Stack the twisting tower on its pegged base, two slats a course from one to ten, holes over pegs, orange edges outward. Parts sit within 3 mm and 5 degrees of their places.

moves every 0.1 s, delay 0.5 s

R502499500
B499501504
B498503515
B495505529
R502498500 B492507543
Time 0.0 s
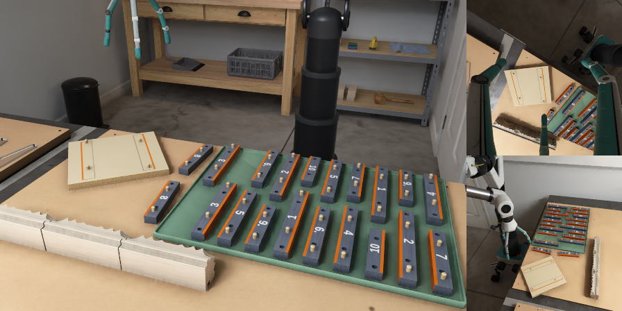C527 R431568548500600500595500469175t500404700i583548700m417548700e431450629

B490510556
B489511566
B488512572
B487512575
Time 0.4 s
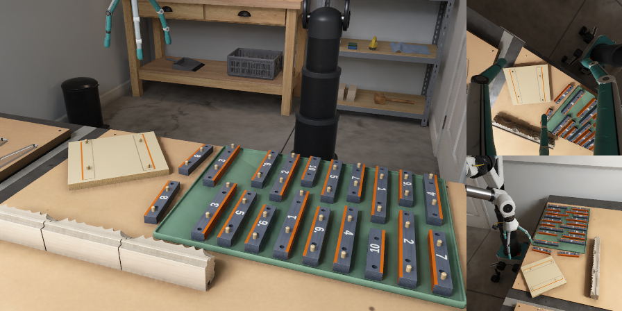C527 R433568545500600500596500472175t500404700i583548700m417548700e431450626

B487513575
R501499501 B487512572
B489511565
B491509556
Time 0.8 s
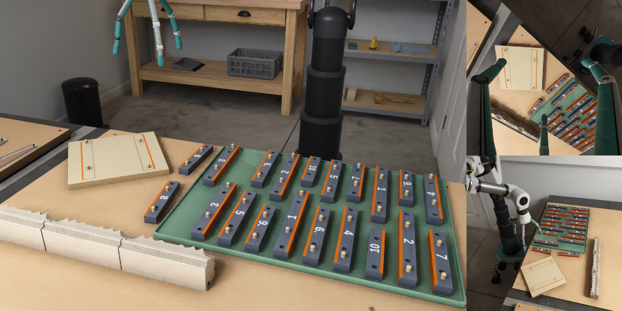C527 R446568526500600500599500488175t500404700i583548700m417548700e431450608

B493507543
B495505529
B497503514
hold
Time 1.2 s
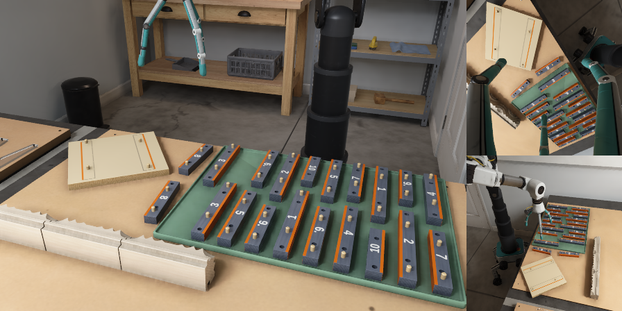C527 R468568506500600500600500510175t500404700i583548700m417548700e435450582

hold
hold
hold
hold
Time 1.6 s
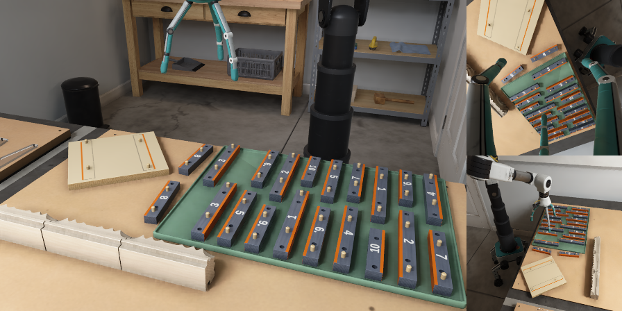C527 R481568497500600500598500521175t500404700i583548700m417548700e441450567

hold
hold
R501498501
Re501502503
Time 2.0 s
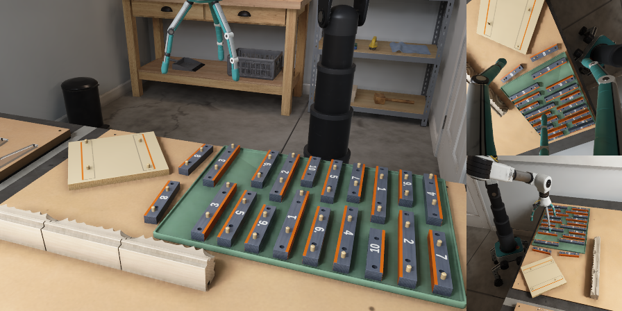C527 R481568497500600500598500521175t500404700i583548700m417548700e441450567

Re501503504
Re502506506
Re502506506
Re503508507
Re503510508
R501498501e503512509
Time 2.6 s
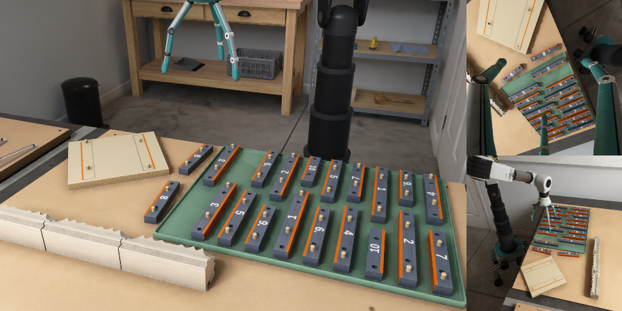C527 R481568497500600500598500521175t500404700i583548700m417548700e441450567

Re503513510
Re504514510
Re504516511
Re505517511
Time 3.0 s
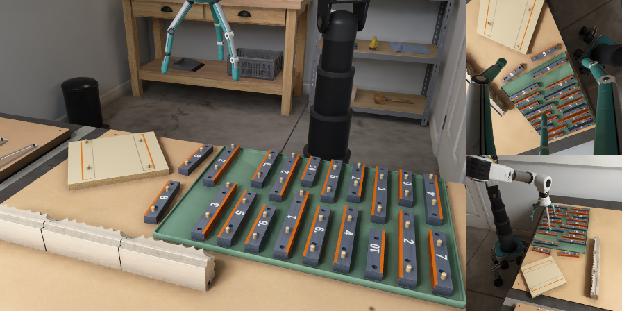C527 R481568498500600500598500521175t500404700i583548700m417548700e442452569

Re505519511
R501498501e505519511
Re505520511
Re505520511
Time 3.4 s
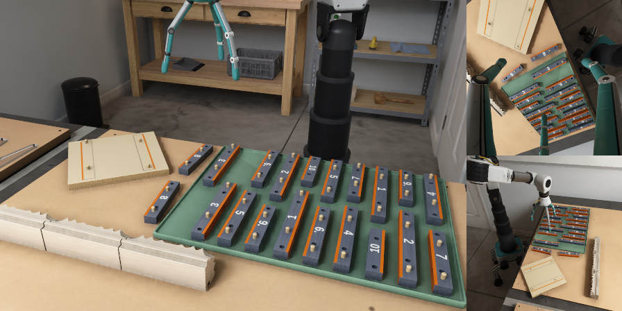C527 R481568498500600500598500521175t500404700i583548700m417548700e443456572

Re505521510
Re505521509
Re505520509
Re505520508
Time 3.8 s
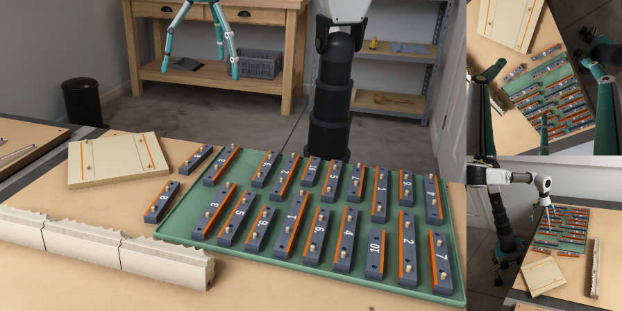C527 R481568498500600500598500521175t500404700i583548700m417548700e445462576

Re506520508
R501499501e506521508
Re506520507
Re505518506
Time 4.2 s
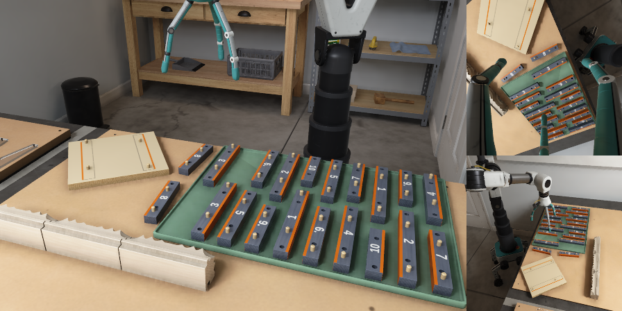C527 R481567498500600500598500521175t500404700i583548700m417548700e446467578

R501499501e504515504
Re503513503
Re503511502
R501500501
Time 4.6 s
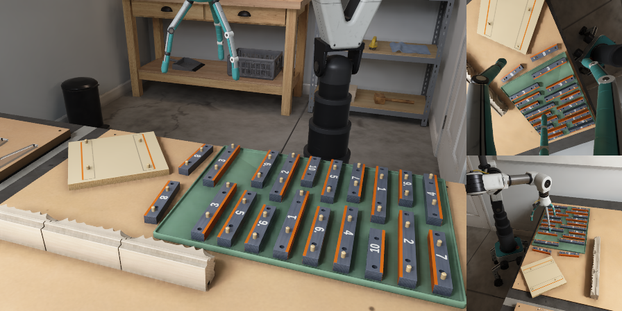C527 R481568498500600500598500521175t500404700i583548700m417548700e449475582

hold
hold
hold
hold
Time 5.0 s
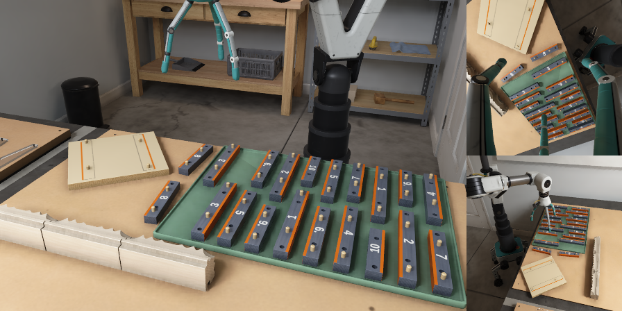C527 R481568498500600500598500521175t500404700i583548700m417548700e450478583

R501500500
R502501498499499500500
R503503494498498499500
R505506489496497498500
R508509484494496497500e492517495
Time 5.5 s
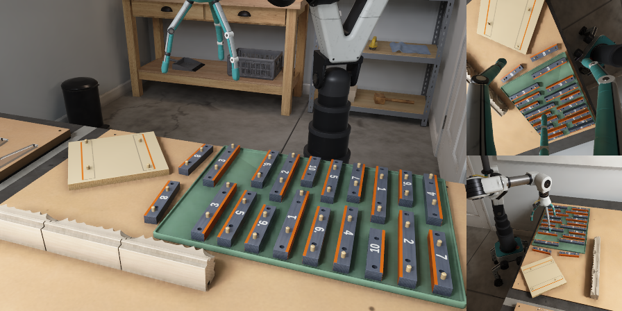C527 R481568498500600500598500521175t500404700i583548700m417548700e450479583

R510511478492494496500e489521494
R514513473490492495500e487526491
R517515468488490495500e486527488
R523517463486489494500e485531485
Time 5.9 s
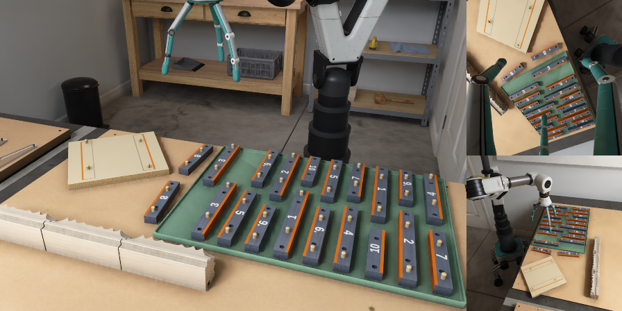C527 R481569496501600499598500522175t500404700i583548700m417548700e450480582

R529517459484487493500e484535483
R536516455482486491500e485538480
R544514452480484490500e485541478
R553512451478482490500e487544473
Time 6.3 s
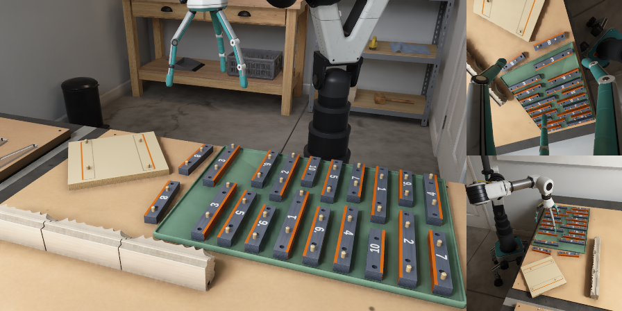C527 R485573487506599490595497530175t500404700i583548700m417548700e446487579

R562508450476480489500e489546470
R572504451475479488500e492548466
R581498452473479486500e495549464
R590493455472480483500e500551459
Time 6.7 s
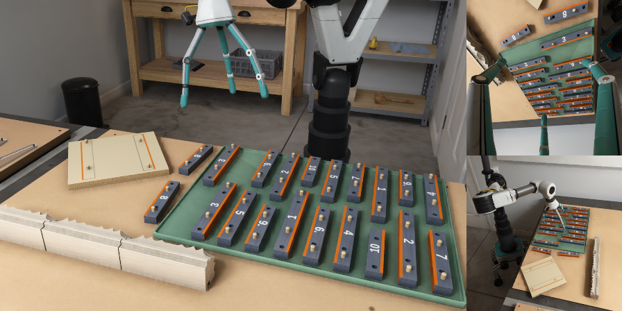C527 R496578472518595474589495545175t500404700i583548700m417548700e441499572

R593489461473484480500
R590490470478489477500
R579495480485496474500
R566501489494500472500
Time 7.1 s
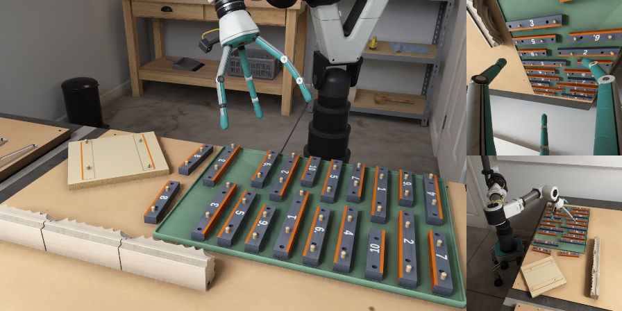C527 R518580455537583457577499564175t500404700i583548700m417548700e438515561

R553500494499502470500
R547490497498499470500e506523487
R547470500491493472500e506519487
R551447506481484476500
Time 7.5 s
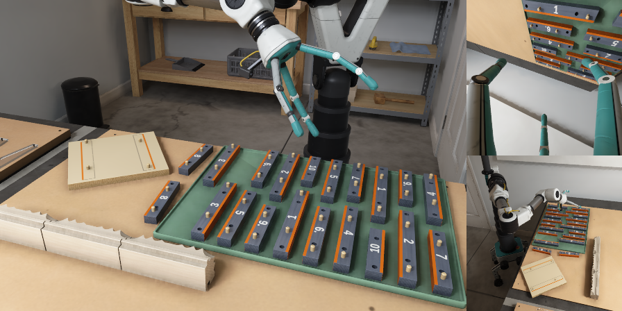C527 R544576443557562447567501574175t500404700i583548700m417548700e439528550

R555432518472477480500
R555429532467471485500e513523479
R552437546465468489500e514525479
R549455559467465494500e516524477
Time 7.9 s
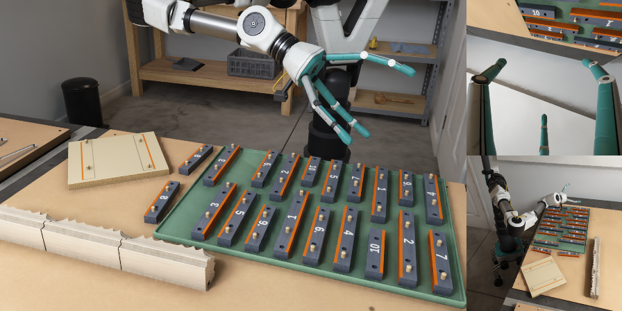C527 R562574440573540444565483574175t500404700i583548700m417548700e442538542

R544477568469463499500e518524476
R537498572471462505500e519523476
R529518572473462510500e520522476
R522535568475463515500e521521475
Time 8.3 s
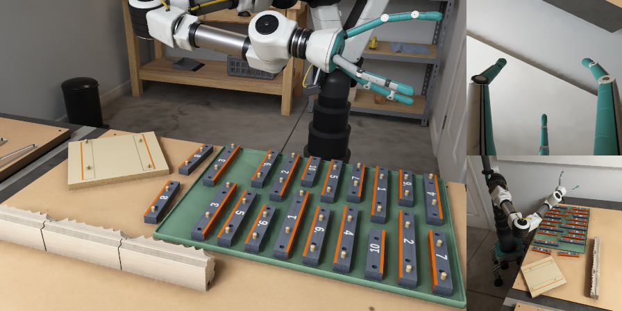C527 R580551446590508458543494590175t500404700i583548700m417548700e445545537

R516547560476465520500e524518472
R511554551476467524500e527514469
R507556539475469527500e530509465
R502557526475471529500e534503461
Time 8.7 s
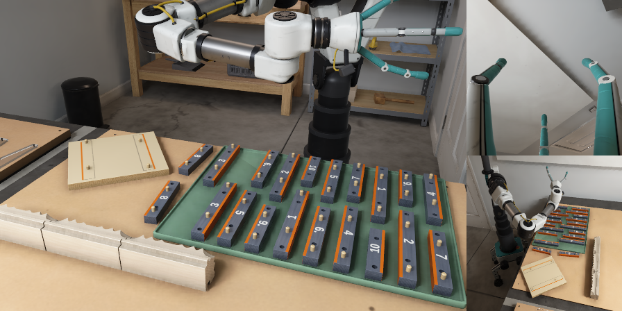C527 R594543470600498495505526596175t500404700i583548700m417548700e450552529

R498555512474474531500e536498459
R493551499475478533500e537492459
R489545487475482534500e537488461
R486538477476487534500e536484464
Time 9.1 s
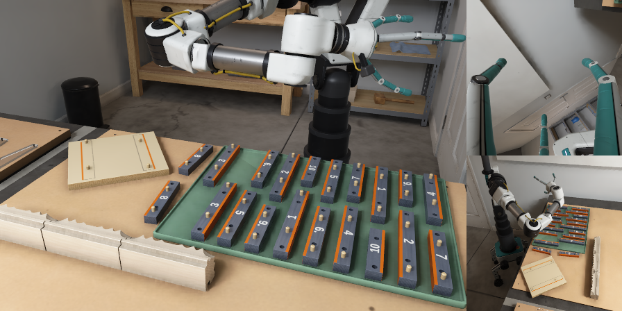C527 R599559491593521529464547581175t500404700i583548700m417548700e458558521

R483530469477490533500e535482467
R482522465478494532500e533480470
R481514462480496530500e530480474
R481507462481499528500e528480477
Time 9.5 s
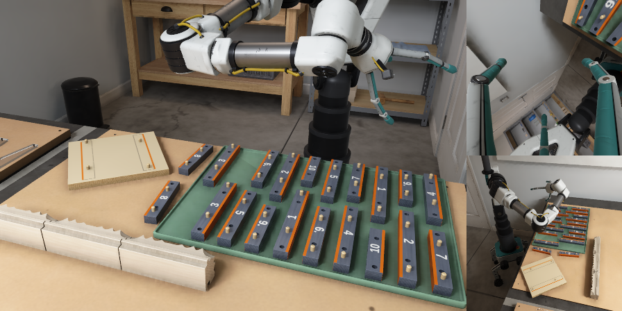C527 R596579496570558541429548552175t500404700i583548700m417548700e469559508

R482501463483500525500e526481481
R484496467484502522500e522482484
R486493470486502519500e519483487
R488492476488503516500e515487490
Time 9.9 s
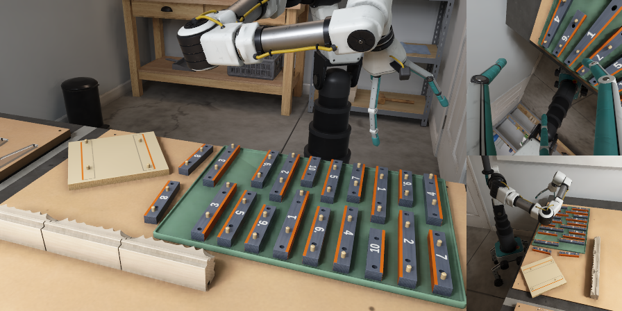C527 R589591485540587530411530534175t500404700i583548700m417548700e480554497

R490491480490502513500
R493492485492502510500
R496494490
R498496495497501504500
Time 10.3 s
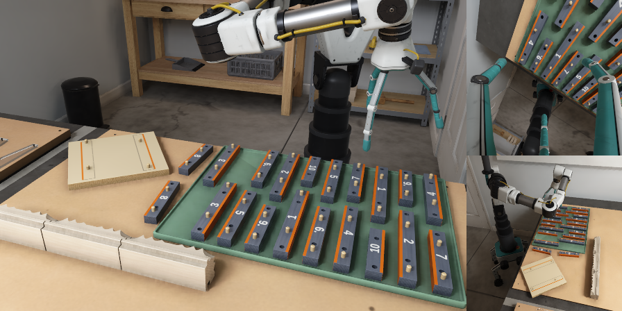C527 R582593472516598513405511530175t500404700i583548700m417548700e489548491

hold
hold
hold
hold
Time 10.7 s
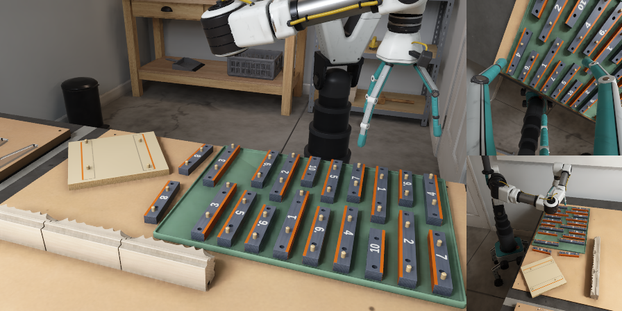C527 R577591465502600502405501532175t500404700i583548700m417548700e494543487

hold
R501498502
R502498502
hold
R502498502
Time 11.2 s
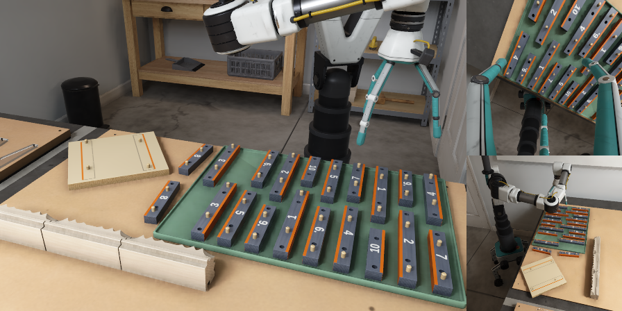C527 R577590464500600500405500532175t500404700i583548700m417548700e495542487

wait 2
R500508502t500504500i497498500m503498500e495499502
R500519502t500509500i492495500m508495500e491501504
R500532501t500512500i490494500m510494500e490505505
R500539501t500511500i490495500m510495500
R500543501t500511500i490495500m510495500
R500544502t500511500i490495500m510495500
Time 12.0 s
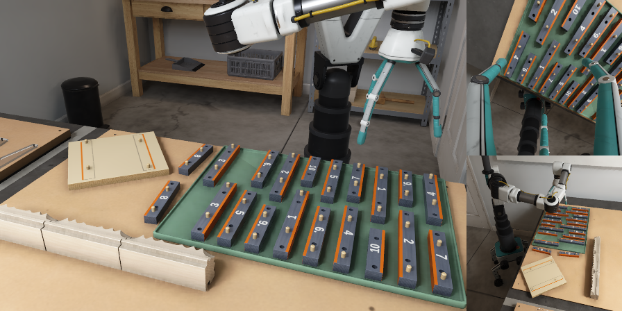C527 R577590464500600500405500532175t500404700i583548700m417548700e495542487

R500541502499500499500t500511500i491494500m509494500
R500536502t500511500i491494500m509494500
R500529501t500511500i490494500m510494500
R500523502t500511500i490495500m510495500
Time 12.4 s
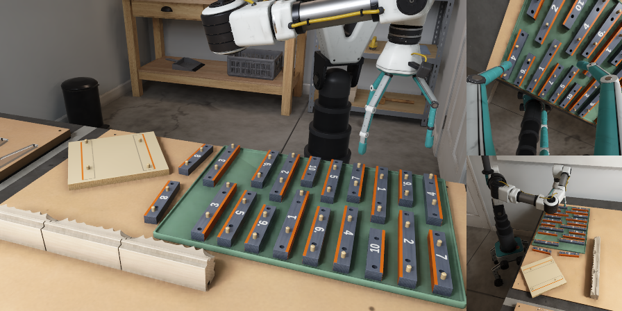C527 R577600464500600500405500532151t500418700i571541700m429541700e493544488

R500515501t500511500i490494500m510494500
Rt500511500i490494500m510494500
R501502501t500512500i490494500m510494500
Rt500512500i490494500m510494500
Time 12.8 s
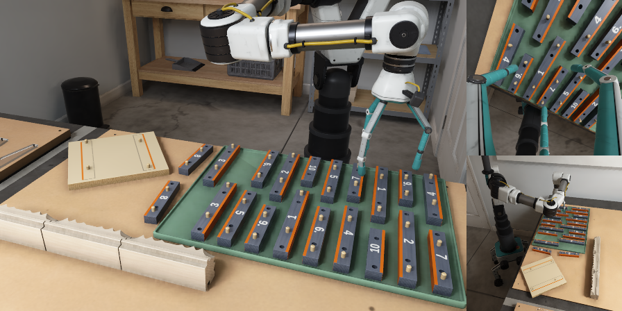C527 R577613464500600500405500532122t500433700i559534700m441534700e492550490

Rt500512500i490494500m510494500
Rt500512500i490494500m510494500
Rt500505499i494497499m506497499
Rt500516496i480488495m520488495
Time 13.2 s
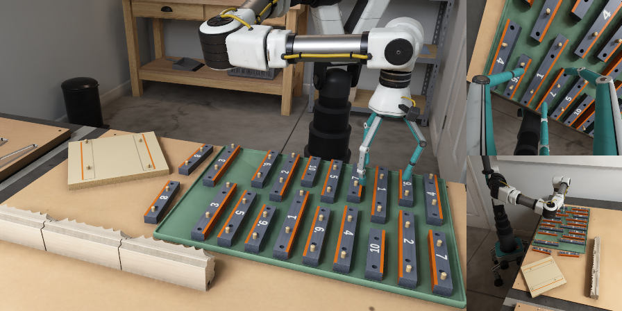C527 R577618464500600500405501532096t500446700i547527700m453527700e492552490

R501500501t500504500i497498500m503498500
R501508501t500504500i496498500m504498500
R501517501t500495502i506504502m494504502
R501524501
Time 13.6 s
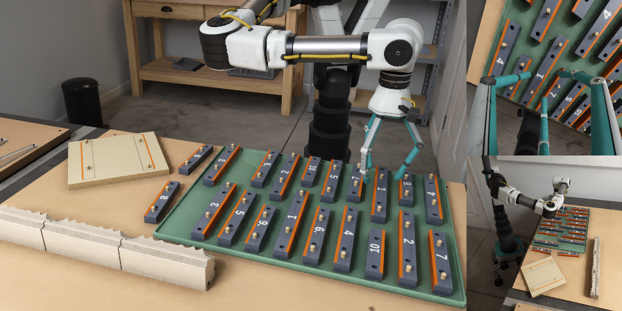C527 R577618464501600500405501532066t500462700i535520700m465520700e492552490

R502526501i502501501m498501501
R502524501
R502519501
R501512501
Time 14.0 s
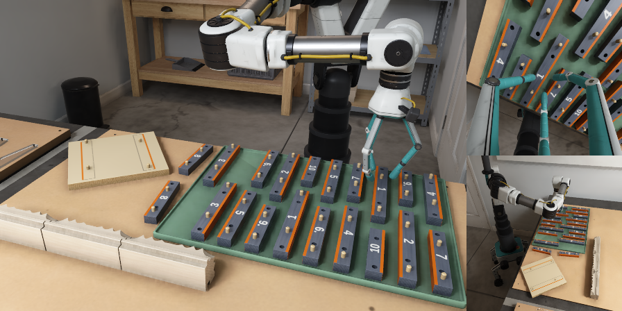C527 R577619464501600500405501532047t500470699i526515699m474515699e492552490

hold
R501501501
hold
hold
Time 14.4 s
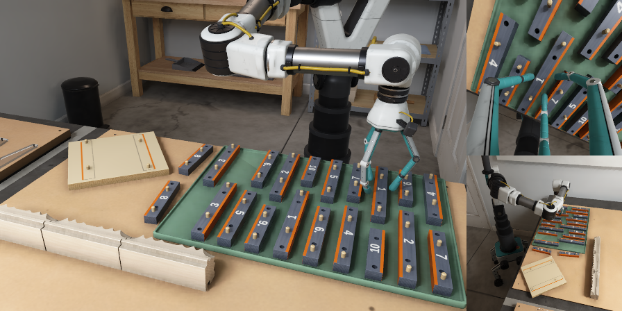C527 R577628464500600500405500532052t500468699i528516700m472516700e492556491

Rt500512500i493496500m507496500
hold
hold
Rt500509500i497498500
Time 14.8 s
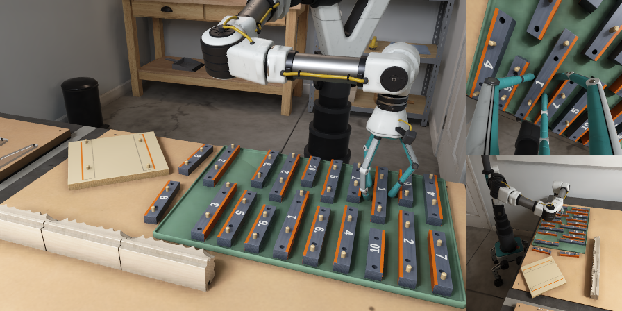C527 R577630464501600500405501532052t500468699i528516700m472516700e492557491

Rt500513498i496496499m503496499
Rt500516498i495494499m504495499
Rt500516496i494491498m505492498
Rt500517494i494488497m505489498
Rt500514495i494485496m506487497
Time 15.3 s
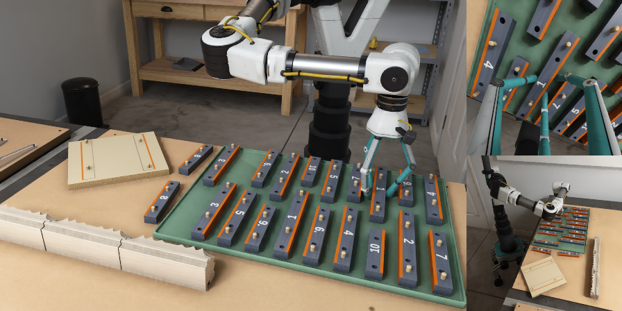C527 R577630464501600500405501532038t500476700i522514700m478514700e492557491

hold
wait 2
R501491501
R500481501
R497469501
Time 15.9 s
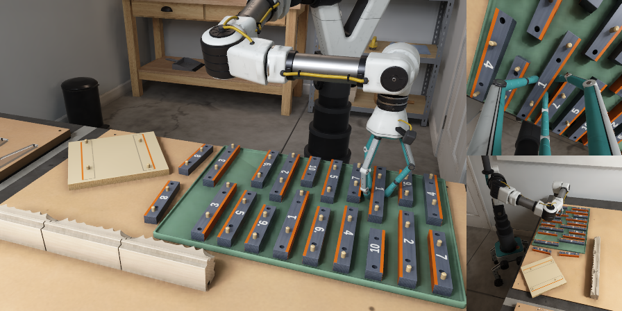C527 R577630464501600500405501532036t500479700i521514700m478514700e492557491

R491462503
R479460506500498501500
R465462510500497501500
R449470513500495500500
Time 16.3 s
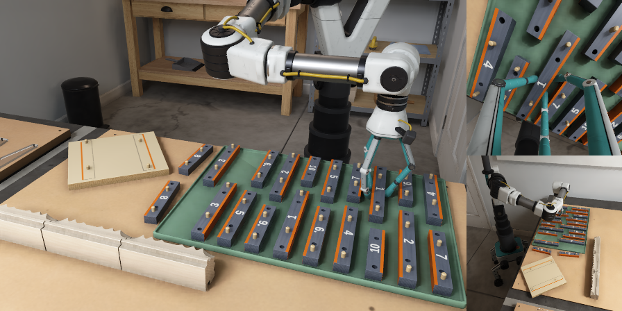C527 R577630464501600500405501532036t500478700i521513699m479514700e492557491

R438478516501494500500
R432484517501492500500
R430487518501492501500
R429488518500492501500
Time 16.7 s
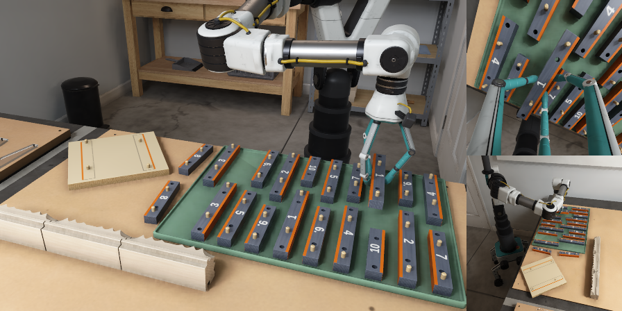C527 R575620464501600500405501532036t500478700i521513699m479513700e490552491

R429489518500492501500
R428491518500492500500
R428493518501492500500
R428495518500492500500
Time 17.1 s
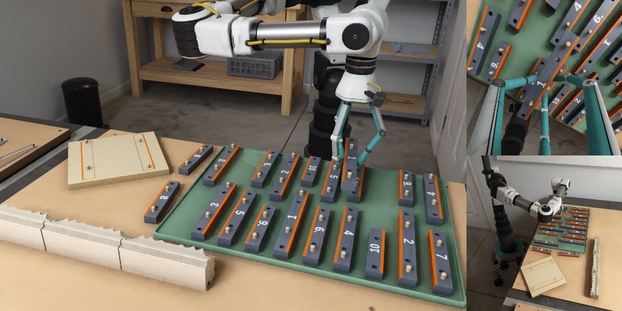C527 R557612468501600500403501526036t500478700i521513699m479513700e474547500

R428496518500492501500
R428498518500492501500
R428498518501492501500
R428498518501492501500
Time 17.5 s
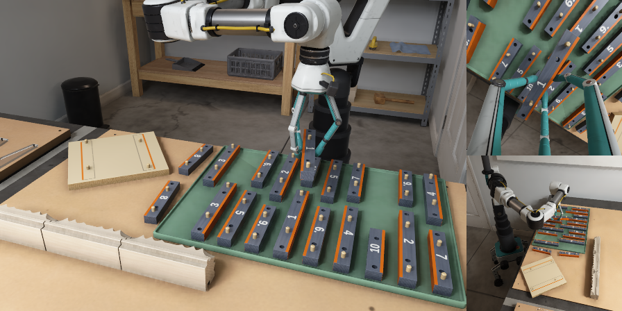C527 R534609473500600500402501517036t500478700i521513699m479513700e456542517

R428498518500492500500
R428498519500492500500e488475561
R428498518500493500500e492478556
R428498518500492501500e495482552
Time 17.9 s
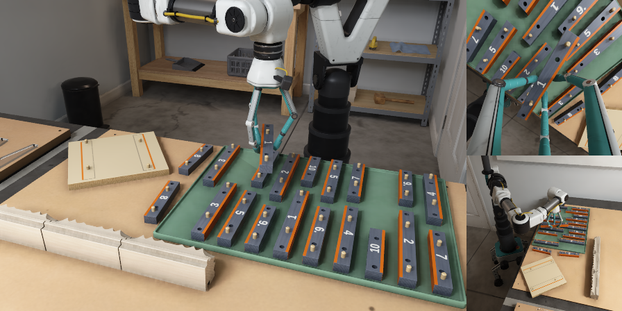C527 R511608479501600500400501508036t500478700i521513699m479513700e444535537

R428498518500492501500e498483546
R428499518500492501500e499487543
R428499518500492500500
R428499518500492500500
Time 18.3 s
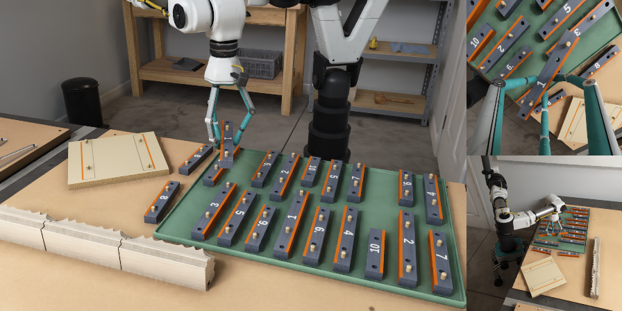C527 R488608484501600500400501500035t500478700i521513699m479513700e438526557

R428498518500492500500
R428498518499492501500
R428499519499492501500e502497517
R429501518499492501500e501501512
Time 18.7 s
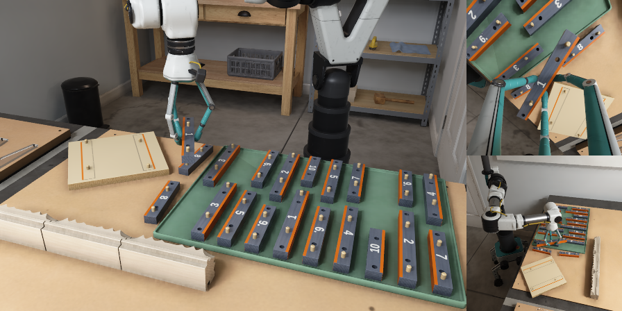C527 R465608489500600500400500491035t500478700i521513699m479513700e436521572

R430503518500492501500e500504506
R433504517500493501500e499506500
R437505516500493501500
R445509515500494501500
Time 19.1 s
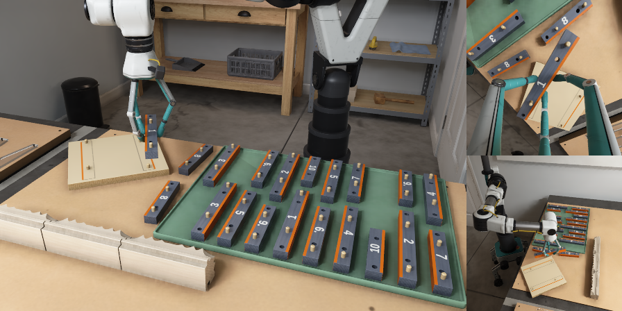C527 R442608494501600500402501482035t500478700i521513699m479513700e437517582

R453514512
R466521510500497501500
R477525507
R489525504
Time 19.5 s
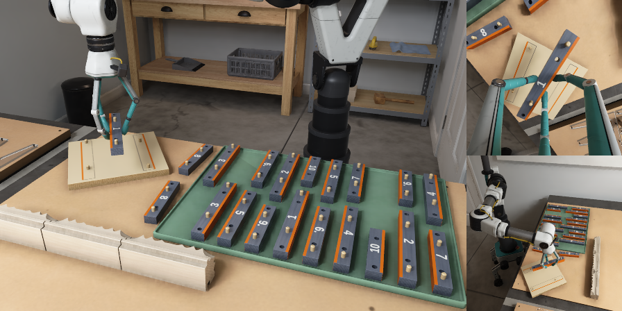C527 R416609500501600500404501473035t500478700i521513699m479513699e437518586

R495522502
R499515501
hold
hold
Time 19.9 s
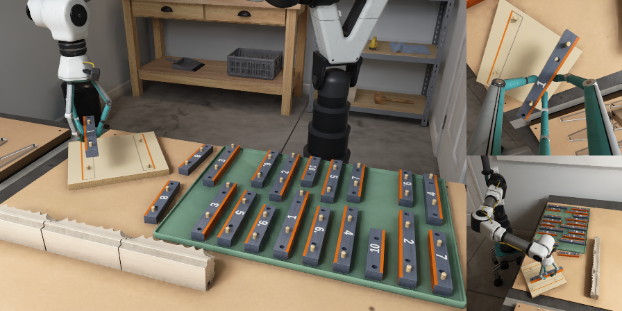C527 R403614503501600500405501469035t500478700i521513699m479513699e437519584

hold
hold
hold
hold
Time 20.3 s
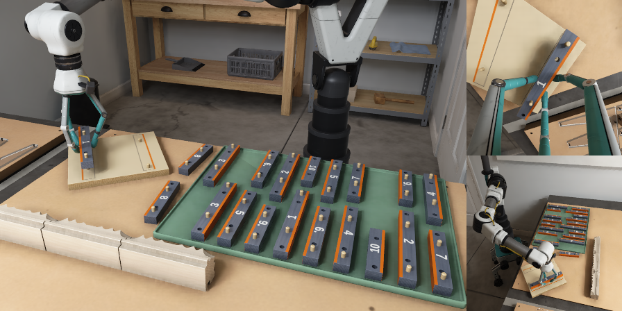C527 R399621504500600500405500468035t500478700i521513699m479513699e437521582

hold
R502497500
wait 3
R501499501
R501501501500501499500
R501503501
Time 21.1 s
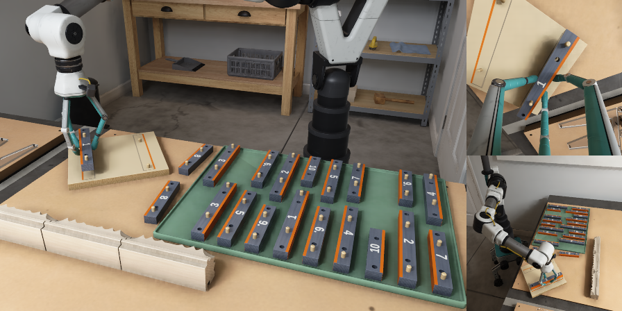C527 R399622504500600500405500468035t500478700i521513699m479513699e437521582

R501504501
R501505501
R501505501
R501506501
R501506501
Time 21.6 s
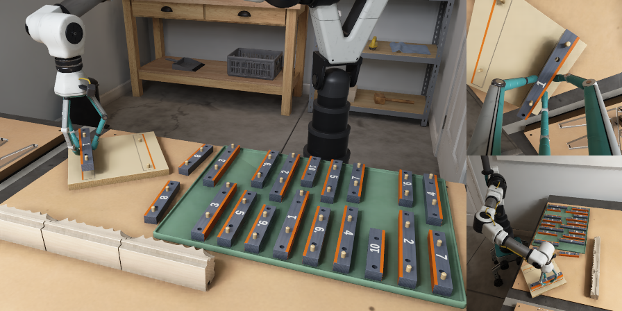C527 R399622504500600500405500468035t500478700i521513699m479513699e437521581

R501506501
R501505502
R501504502
hold
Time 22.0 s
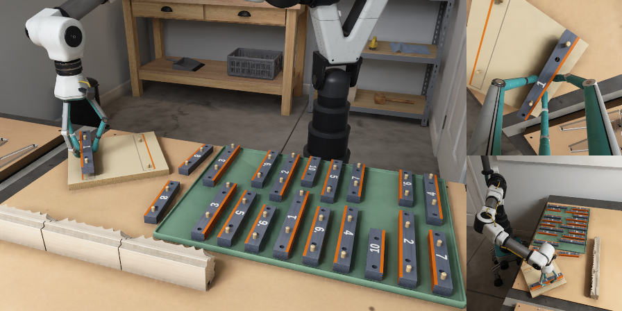C527 R399625503501600500405501469035t500478700i521513699m479513699e436522580

hold
hold
R501499501t500502499i500499500m500499500
Rt500501500i500499500
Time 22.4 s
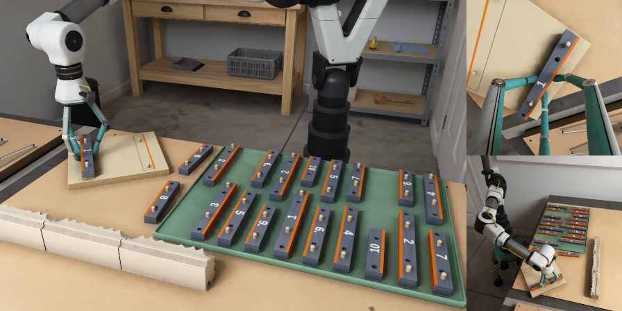C527 R399627503501600500405501469035t500478700i521513699m479513699e436522580

Rt500499500i501500500m499500500
Ri501500500m499500500
Rt500499500i502500500m498500500
Rt500498500i502501500m497501500
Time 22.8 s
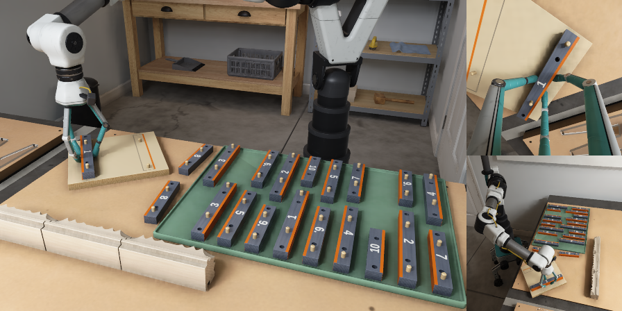C527 R399627504501600500405501469035t500477700i521513699m479513699e436522580

Rt500493500i505502500m494502500
Rt500489499i510505500m490504500
Rt500492499i507503500m493503500
Rt500497499i503501500m497501500
Ri499499500m501499500
R501498500
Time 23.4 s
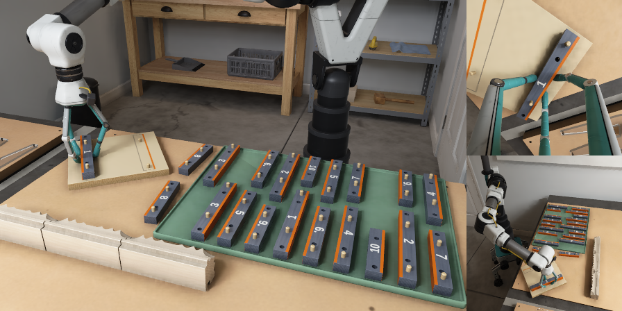C527 R399628504501600500405501469042t500474701i524515700m477515700e436522580

R501495500
R501488500
R503479499e500501501
R509470497500501500500e500500503
R517464493500502500500
R530465486500504500500
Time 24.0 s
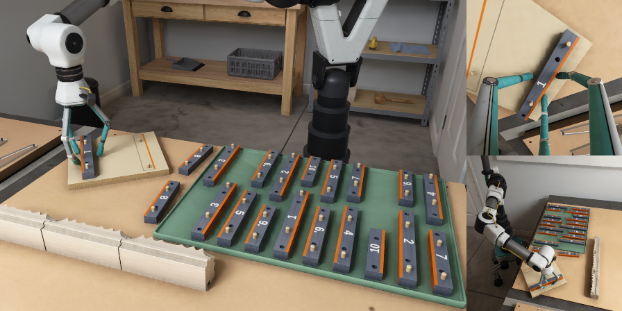C527 R399628504501600500405501469057t500465700i530518700m470518700e436522580

R542469479500506500500
R554476472500508500500
R560482468500509500500
R565488466500509500500
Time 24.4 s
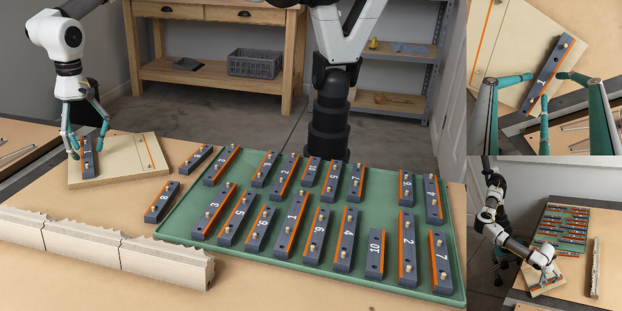C527 R400623503501600500405501469057t500465700i530518700m470517700e436521581

R566491466500510500500e498510474
R567494466500510500500
R567496465500510500500
R567497465500510500500
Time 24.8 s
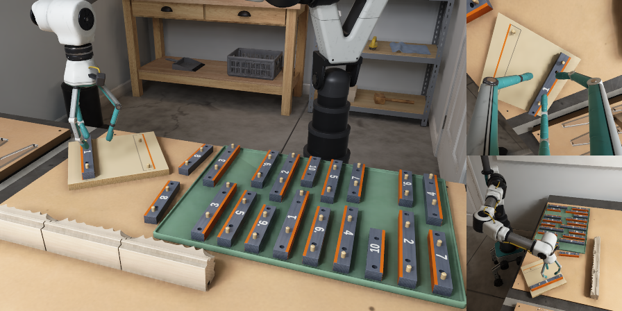C527 R413612496500600500403500476057t500465700i530518700m470517700e437519580

R567498465500510500500
R567498466500510500500
R567498466500510499500
R567498466500510499500
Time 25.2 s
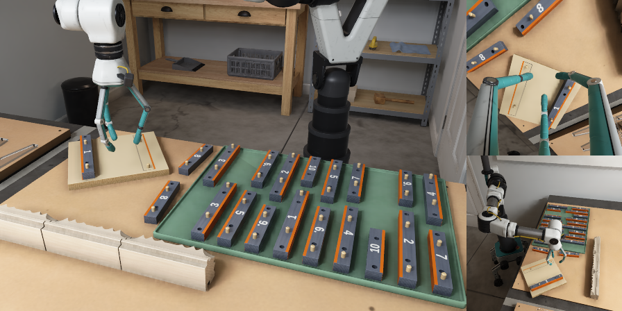C527 R431610486500600500401500485057t500465700i530518700m470517700e436521575

R567498466499509499500
R567498466499509500500
R567498465499510500500
R567498466500510500500
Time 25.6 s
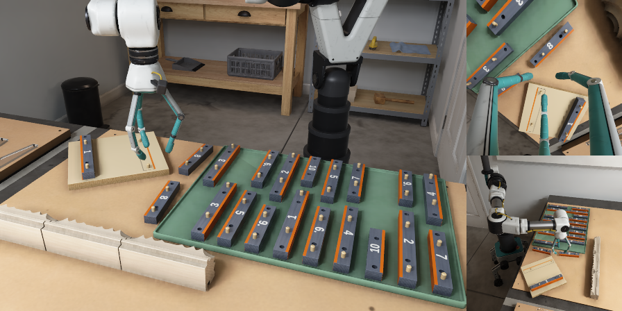C527 R452610475500600500400500496057t500465700i530518700m470517700e437525562

R567498465500510500500
R566498466500510500500
R566499467500509500500
R563499468499509500500
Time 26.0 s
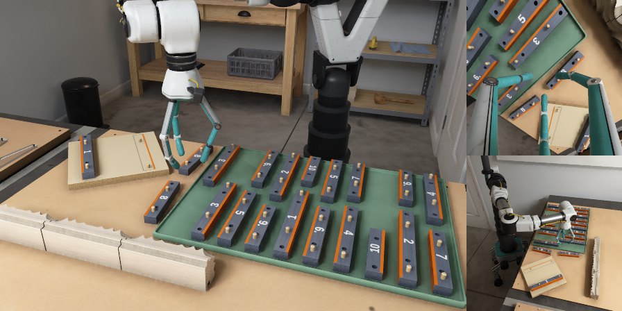C527 R476610462500600500400500508057t500465700i530518700m470517700e442532543

R559499470499508500500
R553500473499508500500e533509459
R547504476499507500500e530506465
R538510481499506500500
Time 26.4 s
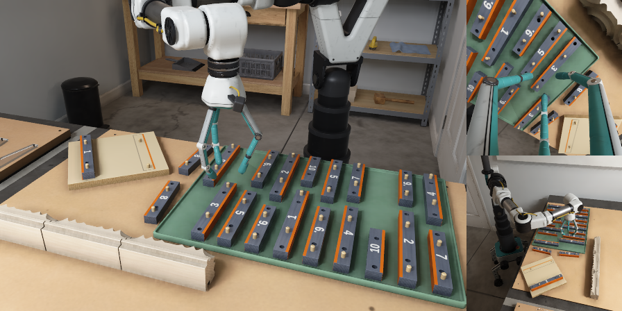C527 R496610451500600500402500519057t500465700i530518700m470517700e450538525

R529517486
R518520492500503500500
R510520497
R505514499
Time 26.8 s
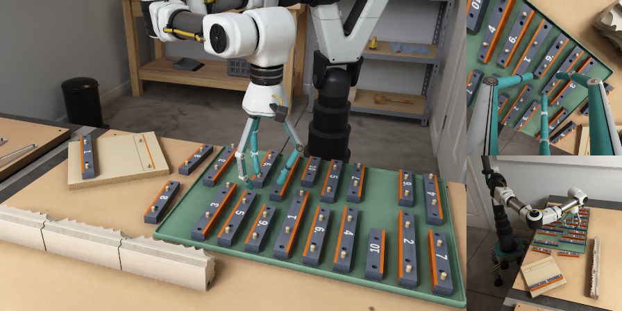C527 R513610442500600500404500527057t500465700i530518700m470517700e459541514

hold
hold
hold
hold
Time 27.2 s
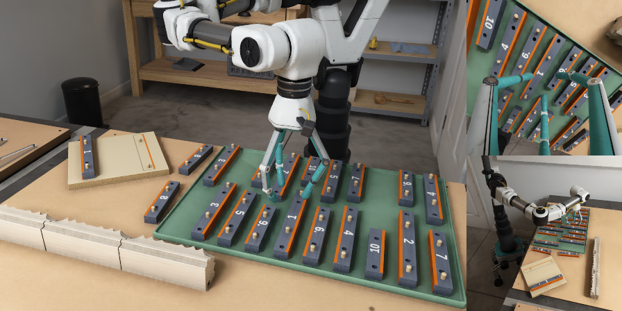C527 R523614437500600500405500532057t500465700i530518700m470517700e466543506

hold
hold
hold
R500498502
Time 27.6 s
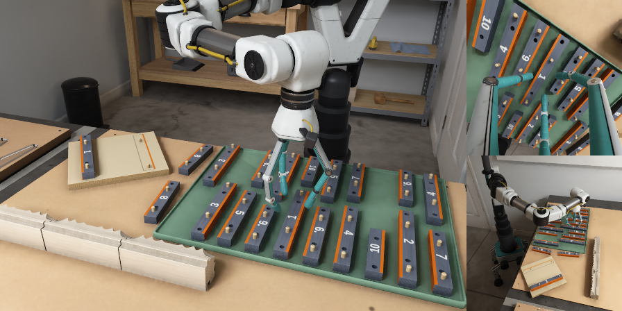C527 R524618436500600500405500532057t500465700i530518700m470517700e467545505

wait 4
R500507501t500502499i497498499m503498499
R500516501t500508498i490494497m510494497
R500524501t500502500i497498500m503498500
R501526501t500508499i491495498m509495498
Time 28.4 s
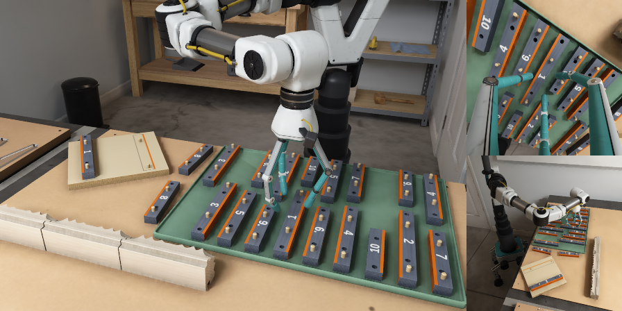C527 R524618437500600500405500532057t500465700i530518700m470517700e467545506

R502524501t500497502i504503502m495503502
R502520501t500497501
Rt500495501
R501506501
Ri501500500
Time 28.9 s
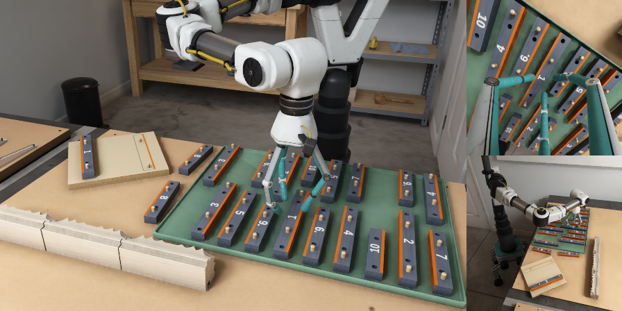C527 R524622437500600500405500532043t500471698i523513698m477513698e467546506

hold
hold
Rt500512500i494496500m506496500
hold
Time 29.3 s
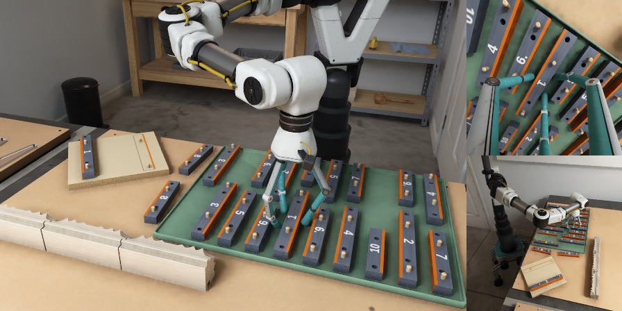C527 R524629437500600500405500532051t500468700i527516700m473516700e468549506

Rt500510500
Rt500509499i496497499m503498499
Rt500513498i495496499m505496499
Rt500515497i493494498m506495498
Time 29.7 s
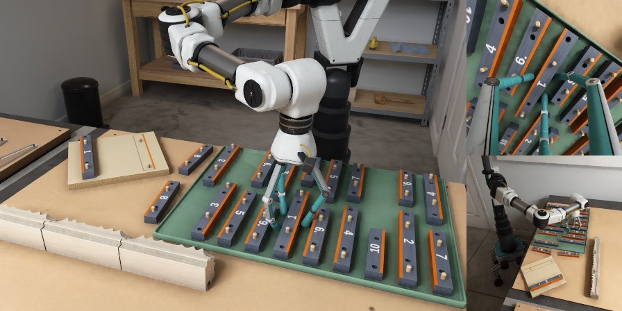C527 R524630437500600500405500532051t500468700i528516700m472516700e468549506

Rt500516496i492491498m507492498
Rt500516495i491488497m508489497
Rt500516494i491484496m509485496
hold
hold
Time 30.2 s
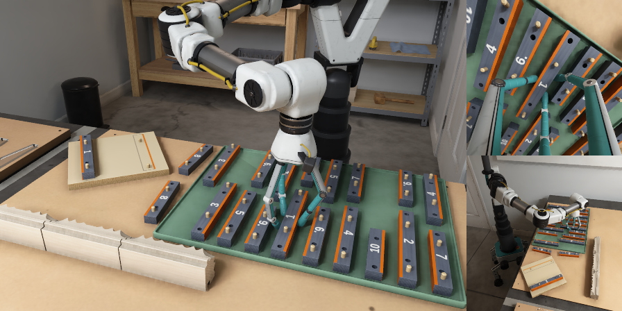C527 R524630436501600500405500532038t500478700i523515700m477515700e468549506

hold
R501490501
R500481501
R498470503
R494463507
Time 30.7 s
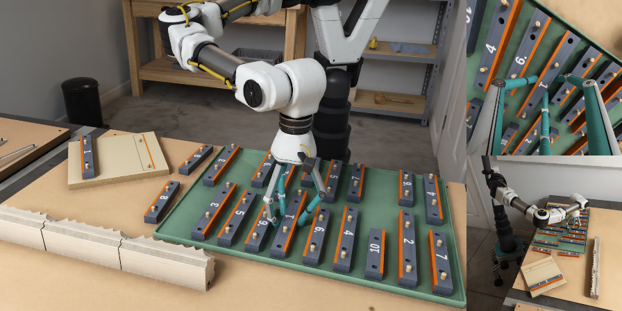C527 R524630437500600500405500532035t500478700i521514700m479514700e468549506

R484460515500498500500
R474461524500495500500
R462468535500492500500
R454476543500490500500
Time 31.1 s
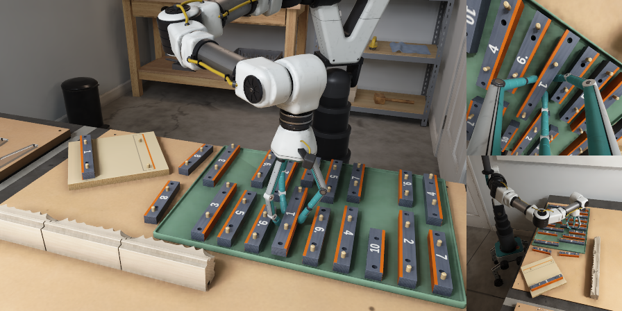C527 R524627436500600500405500532035t500478700i521513700m479514699e468548506

R449483547500489501500
R447486549500488500500
R447487549501488500500
R447488549501488500500
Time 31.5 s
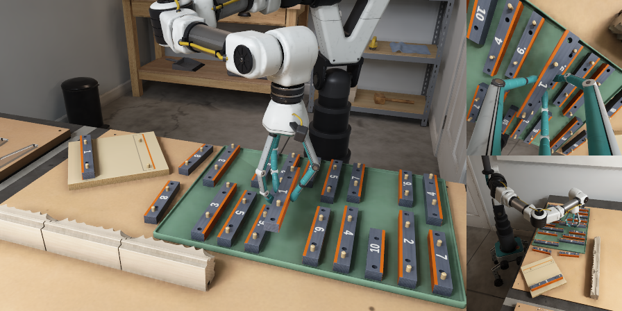C527 R517615442501600500404501529035t500478700i521513700m479514699e460543512

R447491549501488500500
R446494550501488500500
R446496550500488500500
R446497550500488500500
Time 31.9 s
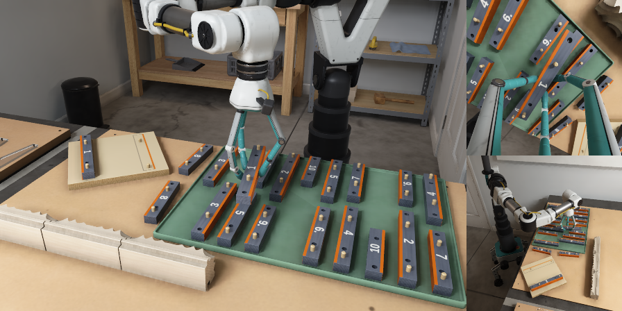C527 R502610455500600499402500518035t500478700i521513700m479514699e450539525

R446497550500488500500e490475567
R445498549501488500500e494478565
R446499549501488500500e498479562
R446501549501488500500e501481561
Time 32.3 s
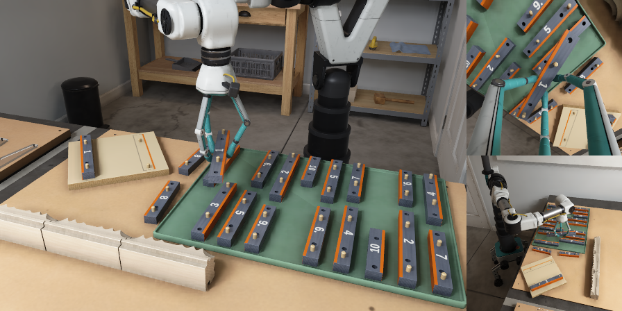C527 R485608470501600500400501505035t500478700i521513700m479514699e441532545

R446502549500488500500e504483559
R447504549500488501500
R449504547500489501500
R453505543500490501500
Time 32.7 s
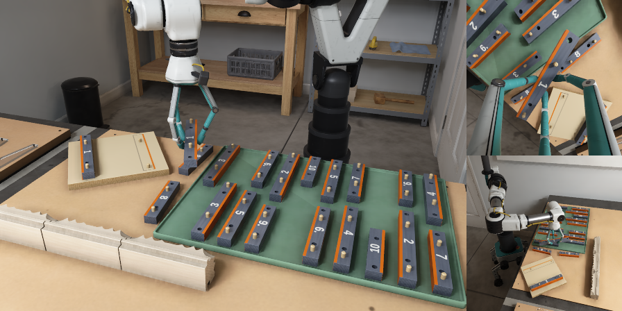C527 R467608485501600500400501491035t500478700i521513700m479514699e437523566

R459510538500492500500
R466515533500493500500
R475522524e503504514
R484525516
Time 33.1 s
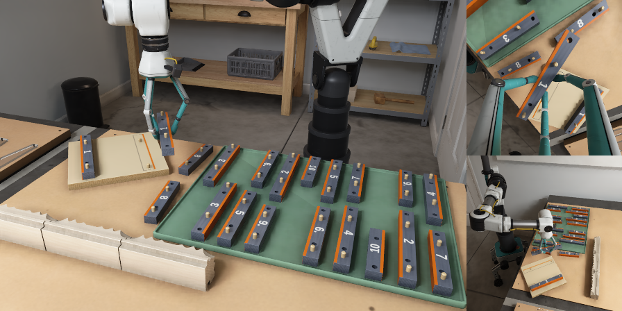C527 R450609500500600500402500478035t500478700i521513700m480513699e437517585

R491525509
R496522504
R499514502
R501507501
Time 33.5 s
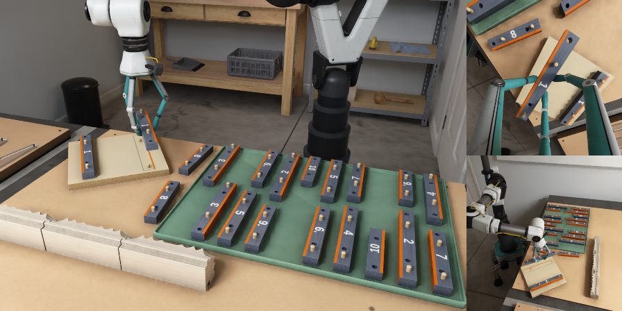C527 R437613512501600500405500470035t500478700i521513700m480513699e440514598

hold
hold
hold
hold
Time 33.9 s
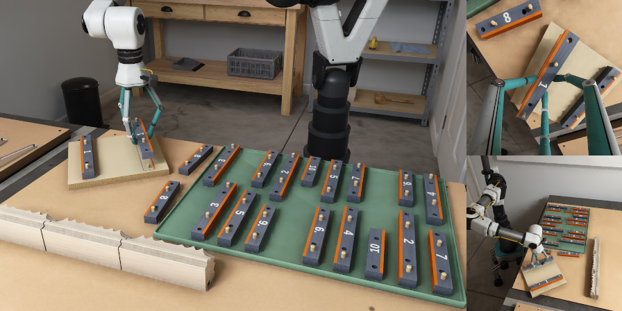C527 R433621515501600500405501468035t500478700i521513700m480513699e440515599

hold
hold
R501499500
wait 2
R501500500
R502501499
R502503499
R502505499
R501506500
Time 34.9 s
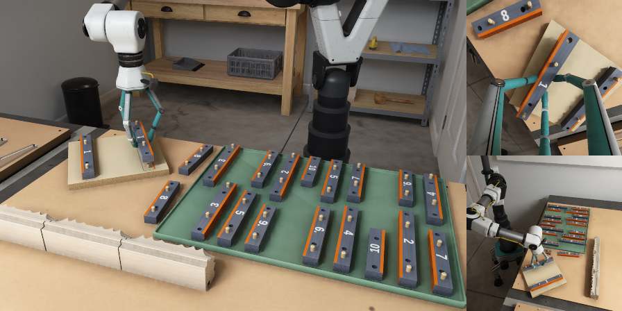C527 R433622515500600500405500468035t500478700i521513700m480513699e440516598

R501506501
R501505501
R501505501
R501506500
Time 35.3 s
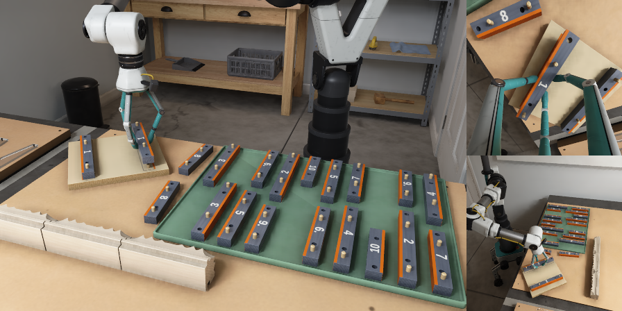C527 R434623515500600500405500468035t500478700i521513700m480513699e440516598

R501506500
hold
hold
hold
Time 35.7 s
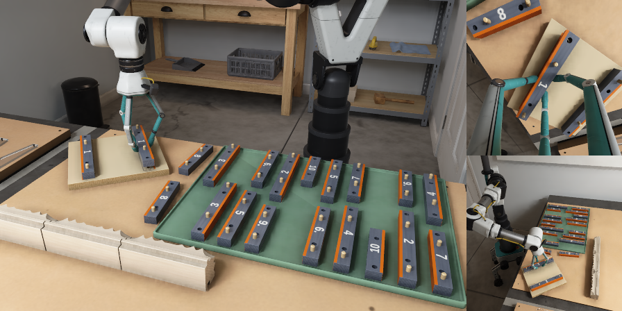C527 R434626515500600500405500468035t500478700i521513700m480513699e439516597

R501499500
hold
hold
Rt500501500i500499500m500499500
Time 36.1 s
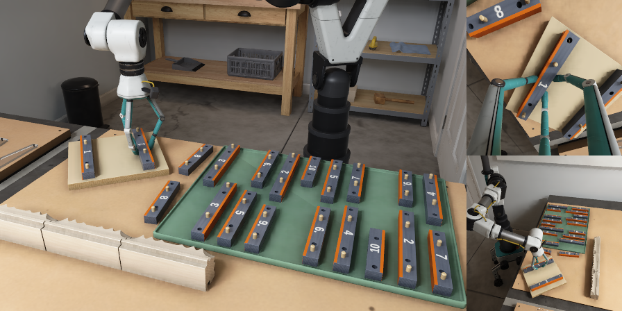C527 R434628515500600500405500468035t500478700i521513700m480513699e439516596

R501499500t500501500i500500501m500500501
Rt500499500i501500500m499500500
Rt500499500i501500500m499500500
Rt500498499i502500499m498500499
Rt500498500i503501500m497501500
Rt500491500i509504500m491504500
Rt500491500i509504500
Ri505502500m495502500
Rm499499500
Ri499499500m500499500
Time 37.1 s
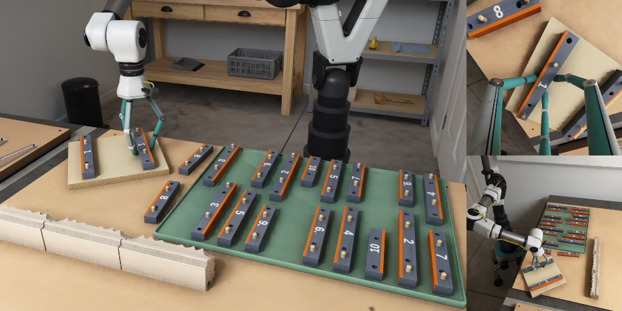C527 R434628514500600500405500468040t500475700i522515700m478515699e439516596

R500497501
R500492500
R501483500
R506474497500501500500e501500503
R513466493e501499502
R523464485500503500500e499500495
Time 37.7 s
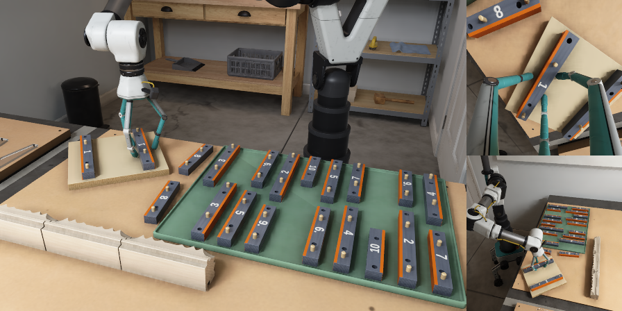C527 R434628514500600500405500468057t500465700i530518700m470517700e439516596

R536467476500504500500e496501483
R548474468500506500500e493505472
R557480462500507500500
R562486459500508500500
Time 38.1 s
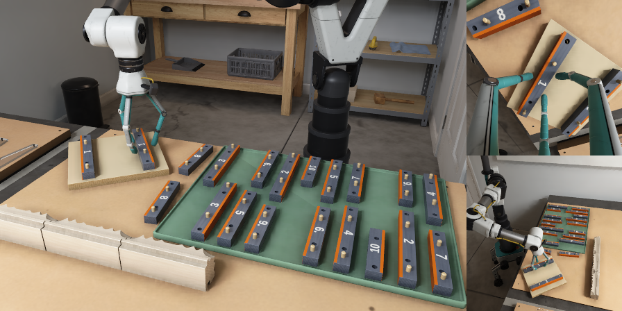C527 R434624514500600500405500469057t500465700i530518700m470517700e440516597

R564489457500509500500
R565493457500509500500
R565495457500509500500
R565497458500508500500
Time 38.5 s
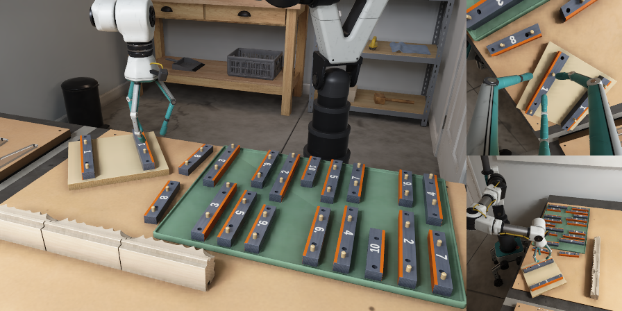C527 R443614508500600500404500472057t500465700i530518700m470517700e439516594

R564498458500508500500
R565498457500508500500
R565498457500508500500
R565498457499508500500
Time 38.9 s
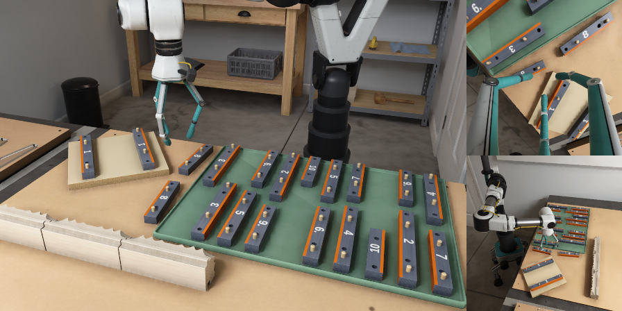C527 R462610494500600500402500481057t500465700i530518700m470517700e436519578

R565498458499509500500
R565498458499509500500
R565498458499509500500e534519434
R565498458500508500500
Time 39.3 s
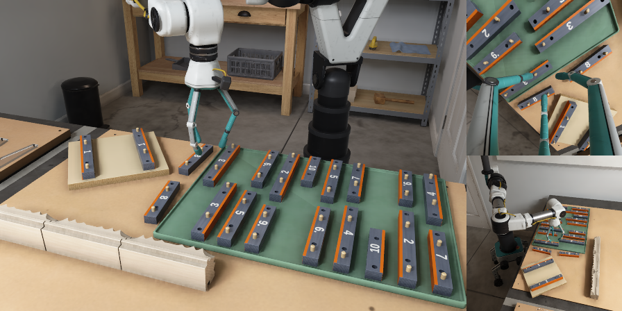C527 R482610481500600500400500490057t500465700i530518700m470517700e438527557

R565498457499508500500
R565498458499508500500
R565498458499508500500
R564498458499508500500
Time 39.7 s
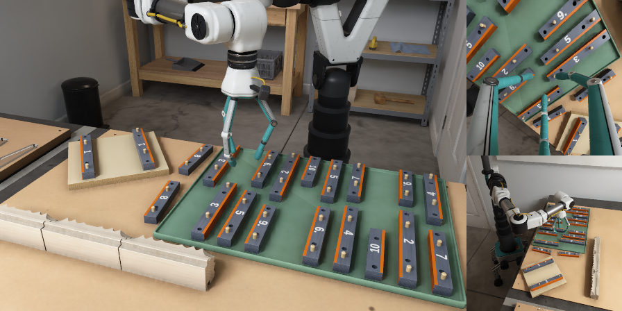C527 R503610467500600500400500500057t500465700i530518700m470517700e445536534

R564498458499508500500
R564499458499509500500
R564498458499509500500
R563498459499508500500
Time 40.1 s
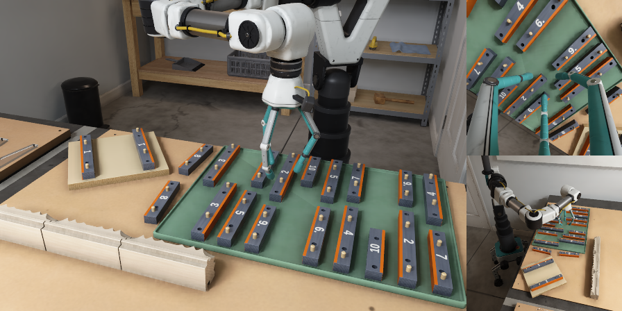C527 R523610453500600500400500509057t500465700i530518700m470517700e458541514

R561498461499507500500
R556499464499507500500
R550502468499507500500
R542507474499506500500
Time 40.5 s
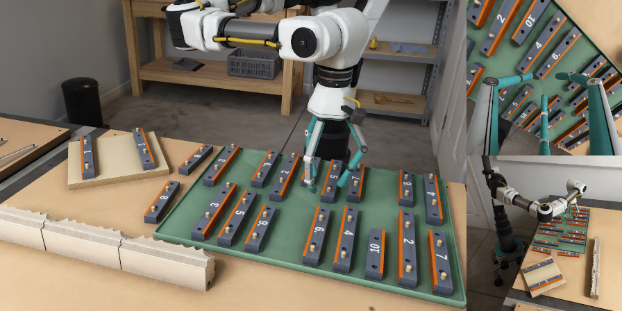C527 R546610438500600500402500519057t500465700i530518700m470517700e481544494

R533514479
R523519486498503500500
R514521492
R507518496
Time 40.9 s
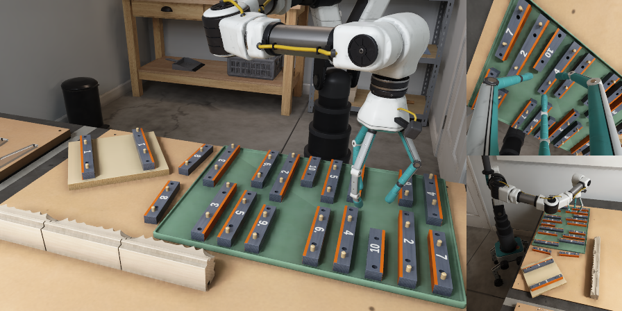C527 R562610426500600501404500526057t500465700i530518700m470517700e497544486

hold
hold
hold
R500499502500500500500
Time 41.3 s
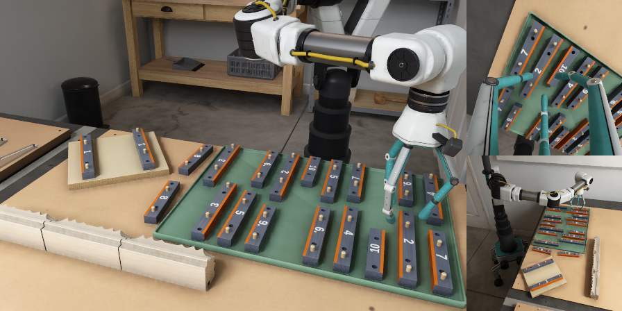C527 R575614418500600501405500532057t500465700i530518700m470517700e512545482

hold
hold
hold
hold
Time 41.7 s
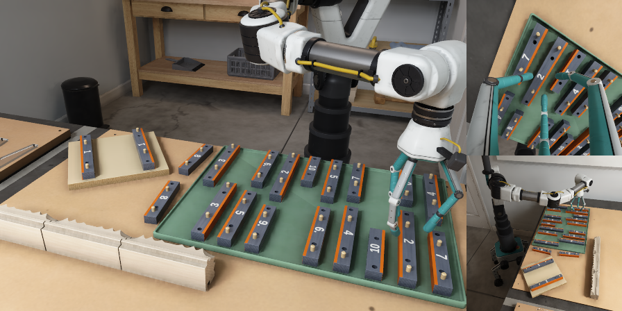C527 R576618417500600500405500532057t500465700i530518700m470517700e513546482

R501499502
hold
hold
R500498502
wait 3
R501507501t500503500i498499500m502499500
R501516501t500505499i494496499m506496499
R501525501t500502500i499499500m502499500
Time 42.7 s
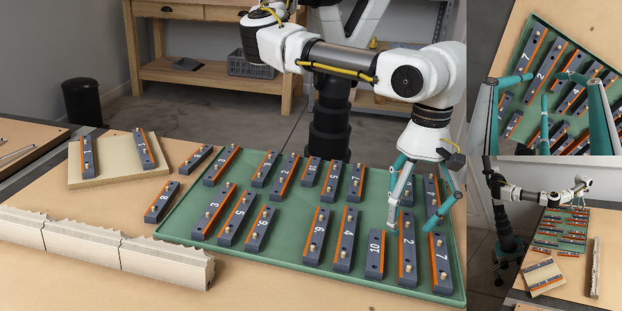C527 R576618417500600500405500532057t500465700i530518700m470517700e513546482

R501526501
R501524501
R502519501
R502512501
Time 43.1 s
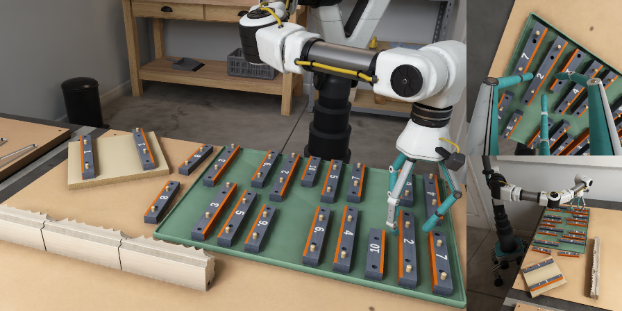C527 R576619418500600500405500532056t500466700i529517700m470517700e513546482

hold
hold
hold
hold
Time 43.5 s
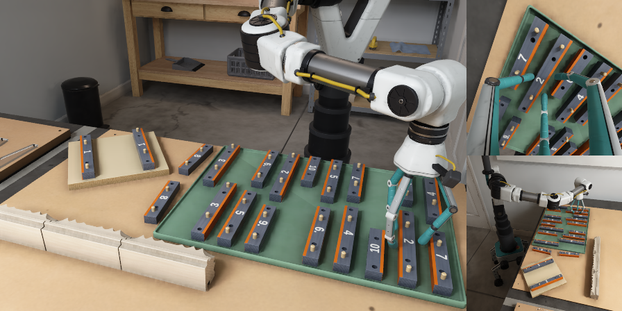C527 R576627418500600500405500533051t500468700i528516700m473516700e514550482

Rt500512500i493496500m506496500
hold
hold
Rt500508499i497498500m504497500
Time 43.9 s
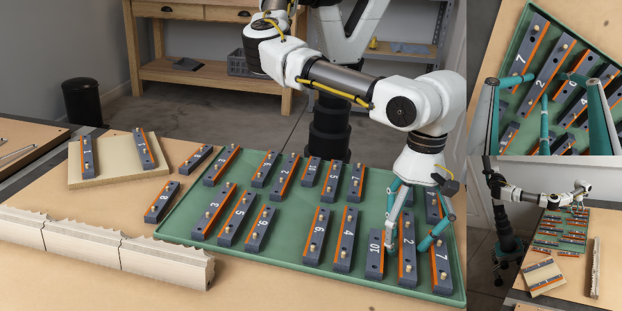C527 R576630417500600500405500532052t500468700i528516700m472516700e514552482

Rt500512498i496496499m505496499
Rt500515497i495494499m507494499
Rt500516496i495492498m507492498
Rt500516494i494489497m508489497
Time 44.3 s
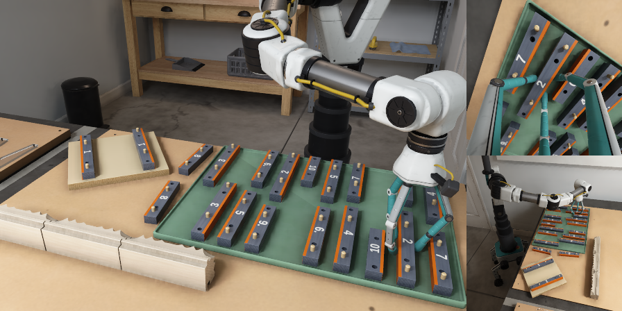C527 R576630417500600500405500532039t500476700i523514700m477514700e514552482

Ri494486496m507486496
hold
hold
hold
R501490501
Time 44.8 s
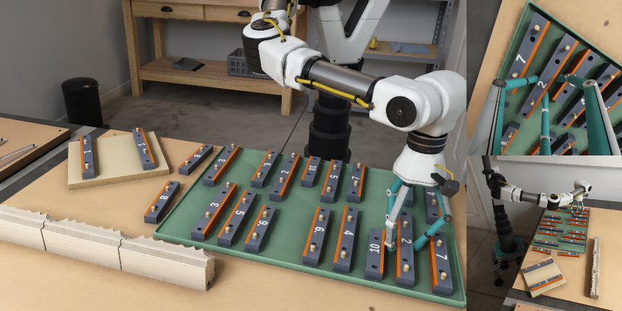C527 R576630417500600500405500532036t500479700i522515700m479515700e514552482

R500480502
R497468504
R492461507
R480458514500502500500
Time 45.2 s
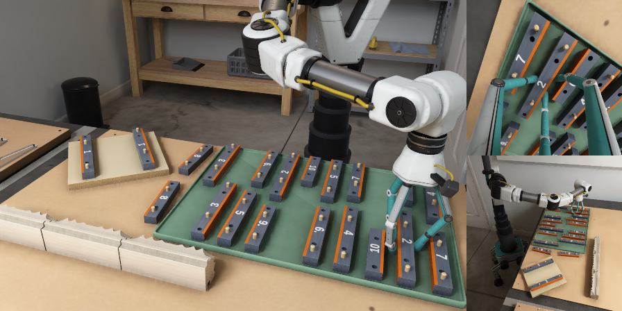C527 R576630417500600500405500532035t500478700i522513699m479514700e514552482

R468461522500504500500
R454468531500506500500
R445476537500507500500
R440482541501507500500
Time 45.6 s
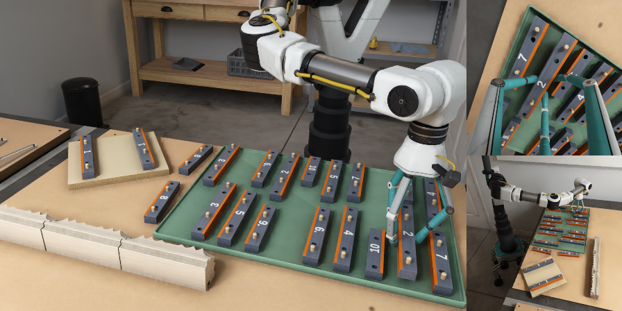C527 R576624418500600500405500532035t500478700i522513699m479514700e513550482

R438486542501507500500
R437488542501507500500
R437490543501508500500
R437492543501508500500
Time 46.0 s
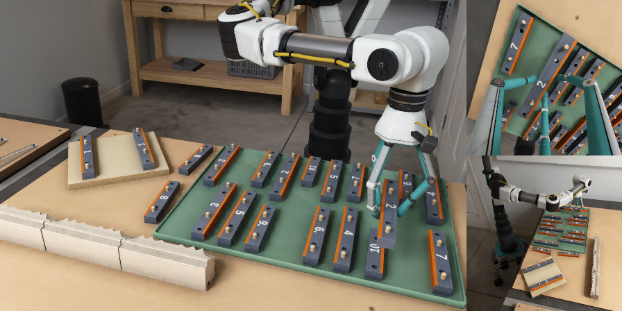C527 R565613424500600499407501536035t500478700i522513699m479514699e502545485

R437495543501508500500
R437496543501508501500
R437497543501507501500
R437497543501507501500
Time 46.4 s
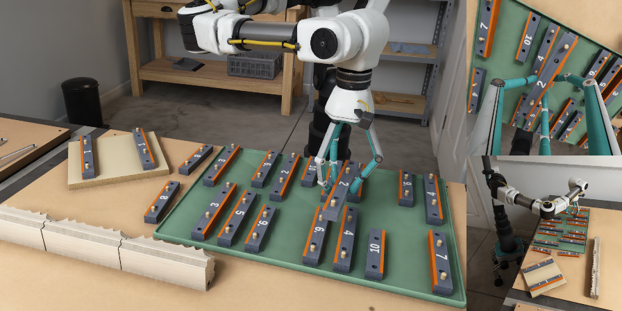C527 R545609437500600499410501543035t500478700i522513699m479514699e480544495

R437498543501507500500
R437498542501508500500
R437497543501508500500
R437497542501508500500
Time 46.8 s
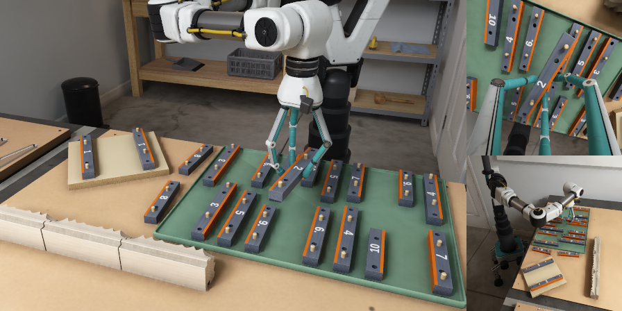C527 R525608450500600499414501551035t500478700i521513699m480514699e462542510

R437497543501508500500
R437497542500507500500
R437497543500507500500
R437497543500508500500e490476566
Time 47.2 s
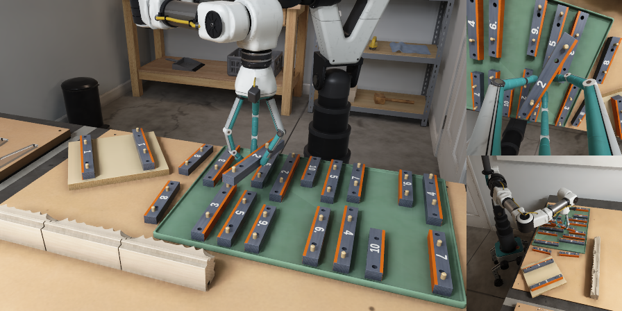C527 R504608463500600499419501558035t500478700i521513699m480514699e448537529

R437497543501508501500e494476563
R437498543501508500500e498479560
R437498542500508500500e501480558
R437498543500508500500
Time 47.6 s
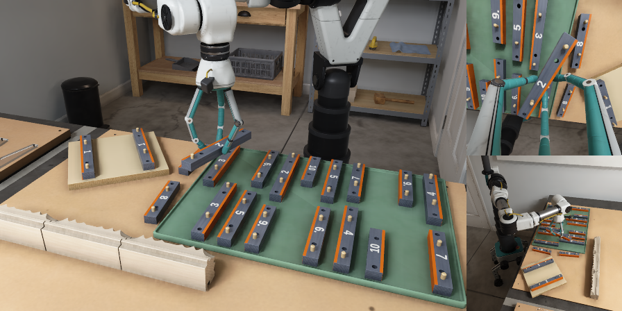C527 R484607476500600500424500565035t500478700i521513699m480514699e439530550

R437497543500508501500
R437497543500507501500
R437497542500507501500e508491541
R436498542500507500500
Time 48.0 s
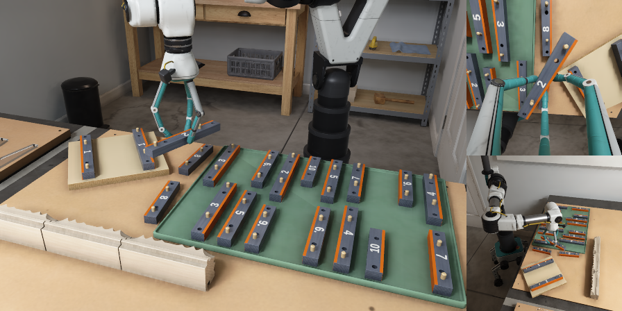C527 R464607489500600500429500571035t500478700i521513699m480514699e436522571

R437498542500508500500
R440498541500508500500
R444498539500507501500
R450503534500506501500e504503515
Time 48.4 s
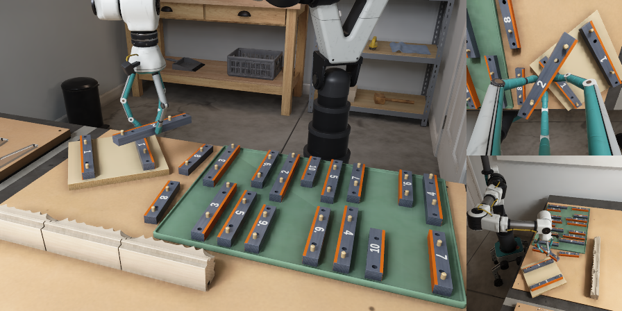C527 R441607503500600500436500577035t500478700i521513699m480513699e438515591

R457508529500504501500e502507510
R468517522500503501500
R478523515
R489525509
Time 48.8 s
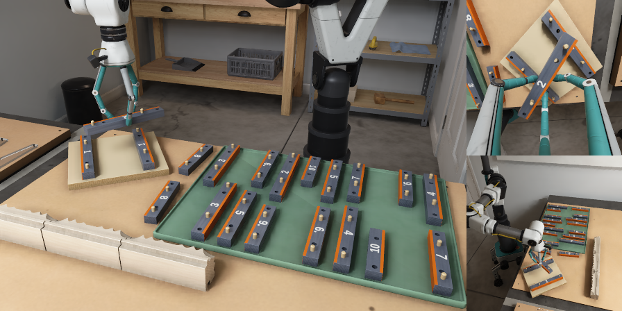C527 R423606515501600500442500582035t500478700i521513699m480513699e441513600

R495523505
R499515502
hold
hold
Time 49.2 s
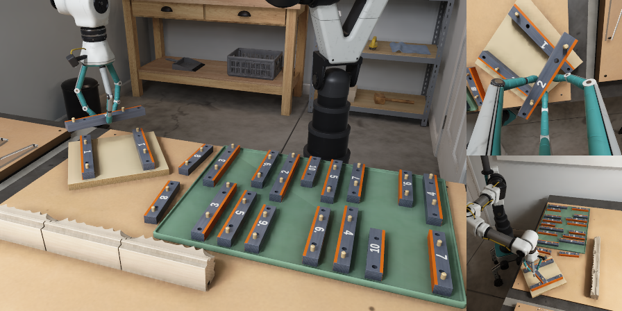C527 R409611524500600500446500584035t500478700i521513699m480513699e442514605

hold
hold
hold
hold
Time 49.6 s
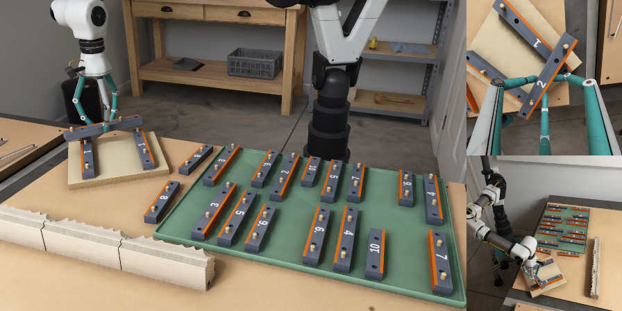C527 R407617525500600500447500584035t500478700i521513699m480513699e442516604

R502499499
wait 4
R502499500
R502501501
R502503501
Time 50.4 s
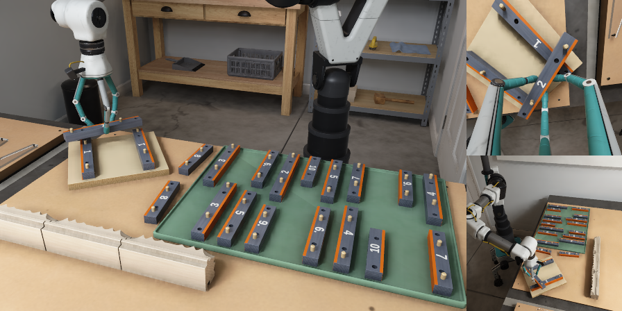C527 R407618525499600500446500584035t500478700i521513699m480513699e441516604

R502505501500500499500
R502506501
R501506500
R501506500
R501505500
R501505500
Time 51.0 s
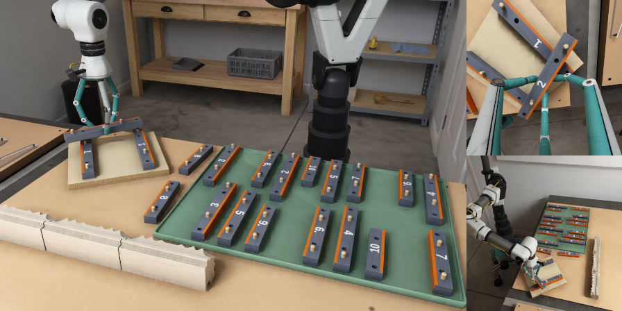C527 R408618525499600500447500584035t500478700i521513699m480513699e441516604

R501505500
hold
R502501500
R502500500
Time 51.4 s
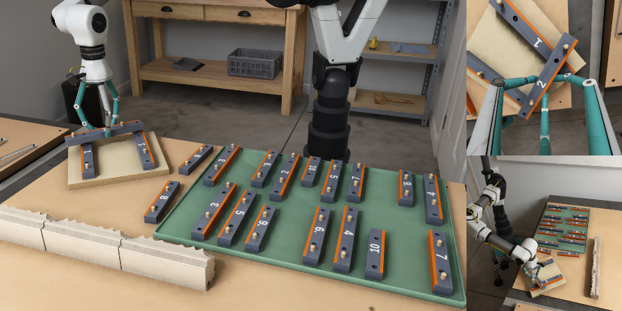C527 R408621525500600500447500584035t500478700i521513699m480513699e441517603

hold
hold
hold
Rt500502500i500499500m499499500
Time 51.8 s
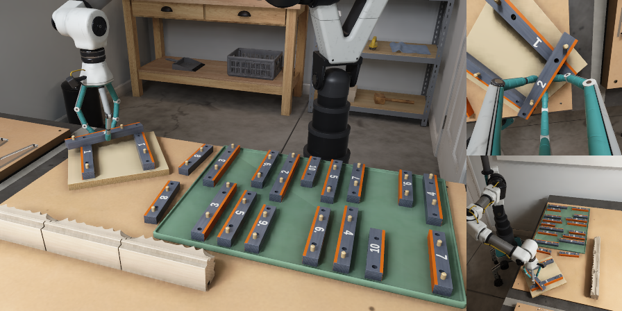C527 R408623525500600500447500585035t500478700i521513699m480513699e441517602

Rt500501500i500499500
R501498501t500499500i501500500m499500500
hold
Rt500499500i502500500m498500500
Rt500498500i502501500
R501499500t500493500i506502500m494502500
Rt500490499i509504500m491503500
Ri506503500
Rt500497500i502501500m497501500
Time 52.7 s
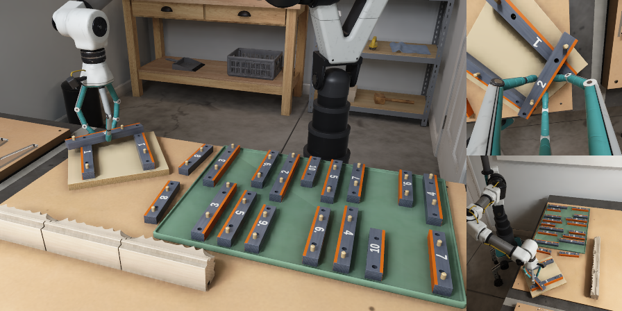C527 R408623525500600500446500584038t500476700i522514699m479515699e441517603

hold
R501498501
R501495501m500499500
R502487501e500503501
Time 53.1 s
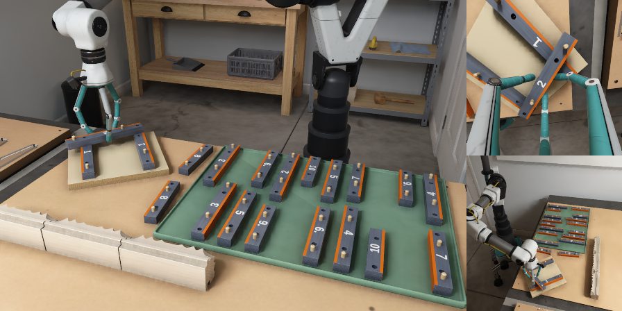C527 R408623525500600500446500584051t500469700i528517699m473517699e441517602

R504479500500499500500
R511470497
R521466493500498500500
R537470487500495500500
R552478482500492500500e500494497
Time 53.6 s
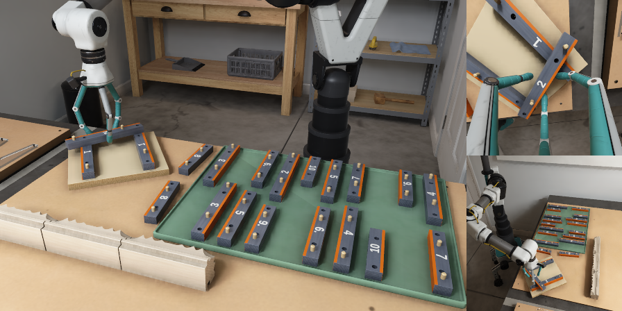C527 R408623525500600500446500584057t500466700i530518699m470518699e441517602

R563487478500490500500e498497493
R570494476500489500500e495502486
R572497475500488500500e494502481
R574498474500488500500e492504475
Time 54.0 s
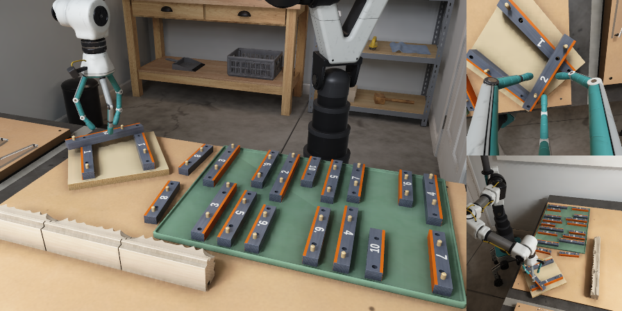C527 R410615524500600500446500584057t500466700i530518699m470517699e442515605

R574499474500487499500e491507471
R574498474500488499500
R574499475500488499500
R574498474500488500500
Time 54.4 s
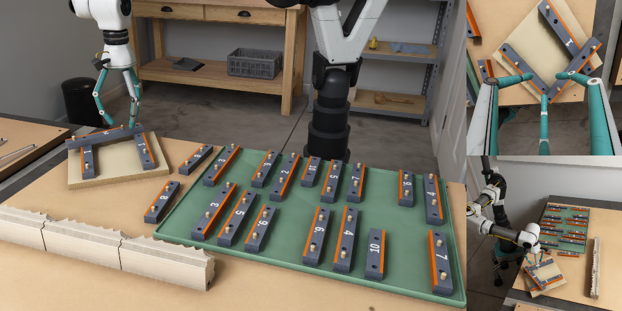C527 R427610518500600500438500578057t500466700i530518699m470517699e442513604

R574499474500488500500
R575499474500488500500e493520444
R574499475500488499500e496523441
R574498475500488499500e499526437
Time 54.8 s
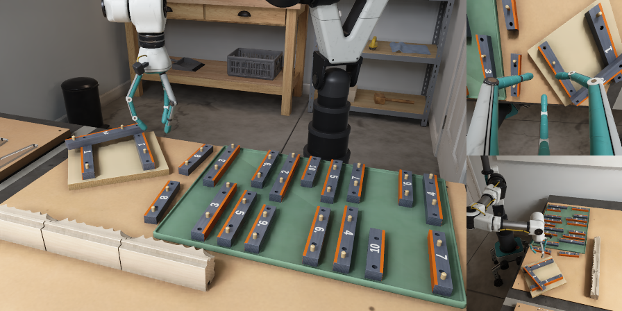C527 R451610509500600500428500569057t500466700i530518699m470517699e439514596

R574498475500488499500
R573498475500488500500
R571498476500488500500
R567499478500489500500
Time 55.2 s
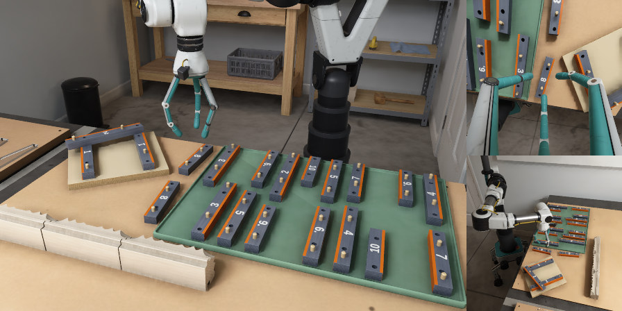C527 R474610501499600500419500559057t500466700i530518699m470517699e437518580

R561500480500490500500
R554504483500491500500
R543510486499493500500
R533517490499494499500
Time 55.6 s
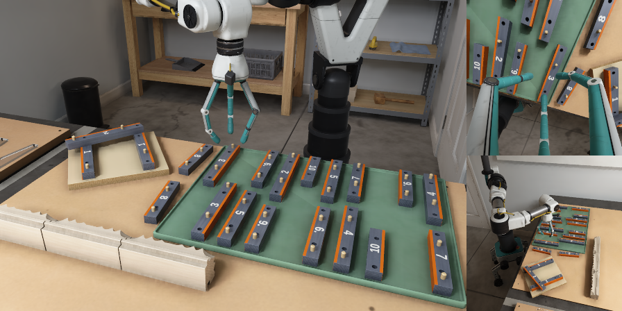C527 R500610492500600500412500547057t500466700i530518699m470517699e439529552

R521521494
R512521497
R506515499500499500500
hold
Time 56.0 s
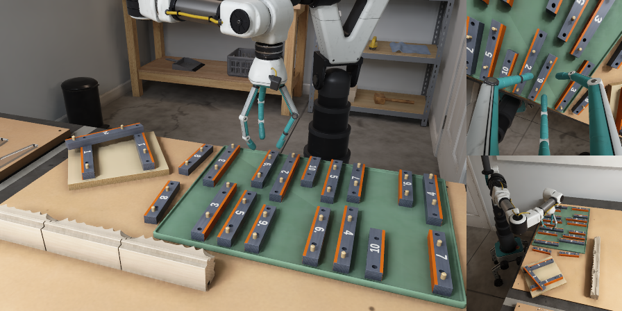C527 R518610485500600501407500536057t500466700i530518699m470517699e446537532

hold
hold
hold
hold
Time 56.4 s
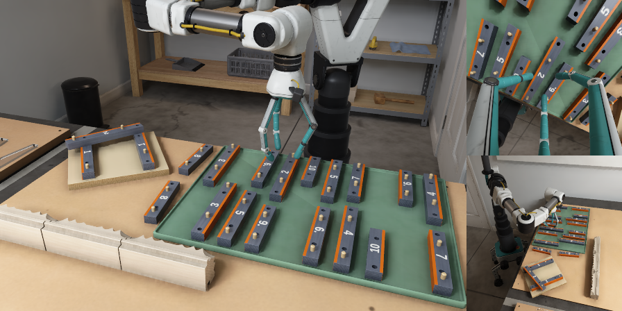C527 R525616483500600500406500533057t500466700i530518699m470517699e449540528

hold
R500499502
R500499503
hold
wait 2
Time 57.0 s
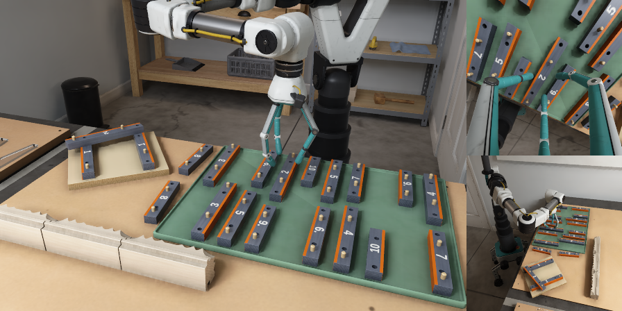C527 R526618483500600500405500532057t500466700i530518699m470517699e449541527

hold
R501507501t500503500i498499500m502499500
R501516501t500508498i491495498m509495498
R501524501t500503500i498498500m503499500
R501526500t500499500i501500500m499500500
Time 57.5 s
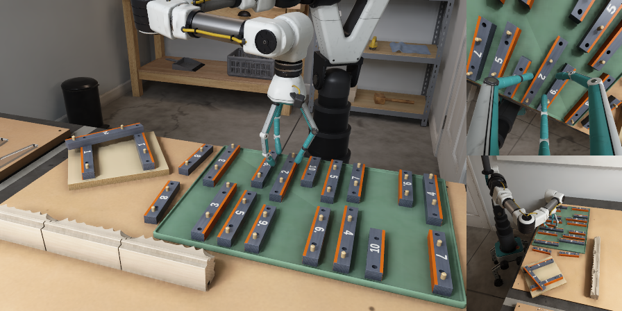C527 R525618483500600500405500532057t500466700i530518699m470517699e449540528

R501523501t500496501e501504500
R502519501e501501499
R502512501
hold
hold
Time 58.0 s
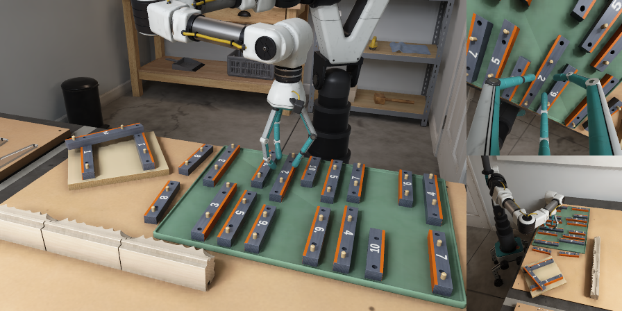C527 R525622483500600500405500532044t500472699i524514698m476514698e449542527

hold
hold
Rt500512500i493496501m507497501
hold
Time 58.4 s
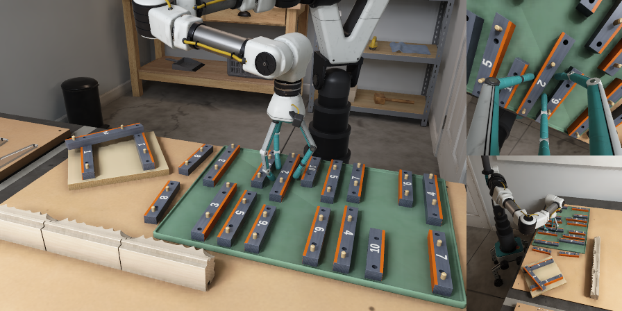C527 R526629483500600500405500532052t500468700i528516699m472516699e450543527

Ri494497500m506497500
Rt500508499i496497499m504497499
Rt500511498i495495498m505495498
Rt500514497i495494498m505494498
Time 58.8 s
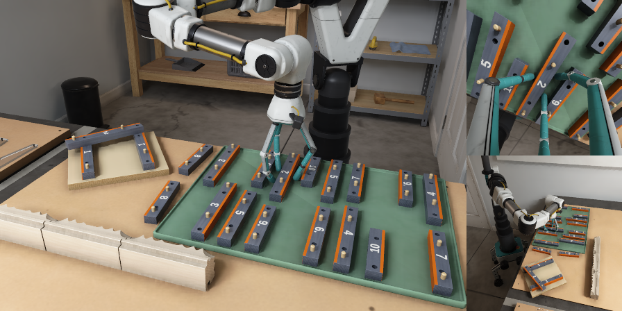C527 R526630483500600500405500532052t500468700i528516699m472516699e450543527

Rt500516496i494491498m506491498
Rt500517495i494489497m506489497
Rt500518494i494487497m506487497
hold
hold
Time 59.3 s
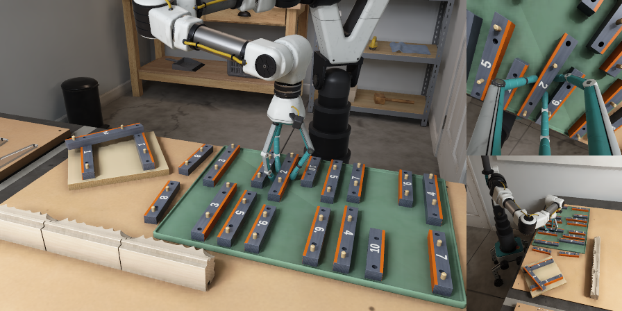C527 R526630483500600500405500532037t500478700i522515700m478515700e450543527

R501490501
R500481501
R497469501
R492462502500501500500
R479458504500503500500
R465460507500507500500
R449466509500510500500
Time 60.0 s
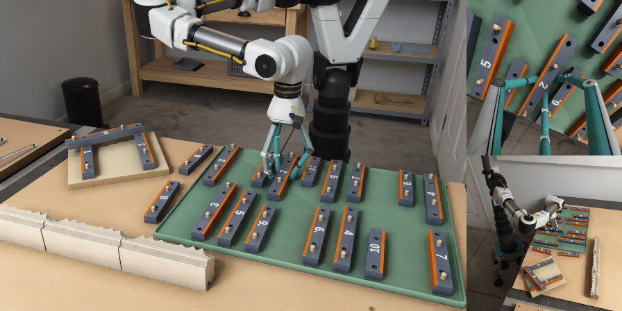C527 R526630483500600500405500532036t500479700i521514700m479514700e450543527

R438474510500513500500
R432480511500514500500
R429484511500515501500
R428488512500515501500
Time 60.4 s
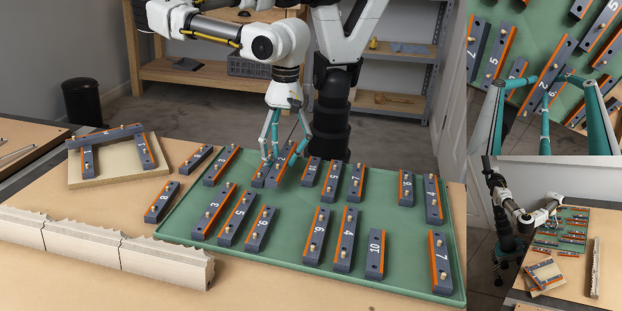C527 R523620483500600500406500533036t500479700i521514700m479514700e448539529

R427491512500515501500e491480557
R426494511500515500500
R427496512500515500500
R427497512500515500500
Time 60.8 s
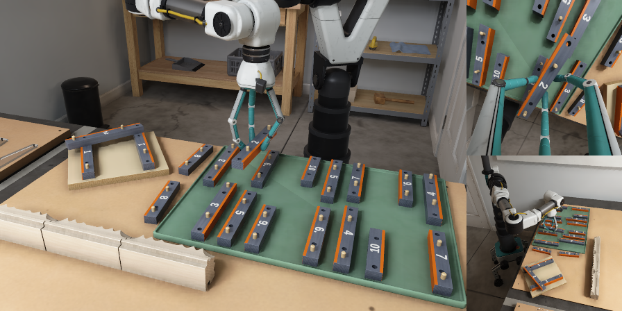C527 R505611485501600500411501545036t500479700i521514700m479514700e440531546

R427497512500515501500
R426496512500515501500
R427496512500515501500e502492526
R430496511500514501500e502495520
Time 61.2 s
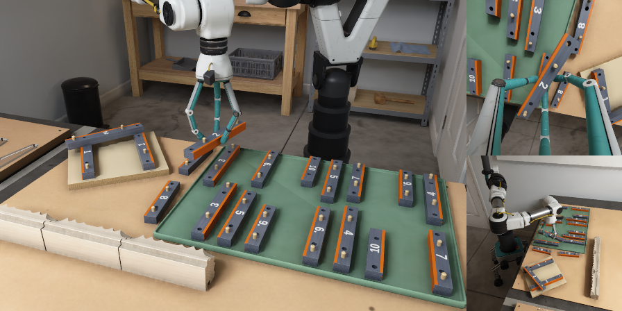C527 R482608488500600500419500559036t500479700i521514700m479514700e437524565

R435498511500513501500e501499515
R443502509499511501500
R451508508499509501500
R464517507
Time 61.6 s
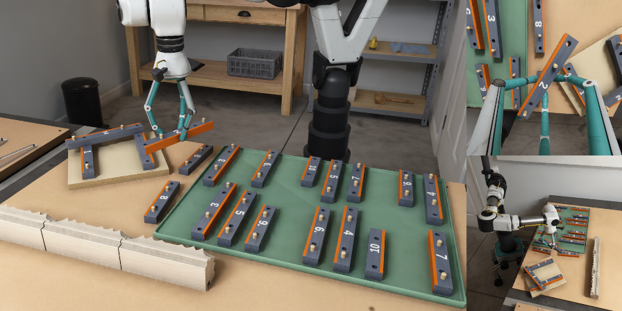C527 R459607492501600500430500571036t500479700i521514700m479514700e436519577

R475523505500503501500
R487524503
R494522502
R498514501
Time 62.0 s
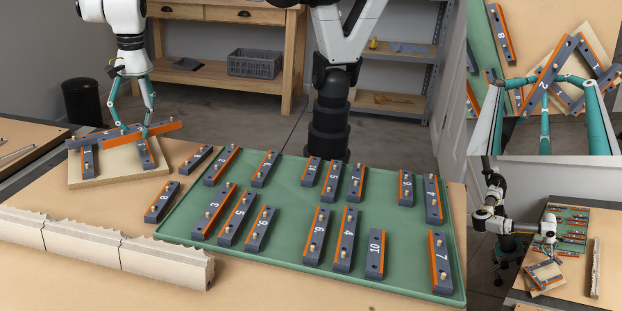C527 R435607495500600500442500582036t500479700i521514700m479514700e437518584

R500507501
hold
hold
hold
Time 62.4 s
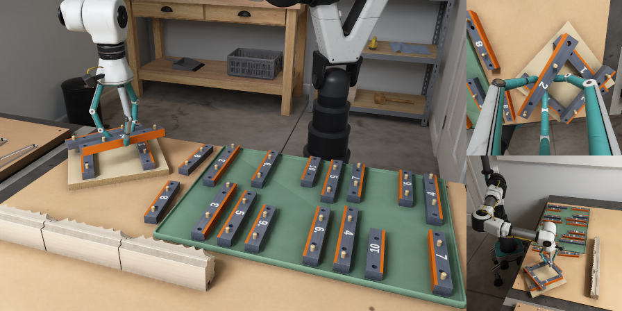C527 R427614496500600500445500584036t500479700i521514700m479514700e437518583

R501499501
R501501501
R502503502
R502504501
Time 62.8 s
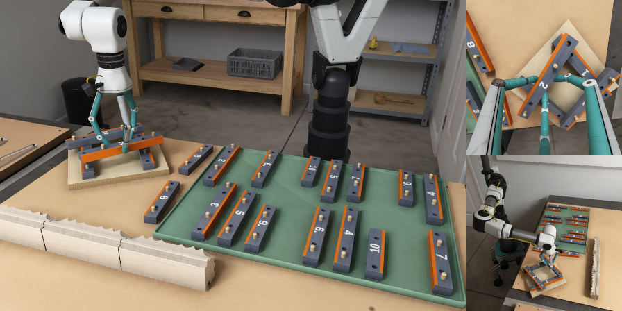C527 R426618496500600500445500584036t500479700i521514700m479514700e437519582

R502505501
R501505501500500499500
R501505501
R501505501
R501505501
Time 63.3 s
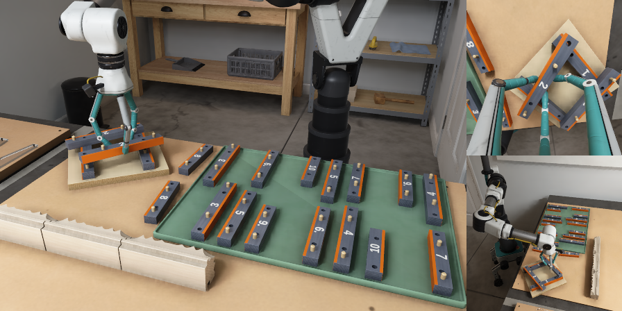C527 R426618496499600500445500584036t500479700i521514700m479514700e437519582

R501505501
R501505501
hold
hold
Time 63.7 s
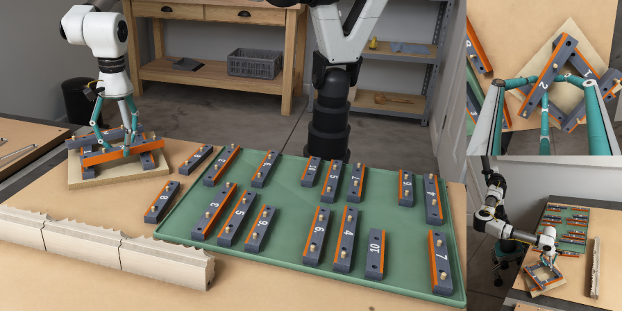C527 R427620496500600500445500584036t500479700i521514700m479514700e437519581

hold
Rt500501500i500498500m500498500
Ri500499500m500499500
Rt500500499i501500500m499500500
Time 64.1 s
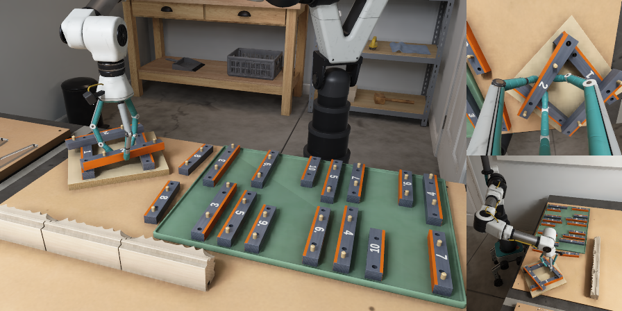C527 R427623496500600500445500584035t500479700i521514700m479514699e437519581

Rt500500499i501500500m499500500
Rt500499500i502500500m498500500
Rt500498500i503501500m497501500
Rt500493500i506502500m494502500
Rt500489500i509503500m491503500
Rt500491500i506502500m493502500
Rt500496500i502500500m498500500
Rm501499500
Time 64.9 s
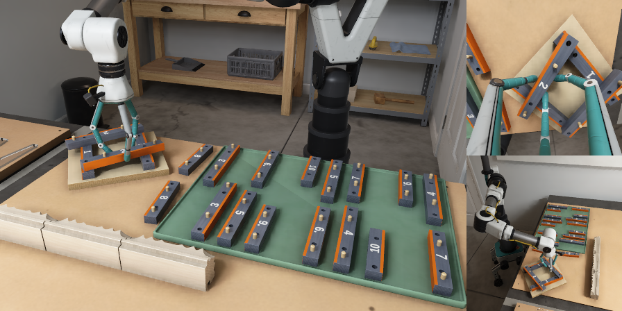C527 R427623496500600500445500584040t500476700i523516700m477516700e437519580

R500497502
R500495502
R501487501
R503479499e500502502
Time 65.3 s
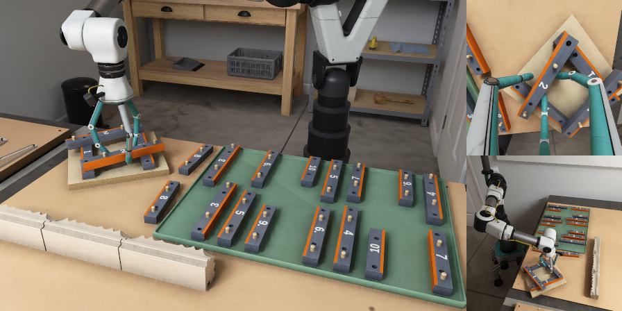C527 R427623496500600500445500584057t500465700i530518700m470518700e437519580

R509470494500498500500e500502500
R517466487500496500500e500502496
R530470477500492500500e499504483
R542478467500487500500e498509471
R551487458500484500500e498514459
R556493454500482500500
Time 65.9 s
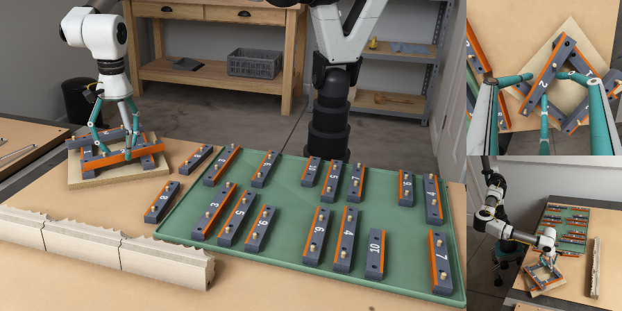C527 R427620496500600500445500584057t500465700i530518700m470518700e437519581

R559496451500481501500
R560497451500480500500
R560498451500480500500
R559498452500480500500
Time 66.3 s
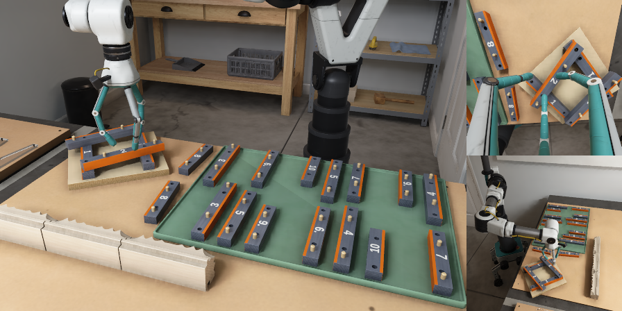C527 R434611490500600500439501579057t500465700i530518700m470518700e437520578

R557498453500481500500
R555498456499482500500
R550500460499484500500
R544503465499486500500
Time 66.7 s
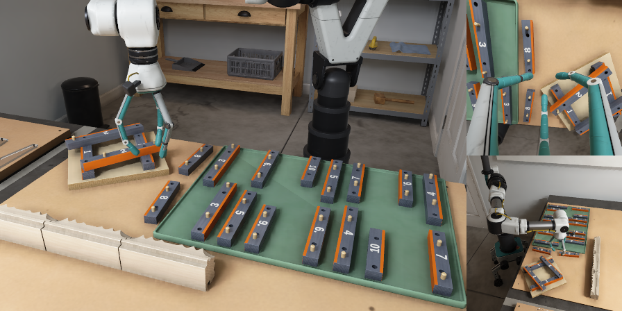C527 R452610475500600500424500565057t500465700i530518700m470518700e437525563

R535510472500488500500
R527517479500491500500
R517521488500494500500
R510520494499497500500
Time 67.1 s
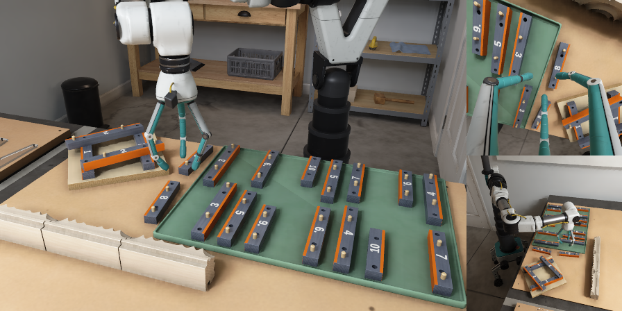C527 R470610460500600501412500548057t500465700i530518700m470518700e441532544

R504514498
R502507500
hold
hold
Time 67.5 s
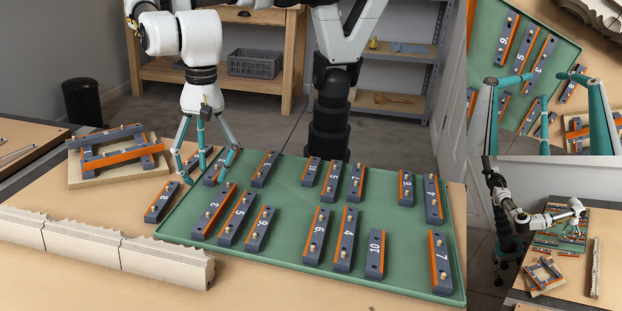C527 R482613449500600501406500535057t500465700i530518700m470518700e447537531

hold
hold
R501507501t500503499i497498499m503498499
R501516501t500508498i490494498m510494498
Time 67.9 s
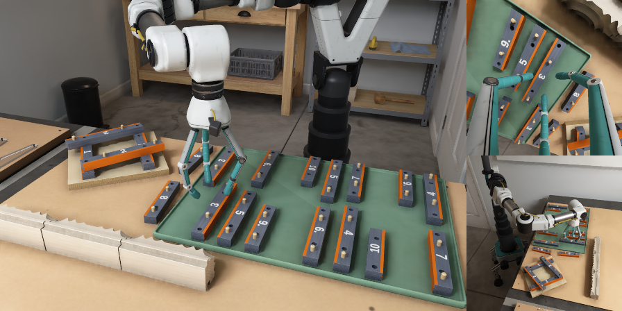C527 R484618447500600500405500533057t500465700i530518700m470518700e448538529

R501524501t500503499i497498499m503498499
R501526501t500499501i501500501m498501501
R501523501
R502518501
R502511501
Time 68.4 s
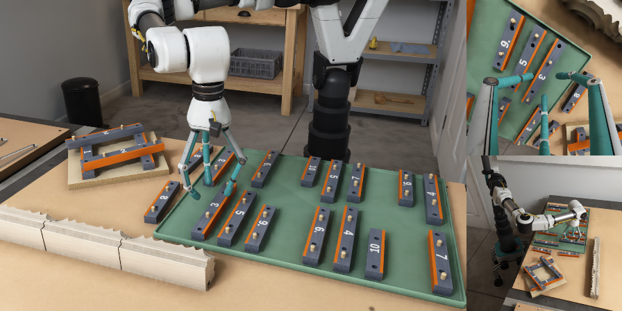C527 R484619447500600500405500533056t500466700i530518700m471517700e448539529

hold
hold
hold
hold
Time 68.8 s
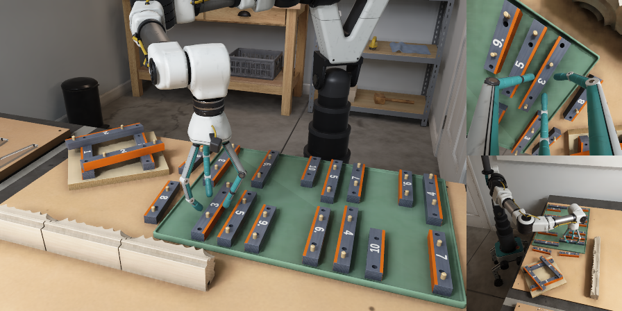C527 R484627447500600500405500533050t500468699i527516700m473516700e448541528

Rt500512500i494497500m507496500
hold
Ri495497500
Rt500508499i496497499m503497499
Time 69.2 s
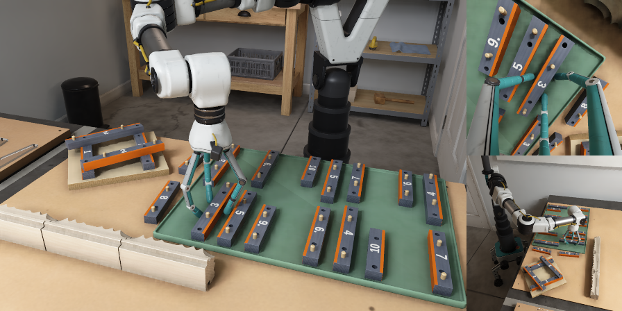C527 R485630447500600500405500533051t500468700i527516700m472516700e449541528

Rt500511498i495495499m504495499
Rt500514497i494493498m505493498
Rt500515496i493491498m506491498
Rt500517495i493489497m506489497
Rt500518494i492487496m507487497
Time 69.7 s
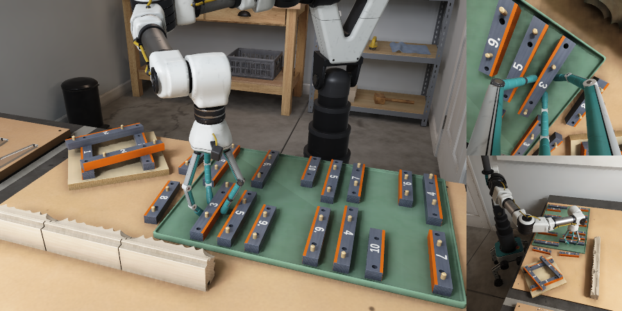C527 R485630447500600500405500533039t500477700i523514700m478514700e449541528

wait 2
R501490501
R500481501
R498470503
R494463506500501500500
R486459512500508500500
R477459518500517500500
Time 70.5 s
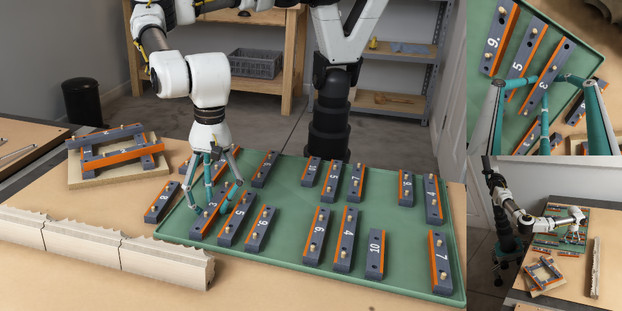C527 R484630447500600500405500533036t500479700i521514700m478514700e449541528

R466465525500527500500
R459473530501533500500
R455480532501537500500
R453484533501538500500
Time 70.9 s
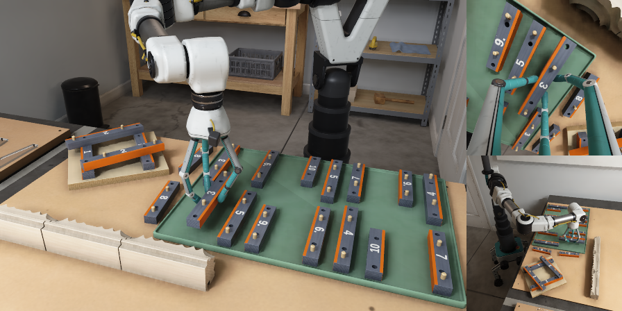C527 R483622448500600500406501533036t500479700i521514700m478514700e448540530

R452487534500539500500
R451489534500538501500e488485541
R451490534500539501500e491487539
R452491534501538500500e493489538
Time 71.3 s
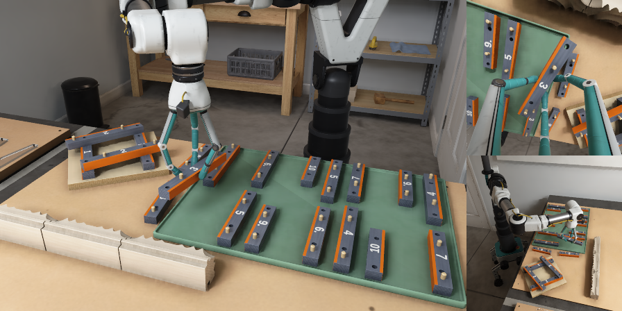C527 R473611455500600500419501558036t500479700i521514699m478514700e443534538

R452491535501539500500
R452492535500539500500
R451492535500539501500
R451492534500538501500
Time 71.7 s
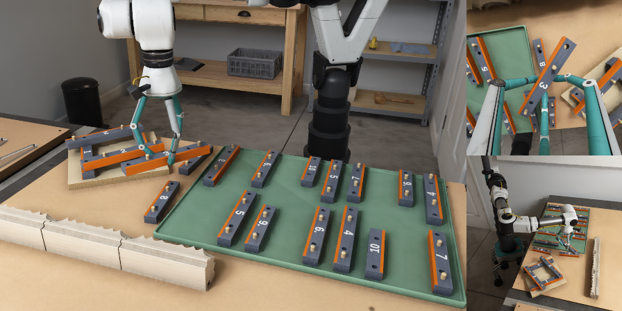C527 R457608465500600500450500586036t500479700i521514699m478514700e439529552

R451492535500538500500
R451492535500538500500
R452493535500538500500e501494525
R453494534500537501500e501496521
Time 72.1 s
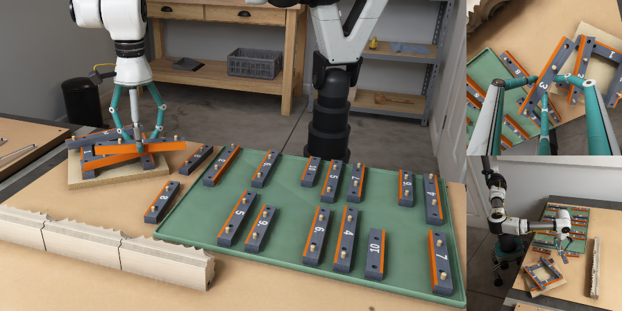C527 R441606476500600500490500600036t500479700i521514699m478514700e437525564

R457499531500532501500
R462505528500526501500
R471514521500517500500
R480521515
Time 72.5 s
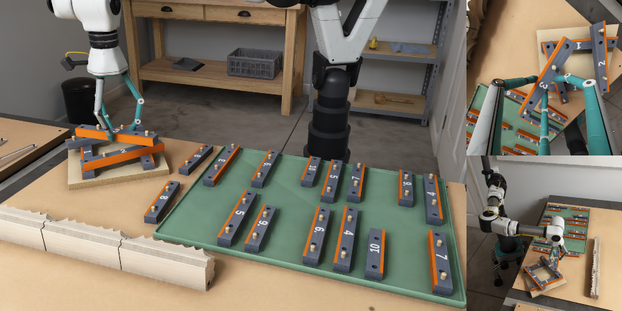C527 R424603488500600500537500593035t500479700i521514699m478514700e436520576

R489523508
R495521505
R499514503
hold
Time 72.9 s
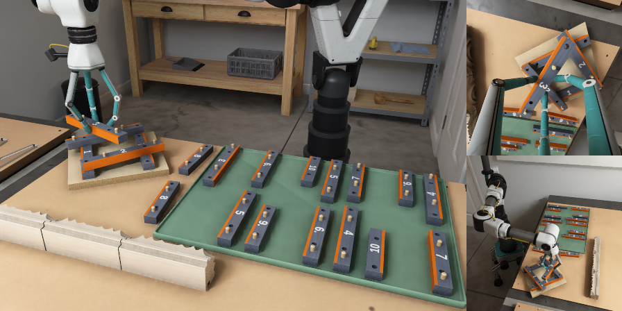C527 R412604496500600500562500579035t500479700i521514699m478514700e437519581

hold
hold
hold
hold
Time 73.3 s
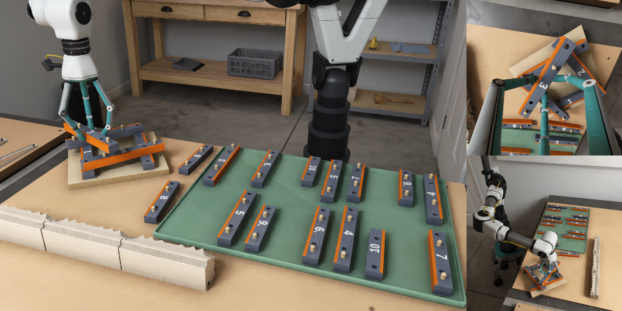C527 R408611498500600500566500575035t500479700i521514699m478514700e437519582

hold
R502498500
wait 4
R501499501
R502501501
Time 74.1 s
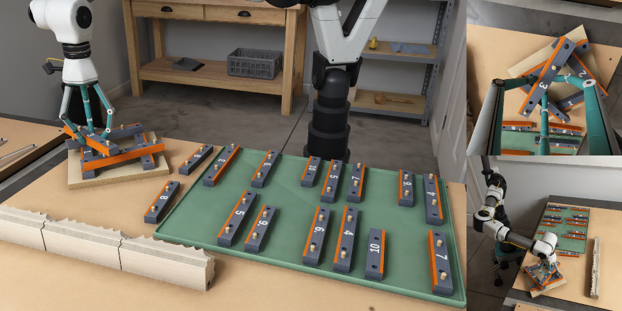C527 R407613498500600500566500575035t500479700i521514699m478514700e437519582

R502503501
R502504501
R501505502
R501505502
R501506502
R501506501
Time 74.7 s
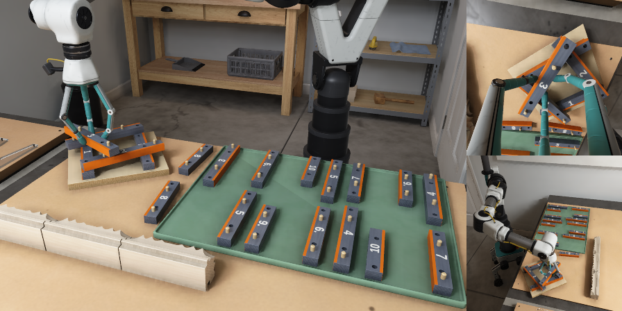C527 R408613498500600500566500575035t500479700i521514699m478514700e437519581

R501505500
R500504500
R500503500500501500500
hold
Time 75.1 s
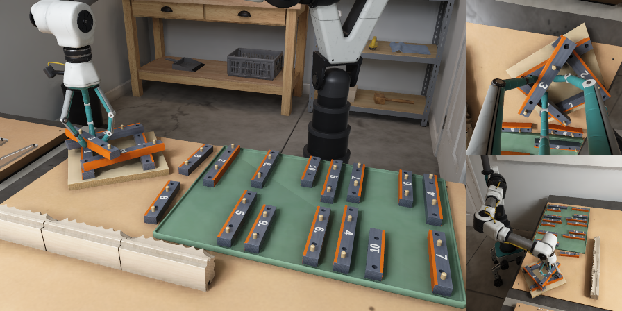C527 R408615498500600500566500575035t500479700i521514699m478514700e437519581

R501500501
hold
hold
Rt500501500i500499500m500499500
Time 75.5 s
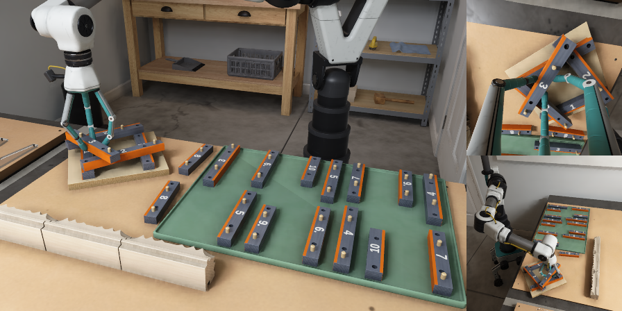C527 R408617498500600500566500575035t500479700i521514699m478514700e437520580

Rt500501500i500501500m500501500
Rt500499500i501500500m499500500
Rt500499500i501500500m498500500
Rt500498500i502500500m498500500
Rt500498500i503501500m497501500
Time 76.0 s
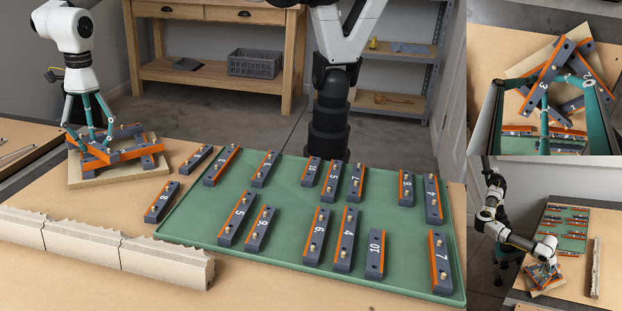C527 R407618498500600500566500575035t500479700i521514699m479514700e437520580

Rt500490499i509503500m492503500
Rt500490499i509503500m492503500
Ri505501500m495501500
Rt500498500m500499500
R502498501i499499500
R502497502
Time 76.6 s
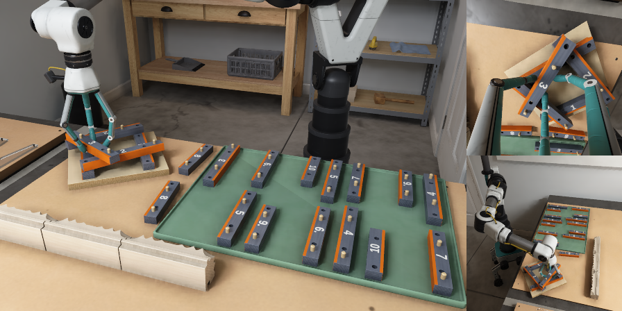C527 R407618498500600500566500575042t500475700i523516700m476516700e437520580

R502492502
R503484502e500503502
R508474501500501500500
R515467500500502500500
R528467500500507500500
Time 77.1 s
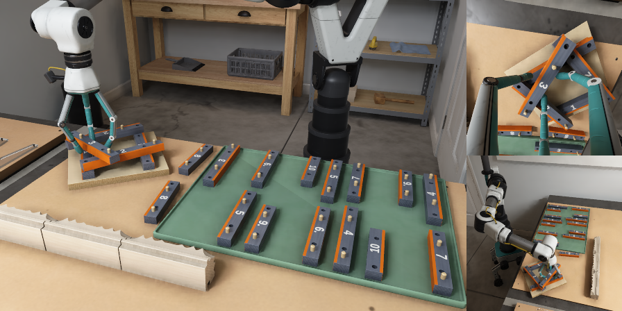C527 R408618498500600500566500575057t500465700i530518700m470517700e437520580

R541473499500514500500
R552482499500520500500
R559490499500524500500e501497505
R561495499500525500500e500500503
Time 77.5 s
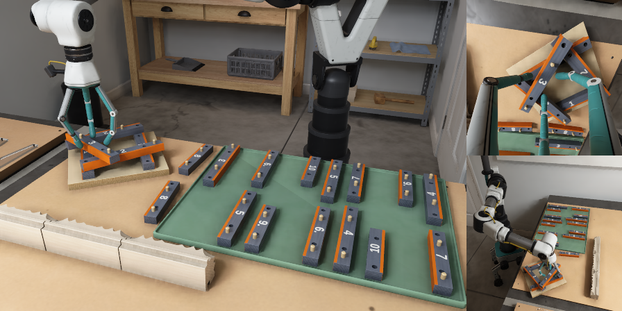C527 R409613498500600500567500574057t500465700i530518700m470517700e437520582

R563498499500525499500
R563499499500525499500
R563500499500526499500
R563499499500526499500
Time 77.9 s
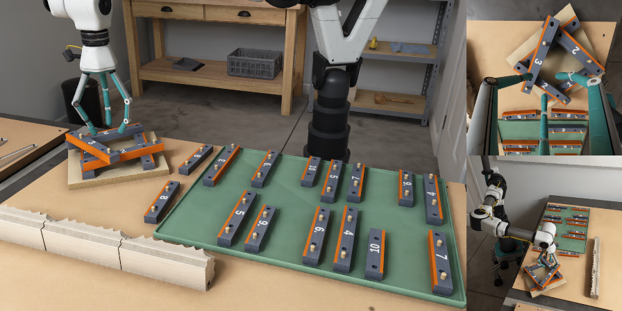C527 R423605498499600500579500561057t500465700i530518700m470517700e437516586

R563500499500526500500e498504487
R562501499500526500500
R562502499500525500500
R562503499500525499500
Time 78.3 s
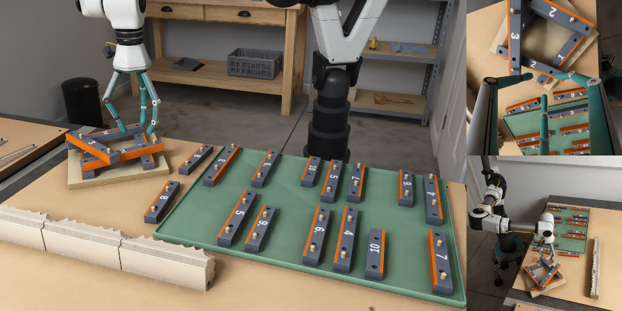C527 R440605497500600500591500540057t500465700i530518700m470517700e438516586

R562504499500525499500
R560507499500525499500
R555511499500523499500
R546516500500520499500
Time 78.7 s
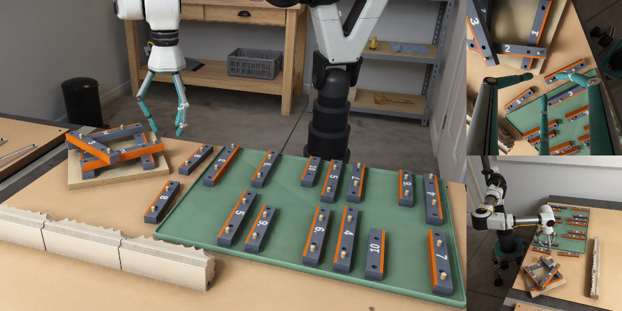C527 R460606497499600500599501513057t500465700i530518700m470517700e437516582

R535521500500516499500
R524523501500512500500
R515523501
R508518501
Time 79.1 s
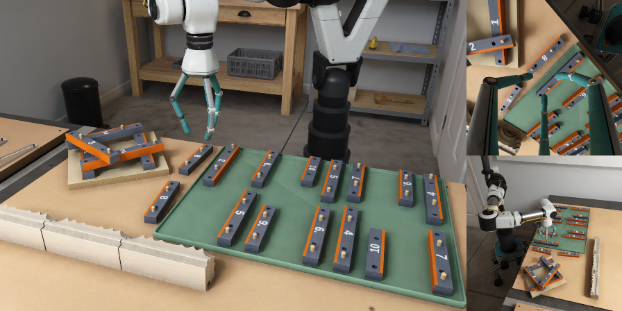C527 R481608496499600500599501483057t500465700i530518700m470517700e436520571

hold
R502504501
hold
hold
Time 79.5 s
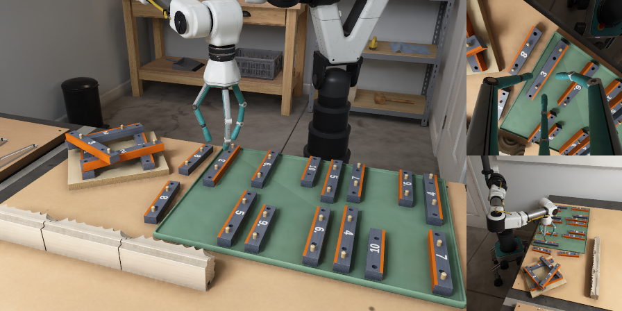C527 R490614496500600500595500469057t500465700i530518700m470517700e437522565

hold
R501508501t500502500i498498500m502499500
R500517502t500505499i494496498m507496498
R500524502t500502500i498499500m502499500
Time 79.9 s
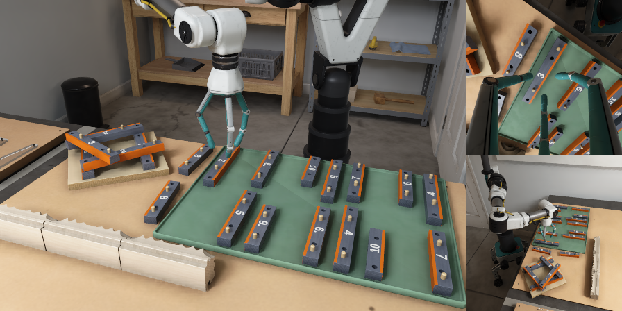C527 R491618496500600500595500468057t500465700i530518700m470517700e437523563

R500526501
R500523501
R500519502
R500512501
hold
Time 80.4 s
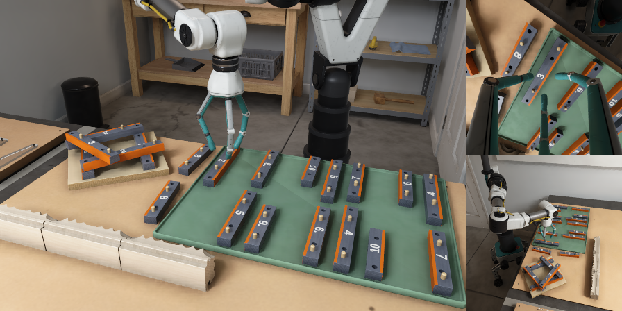C527 R491621496500600500595500468048t500469699i526515699m474515699e437524561

hold
hold
hold
Rt500512500i494496500m506496500
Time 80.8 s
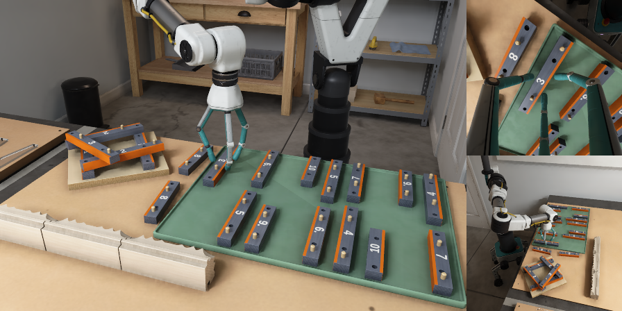C527 R491629496500600500595500468051t500468700i528516700m473516700e437525560

hold
hold
Rt500508499i497498499m503498499
Rt500511498i495496499m504496498
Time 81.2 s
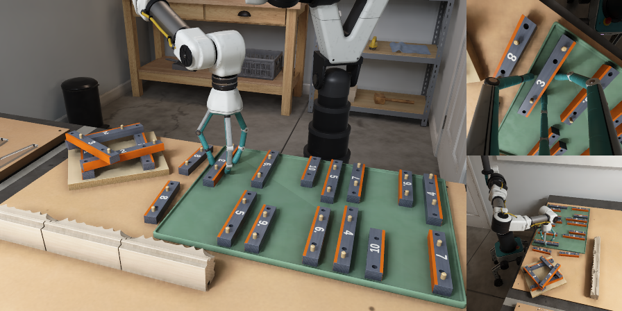C527 R490630496500600500595500468051t500468700i528516700m473516700e437525559

Rt500514498i494494499m506495498
Rt500515496i493491498m506492497
Rt500516496i493489498m507490497
Rt500517495i492486497m507487497
hold
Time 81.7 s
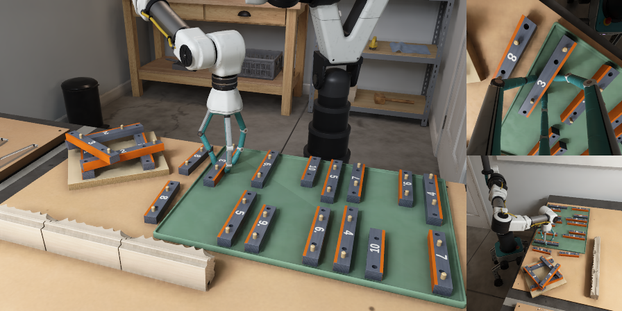C527 R490630496500600500595500468038t500477700i523515700m478514700e437525559

hold
R501490501
R501481501e499499508
R501469501
R501460502500499500500
R498450503500493500500
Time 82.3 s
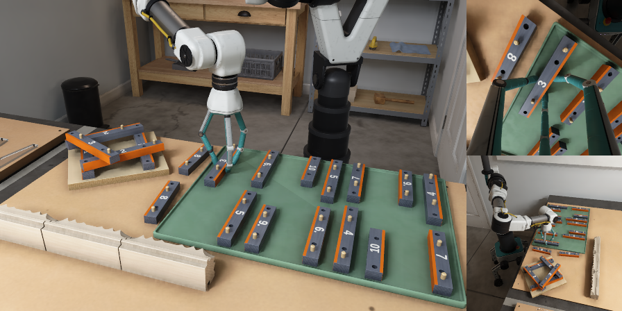C527 R491630496500600500595500468036t500479700i521514700m479515699e437525559

R492444505500485500500
R477446511500476500500
R461455518500470500500e500481551
R447469525500466500500e503480560
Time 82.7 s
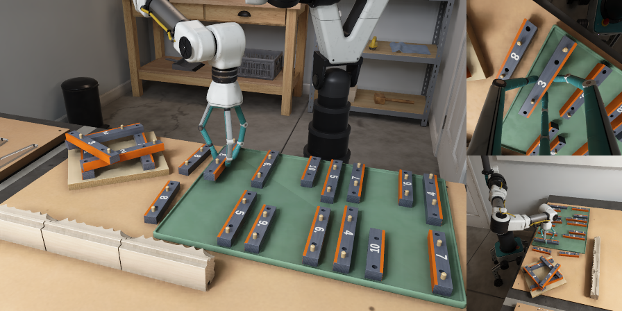C527 R490624496500600500595500468036t500479700i521514700m479514699e437525561

R438482529500465500500e506482564
R434491530500464500500
R432495530500464500500
R432496530500464500500
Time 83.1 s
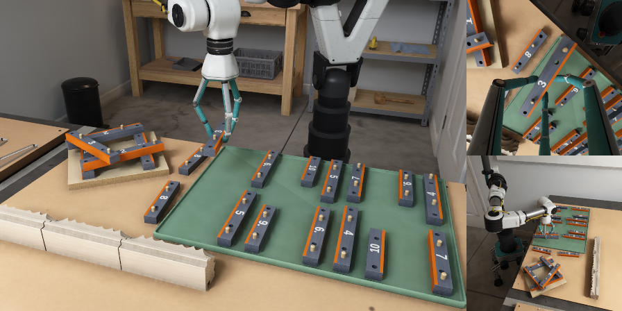C527 R486608498500600500599500484036t500479700i521514700m479514699e437521568

R433497531500465501500e511495542
R436497530500466501500
R440498528500468501500
R446502525500473501500
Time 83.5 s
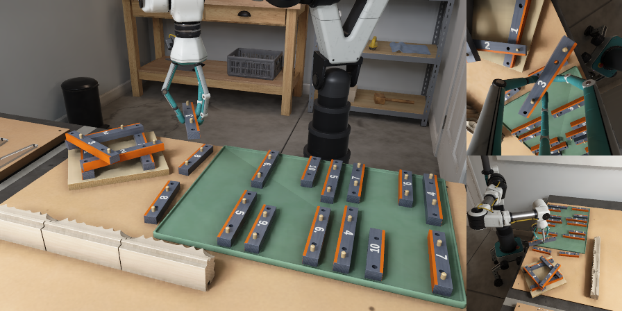C527 R467602506500600500598500522035t500479700i521514700m479514699e438515587

R454509521500478501500
R466517516500486501500e501509506
R477523510
R487524506
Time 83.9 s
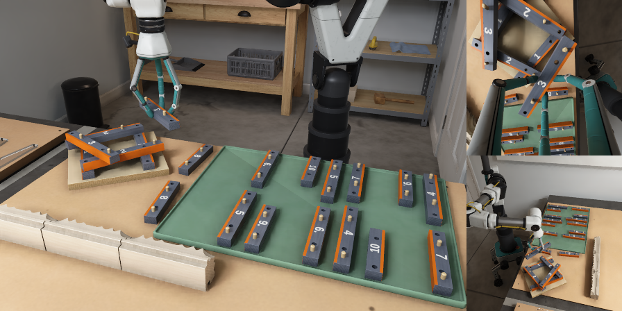C527 R446602515500600500583500556035t500479700i521514700m479514699e441512602

R494522503
R499514501
R501507501
hold
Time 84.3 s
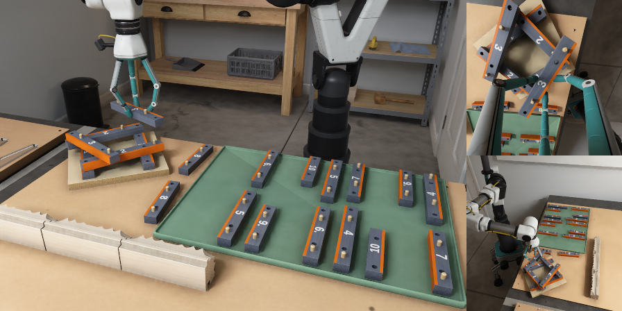C527 R431605521500600500568500573035t500479700i521514700m479514699e443512608

hold
hold
R501499500
R502501499500499500500
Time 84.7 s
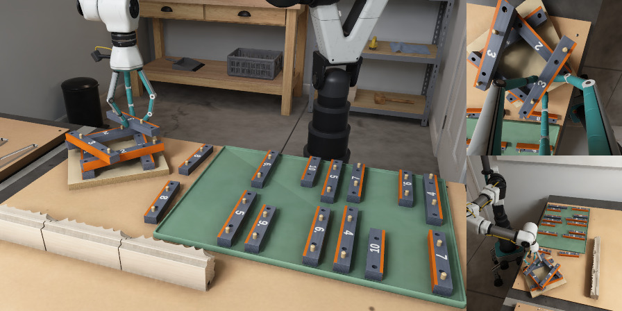C527 R429612522500600500567500574035t500479700i521514700m479514699e443515608

R502503499
R502505499
R501505500
R501505500
R501505500
R501506500
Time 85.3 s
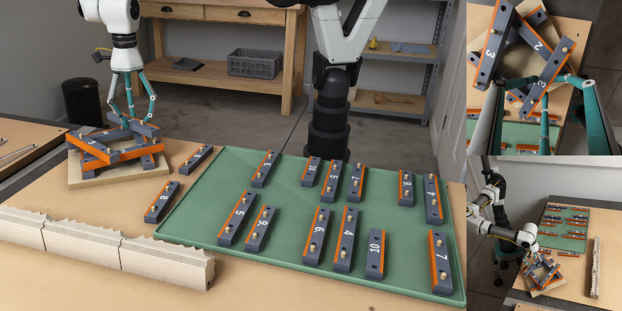C527 R429613522500600500567500574035t500479700i521514700m479514699e443515608

R501506500
R501506501
R501504501
R501502501
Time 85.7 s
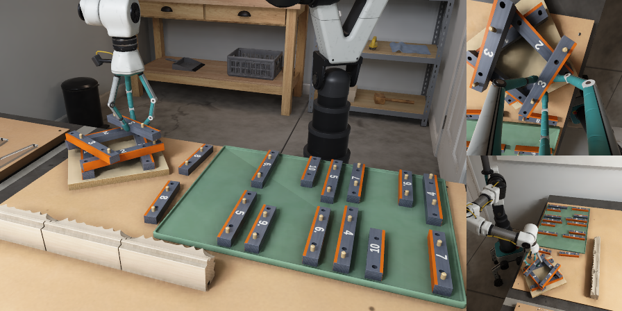C527 R429615522500600500566500575035t500479700i521514700m479514699e442515607

hold
hold
hold
Rt500501500i500499500m500499500
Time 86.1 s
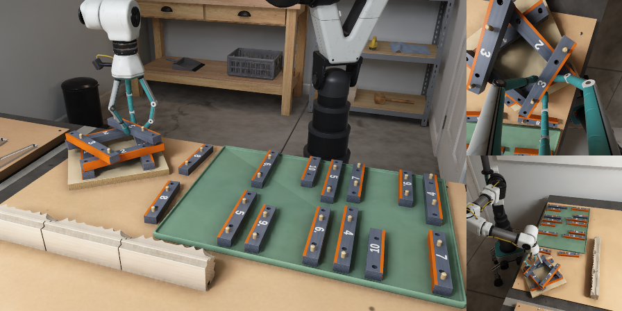C527 R429617522500600500566500575035t500479700i521514700m479514699e442515606

R501499501t500501500i500500501m500500501
Rt500499500i501500500m499500500
Rt500499500i501500500m499500500
Rt500498499i502500499m498500499
Rt500498500i503501500m497501500
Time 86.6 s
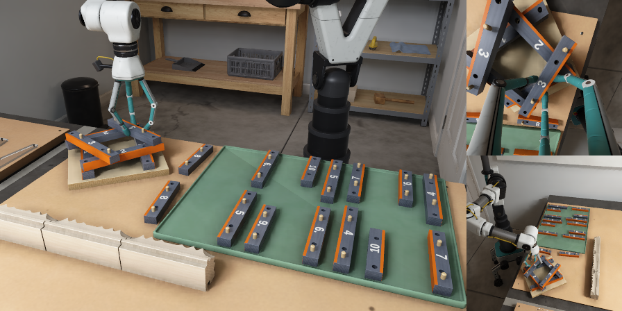C527 R429618522500600500566500575035t500479700i521514700m479514699e442515606

Rt500490499i508503499m492503499
Rt500489499i509503499m491504500
Rt500492499i506501499m494502500
Rt500498500i501499500m498500500
Rm501498500
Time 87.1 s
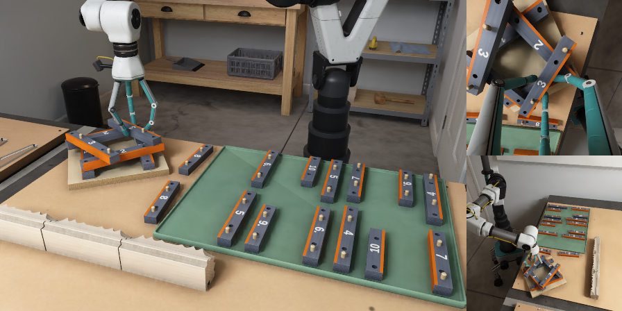C527 R429618522500600500566500575040t500476700i522516700m477516700e442515606

R502498501
R502492501
R503483500e501500503
R508474498500499500500e501499502
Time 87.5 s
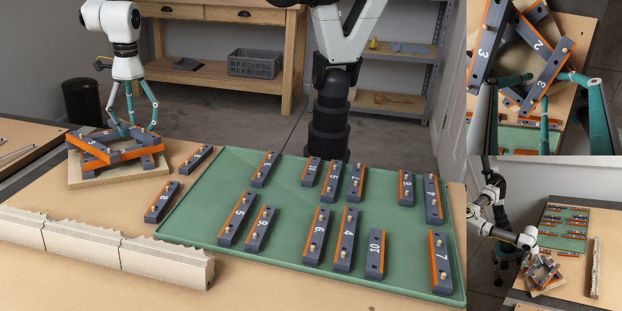C527 R429618522500600500566500575059t500465700i531518699m469519699e442515606

R516467495500497500500e501497501
R529468490500493500500e499498496
R544474485500487500500
R558483479500482500500
R567491476500479500500
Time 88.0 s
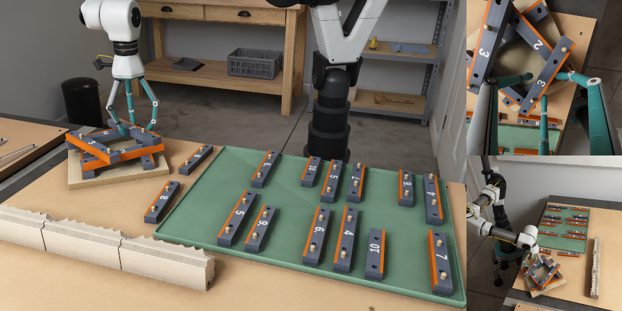C527 R429616522500600500566500575057t500465700i530517699m470517699e442515607

R571496474501477500500e488507466
R573499474501477499500e487511460
R574500474500476499500e488514453
R574500474500476499500e489515447
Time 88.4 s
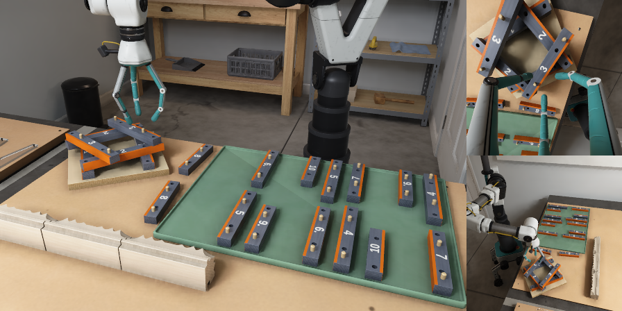C527 R436607520500600500561500579057t500465700i530517699m470517699e443514607

R574500474500476500500e490517442
R574500474500477500500
R574501474500477500500
R574501474500476499500
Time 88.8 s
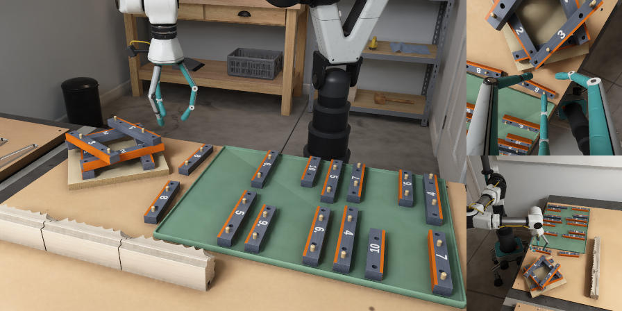C527 R458605512499600500541500591057t500465700i530517699m470517699e440515597

R574501474500476499500
R574501475500476499500
R574501475500477500500
R574501475500477500500
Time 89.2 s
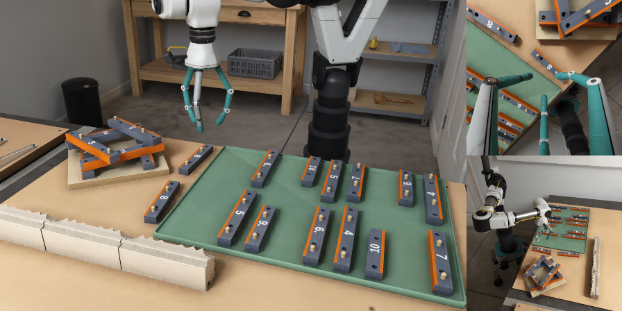C527 R483606502499600500513500599057t500465700i530517699m470517699e436522573

R574501474499476500500e535525421
R575501475499476499500
R574501475499476500500
R574501475500476500500
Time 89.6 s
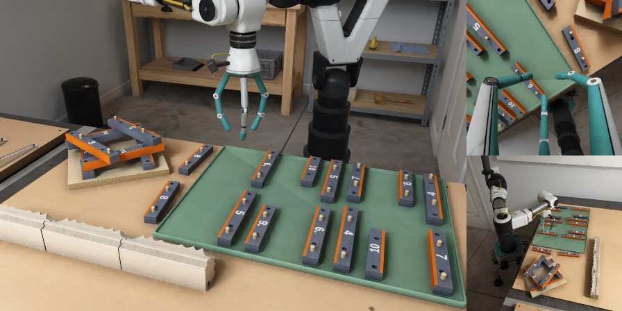C527 R504606495500600500490500599057t500465700i530517699m470517699e438528554

R574501475500476500500
R574501475499477500500
R574501475499477499500
R574500475499477499500e562506454
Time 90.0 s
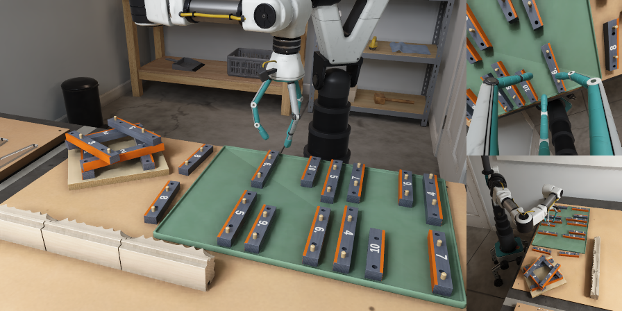C527 R527607486500600500465499594057t500465700i530517699m470517699e449537527

R573501475499476499500
R573501475499476500500
R572501476499477500500
R569501476499478500500
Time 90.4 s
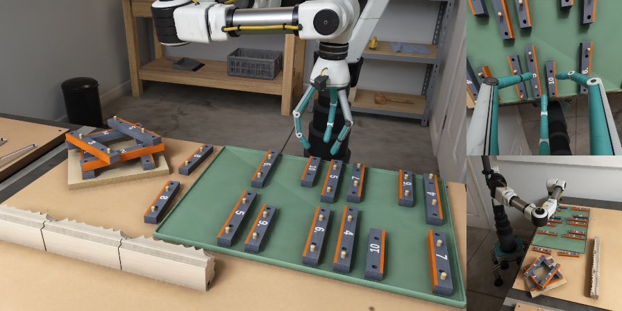C527 R550608478499600501442499581057t500465700i530517699m470517699e467543505

R563502478499480499500
R557503481499481499500
R548508485499484499500
R537515488499487499500
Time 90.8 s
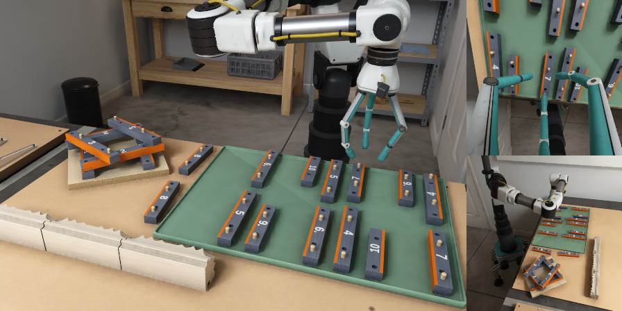C527 R573609470500600501423499563057t500465700i530517699m470517699e488545491

R526521492499491500500
R515523495
R508518498
R504511500
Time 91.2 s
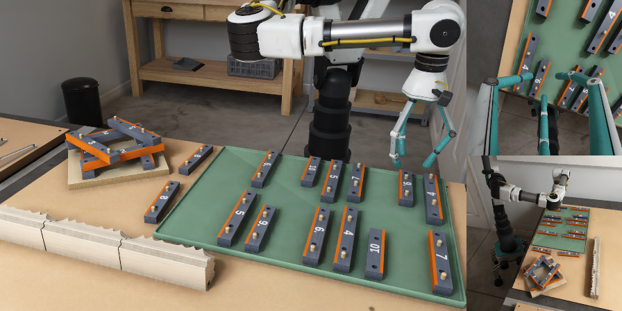C527 R594609462500600501410499544057t500465700i530517699m470517699e508545483

hold
hold
hold
hold
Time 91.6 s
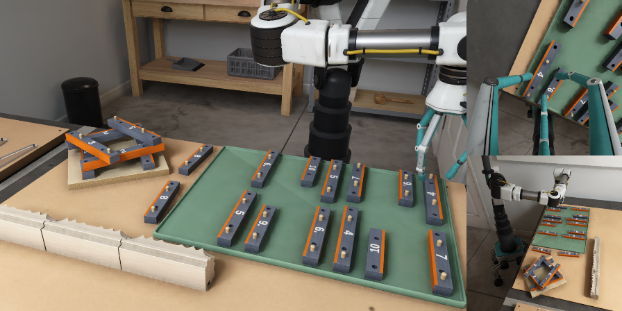C527 R604615459499600500406499533057t500465700i530517699m470517699e518548481

hold
hold
R500499502
hold
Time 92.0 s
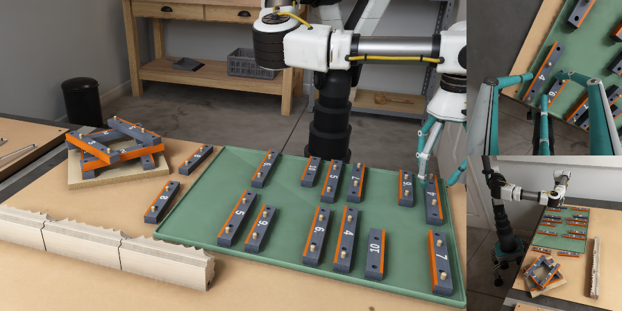C527 R605618458500600500405500532057t500465700i530517699m470517699e519549481

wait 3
R501508501t500503500i498499500m502499500
R501517501t500508498i491495498m509495498
R500525502t500503499i497498499m503499499
R500526501t500499500i501501500m500500501
R501523501
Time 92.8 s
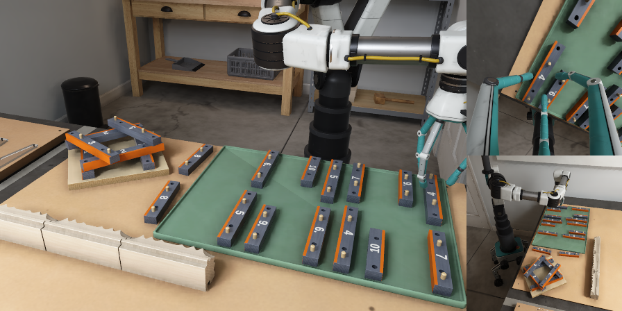C527 R604618459500600500405500532057t500465700i530517699m470517699e519549481

R502519501m498501501
R502512501
hold
hold
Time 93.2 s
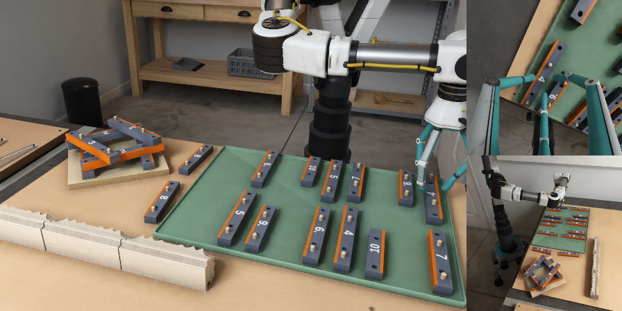C527 R604624459500600500405500532045t500470699i524514698m475515698e519551482

hold
hold
Rt500512500i494496500m507496500
hold
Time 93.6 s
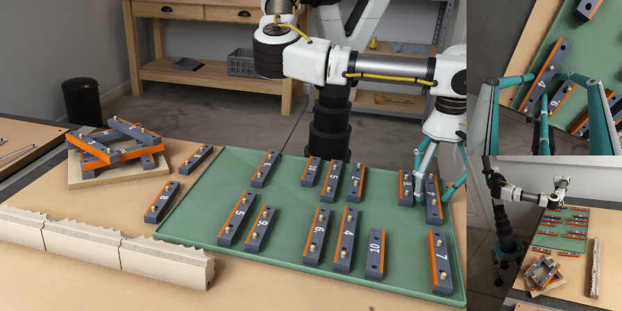C527 R605630459500600500405500532052t500468699i528516699m472516700e519554483

hold
Rt500508499i496497500m503497499
Rt500512499i495495501m504496499
Rt500514498i493494500m505494498
Rt500516497i493491500m506492498
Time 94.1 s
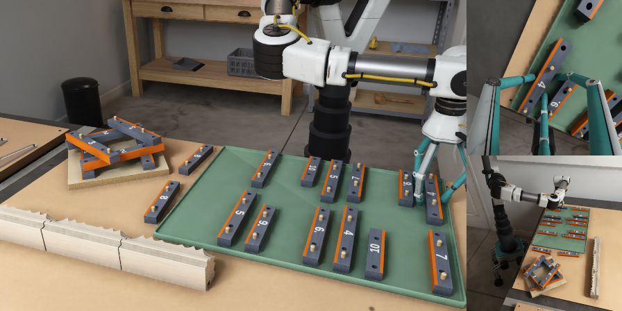C527 R605630459500600500405500532043t500474700i525515699m475514700e519554483

Rt500517495i493489498m506489498
Rt500516494i494487496m506487497
hold
hold
hold
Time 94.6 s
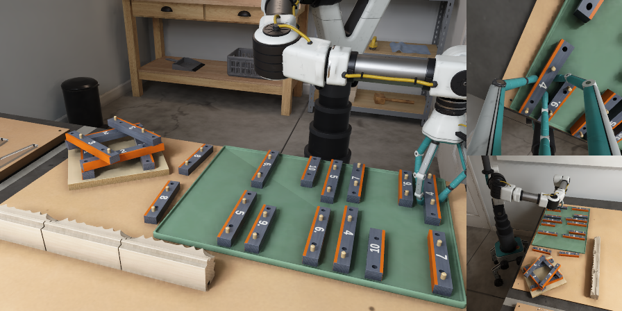C527 R605630459500600500405500532037t500478701i521515701m478515700e519554483

hold
R501491501
R500482501
R498470502
R492462503
R481458506
R467459510
R452465514501501500500
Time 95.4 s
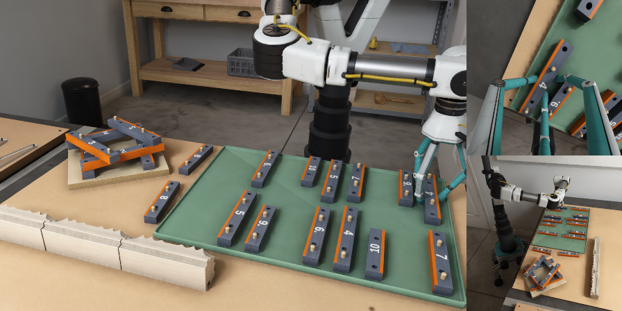C527 R605630459500600500405500532035t500478700i520514700m479514700e519554483

R441473517501502500500
R434479519
R431484519
R430487520500502500500
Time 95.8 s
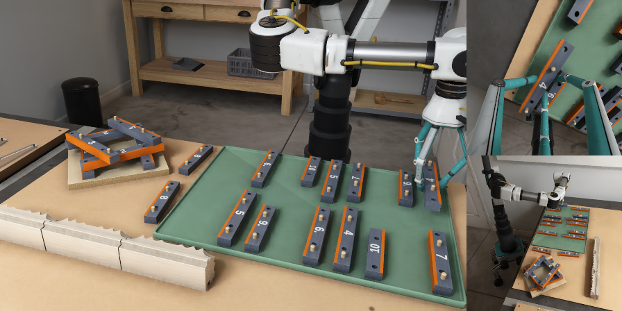C527 R601618459500600499405500532035t500478700i520514700m479514700e514548482

R430490520
R429492520
R429493520501502501500
R430493520
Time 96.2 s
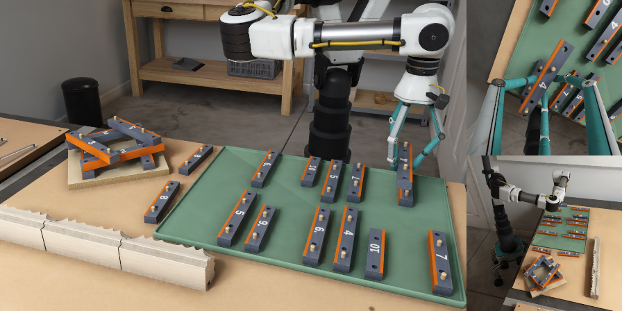C527 R586610463500600500406500534035t500478700i520514700m479514700e500546486

R430493520501502501500
R430493520
R429493521500502501500
R429493520
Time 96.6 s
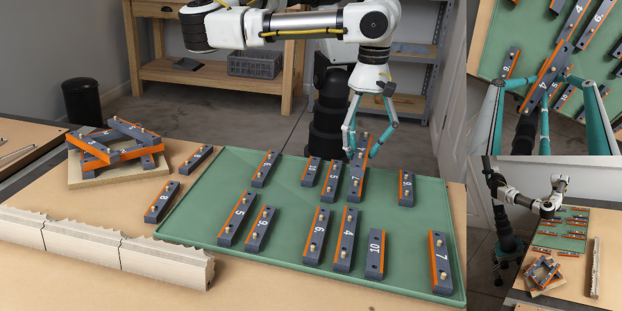C527 R563607469501600499406501535035t500478700i520514700m479514700e478543496

R430493520500502501500
R430493520
R430493520501502500500
R429492520
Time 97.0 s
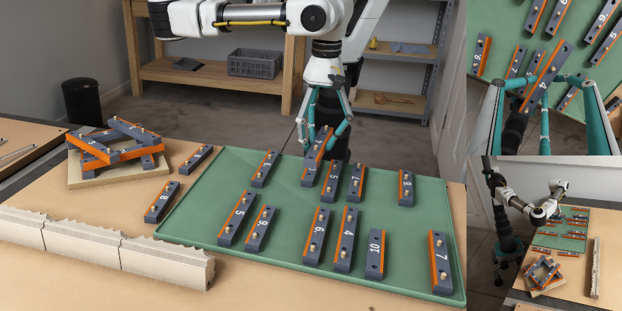C527 R540605475501600500407501537035t500478700i520514700m479514700e460540512

R429492520501502500500
R429493520e484480568
R430493520500502501500e488483567
R430493520e492486564
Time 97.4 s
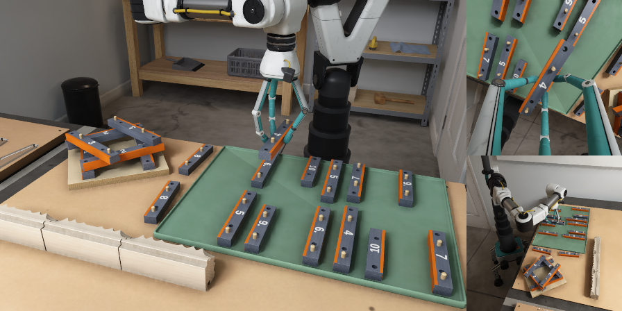C527 R518604481500600500408500539035t500478700i520514700m479514700e446535533

R430493520500502501500
R429493520
R429493520500502501500
R430493520e503489543
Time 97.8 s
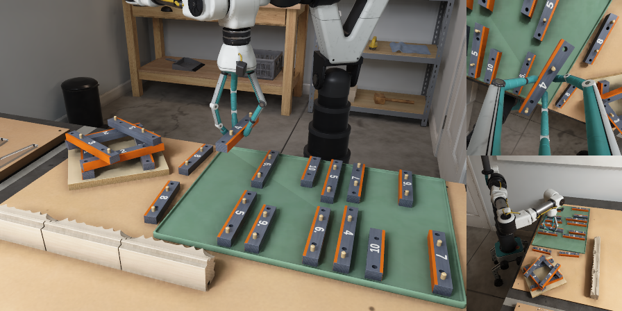C527 R495602486501600500409500540035t500478700i520514700m479514700e438527555

R431493520e503494538
R434493519500502500500
R438494518
R445499517
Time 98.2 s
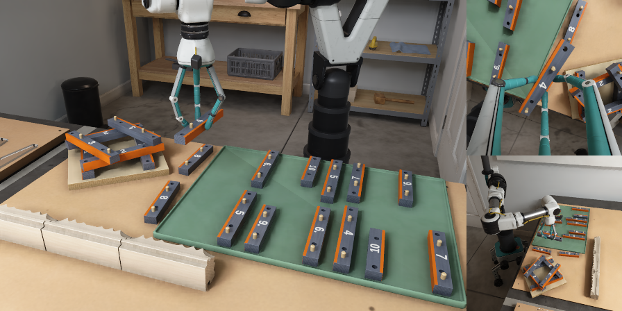C527 R472600492500600500409500542035t500478700i520514700m479514700e436523573

R452506514500501501500
R464515511
R476522508
R487524504e500505501
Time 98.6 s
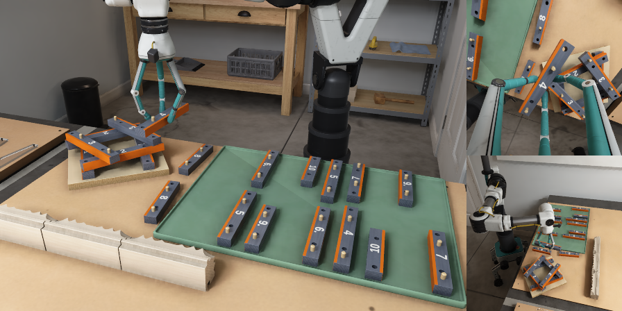C527 R450598498500600500410500543035t500478700i520514700m479514700e437520586

R494521503e499507498
R498514502
hold
hold
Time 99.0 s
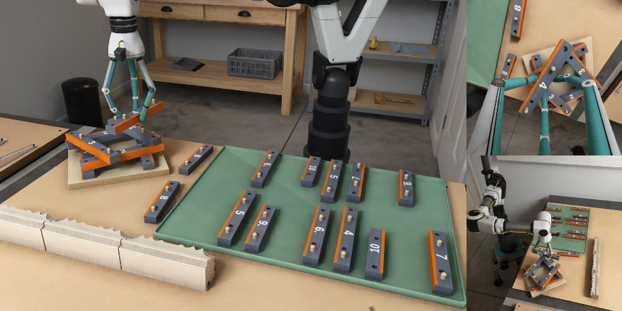C527 R434600502501600501411500545035t500478700i520514700m479514700e438519591

hold
hold
hold
hold
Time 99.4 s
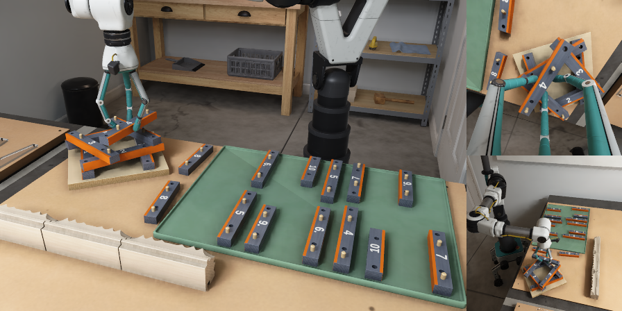C527 R430607503500600500411500545035t500478700i520514700m479514700e438520591

R502498500
R502498499
hold
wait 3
R501499501
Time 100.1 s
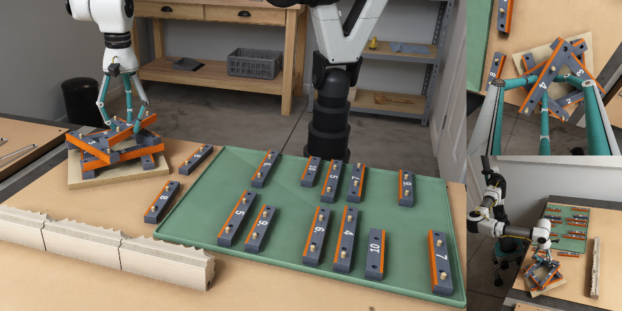C527 R430608503500600500411500545035t500478700i520514700m479514700e438520591

R501501502500499500500
R501503502
R501505502
R501505501
R501505501
R501505501
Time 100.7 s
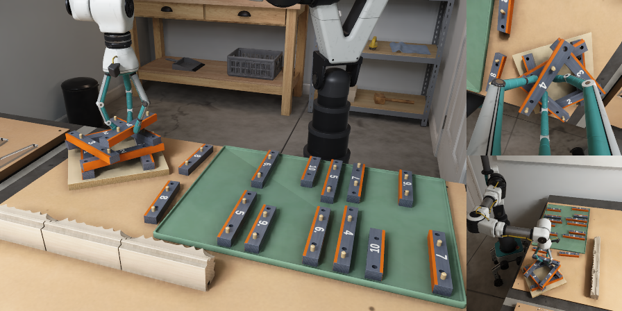C527 R430608503500600500411500545035t500478700i520514700m479514700e438520591

R501506501
R501505501
R501505501
R501503501
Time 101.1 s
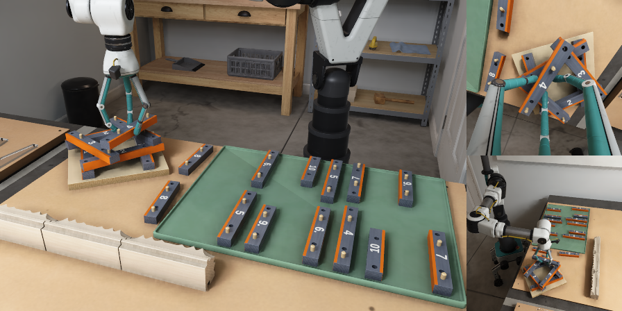C527 R430610503500600501410500544035t500478700i520514700m479514700e438520591

hold
hold
hold
Rt500502500i501499500m500499500
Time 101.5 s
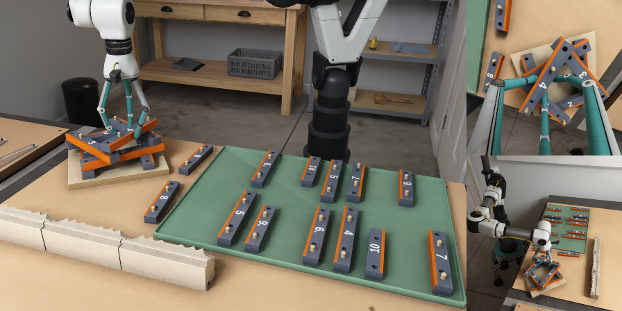C527 R430612503500600501410500544035t500478700i520514700m479514700e438520591

Rt500501500
Rt500499500i501500500m499500500
R501499501m499500500
Rt500499500i501500500m498500500
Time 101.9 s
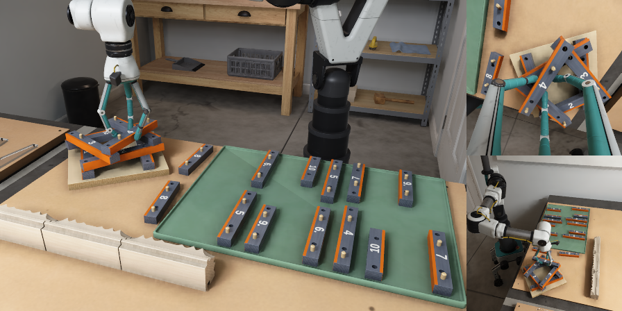C527 R430613503500600501410500544035t500478700i520514700m479514700e438520590

Rt500498500i502501500m497501500
Rt500493500i506502500m494502500
Rt500489499i510504500m491504500
Rt500492499i507502499m494503499
Rm498501499
Rm501499500
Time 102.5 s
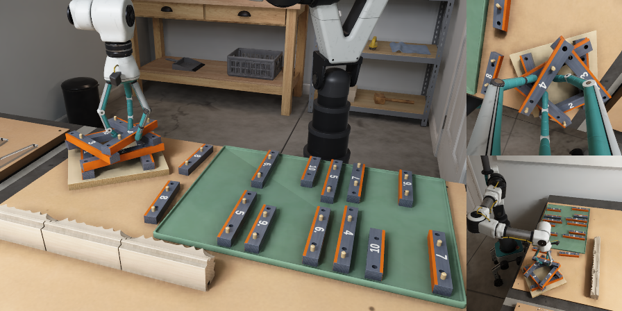C527 R430613503500600501410500544039t500476700i521515700m478515700e438520590

R500497501t500501500
R500495501
R501488501
R504480499
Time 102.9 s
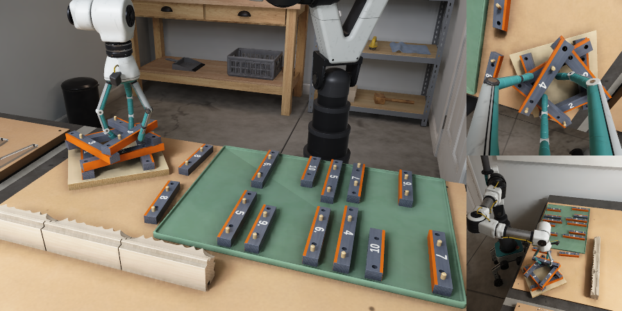C527 R430613503500600501410500544057t500465700i530518700m470518700e438520590

R510471495
R518466490
R530470481e497505484
R542478472500499500500
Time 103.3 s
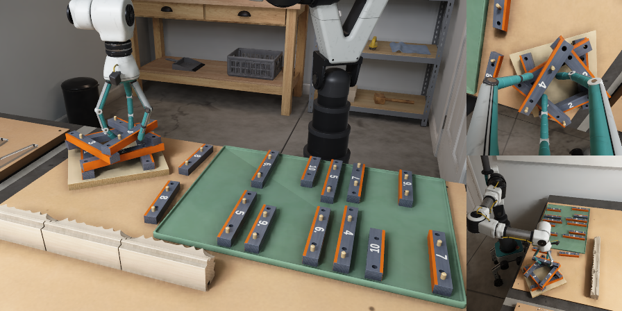C527 R430613503500600501410500544056t500466700i530518699m471518700e438520591

R553487465500498500500
R559494461500498500500
R562499460500498500500
R563501459500498500500
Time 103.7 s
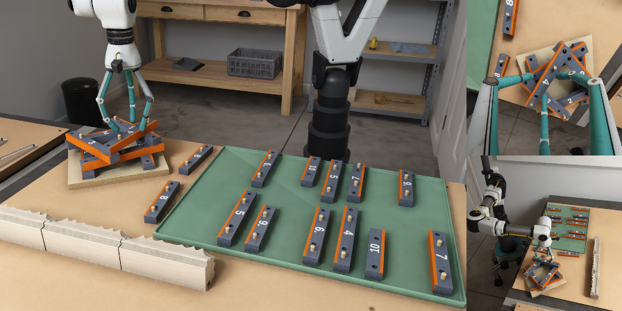C527 R433604501500600500410500544056t500466700i530518699m471517700e438519591

R564502459500498499500
R564503459500498499500
R564504459499498500500
R564504459499498500500
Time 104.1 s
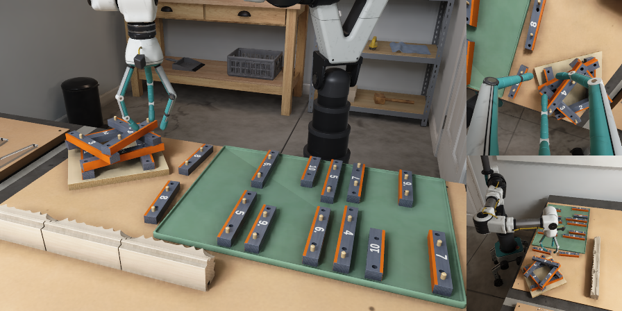C527 R451600489500600500409499542056t500466700i530518699m471517700e436522577

R564504459499498500500
R563504460500498500500
R563505460500498500500
R563505460499498500500
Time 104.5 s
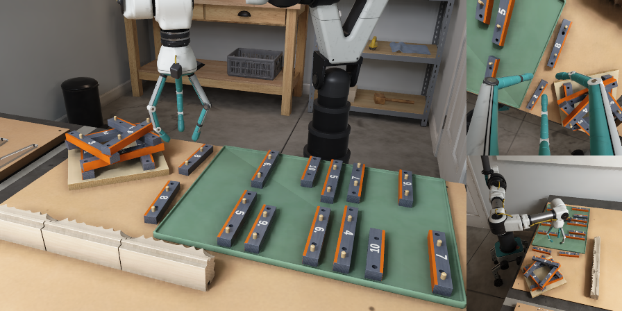C527 R468602477500600501409500541056t500466700i530518699m471517700e437525563

R564505459499498500500e532514440
R563505459499498500500
R563504459
R563504460499498500500
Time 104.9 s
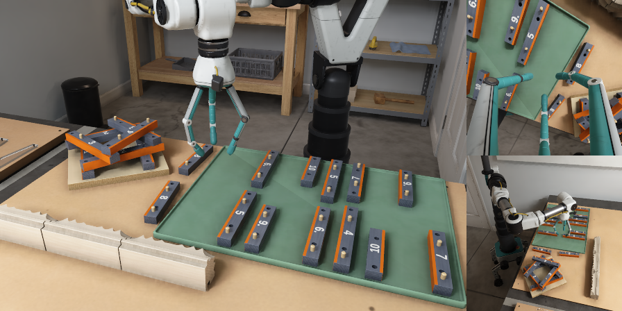C527 R488604464500600501408500539056t500466700i530518699m471517700e442532543

R563505460499498500500
R563505461499498500500
R560505462499498500500
R556504464499498500500
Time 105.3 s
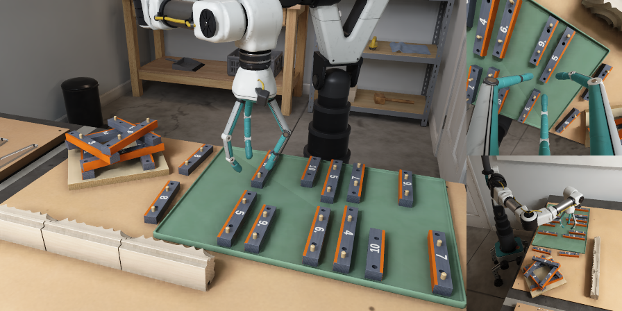C527 R511606449500600501407500537056t500466700i530518699m471517700e455538518

R550506468
R544509473
R535515479499499500500
R527519485
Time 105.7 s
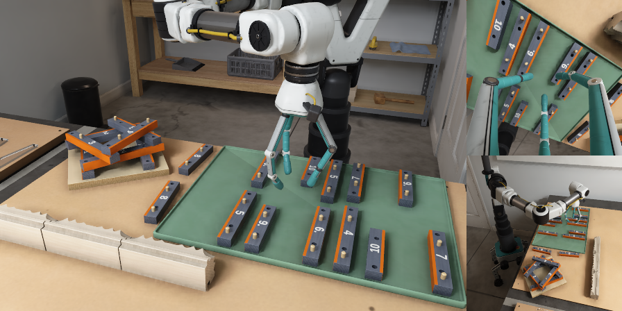C527 R528608438500600501406500535056t500466700i530518699m471517700e466540505

R517522491
R509521495
R504514498
hold
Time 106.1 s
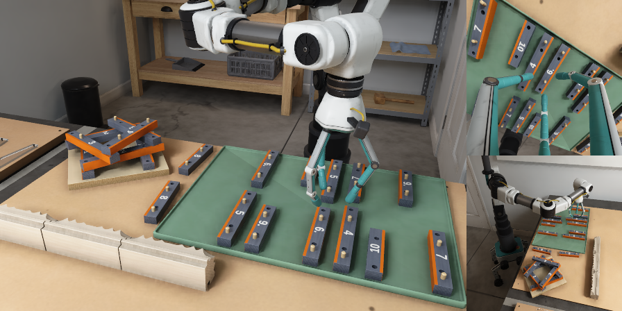C527 R545611426500600501406500533056t500466700i530518699m471517700e485542492

hold
hold
hold
hold
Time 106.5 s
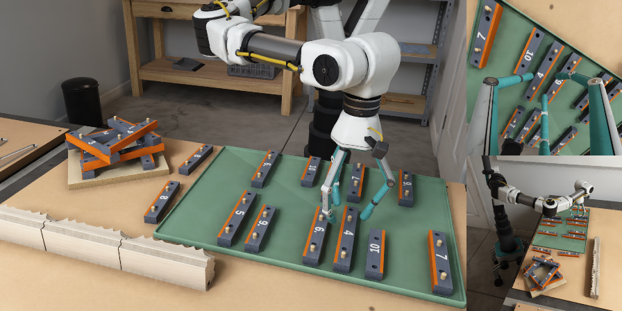C527 R549618424500600500406500533056t500466700i530518699m471517700e489545490

hold
R500499502
R500499503
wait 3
R501507501t500502500i498499500m501499500
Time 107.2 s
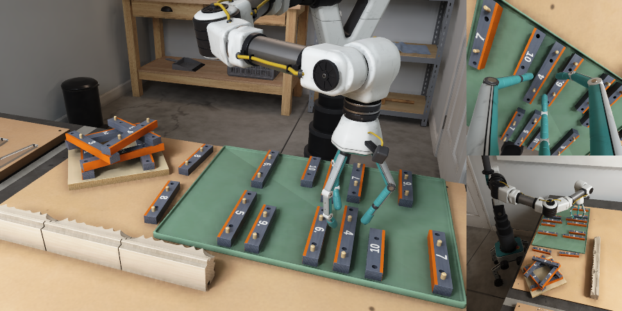C527 R549618423500600500406500533056t500466700i530518699m471517700e489546490

R501516501t500504499i496497499m504497499
R501524501t500510498i489493498m512493497
R501526501t500502500i499499500m502499500
R501523501t500497501m497502501
R501519501i505503502
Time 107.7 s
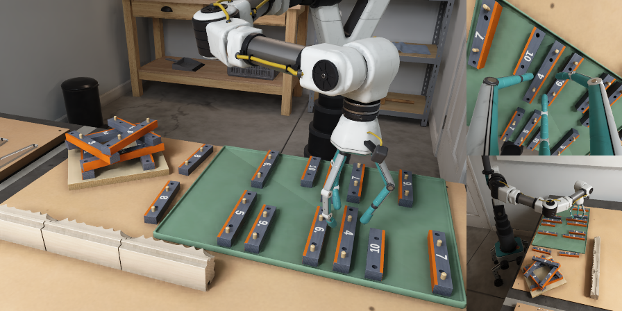C527 R549618424500600500406500533056t500466700i530518699m471517700e489546490

R502512501
R501505501
R501501501
hold
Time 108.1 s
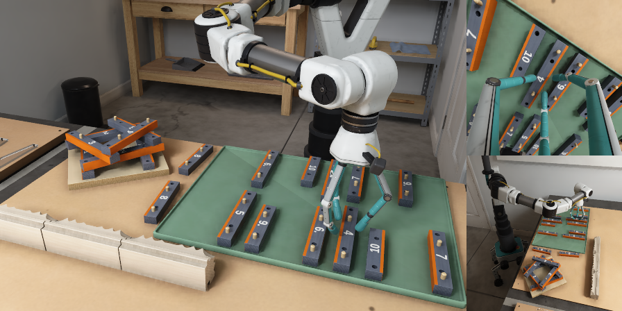C527 R549625424500600500406500533039t500473698i523513698m479512698e489548490

hold
Rt500512500i493496500m506496500
hold
hold
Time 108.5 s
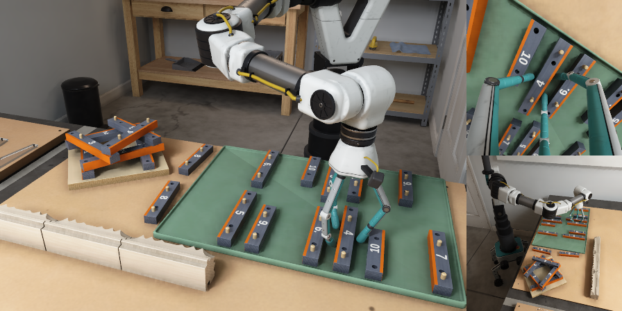C527 R549630424500600500406500533051t500468699i528516700m473516699e490550491

Rt500508499i497498499m504497500
Rt500512499i496496499m505496500
Rt500515497i496494498m506494499
Rt500516496i495492497m507492498
Rt500517495i495489497m507489497
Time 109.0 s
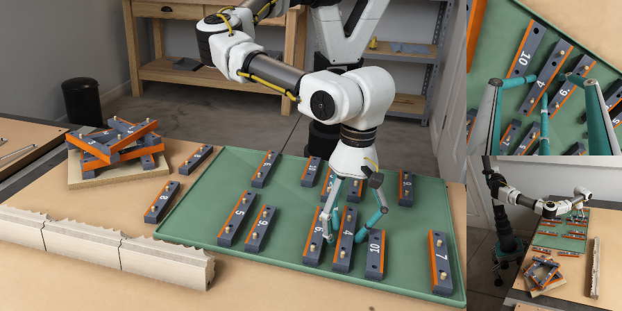C527 R549630424500600500406500533040t500476700i523514700m476514700e490551491

Rt500516494i495487497m507486496
hold
hold
hold
hold
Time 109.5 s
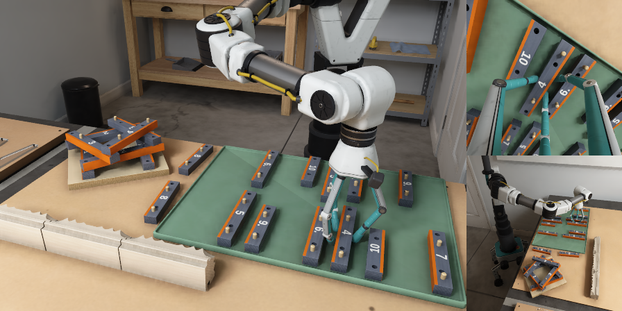C527 R549630424500600500406500533036t500479701i522515700m479515700e490551491

R501490501
R500480502
R498468503
R493461507
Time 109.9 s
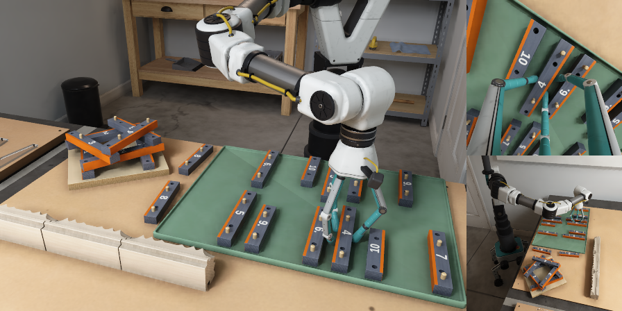C527 R549630424500600500406500533036t500478700i522514699m480514700e490551491

R482458513
R469459522
R456465530500501500500
R446472536
R441479539501502500500
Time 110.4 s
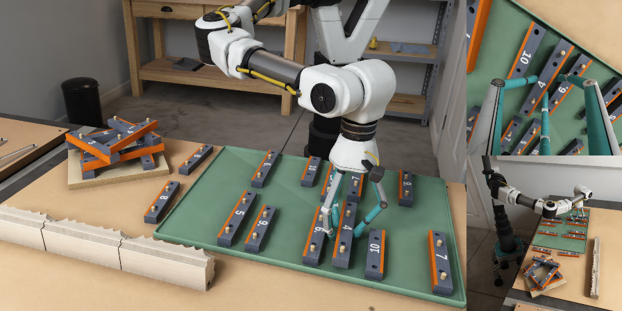C527 R549626424500600500406500533036t500478700i522514699m480514700e489549491

R439483541
R439485542501502500500
R438486542e452486553
R438487542501502500500
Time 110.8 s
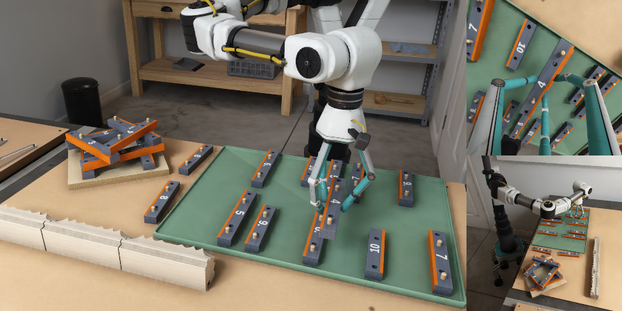C527 R539613430500600499406500533036t500478700i522514699m480514700e476543498

R438487542
R438488542501502500500
R438488542
R438488543501502500500
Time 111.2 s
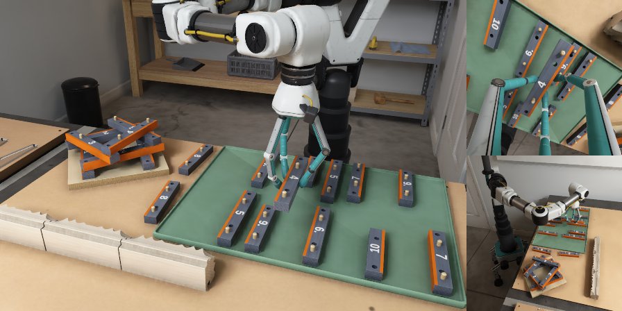C527 R522608441500600500406500535035t500478700i522514699m480514700e463540509

R438489542
R438489542500502501500
R438490542500502501500
R438490542
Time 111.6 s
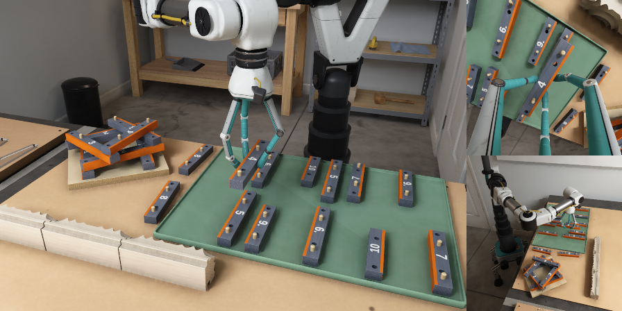C527 R499604455501600500407501537035t500478700i522513699m480514700e446534531

R438491542501502500500e490486561
R438492542
R437494542501502500500
R437494542
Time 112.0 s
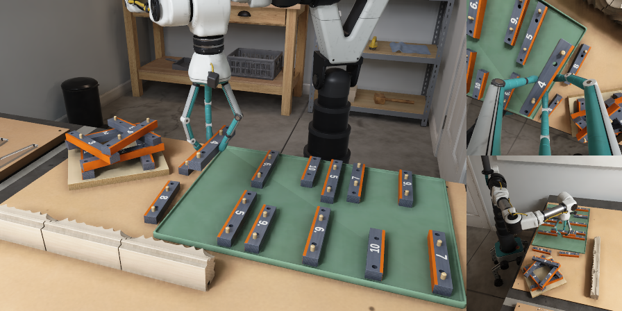C527 R482601467501600500408501538035t500478700i522513699m480514699e440530546

R437495543500502500500
R437495543e503492545
R437496543500502501500
R438497542500502501500
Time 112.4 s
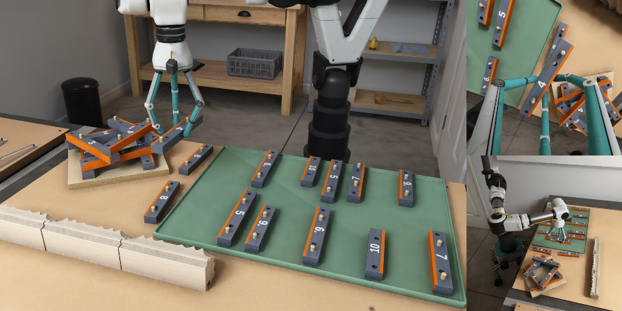C527 R461599479500600500408500540035t500478700i522513699m480514699e436525565

R438497541500502501500
R441497540
R444498538e504501520
R451502534500501501500
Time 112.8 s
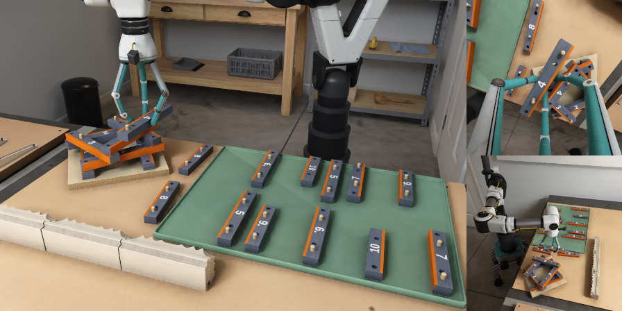C527 R441598492501600500409500542035t500478700i522513699m480514699e437521582

R458508529
R469516522
R478522515500501500500
R488524509
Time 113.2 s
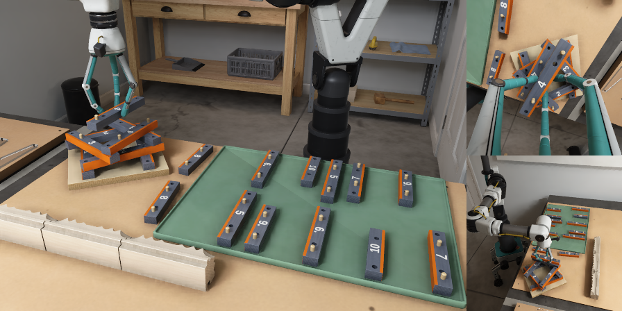C527 R421597505500600500410500543035t500478700i522513699m480514699e438519593

R495523505
R499515502
hold
hold
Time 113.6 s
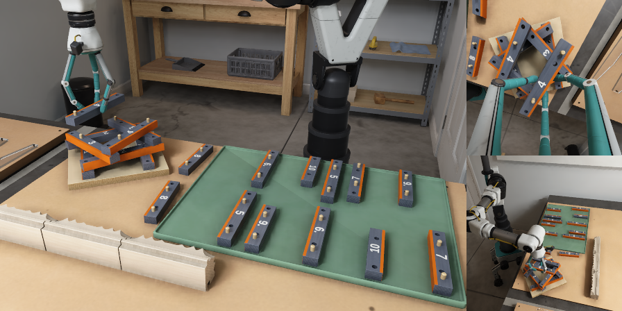C527 R406600515500600500410500544035t500478700i522513699m480514699e439519598

hold
hold
hold
hold
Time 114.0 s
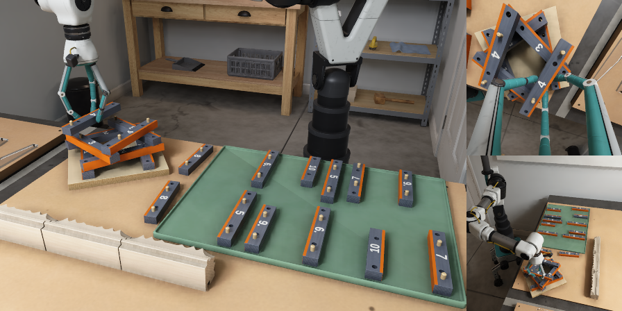C527 R403608517500600500411500545035t500478700i522513699m480514699e439520598

hold
R501498500
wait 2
R502500500
R502502499
R502504499500501500500
R502505499
R501505500
R501505501
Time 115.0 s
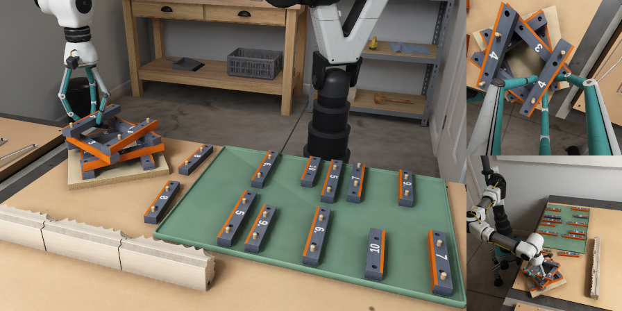C527 R403608516500600500411500545035t500478700i522513699m480514699e439520598

R501505501
R501506501
R502505500
R501505500
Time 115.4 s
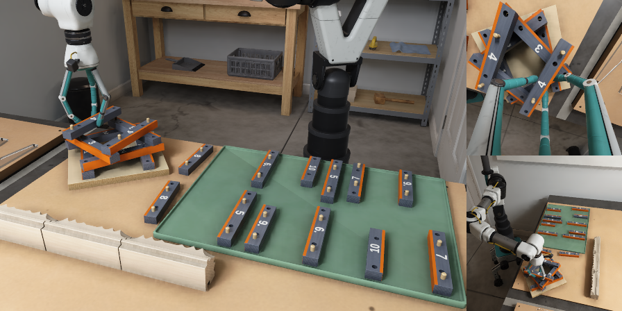C527 R403610516500600500411500545035t500478700i522513699m480514699e439521597

R501503501
Re499507498
hold
hold
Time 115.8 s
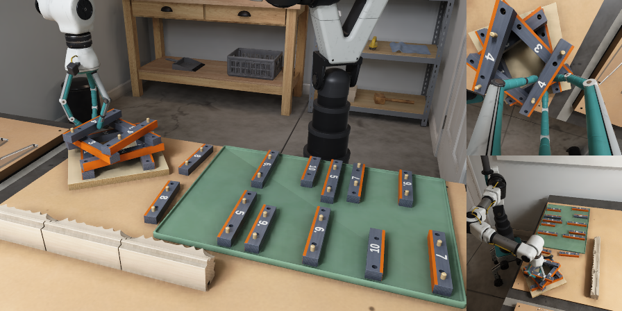C527 R403612516500600500411500545035t500478700i522513699m480514699e439521597

R502499500
hold
hold
Rt500501500i500499500m499499500
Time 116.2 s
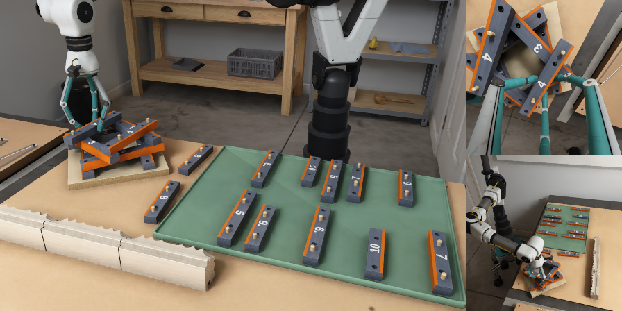C527 R403613516500600500411500545035t500478700i522513699m480514699e439522597

R501498501t500499500i500499500m500499500
Ri501500500m499500500
Rt500499500i502500500m499500500
Rt500499500i502501500m498501500
R501499500t500498500i503501500m497501500
Rt500490499i508503500m491503500
hold
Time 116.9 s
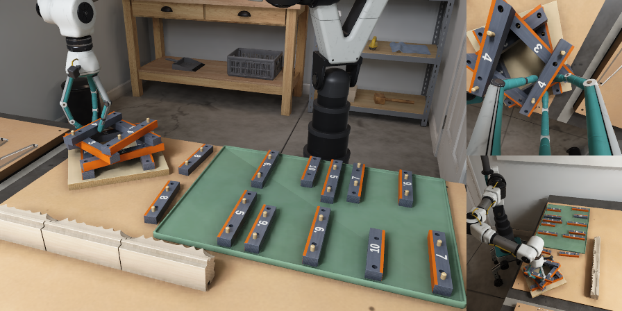C527 R403613516500600500411500545039t500476700i523515699m479515700e439522597

Ri504502500m495501500
hold
R501498501i499499500
R501497501
R501492501
R502484501
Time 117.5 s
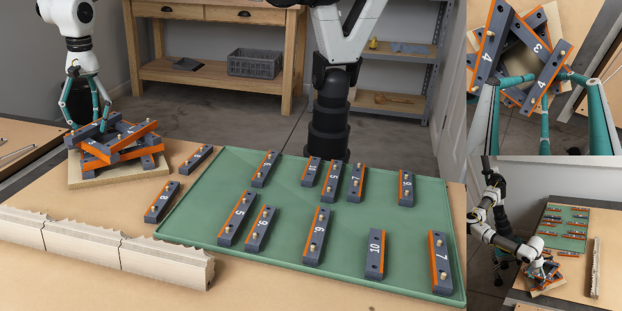C527 R403613516500600500411500545054t500467699i530517700m471518700e439522597

R507475499
R515467497
R528467493
R542473490500499500500e501496502
R556482486e500498500
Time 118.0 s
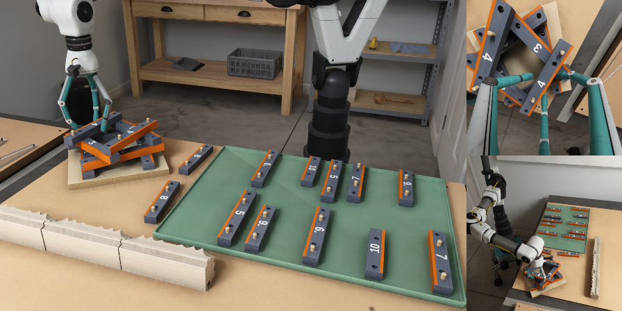C527 R403612516500600500411500545056t500465699i530517700m470518700e439522598

R565490483500498500500e499500496
R571495482e498500492
R573498482500498500500e497501487
R574499482500498499500e496502483
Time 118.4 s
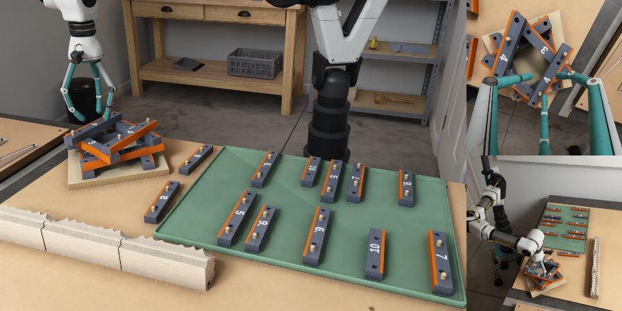C527 R408603515500600500411500545056t500465699i530517700m470518700e439520599

R574500482500498499500e495503478
R574500482500498499500e494505473
R574501482500498499500e493508469
R574501482500498499500
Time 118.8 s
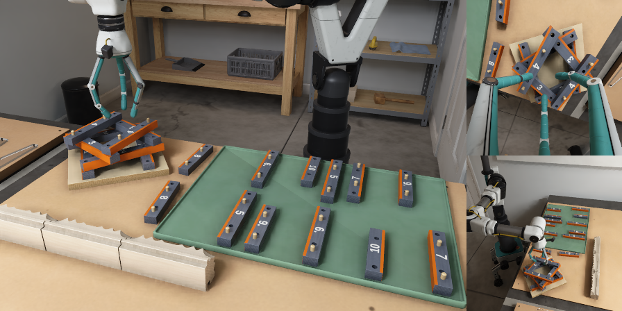C527 R428600510499600500410499544056t500465699i530517700m470518700e440519599

R573502482500498499500
R573503482500498500500
R574504481500498500500
R574505482500498499500
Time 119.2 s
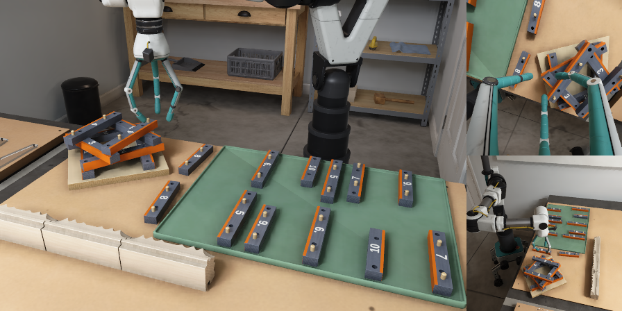C527 R451600504499600500409500542056t500465699i530517700m470518700e438519593

R574505482500498499500
R573506483500498499500
R574506482500498500500
R573506482500498500500
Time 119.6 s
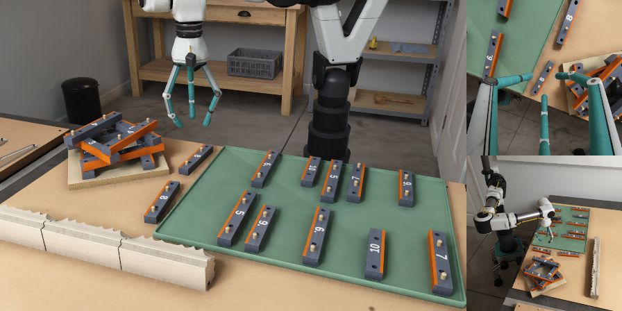C527 R474602498500600500408500540056t500465699i530517700m470518700e436522580

R574506482499498500500
R573506483499497499500e528521431
R573507483e535520431
R570506483500498500500e538517434
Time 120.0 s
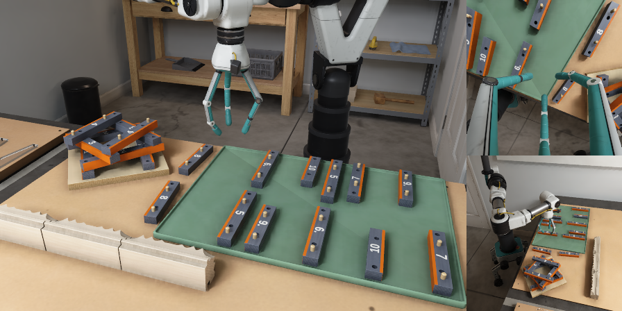C527 R497604492500600500407500538056t500465699i530517700m470518700e437526560

R567506483500498500500e540514439
R562507485e540514447
R555508487
R546513490499499500500
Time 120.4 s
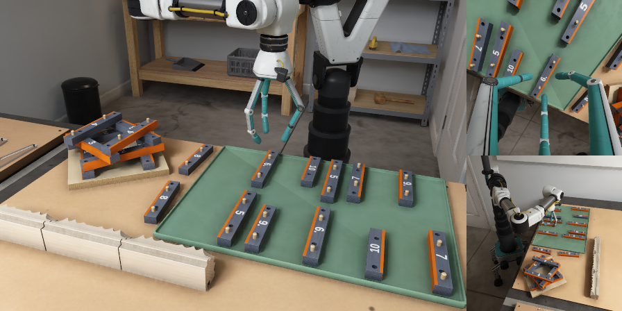C527 R520606486500600500406500535056t500465699i530517700m470518700e444534536

R536518493
R525522496
R514522498500499499500
R507518500
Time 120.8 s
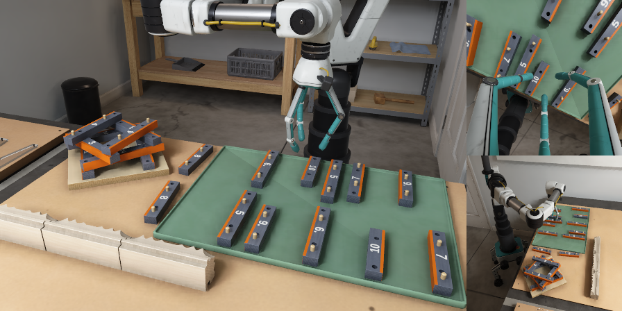C527 R543609480500600501406500533056t500465699i530517700m470518700e461540511

hold
hold
R501500501499500500500
R501499501
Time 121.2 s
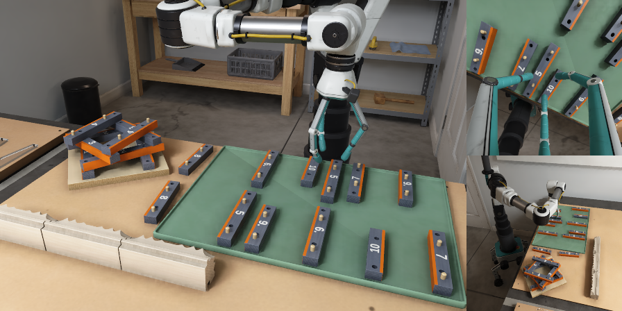C527 R552615478500600500406500533056t500465699i530517700m470518700e467543505

R501499501
hold
R501504501t500501500i497499499m503498499
R501512501t500508498i489494497m511493497
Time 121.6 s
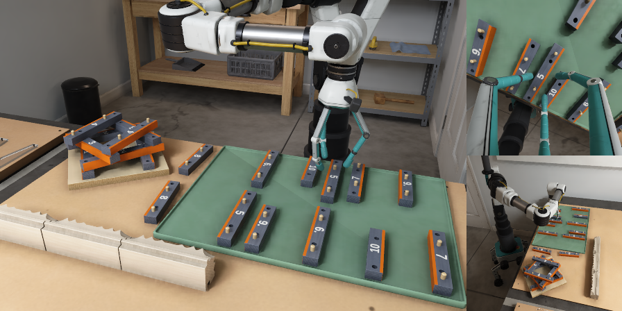C527 R553618477500600501405500532056t500465699i530517700m470518700e468546504

R501520501t500502500i497498500m503498500
R501525501t500509499i490494498m510494498
R501525502t500497502i506503502m495503502
R501522502t500497501i505503501m495503501
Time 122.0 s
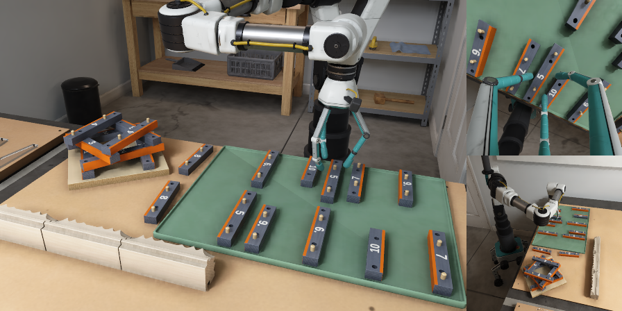C527 R553618477500600500405500532056t500465699i530517700m470518700e468546504

R502516501
hold
hold
hold
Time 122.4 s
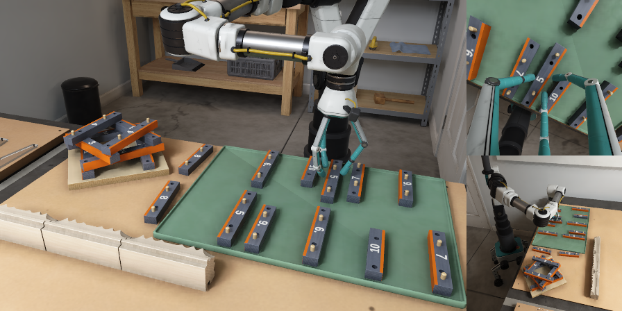C527 R553625477500600500405500532037t500473698i521512698m479512698e469548505

hold
Rt500513500i494496500m507496500
hold
hold
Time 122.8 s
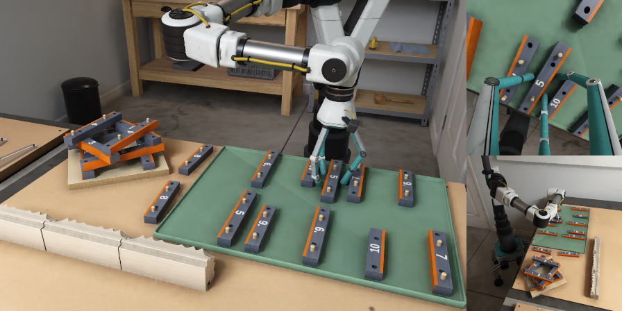C527 R553630478500600500405500532051t500468700i528516699m472516699e469550505

Rt500507499i496497500m503497500
Rt500510498i494496500m504496500
Rt500513497i492494500m505494499
Rt500516496i492492499m505492498
Rt500517495i494490497m505490497
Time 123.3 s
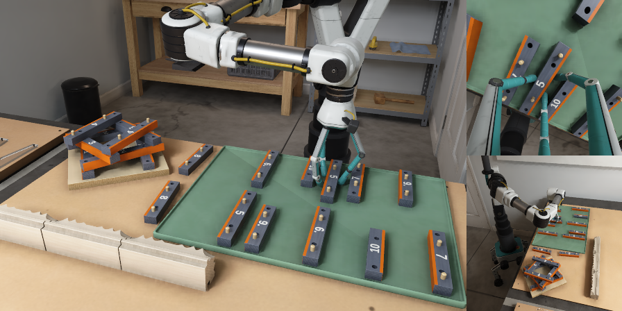C527 R553630477500600500405500532040t500476700i524514699m477514700e469550505

Rt500518494i496488496m506488496
hold
hold
hold
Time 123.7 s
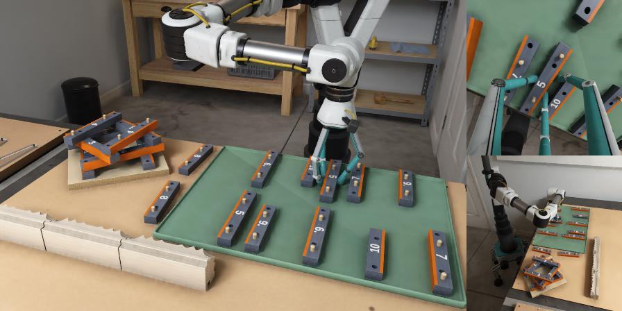C527 R553630477500600500405500532036t500478700i520514701m478514700e469550505

hold
hold
hold
R500499502
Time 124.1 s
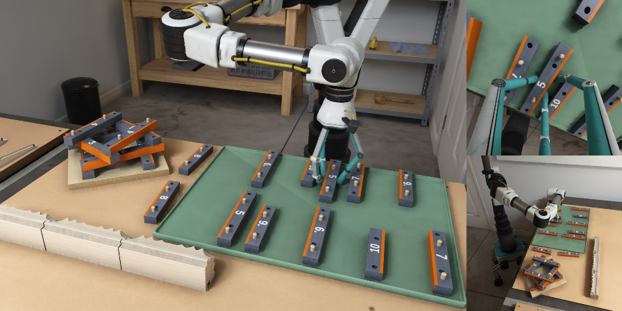C527 R553630477500600500405500532035t500479700i520514700m479514699e469550505

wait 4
R501490501
R500480501
R498468502
R492460504500501500500
R479457509500505500500
R465457514500511501500
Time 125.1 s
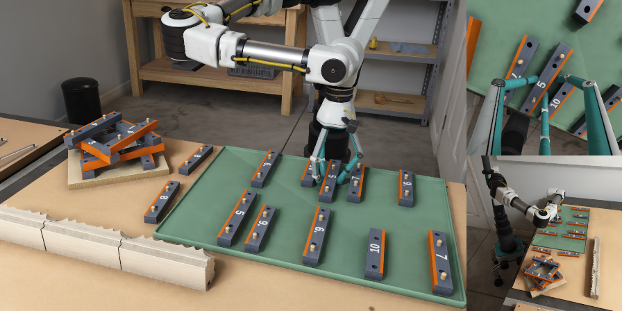C527 R553630478500600500405500532035t500479700i520514700m479514699e469550505

R450463520501517501500
R440470523501521500500
R433477525501522500500
R430481526500523500500
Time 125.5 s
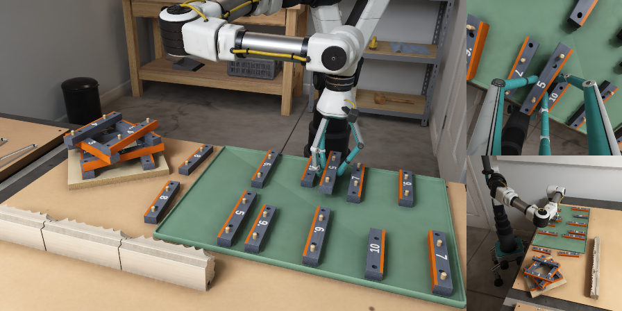C527 R552621478501600500405501533035t500479700i520514699m479514699e466546507

R429484527500523501500
R429485527500523501500
R429485527501523501500
R429485527501523500500e478474586
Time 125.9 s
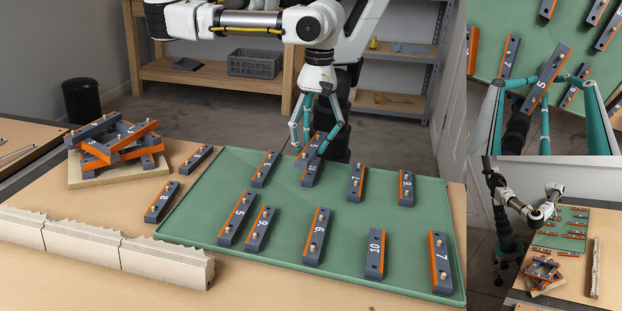C527 R539611483500600500411500546035t500479700i520514699m479514699e457541516

R429485527500523500500
R429486527500523500500
R429487528500523501500
R429487527500524501500
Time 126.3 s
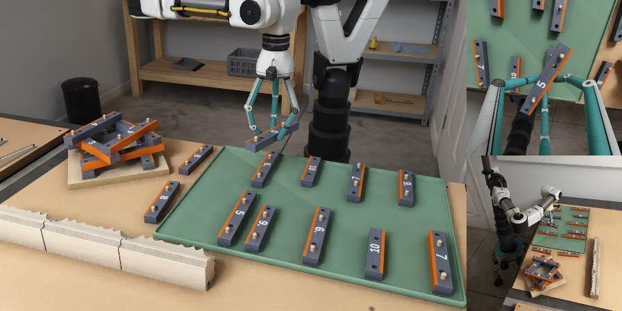C527 R513605491500600500428500569035t500479700i520514699m479514699e440531547

R429488527500524501500e507484567
R429488527500523501500e509489562
R428489527500523501500e511492555
R428489527500523500500e512493548
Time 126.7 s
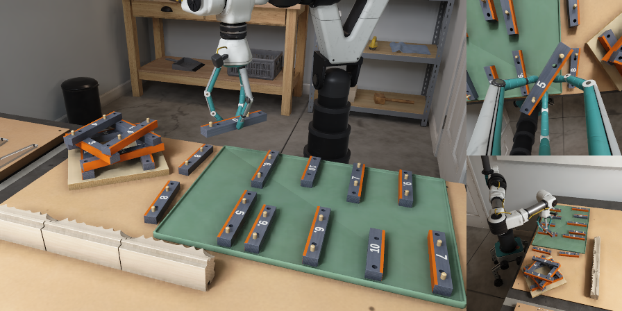C527 R493601498501600500445500583035t500479700i520514699m479514699e436525567

R428489527500523500500e512493541
R429490527500523501500e511494534
R432490526500522501500e509495526
R436492525500521501500e507498519
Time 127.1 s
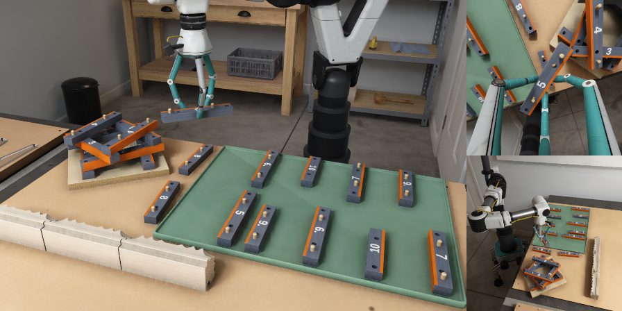C527 R470598506500600500468500595034t500479700i520514699m479514699e438519589

R442496522500518501500
R449503520500515501500
R461512515
R474520511501505501500
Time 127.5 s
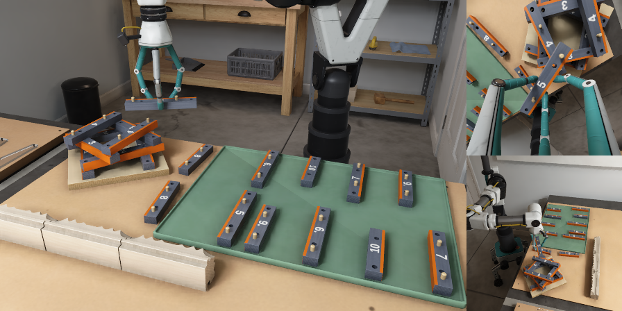C527 R447595514501600500493500600034t500479700i520514699m479514699e441517604

R486524506
R494523502
R498515501
hold
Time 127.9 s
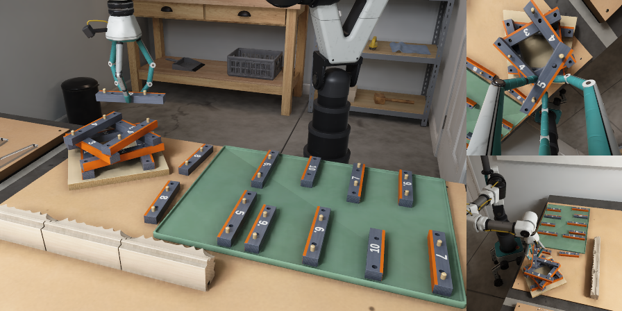C527 R427594521500600500514500599034t500479700i520514699m479514699e444516610

R501501500499500500500
hold
hold
hold
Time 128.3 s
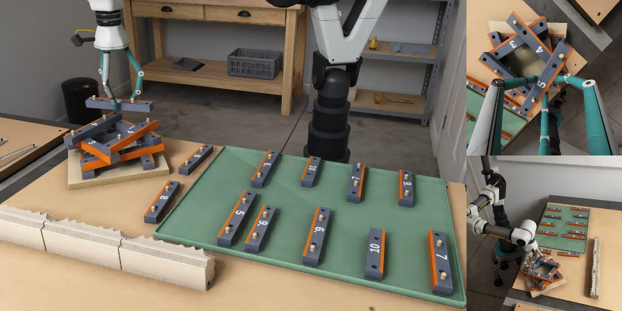C527 R420601524500600501518499598034t500479700i520514699m479514699e443517610

hold
hold
R502499500
hold
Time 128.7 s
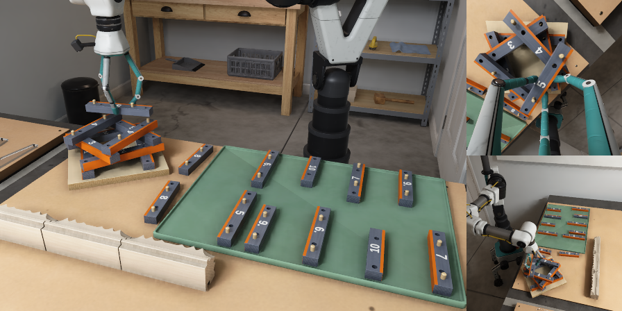C527 R420603524500600500518500598034t500479700i520514699m479514699e443517610

hold
R502500500
R502502500
R502504500e498507497
R502505500
R502505500
R501505500
R501506501
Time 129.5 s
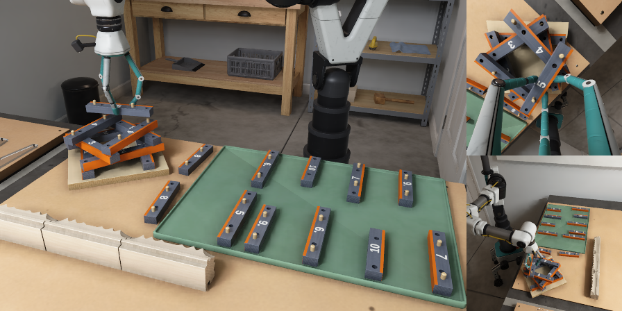C527 R420603524500600500518500598034t500479700i520514699m479514699e443517610

R501506501
R501506501
R501505501500501500500
R501503501
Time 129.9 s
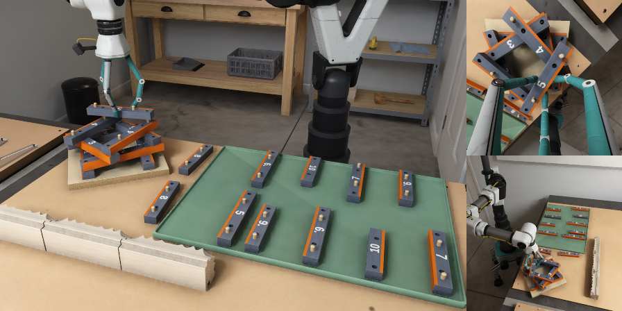C527 R421605524500600500518500598034t500479700i520514699m479514699e443518610

hold
R501500500
hold
hold
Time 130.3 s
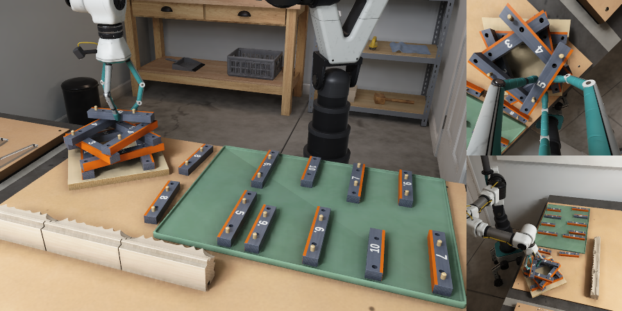C527 R421608524500600500518500598034t500479700i519514699m479514699e443519610

hold
Rt500501500i501498500m500498500
R501499501i500499500m500499500
Rt500499500i501500500m499500500
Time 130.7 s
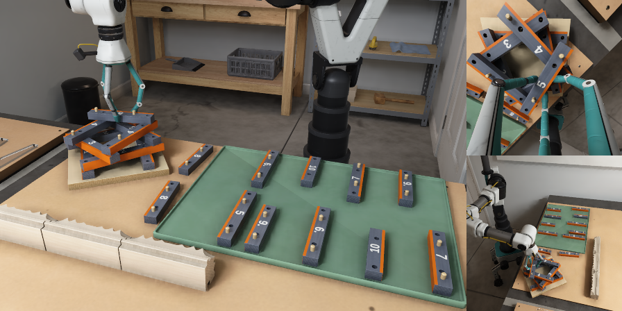C527 R421608524500600500519500598034t500479700i519514699m479514699e443519610

Ri501500500m499500500
Rt500499500i502501500m498500500
Rt500499500i503501500m497501500
Rt500493500i505502500m494502500
Rt500488499i508503500m491504500
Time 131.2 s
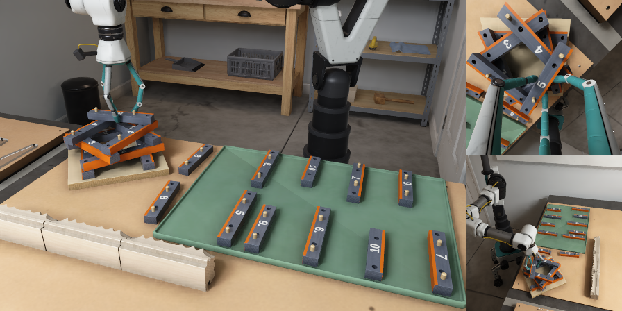C527 R421608524500600500519500598037t500477700i520515700m479515699e443519610

Rt500491499i506501500m493502500
Ri504500500m497500500
Rm501499500
R501498501
R502496501
R502488500
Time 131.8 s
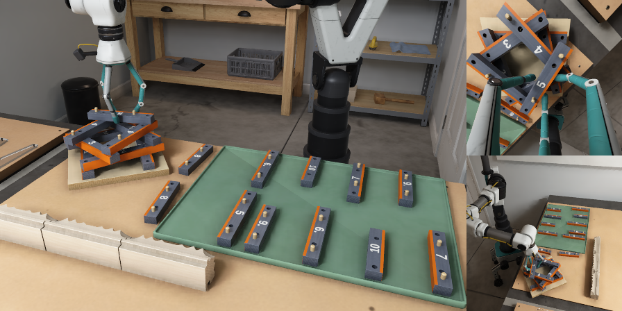C527 R421609524500600500519500598050t500469700i526517700m472517699e443519610

R504480498
R508471493500502500500
R514467486500505500500e497495491
R525470475500512500500e493498481
R535477464500519500500e490499471
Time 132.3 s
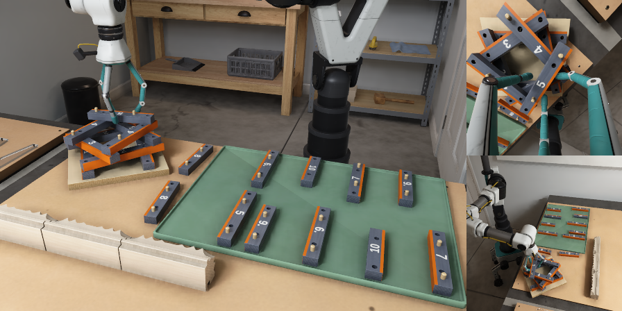C527 R421608524500600500519500598057t500465699i529517700m470518699e443519610

R543486454500525500500e487502460
R548493449500529500500e486504452
R551497446500530500500e486508446
R552500446500531500500
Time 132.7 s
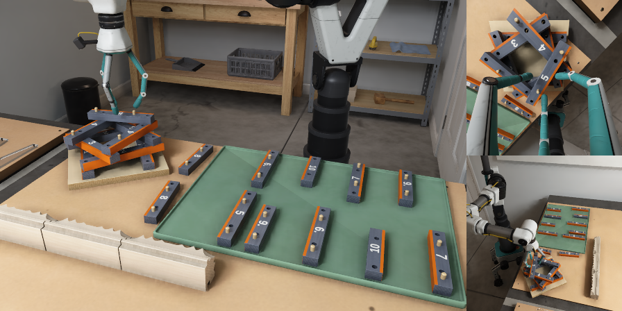C527 R423600522500600500522500598057t500465699i529517700m470518699e443517609

R553502446500531500500
R553503446500532500500
R552505446499532500500
R552506446499532500500
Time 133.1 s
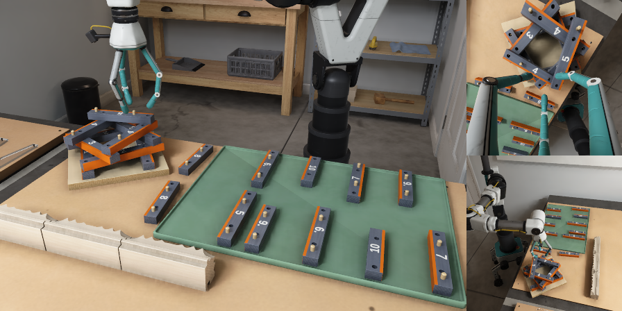C527 R438596505500600500550500586057t500465699i530517700m470518699e439517595

R552508446499532500500
R552509446500532500500
R552511447500532500500
R551512448499532500500
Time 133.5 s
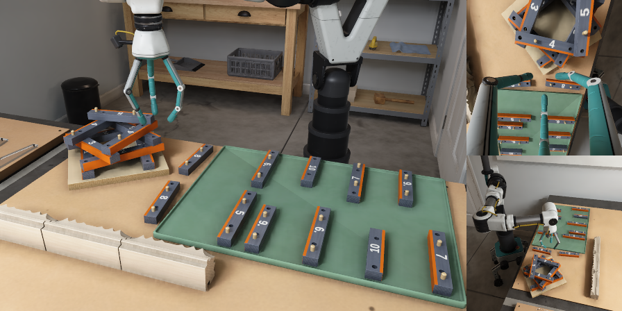C527 R454597488500600501577500564057t500465699i530517700m470518699e436521575

R551514448499531500500
R550514449499531500500
R548514451499530500500
R545514454499528500500e528516446
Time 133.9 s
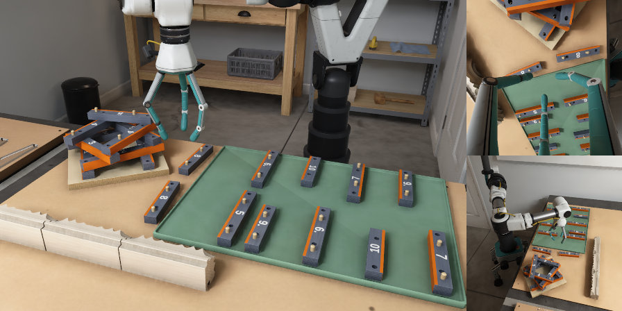C527 R468599473500600501592500538057t500465699i530517700m470518699e437525559

R540514460499525500500e527514454
R535516465499522500500e525512461
R527520474499518500500
R520524481499514500500
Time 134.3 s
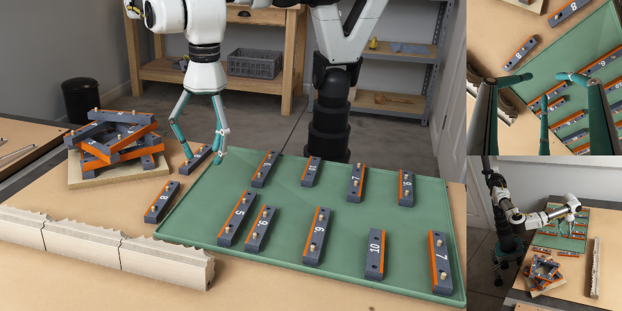C527 R484604456500600501600500505057t500465699i530517700m470518699e443534538

R512524489499509500500
R507521494
R504514499
R502507500
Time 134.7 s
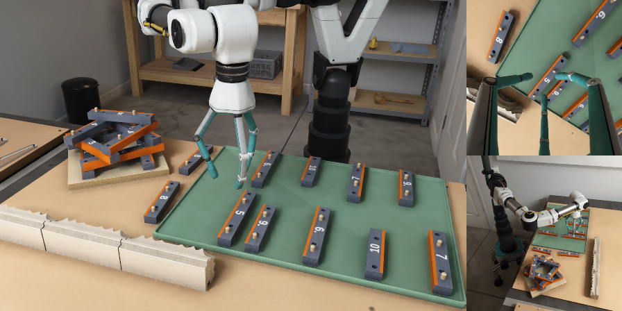C527 R496609443500600501597500478057t500465699i530517700m470518699e452539522

hold
hold
hold
hold
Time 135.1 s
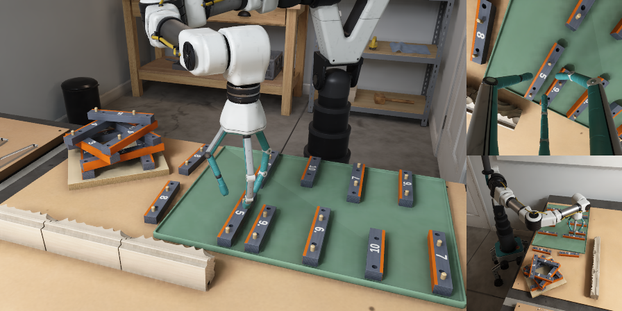C527 R500617439500600500595500468057t500465699i530517700m470518699e456542517

hold
hold
R501498502
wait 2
R501498502
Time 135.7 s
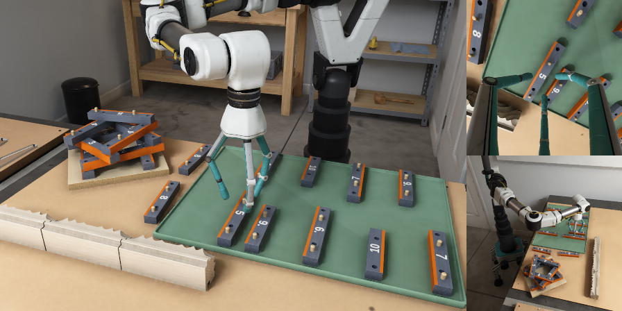C527 R500619439500600500595500468057t500465699i530517700m470518699e456543517

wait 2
R500507502t500501500i498499500m501499500
R500516502t500507499i491494498m509494498
R500524502t500502500i499499500m501499500
R501526501t500505500i494496499m506496499
R500523501t500498501i504502501m496502501
R500519501
R499511501
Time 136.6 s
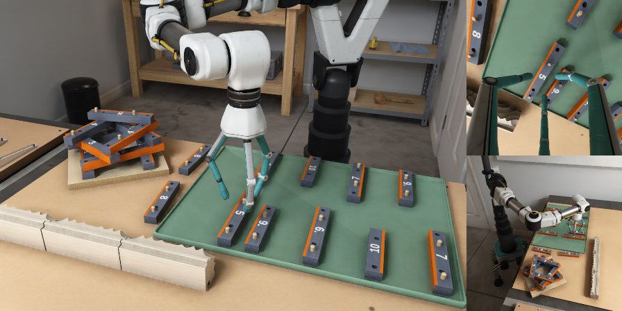C527 R500619439500600500595500468055t500466699i529517700m471517699e456543517

hold
hold
R501499502
hold
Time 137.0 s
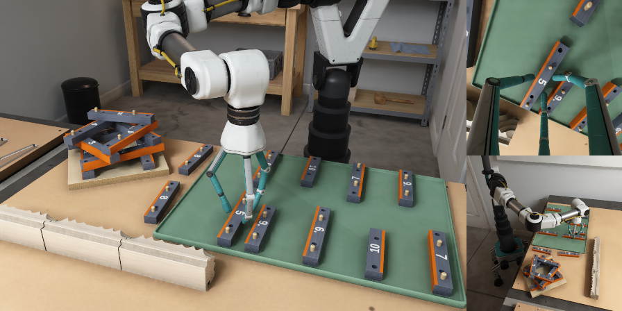C527 R500628439500600500595500468047t500469699i525514699m475515699e457545517

hold
Rt500512500i494496500m507496500
hold
hold
Rt500508499i496498500m503498500
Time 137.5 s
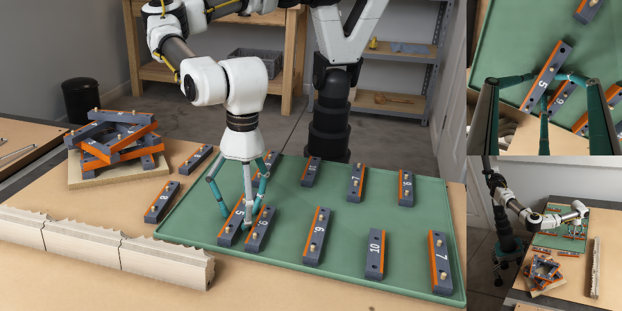C527 R500630439500600500595500468051t500468700i528516700m472516699e457546517

Rt500511498i494496499m504496500
Rt500514497i493495499m505494500
Rt500516496i493492498m506492499
Rt500517495i493489497m506489497
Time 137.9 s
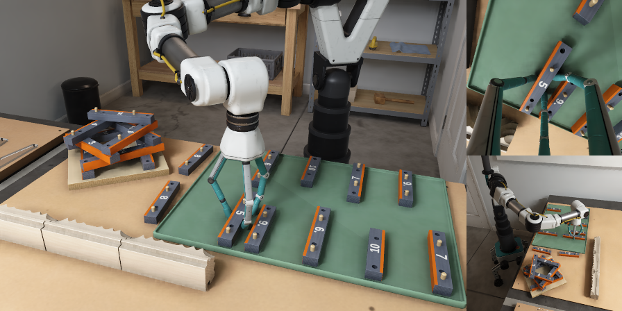C527 R500630439500600500595500468039t500476700i523514700m477514700e457546517

Rt500517495i494487497m507487496
hold
hold
R500491501
R500482501
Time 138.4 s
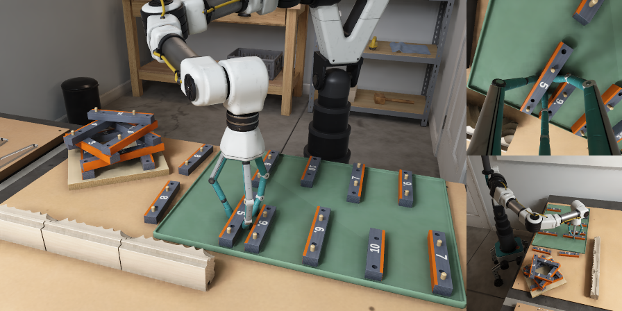C527 R500630439500600500595500468036t500479700i521515700m478515701e457546517

R498470502
R495462505500499500500
R487457511500493500500
R477455517500486500500
R465458526500478501500
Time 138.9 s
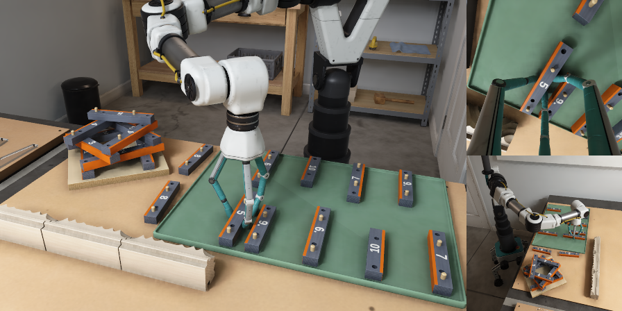C527 R500629439500600500595500468035t500479700i521514700m479514700e457546517

R456461532500471500500
R450467537501467500500
R446470539501465500500
R445472539501465500500
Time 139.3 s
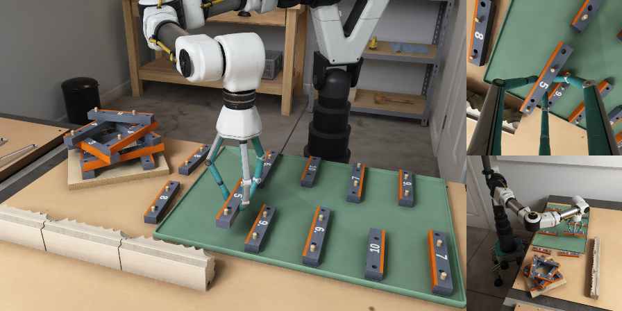C527 R498618441500600500596500471035t500479700i521514700m479514700e455543519

R445473540500465500500
R444475540500465501500
R444477541500464501500
R443480541500464500500
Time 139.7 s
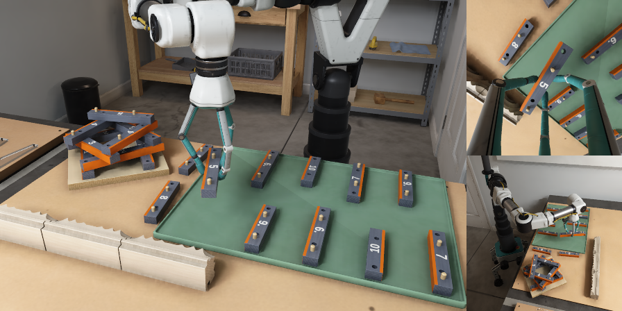C527 R484607450500600500600500501035t500479700i521514700m479514700e447537530

R443483541501464500500e491485548
R442486541500465500500
R442489541500465500500
R441492542500465500500
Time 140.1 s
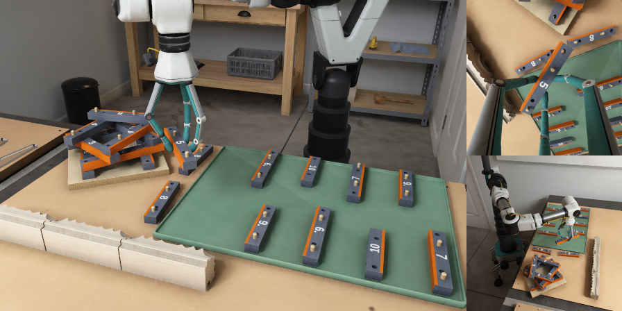C527 R466599462500600500592500539035t500479700i521514700m479514700e440530546

R442494542500465501500
R445495540500467501500
R449497537500469501500e501495529
R455502532500474501500
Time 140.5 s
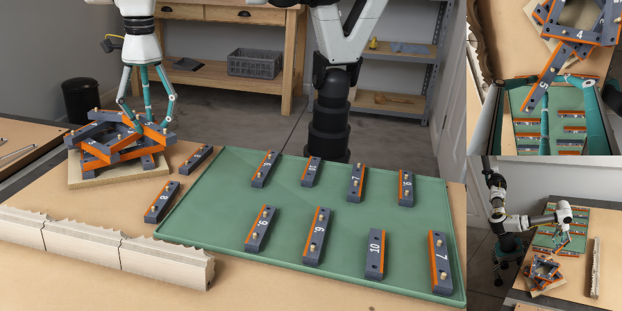C527 R447594475500600500571500571035t500479700i520514700m479514700e437525562

R462509528500480500500
R472517521500488500500
R482522515
R490523509
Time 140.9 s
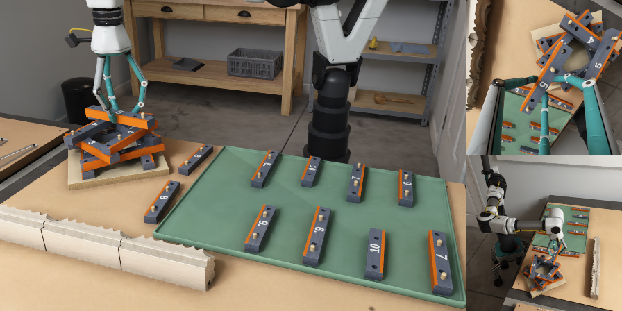C527 R429592487500600500540500592035t500479700i520514700m479514700e436521576

R496521504500499501500
R499514502
hold
hold
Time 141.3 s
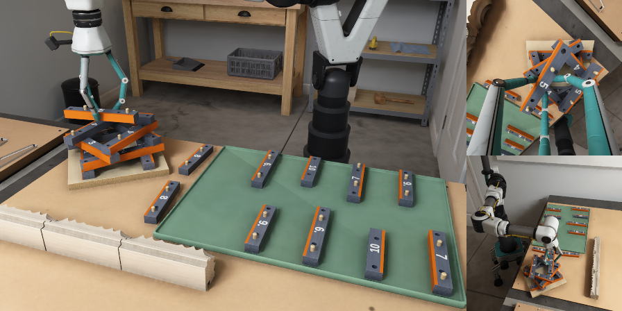C527 R417596495500600500520500598035t500479700i520514700m479514700e437520583

hold
hold
hold
hold
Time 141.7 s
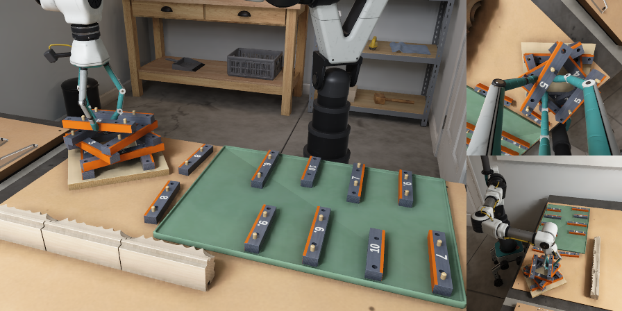C527 R415603497500600500518500598035t500479700i520514700m479514700e437520584

R502500501
R503502501
R503504501
R503505501
R502505501
R502505501
R501505501
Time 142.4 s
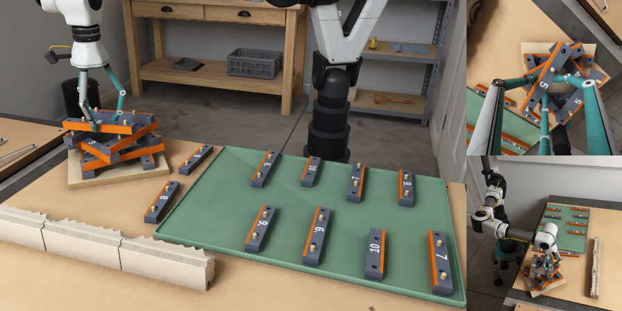C527 R415603497500600500518500598035t500479700i520514700m479514700e437520584

R501505501
R501505502500501500500
R500504502
hold
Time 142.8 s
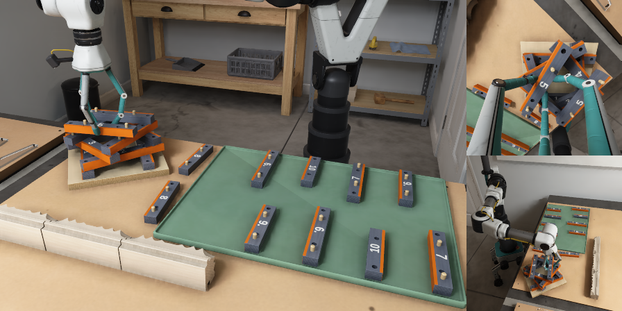C527 R415605497500600500518500598035t500479700i520514700m479514700e437520584

R500501502
R501499502
hold
hold
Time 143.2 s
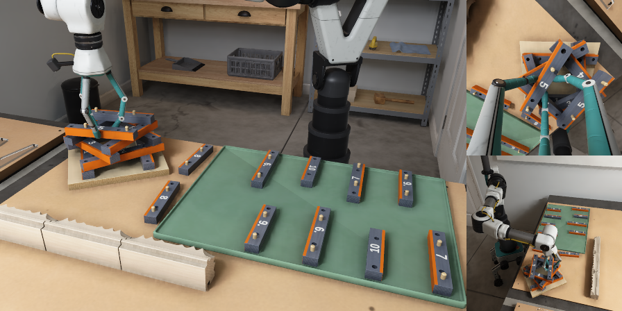C527 R415607497500600500519500598035t500479700i520514700m479514700e437520583

Rt500501500i500499500m500499500
Rt500501500i500499500m500501500
Rt500499500i501500500m499500500
R501499501t500499500i502500500m499500500
Ri502501500m498500500
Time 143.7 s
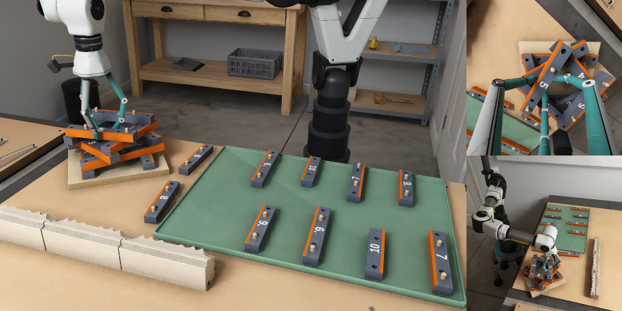C527 R415608497500600500519500598035t500479700i520514700m479514700e437520583

Rt500498500i503501500m497501500
Rt500490499i508503500m492503500
Rt500488499i508503500m491504500
Rt500492499i505501499m494502499
Rt500498499m499499499
R501498501t500501500
R501497502
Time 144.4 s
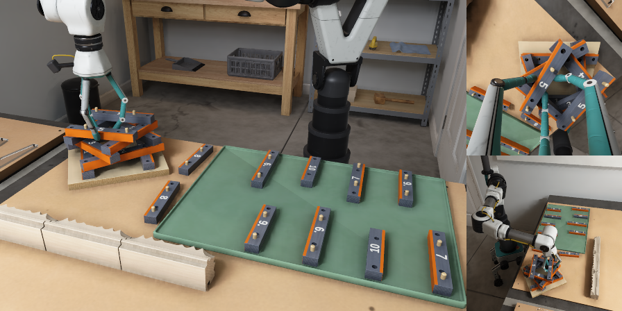C527 R415608497500600500519500598042t500475701i523516700m476516700e437520583

R502491502e500504501
R503483502
R509474501500499500500
R517466500500497500500
R532467499500491500500
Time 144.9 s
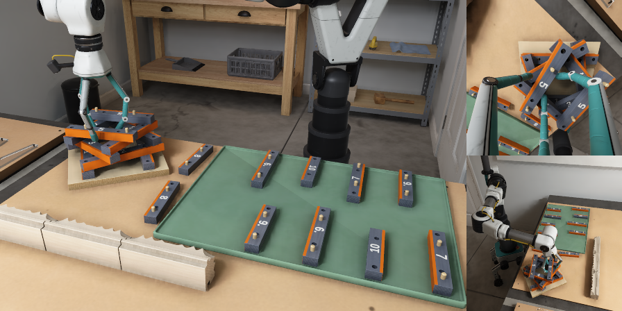C527 R415608497500600500519500598057t500465699i530518699m470517699e437520583

R548474498500483500500e500500502
R562484498500476499500
R571492497500471499500
R576497497500469499500
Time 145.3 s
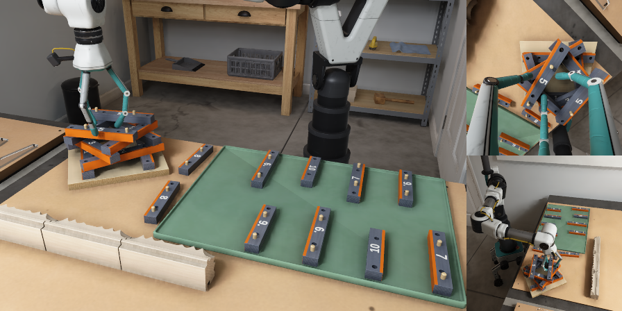C527 R416603497500600500519500598056t500465700i530518699m470517699e437520584

R578501497500468500500e499504487
R579504497500467500500e498507483
R579506497500467499500
R578508497500467499500
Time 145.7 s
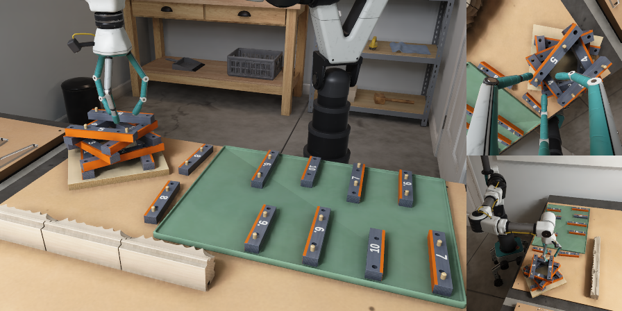C527 R431596496500600500501500600056t500465700i530518699m470517699e437519586

R578511497500468499500
R577514497500468499500
R577516497501468499500
R575517498500468499500
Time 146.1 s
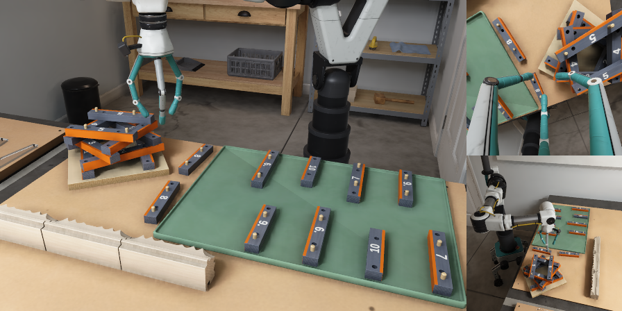C527 R455597495499600500466500594056t500465700i530518699m470517699e437520584

R572517498500470499500
R566518498500472499500
R559518498500475500500
R548521499500478500500
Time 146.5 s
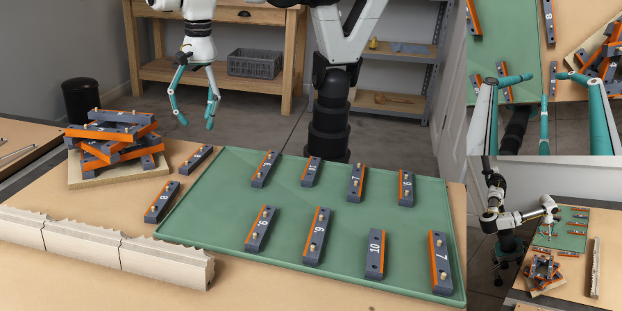C527 R479600494500600500435500576056t500465700i530518699m470517699e436522573

R537524500500482500500
R525525501500487499500
R515525501
R508519501
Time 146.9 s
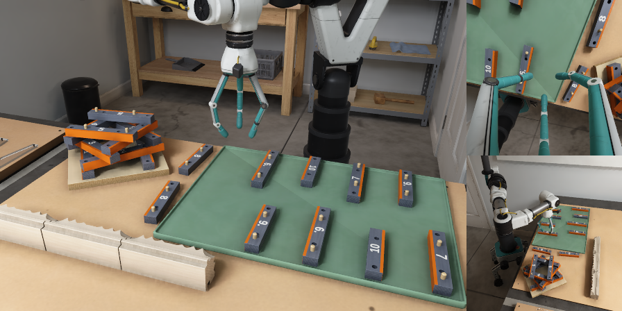C527 R501606493500600500414500551056t500465700i530518699m470517699e438527557

R504512501
hold
hold
hold
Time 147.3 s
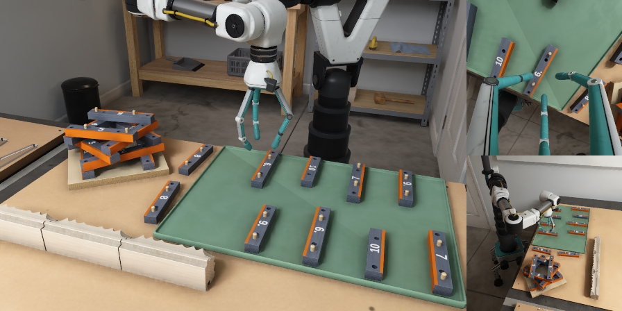C527 R513614493500600501406500534056t500465700i530518699m470517699e441533544

hold
R501507501t500502499i498499500m502499500
R501516501t500509498i490494498m510494498
R501524501t500502500i498498500m502499500
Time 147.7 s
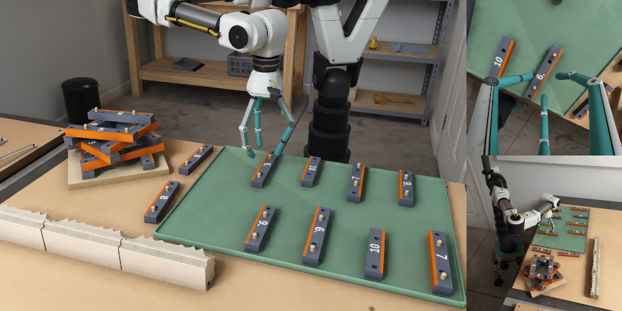C527 R514618492500600500405500532056t500465700i530518699m470517699e442534542

R501526501t500509499i490494498m510494498
R502523500t500496501i505502501m496503501
R502519501
R502512501
hold
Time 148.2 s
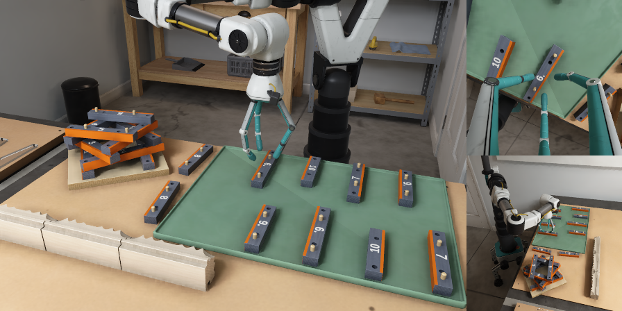C527 R514623492500600501405500532043t500471698i523514698m476514698e442535542

R501501501
hold
hold
hold
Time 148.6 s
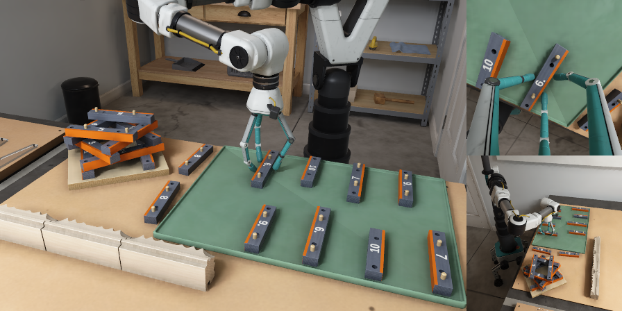C527 R514629492500600501405500532051t500468699i528515699m473516699e442537540

Rt500513500i493497500m506496500
hold
Rt500510500
Rt500508499i497497500m503497500
Rt500511498i496495500m505495500
Rt500513497i495492500m506493500
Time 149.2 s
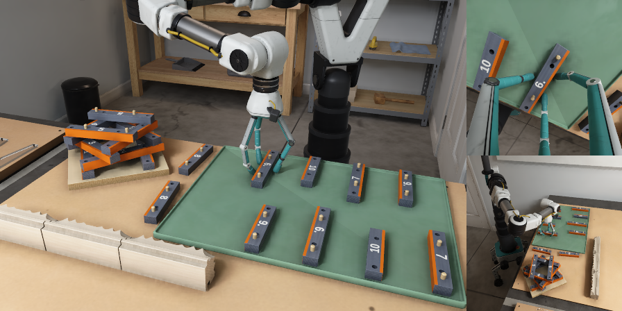C527 R514630492501600500405500532051t500468699i528516699m473516699e443537540

Rt500515497i494490500m507491500
Rt500517496i493488499m507490499
Rt500519495i493487497m507488497
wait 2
R501491501
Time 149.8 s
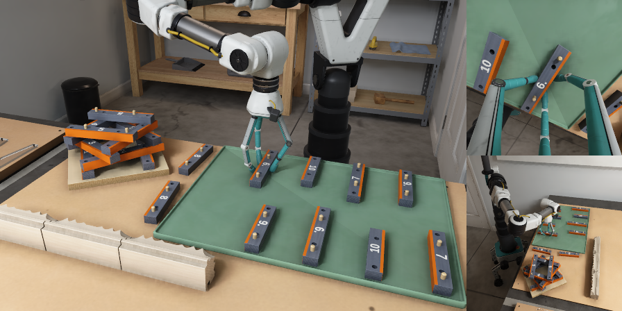C527 R514630492501600500405500532037t500478700i522514701m479514701e443537540

R500481501
R497468501
R492459503
R481453504500498501500
R469451506500496501500
R454454508500494500500e486476552
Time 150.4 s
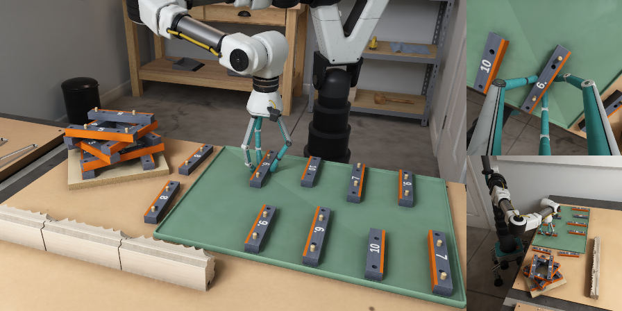C527 R514630492500600500405500532035t500478701i521514701m479514701e442537540

R443458510500493500500e487478562
R436462512500493500500
R433466512500493500500
R431469513500493500500
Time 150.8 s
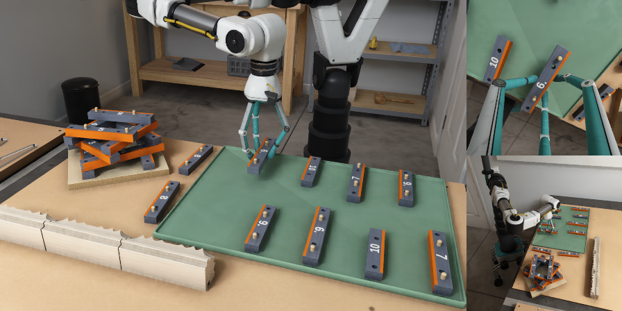C527 R512619493500600500405500532035t500478701i521514701m479514701e441533544

R430472512500492500500
R428475512500492501500
R427478513500492501500e504492543
R426481513500492501500e504496538
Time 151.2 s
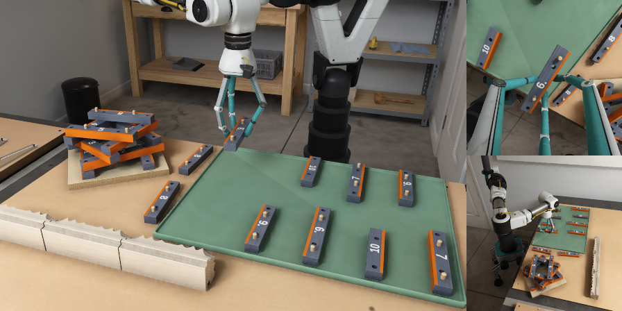C527 R496605495500600500403500525035t500478701i521514701m479514701e437526561

R426484513500492500500
R425487513500492500500
R425489513500492501500
R425490513500492501500e503497514
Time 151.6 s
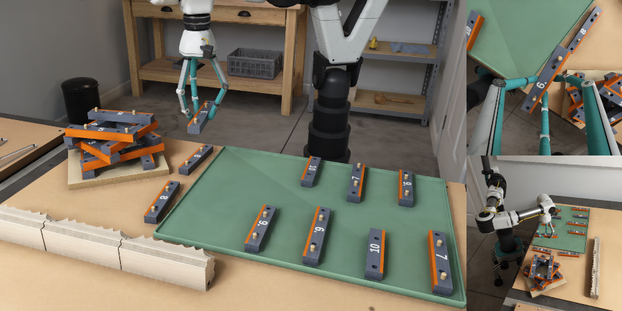C527 R473596498501600500402501517035t500478701i521514701m480514701e436521579

R426490513500493501500e501501506
R429491513500493501500
R433493512500493501500
R440497511500494501500
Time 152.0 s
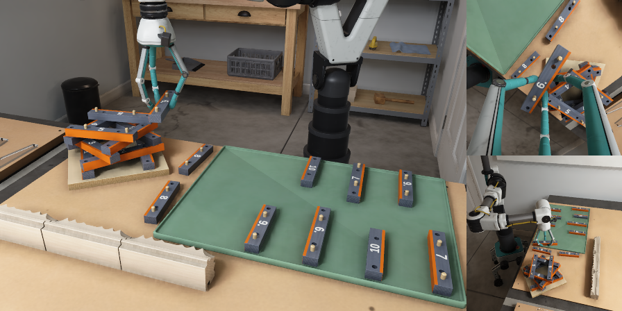C527 R450591502501600500400501509035t500478701i521514701m480514701e438519590

R447503509500495501500
R460513507
R473521505e498508492
R485524504e498509494
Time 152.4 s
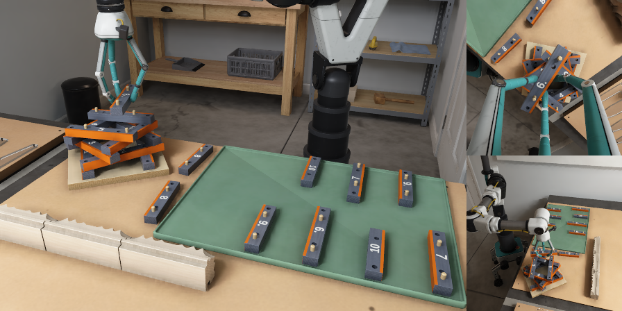C527 R426589505501600500400501501035t500478701i521514701m480513701e438519594

R493522502e499509497
R498514502
R500507501
hold
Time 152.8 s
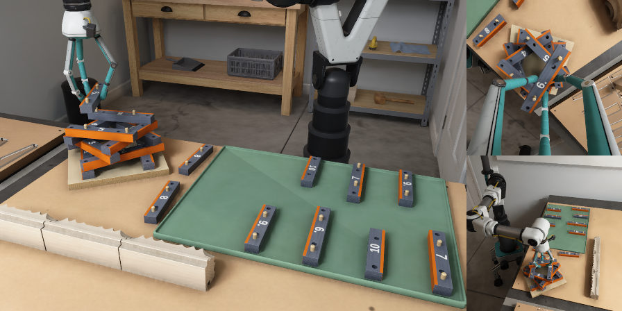C527 R406591508501600500400501494035t500478701i521514701m480513701e438519592

hold
hold
hold
hold
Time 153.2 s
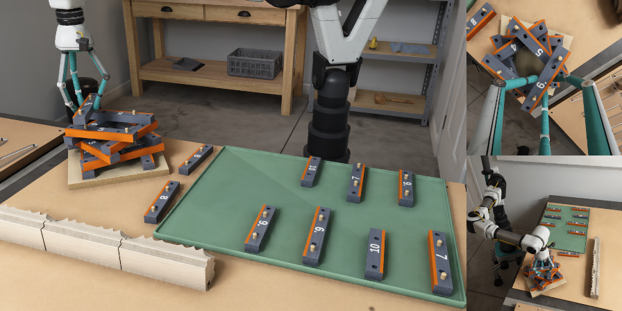C527 R403597509501600500400501494035t500478701i521514701m480513701e438521592

R502498500
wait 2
R502500500
R502502500
R502504500
R502505500
R502505500
R502505501
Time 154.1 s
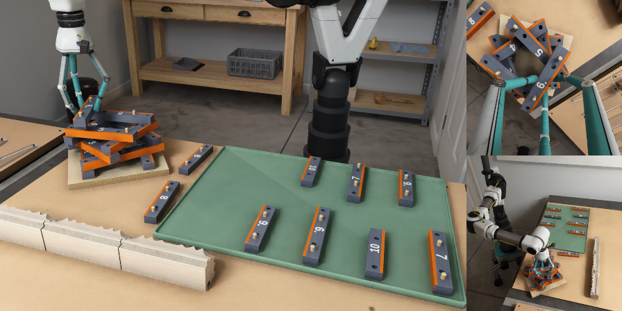C527 R403598508500600500400500494035t500478701i521514701m480513701e438521592

R501505501
R501506501
R501506501
R501506500
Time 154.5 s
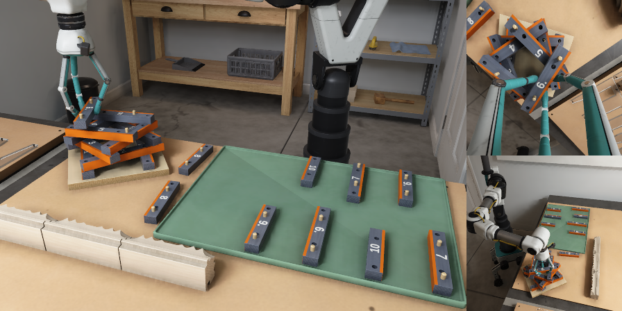C527 R404599508500600500400500494035t500478701i521514701m480513701e438521592

R501504500500499500500
hold
hold
hold
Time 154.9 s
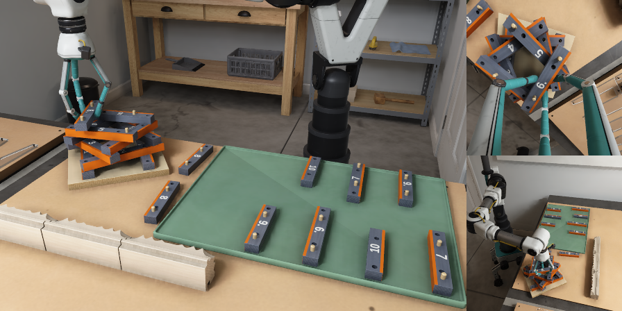C527 R404601508500600500400500494034t500478701i520513701m480513701e438521592

R501499501t500502499i501499499m499499499
Rt500501500m500499500
Rt500499500i501500500m499500500
R501499501
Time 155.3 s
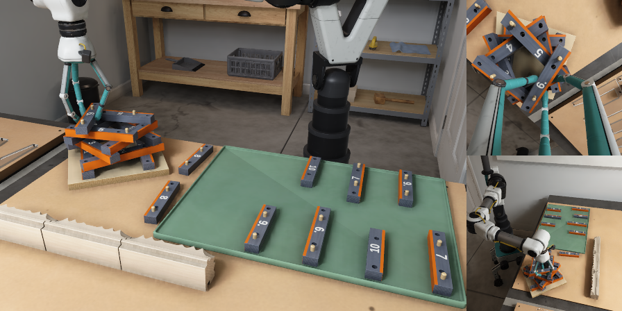C527 R404603508500600500400500494034t500478701i520514701m480513701e438521591

Rt500499499i501500500m498500500
Rt500498500i502501500m497501500
Rt500494500i505502500m495502500
Rt500490499i509504499m491504499
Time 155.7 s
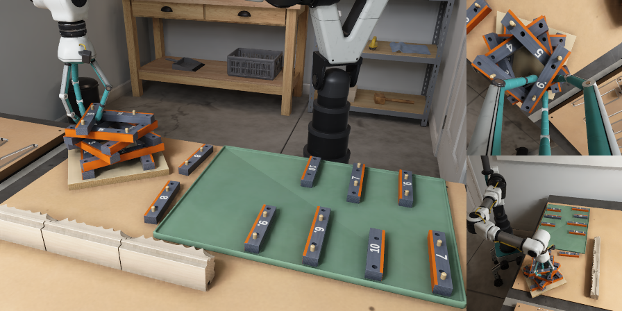C527 R404603508500600500400500493037t500476701i521514700m479514700e438521591

Ri508503499m493503499
Rt500496499i504501499m496501499
hold
hold
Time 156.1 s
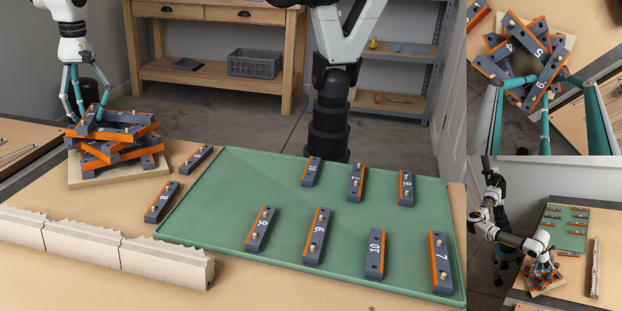C527 R404603508500600500400500493041t500474701i522515700m477515700e438521591

hold
R500497501i500499500
R500495500
R501488500
R504480499
R510471495
R518466490500501500500e499498493
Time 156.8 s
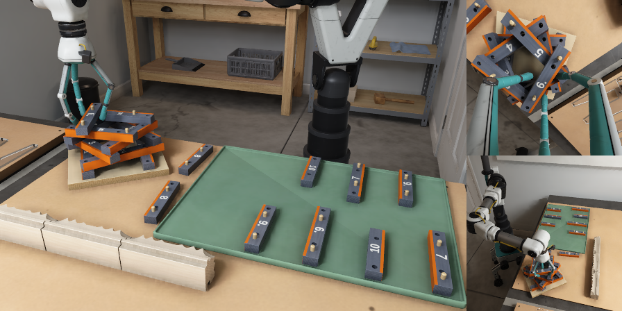C527 R404603508500600500400500493057t500465700i530518699m470518699e438521592

R532470481500502500500e498500488
R545478473500504500500e497502483
R555487466500505500500e496504476
R561494463500505500500
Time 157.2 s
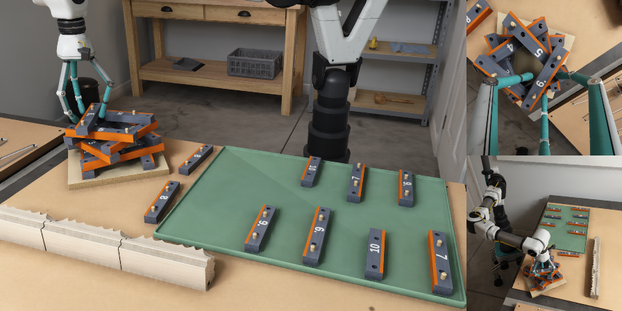C527 R404600508500600500400500493057t500465700i530517699m470518699e438520592

R564498461500505500500
R565500461500505500500
R566501460500506500500
R565503460500506500500
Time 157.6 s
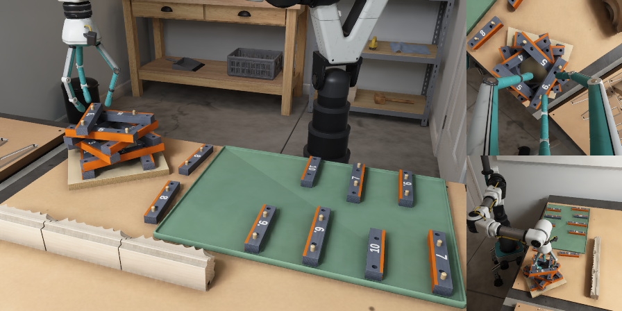C527 R411592503500600500400500495057t500465700i530517699m470518699e438520590

R565504460500506500500
R565506461500505500500
R565507461500505499500
R565508461499505499500
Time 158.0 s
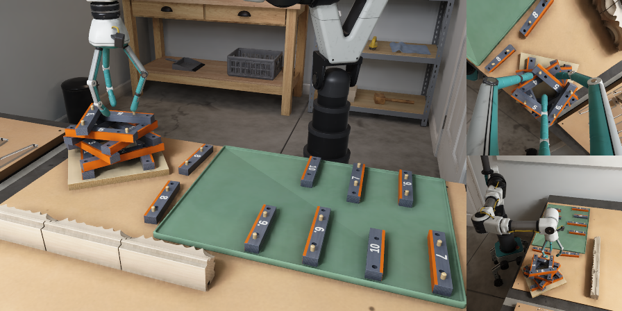C527 R433591489500600500400500502057t500465700i530517699m470518699e436521578

R564510461499506500500
R565511461499506500500
R565512462499506500500
R565512462500505500500
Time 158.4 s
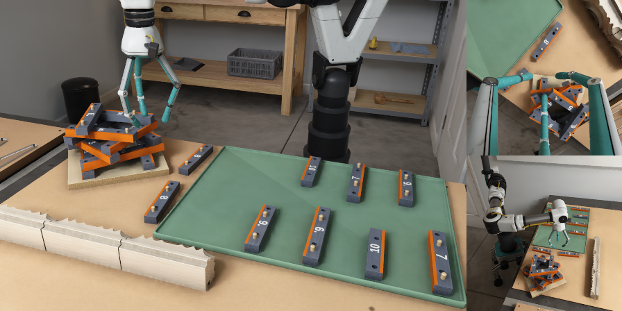C527 R451592478499600501400499507057t500465700i530517699m470518699e436524566

R564513462500505500500e524517444
R564512461500505500500
R564512461499505500500
R564512461499506500500
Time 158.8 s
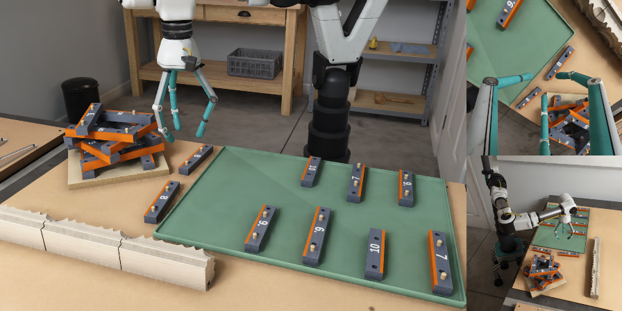C527 R471596465500600500401500514057t500465700i530517699m470518699e440529548

R564512462499506500500
R563512463499506500500
R561512464499505500500
R557511466499504500500
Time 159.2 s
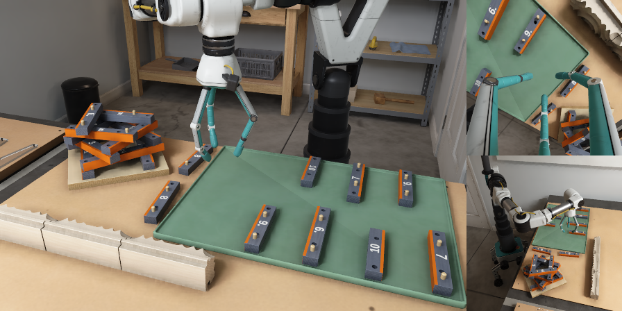C527 R494601451500600501402500520057t500465700i530517699m470518699e450536525

R551512470499504500500
R545514474499504500500
R535519480
R526523486499503500500
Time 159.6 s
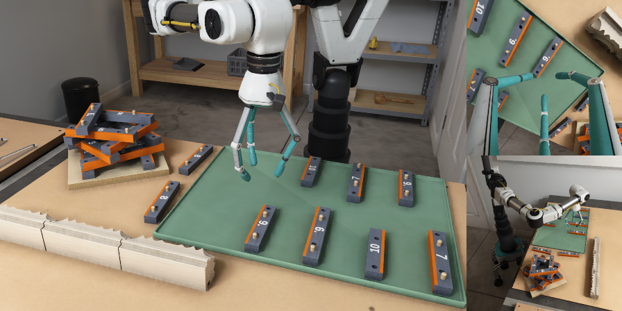C527 R511604440500600501403500526057t500465700i530517699m470518699e460539512

R516524491
R509521496
R505514499
hold
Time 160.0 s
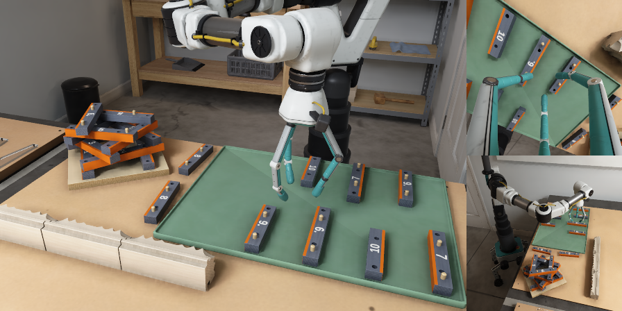C527 R528609430500600501405500530057t500465700i530517699m470518699e473543500

R501502501
hold
hold
hold
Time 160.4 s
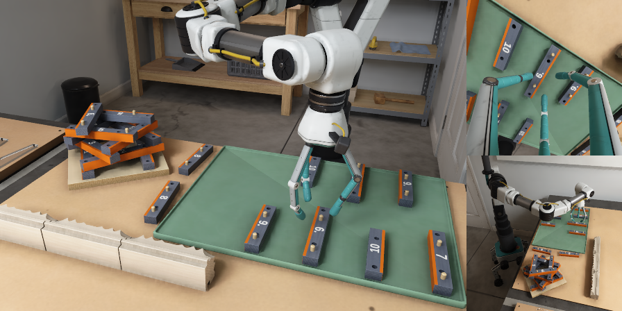C527 R535616426500600500405500533057t500465700i530517699m470518699e479546496

hold
hold
hold
R500498502
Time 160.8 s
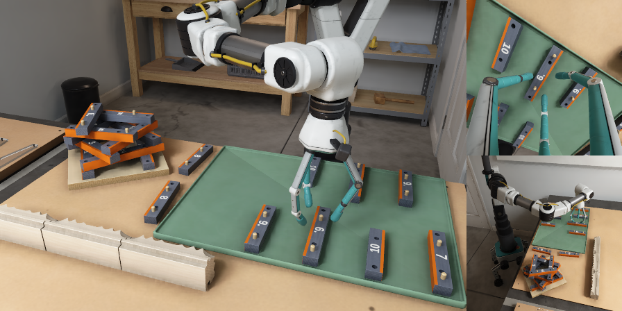C527 R535618426500600500405500533057t500465700i530517699m470518699e480547496

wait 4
R501508501t500502500i497499500m502498500
R501516501t500510498i488493498m512493498
R501524501t500503500i497498500m503498500
R501526501t500499500i501501500m499501500
R501524502t500496501
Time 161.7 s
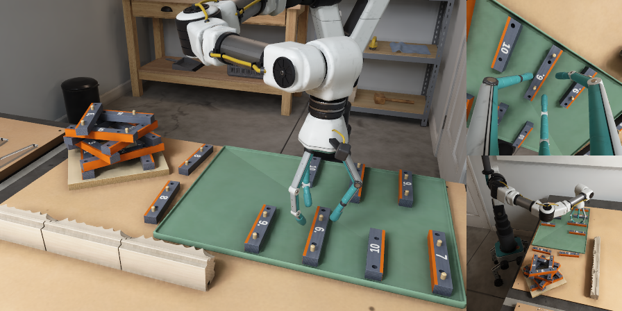C527 R535618426500600500405500533057t500465700i530517699m470518699e479547496

R502519502
R502512501
hold
hold
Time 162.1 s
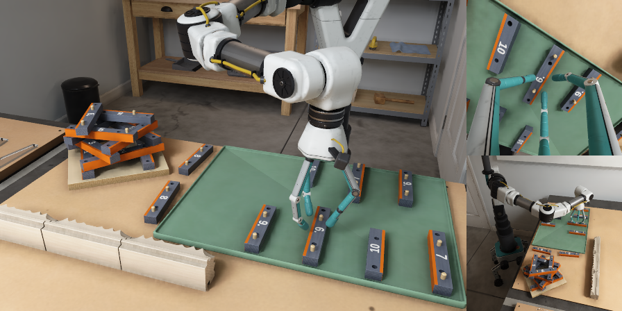C527 R535625426500600500405500533047t500469699i525514699m475515699e480549496

hold
hold
Rt500512500i494496500m506496500
hold
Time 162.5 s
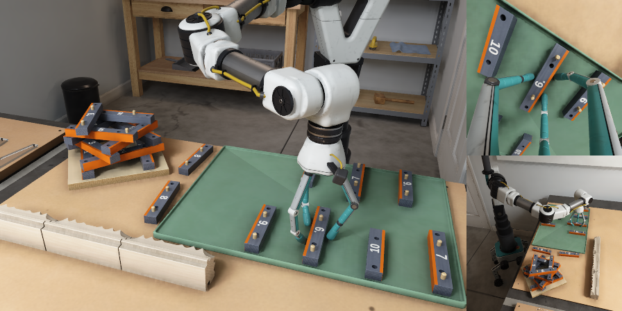C527 R535630426500600500405500533051t500468699i527516699m472516699e480551496

hold
Rt500508499i496497500m504497500
Rt500512499i495496501m505496501
Rt500515498i494494500m507494500
Rt500516496i493492499m507492499
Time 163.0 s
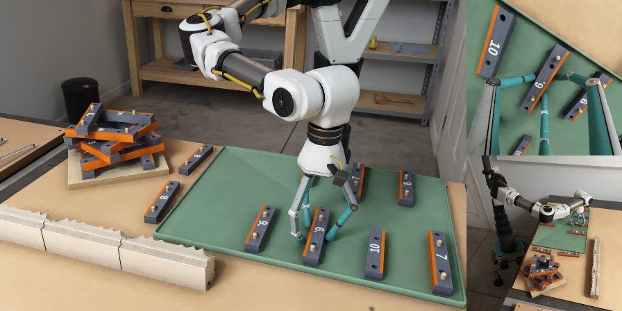C527 R535630426500600500405500533040t500476700i524514699m476514699e481551496

Rt500517495i494490498m507489498
Rt500516494i494487496m506487496
hold
hold
hold
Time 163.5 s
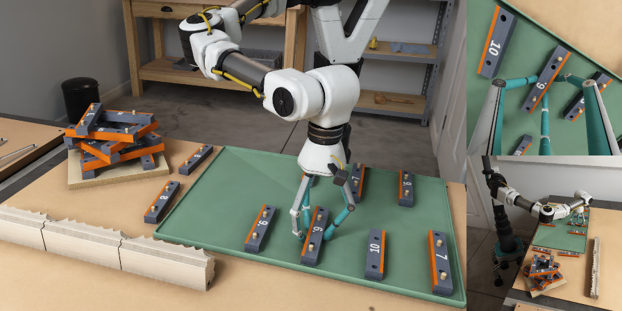C527 R535630426500600500405500533036t500479701i521515701m479515701e481551496

hold
R501490502
R500480502
R498468503
R494460507500501500500
R485456515500510500500
R475456523500520500500
R464462532500530500500
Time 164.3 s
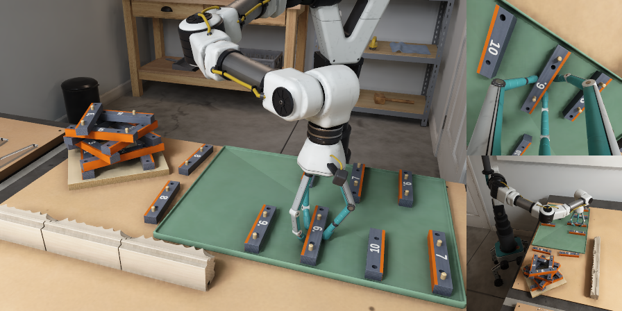C527 R535629426500600500405500533035t500478700i521514700m479514700e480551496

R457469537500536500500
R453475540501539500500
R451478542501540500500
R451479543501540500500
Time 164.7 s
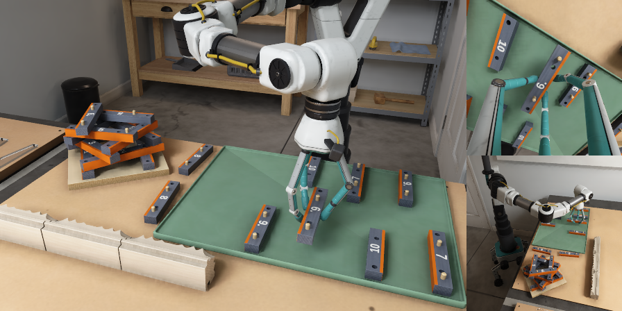C527 R533618428500600500407500537035t500478700i521514700m480514700e477547497

R451480543501541500500
R451480543501541500500
R451480542501541500500
R451480543501540500500
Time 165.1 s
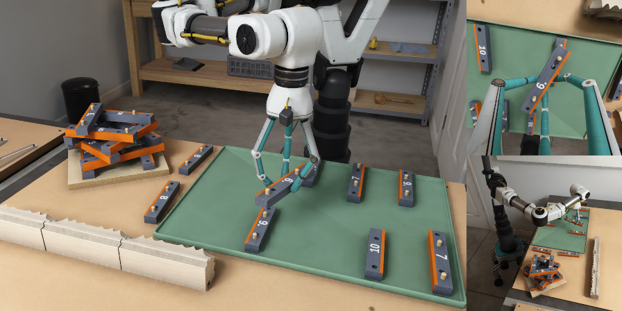C527 R519608439500600499428501569035t500478700i521514700m480514700e465543507

R451480543501540500500
R451481543501540500500
R451481543500541500500
R450482543500541501500
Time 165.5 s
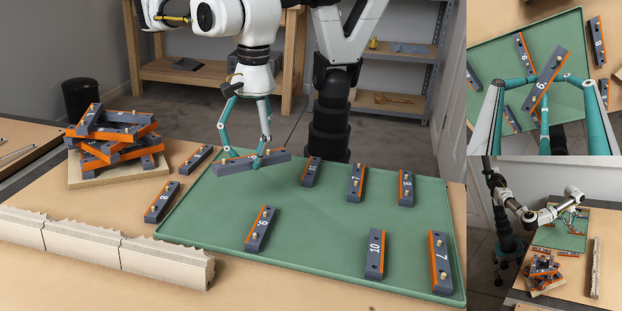C527 R501601454500600500470500595035t500478700i521513700m480514700e449537526

R450482543501541500500
R450484543501540500500e489481560
R450485543501540500500e492484560
R450487544500540500500
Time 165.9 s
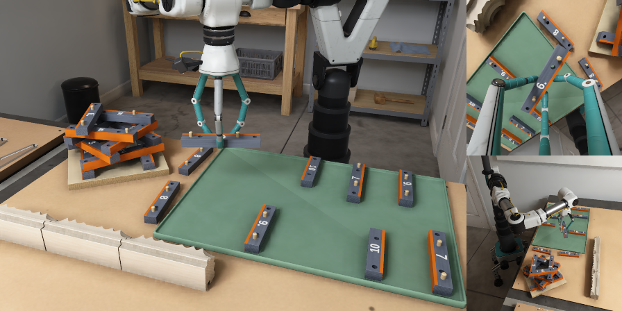C527 R487597465500600500508500600035t500478700i521513700m480514700e443533540

R450489544500541500500
R450491544501541500500
R450492544501541500500
R449494544501540501500e506488550
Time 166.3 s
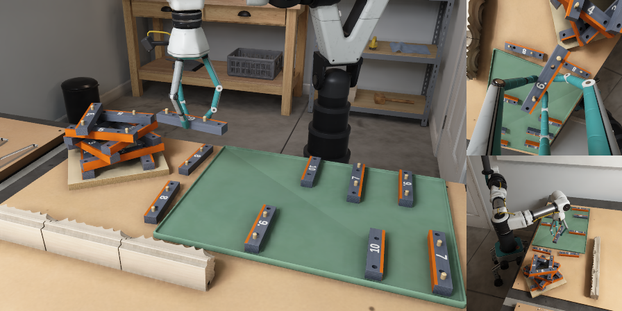C527 R471591478500600500551500586035t500478700i521513700m480514700e437525559

R450495543500538501500e508490546
R455500540500534501500e508494540
R461506535500528500500
R470516527500519500500
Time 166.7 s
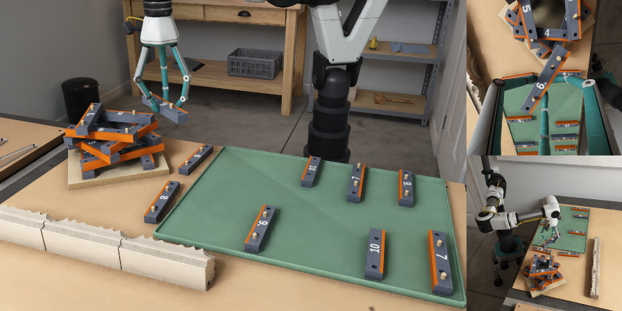C527 R452588493500600500586499551035t500478700i520513700m480514700e437519581

R479523519
R489525511
R495523505
R499515502
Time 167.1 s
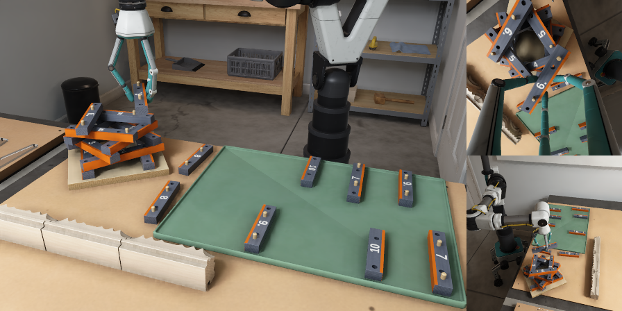C527 R439588505500600500598500518035t500478700i520513700m480514700e439517593

hold
hold
R501499501
hold
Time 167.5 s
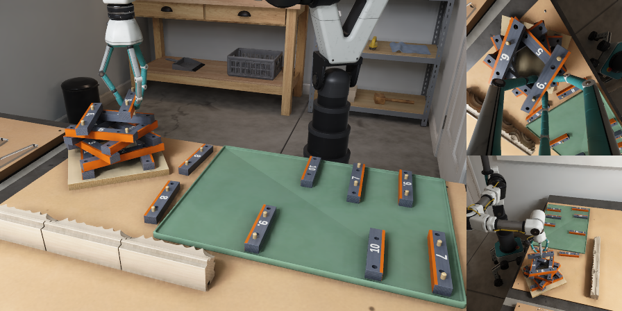C527 R432596510500600500600500506035t500478700i520513700m480514700e440516600

hold
R501500501
R502502501
R502504501
R502505501
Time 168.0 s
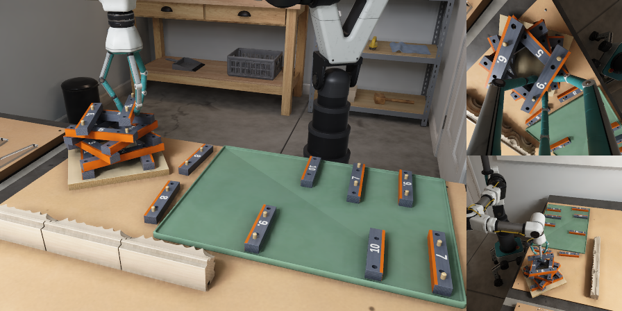C527 R431598511500600500600500506035t500478700i520513700m480514700e440516600

R502505501
R502505501
R501506501
R501506500
R501506500e498506497
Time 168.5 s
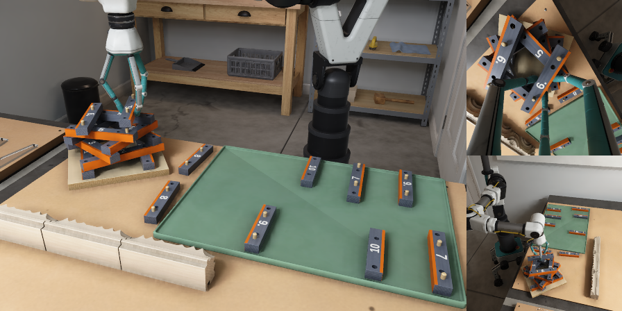C527 R432599511500600500600500506035t500478700i520513700m480514700e440516600

R500505501
R500504501
hold
hold
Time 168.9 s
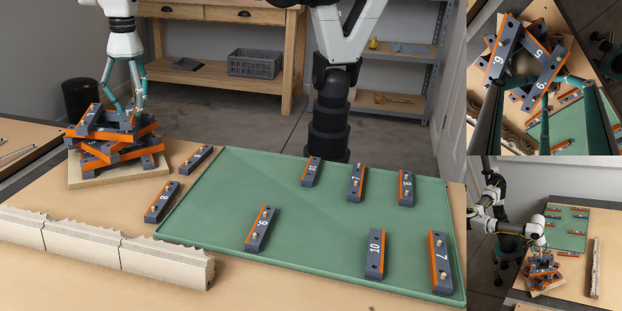C527 R432601511500600500600500506035t500478700i520513700m480514700e440516599

hold
Rt500502500i501499500m499499500
Rt500501500i500499500
Rt500499500i501500500m499500500
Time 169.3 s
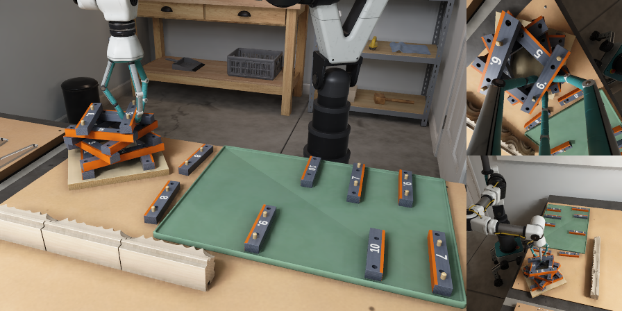C527 R432603511500600500600500506034t500478700i520513700m480514700e440517599

R502499501
Rt500499500i502500500m498500500
Rt500498500i503500500
Rt500493500i506502500m494502500
Rt500488499i509504500m491504500
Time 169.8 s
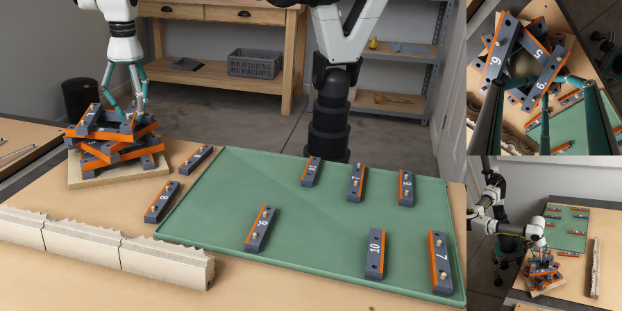C527 R431604511500600500600500506038t500476700i521515700m479515700e440517599

Rt500492499i507503500m493503500
Ri503501500m497500500
R501498500i500499500
R501497500
R501495500
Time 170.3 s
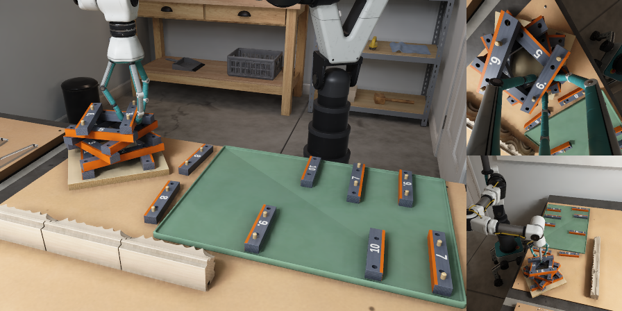C527 R432604511500600500600500506046t500471700i525516700m475516700e440517599

R503488500
R505479500
R512470498500497500500
R522466496500493500500
R538470491500482500500e498501491
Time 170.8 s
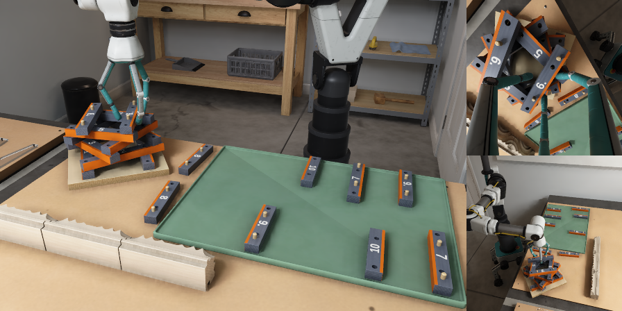C527 R432603511500600500600500506057t500465699i530517700m470517700e440517599

R551479487500473500500e496504485
R562489484500465500500e494508478
R567496483500461500500e493508472
R569501483500459500500e493509465
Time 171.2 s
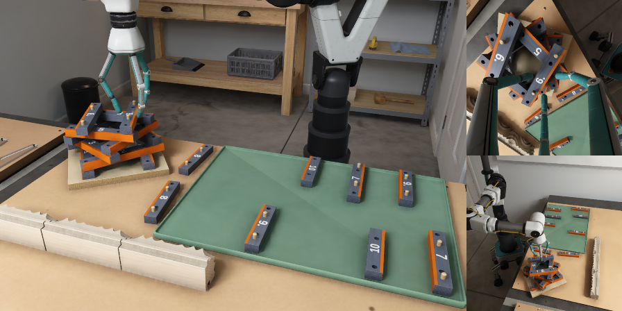C527 R433597510500600500600500507057t500465699i530517700m470517700e440516600

R570504483500459500500e493510461
R571507483500459500500e494511455
R570508483500459499500e496512450
R570509483500459499500e497514447
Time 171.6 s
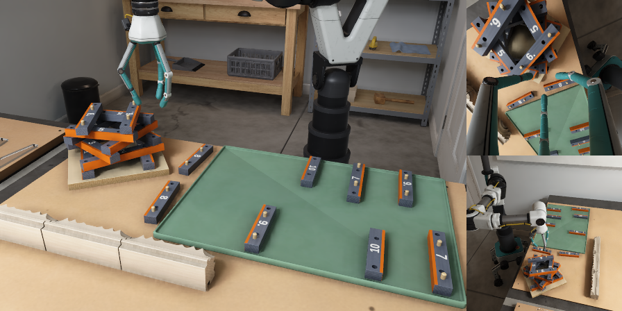C527 R451591505500600500592500540057t500465699i530517700m470517700e439517594

R570510483500459499500
R570510483500459499500
R570511483500459500500
R570511483500459500500
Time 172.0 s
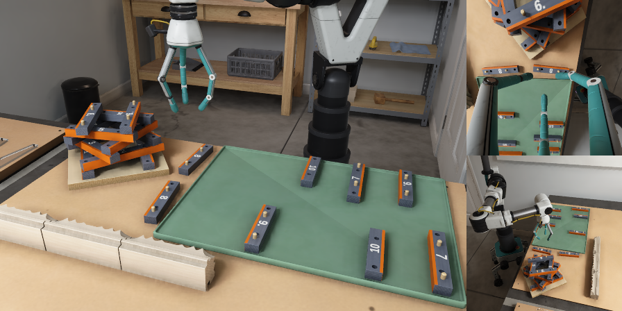C527 R471593501499600500569501572057t500465699i530517700m470517700e437520585

R570511484500460500500
R570511483500460499500
R569511483500459499500
R569511483499459499500
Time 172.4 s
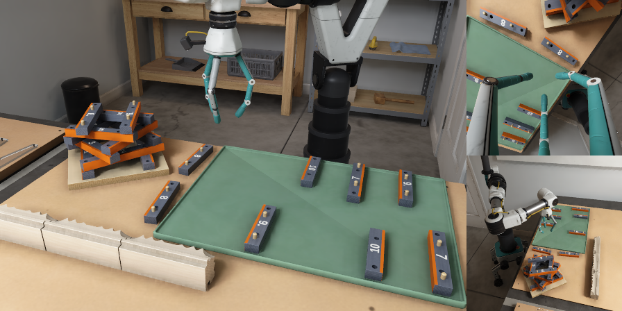C527 R492596495500600500530500595057t500465699i530517700m470517700e436524566

R570511484499459500500
R570511484499459500500e541519437
R570511484500459500500e546515439
R568511483500460500500e547514445
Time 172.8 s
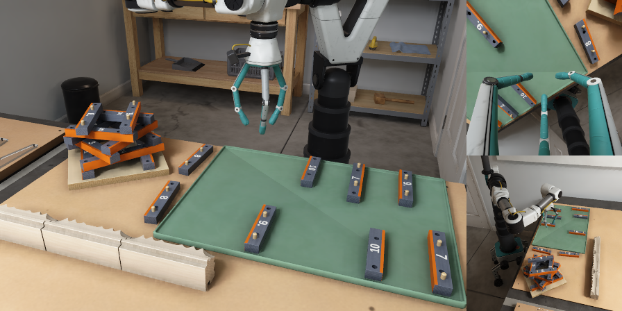C527 R514600489500600501486499599057t500465699i530517700m470517700e441531543

R565511485500462500500
R560512486499465499500
R553514488499468499500
R542518491499473499500
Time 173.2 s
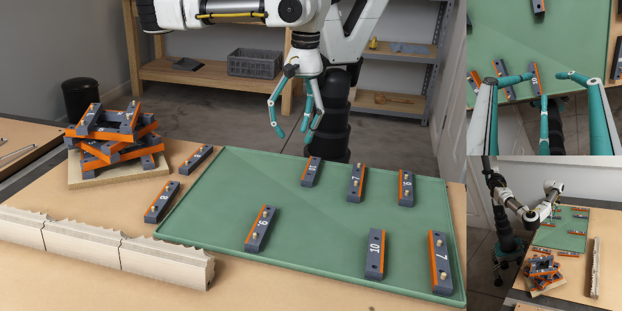C527 R536604484500600500444500583057t500465699i530517700m470517700e454539520

R531522494499479500500
R520524497499487500500
R511522498
R505515500
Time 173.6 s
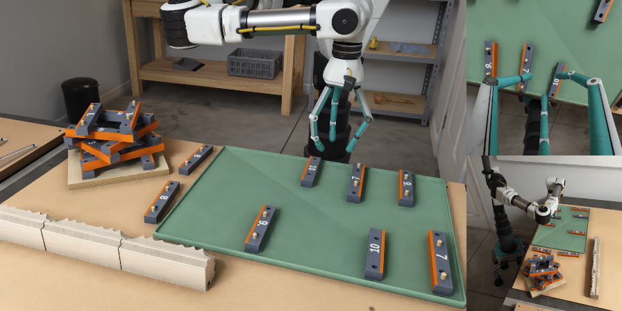C527 R556608478499600501416499554057t500465699i530517700m470517700e470543503

hold
R501502501500500499500
R501500501
hold
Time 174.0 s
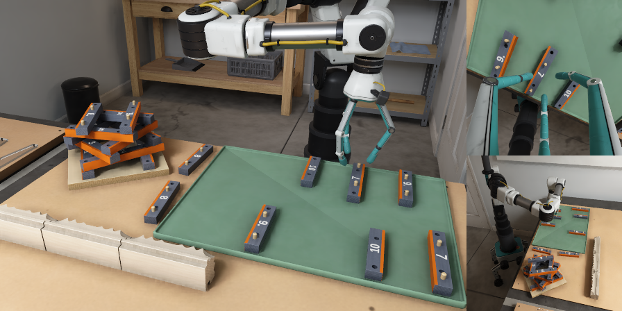C527 R566615476499600500406499533057t500465699i530517700m470517700e480547496

hold
R501507501t500503500i498499500m502499500
R501516501t500505499i494496498m506496498
R501524501t500502500i498499500m502499500
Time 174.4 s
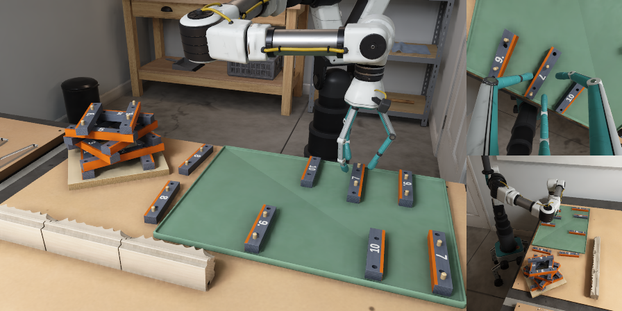C527 R567618476500600500405500532057t500465699i530517700m470517700e481549496

R501526501
R502524501
R502519501
R502513501
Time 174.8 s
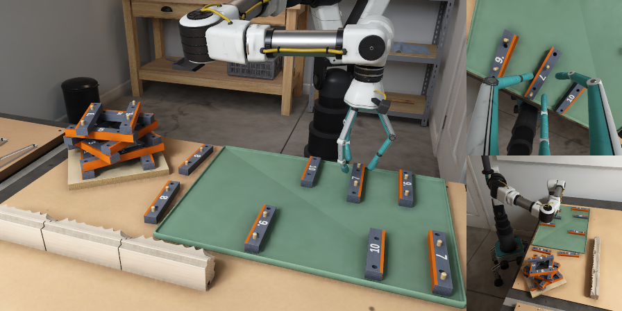C527 R567619476500600500405500532054t500467699i529517700m471517700e480550496

hold
hold
hold
hold
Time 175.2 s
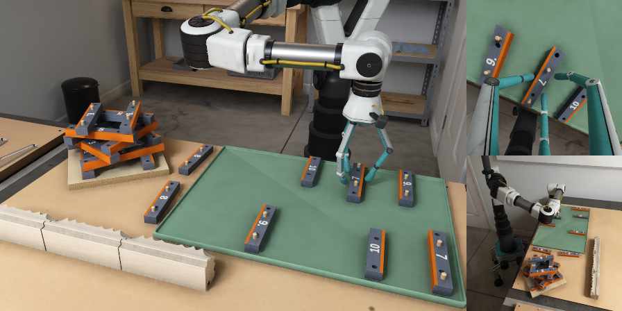C527 R567627476500600500405500532051t500468699i528516700m473516700e481553497

Rt500512500i493496500m506496500
hold
hold
Rt500508499m504498499
Rt500511499i496496499m505496499
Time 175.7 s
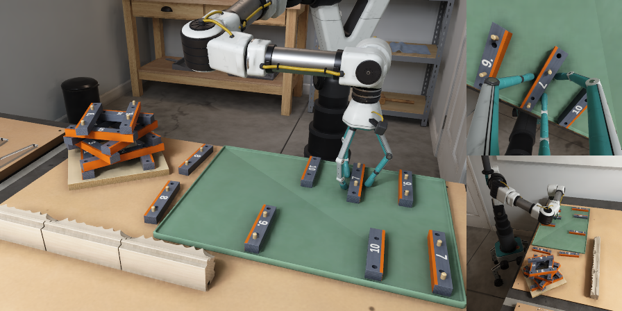C527 R567630476500600500405500532051t500468699i528516700m473516700e481554497

Rt500514498i496494498m506494498
Rt500515497i495491497m507492498
R500499501t500516495i494489496m507489497
Rt500516494i494487496m507487496
hold
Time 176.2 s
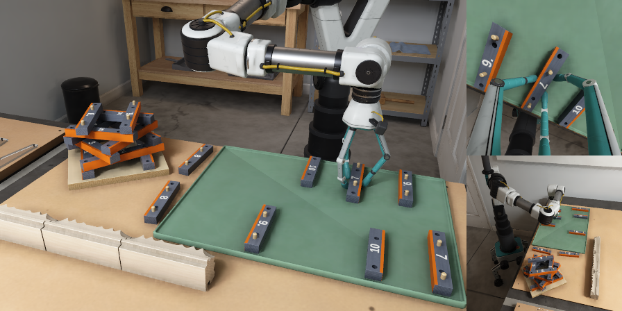C527 R567630476500600500405500532038t500477700i522514700m477514700e481554497

hold
hold
R501490501
R500481501
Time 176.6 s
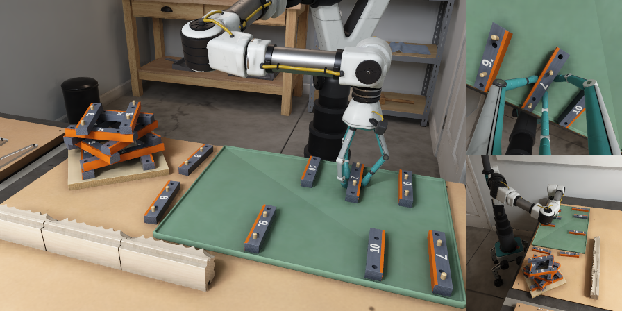C527 R567630476500600500405500532036t500479701i521515699m479515700e481554497

R498468502
R493460503
R481456505500503501500
R467456507500506501500
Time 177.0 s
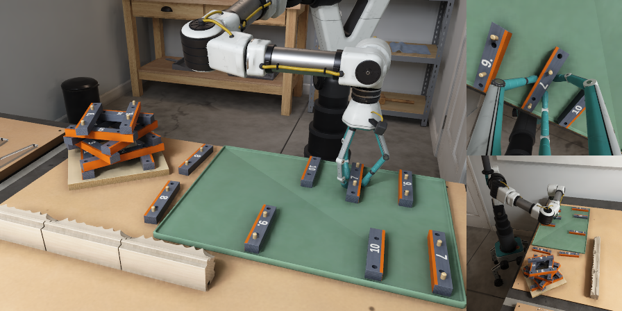C527 R567630476500600500405500532035t500478700i522513699m480514699e481554497

R451461509500510501500
R439468511500512500500
R432474513501513500500e444477551
R429478514501513500500e444476558
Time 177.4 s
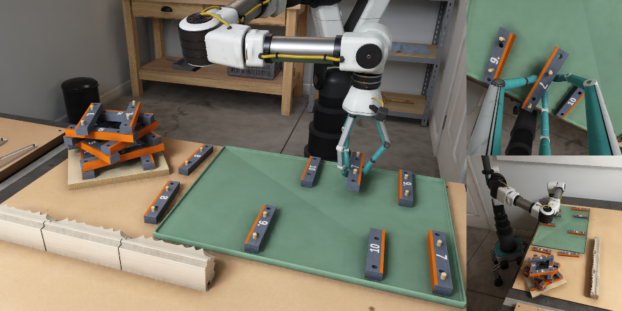C527 R566621476500600500405500532035t500478700i521513699m480514699e480551497

R428479514501514500500
R428480514500514500500
R428480513500514501500
R428481513500513501500
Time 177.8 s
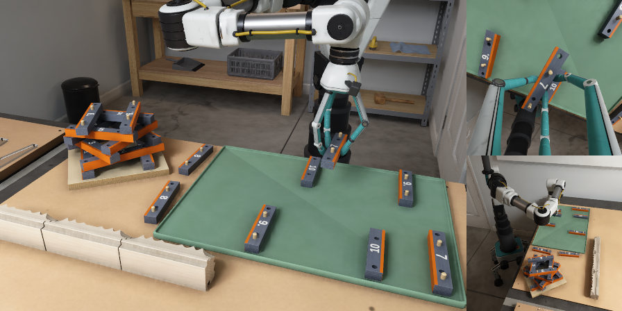C527 R550609478500600499409500542035t500478700i521513699m480514699e469545504

R428480513500513501500
R428480513500514501500
R428480514500514500500
R428481514500514500500
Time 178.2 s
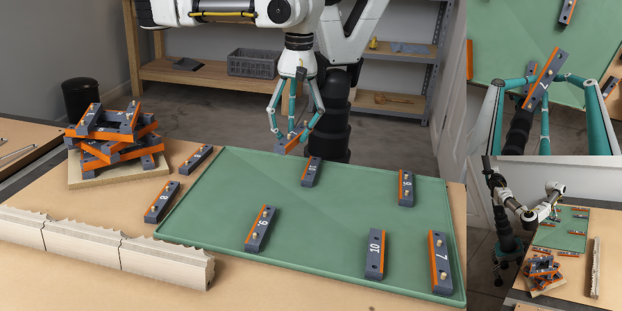C527 R527603482501600500417501555035t500478700i521513699m480514699e452537523

R428481514501514501500
R427482514501514501500e493486557
R427482514500513501500e497488551
R427483514500513501500e498491549
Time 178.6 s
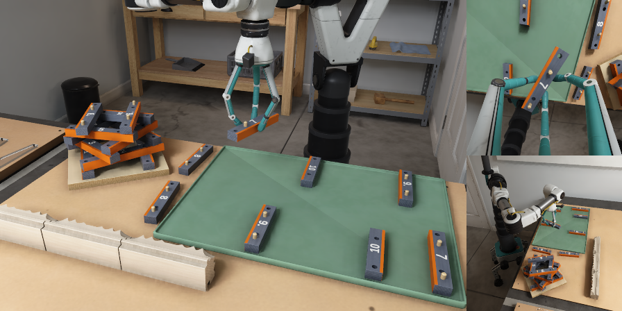C527 R504597486500600500426500567035t500478700i521513699m480514699e441531544

R427484514500513501500
R427485514500514501500
R427487513500514501500
R427487514500514501500e502496525
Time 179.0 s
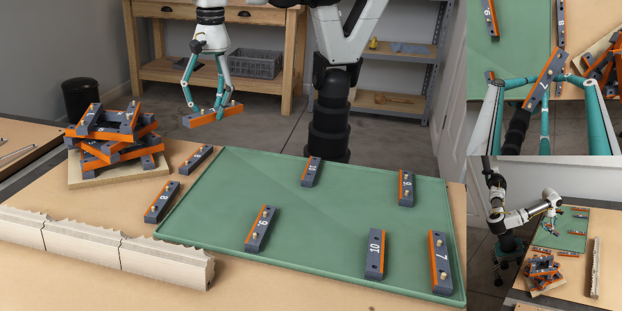C527 R478591490500600500438500579035t500478700i521513699m480514699e436524568

R430488514500513501500
R434490513500512501500
R441495512500511501500
R449501510500509501500
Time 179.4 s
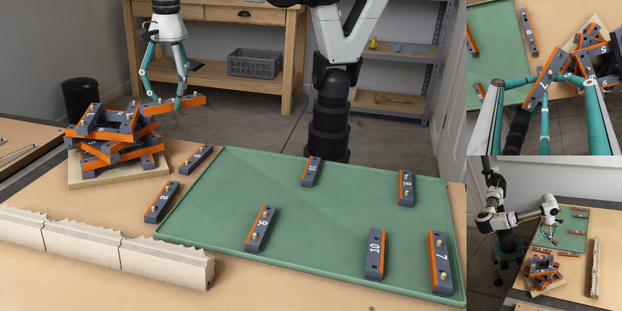C527 R457587493500600500449500586035t500478700i521513699m480514699e436522578

R461511508
R473520506
R485524504
R494522502e499507499
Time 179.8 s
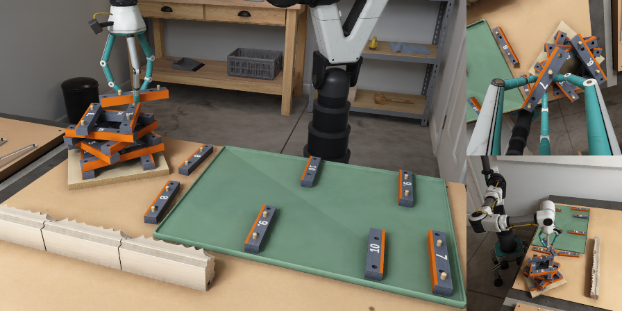C527 R435584497500600501462500592035t500478700i521513699m480514699e437520585

R498514501e499507498
R501507500499500500500e499506498
Re500502499
hold
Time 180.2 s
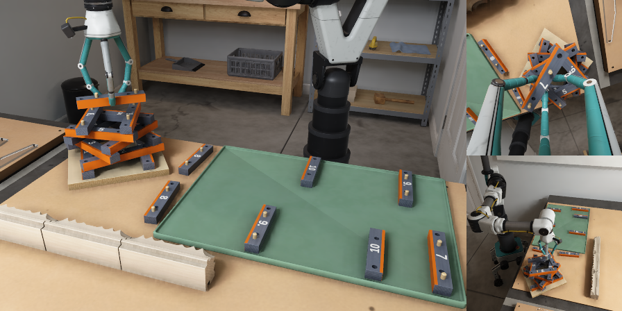C527 R422589499500600501467499595035t500478700i521513699m480514699e437519587

hold
R501498501
hold
R501500503498500499500
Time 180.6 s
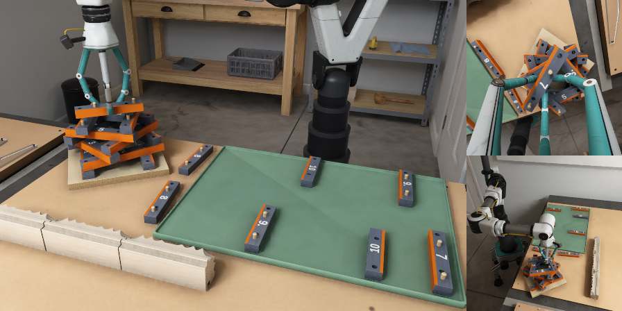C527 R421593499500600501467499595035t500478700i521513699m480514699e437521587

R501502503497500498500
R501504504
R500505503
R501505501
R501506501
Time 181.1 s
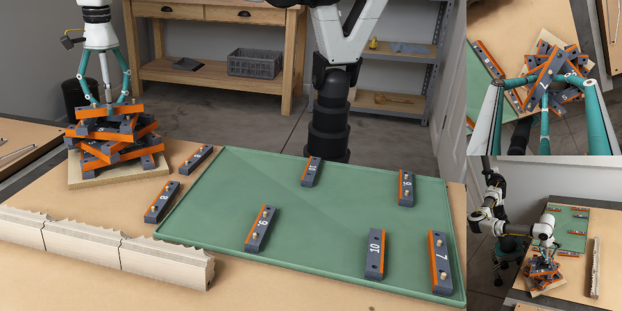C527 R421594499500600500467500595035t500478700i521513699m480514699e437521588

R501506501
R501506501
R501505501500501500500
R501504501
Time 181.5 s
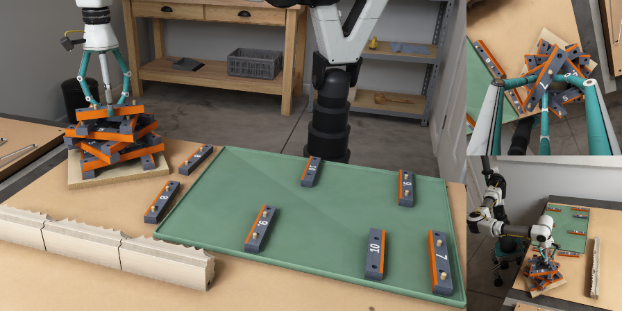C527 R421595500501600498467503595035t500478700i521513699m480514699e437521590

R501502501
hold
hold
hold
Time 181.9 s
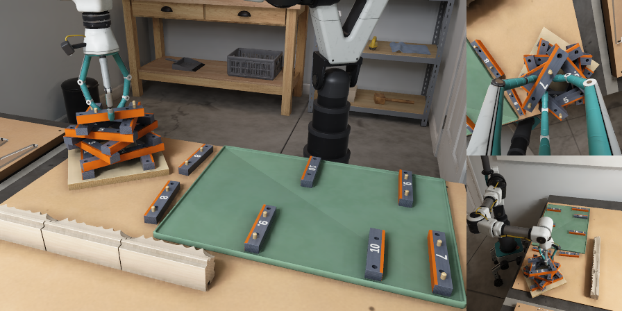C527 R421598499502600498468503595035t500478700i521513699m480514699e437521590

Rt500502500i500499501m499499501
Rt500501500i500500501m500499500
Rt500499500i501500500m499500500
Ri501500499m499500499
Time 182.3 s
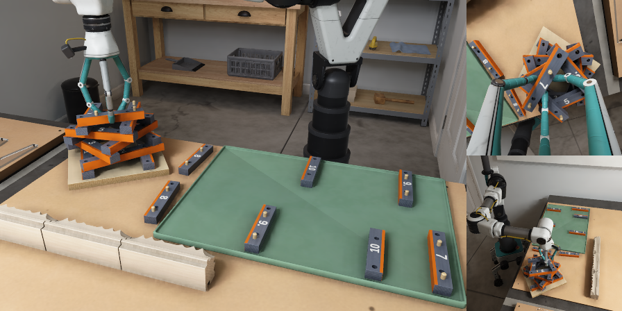C527 R421599499502600498468503595035t500478700i521513699m480514699e437521590

R501499501t500499499i502500499
Rt500498500i503501500m498501500
Rt500493499i506502500m494502500
Rt500490500i508504501m491504501
Rm493502501
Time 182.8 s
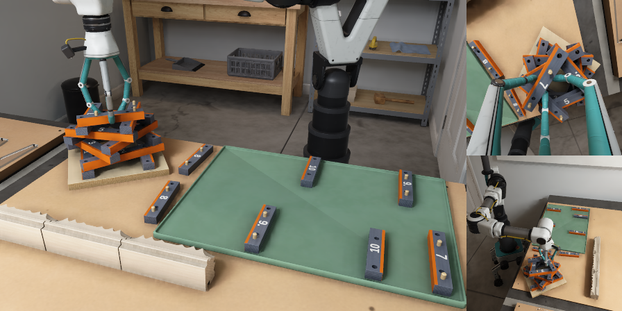C527 R421599499502600498468503595037t500476701i522514700m479515699e437521590

Rt500497500i502501501
hold
R501497502i499499500
R501495502
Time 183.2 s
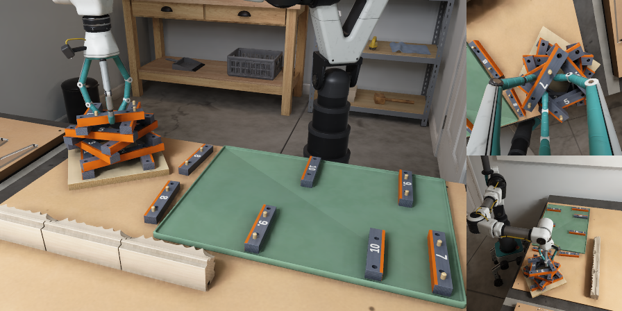C527 R421599500502600498468503595047t500471700i526516699m475516699e437521590

R502488501
R504479500
R510470496
R518466491500498500500
R532470483500496500500e497504482
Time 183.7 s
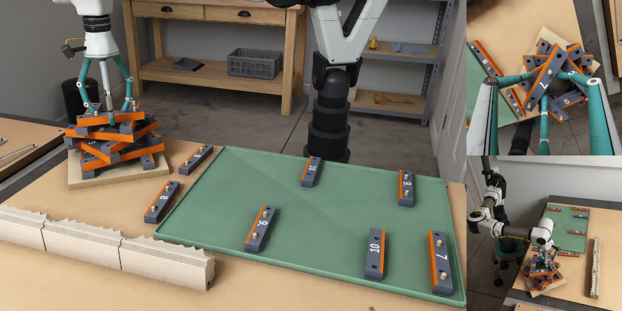C527 R421599500502600498468503595057t500466700i530518700m470518700e437521590

R545478475500493500500
R556487469500491500500
R562495466500490500500
R565500465500490500500
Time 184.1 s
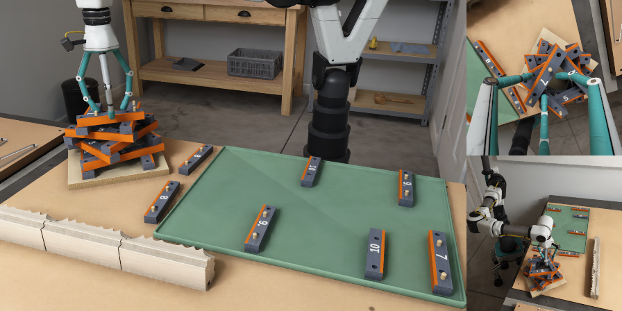C527 R422592499502600497468503595057t500466700i530517700m470518700e438520589

R566503464500490500500
R567505464500490500500
R567507464500490500500
R567508464500489500500
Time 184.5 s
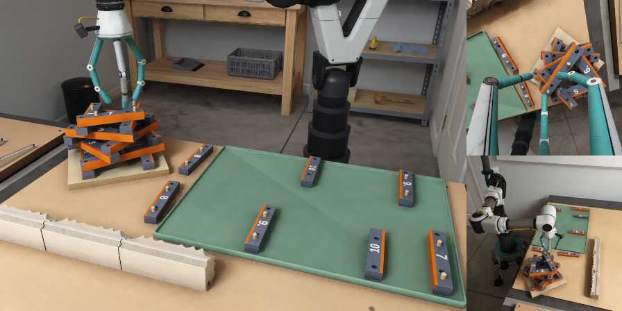C527 R433586493502600497463503593057t500466700i530517700m470518700e437521584

R566508464500489500500
R566509465500489500500
R566509465500490500500
R566510465500490500500
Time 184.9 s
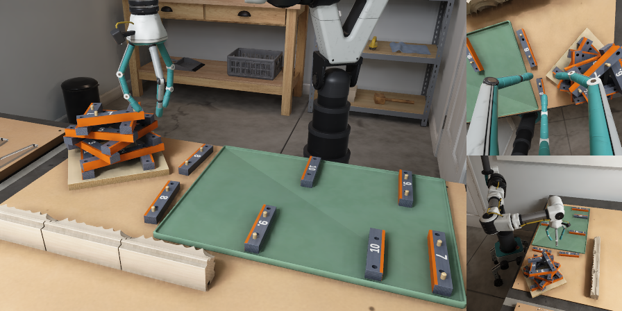C527 R454587481501600498453502588057t500466700i530517700m470518700e436523570

R566510465500490500500e524515439
R566510464500489500500
R566509464500489500500
R566509464499489500500
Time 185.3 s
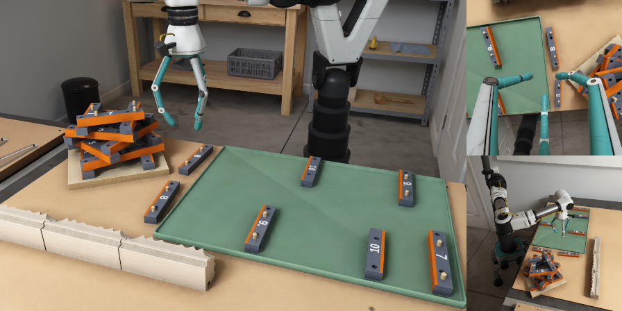C527 R477591468501600499441502581057t500466700i530517700m470518700e440529547

R566510465499490500500
R566510465499490501500
R566510465500490501500
R566510465500489501500
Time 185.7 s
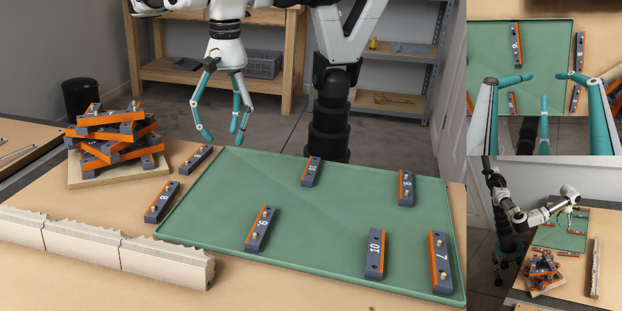C527 R495594458501600500434501575057t500466700i530517700m470518700e446533532

R566510465499489500500
R566509465499489500500
R566509465499490500500
R566510465499490500500
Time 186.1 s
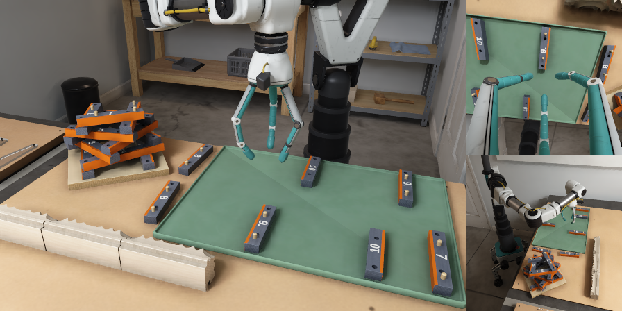C527 R516597446501600500426501567057t500466700i530517700m470518700e458537514

R566510465499490500500
R566510465499489500500
R565509465499489500500
R563509467499490500500
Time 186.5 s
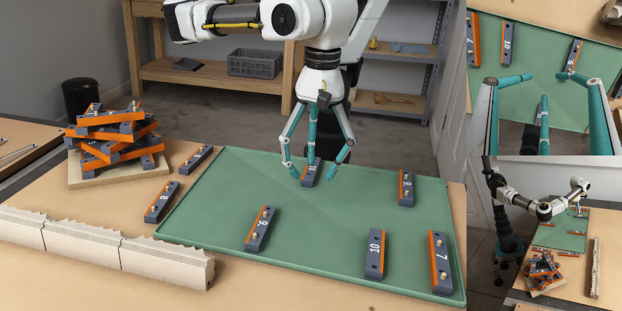C527 R536601435501600500418500557057t500466700i530517700m470518700e475540498

R558509469499491500500
R552510473499492500500
R545512476498492500500
R536518482498494501500
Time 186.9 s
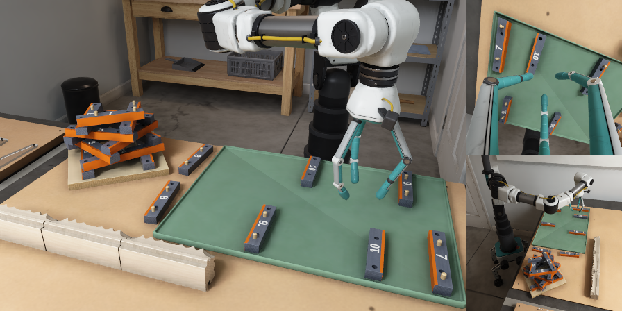C527 R560605422501600501411500546057t500466700i530517700m470518700e501541484

R526522487498495501500
R517523492
R509521496
R504514499
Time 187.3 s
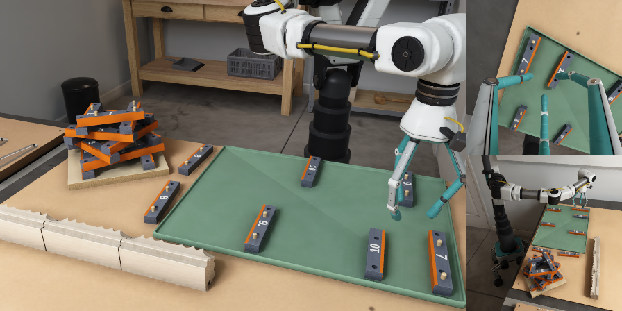C527 R578608412501600501407500537057t500466700i530517700m470518700e523540479

hold
hold
hold
hold
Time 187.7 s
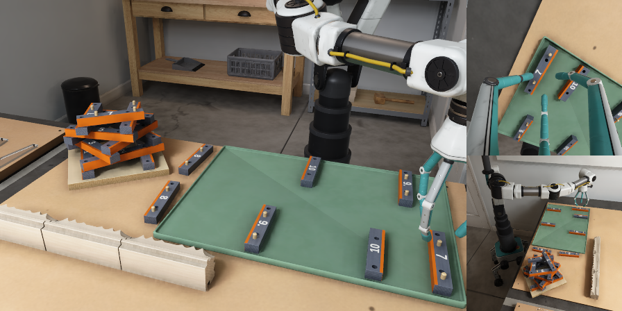C527 R586615407500600500405499532057t500466700i530517700m470518700e533542479

R501508502t500503499i497498499m503498499
R501517502t500508499i490494498m510494498
R501525502t500502499i497498499m503498499
R501526502t500499501i502501501m498501501
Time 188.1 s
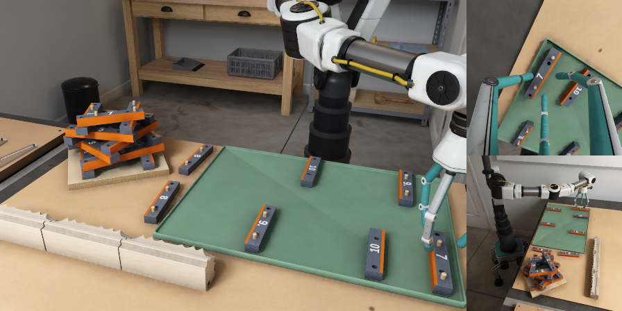C527 R587618407500600500405500532057t500466700i530517700m470518700e534543479

R501523501
R501518502
R501512502
hold
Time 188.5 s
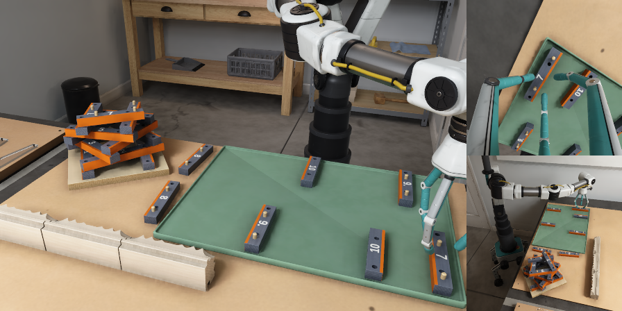C527 R587621407500600500405500532044t500471699i524514698m476514698e534544479

hold
hold
hold
Rt500512500i493496500m507496500
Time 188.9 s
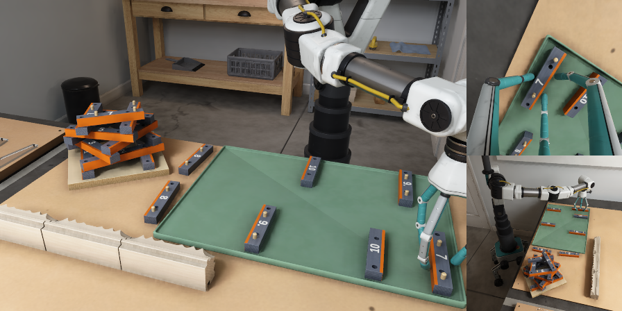C527 R587629407500600500405500532052t500468700i528516700m472516700e535548480

hold
hold
Rt500509499i497497500m503497500
Rt500512498i496495499m504495499
Rt500514496i495494498m505493498
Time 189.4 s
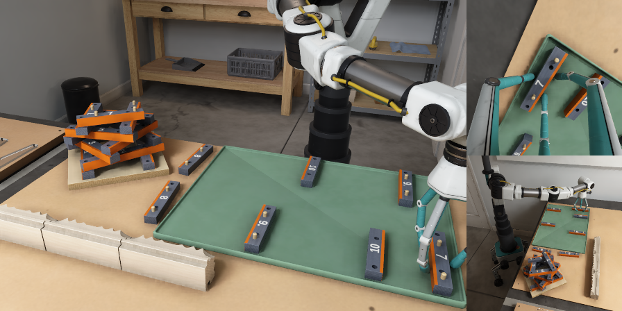C527 R587630407500600500405500532052t500468700i528516700m472516700e536548480

Rt500516495i494491497m506491497
Rt500516494i493489496m507488496
Ri493486496m507486496
hold
hold
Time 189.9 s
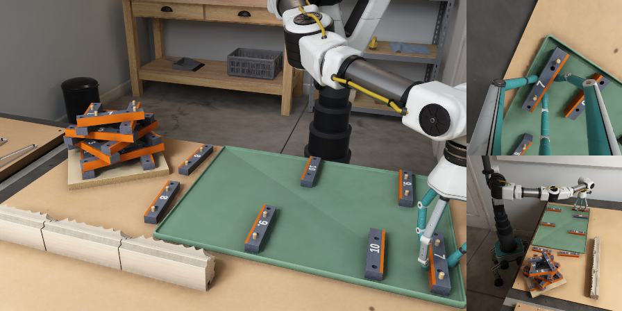C527 R587630407500600500405500532037t500478701i522515700m478515700e536548480

hold
R501490501
R500481502
R498468503
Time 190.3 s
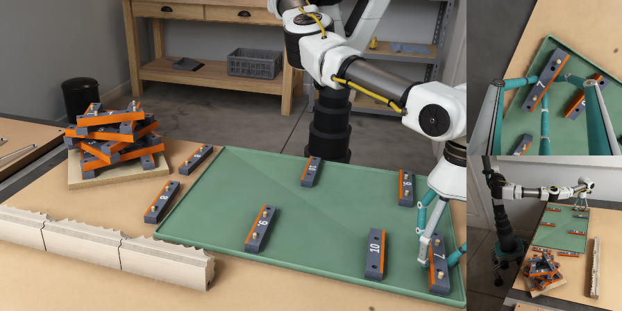C527 R587630407500600500405500532036t500478700i521514699m478514699e536549480

R493460507
R482456514500502500500
R471457522501504500500
R457464530501507500500
R447471537501508500500
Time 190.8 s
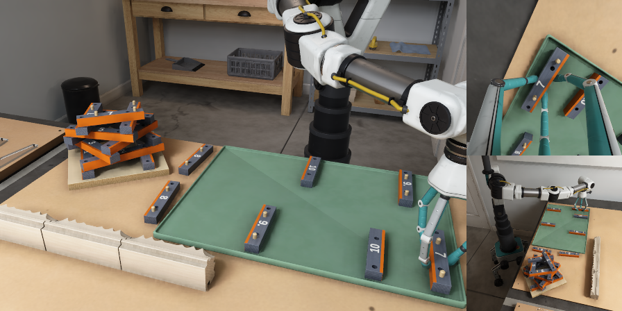C527 R587628407500600500405500532036t500478700i521513699m478513699e535548480

R441477541501509500500
R439480543501510500500
R439482544501510500500
R439483544501510500500
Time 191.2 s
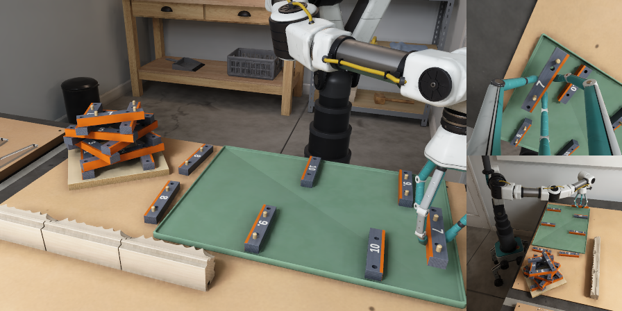C527 R583616410500600499406500534036t500478700i521513699m478513699e526543480

R439484543501510500500
R439483543501510500500
R439484543501509500500
R439484544501509500500
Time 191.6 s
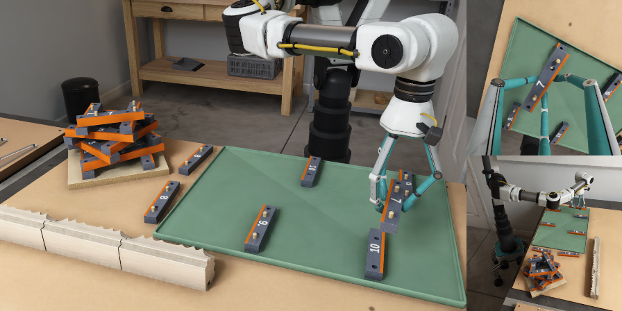C527 R565608421500600499409500542036t500478700i521513699m478513699e502542484

R439484544501509500500
R439483543501510500500
R439483543501510501500
R439483543501510501500
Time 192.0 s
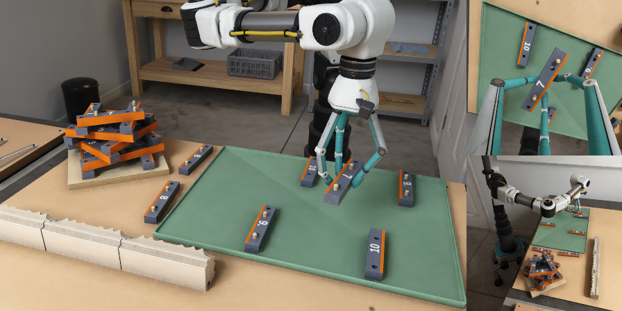C527 R545603434500600499415501552036t500478700i521513699m479513699e480541495

R439484543501509501500
R439484543501509500500
R439483543501510500500
R439483543501510500500
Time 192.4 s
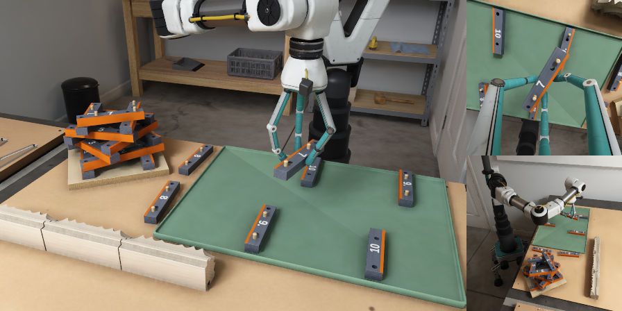C527 R526598447501600499420501560036t500478700i521513699m479513699e462539509

R439484543501510500500
R439484543501509500500
R439485543500509500500
R438486543500510500500e488484569
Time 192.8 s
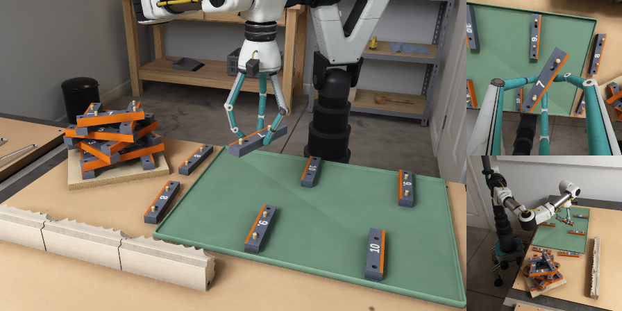C527 R506594460500600499427500569035t500478700i521513699m479513699e448534527

R438488544500510501500
R438489544501510501500
R438491544501509501500
R439491544501509500500
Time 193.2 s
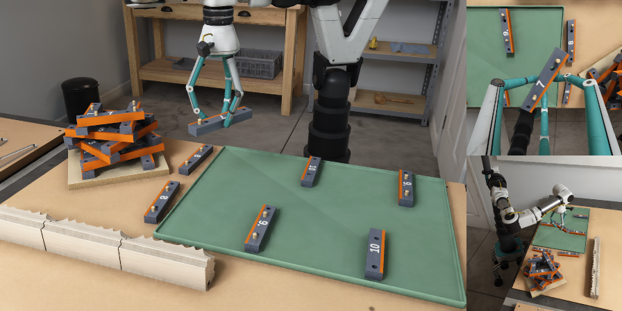C527 R486589473500600500435500576035t500478700i521513699m479513699e440529549

R438493544500510500500e505491556
R438494544500510500500e507494551
R438495543500510501500e508496547
R439496543500509501500e509496541
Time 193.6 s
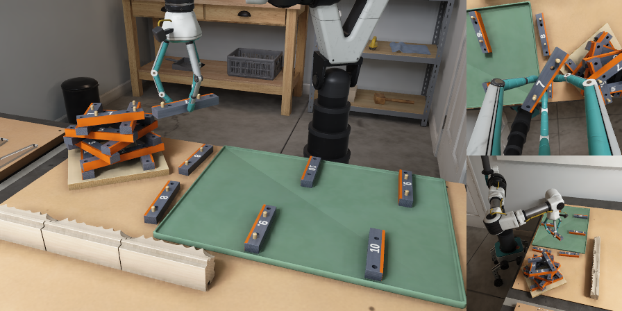C527 R466585487500600500443500582035t500478700i521513699m479513699e436524570

R441496541500509501500e509497535
R444497539500508501500
R450502535500507501500
R458508530500506501500
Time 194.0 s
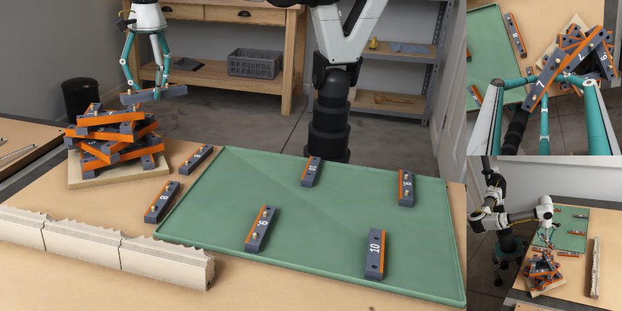C527 R446583500500600500452500588035t500478700i521513699m479513699e437520589

R469517523
R479523516
R488525509
R495522505e499510501
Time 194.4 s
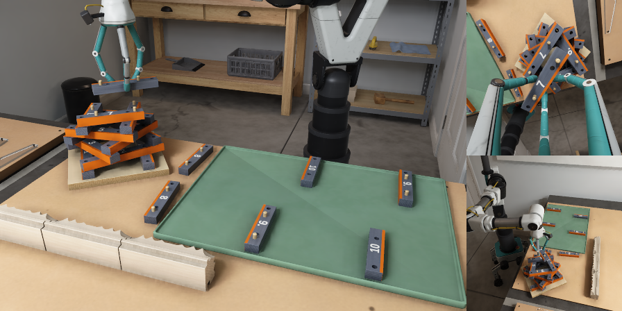C527 R427583513500600500461500592035t500478700i521513699m479513699e440519601

R499515503e498508498
R501507501500500500500
hold
hold
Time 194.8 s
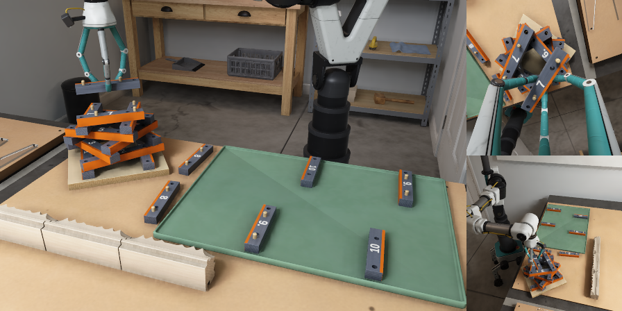C527 R415587521500600500466500594035t500478700i521513699m479513699e442519607

hold
hold
hold
hold
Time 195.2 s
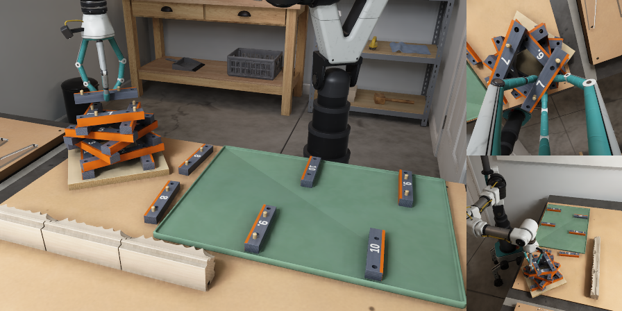C527 R413593522500600500466500594035t500478700i521513699m479513699e442521608

R501499499
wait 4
R502499501
R502501502500501500500
R502503502
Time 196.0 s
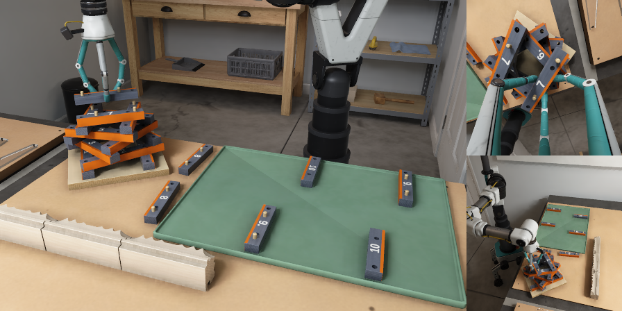C527 R413593522500600500466500594035t500478700i521513699m479513699e442521607

R502505502
R502506501
R501506501
R501506501
R501506500
R501505500
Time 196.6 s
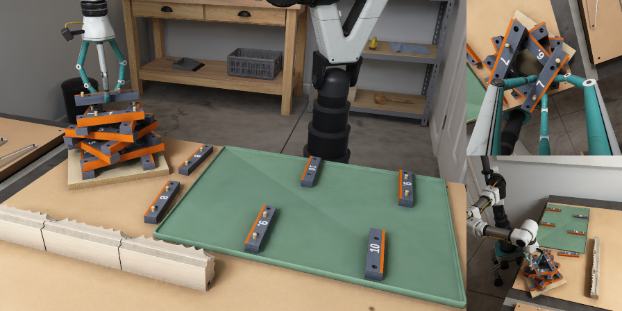C527 R413594522500600500467500594035t500478700i521513699m479513699e442521607

R502505500
hold
R502502500
hold
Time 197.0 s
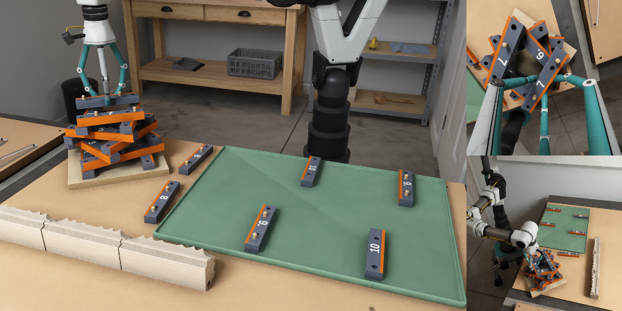C527 R413597522500600500467500594035t500478700i521513699m479513699e442521608

hold
hold
Rt500502500i500499501m500499501
R501499501t500501500i500499500m500499500
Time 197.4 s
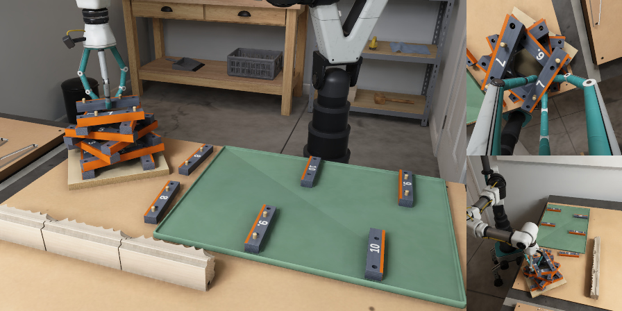C527 R413599522500600500467500594035t500478700i521513699m479513699e442521608

Rt500499500i501500500m499500500
Ri501500499m499500499
Rt500499500i502500500m498500500
Rt500498500i502501500m497501500
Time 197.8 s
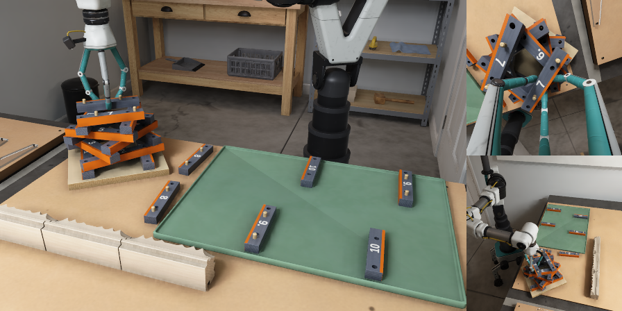C527 R413599522500600500467500594035t500478700i521513699m479513699e442521607

Rt500493499i506502500m494502500
Rt500490499i508504500m492504500
Rt500493499i506502500m495503500
Rt500497500m498501500
hold
R501497501
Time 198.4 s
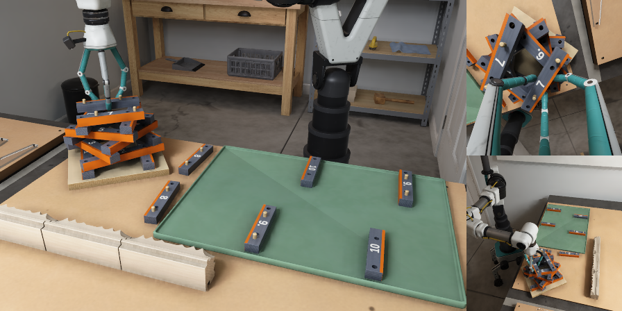C527 R413599522500600500467500594041t500474700i523515699m477515699e442521608

R501495501
R502488501
R504480500
R510472498500499500500e499498496
R518467496500497500500
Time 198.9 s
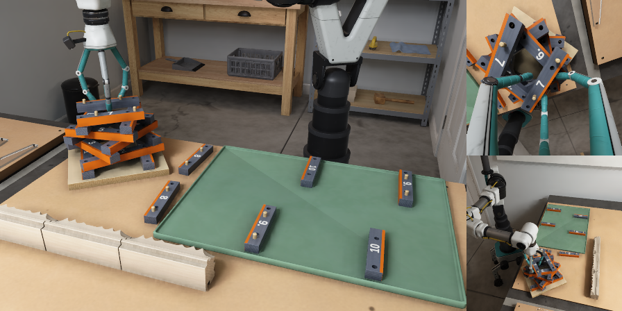C527 R413599522500600500467500594057t500465699i530517699m470518699e442521608

R533470492500492500500
R546476489500487500500
R559486485500482500500e497501492
R566493483500480500500e496502490
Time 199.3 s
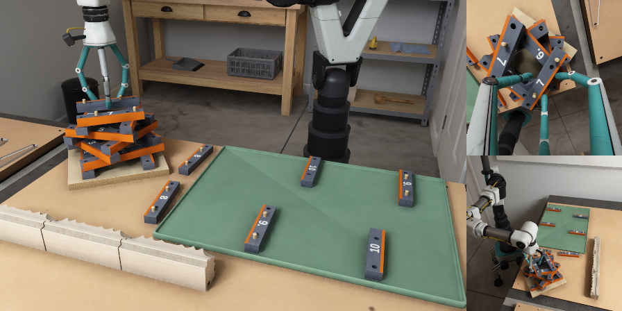C527 R414595522500600500467500594057t500465699i530517699m470518699e442520608

R570497482500478499500e494505484
R572499483500478499500e493505480
R572501483500477499500e492505475
R571506483500477499500e492504471
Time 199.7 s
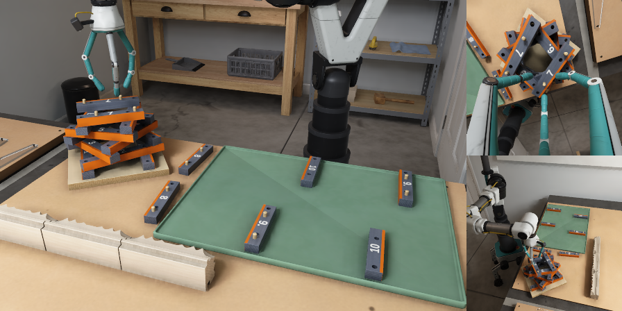C527 R422587520500600500461500592057t500465699i530517699m470518699e442519608

R564518484500478499500e492505470
R556532486500478499500e493506471
R540545491500479499500e495506478
R525552495500480499500e496505486
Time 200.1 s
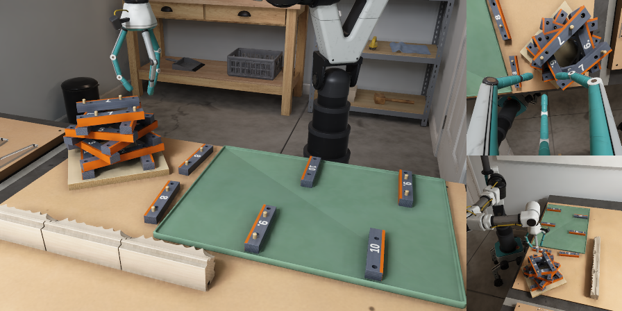C527 R445586514499600500439500579057t500465699i530517699m470518699e440520602

R513552499500482499500
R505549501500484500500
R502543501499487500500
R501537501499490500500
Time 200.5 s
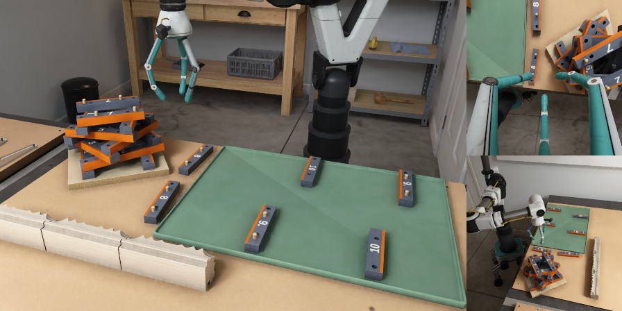C527 R463591510500600500423500564057t500465699i530517699m470518699e438521595

R501530501
R501524501
R501515501
hold
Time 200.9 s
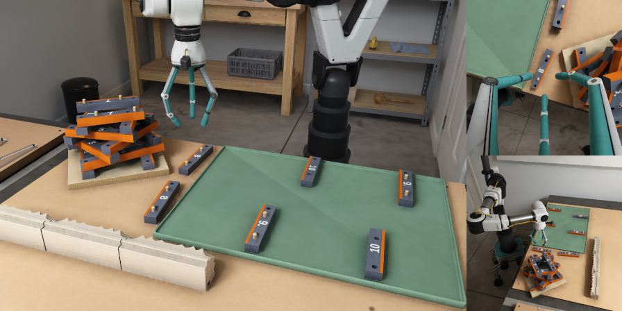C527 R469607508500600501412500547056t500465699i530517699m470518699e437522590

hold
hold
hold
hold
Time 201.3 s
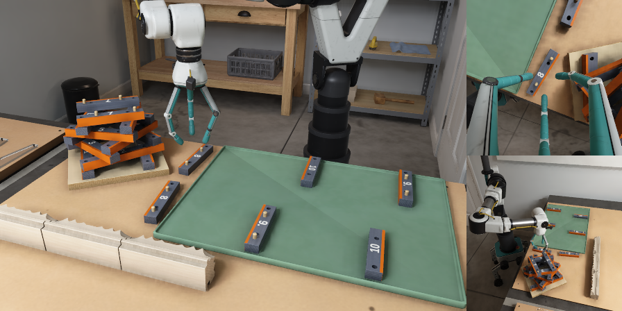C527 R469619508500600500408500539056t500465699i530517699m470518699e437522587

hold
hold
R500499501e500504502
hold
hold
R501499501
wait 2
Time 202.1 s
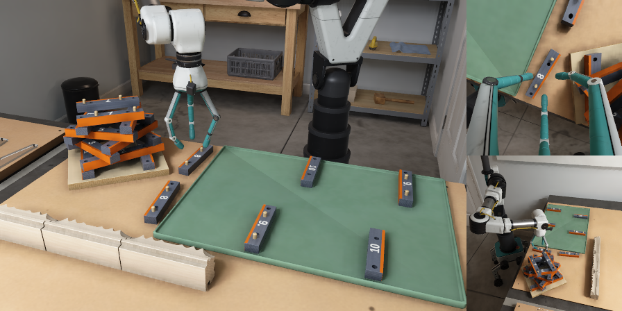C527 R469620508500600500408500539056t500465699i530517699m470518699e437522587

R501507501
R501516501
R501524501
R501526501
R502524501
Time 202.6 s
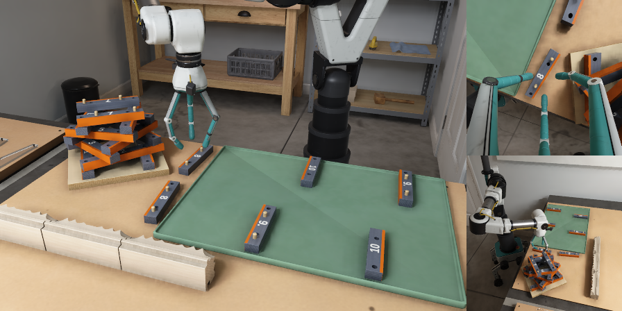C527 R469620508500600500408500539056t500465699i530517699m470518699e437523588

R502519501
R502512501
hold
hold
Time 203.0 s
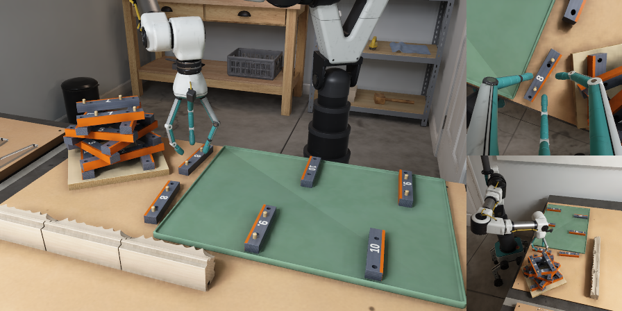C527 R469627508500600500408500539056t500465699i530517699m470518699e437523585

hold
hold
Rt500512500i491495500m509495500
hold
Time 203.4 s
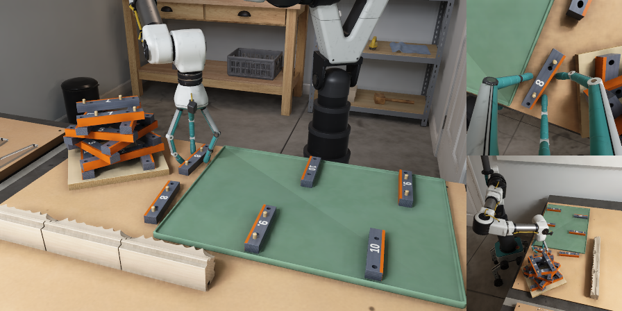C527 R470632508500600500408500539056t500465699i530517699m470518699e436523583

Rt500512500
Rt500508500m502498500
Rt500511499i498497500m502496500
Rt500514498i497495500m503494500
Rt500515497i496492500m504492500
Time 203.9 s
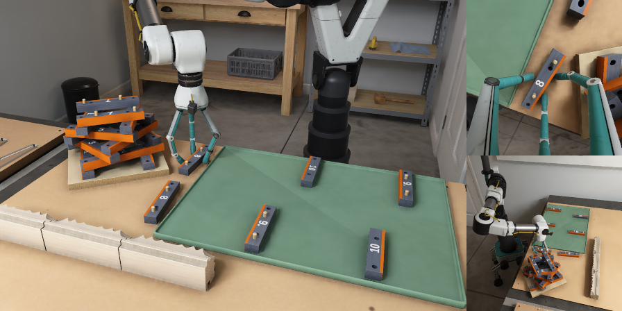C527 R470632508500600500408500539045t500472699i525515699m475515699e436523583

Rt500516496i496490499m505489499
Rt500517495i496487499m506487498
Rt500517494i496485497m506485496
hold
hold
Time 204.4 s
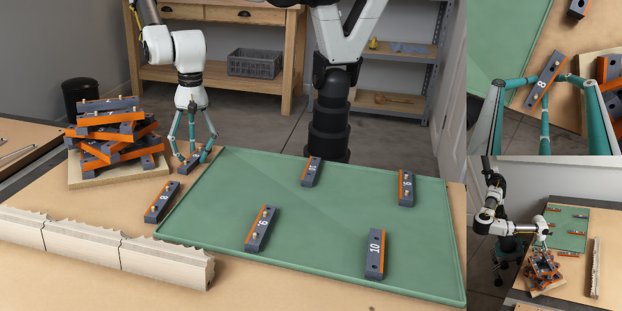C527 R470632508500600500408500539037t500479701i522515700m478515700e436523583

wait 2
R501490500
R501481500e501502507
R501468501
R501459501500502500500
R502453502500510500500
R501451501500521500500
R501452501500531500500e502499511
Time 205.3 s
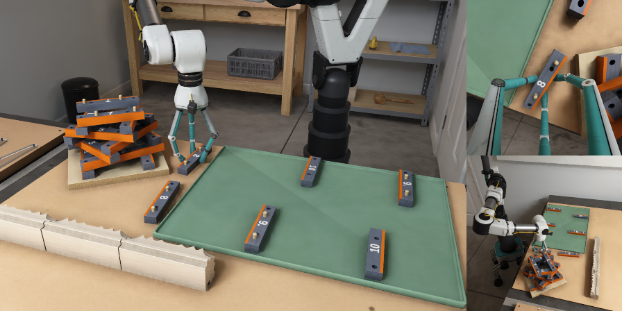C527 R470632508500600500408500539036t500477700i522513700m479513700e436523583

R501453501500537500500e502501508
R501454501500540500500e501502508
R500454501501541500500
R497454502501541500500
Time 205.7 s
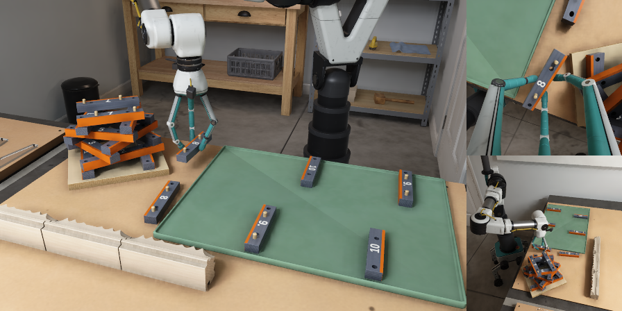C527 R470621508500600500409500541036t500477700i522512700m479513700e437523587

R493455503501541500500
R487458504500541500500
R481461505500541500500e503496510
R474466506500541500500e503497513
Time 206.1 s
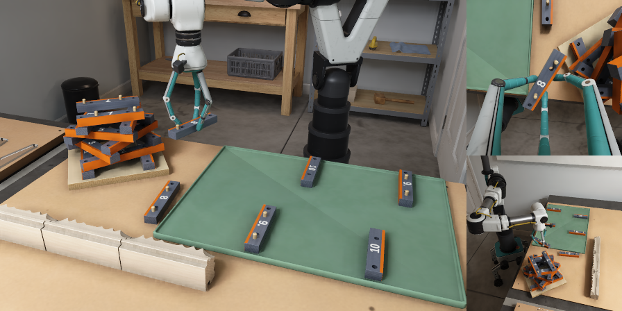C527 R470606508500600499430500571036t500477700i522512700m479513700e438522591

R469472507500541500500e504496513
R464478508500541500500e504496515
R461484510500541500500e505495516
R459488510500540500500e505494515
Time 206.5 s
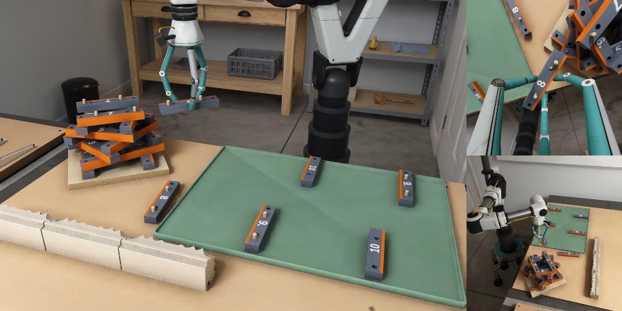C527 R468592509500600500467500595035t500477700i522512700m479513700e438521593

R458490510500540501500e505493513
R458491509500540501500e504494511
R458492509500540501500e503495508
R458496509500538501500e502497506
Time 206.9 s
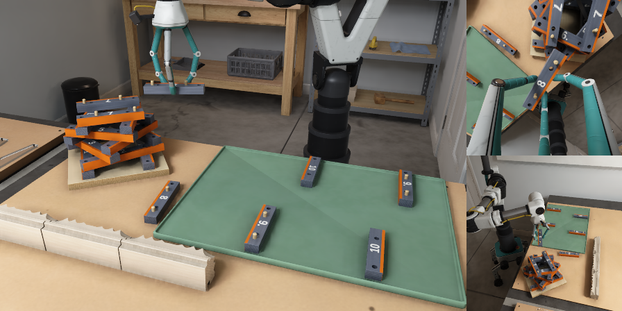C527 R457582511500600500518500598035t500477700i522512700m479513700e439520598

R459502509500534500500
R466512508500523500500
R475520506
R485523504500505501500
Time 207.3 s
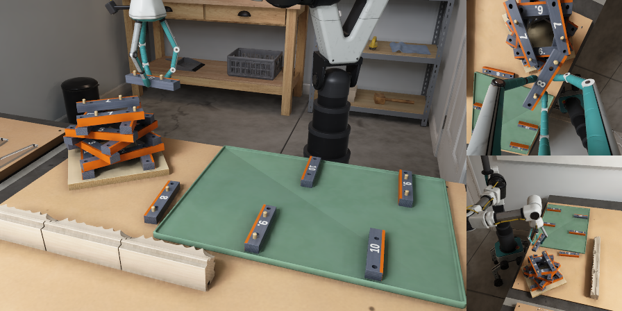C527 R443580513500600500558500581035t500477700i522512700m479513700e441517603

R493522502
R498515501
hold
hold
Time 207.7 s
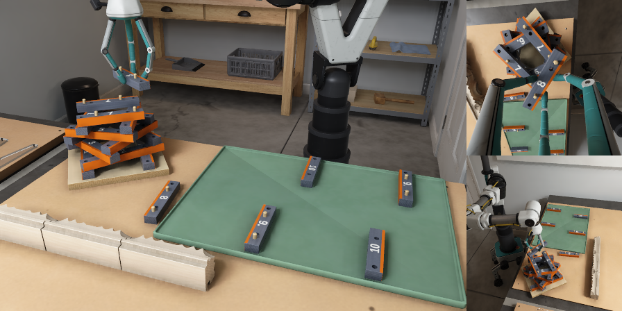C527 R432580515501600500581500558035t500477700i522512700m479513700e441517604

hold
hold
hold
hold
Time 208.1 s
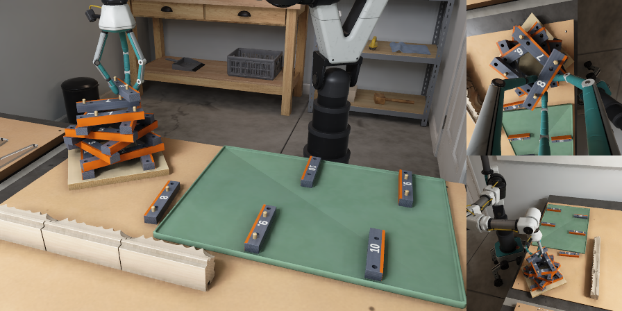C527 R427588516500600500584500555035t500477700i522512700m479513700e441517605

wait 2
R502500500
R503502501
R503504501500501500500
R503505501
R502505501
R501506501
R501506501e499506499
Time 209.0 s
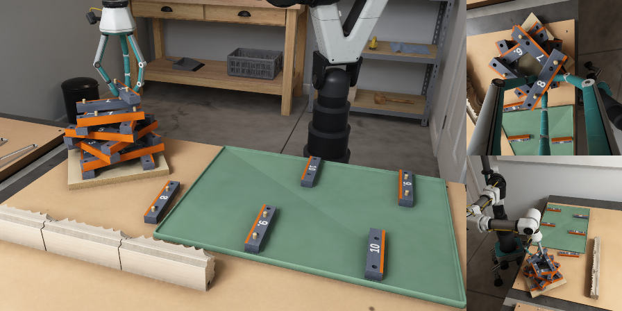C527 R428588516500600500584500555035t500477700i522512700m479513700e442517605

R501506501
R501505500
R501505499
R501504499
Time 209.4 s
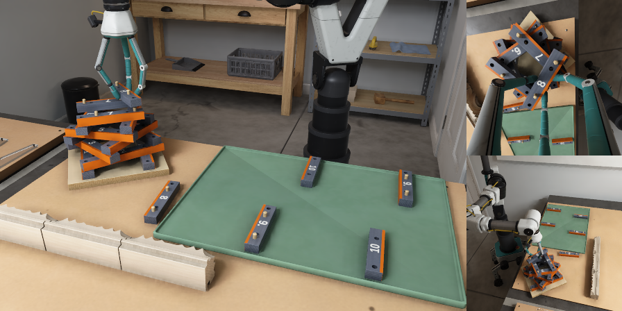C527 R428591516500600500584500554035t500477700i522512700m479513700e442518605

hold
hold
hold
Rt500502499i500500499m500499499
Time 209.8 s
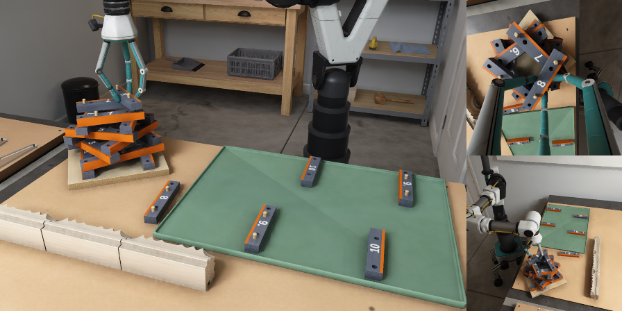C527 R428593516500600500584500554035t500477700i522512700m479513700e442519605

Rt500501500i500500499m500499500
R502498501t500499500i501500500m499500500
R502495501m499500500
R502488500t500499500i502500501m498500500
R503480498t500499500i503501500m497501500
R506471492500501500500t500494499i505502500m495502500
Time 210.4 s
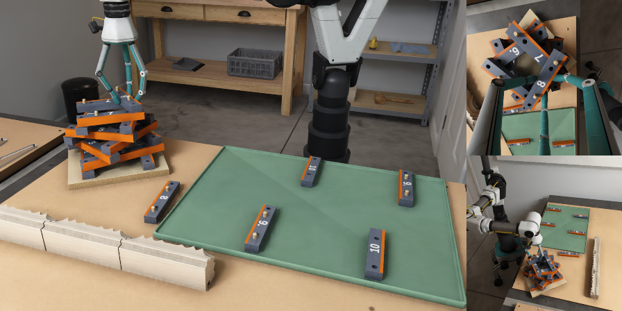C527 R428594516500600500584500554037t500476700i522513700m479514700e441519605

R510467484500503500500t500489499i508504499m491504500
R517470470500507500500t500492499i505503499m494503499e491500468
R523478457500512500500m497501500e488504454
R529487446500517500500
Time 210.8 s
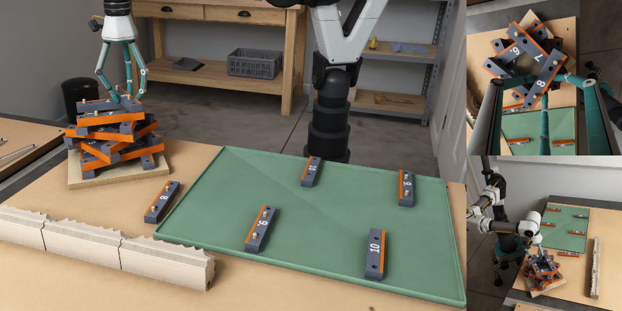C527 R428592516500600500584500554040t500474701i523514700m478515700e441519605

R532495439500520500500t500501500
R533503437500521500500
R534510436500521500500
R533518438500521500500
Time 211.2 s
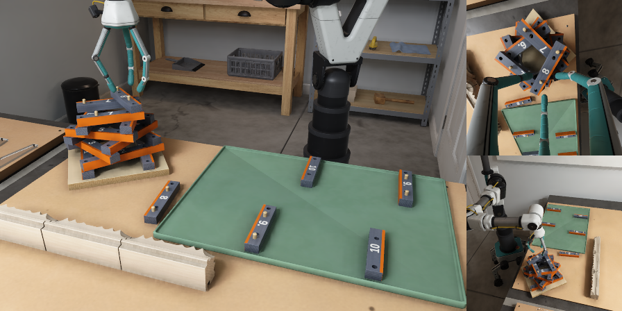C527 R431583510500600500586500550058t500465700i530517699m470518699e440517601

R532526441500521500500
R529536446500521500500
R526543451499521500500
R523547458499520500500
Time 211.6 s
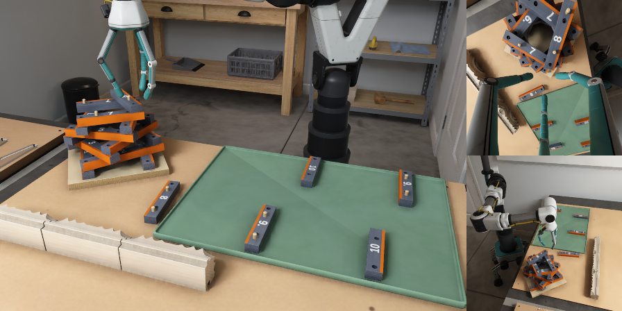C527 R442582489500600500596500528057t500466700i530518699m470518700e436520577

R520548464499519501500
R517546471499517501500
R513543477499515501500
R510539484499512500500
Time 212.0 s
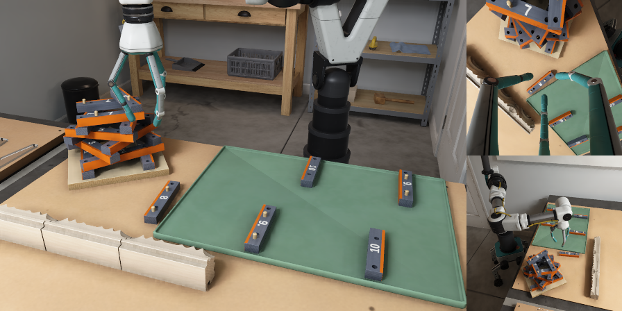C527 R451593470500600501600499505057t500466700i530518699m470518700e437525558

R507535490499509500500
R504529494
R503523497499503500500
R502514499
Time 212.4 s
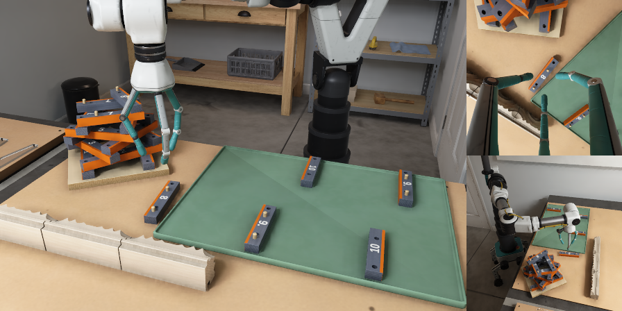C527 R456606461500600501599500488057t500466700i530518699m470518700e439529549

hold
hold
hold
R501499502
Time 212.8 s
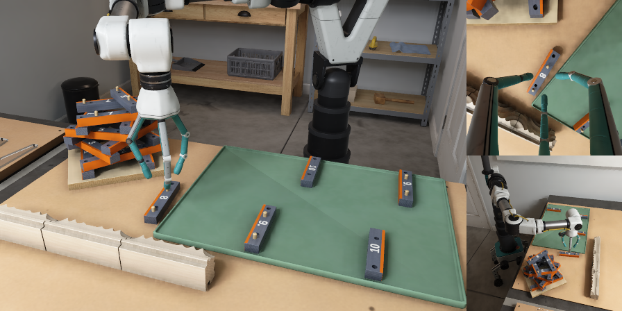C527 R458617457500600501598500478057t500466700i530518699m470518700e441533544

hold
R501499502t500503500i498499500m503498500
R501502507t500504499i496497499m505497498
R501506513t500512497i485491497m515491496
R501513515t500501500i499499500m502499500
R502519512t500497501m496502501
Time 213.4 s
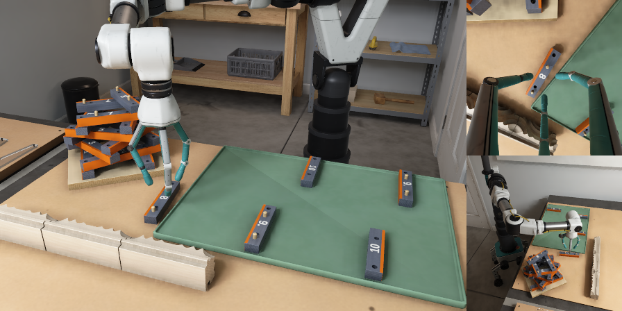C527 R459620456500600500597500477057t500466700i530518699m470518700e441534543

R501522507m492504502
R501522504
R501518502
R501514501
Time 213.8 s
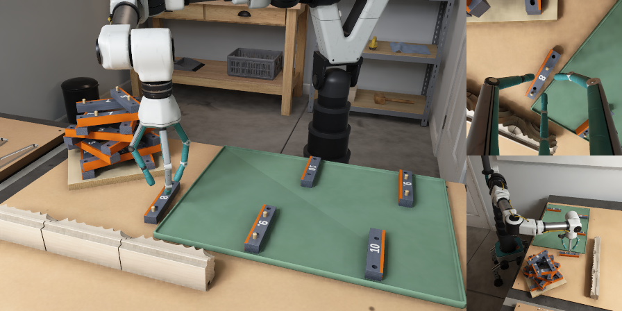C527 R458621458500600500597500477044t500471698i525514698m476514698e441533545

R501509501
hold
hold
hold
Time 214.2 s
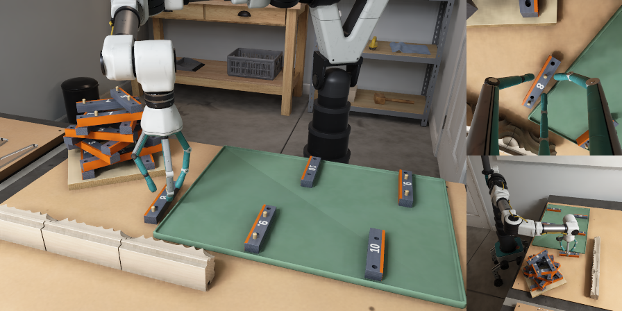C527 R459629461500600500597500477050t500469699i527515699m473515699e441534545

hold
hold
hold
R501498502
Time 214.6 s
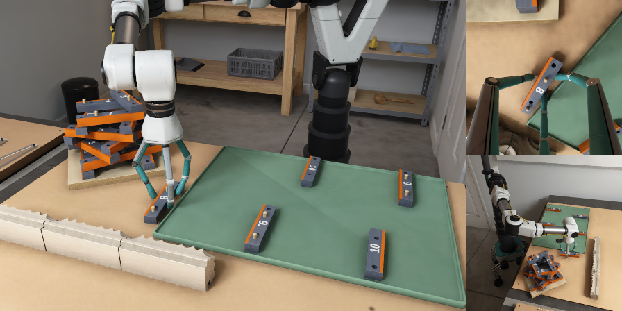C527 R459632461500600500597500477050t500469699i527515699m473515699e441534545

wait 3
Rt500511500i494497500m506497500
hold
Rt500509500
Rt500507500i497497500m504497500
Rt500510499i495495500m505495500
Rt500513498i494493500m506493499
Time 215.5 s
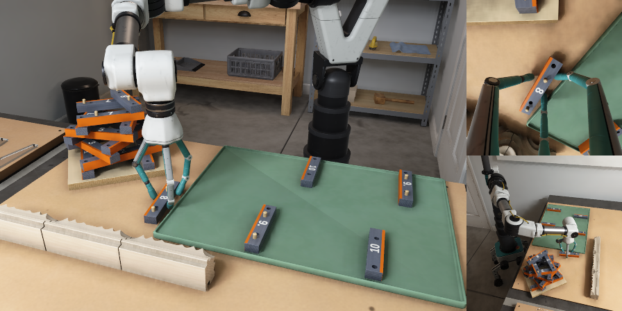C527 R459632461500600500597500477050t500469699i527515699m473515699e441534545

Rt500515497i493492500m506491499
Rt500517496i493490499m506490498
Rt500518494i494488497m506488497
hold
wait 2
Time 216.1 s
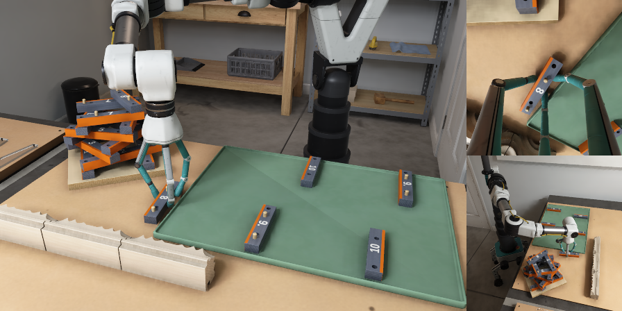C527 R459632461500600500597500477037t500478701i522514700m479514700e441534545

hold
R501490501
R501481501
R501467501
R501457501500499500500
R500446502500496500500
R501438502500491500500
R501431501500487500500
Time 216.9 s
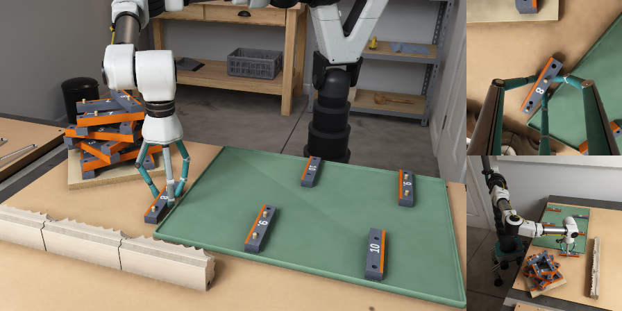C527 R459632461500600500597500478035t500478700i520514701m479514700e441534545

R500426502500484500500
R497424505500483500500
R492425510500482500500
R480435521501482500500
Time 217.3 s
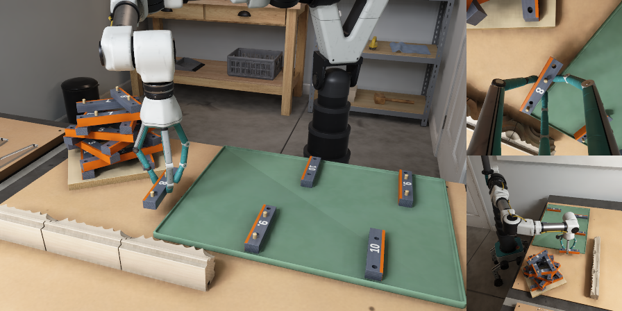C527 R459621461500600500598500479035t500478700i520514701m479514700e440532547

R468447532501482501500e494492524
R457464542501482501500e492492539
R450479549500482500500e493489547
R446489552500482500500e494488553
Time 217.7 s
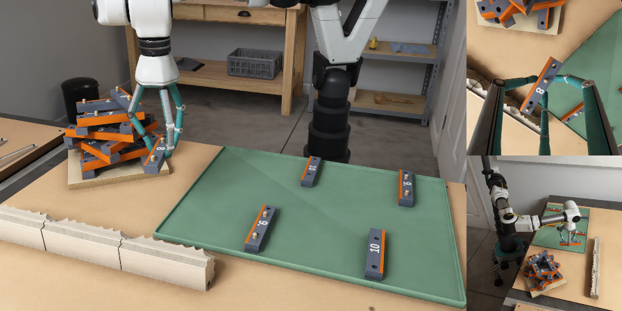C527 R458596461500600499600500496035t500478700i520514701m479514700e439528550

R445495553500482500500e497487553
R445496553500482500500e499488551
R445496553500482500500e501490547
R447496551500483500500e502493541
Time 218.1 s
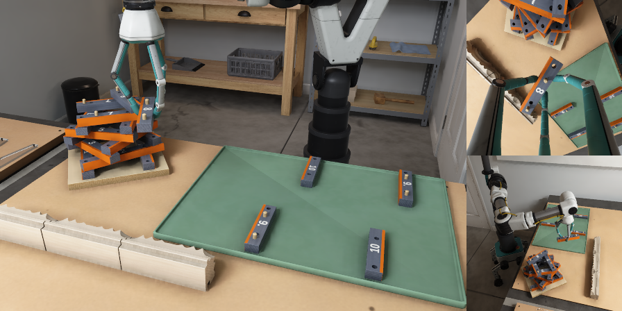C527 R450581469500600500599500514035t500478700i520514701m479514700e438526556

R451497548500484501500e503495535
R456502543500486501500e503497529
R462508537501489501500
R471516528500493501500
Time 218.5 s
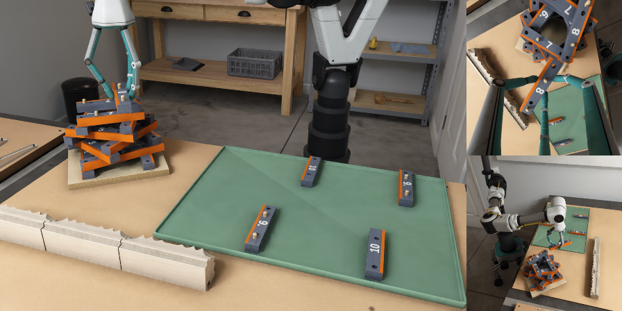C527 R432578484500600500594500533035t500478700i520514701m479514700e436522573

R481523520
R490525512
R496523506
R499515503
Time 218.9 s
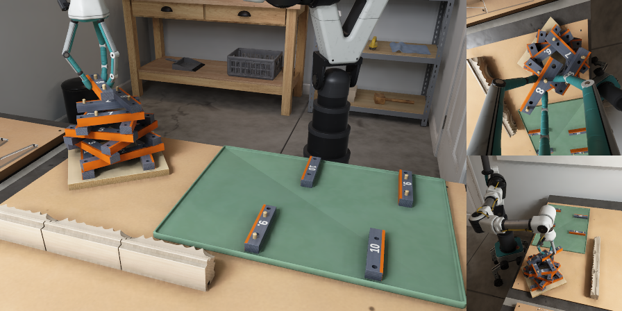C527 R416578500500600500587500549035t500478700i520514701m479514700e437520586

hold
hold
hold
hold
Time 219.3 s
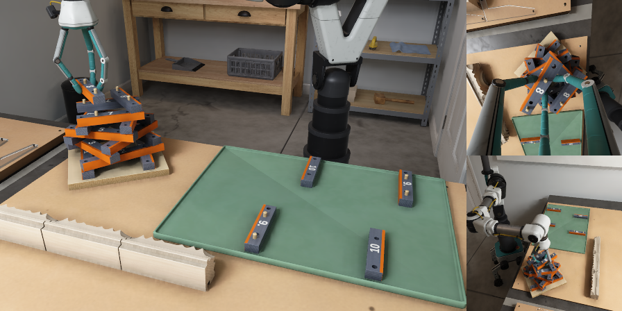C527 R408584507500600500584500555035t500478700i520514701m479514700e438520592

hold
R501499500500499500500
R502500500
R502502500
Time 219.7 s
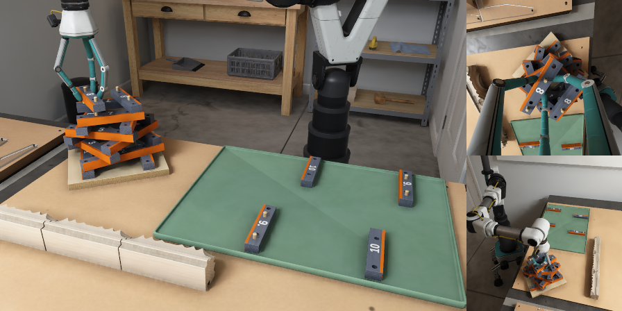C527 R407589508500600500584500555035t500478700i520514701m479514700e438520593

R502504500
R501505500
R501506500
R501506501
R502506501
R502505501
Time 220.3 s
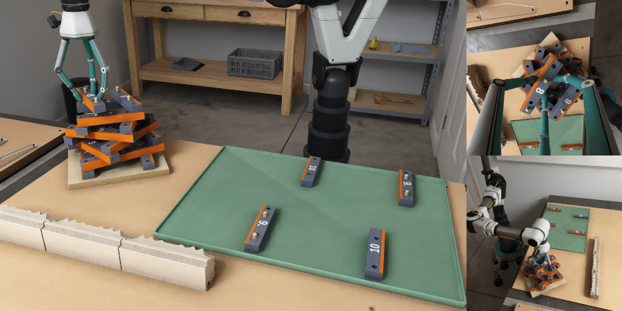C527 R407589507500600500583500555035t500478700i520514701m479514700e438520592

R501505501e499505497
R500504501e499506497
hold
hold
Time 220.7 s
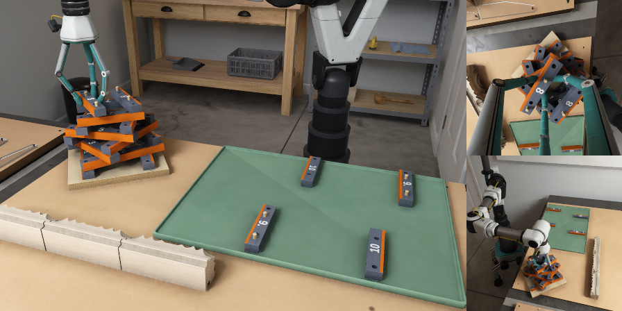C527 R407592507500600500583500555035t500478700i520514701m479514700e438520592

hold
hold
R501499501t500501500i500499500m500499500
Rt500499500i500500501m500500501
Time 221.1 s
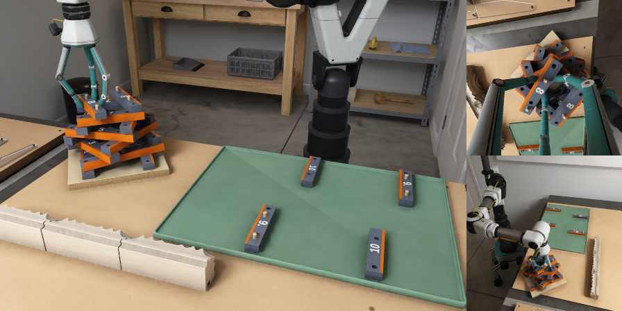C527 R407594507500600500583500555035t500478700i520514701m479514700e438521593

R502499501i501500500m499500500
Rt500499500i502500500m499500500
Rt500499499i502501499m498501499
Rt500498500i503501500m497501500
Rt500491499i507502499m493503499
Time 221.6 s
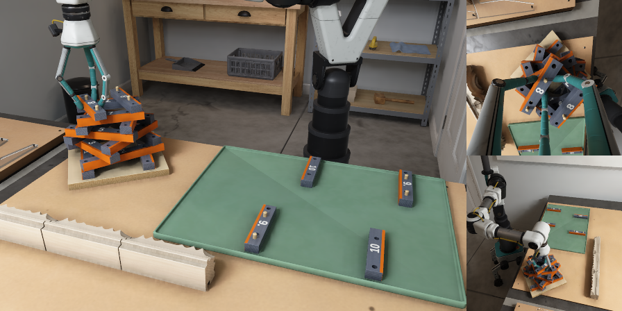C527 R407594507500600500583500555036t500477701i520514701m479514700e438521593

Rt500490499i508503499m492503499
Ri506502499m495502499
Rt500498500m498500500
R501498501i500499500
R501497501
R502492501
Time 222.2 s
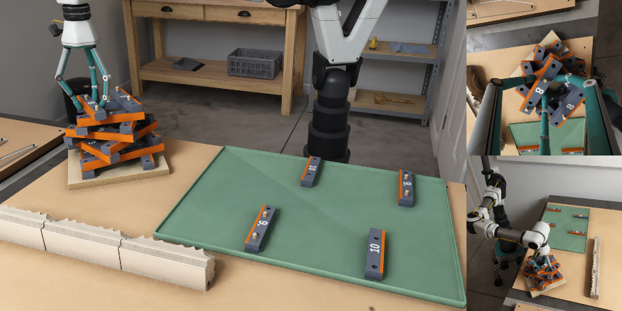C527 R407594507500600500583500555049t500470700i526516700m474517700e438521593

R503483500
R507474497
R513467492500501500500
R525467483500504500500
R537474473500508500500e496502477
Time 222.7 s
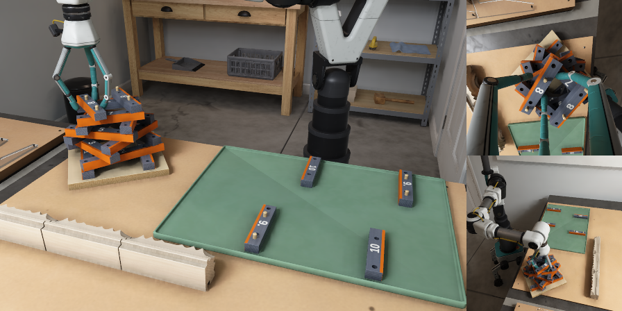C527 R407594507500600500583500555057t500465700i530517700m470518700e438521593

R549483465500511500500
R557491459500513499500
R560497456500515499500
R562501455500515499500
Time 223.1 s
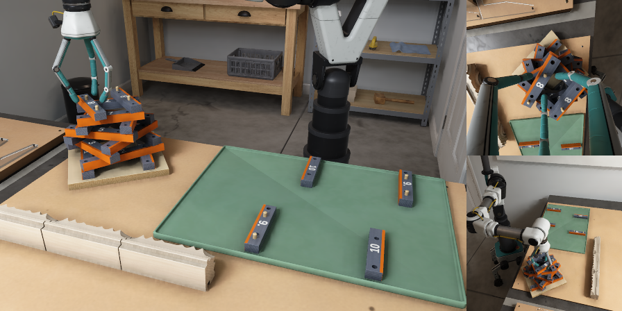C527 R409588507500600500583501555057t500465700i530517700m470518700e438520592

R562505455500515500500
R562507455500515500500
R562510456500515500500
R562513456500515500500
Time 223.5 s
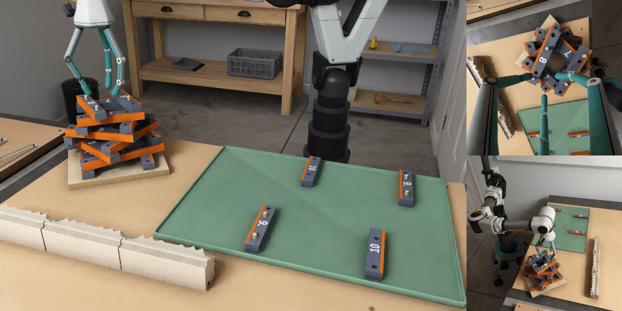C527 R422581497499600500588501547056t500465700i530517700m470518700e437520585

R561516457500516500500
R561518457499516500500
R560520457499515499500
R560522458499515499500
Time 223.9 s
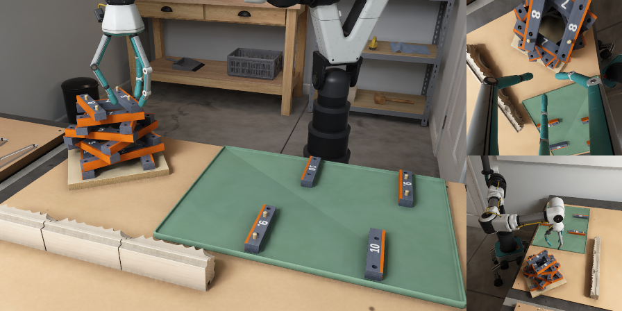C527 R443583480499600500596500529056t500465700i530517700m470518700e436523567

R559524458500515499500
R559524458500515500500e523518445
R559524458499515500500
R559523457499515500500
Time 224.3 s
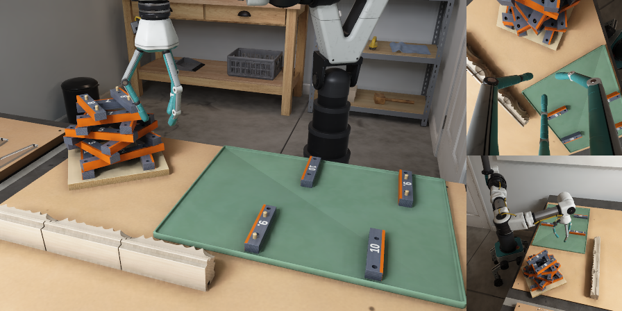C527 R460587468499600501599501515056t500465700i530517700m470518700e438527554

R558523459499515500500
R555522461499514500500
R550522465499513500500
R544522469499512500500
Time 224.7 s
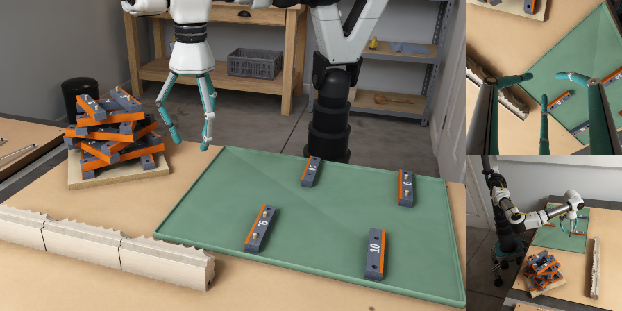C527 R479595454500600501600500498056t500465700i530517700m470518700e444533536

R537524475499510500500
R528526481499508500500
R519526488499505500500
R511524494
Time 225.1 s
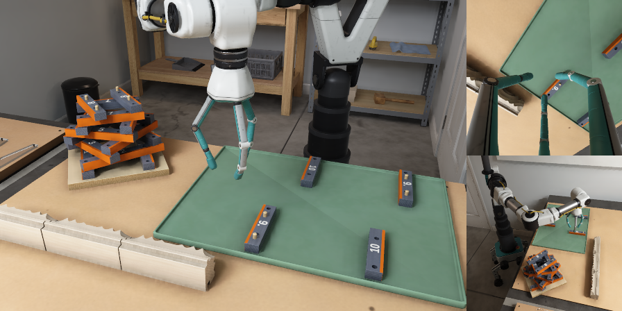C527 R499604439500600501598500480056t500465700i530517700m470518700e457540515

R506519498
R502511500500501500500
hold
R501500501
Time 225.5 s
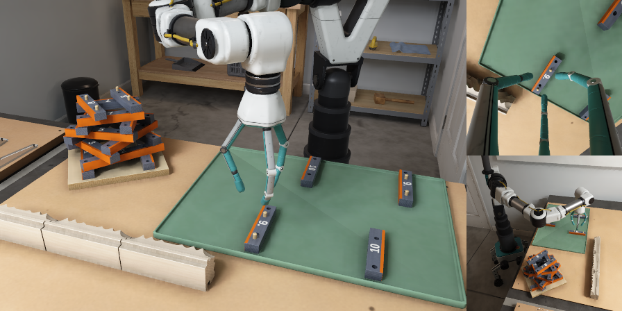C527 R509611432500600501596500470056t500465700i530517700m470518700e464543508

hold
hold
hold
R501507501t500502499i497498499m503498499
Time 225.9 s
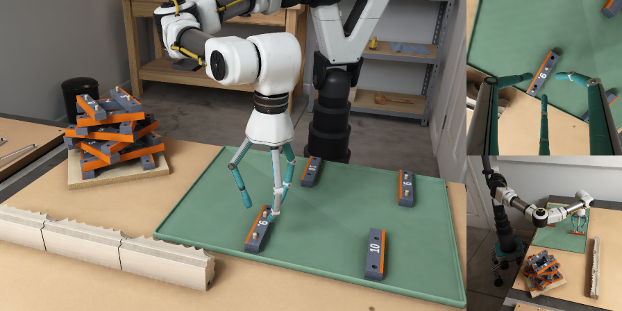C527 R512618430500600500595500468056t500465700i530517700m470518700e466546507

R501516501t500508499i490494498m510494498
R500524501t500503499i497498499m503498499
R500526501t500509499i490494498m510494498
R500523502t500497501i505503501m495503501
R500519502
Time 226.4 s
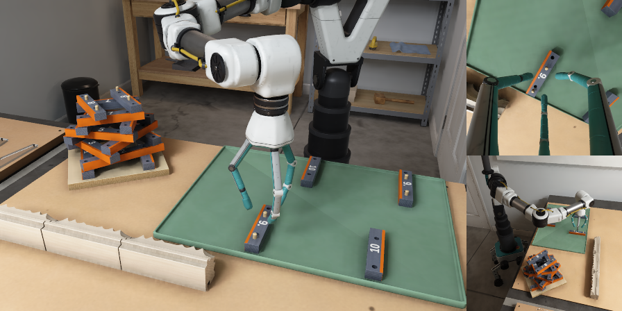C527 R512618430500600500595500468056t500465700i530517700m470517700e466546507

R500512502m493504502
hold
hold
hold
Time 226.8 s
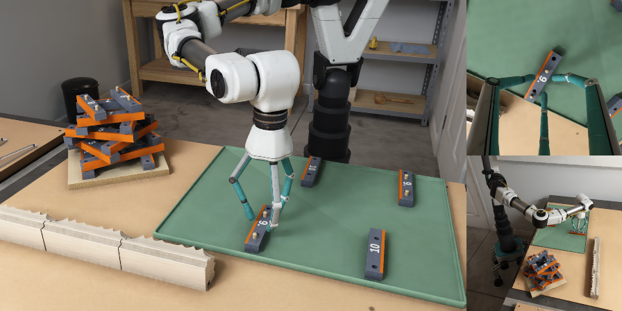C527 R512626430500600501595500468037t500473698i521512698m479512698e467548507

hold
Rt500512500i493496500m507496500
hold
hold
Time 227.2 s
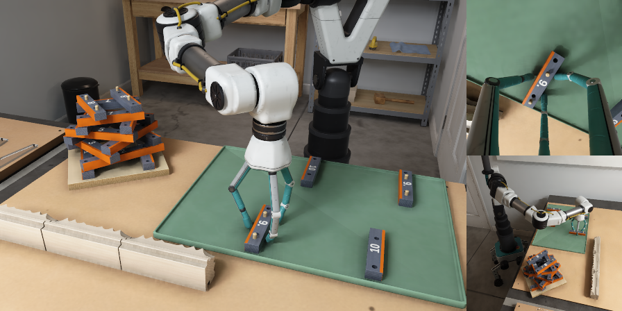C527 R512630430500600500595500468052t500468700i528516699m472516700e467550507

Rt500508499i496497500m504497499
Rt500511498i496496500m505495499
Rt500514497i495494500m506493498
Rt500515496i495492499m507491498
Rt500517495i494489498m507488497
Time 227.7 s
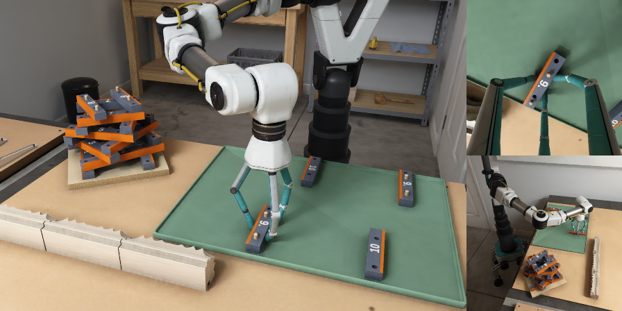C527 R512630430500600500595500468039t500476700i523514699m477514700e467550507

Rt500518494i494487497m508486497
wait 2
R501490501
R501481501
R500468501e497487499
R499459503500498500500
R494451507500490500500
R488448512500480500500
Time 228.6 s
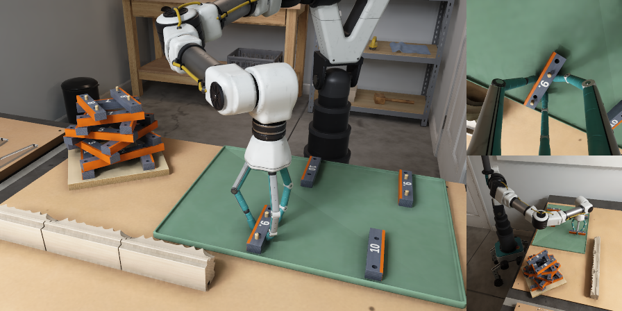C527 R512630430500600500595500468036t500479700i521514700m479514700e467550507

R478451520500471500500
R471457527500465500500
R464465533500462500500
R460471536500460501500
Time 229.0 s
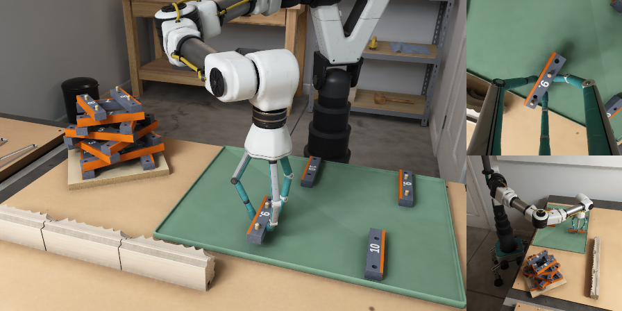C527 R511623430500600500595500468035t500479700i521514700m479514700e466547507

R458474538500460501500
R458476538500460500500
R457476538501460500500
R457476538501460500500
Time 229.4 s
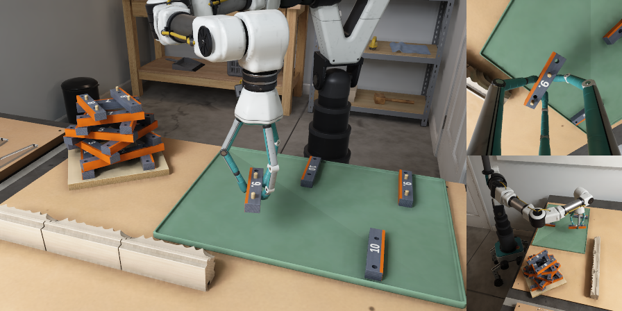C527 R506608435500600500600500493035t500479700i521514700m479514700e460541512

R457476538501459500500
R458476538500459500500
R458476538500460500500
R458477539500460501500
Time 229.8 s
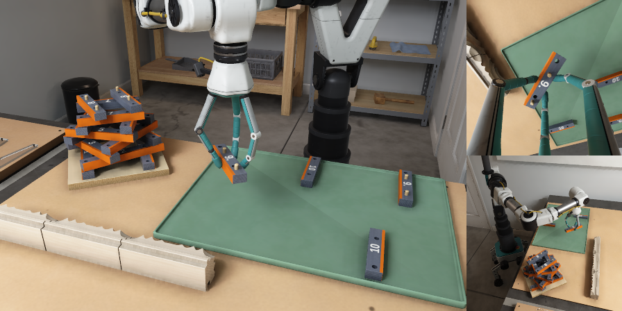C527 R493599446500600499593500536035t500479700i521514700m479514700e450536524

R457477539501460501500
R457478539501460500500
R457478539501460500500
R457479539500460500500e493490545
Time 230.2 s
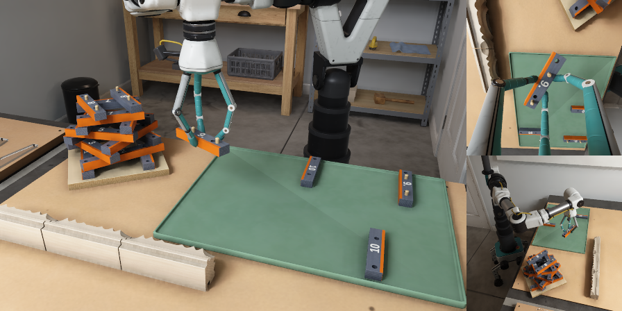C527 R479592457500600500569500573035t500479700i521514700m479514700e443532539

R457480539500459500500e495491543
R456481539500459500500e497492542
R456483539500459500500e498494543
R456484540500460500500
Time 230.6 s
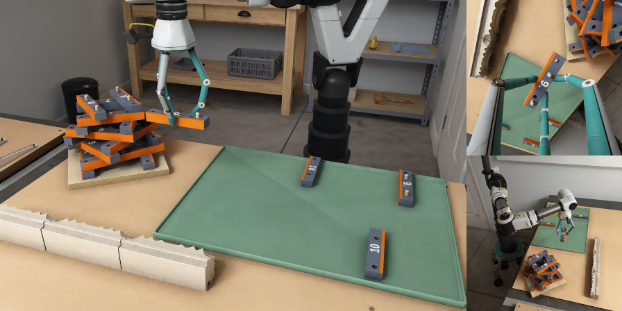C527 R463585470500600500526500596035t500479700i521514700m479514700e438526557

R456485540500460500500
R456488540500461501500
R458493538500465501500
R462500534500470501500
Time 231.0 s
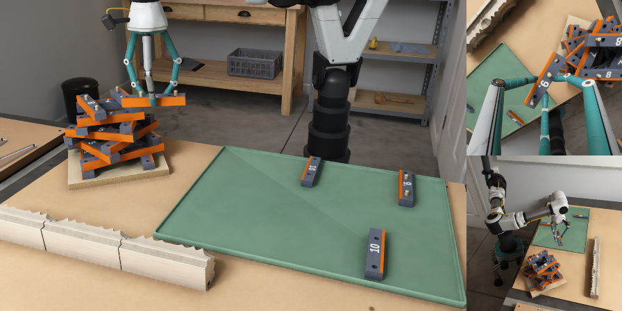C527 R451580481500600500488500599035t500479700i521514700m479514700e436524568

R471510527500480500500e503501523
R480519519e502504517
R489523511
R495522506
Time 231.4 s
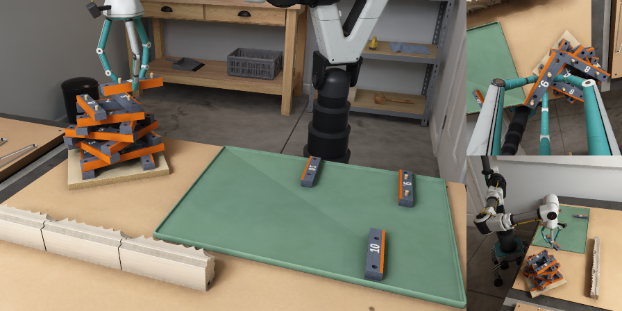C527 R436575493501600500447500585035t500479700i521514700m479514700e436522581

R499515503
hold
hold
hold
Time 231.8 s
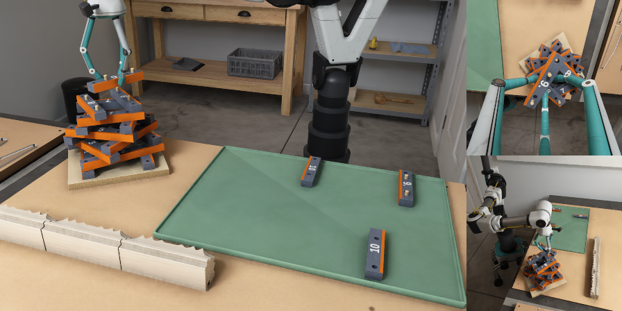C527 R426577502500600500427500568035t500479700i521514700m480514700e437521590

hold
hold
R502500502
R502502503
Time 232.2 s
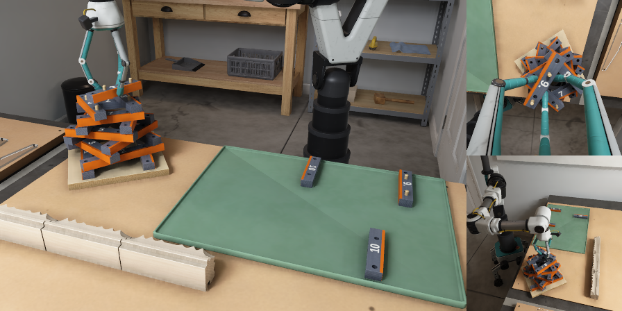C527 R424584503500600500426500567035t500479700i521514700m480514700e438522592

R502504503
R502505503
R501506502
R501506501
R501506501
R501505501
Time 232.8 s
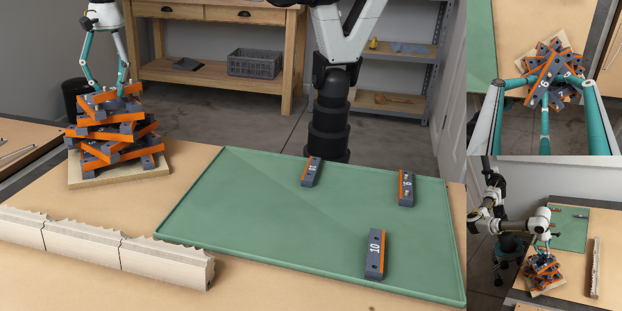C527 R424584504500600500426500567035t500479700i521514700m480514700e438522592

R501505501
R501504501
R501503501
hold
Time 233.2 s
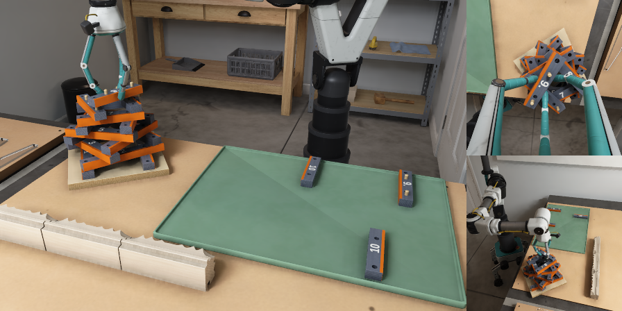C527 R424587504500600500426500567035t500478700i521514700m480514700e438522593

hold
hold
Rt500501500i500499500m500499500
Rt500501500i500500501m500500501
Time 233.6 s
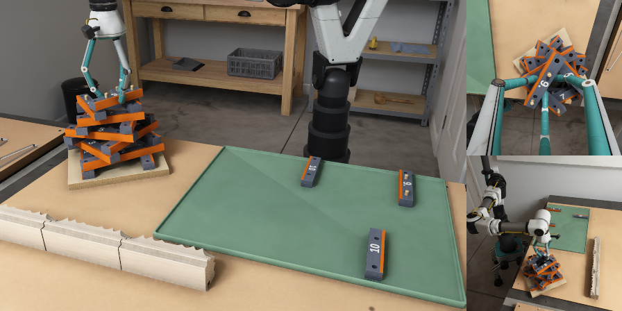C527 R424588504500600500426500567035t500478700i521514700m480514700e438522593

Rt500499500i501500500m499500500
Rt500499500i502500500m498500500
Rt500499499i502501499m498500499
Rt500498500i503501500m497501500
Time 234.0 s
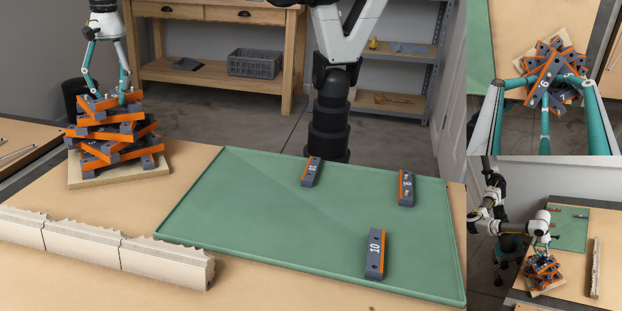C527 R424589504500600500426500567035t500478700i521514700m480514700e438522593

R501498501t500491499i507503499m492503499
Rt500490500i507503500m491503500
Ri505502500m494502500
Rt500498500i502500500m499500500
hold
R501497501
R501492501m500499500
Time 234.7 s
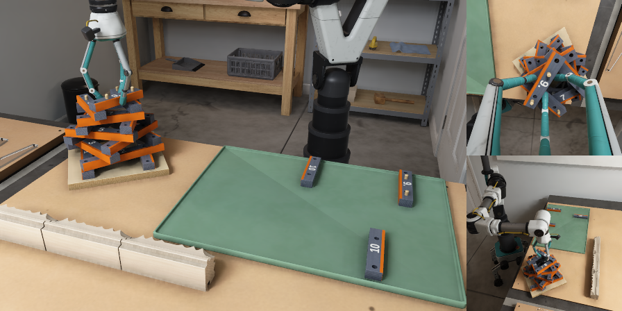C527 R424589504500600500426500567045t500473700i525516700m475516700e438522593

R502484501
R507475500500499500500e499501495
R515468498
R528468495500498500500
R542473492500498500500
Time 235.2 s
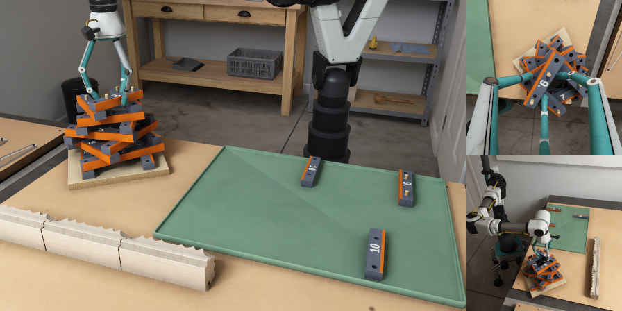C527 R424589504500600500426500567057t500466700i530517700m470518700e438522593

R556483489500496500500
R566491487500496500500e497503481
R571499486501495500500e496506477
R573503486500495500500e497506471
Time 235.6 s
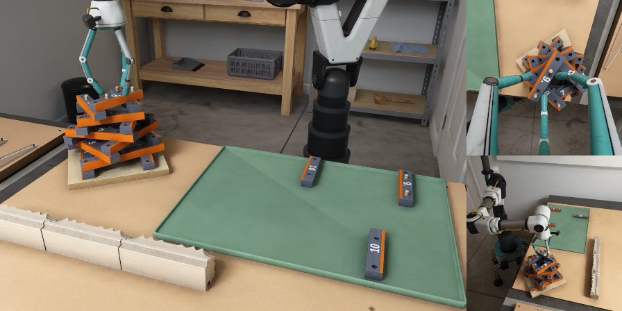C527 R426582504500600500426500567056t500466700i530517700m470517700e438522592

R573507486500495500500e497505469
R573509486500495499500e498505465
R573511486500495499500e499505460
R573513486500495499500e500507456
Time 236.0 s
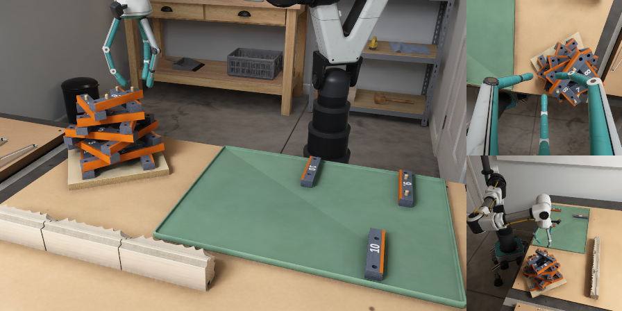C527 R446576500500600500423500564056t500466700i530517700m470517700e437522587

R573514486500495499500e502508452
R572515487500495499500e504510449
R572516487500495499500
R572516487500495499500
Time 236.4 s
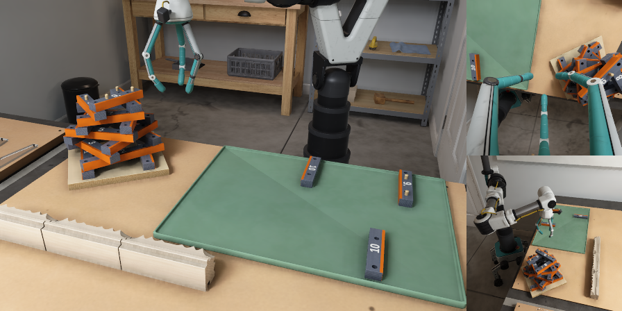C527 R466579495499600500420500560056t500466700i530517700m470517700e436523579

R572516487500495500500
R572516487500495500500
R572516487500495500500
R572516486499495499500
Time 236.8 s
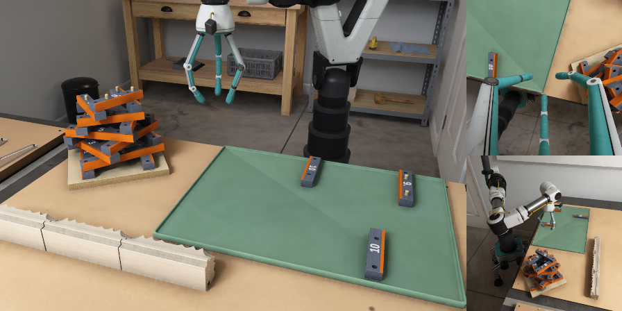C527 R489584491500600500417500555056t500466700i530517700m470517700e437525563

R573516487499495499500e534516438
R572516486499495499500e540515439
R572516487500495500500e543515441
R572516486500495500500e547516444
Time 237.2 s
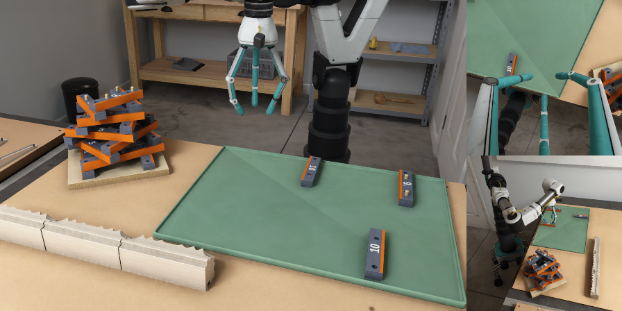C527 R511589486499600501414499551056t500466700i530517700m470517700e442530542

R572516487500495500500e552516447
R572516487499495500500e554515452
R572516487499495499500e555514457
R572516487499495499500
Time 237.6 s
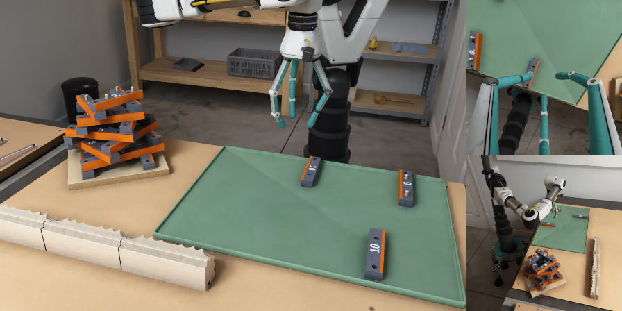C527 R534595481500600500411500546056t500466700i530517700m470517700e453536520

R569516487499495499500
R566515488499496500500
R560515489499496500500
R553516491
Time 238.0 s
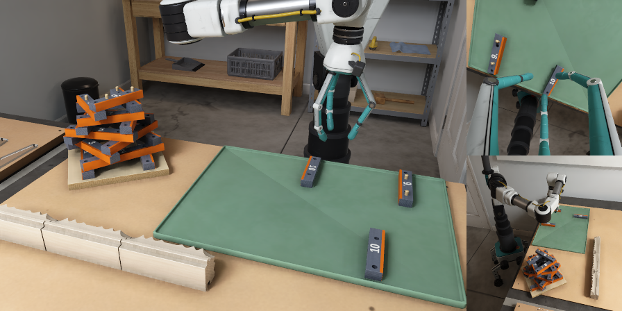C527 R559601476500600501408499540056t500466700i530517700m470517700e475542498

R543519493499497499500
R533523495500497499500
R522525497
R513524498
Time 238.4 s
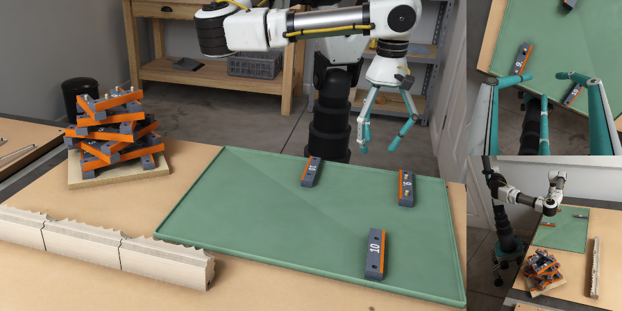C527 R580606472499600501407499536056t500466700i530517700m470517700e494545488

R507518500
R503511501
R502504501499500500500
hold
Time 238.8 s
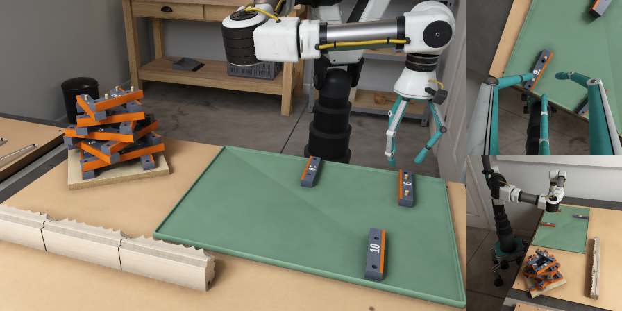C527 R591612470500600501406500533056t500466700i530517700m470517700e504548485

hold
hold
R500508502t500503499i497498499m503498499
R500517502t500508499i490494498m509495498
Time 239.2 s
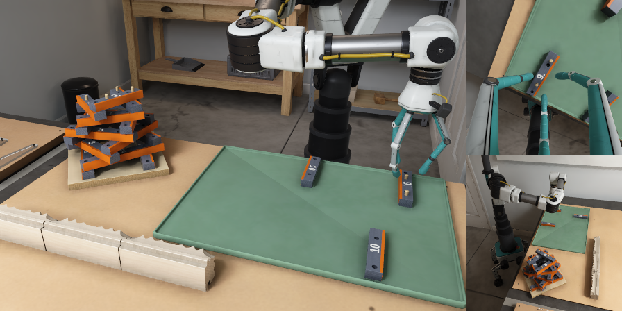C527 R594618469500600501405500532056t500466700i530517700m470517700e506551484

R500525502t500502499i497498499m503498499
R501526501t500499501i501501501m499501501
R502524500
R502520501
hold
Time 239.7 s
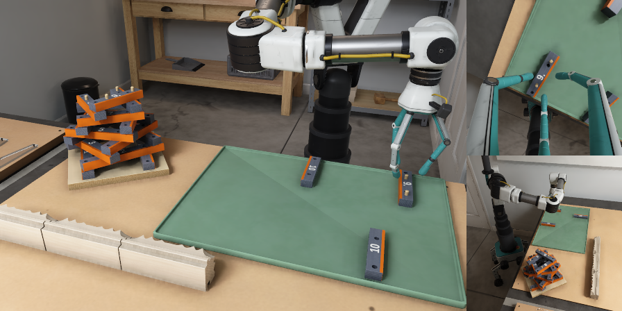C527 R594619469500600500405500532053t500467699i528516699m472516699e506552485

R501506501
hold
hold
hold
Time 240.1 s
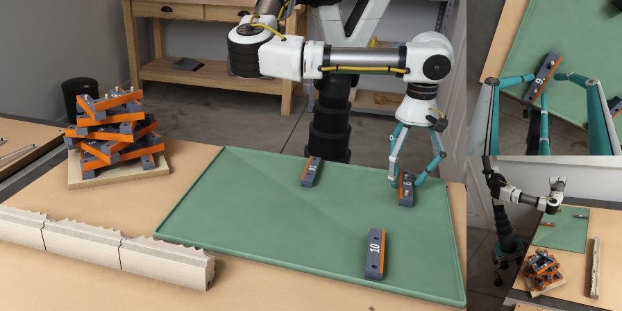C527 R594627469500600500405500532050t500468700i527516700m473516699e506555485

Rt500512500i494496500m506496500
hold
hold
Rt500508498i497497499m504497499
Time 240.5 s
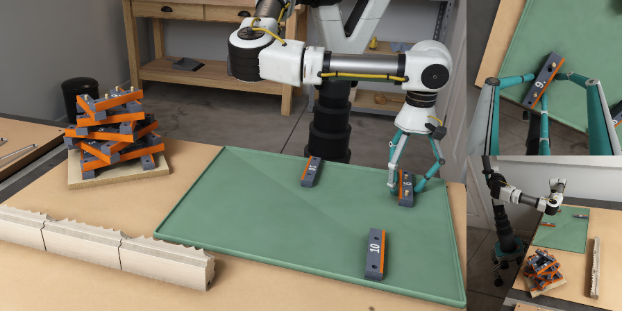C527 R594630469500600500405500532051t500468700i527516700m473516700e507557486

Rt500511497i495496498m505496499
Rt500514497i494494498m507494499
Rt500516496i493492497m508491498
Rt500517495i493489497m507489497
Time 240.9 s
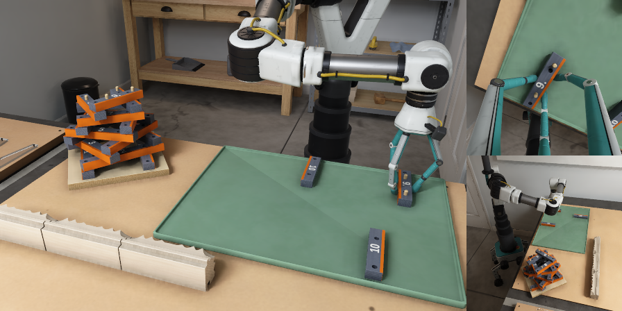C527 R594630469500600500405500532039t500476700i523514700m477514700e507557486

Rt500517495i493486497m507486497
hold
hold
R501491501
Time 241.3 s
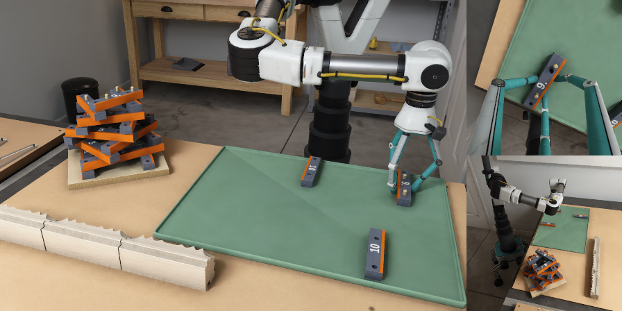C527 R594630469500600500405500532036t500479700i522515700m479515700e507557486

R500481501
R498469502
R493461503
R482457506500501500500
R469456509500502500500
R453461514500503500500
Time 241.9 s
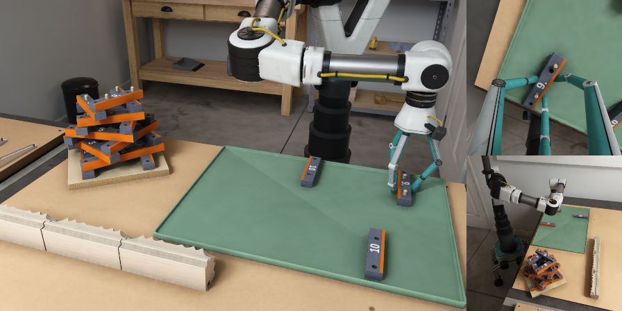C527 R594630469500600500405500532035t500479700i521514700m479514700e507557486

R442467517500504500500
R435473519501504501500
R432476519501504501500
R431477520501504501500
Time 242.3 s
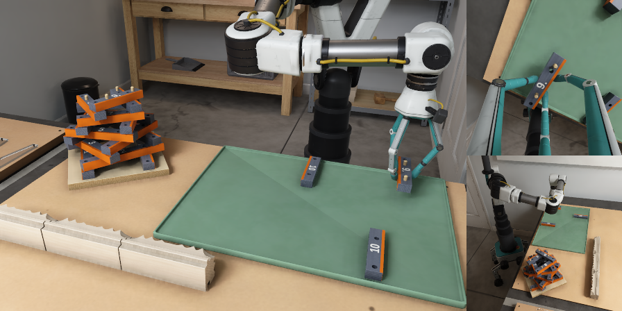C527 R592619470500600500405500533035t500479700i521514700m480514700e504552485

R431477520500505501500
R431478520500505501500
R431478520500505501500
R431478520501504500500
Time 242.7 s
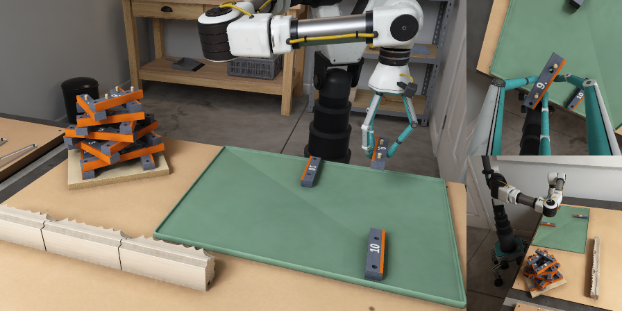C527 R575608474501600500407501536035t500479700i521514700m480514700e488547491

R431478520501504500500
R431478520501504500500
R431478520500504501500
R431478520500505501500
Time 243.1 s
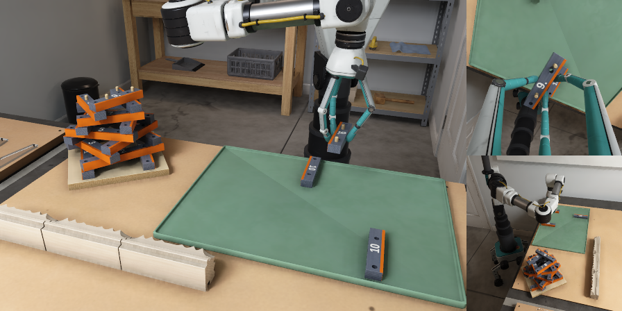C527 R553602480500600499409501541035t500479700i521514700m480514700e469542504

R432478521500505501500
R431478520501505501500
R431478520501504501500
R431477519500504501500e486484573
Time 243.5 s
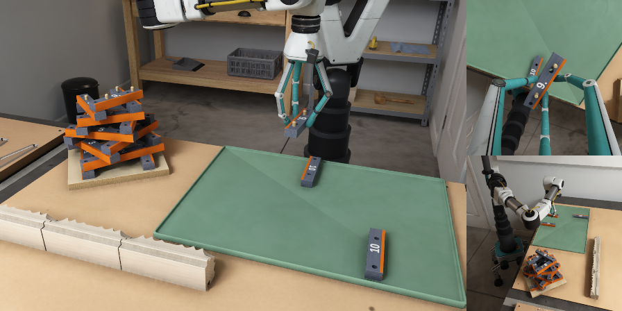C527 R528594486501600500411501545035t500479700i521514700m480514700e448535529

R431478520500504501500
R431478520500505500500
R431480520500505500500
R431481520500505500500e501494558
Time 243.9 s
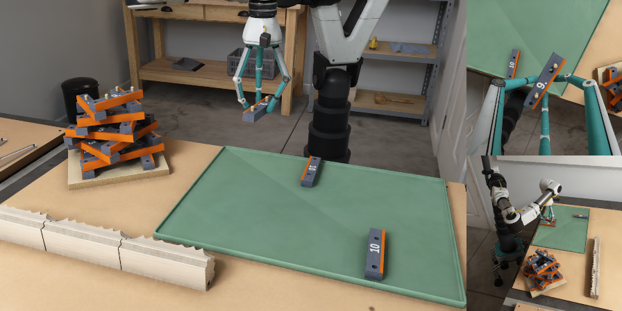C527 R506588492501600500413500550035t500479700i521514700m480514700e439527552

R430483520500504501500
R430485521500504501500
R429486521500504501500e507486542
R429488521500505501500e508483537
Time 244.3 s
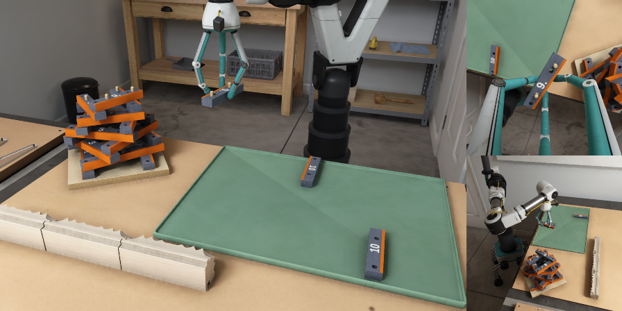C527 R486582497500600500415500553035t500479700i521514700m480514700e436524569

R429489521500505501500e508485530
R429492520500505501500e507490524
R429493520500504501500e505495517
R432495519500504501500e503497511
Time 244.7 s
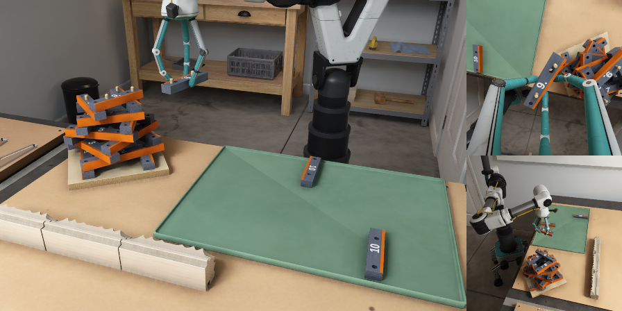C527 R464577503501600500418501558035t500479700i521514700m480514700e437522586

R436497519500504501500e502498507
R444502517e501500504
R451508514500503501500e500502500
R464516511e499504499
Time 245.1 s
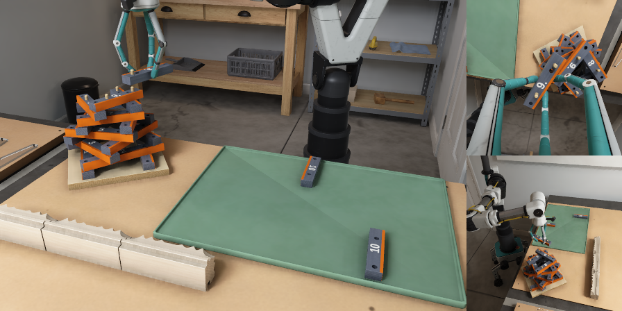C527 R438574509501600500422501562035t500479700i521514700m480514700e440517598

R476522508e499506499
R487524504
R494522503
R499515501
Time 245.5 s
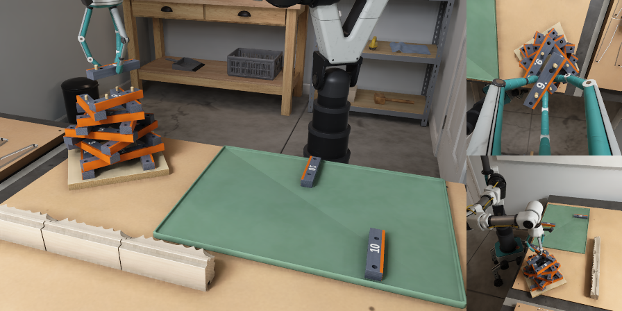C527 R420573514501600500424501565035t500479700i521514700m480514700e440517600

hold
hold
hold
hold
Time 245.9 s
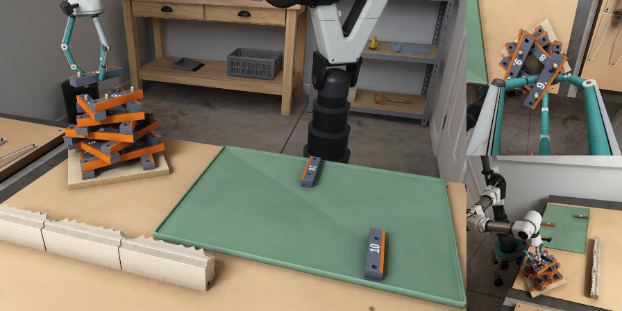C527 R410579517501600500425500566034t500479700i521514700m480514700e440518601

hold
hold
R501500500
R501502500
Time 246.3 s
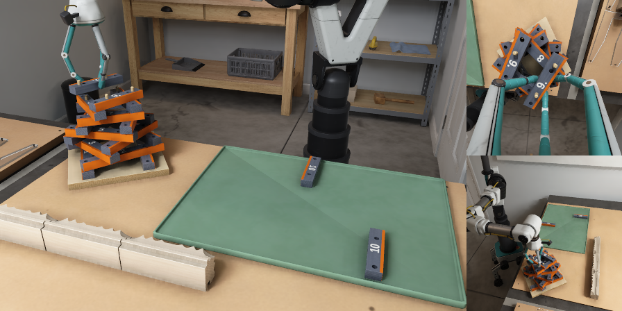C527 R409583517500600500425500566034t500479700i521514700m480514700e440519601

R501504500
R501505500
R501505500
R501505500
R501506500
R501506501
R502506501
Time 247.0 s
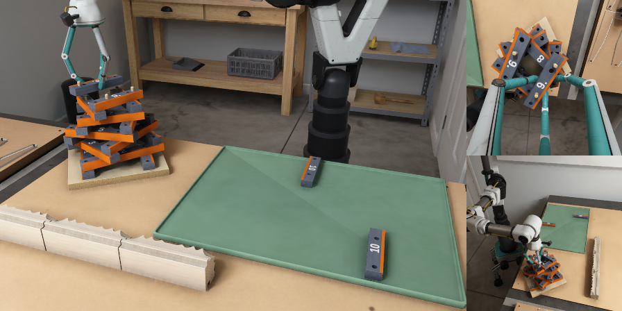C527 R409584517500600500425500566034t500479700i521514700m480514700e440519601

R502505500
R502503500
hold
R501500500
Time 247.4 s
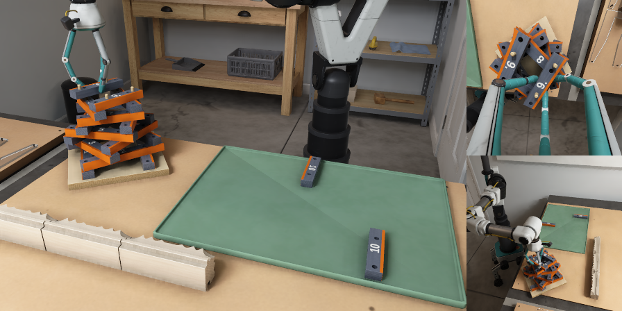C527 R409587517500600500425500566034t500479700i521514700m480514700e440519601

hold
hold
hold
Rt500501500i500499500m499499500
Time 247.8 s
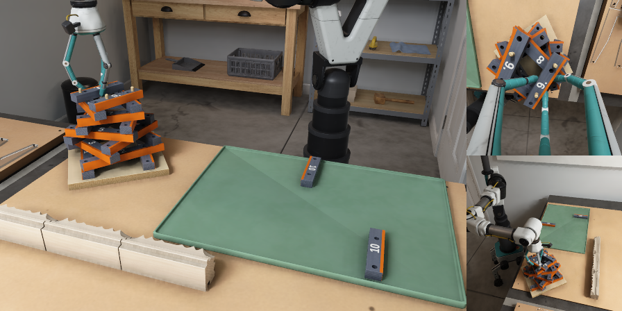C527 R409589517500600500425500566034t500479700i521514700m480514700e440519602

hold
Rt500500499i501500500m499500500
Rt500500499i501500500m499500500
Rt500499500i502500500m498500500
Rt500498500i503501500m498501500
Rt500493500i506502500m495502500
Rt500489499i510504499m490503499
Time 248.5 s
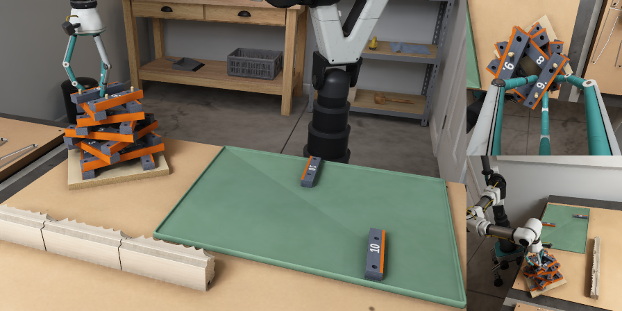C527 R409589517500600500425500566038t500477700i521515700m479515700e440519601

Rt500492500i507502500m493502500
Rt500496500i503500500m497500500
Ri499499500m500499500
R501498501
R501495501i499499500
R501488501
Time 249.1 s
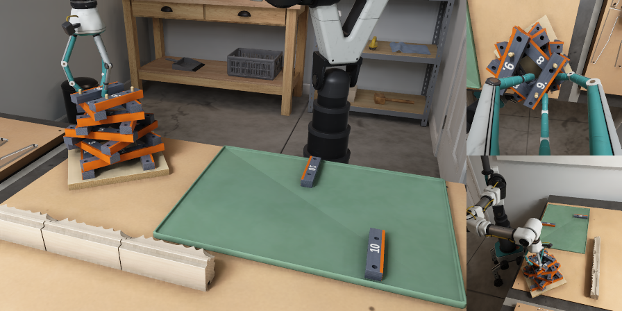C527 R409589517500600500425500566055t500467700i529518699m471518700e440519601

R504480500
R511471499500499500500e499498496
R520466497e499498496
R535470493500497500500
R549478490500496500500
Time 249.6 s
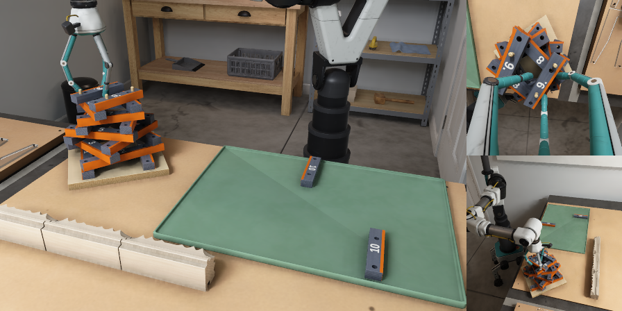C527 R409588517500600500425500566057t500465700i530518700m470517700e440519602

R562487487500495500500
R569494485500495500500e497503491
R573498485500494499500
R574502485500494499500
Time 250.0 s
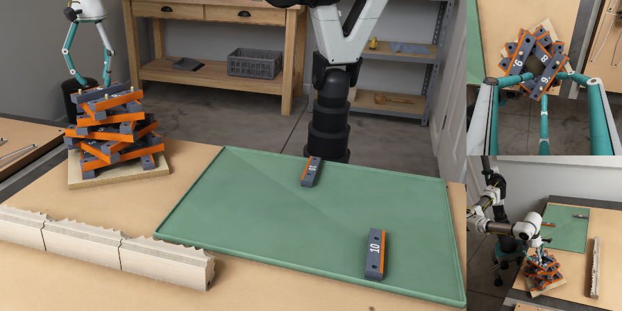C527 R413580516500600500425500566056t500465700i530517700m470517700e440518601

R574505485500494499500
R574508485500494499500e494505474
R573511485500494499500e494505469
R573514485500494499500e493508465
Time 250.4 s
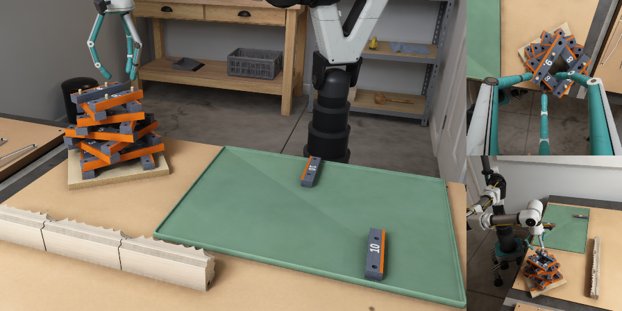C527 R431576512499600500421500562056t500465700i530517700m470517700e440517601

R572517486500494499500e494507461
R572519486500494499500e495508455
R571522486500494499500e496510451
R570524486500494499500
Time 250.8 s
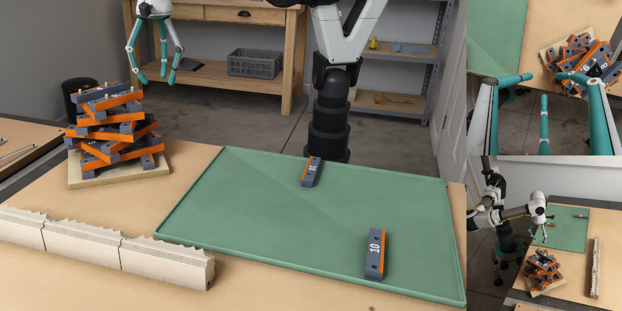C527 R454578507500600500417500556056t500465700i530517700m470517700e439518595

R569525486500494500500
R569526487500494500500
R569526487500494500500
R570526487500494499500
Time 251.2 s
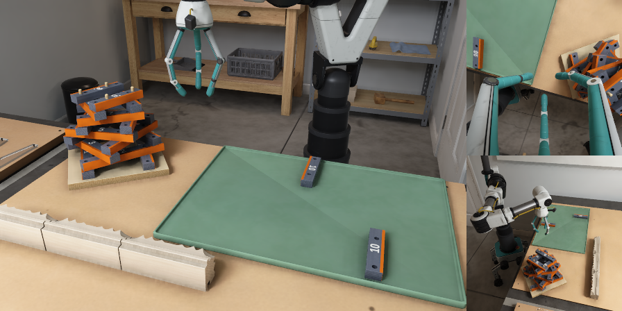C527 R479585502500600500413500550056t500465700i530517700m470517700e436521579

R569525487499494499500
R569525487499494499500
R565524487499494499500
R561523488500495500500
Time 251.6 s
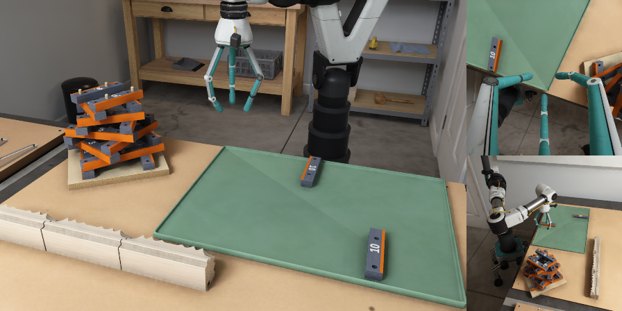C527 R501593497499600500410499544056t500465700i530517700m470517700e438526557

R554523490500495500500
R547524492500496500500e526518459
R536526495499496500500
R525527496
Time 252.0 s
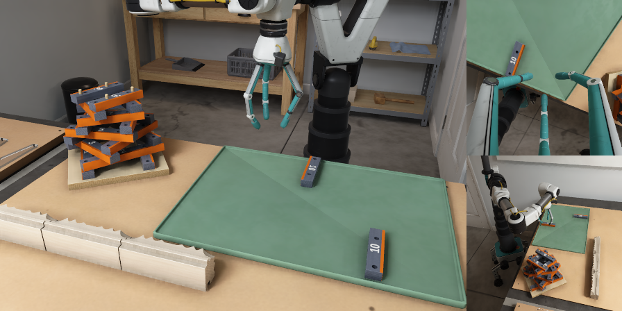C527 R520601493500600500408500539056t500465700i530517700m470517700e443532540

R516526498
R509523499
R504515500
R502507501500500499500
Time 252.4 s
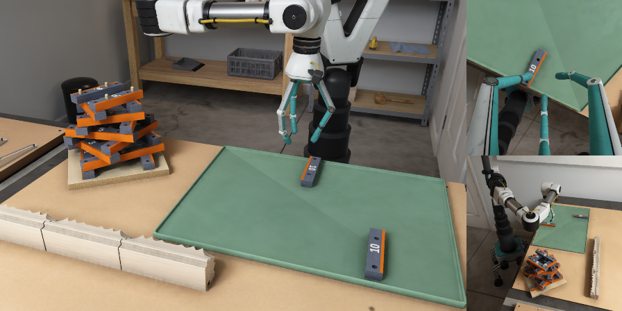C527 R537609489500600501406499534056t500465700i530517700m470517700e453541521

hold
hold
hold
R501508501t500503499i497498499m503498499
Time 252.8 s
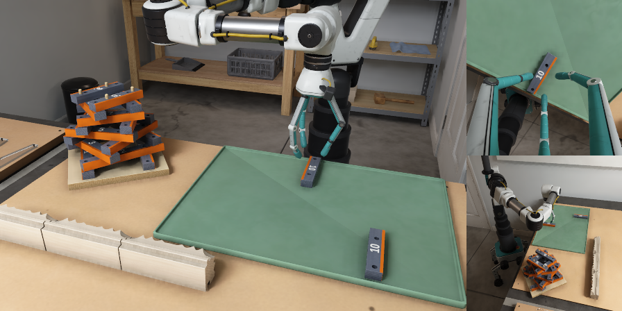C527 R542617488499600500405500533056t500465700i530517700m470517700e458544515

R501517501t500508498i491495498m510495498
R501525501t500503499i497499499m503498499
R501526501t500499501i501501501m498501501
R502524501
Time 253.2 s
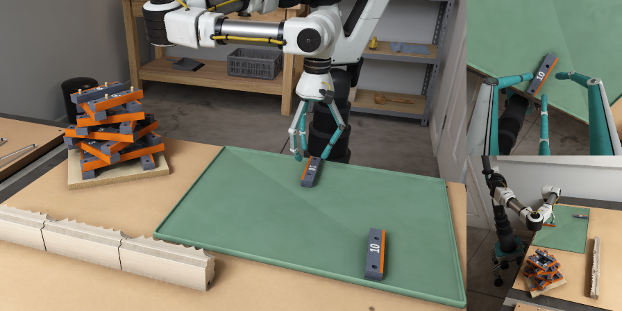C527 R542618488500600500405500533056t500465700i530517700m470517700e458545516

R502519501
R502512501
R501506501
hold
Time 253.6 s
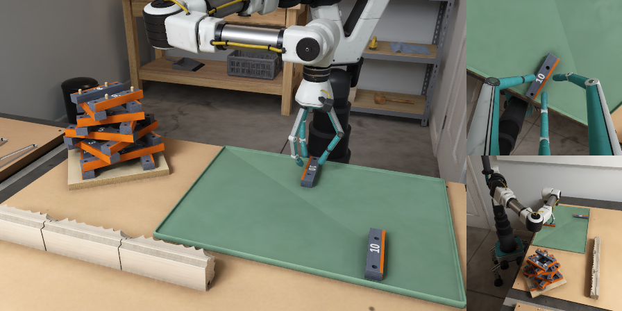C527 R542625488500600500405500533047t500469699i525515699m475515699e458547516

hold
hold
Rt500512500i494496500m507496500
hold
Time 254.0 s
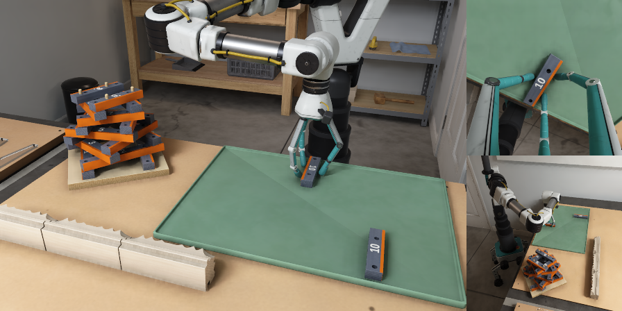C527 R542630488500600500405500533051t500468700i527516700m472516700e458549516

hold
Rt500508499i496497500m503497500
Rt500511498i495496499m504496499
Rt500514497i494494499m505494498
Rt500516496i494492498m506492497
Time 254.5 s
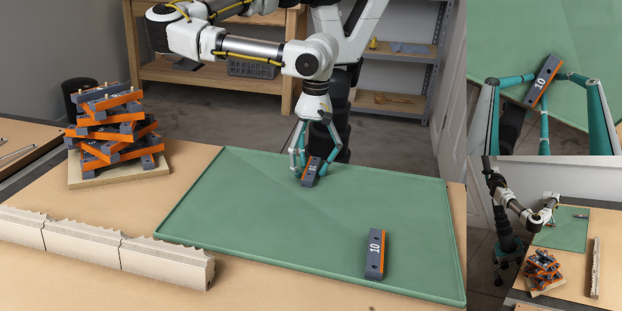C527 R542630488500600500405500533042t500474700i524514700m475514700e458549516

Rt500517495i493489497m507490496
Rt500517494i493487496m507487496
hold
hold
hold
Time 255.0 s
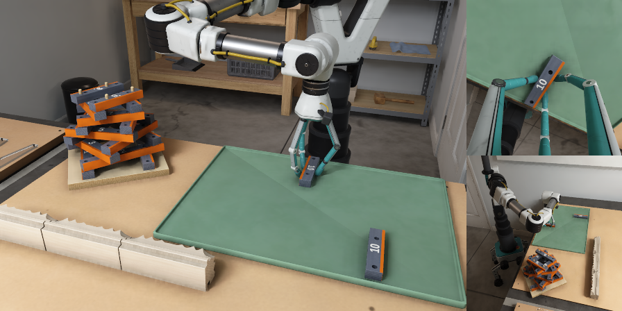C527 R542630488500600500405500533037t500479700i521515700m478515700e458549516

R501491501
R501481501
R501469501
R500460502
R494452503500505500500
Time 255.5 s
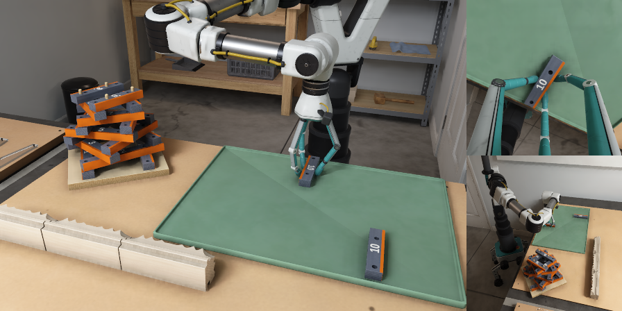C527 R542630488500600500405500533036t500479700i521514700m478514699e458549516

R486447505500511500500
R472449509500518501500
R459454512500522501500
R449461515500524501500
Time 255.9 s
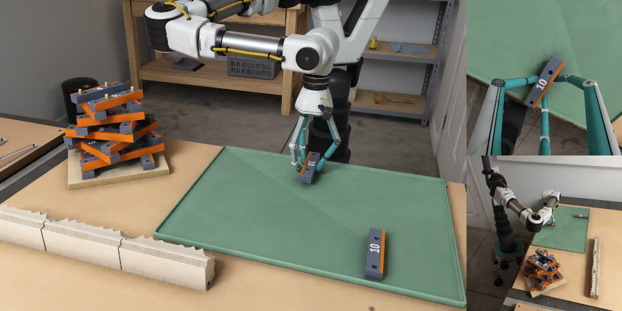C527 R542625488500600500405500533036t500479700i521514700m478514699e458547516

R443467516500525500500
R441471517501525500500
R440472517501525500500
R440472517501525500500
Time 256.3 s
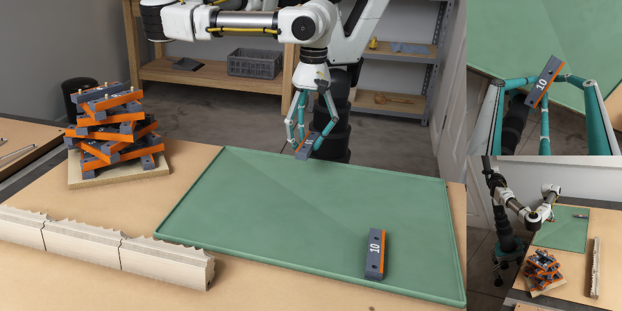C527 R538611489501600500409501541036t500479700i521514699m479514699e455542519

R440472517500525500500
R440472517500525501500e486479573
R439472517500525501500
R439473517500525501500
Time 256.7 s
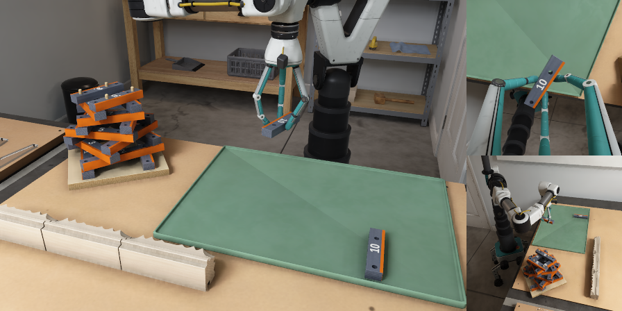C527 R519599494500600500425500566035t500479700i521514699m479514699e442532542

R439474517500525500500
R439474517500525500500e503488557
R439474518500525500500e505491552
R439475518500525501500e506493546
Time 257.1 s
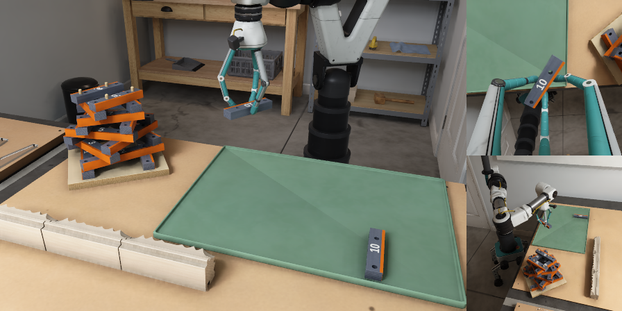C527 R502591498501600500443501582035t500479700i521514699m479514699e437525559

R439477518500525501500
R438478518501525501500
R437480517501525501500
R437482518501525501500e509486528
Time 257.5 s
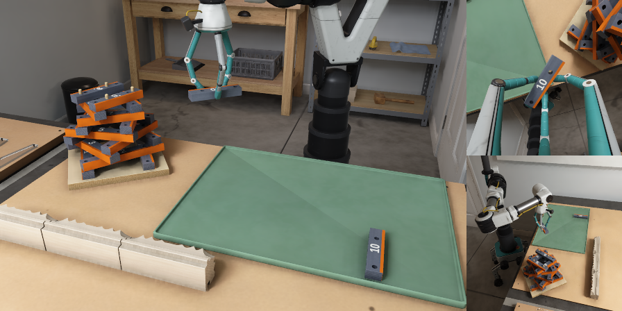C527 R482583503501600500468501595035t500479700i521514699m479514699e436520579

R437484518500525501500e510481526
R438485518500525501500
R440487517499523501500
R445494515500520501500
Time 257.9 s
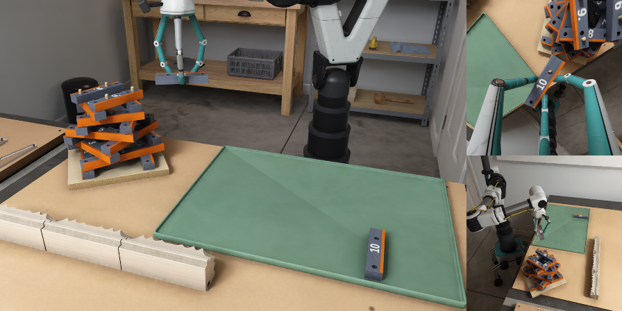C527 R460575509501600500498500600035t500479700i521514699m479514699e439517596

R451501514500516501500
R463512510500510501500
R475520507
R487523504e499509502
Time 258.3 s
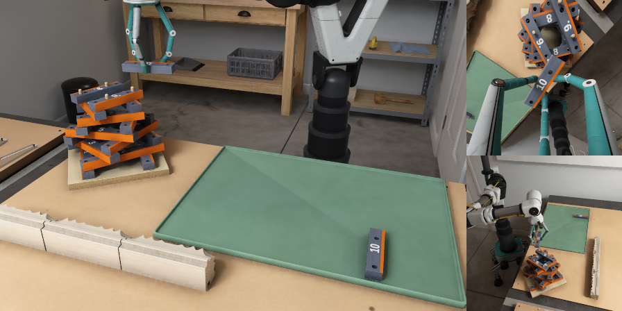C527 R442571513501600500522500597035t500479700i521514699m479514699e441513602

R494521503
R499514501
R501507501
hold
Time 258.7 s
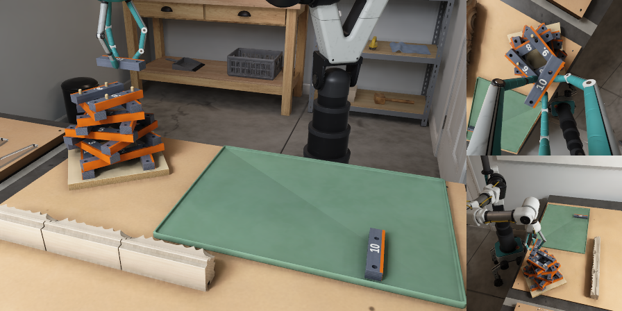C527 R425571518501600500541500591035t500479700i521514699m479514699e443511605

hold
hold
hold
hold
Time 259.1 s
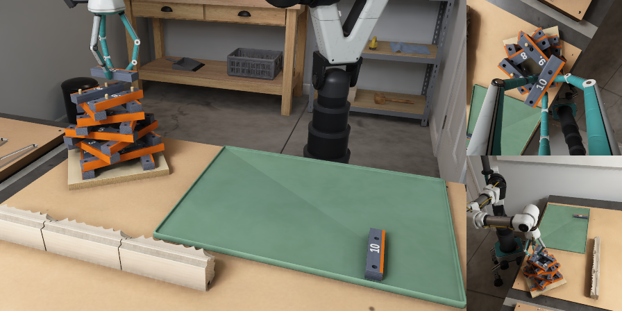C527 R422578519500600500542500591035t500479700i521514699m479514699e443513606

hold
R501499499
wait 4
R501498501500501500500
R502500501
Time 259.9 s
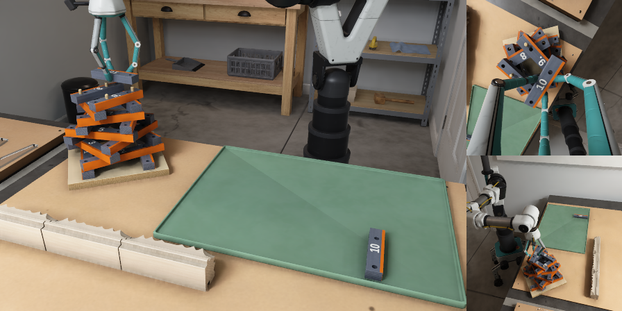C527 R422579518500600500542500591035t500479700i521514699m479514699e443513606

R502502502
R502504501500501500500
R502505501
R501506501
R501506501
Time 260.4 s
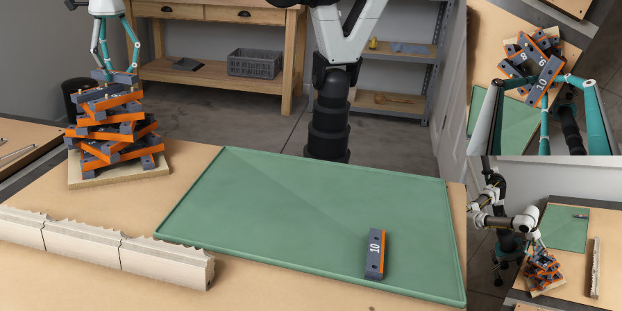C527 R422579518500600500542500591035t500479700i521514699m479514699e443513606

R501506501
R501506500
R502506500
R501505500
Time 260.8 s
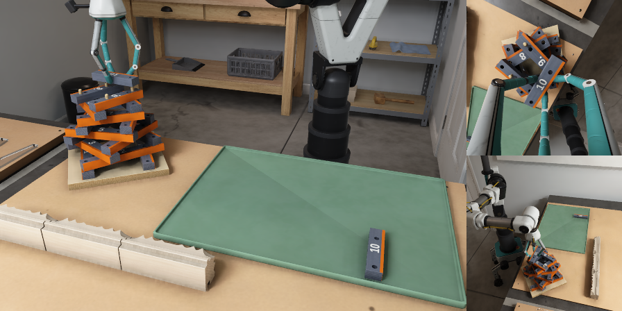C527 R422581519500600500543500590035t500479700i521514699m479514699e443513606

hold
hold
hold
Rt500501500i501498500m500499500
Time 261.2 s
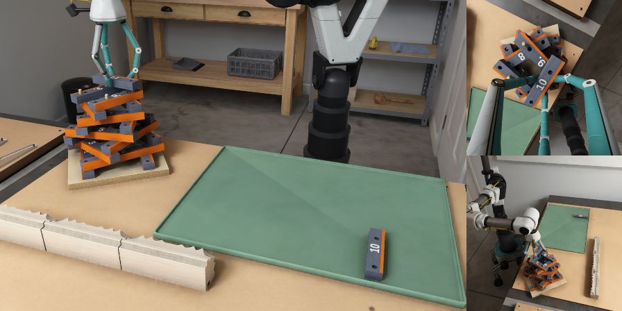C527 R422583519500600500543500590035t500479700i520514699m479514699e443513606

R502499501i500499500
Rt500500499i501500500m499500500
Rt500500499i501500500m499500500
Rt500499500i502501500m498501500
Rt500499500i502501500m498501500
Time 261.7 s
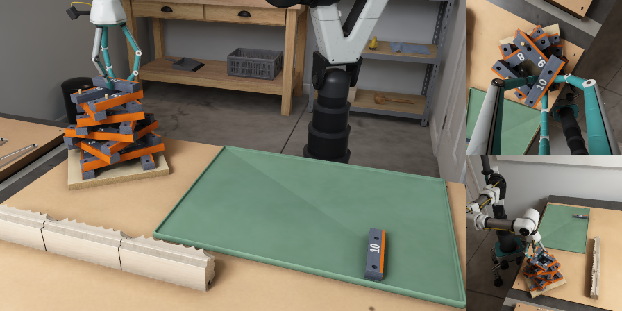C527 R422584519500600500543500590035t500478700i520514699m479514699e443513606

Rt500494500i505502500m494502500
Rt500490500i508503500m492503500
Ri506501500m494502500
Rm498500500
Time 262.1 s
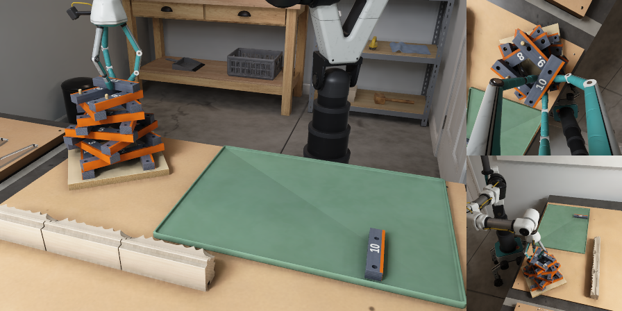C527 R422584519500600500543500590039t500476700i521515699m478515699e443513606

hold
R501498501
R501496501
R502488500
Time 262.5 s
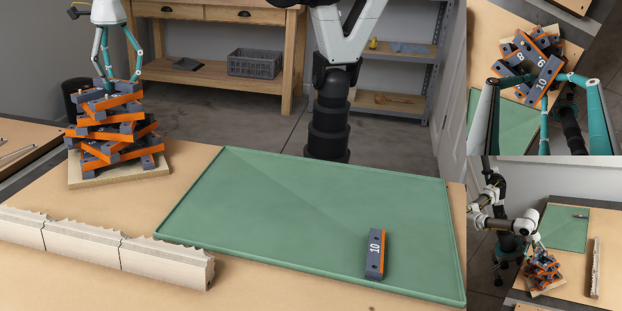C527 R422584519500600500543500590054t500468700i528518699m471518699e443513606

R504480499
R510471494e497499491
R517466488500497500500
R529470478500492500500
R541478469500487500500
R551488461500483500500
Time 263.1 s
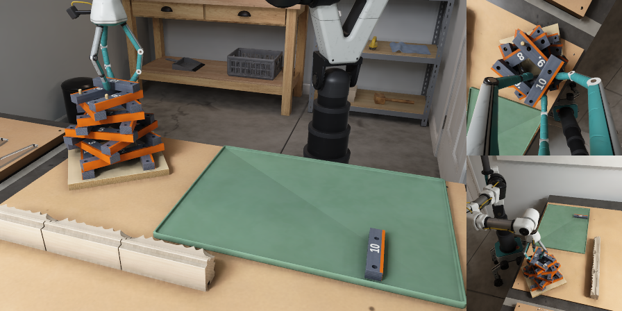C527 R422583519500600500543500590056t500465700i530517699m470517699e443513606

R557495457500481500500
R559500455500480500500e489510451
R560504455500480500500e490514446
R560508455500479499500e491519444
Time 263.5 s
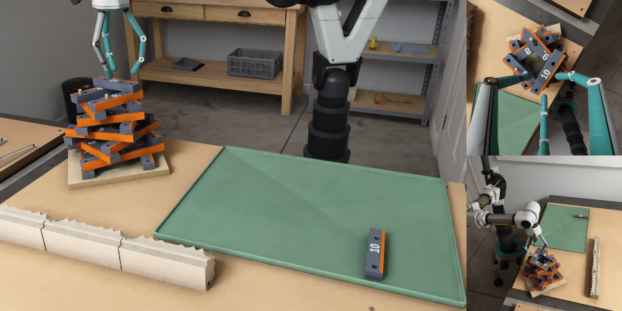C527 R426574516500600500541500591056t500465700i530517699m470517699e442512604

R560511455500479499500
R559513455500479499500
R559515456500480500500
R559516456499480500500
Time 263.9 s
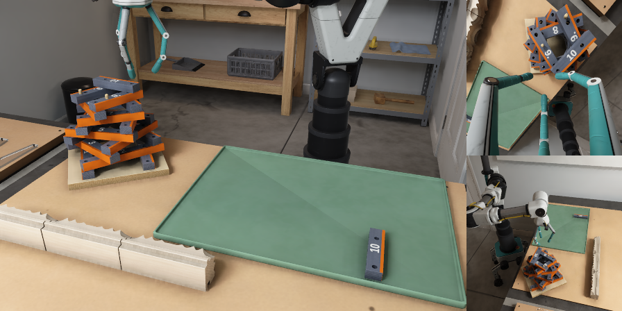C527 R445572501499600500520500598056t500465700i530517699m470517699e438514587

R559518456499480500500
R559518457499479500500
R559519457500479500500
R559519457500479500500
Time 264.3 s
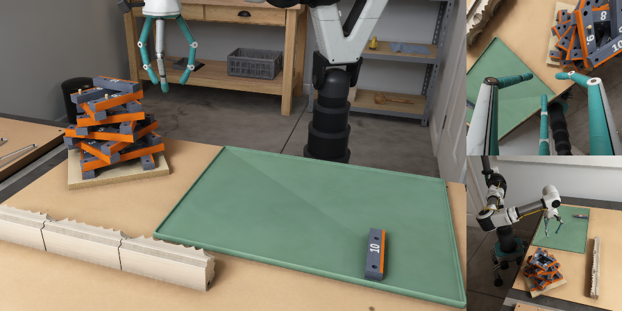C527 R461575488500600500500500600056t500465700i530517699m470517699e437519572

R558519457499480500500
R558519457499480500500
R558519457499480500500e534521443
R558519457499479500500
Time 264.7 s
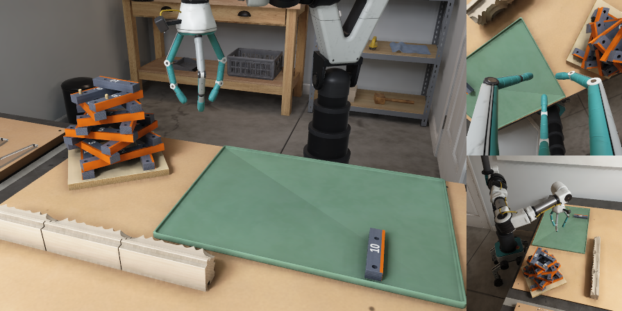C527 R479581474500600500478500597056t500465700i530517699m470517699e439527551

R558518456499479500500
R558519457499479500500
R558519457499479500500
R558519457499479500500
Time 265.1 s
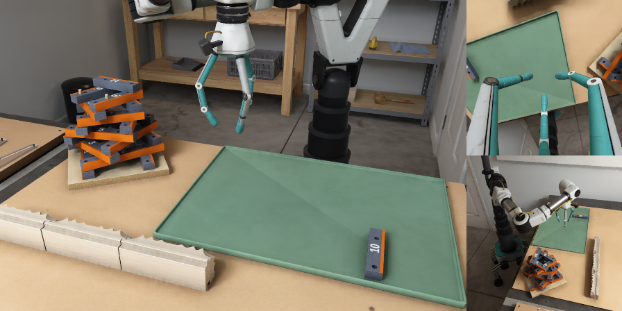C527 R500588458500600500454500589056t500465700i530517699m470517699e450539525

R558518457499480500500
R558519457499480500500
R558519458499480500500
R555518459499480500500
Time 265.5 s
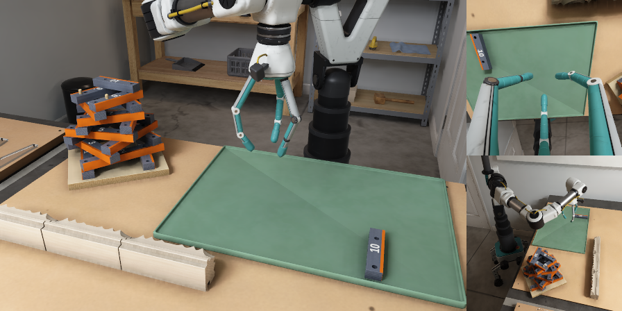C527 R516594446500600501437499578056t500465700i530517699m470517699e460542512

R551517462499481500500
R546517466499483500500
R539519471498485500500
R531522478498488500500
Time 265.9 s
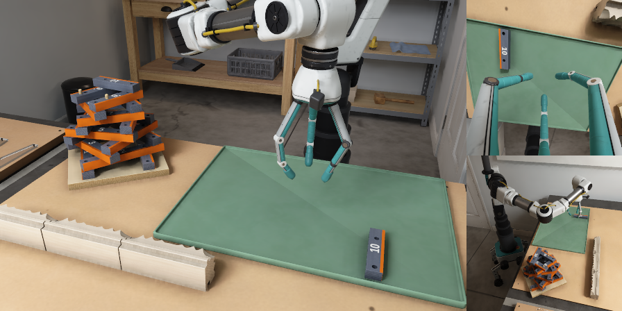C527 R534600432500600501421499562056t500465700i530517699m470517699e477546497

R522525485498491500500
R514524491
R508522496
R504515499
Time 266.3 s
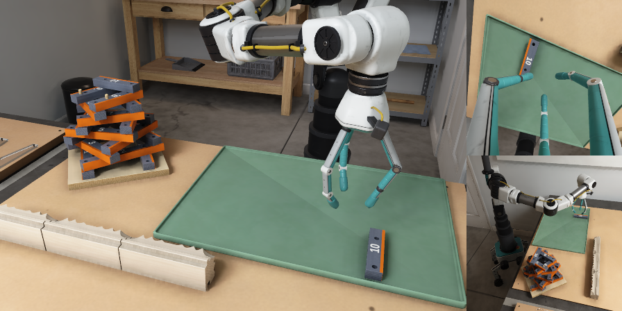C527 R550606419500600501410499544056t500465700i530517699m470517699e495547487

hold
hold
R500499501500500500500
hold
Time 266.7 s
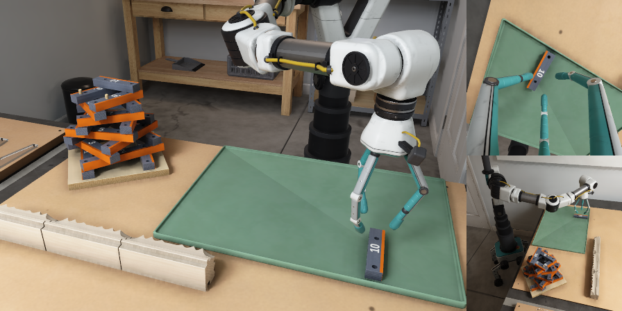C527 R559614412500600500406500533056t500465700i530517699m470517699e505548484

hold
R501507502t500502500i498499500m502499500
R501516502t500505499i495497499m505497499
R501524502t500502500i498499500m502499500
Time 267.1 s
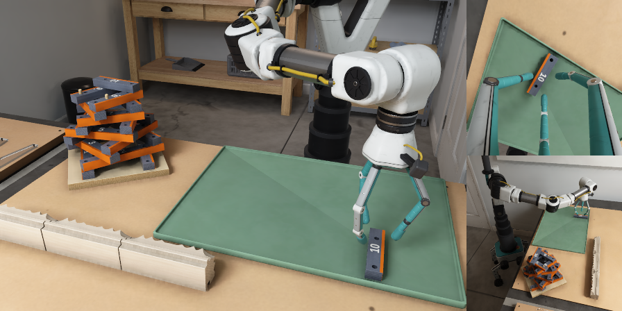C527 R560618412500600500405500533056t500465700i530517699m470517699e506550484

R501526501
R501523501
R501519501
R502512501i501500500
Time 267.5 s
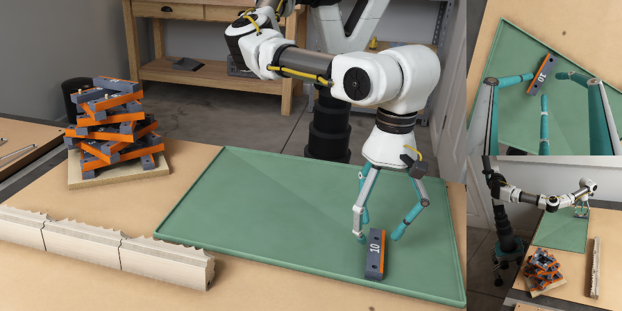C527 R559619412500600500405500533056t500466700i529517699m470517699e507550484

hold
hold
hold
hold
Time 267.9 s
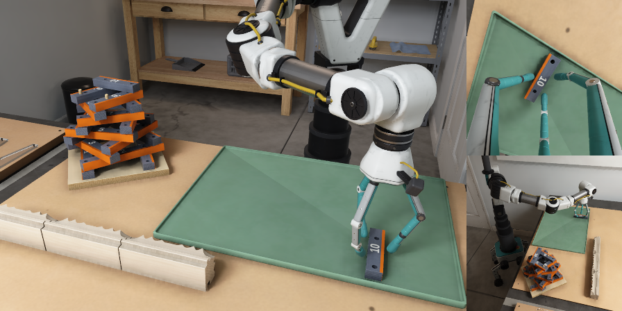C527 R559627412500600500405500532051t500468700i527516699m473516699e507554485

hold
hold
R500498502
hold
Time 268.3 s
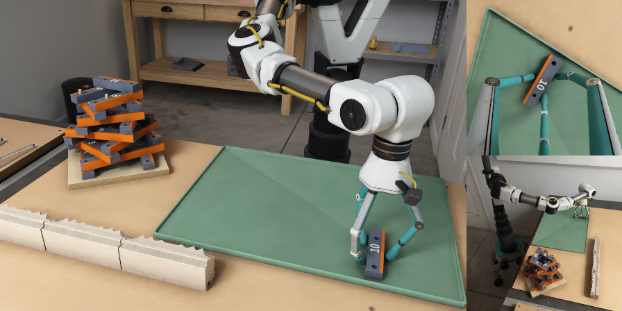C527 R560630412500600500405500533051t500468700i528516699m473516699e508555485

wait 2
Rt500512500i493496500m506496500
hold
Rm505497500
Rt500508499i496498500m504498500
Rt500512498i496496500m505496500
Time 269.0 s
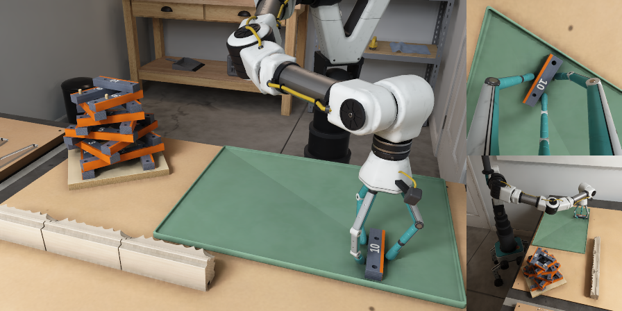C527 R560630412500600500405500533051t500468700i528516699m473516699e508555485

Rt500515496i495494499m506494499
Rt500516495i495492498m506492499
Rt500517494i494489497m506489497
Ri494487496m506487497
hold
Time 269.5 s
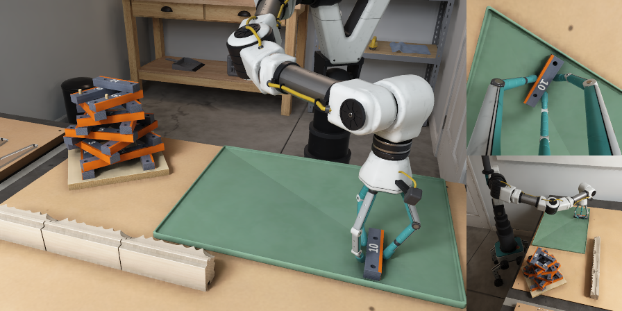C527 R560630412500600500405500533038t500476701i522514700m477514700e508555485

hold
hold
R501490502
R501481502
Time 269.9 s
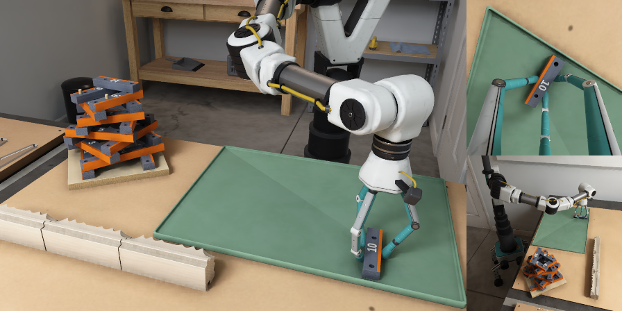C527 R560630412500600500405500533036t500479700i521515700m479515700e508555485

R501468502
R498460503
R492452506500504500500
R483449512500509500500
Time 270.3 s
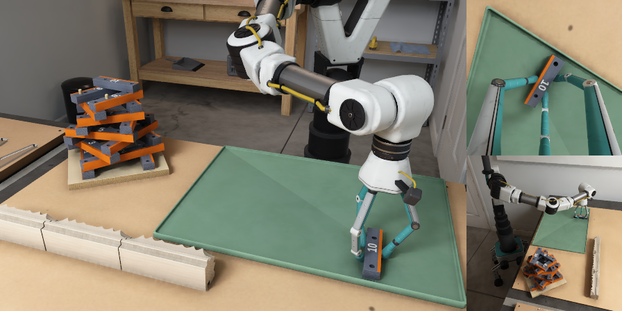C527 R560630412500600500405500533035t500479700i521514699m479514700e508555485

R468456522500514500500
R454467530500517500500
R444476536501519500500
R441479539501520500500
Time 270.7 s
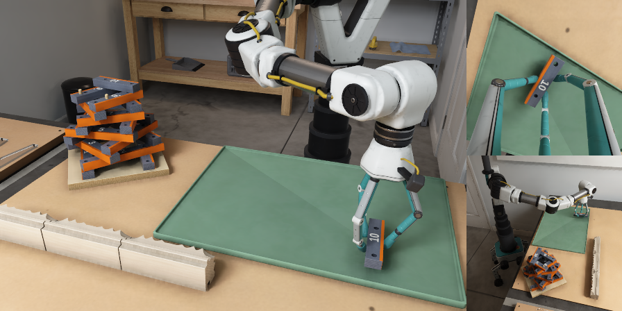C527 R560623412500600500405500533035t500479700i521514699m479514700e506552485

R441478540501521500500
R441477540501521500500
R441476540501521500500
R441476539501520500500
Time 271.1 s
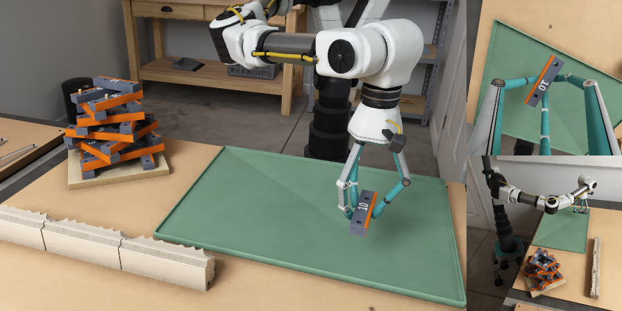C527 R551609417500600499410500544035t500479700i521514699m479514700e496547487

R441475539501520500500
R441475539501520500500
R441475539501521500500
R441475539501521501500
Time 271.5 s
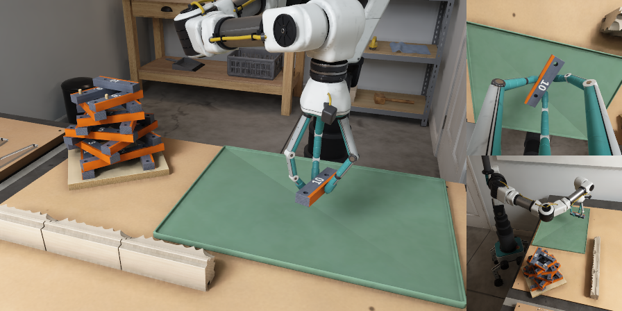C527 R532603429500600499422501563035t500479700i521514699m479514700e477546498

R441474539501521501500
R441475539501520500500
R441475539500520500500
R441475539500520500500
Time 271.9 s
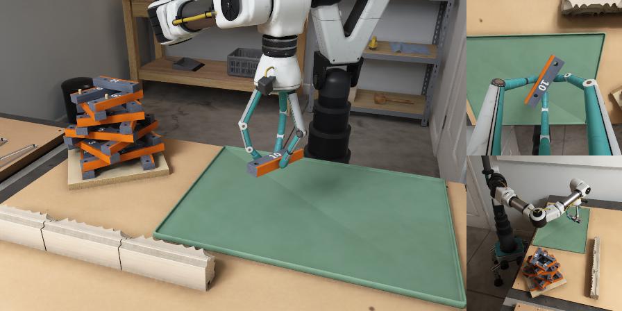C527 R511594442501600499440501580035t500479700i521514699m479514700e458541515

R441474539500520500500
R441474539501520500500
R441475539501521500500
R441476540501521501500
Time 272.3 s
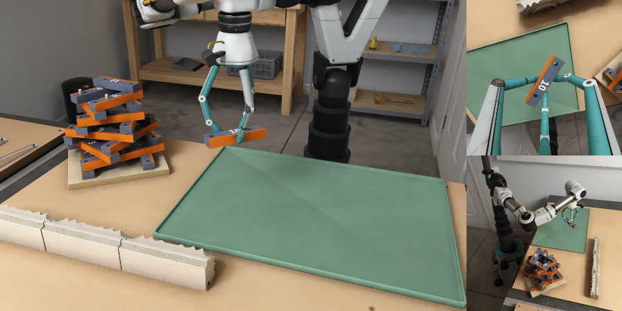C527 R492587454500600500460500592035t500479700i521514699m479514700e446535531

R441477540500521501500
R440478540500520501500
R440481540500520500500e496483548
R439483540501520500500
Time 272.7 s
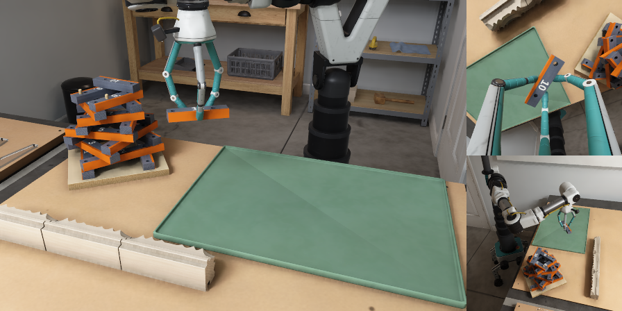C527 R473579466501600500481501598035t500479700i521514699m479514700e440528549

R439486540501521500500
R440488540500521501500
R442491539500520501500
R446494537500518501500e505482533
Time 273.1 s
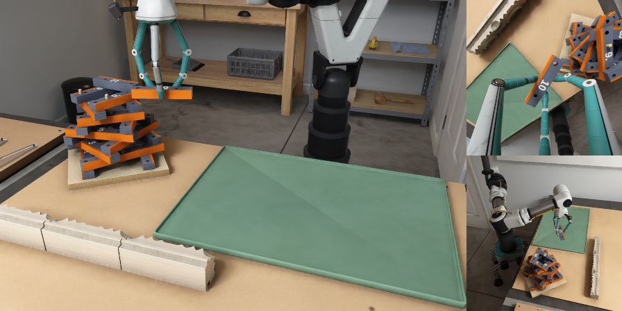C527 R456573476500600500501500600035t500479700i521514699m479514700e437522562

R452501532500515501500e505484526
R459507528500512501500
R469515521
R479522515
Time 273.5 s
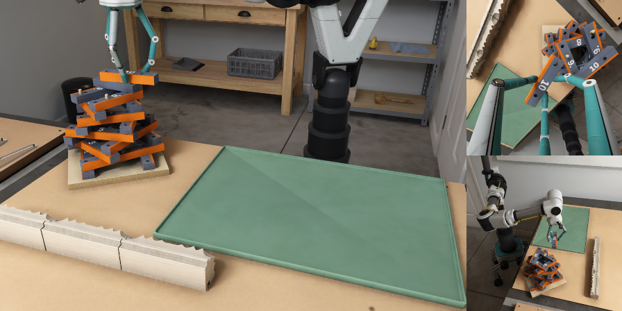C527 R436569489500600500523500597035t500479700i521514699m479514700e437517576

R488524509
R495522504
R499514502
R501507501
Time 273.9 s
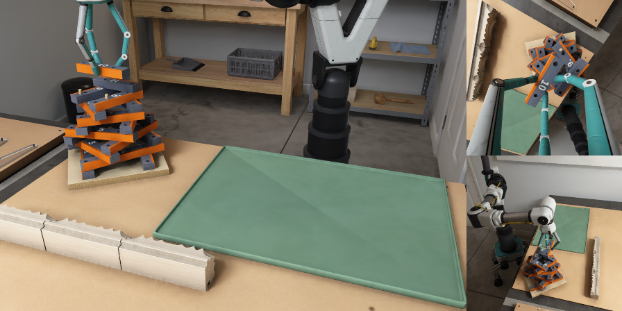C527 R420569499500600500540500591035t500479700i521514699m479514700e438512586

hold
hold
hold
hold
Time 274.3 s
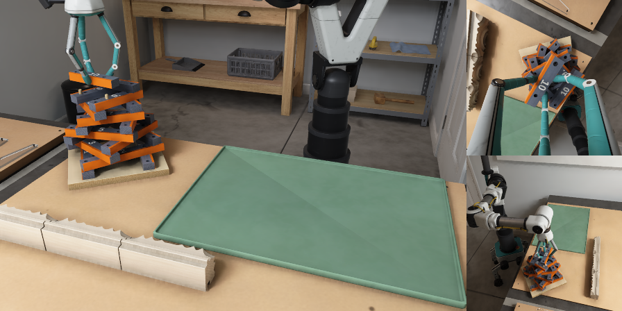C527 R414576502500600500543500590035t500479700i521514699m479514700e439512589

hold
R501499501500501499500
R501501501500501497500
R501504501
R501505500500501497500
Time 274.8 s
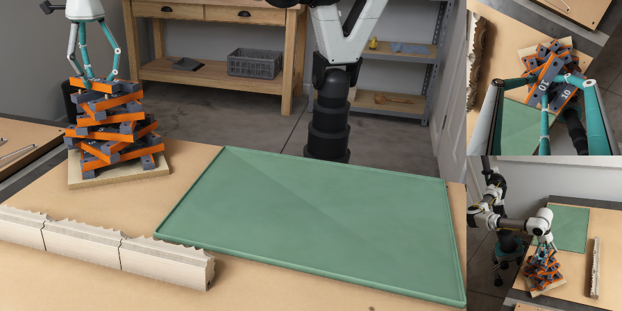C527 R414579503499600500543500590035t500479700i521514699m479514700e439512589

R502506500
R502506501
R502506501
R501506501
R501505501
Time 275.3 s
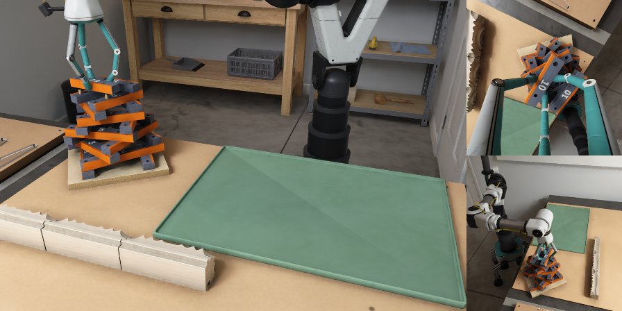C527 R414580503502600500544499590035t500479700i521514699m479514700e439513589

R501505500
R502504500
hold
hold
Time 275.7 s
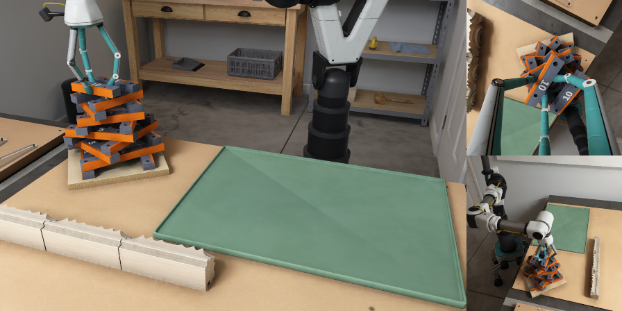C527 R414582502503600500544498590035t500479700i521514699m479514700e438513589

hold
hold
Rt500501500i500499500m500499500
Rt500501500i500500501m500500501
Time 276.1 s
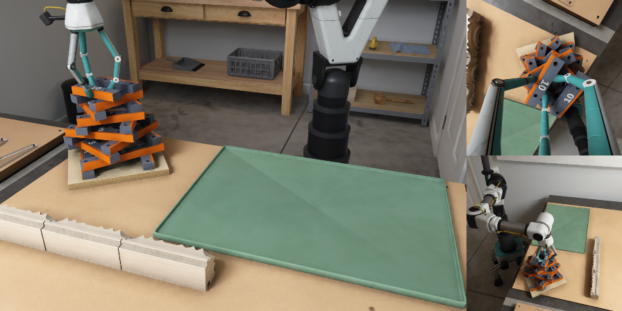C527 R414584502503600500544498590035t500479700i521514699m479514700e438513588

Rt500499500i501500500m499500500
Rt500499500i501500500m498500500
Rt500498499i502500499m498500499
Rt500498500i503501500m497501500
Rt500490500i508503500m493503500
Rt500487500i511505500m490504500
Ri508503500m492502499
Ri503501500m496501499
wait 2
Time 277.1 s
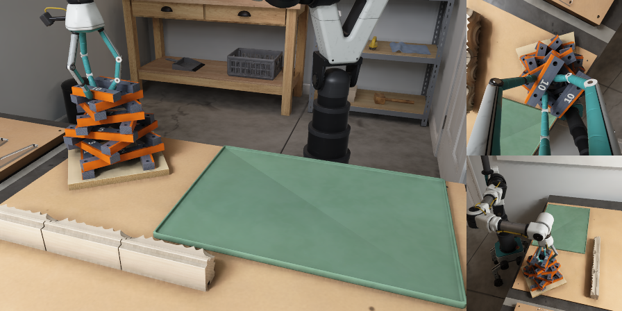C527 R414584502503600500544498590041t500475700i523516699m477516700e438513589

R501498502t500501500
R501497502
R501492502
R502484501e499502496
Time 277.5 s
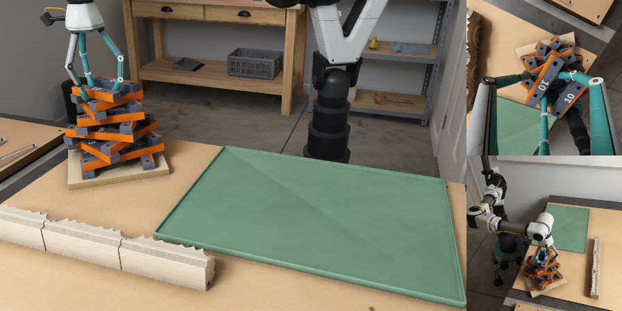C527 R414584502503600500544498590063t500462700i532519699m467519699e438513588

R503474501e499501495
R507464500e499499494
R518462499e500496495
R534466498e500496497
R549475497e500498497
R557485495
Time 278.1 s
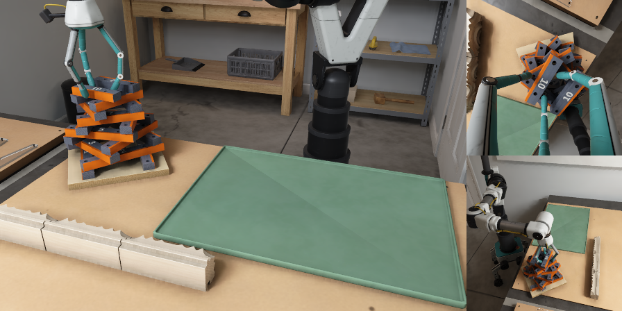C527 R414582502503600500544498590062t500463700i532519699m467519699e438513589

R559493495
R556497496
R550498496
R544498497
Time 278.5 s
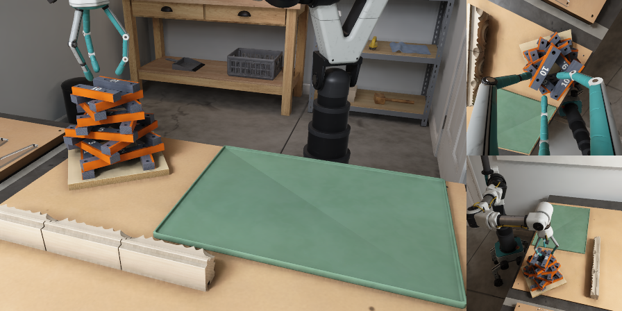C527 R420571502503600500544499590062t500463700i532519699m467519699e439512588

R537499497
R531499498e498505492
R522499499
R513499500
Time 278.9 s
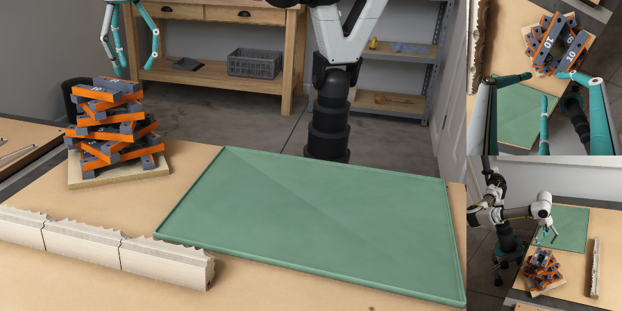C527 R438569500502600500545499590062t500463700i532519699m467519699e439511589

R506499501
hold
hold
hold
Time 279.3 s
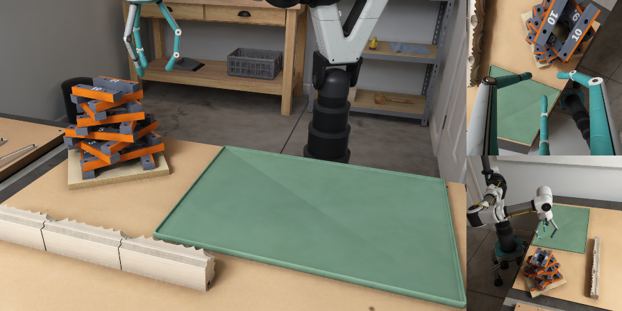C527 R449569499503600500544499590062t500463700i532519699m467519699e438511587

hold
hold
hold
hold
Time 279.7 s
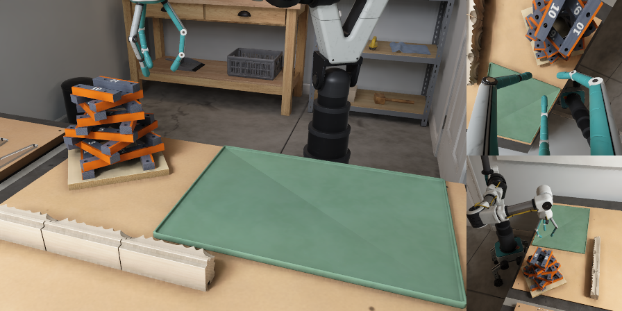C527 R451569499503600500544498590062t500463700i532519699m467519699e438512586

hold
hold
hold
hold
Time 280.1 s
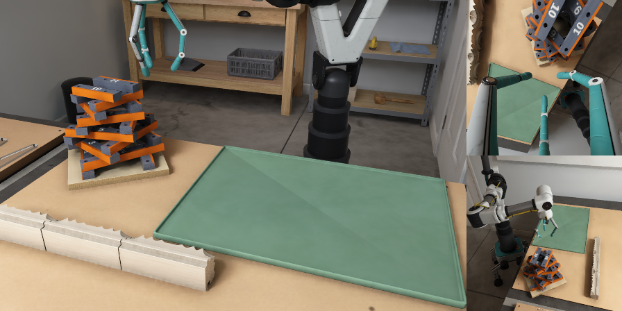C527 R451569499503600500544498590062t500463700i532519699m467519699e438512586

hold
hold
hold
hold
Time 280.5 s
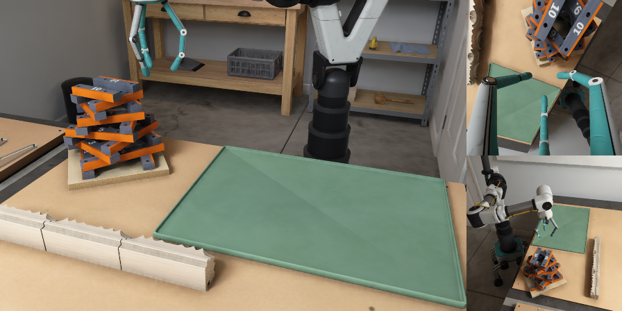C527 R451569499503600500544498590062t500463700i532519699m467519699e438512586

done
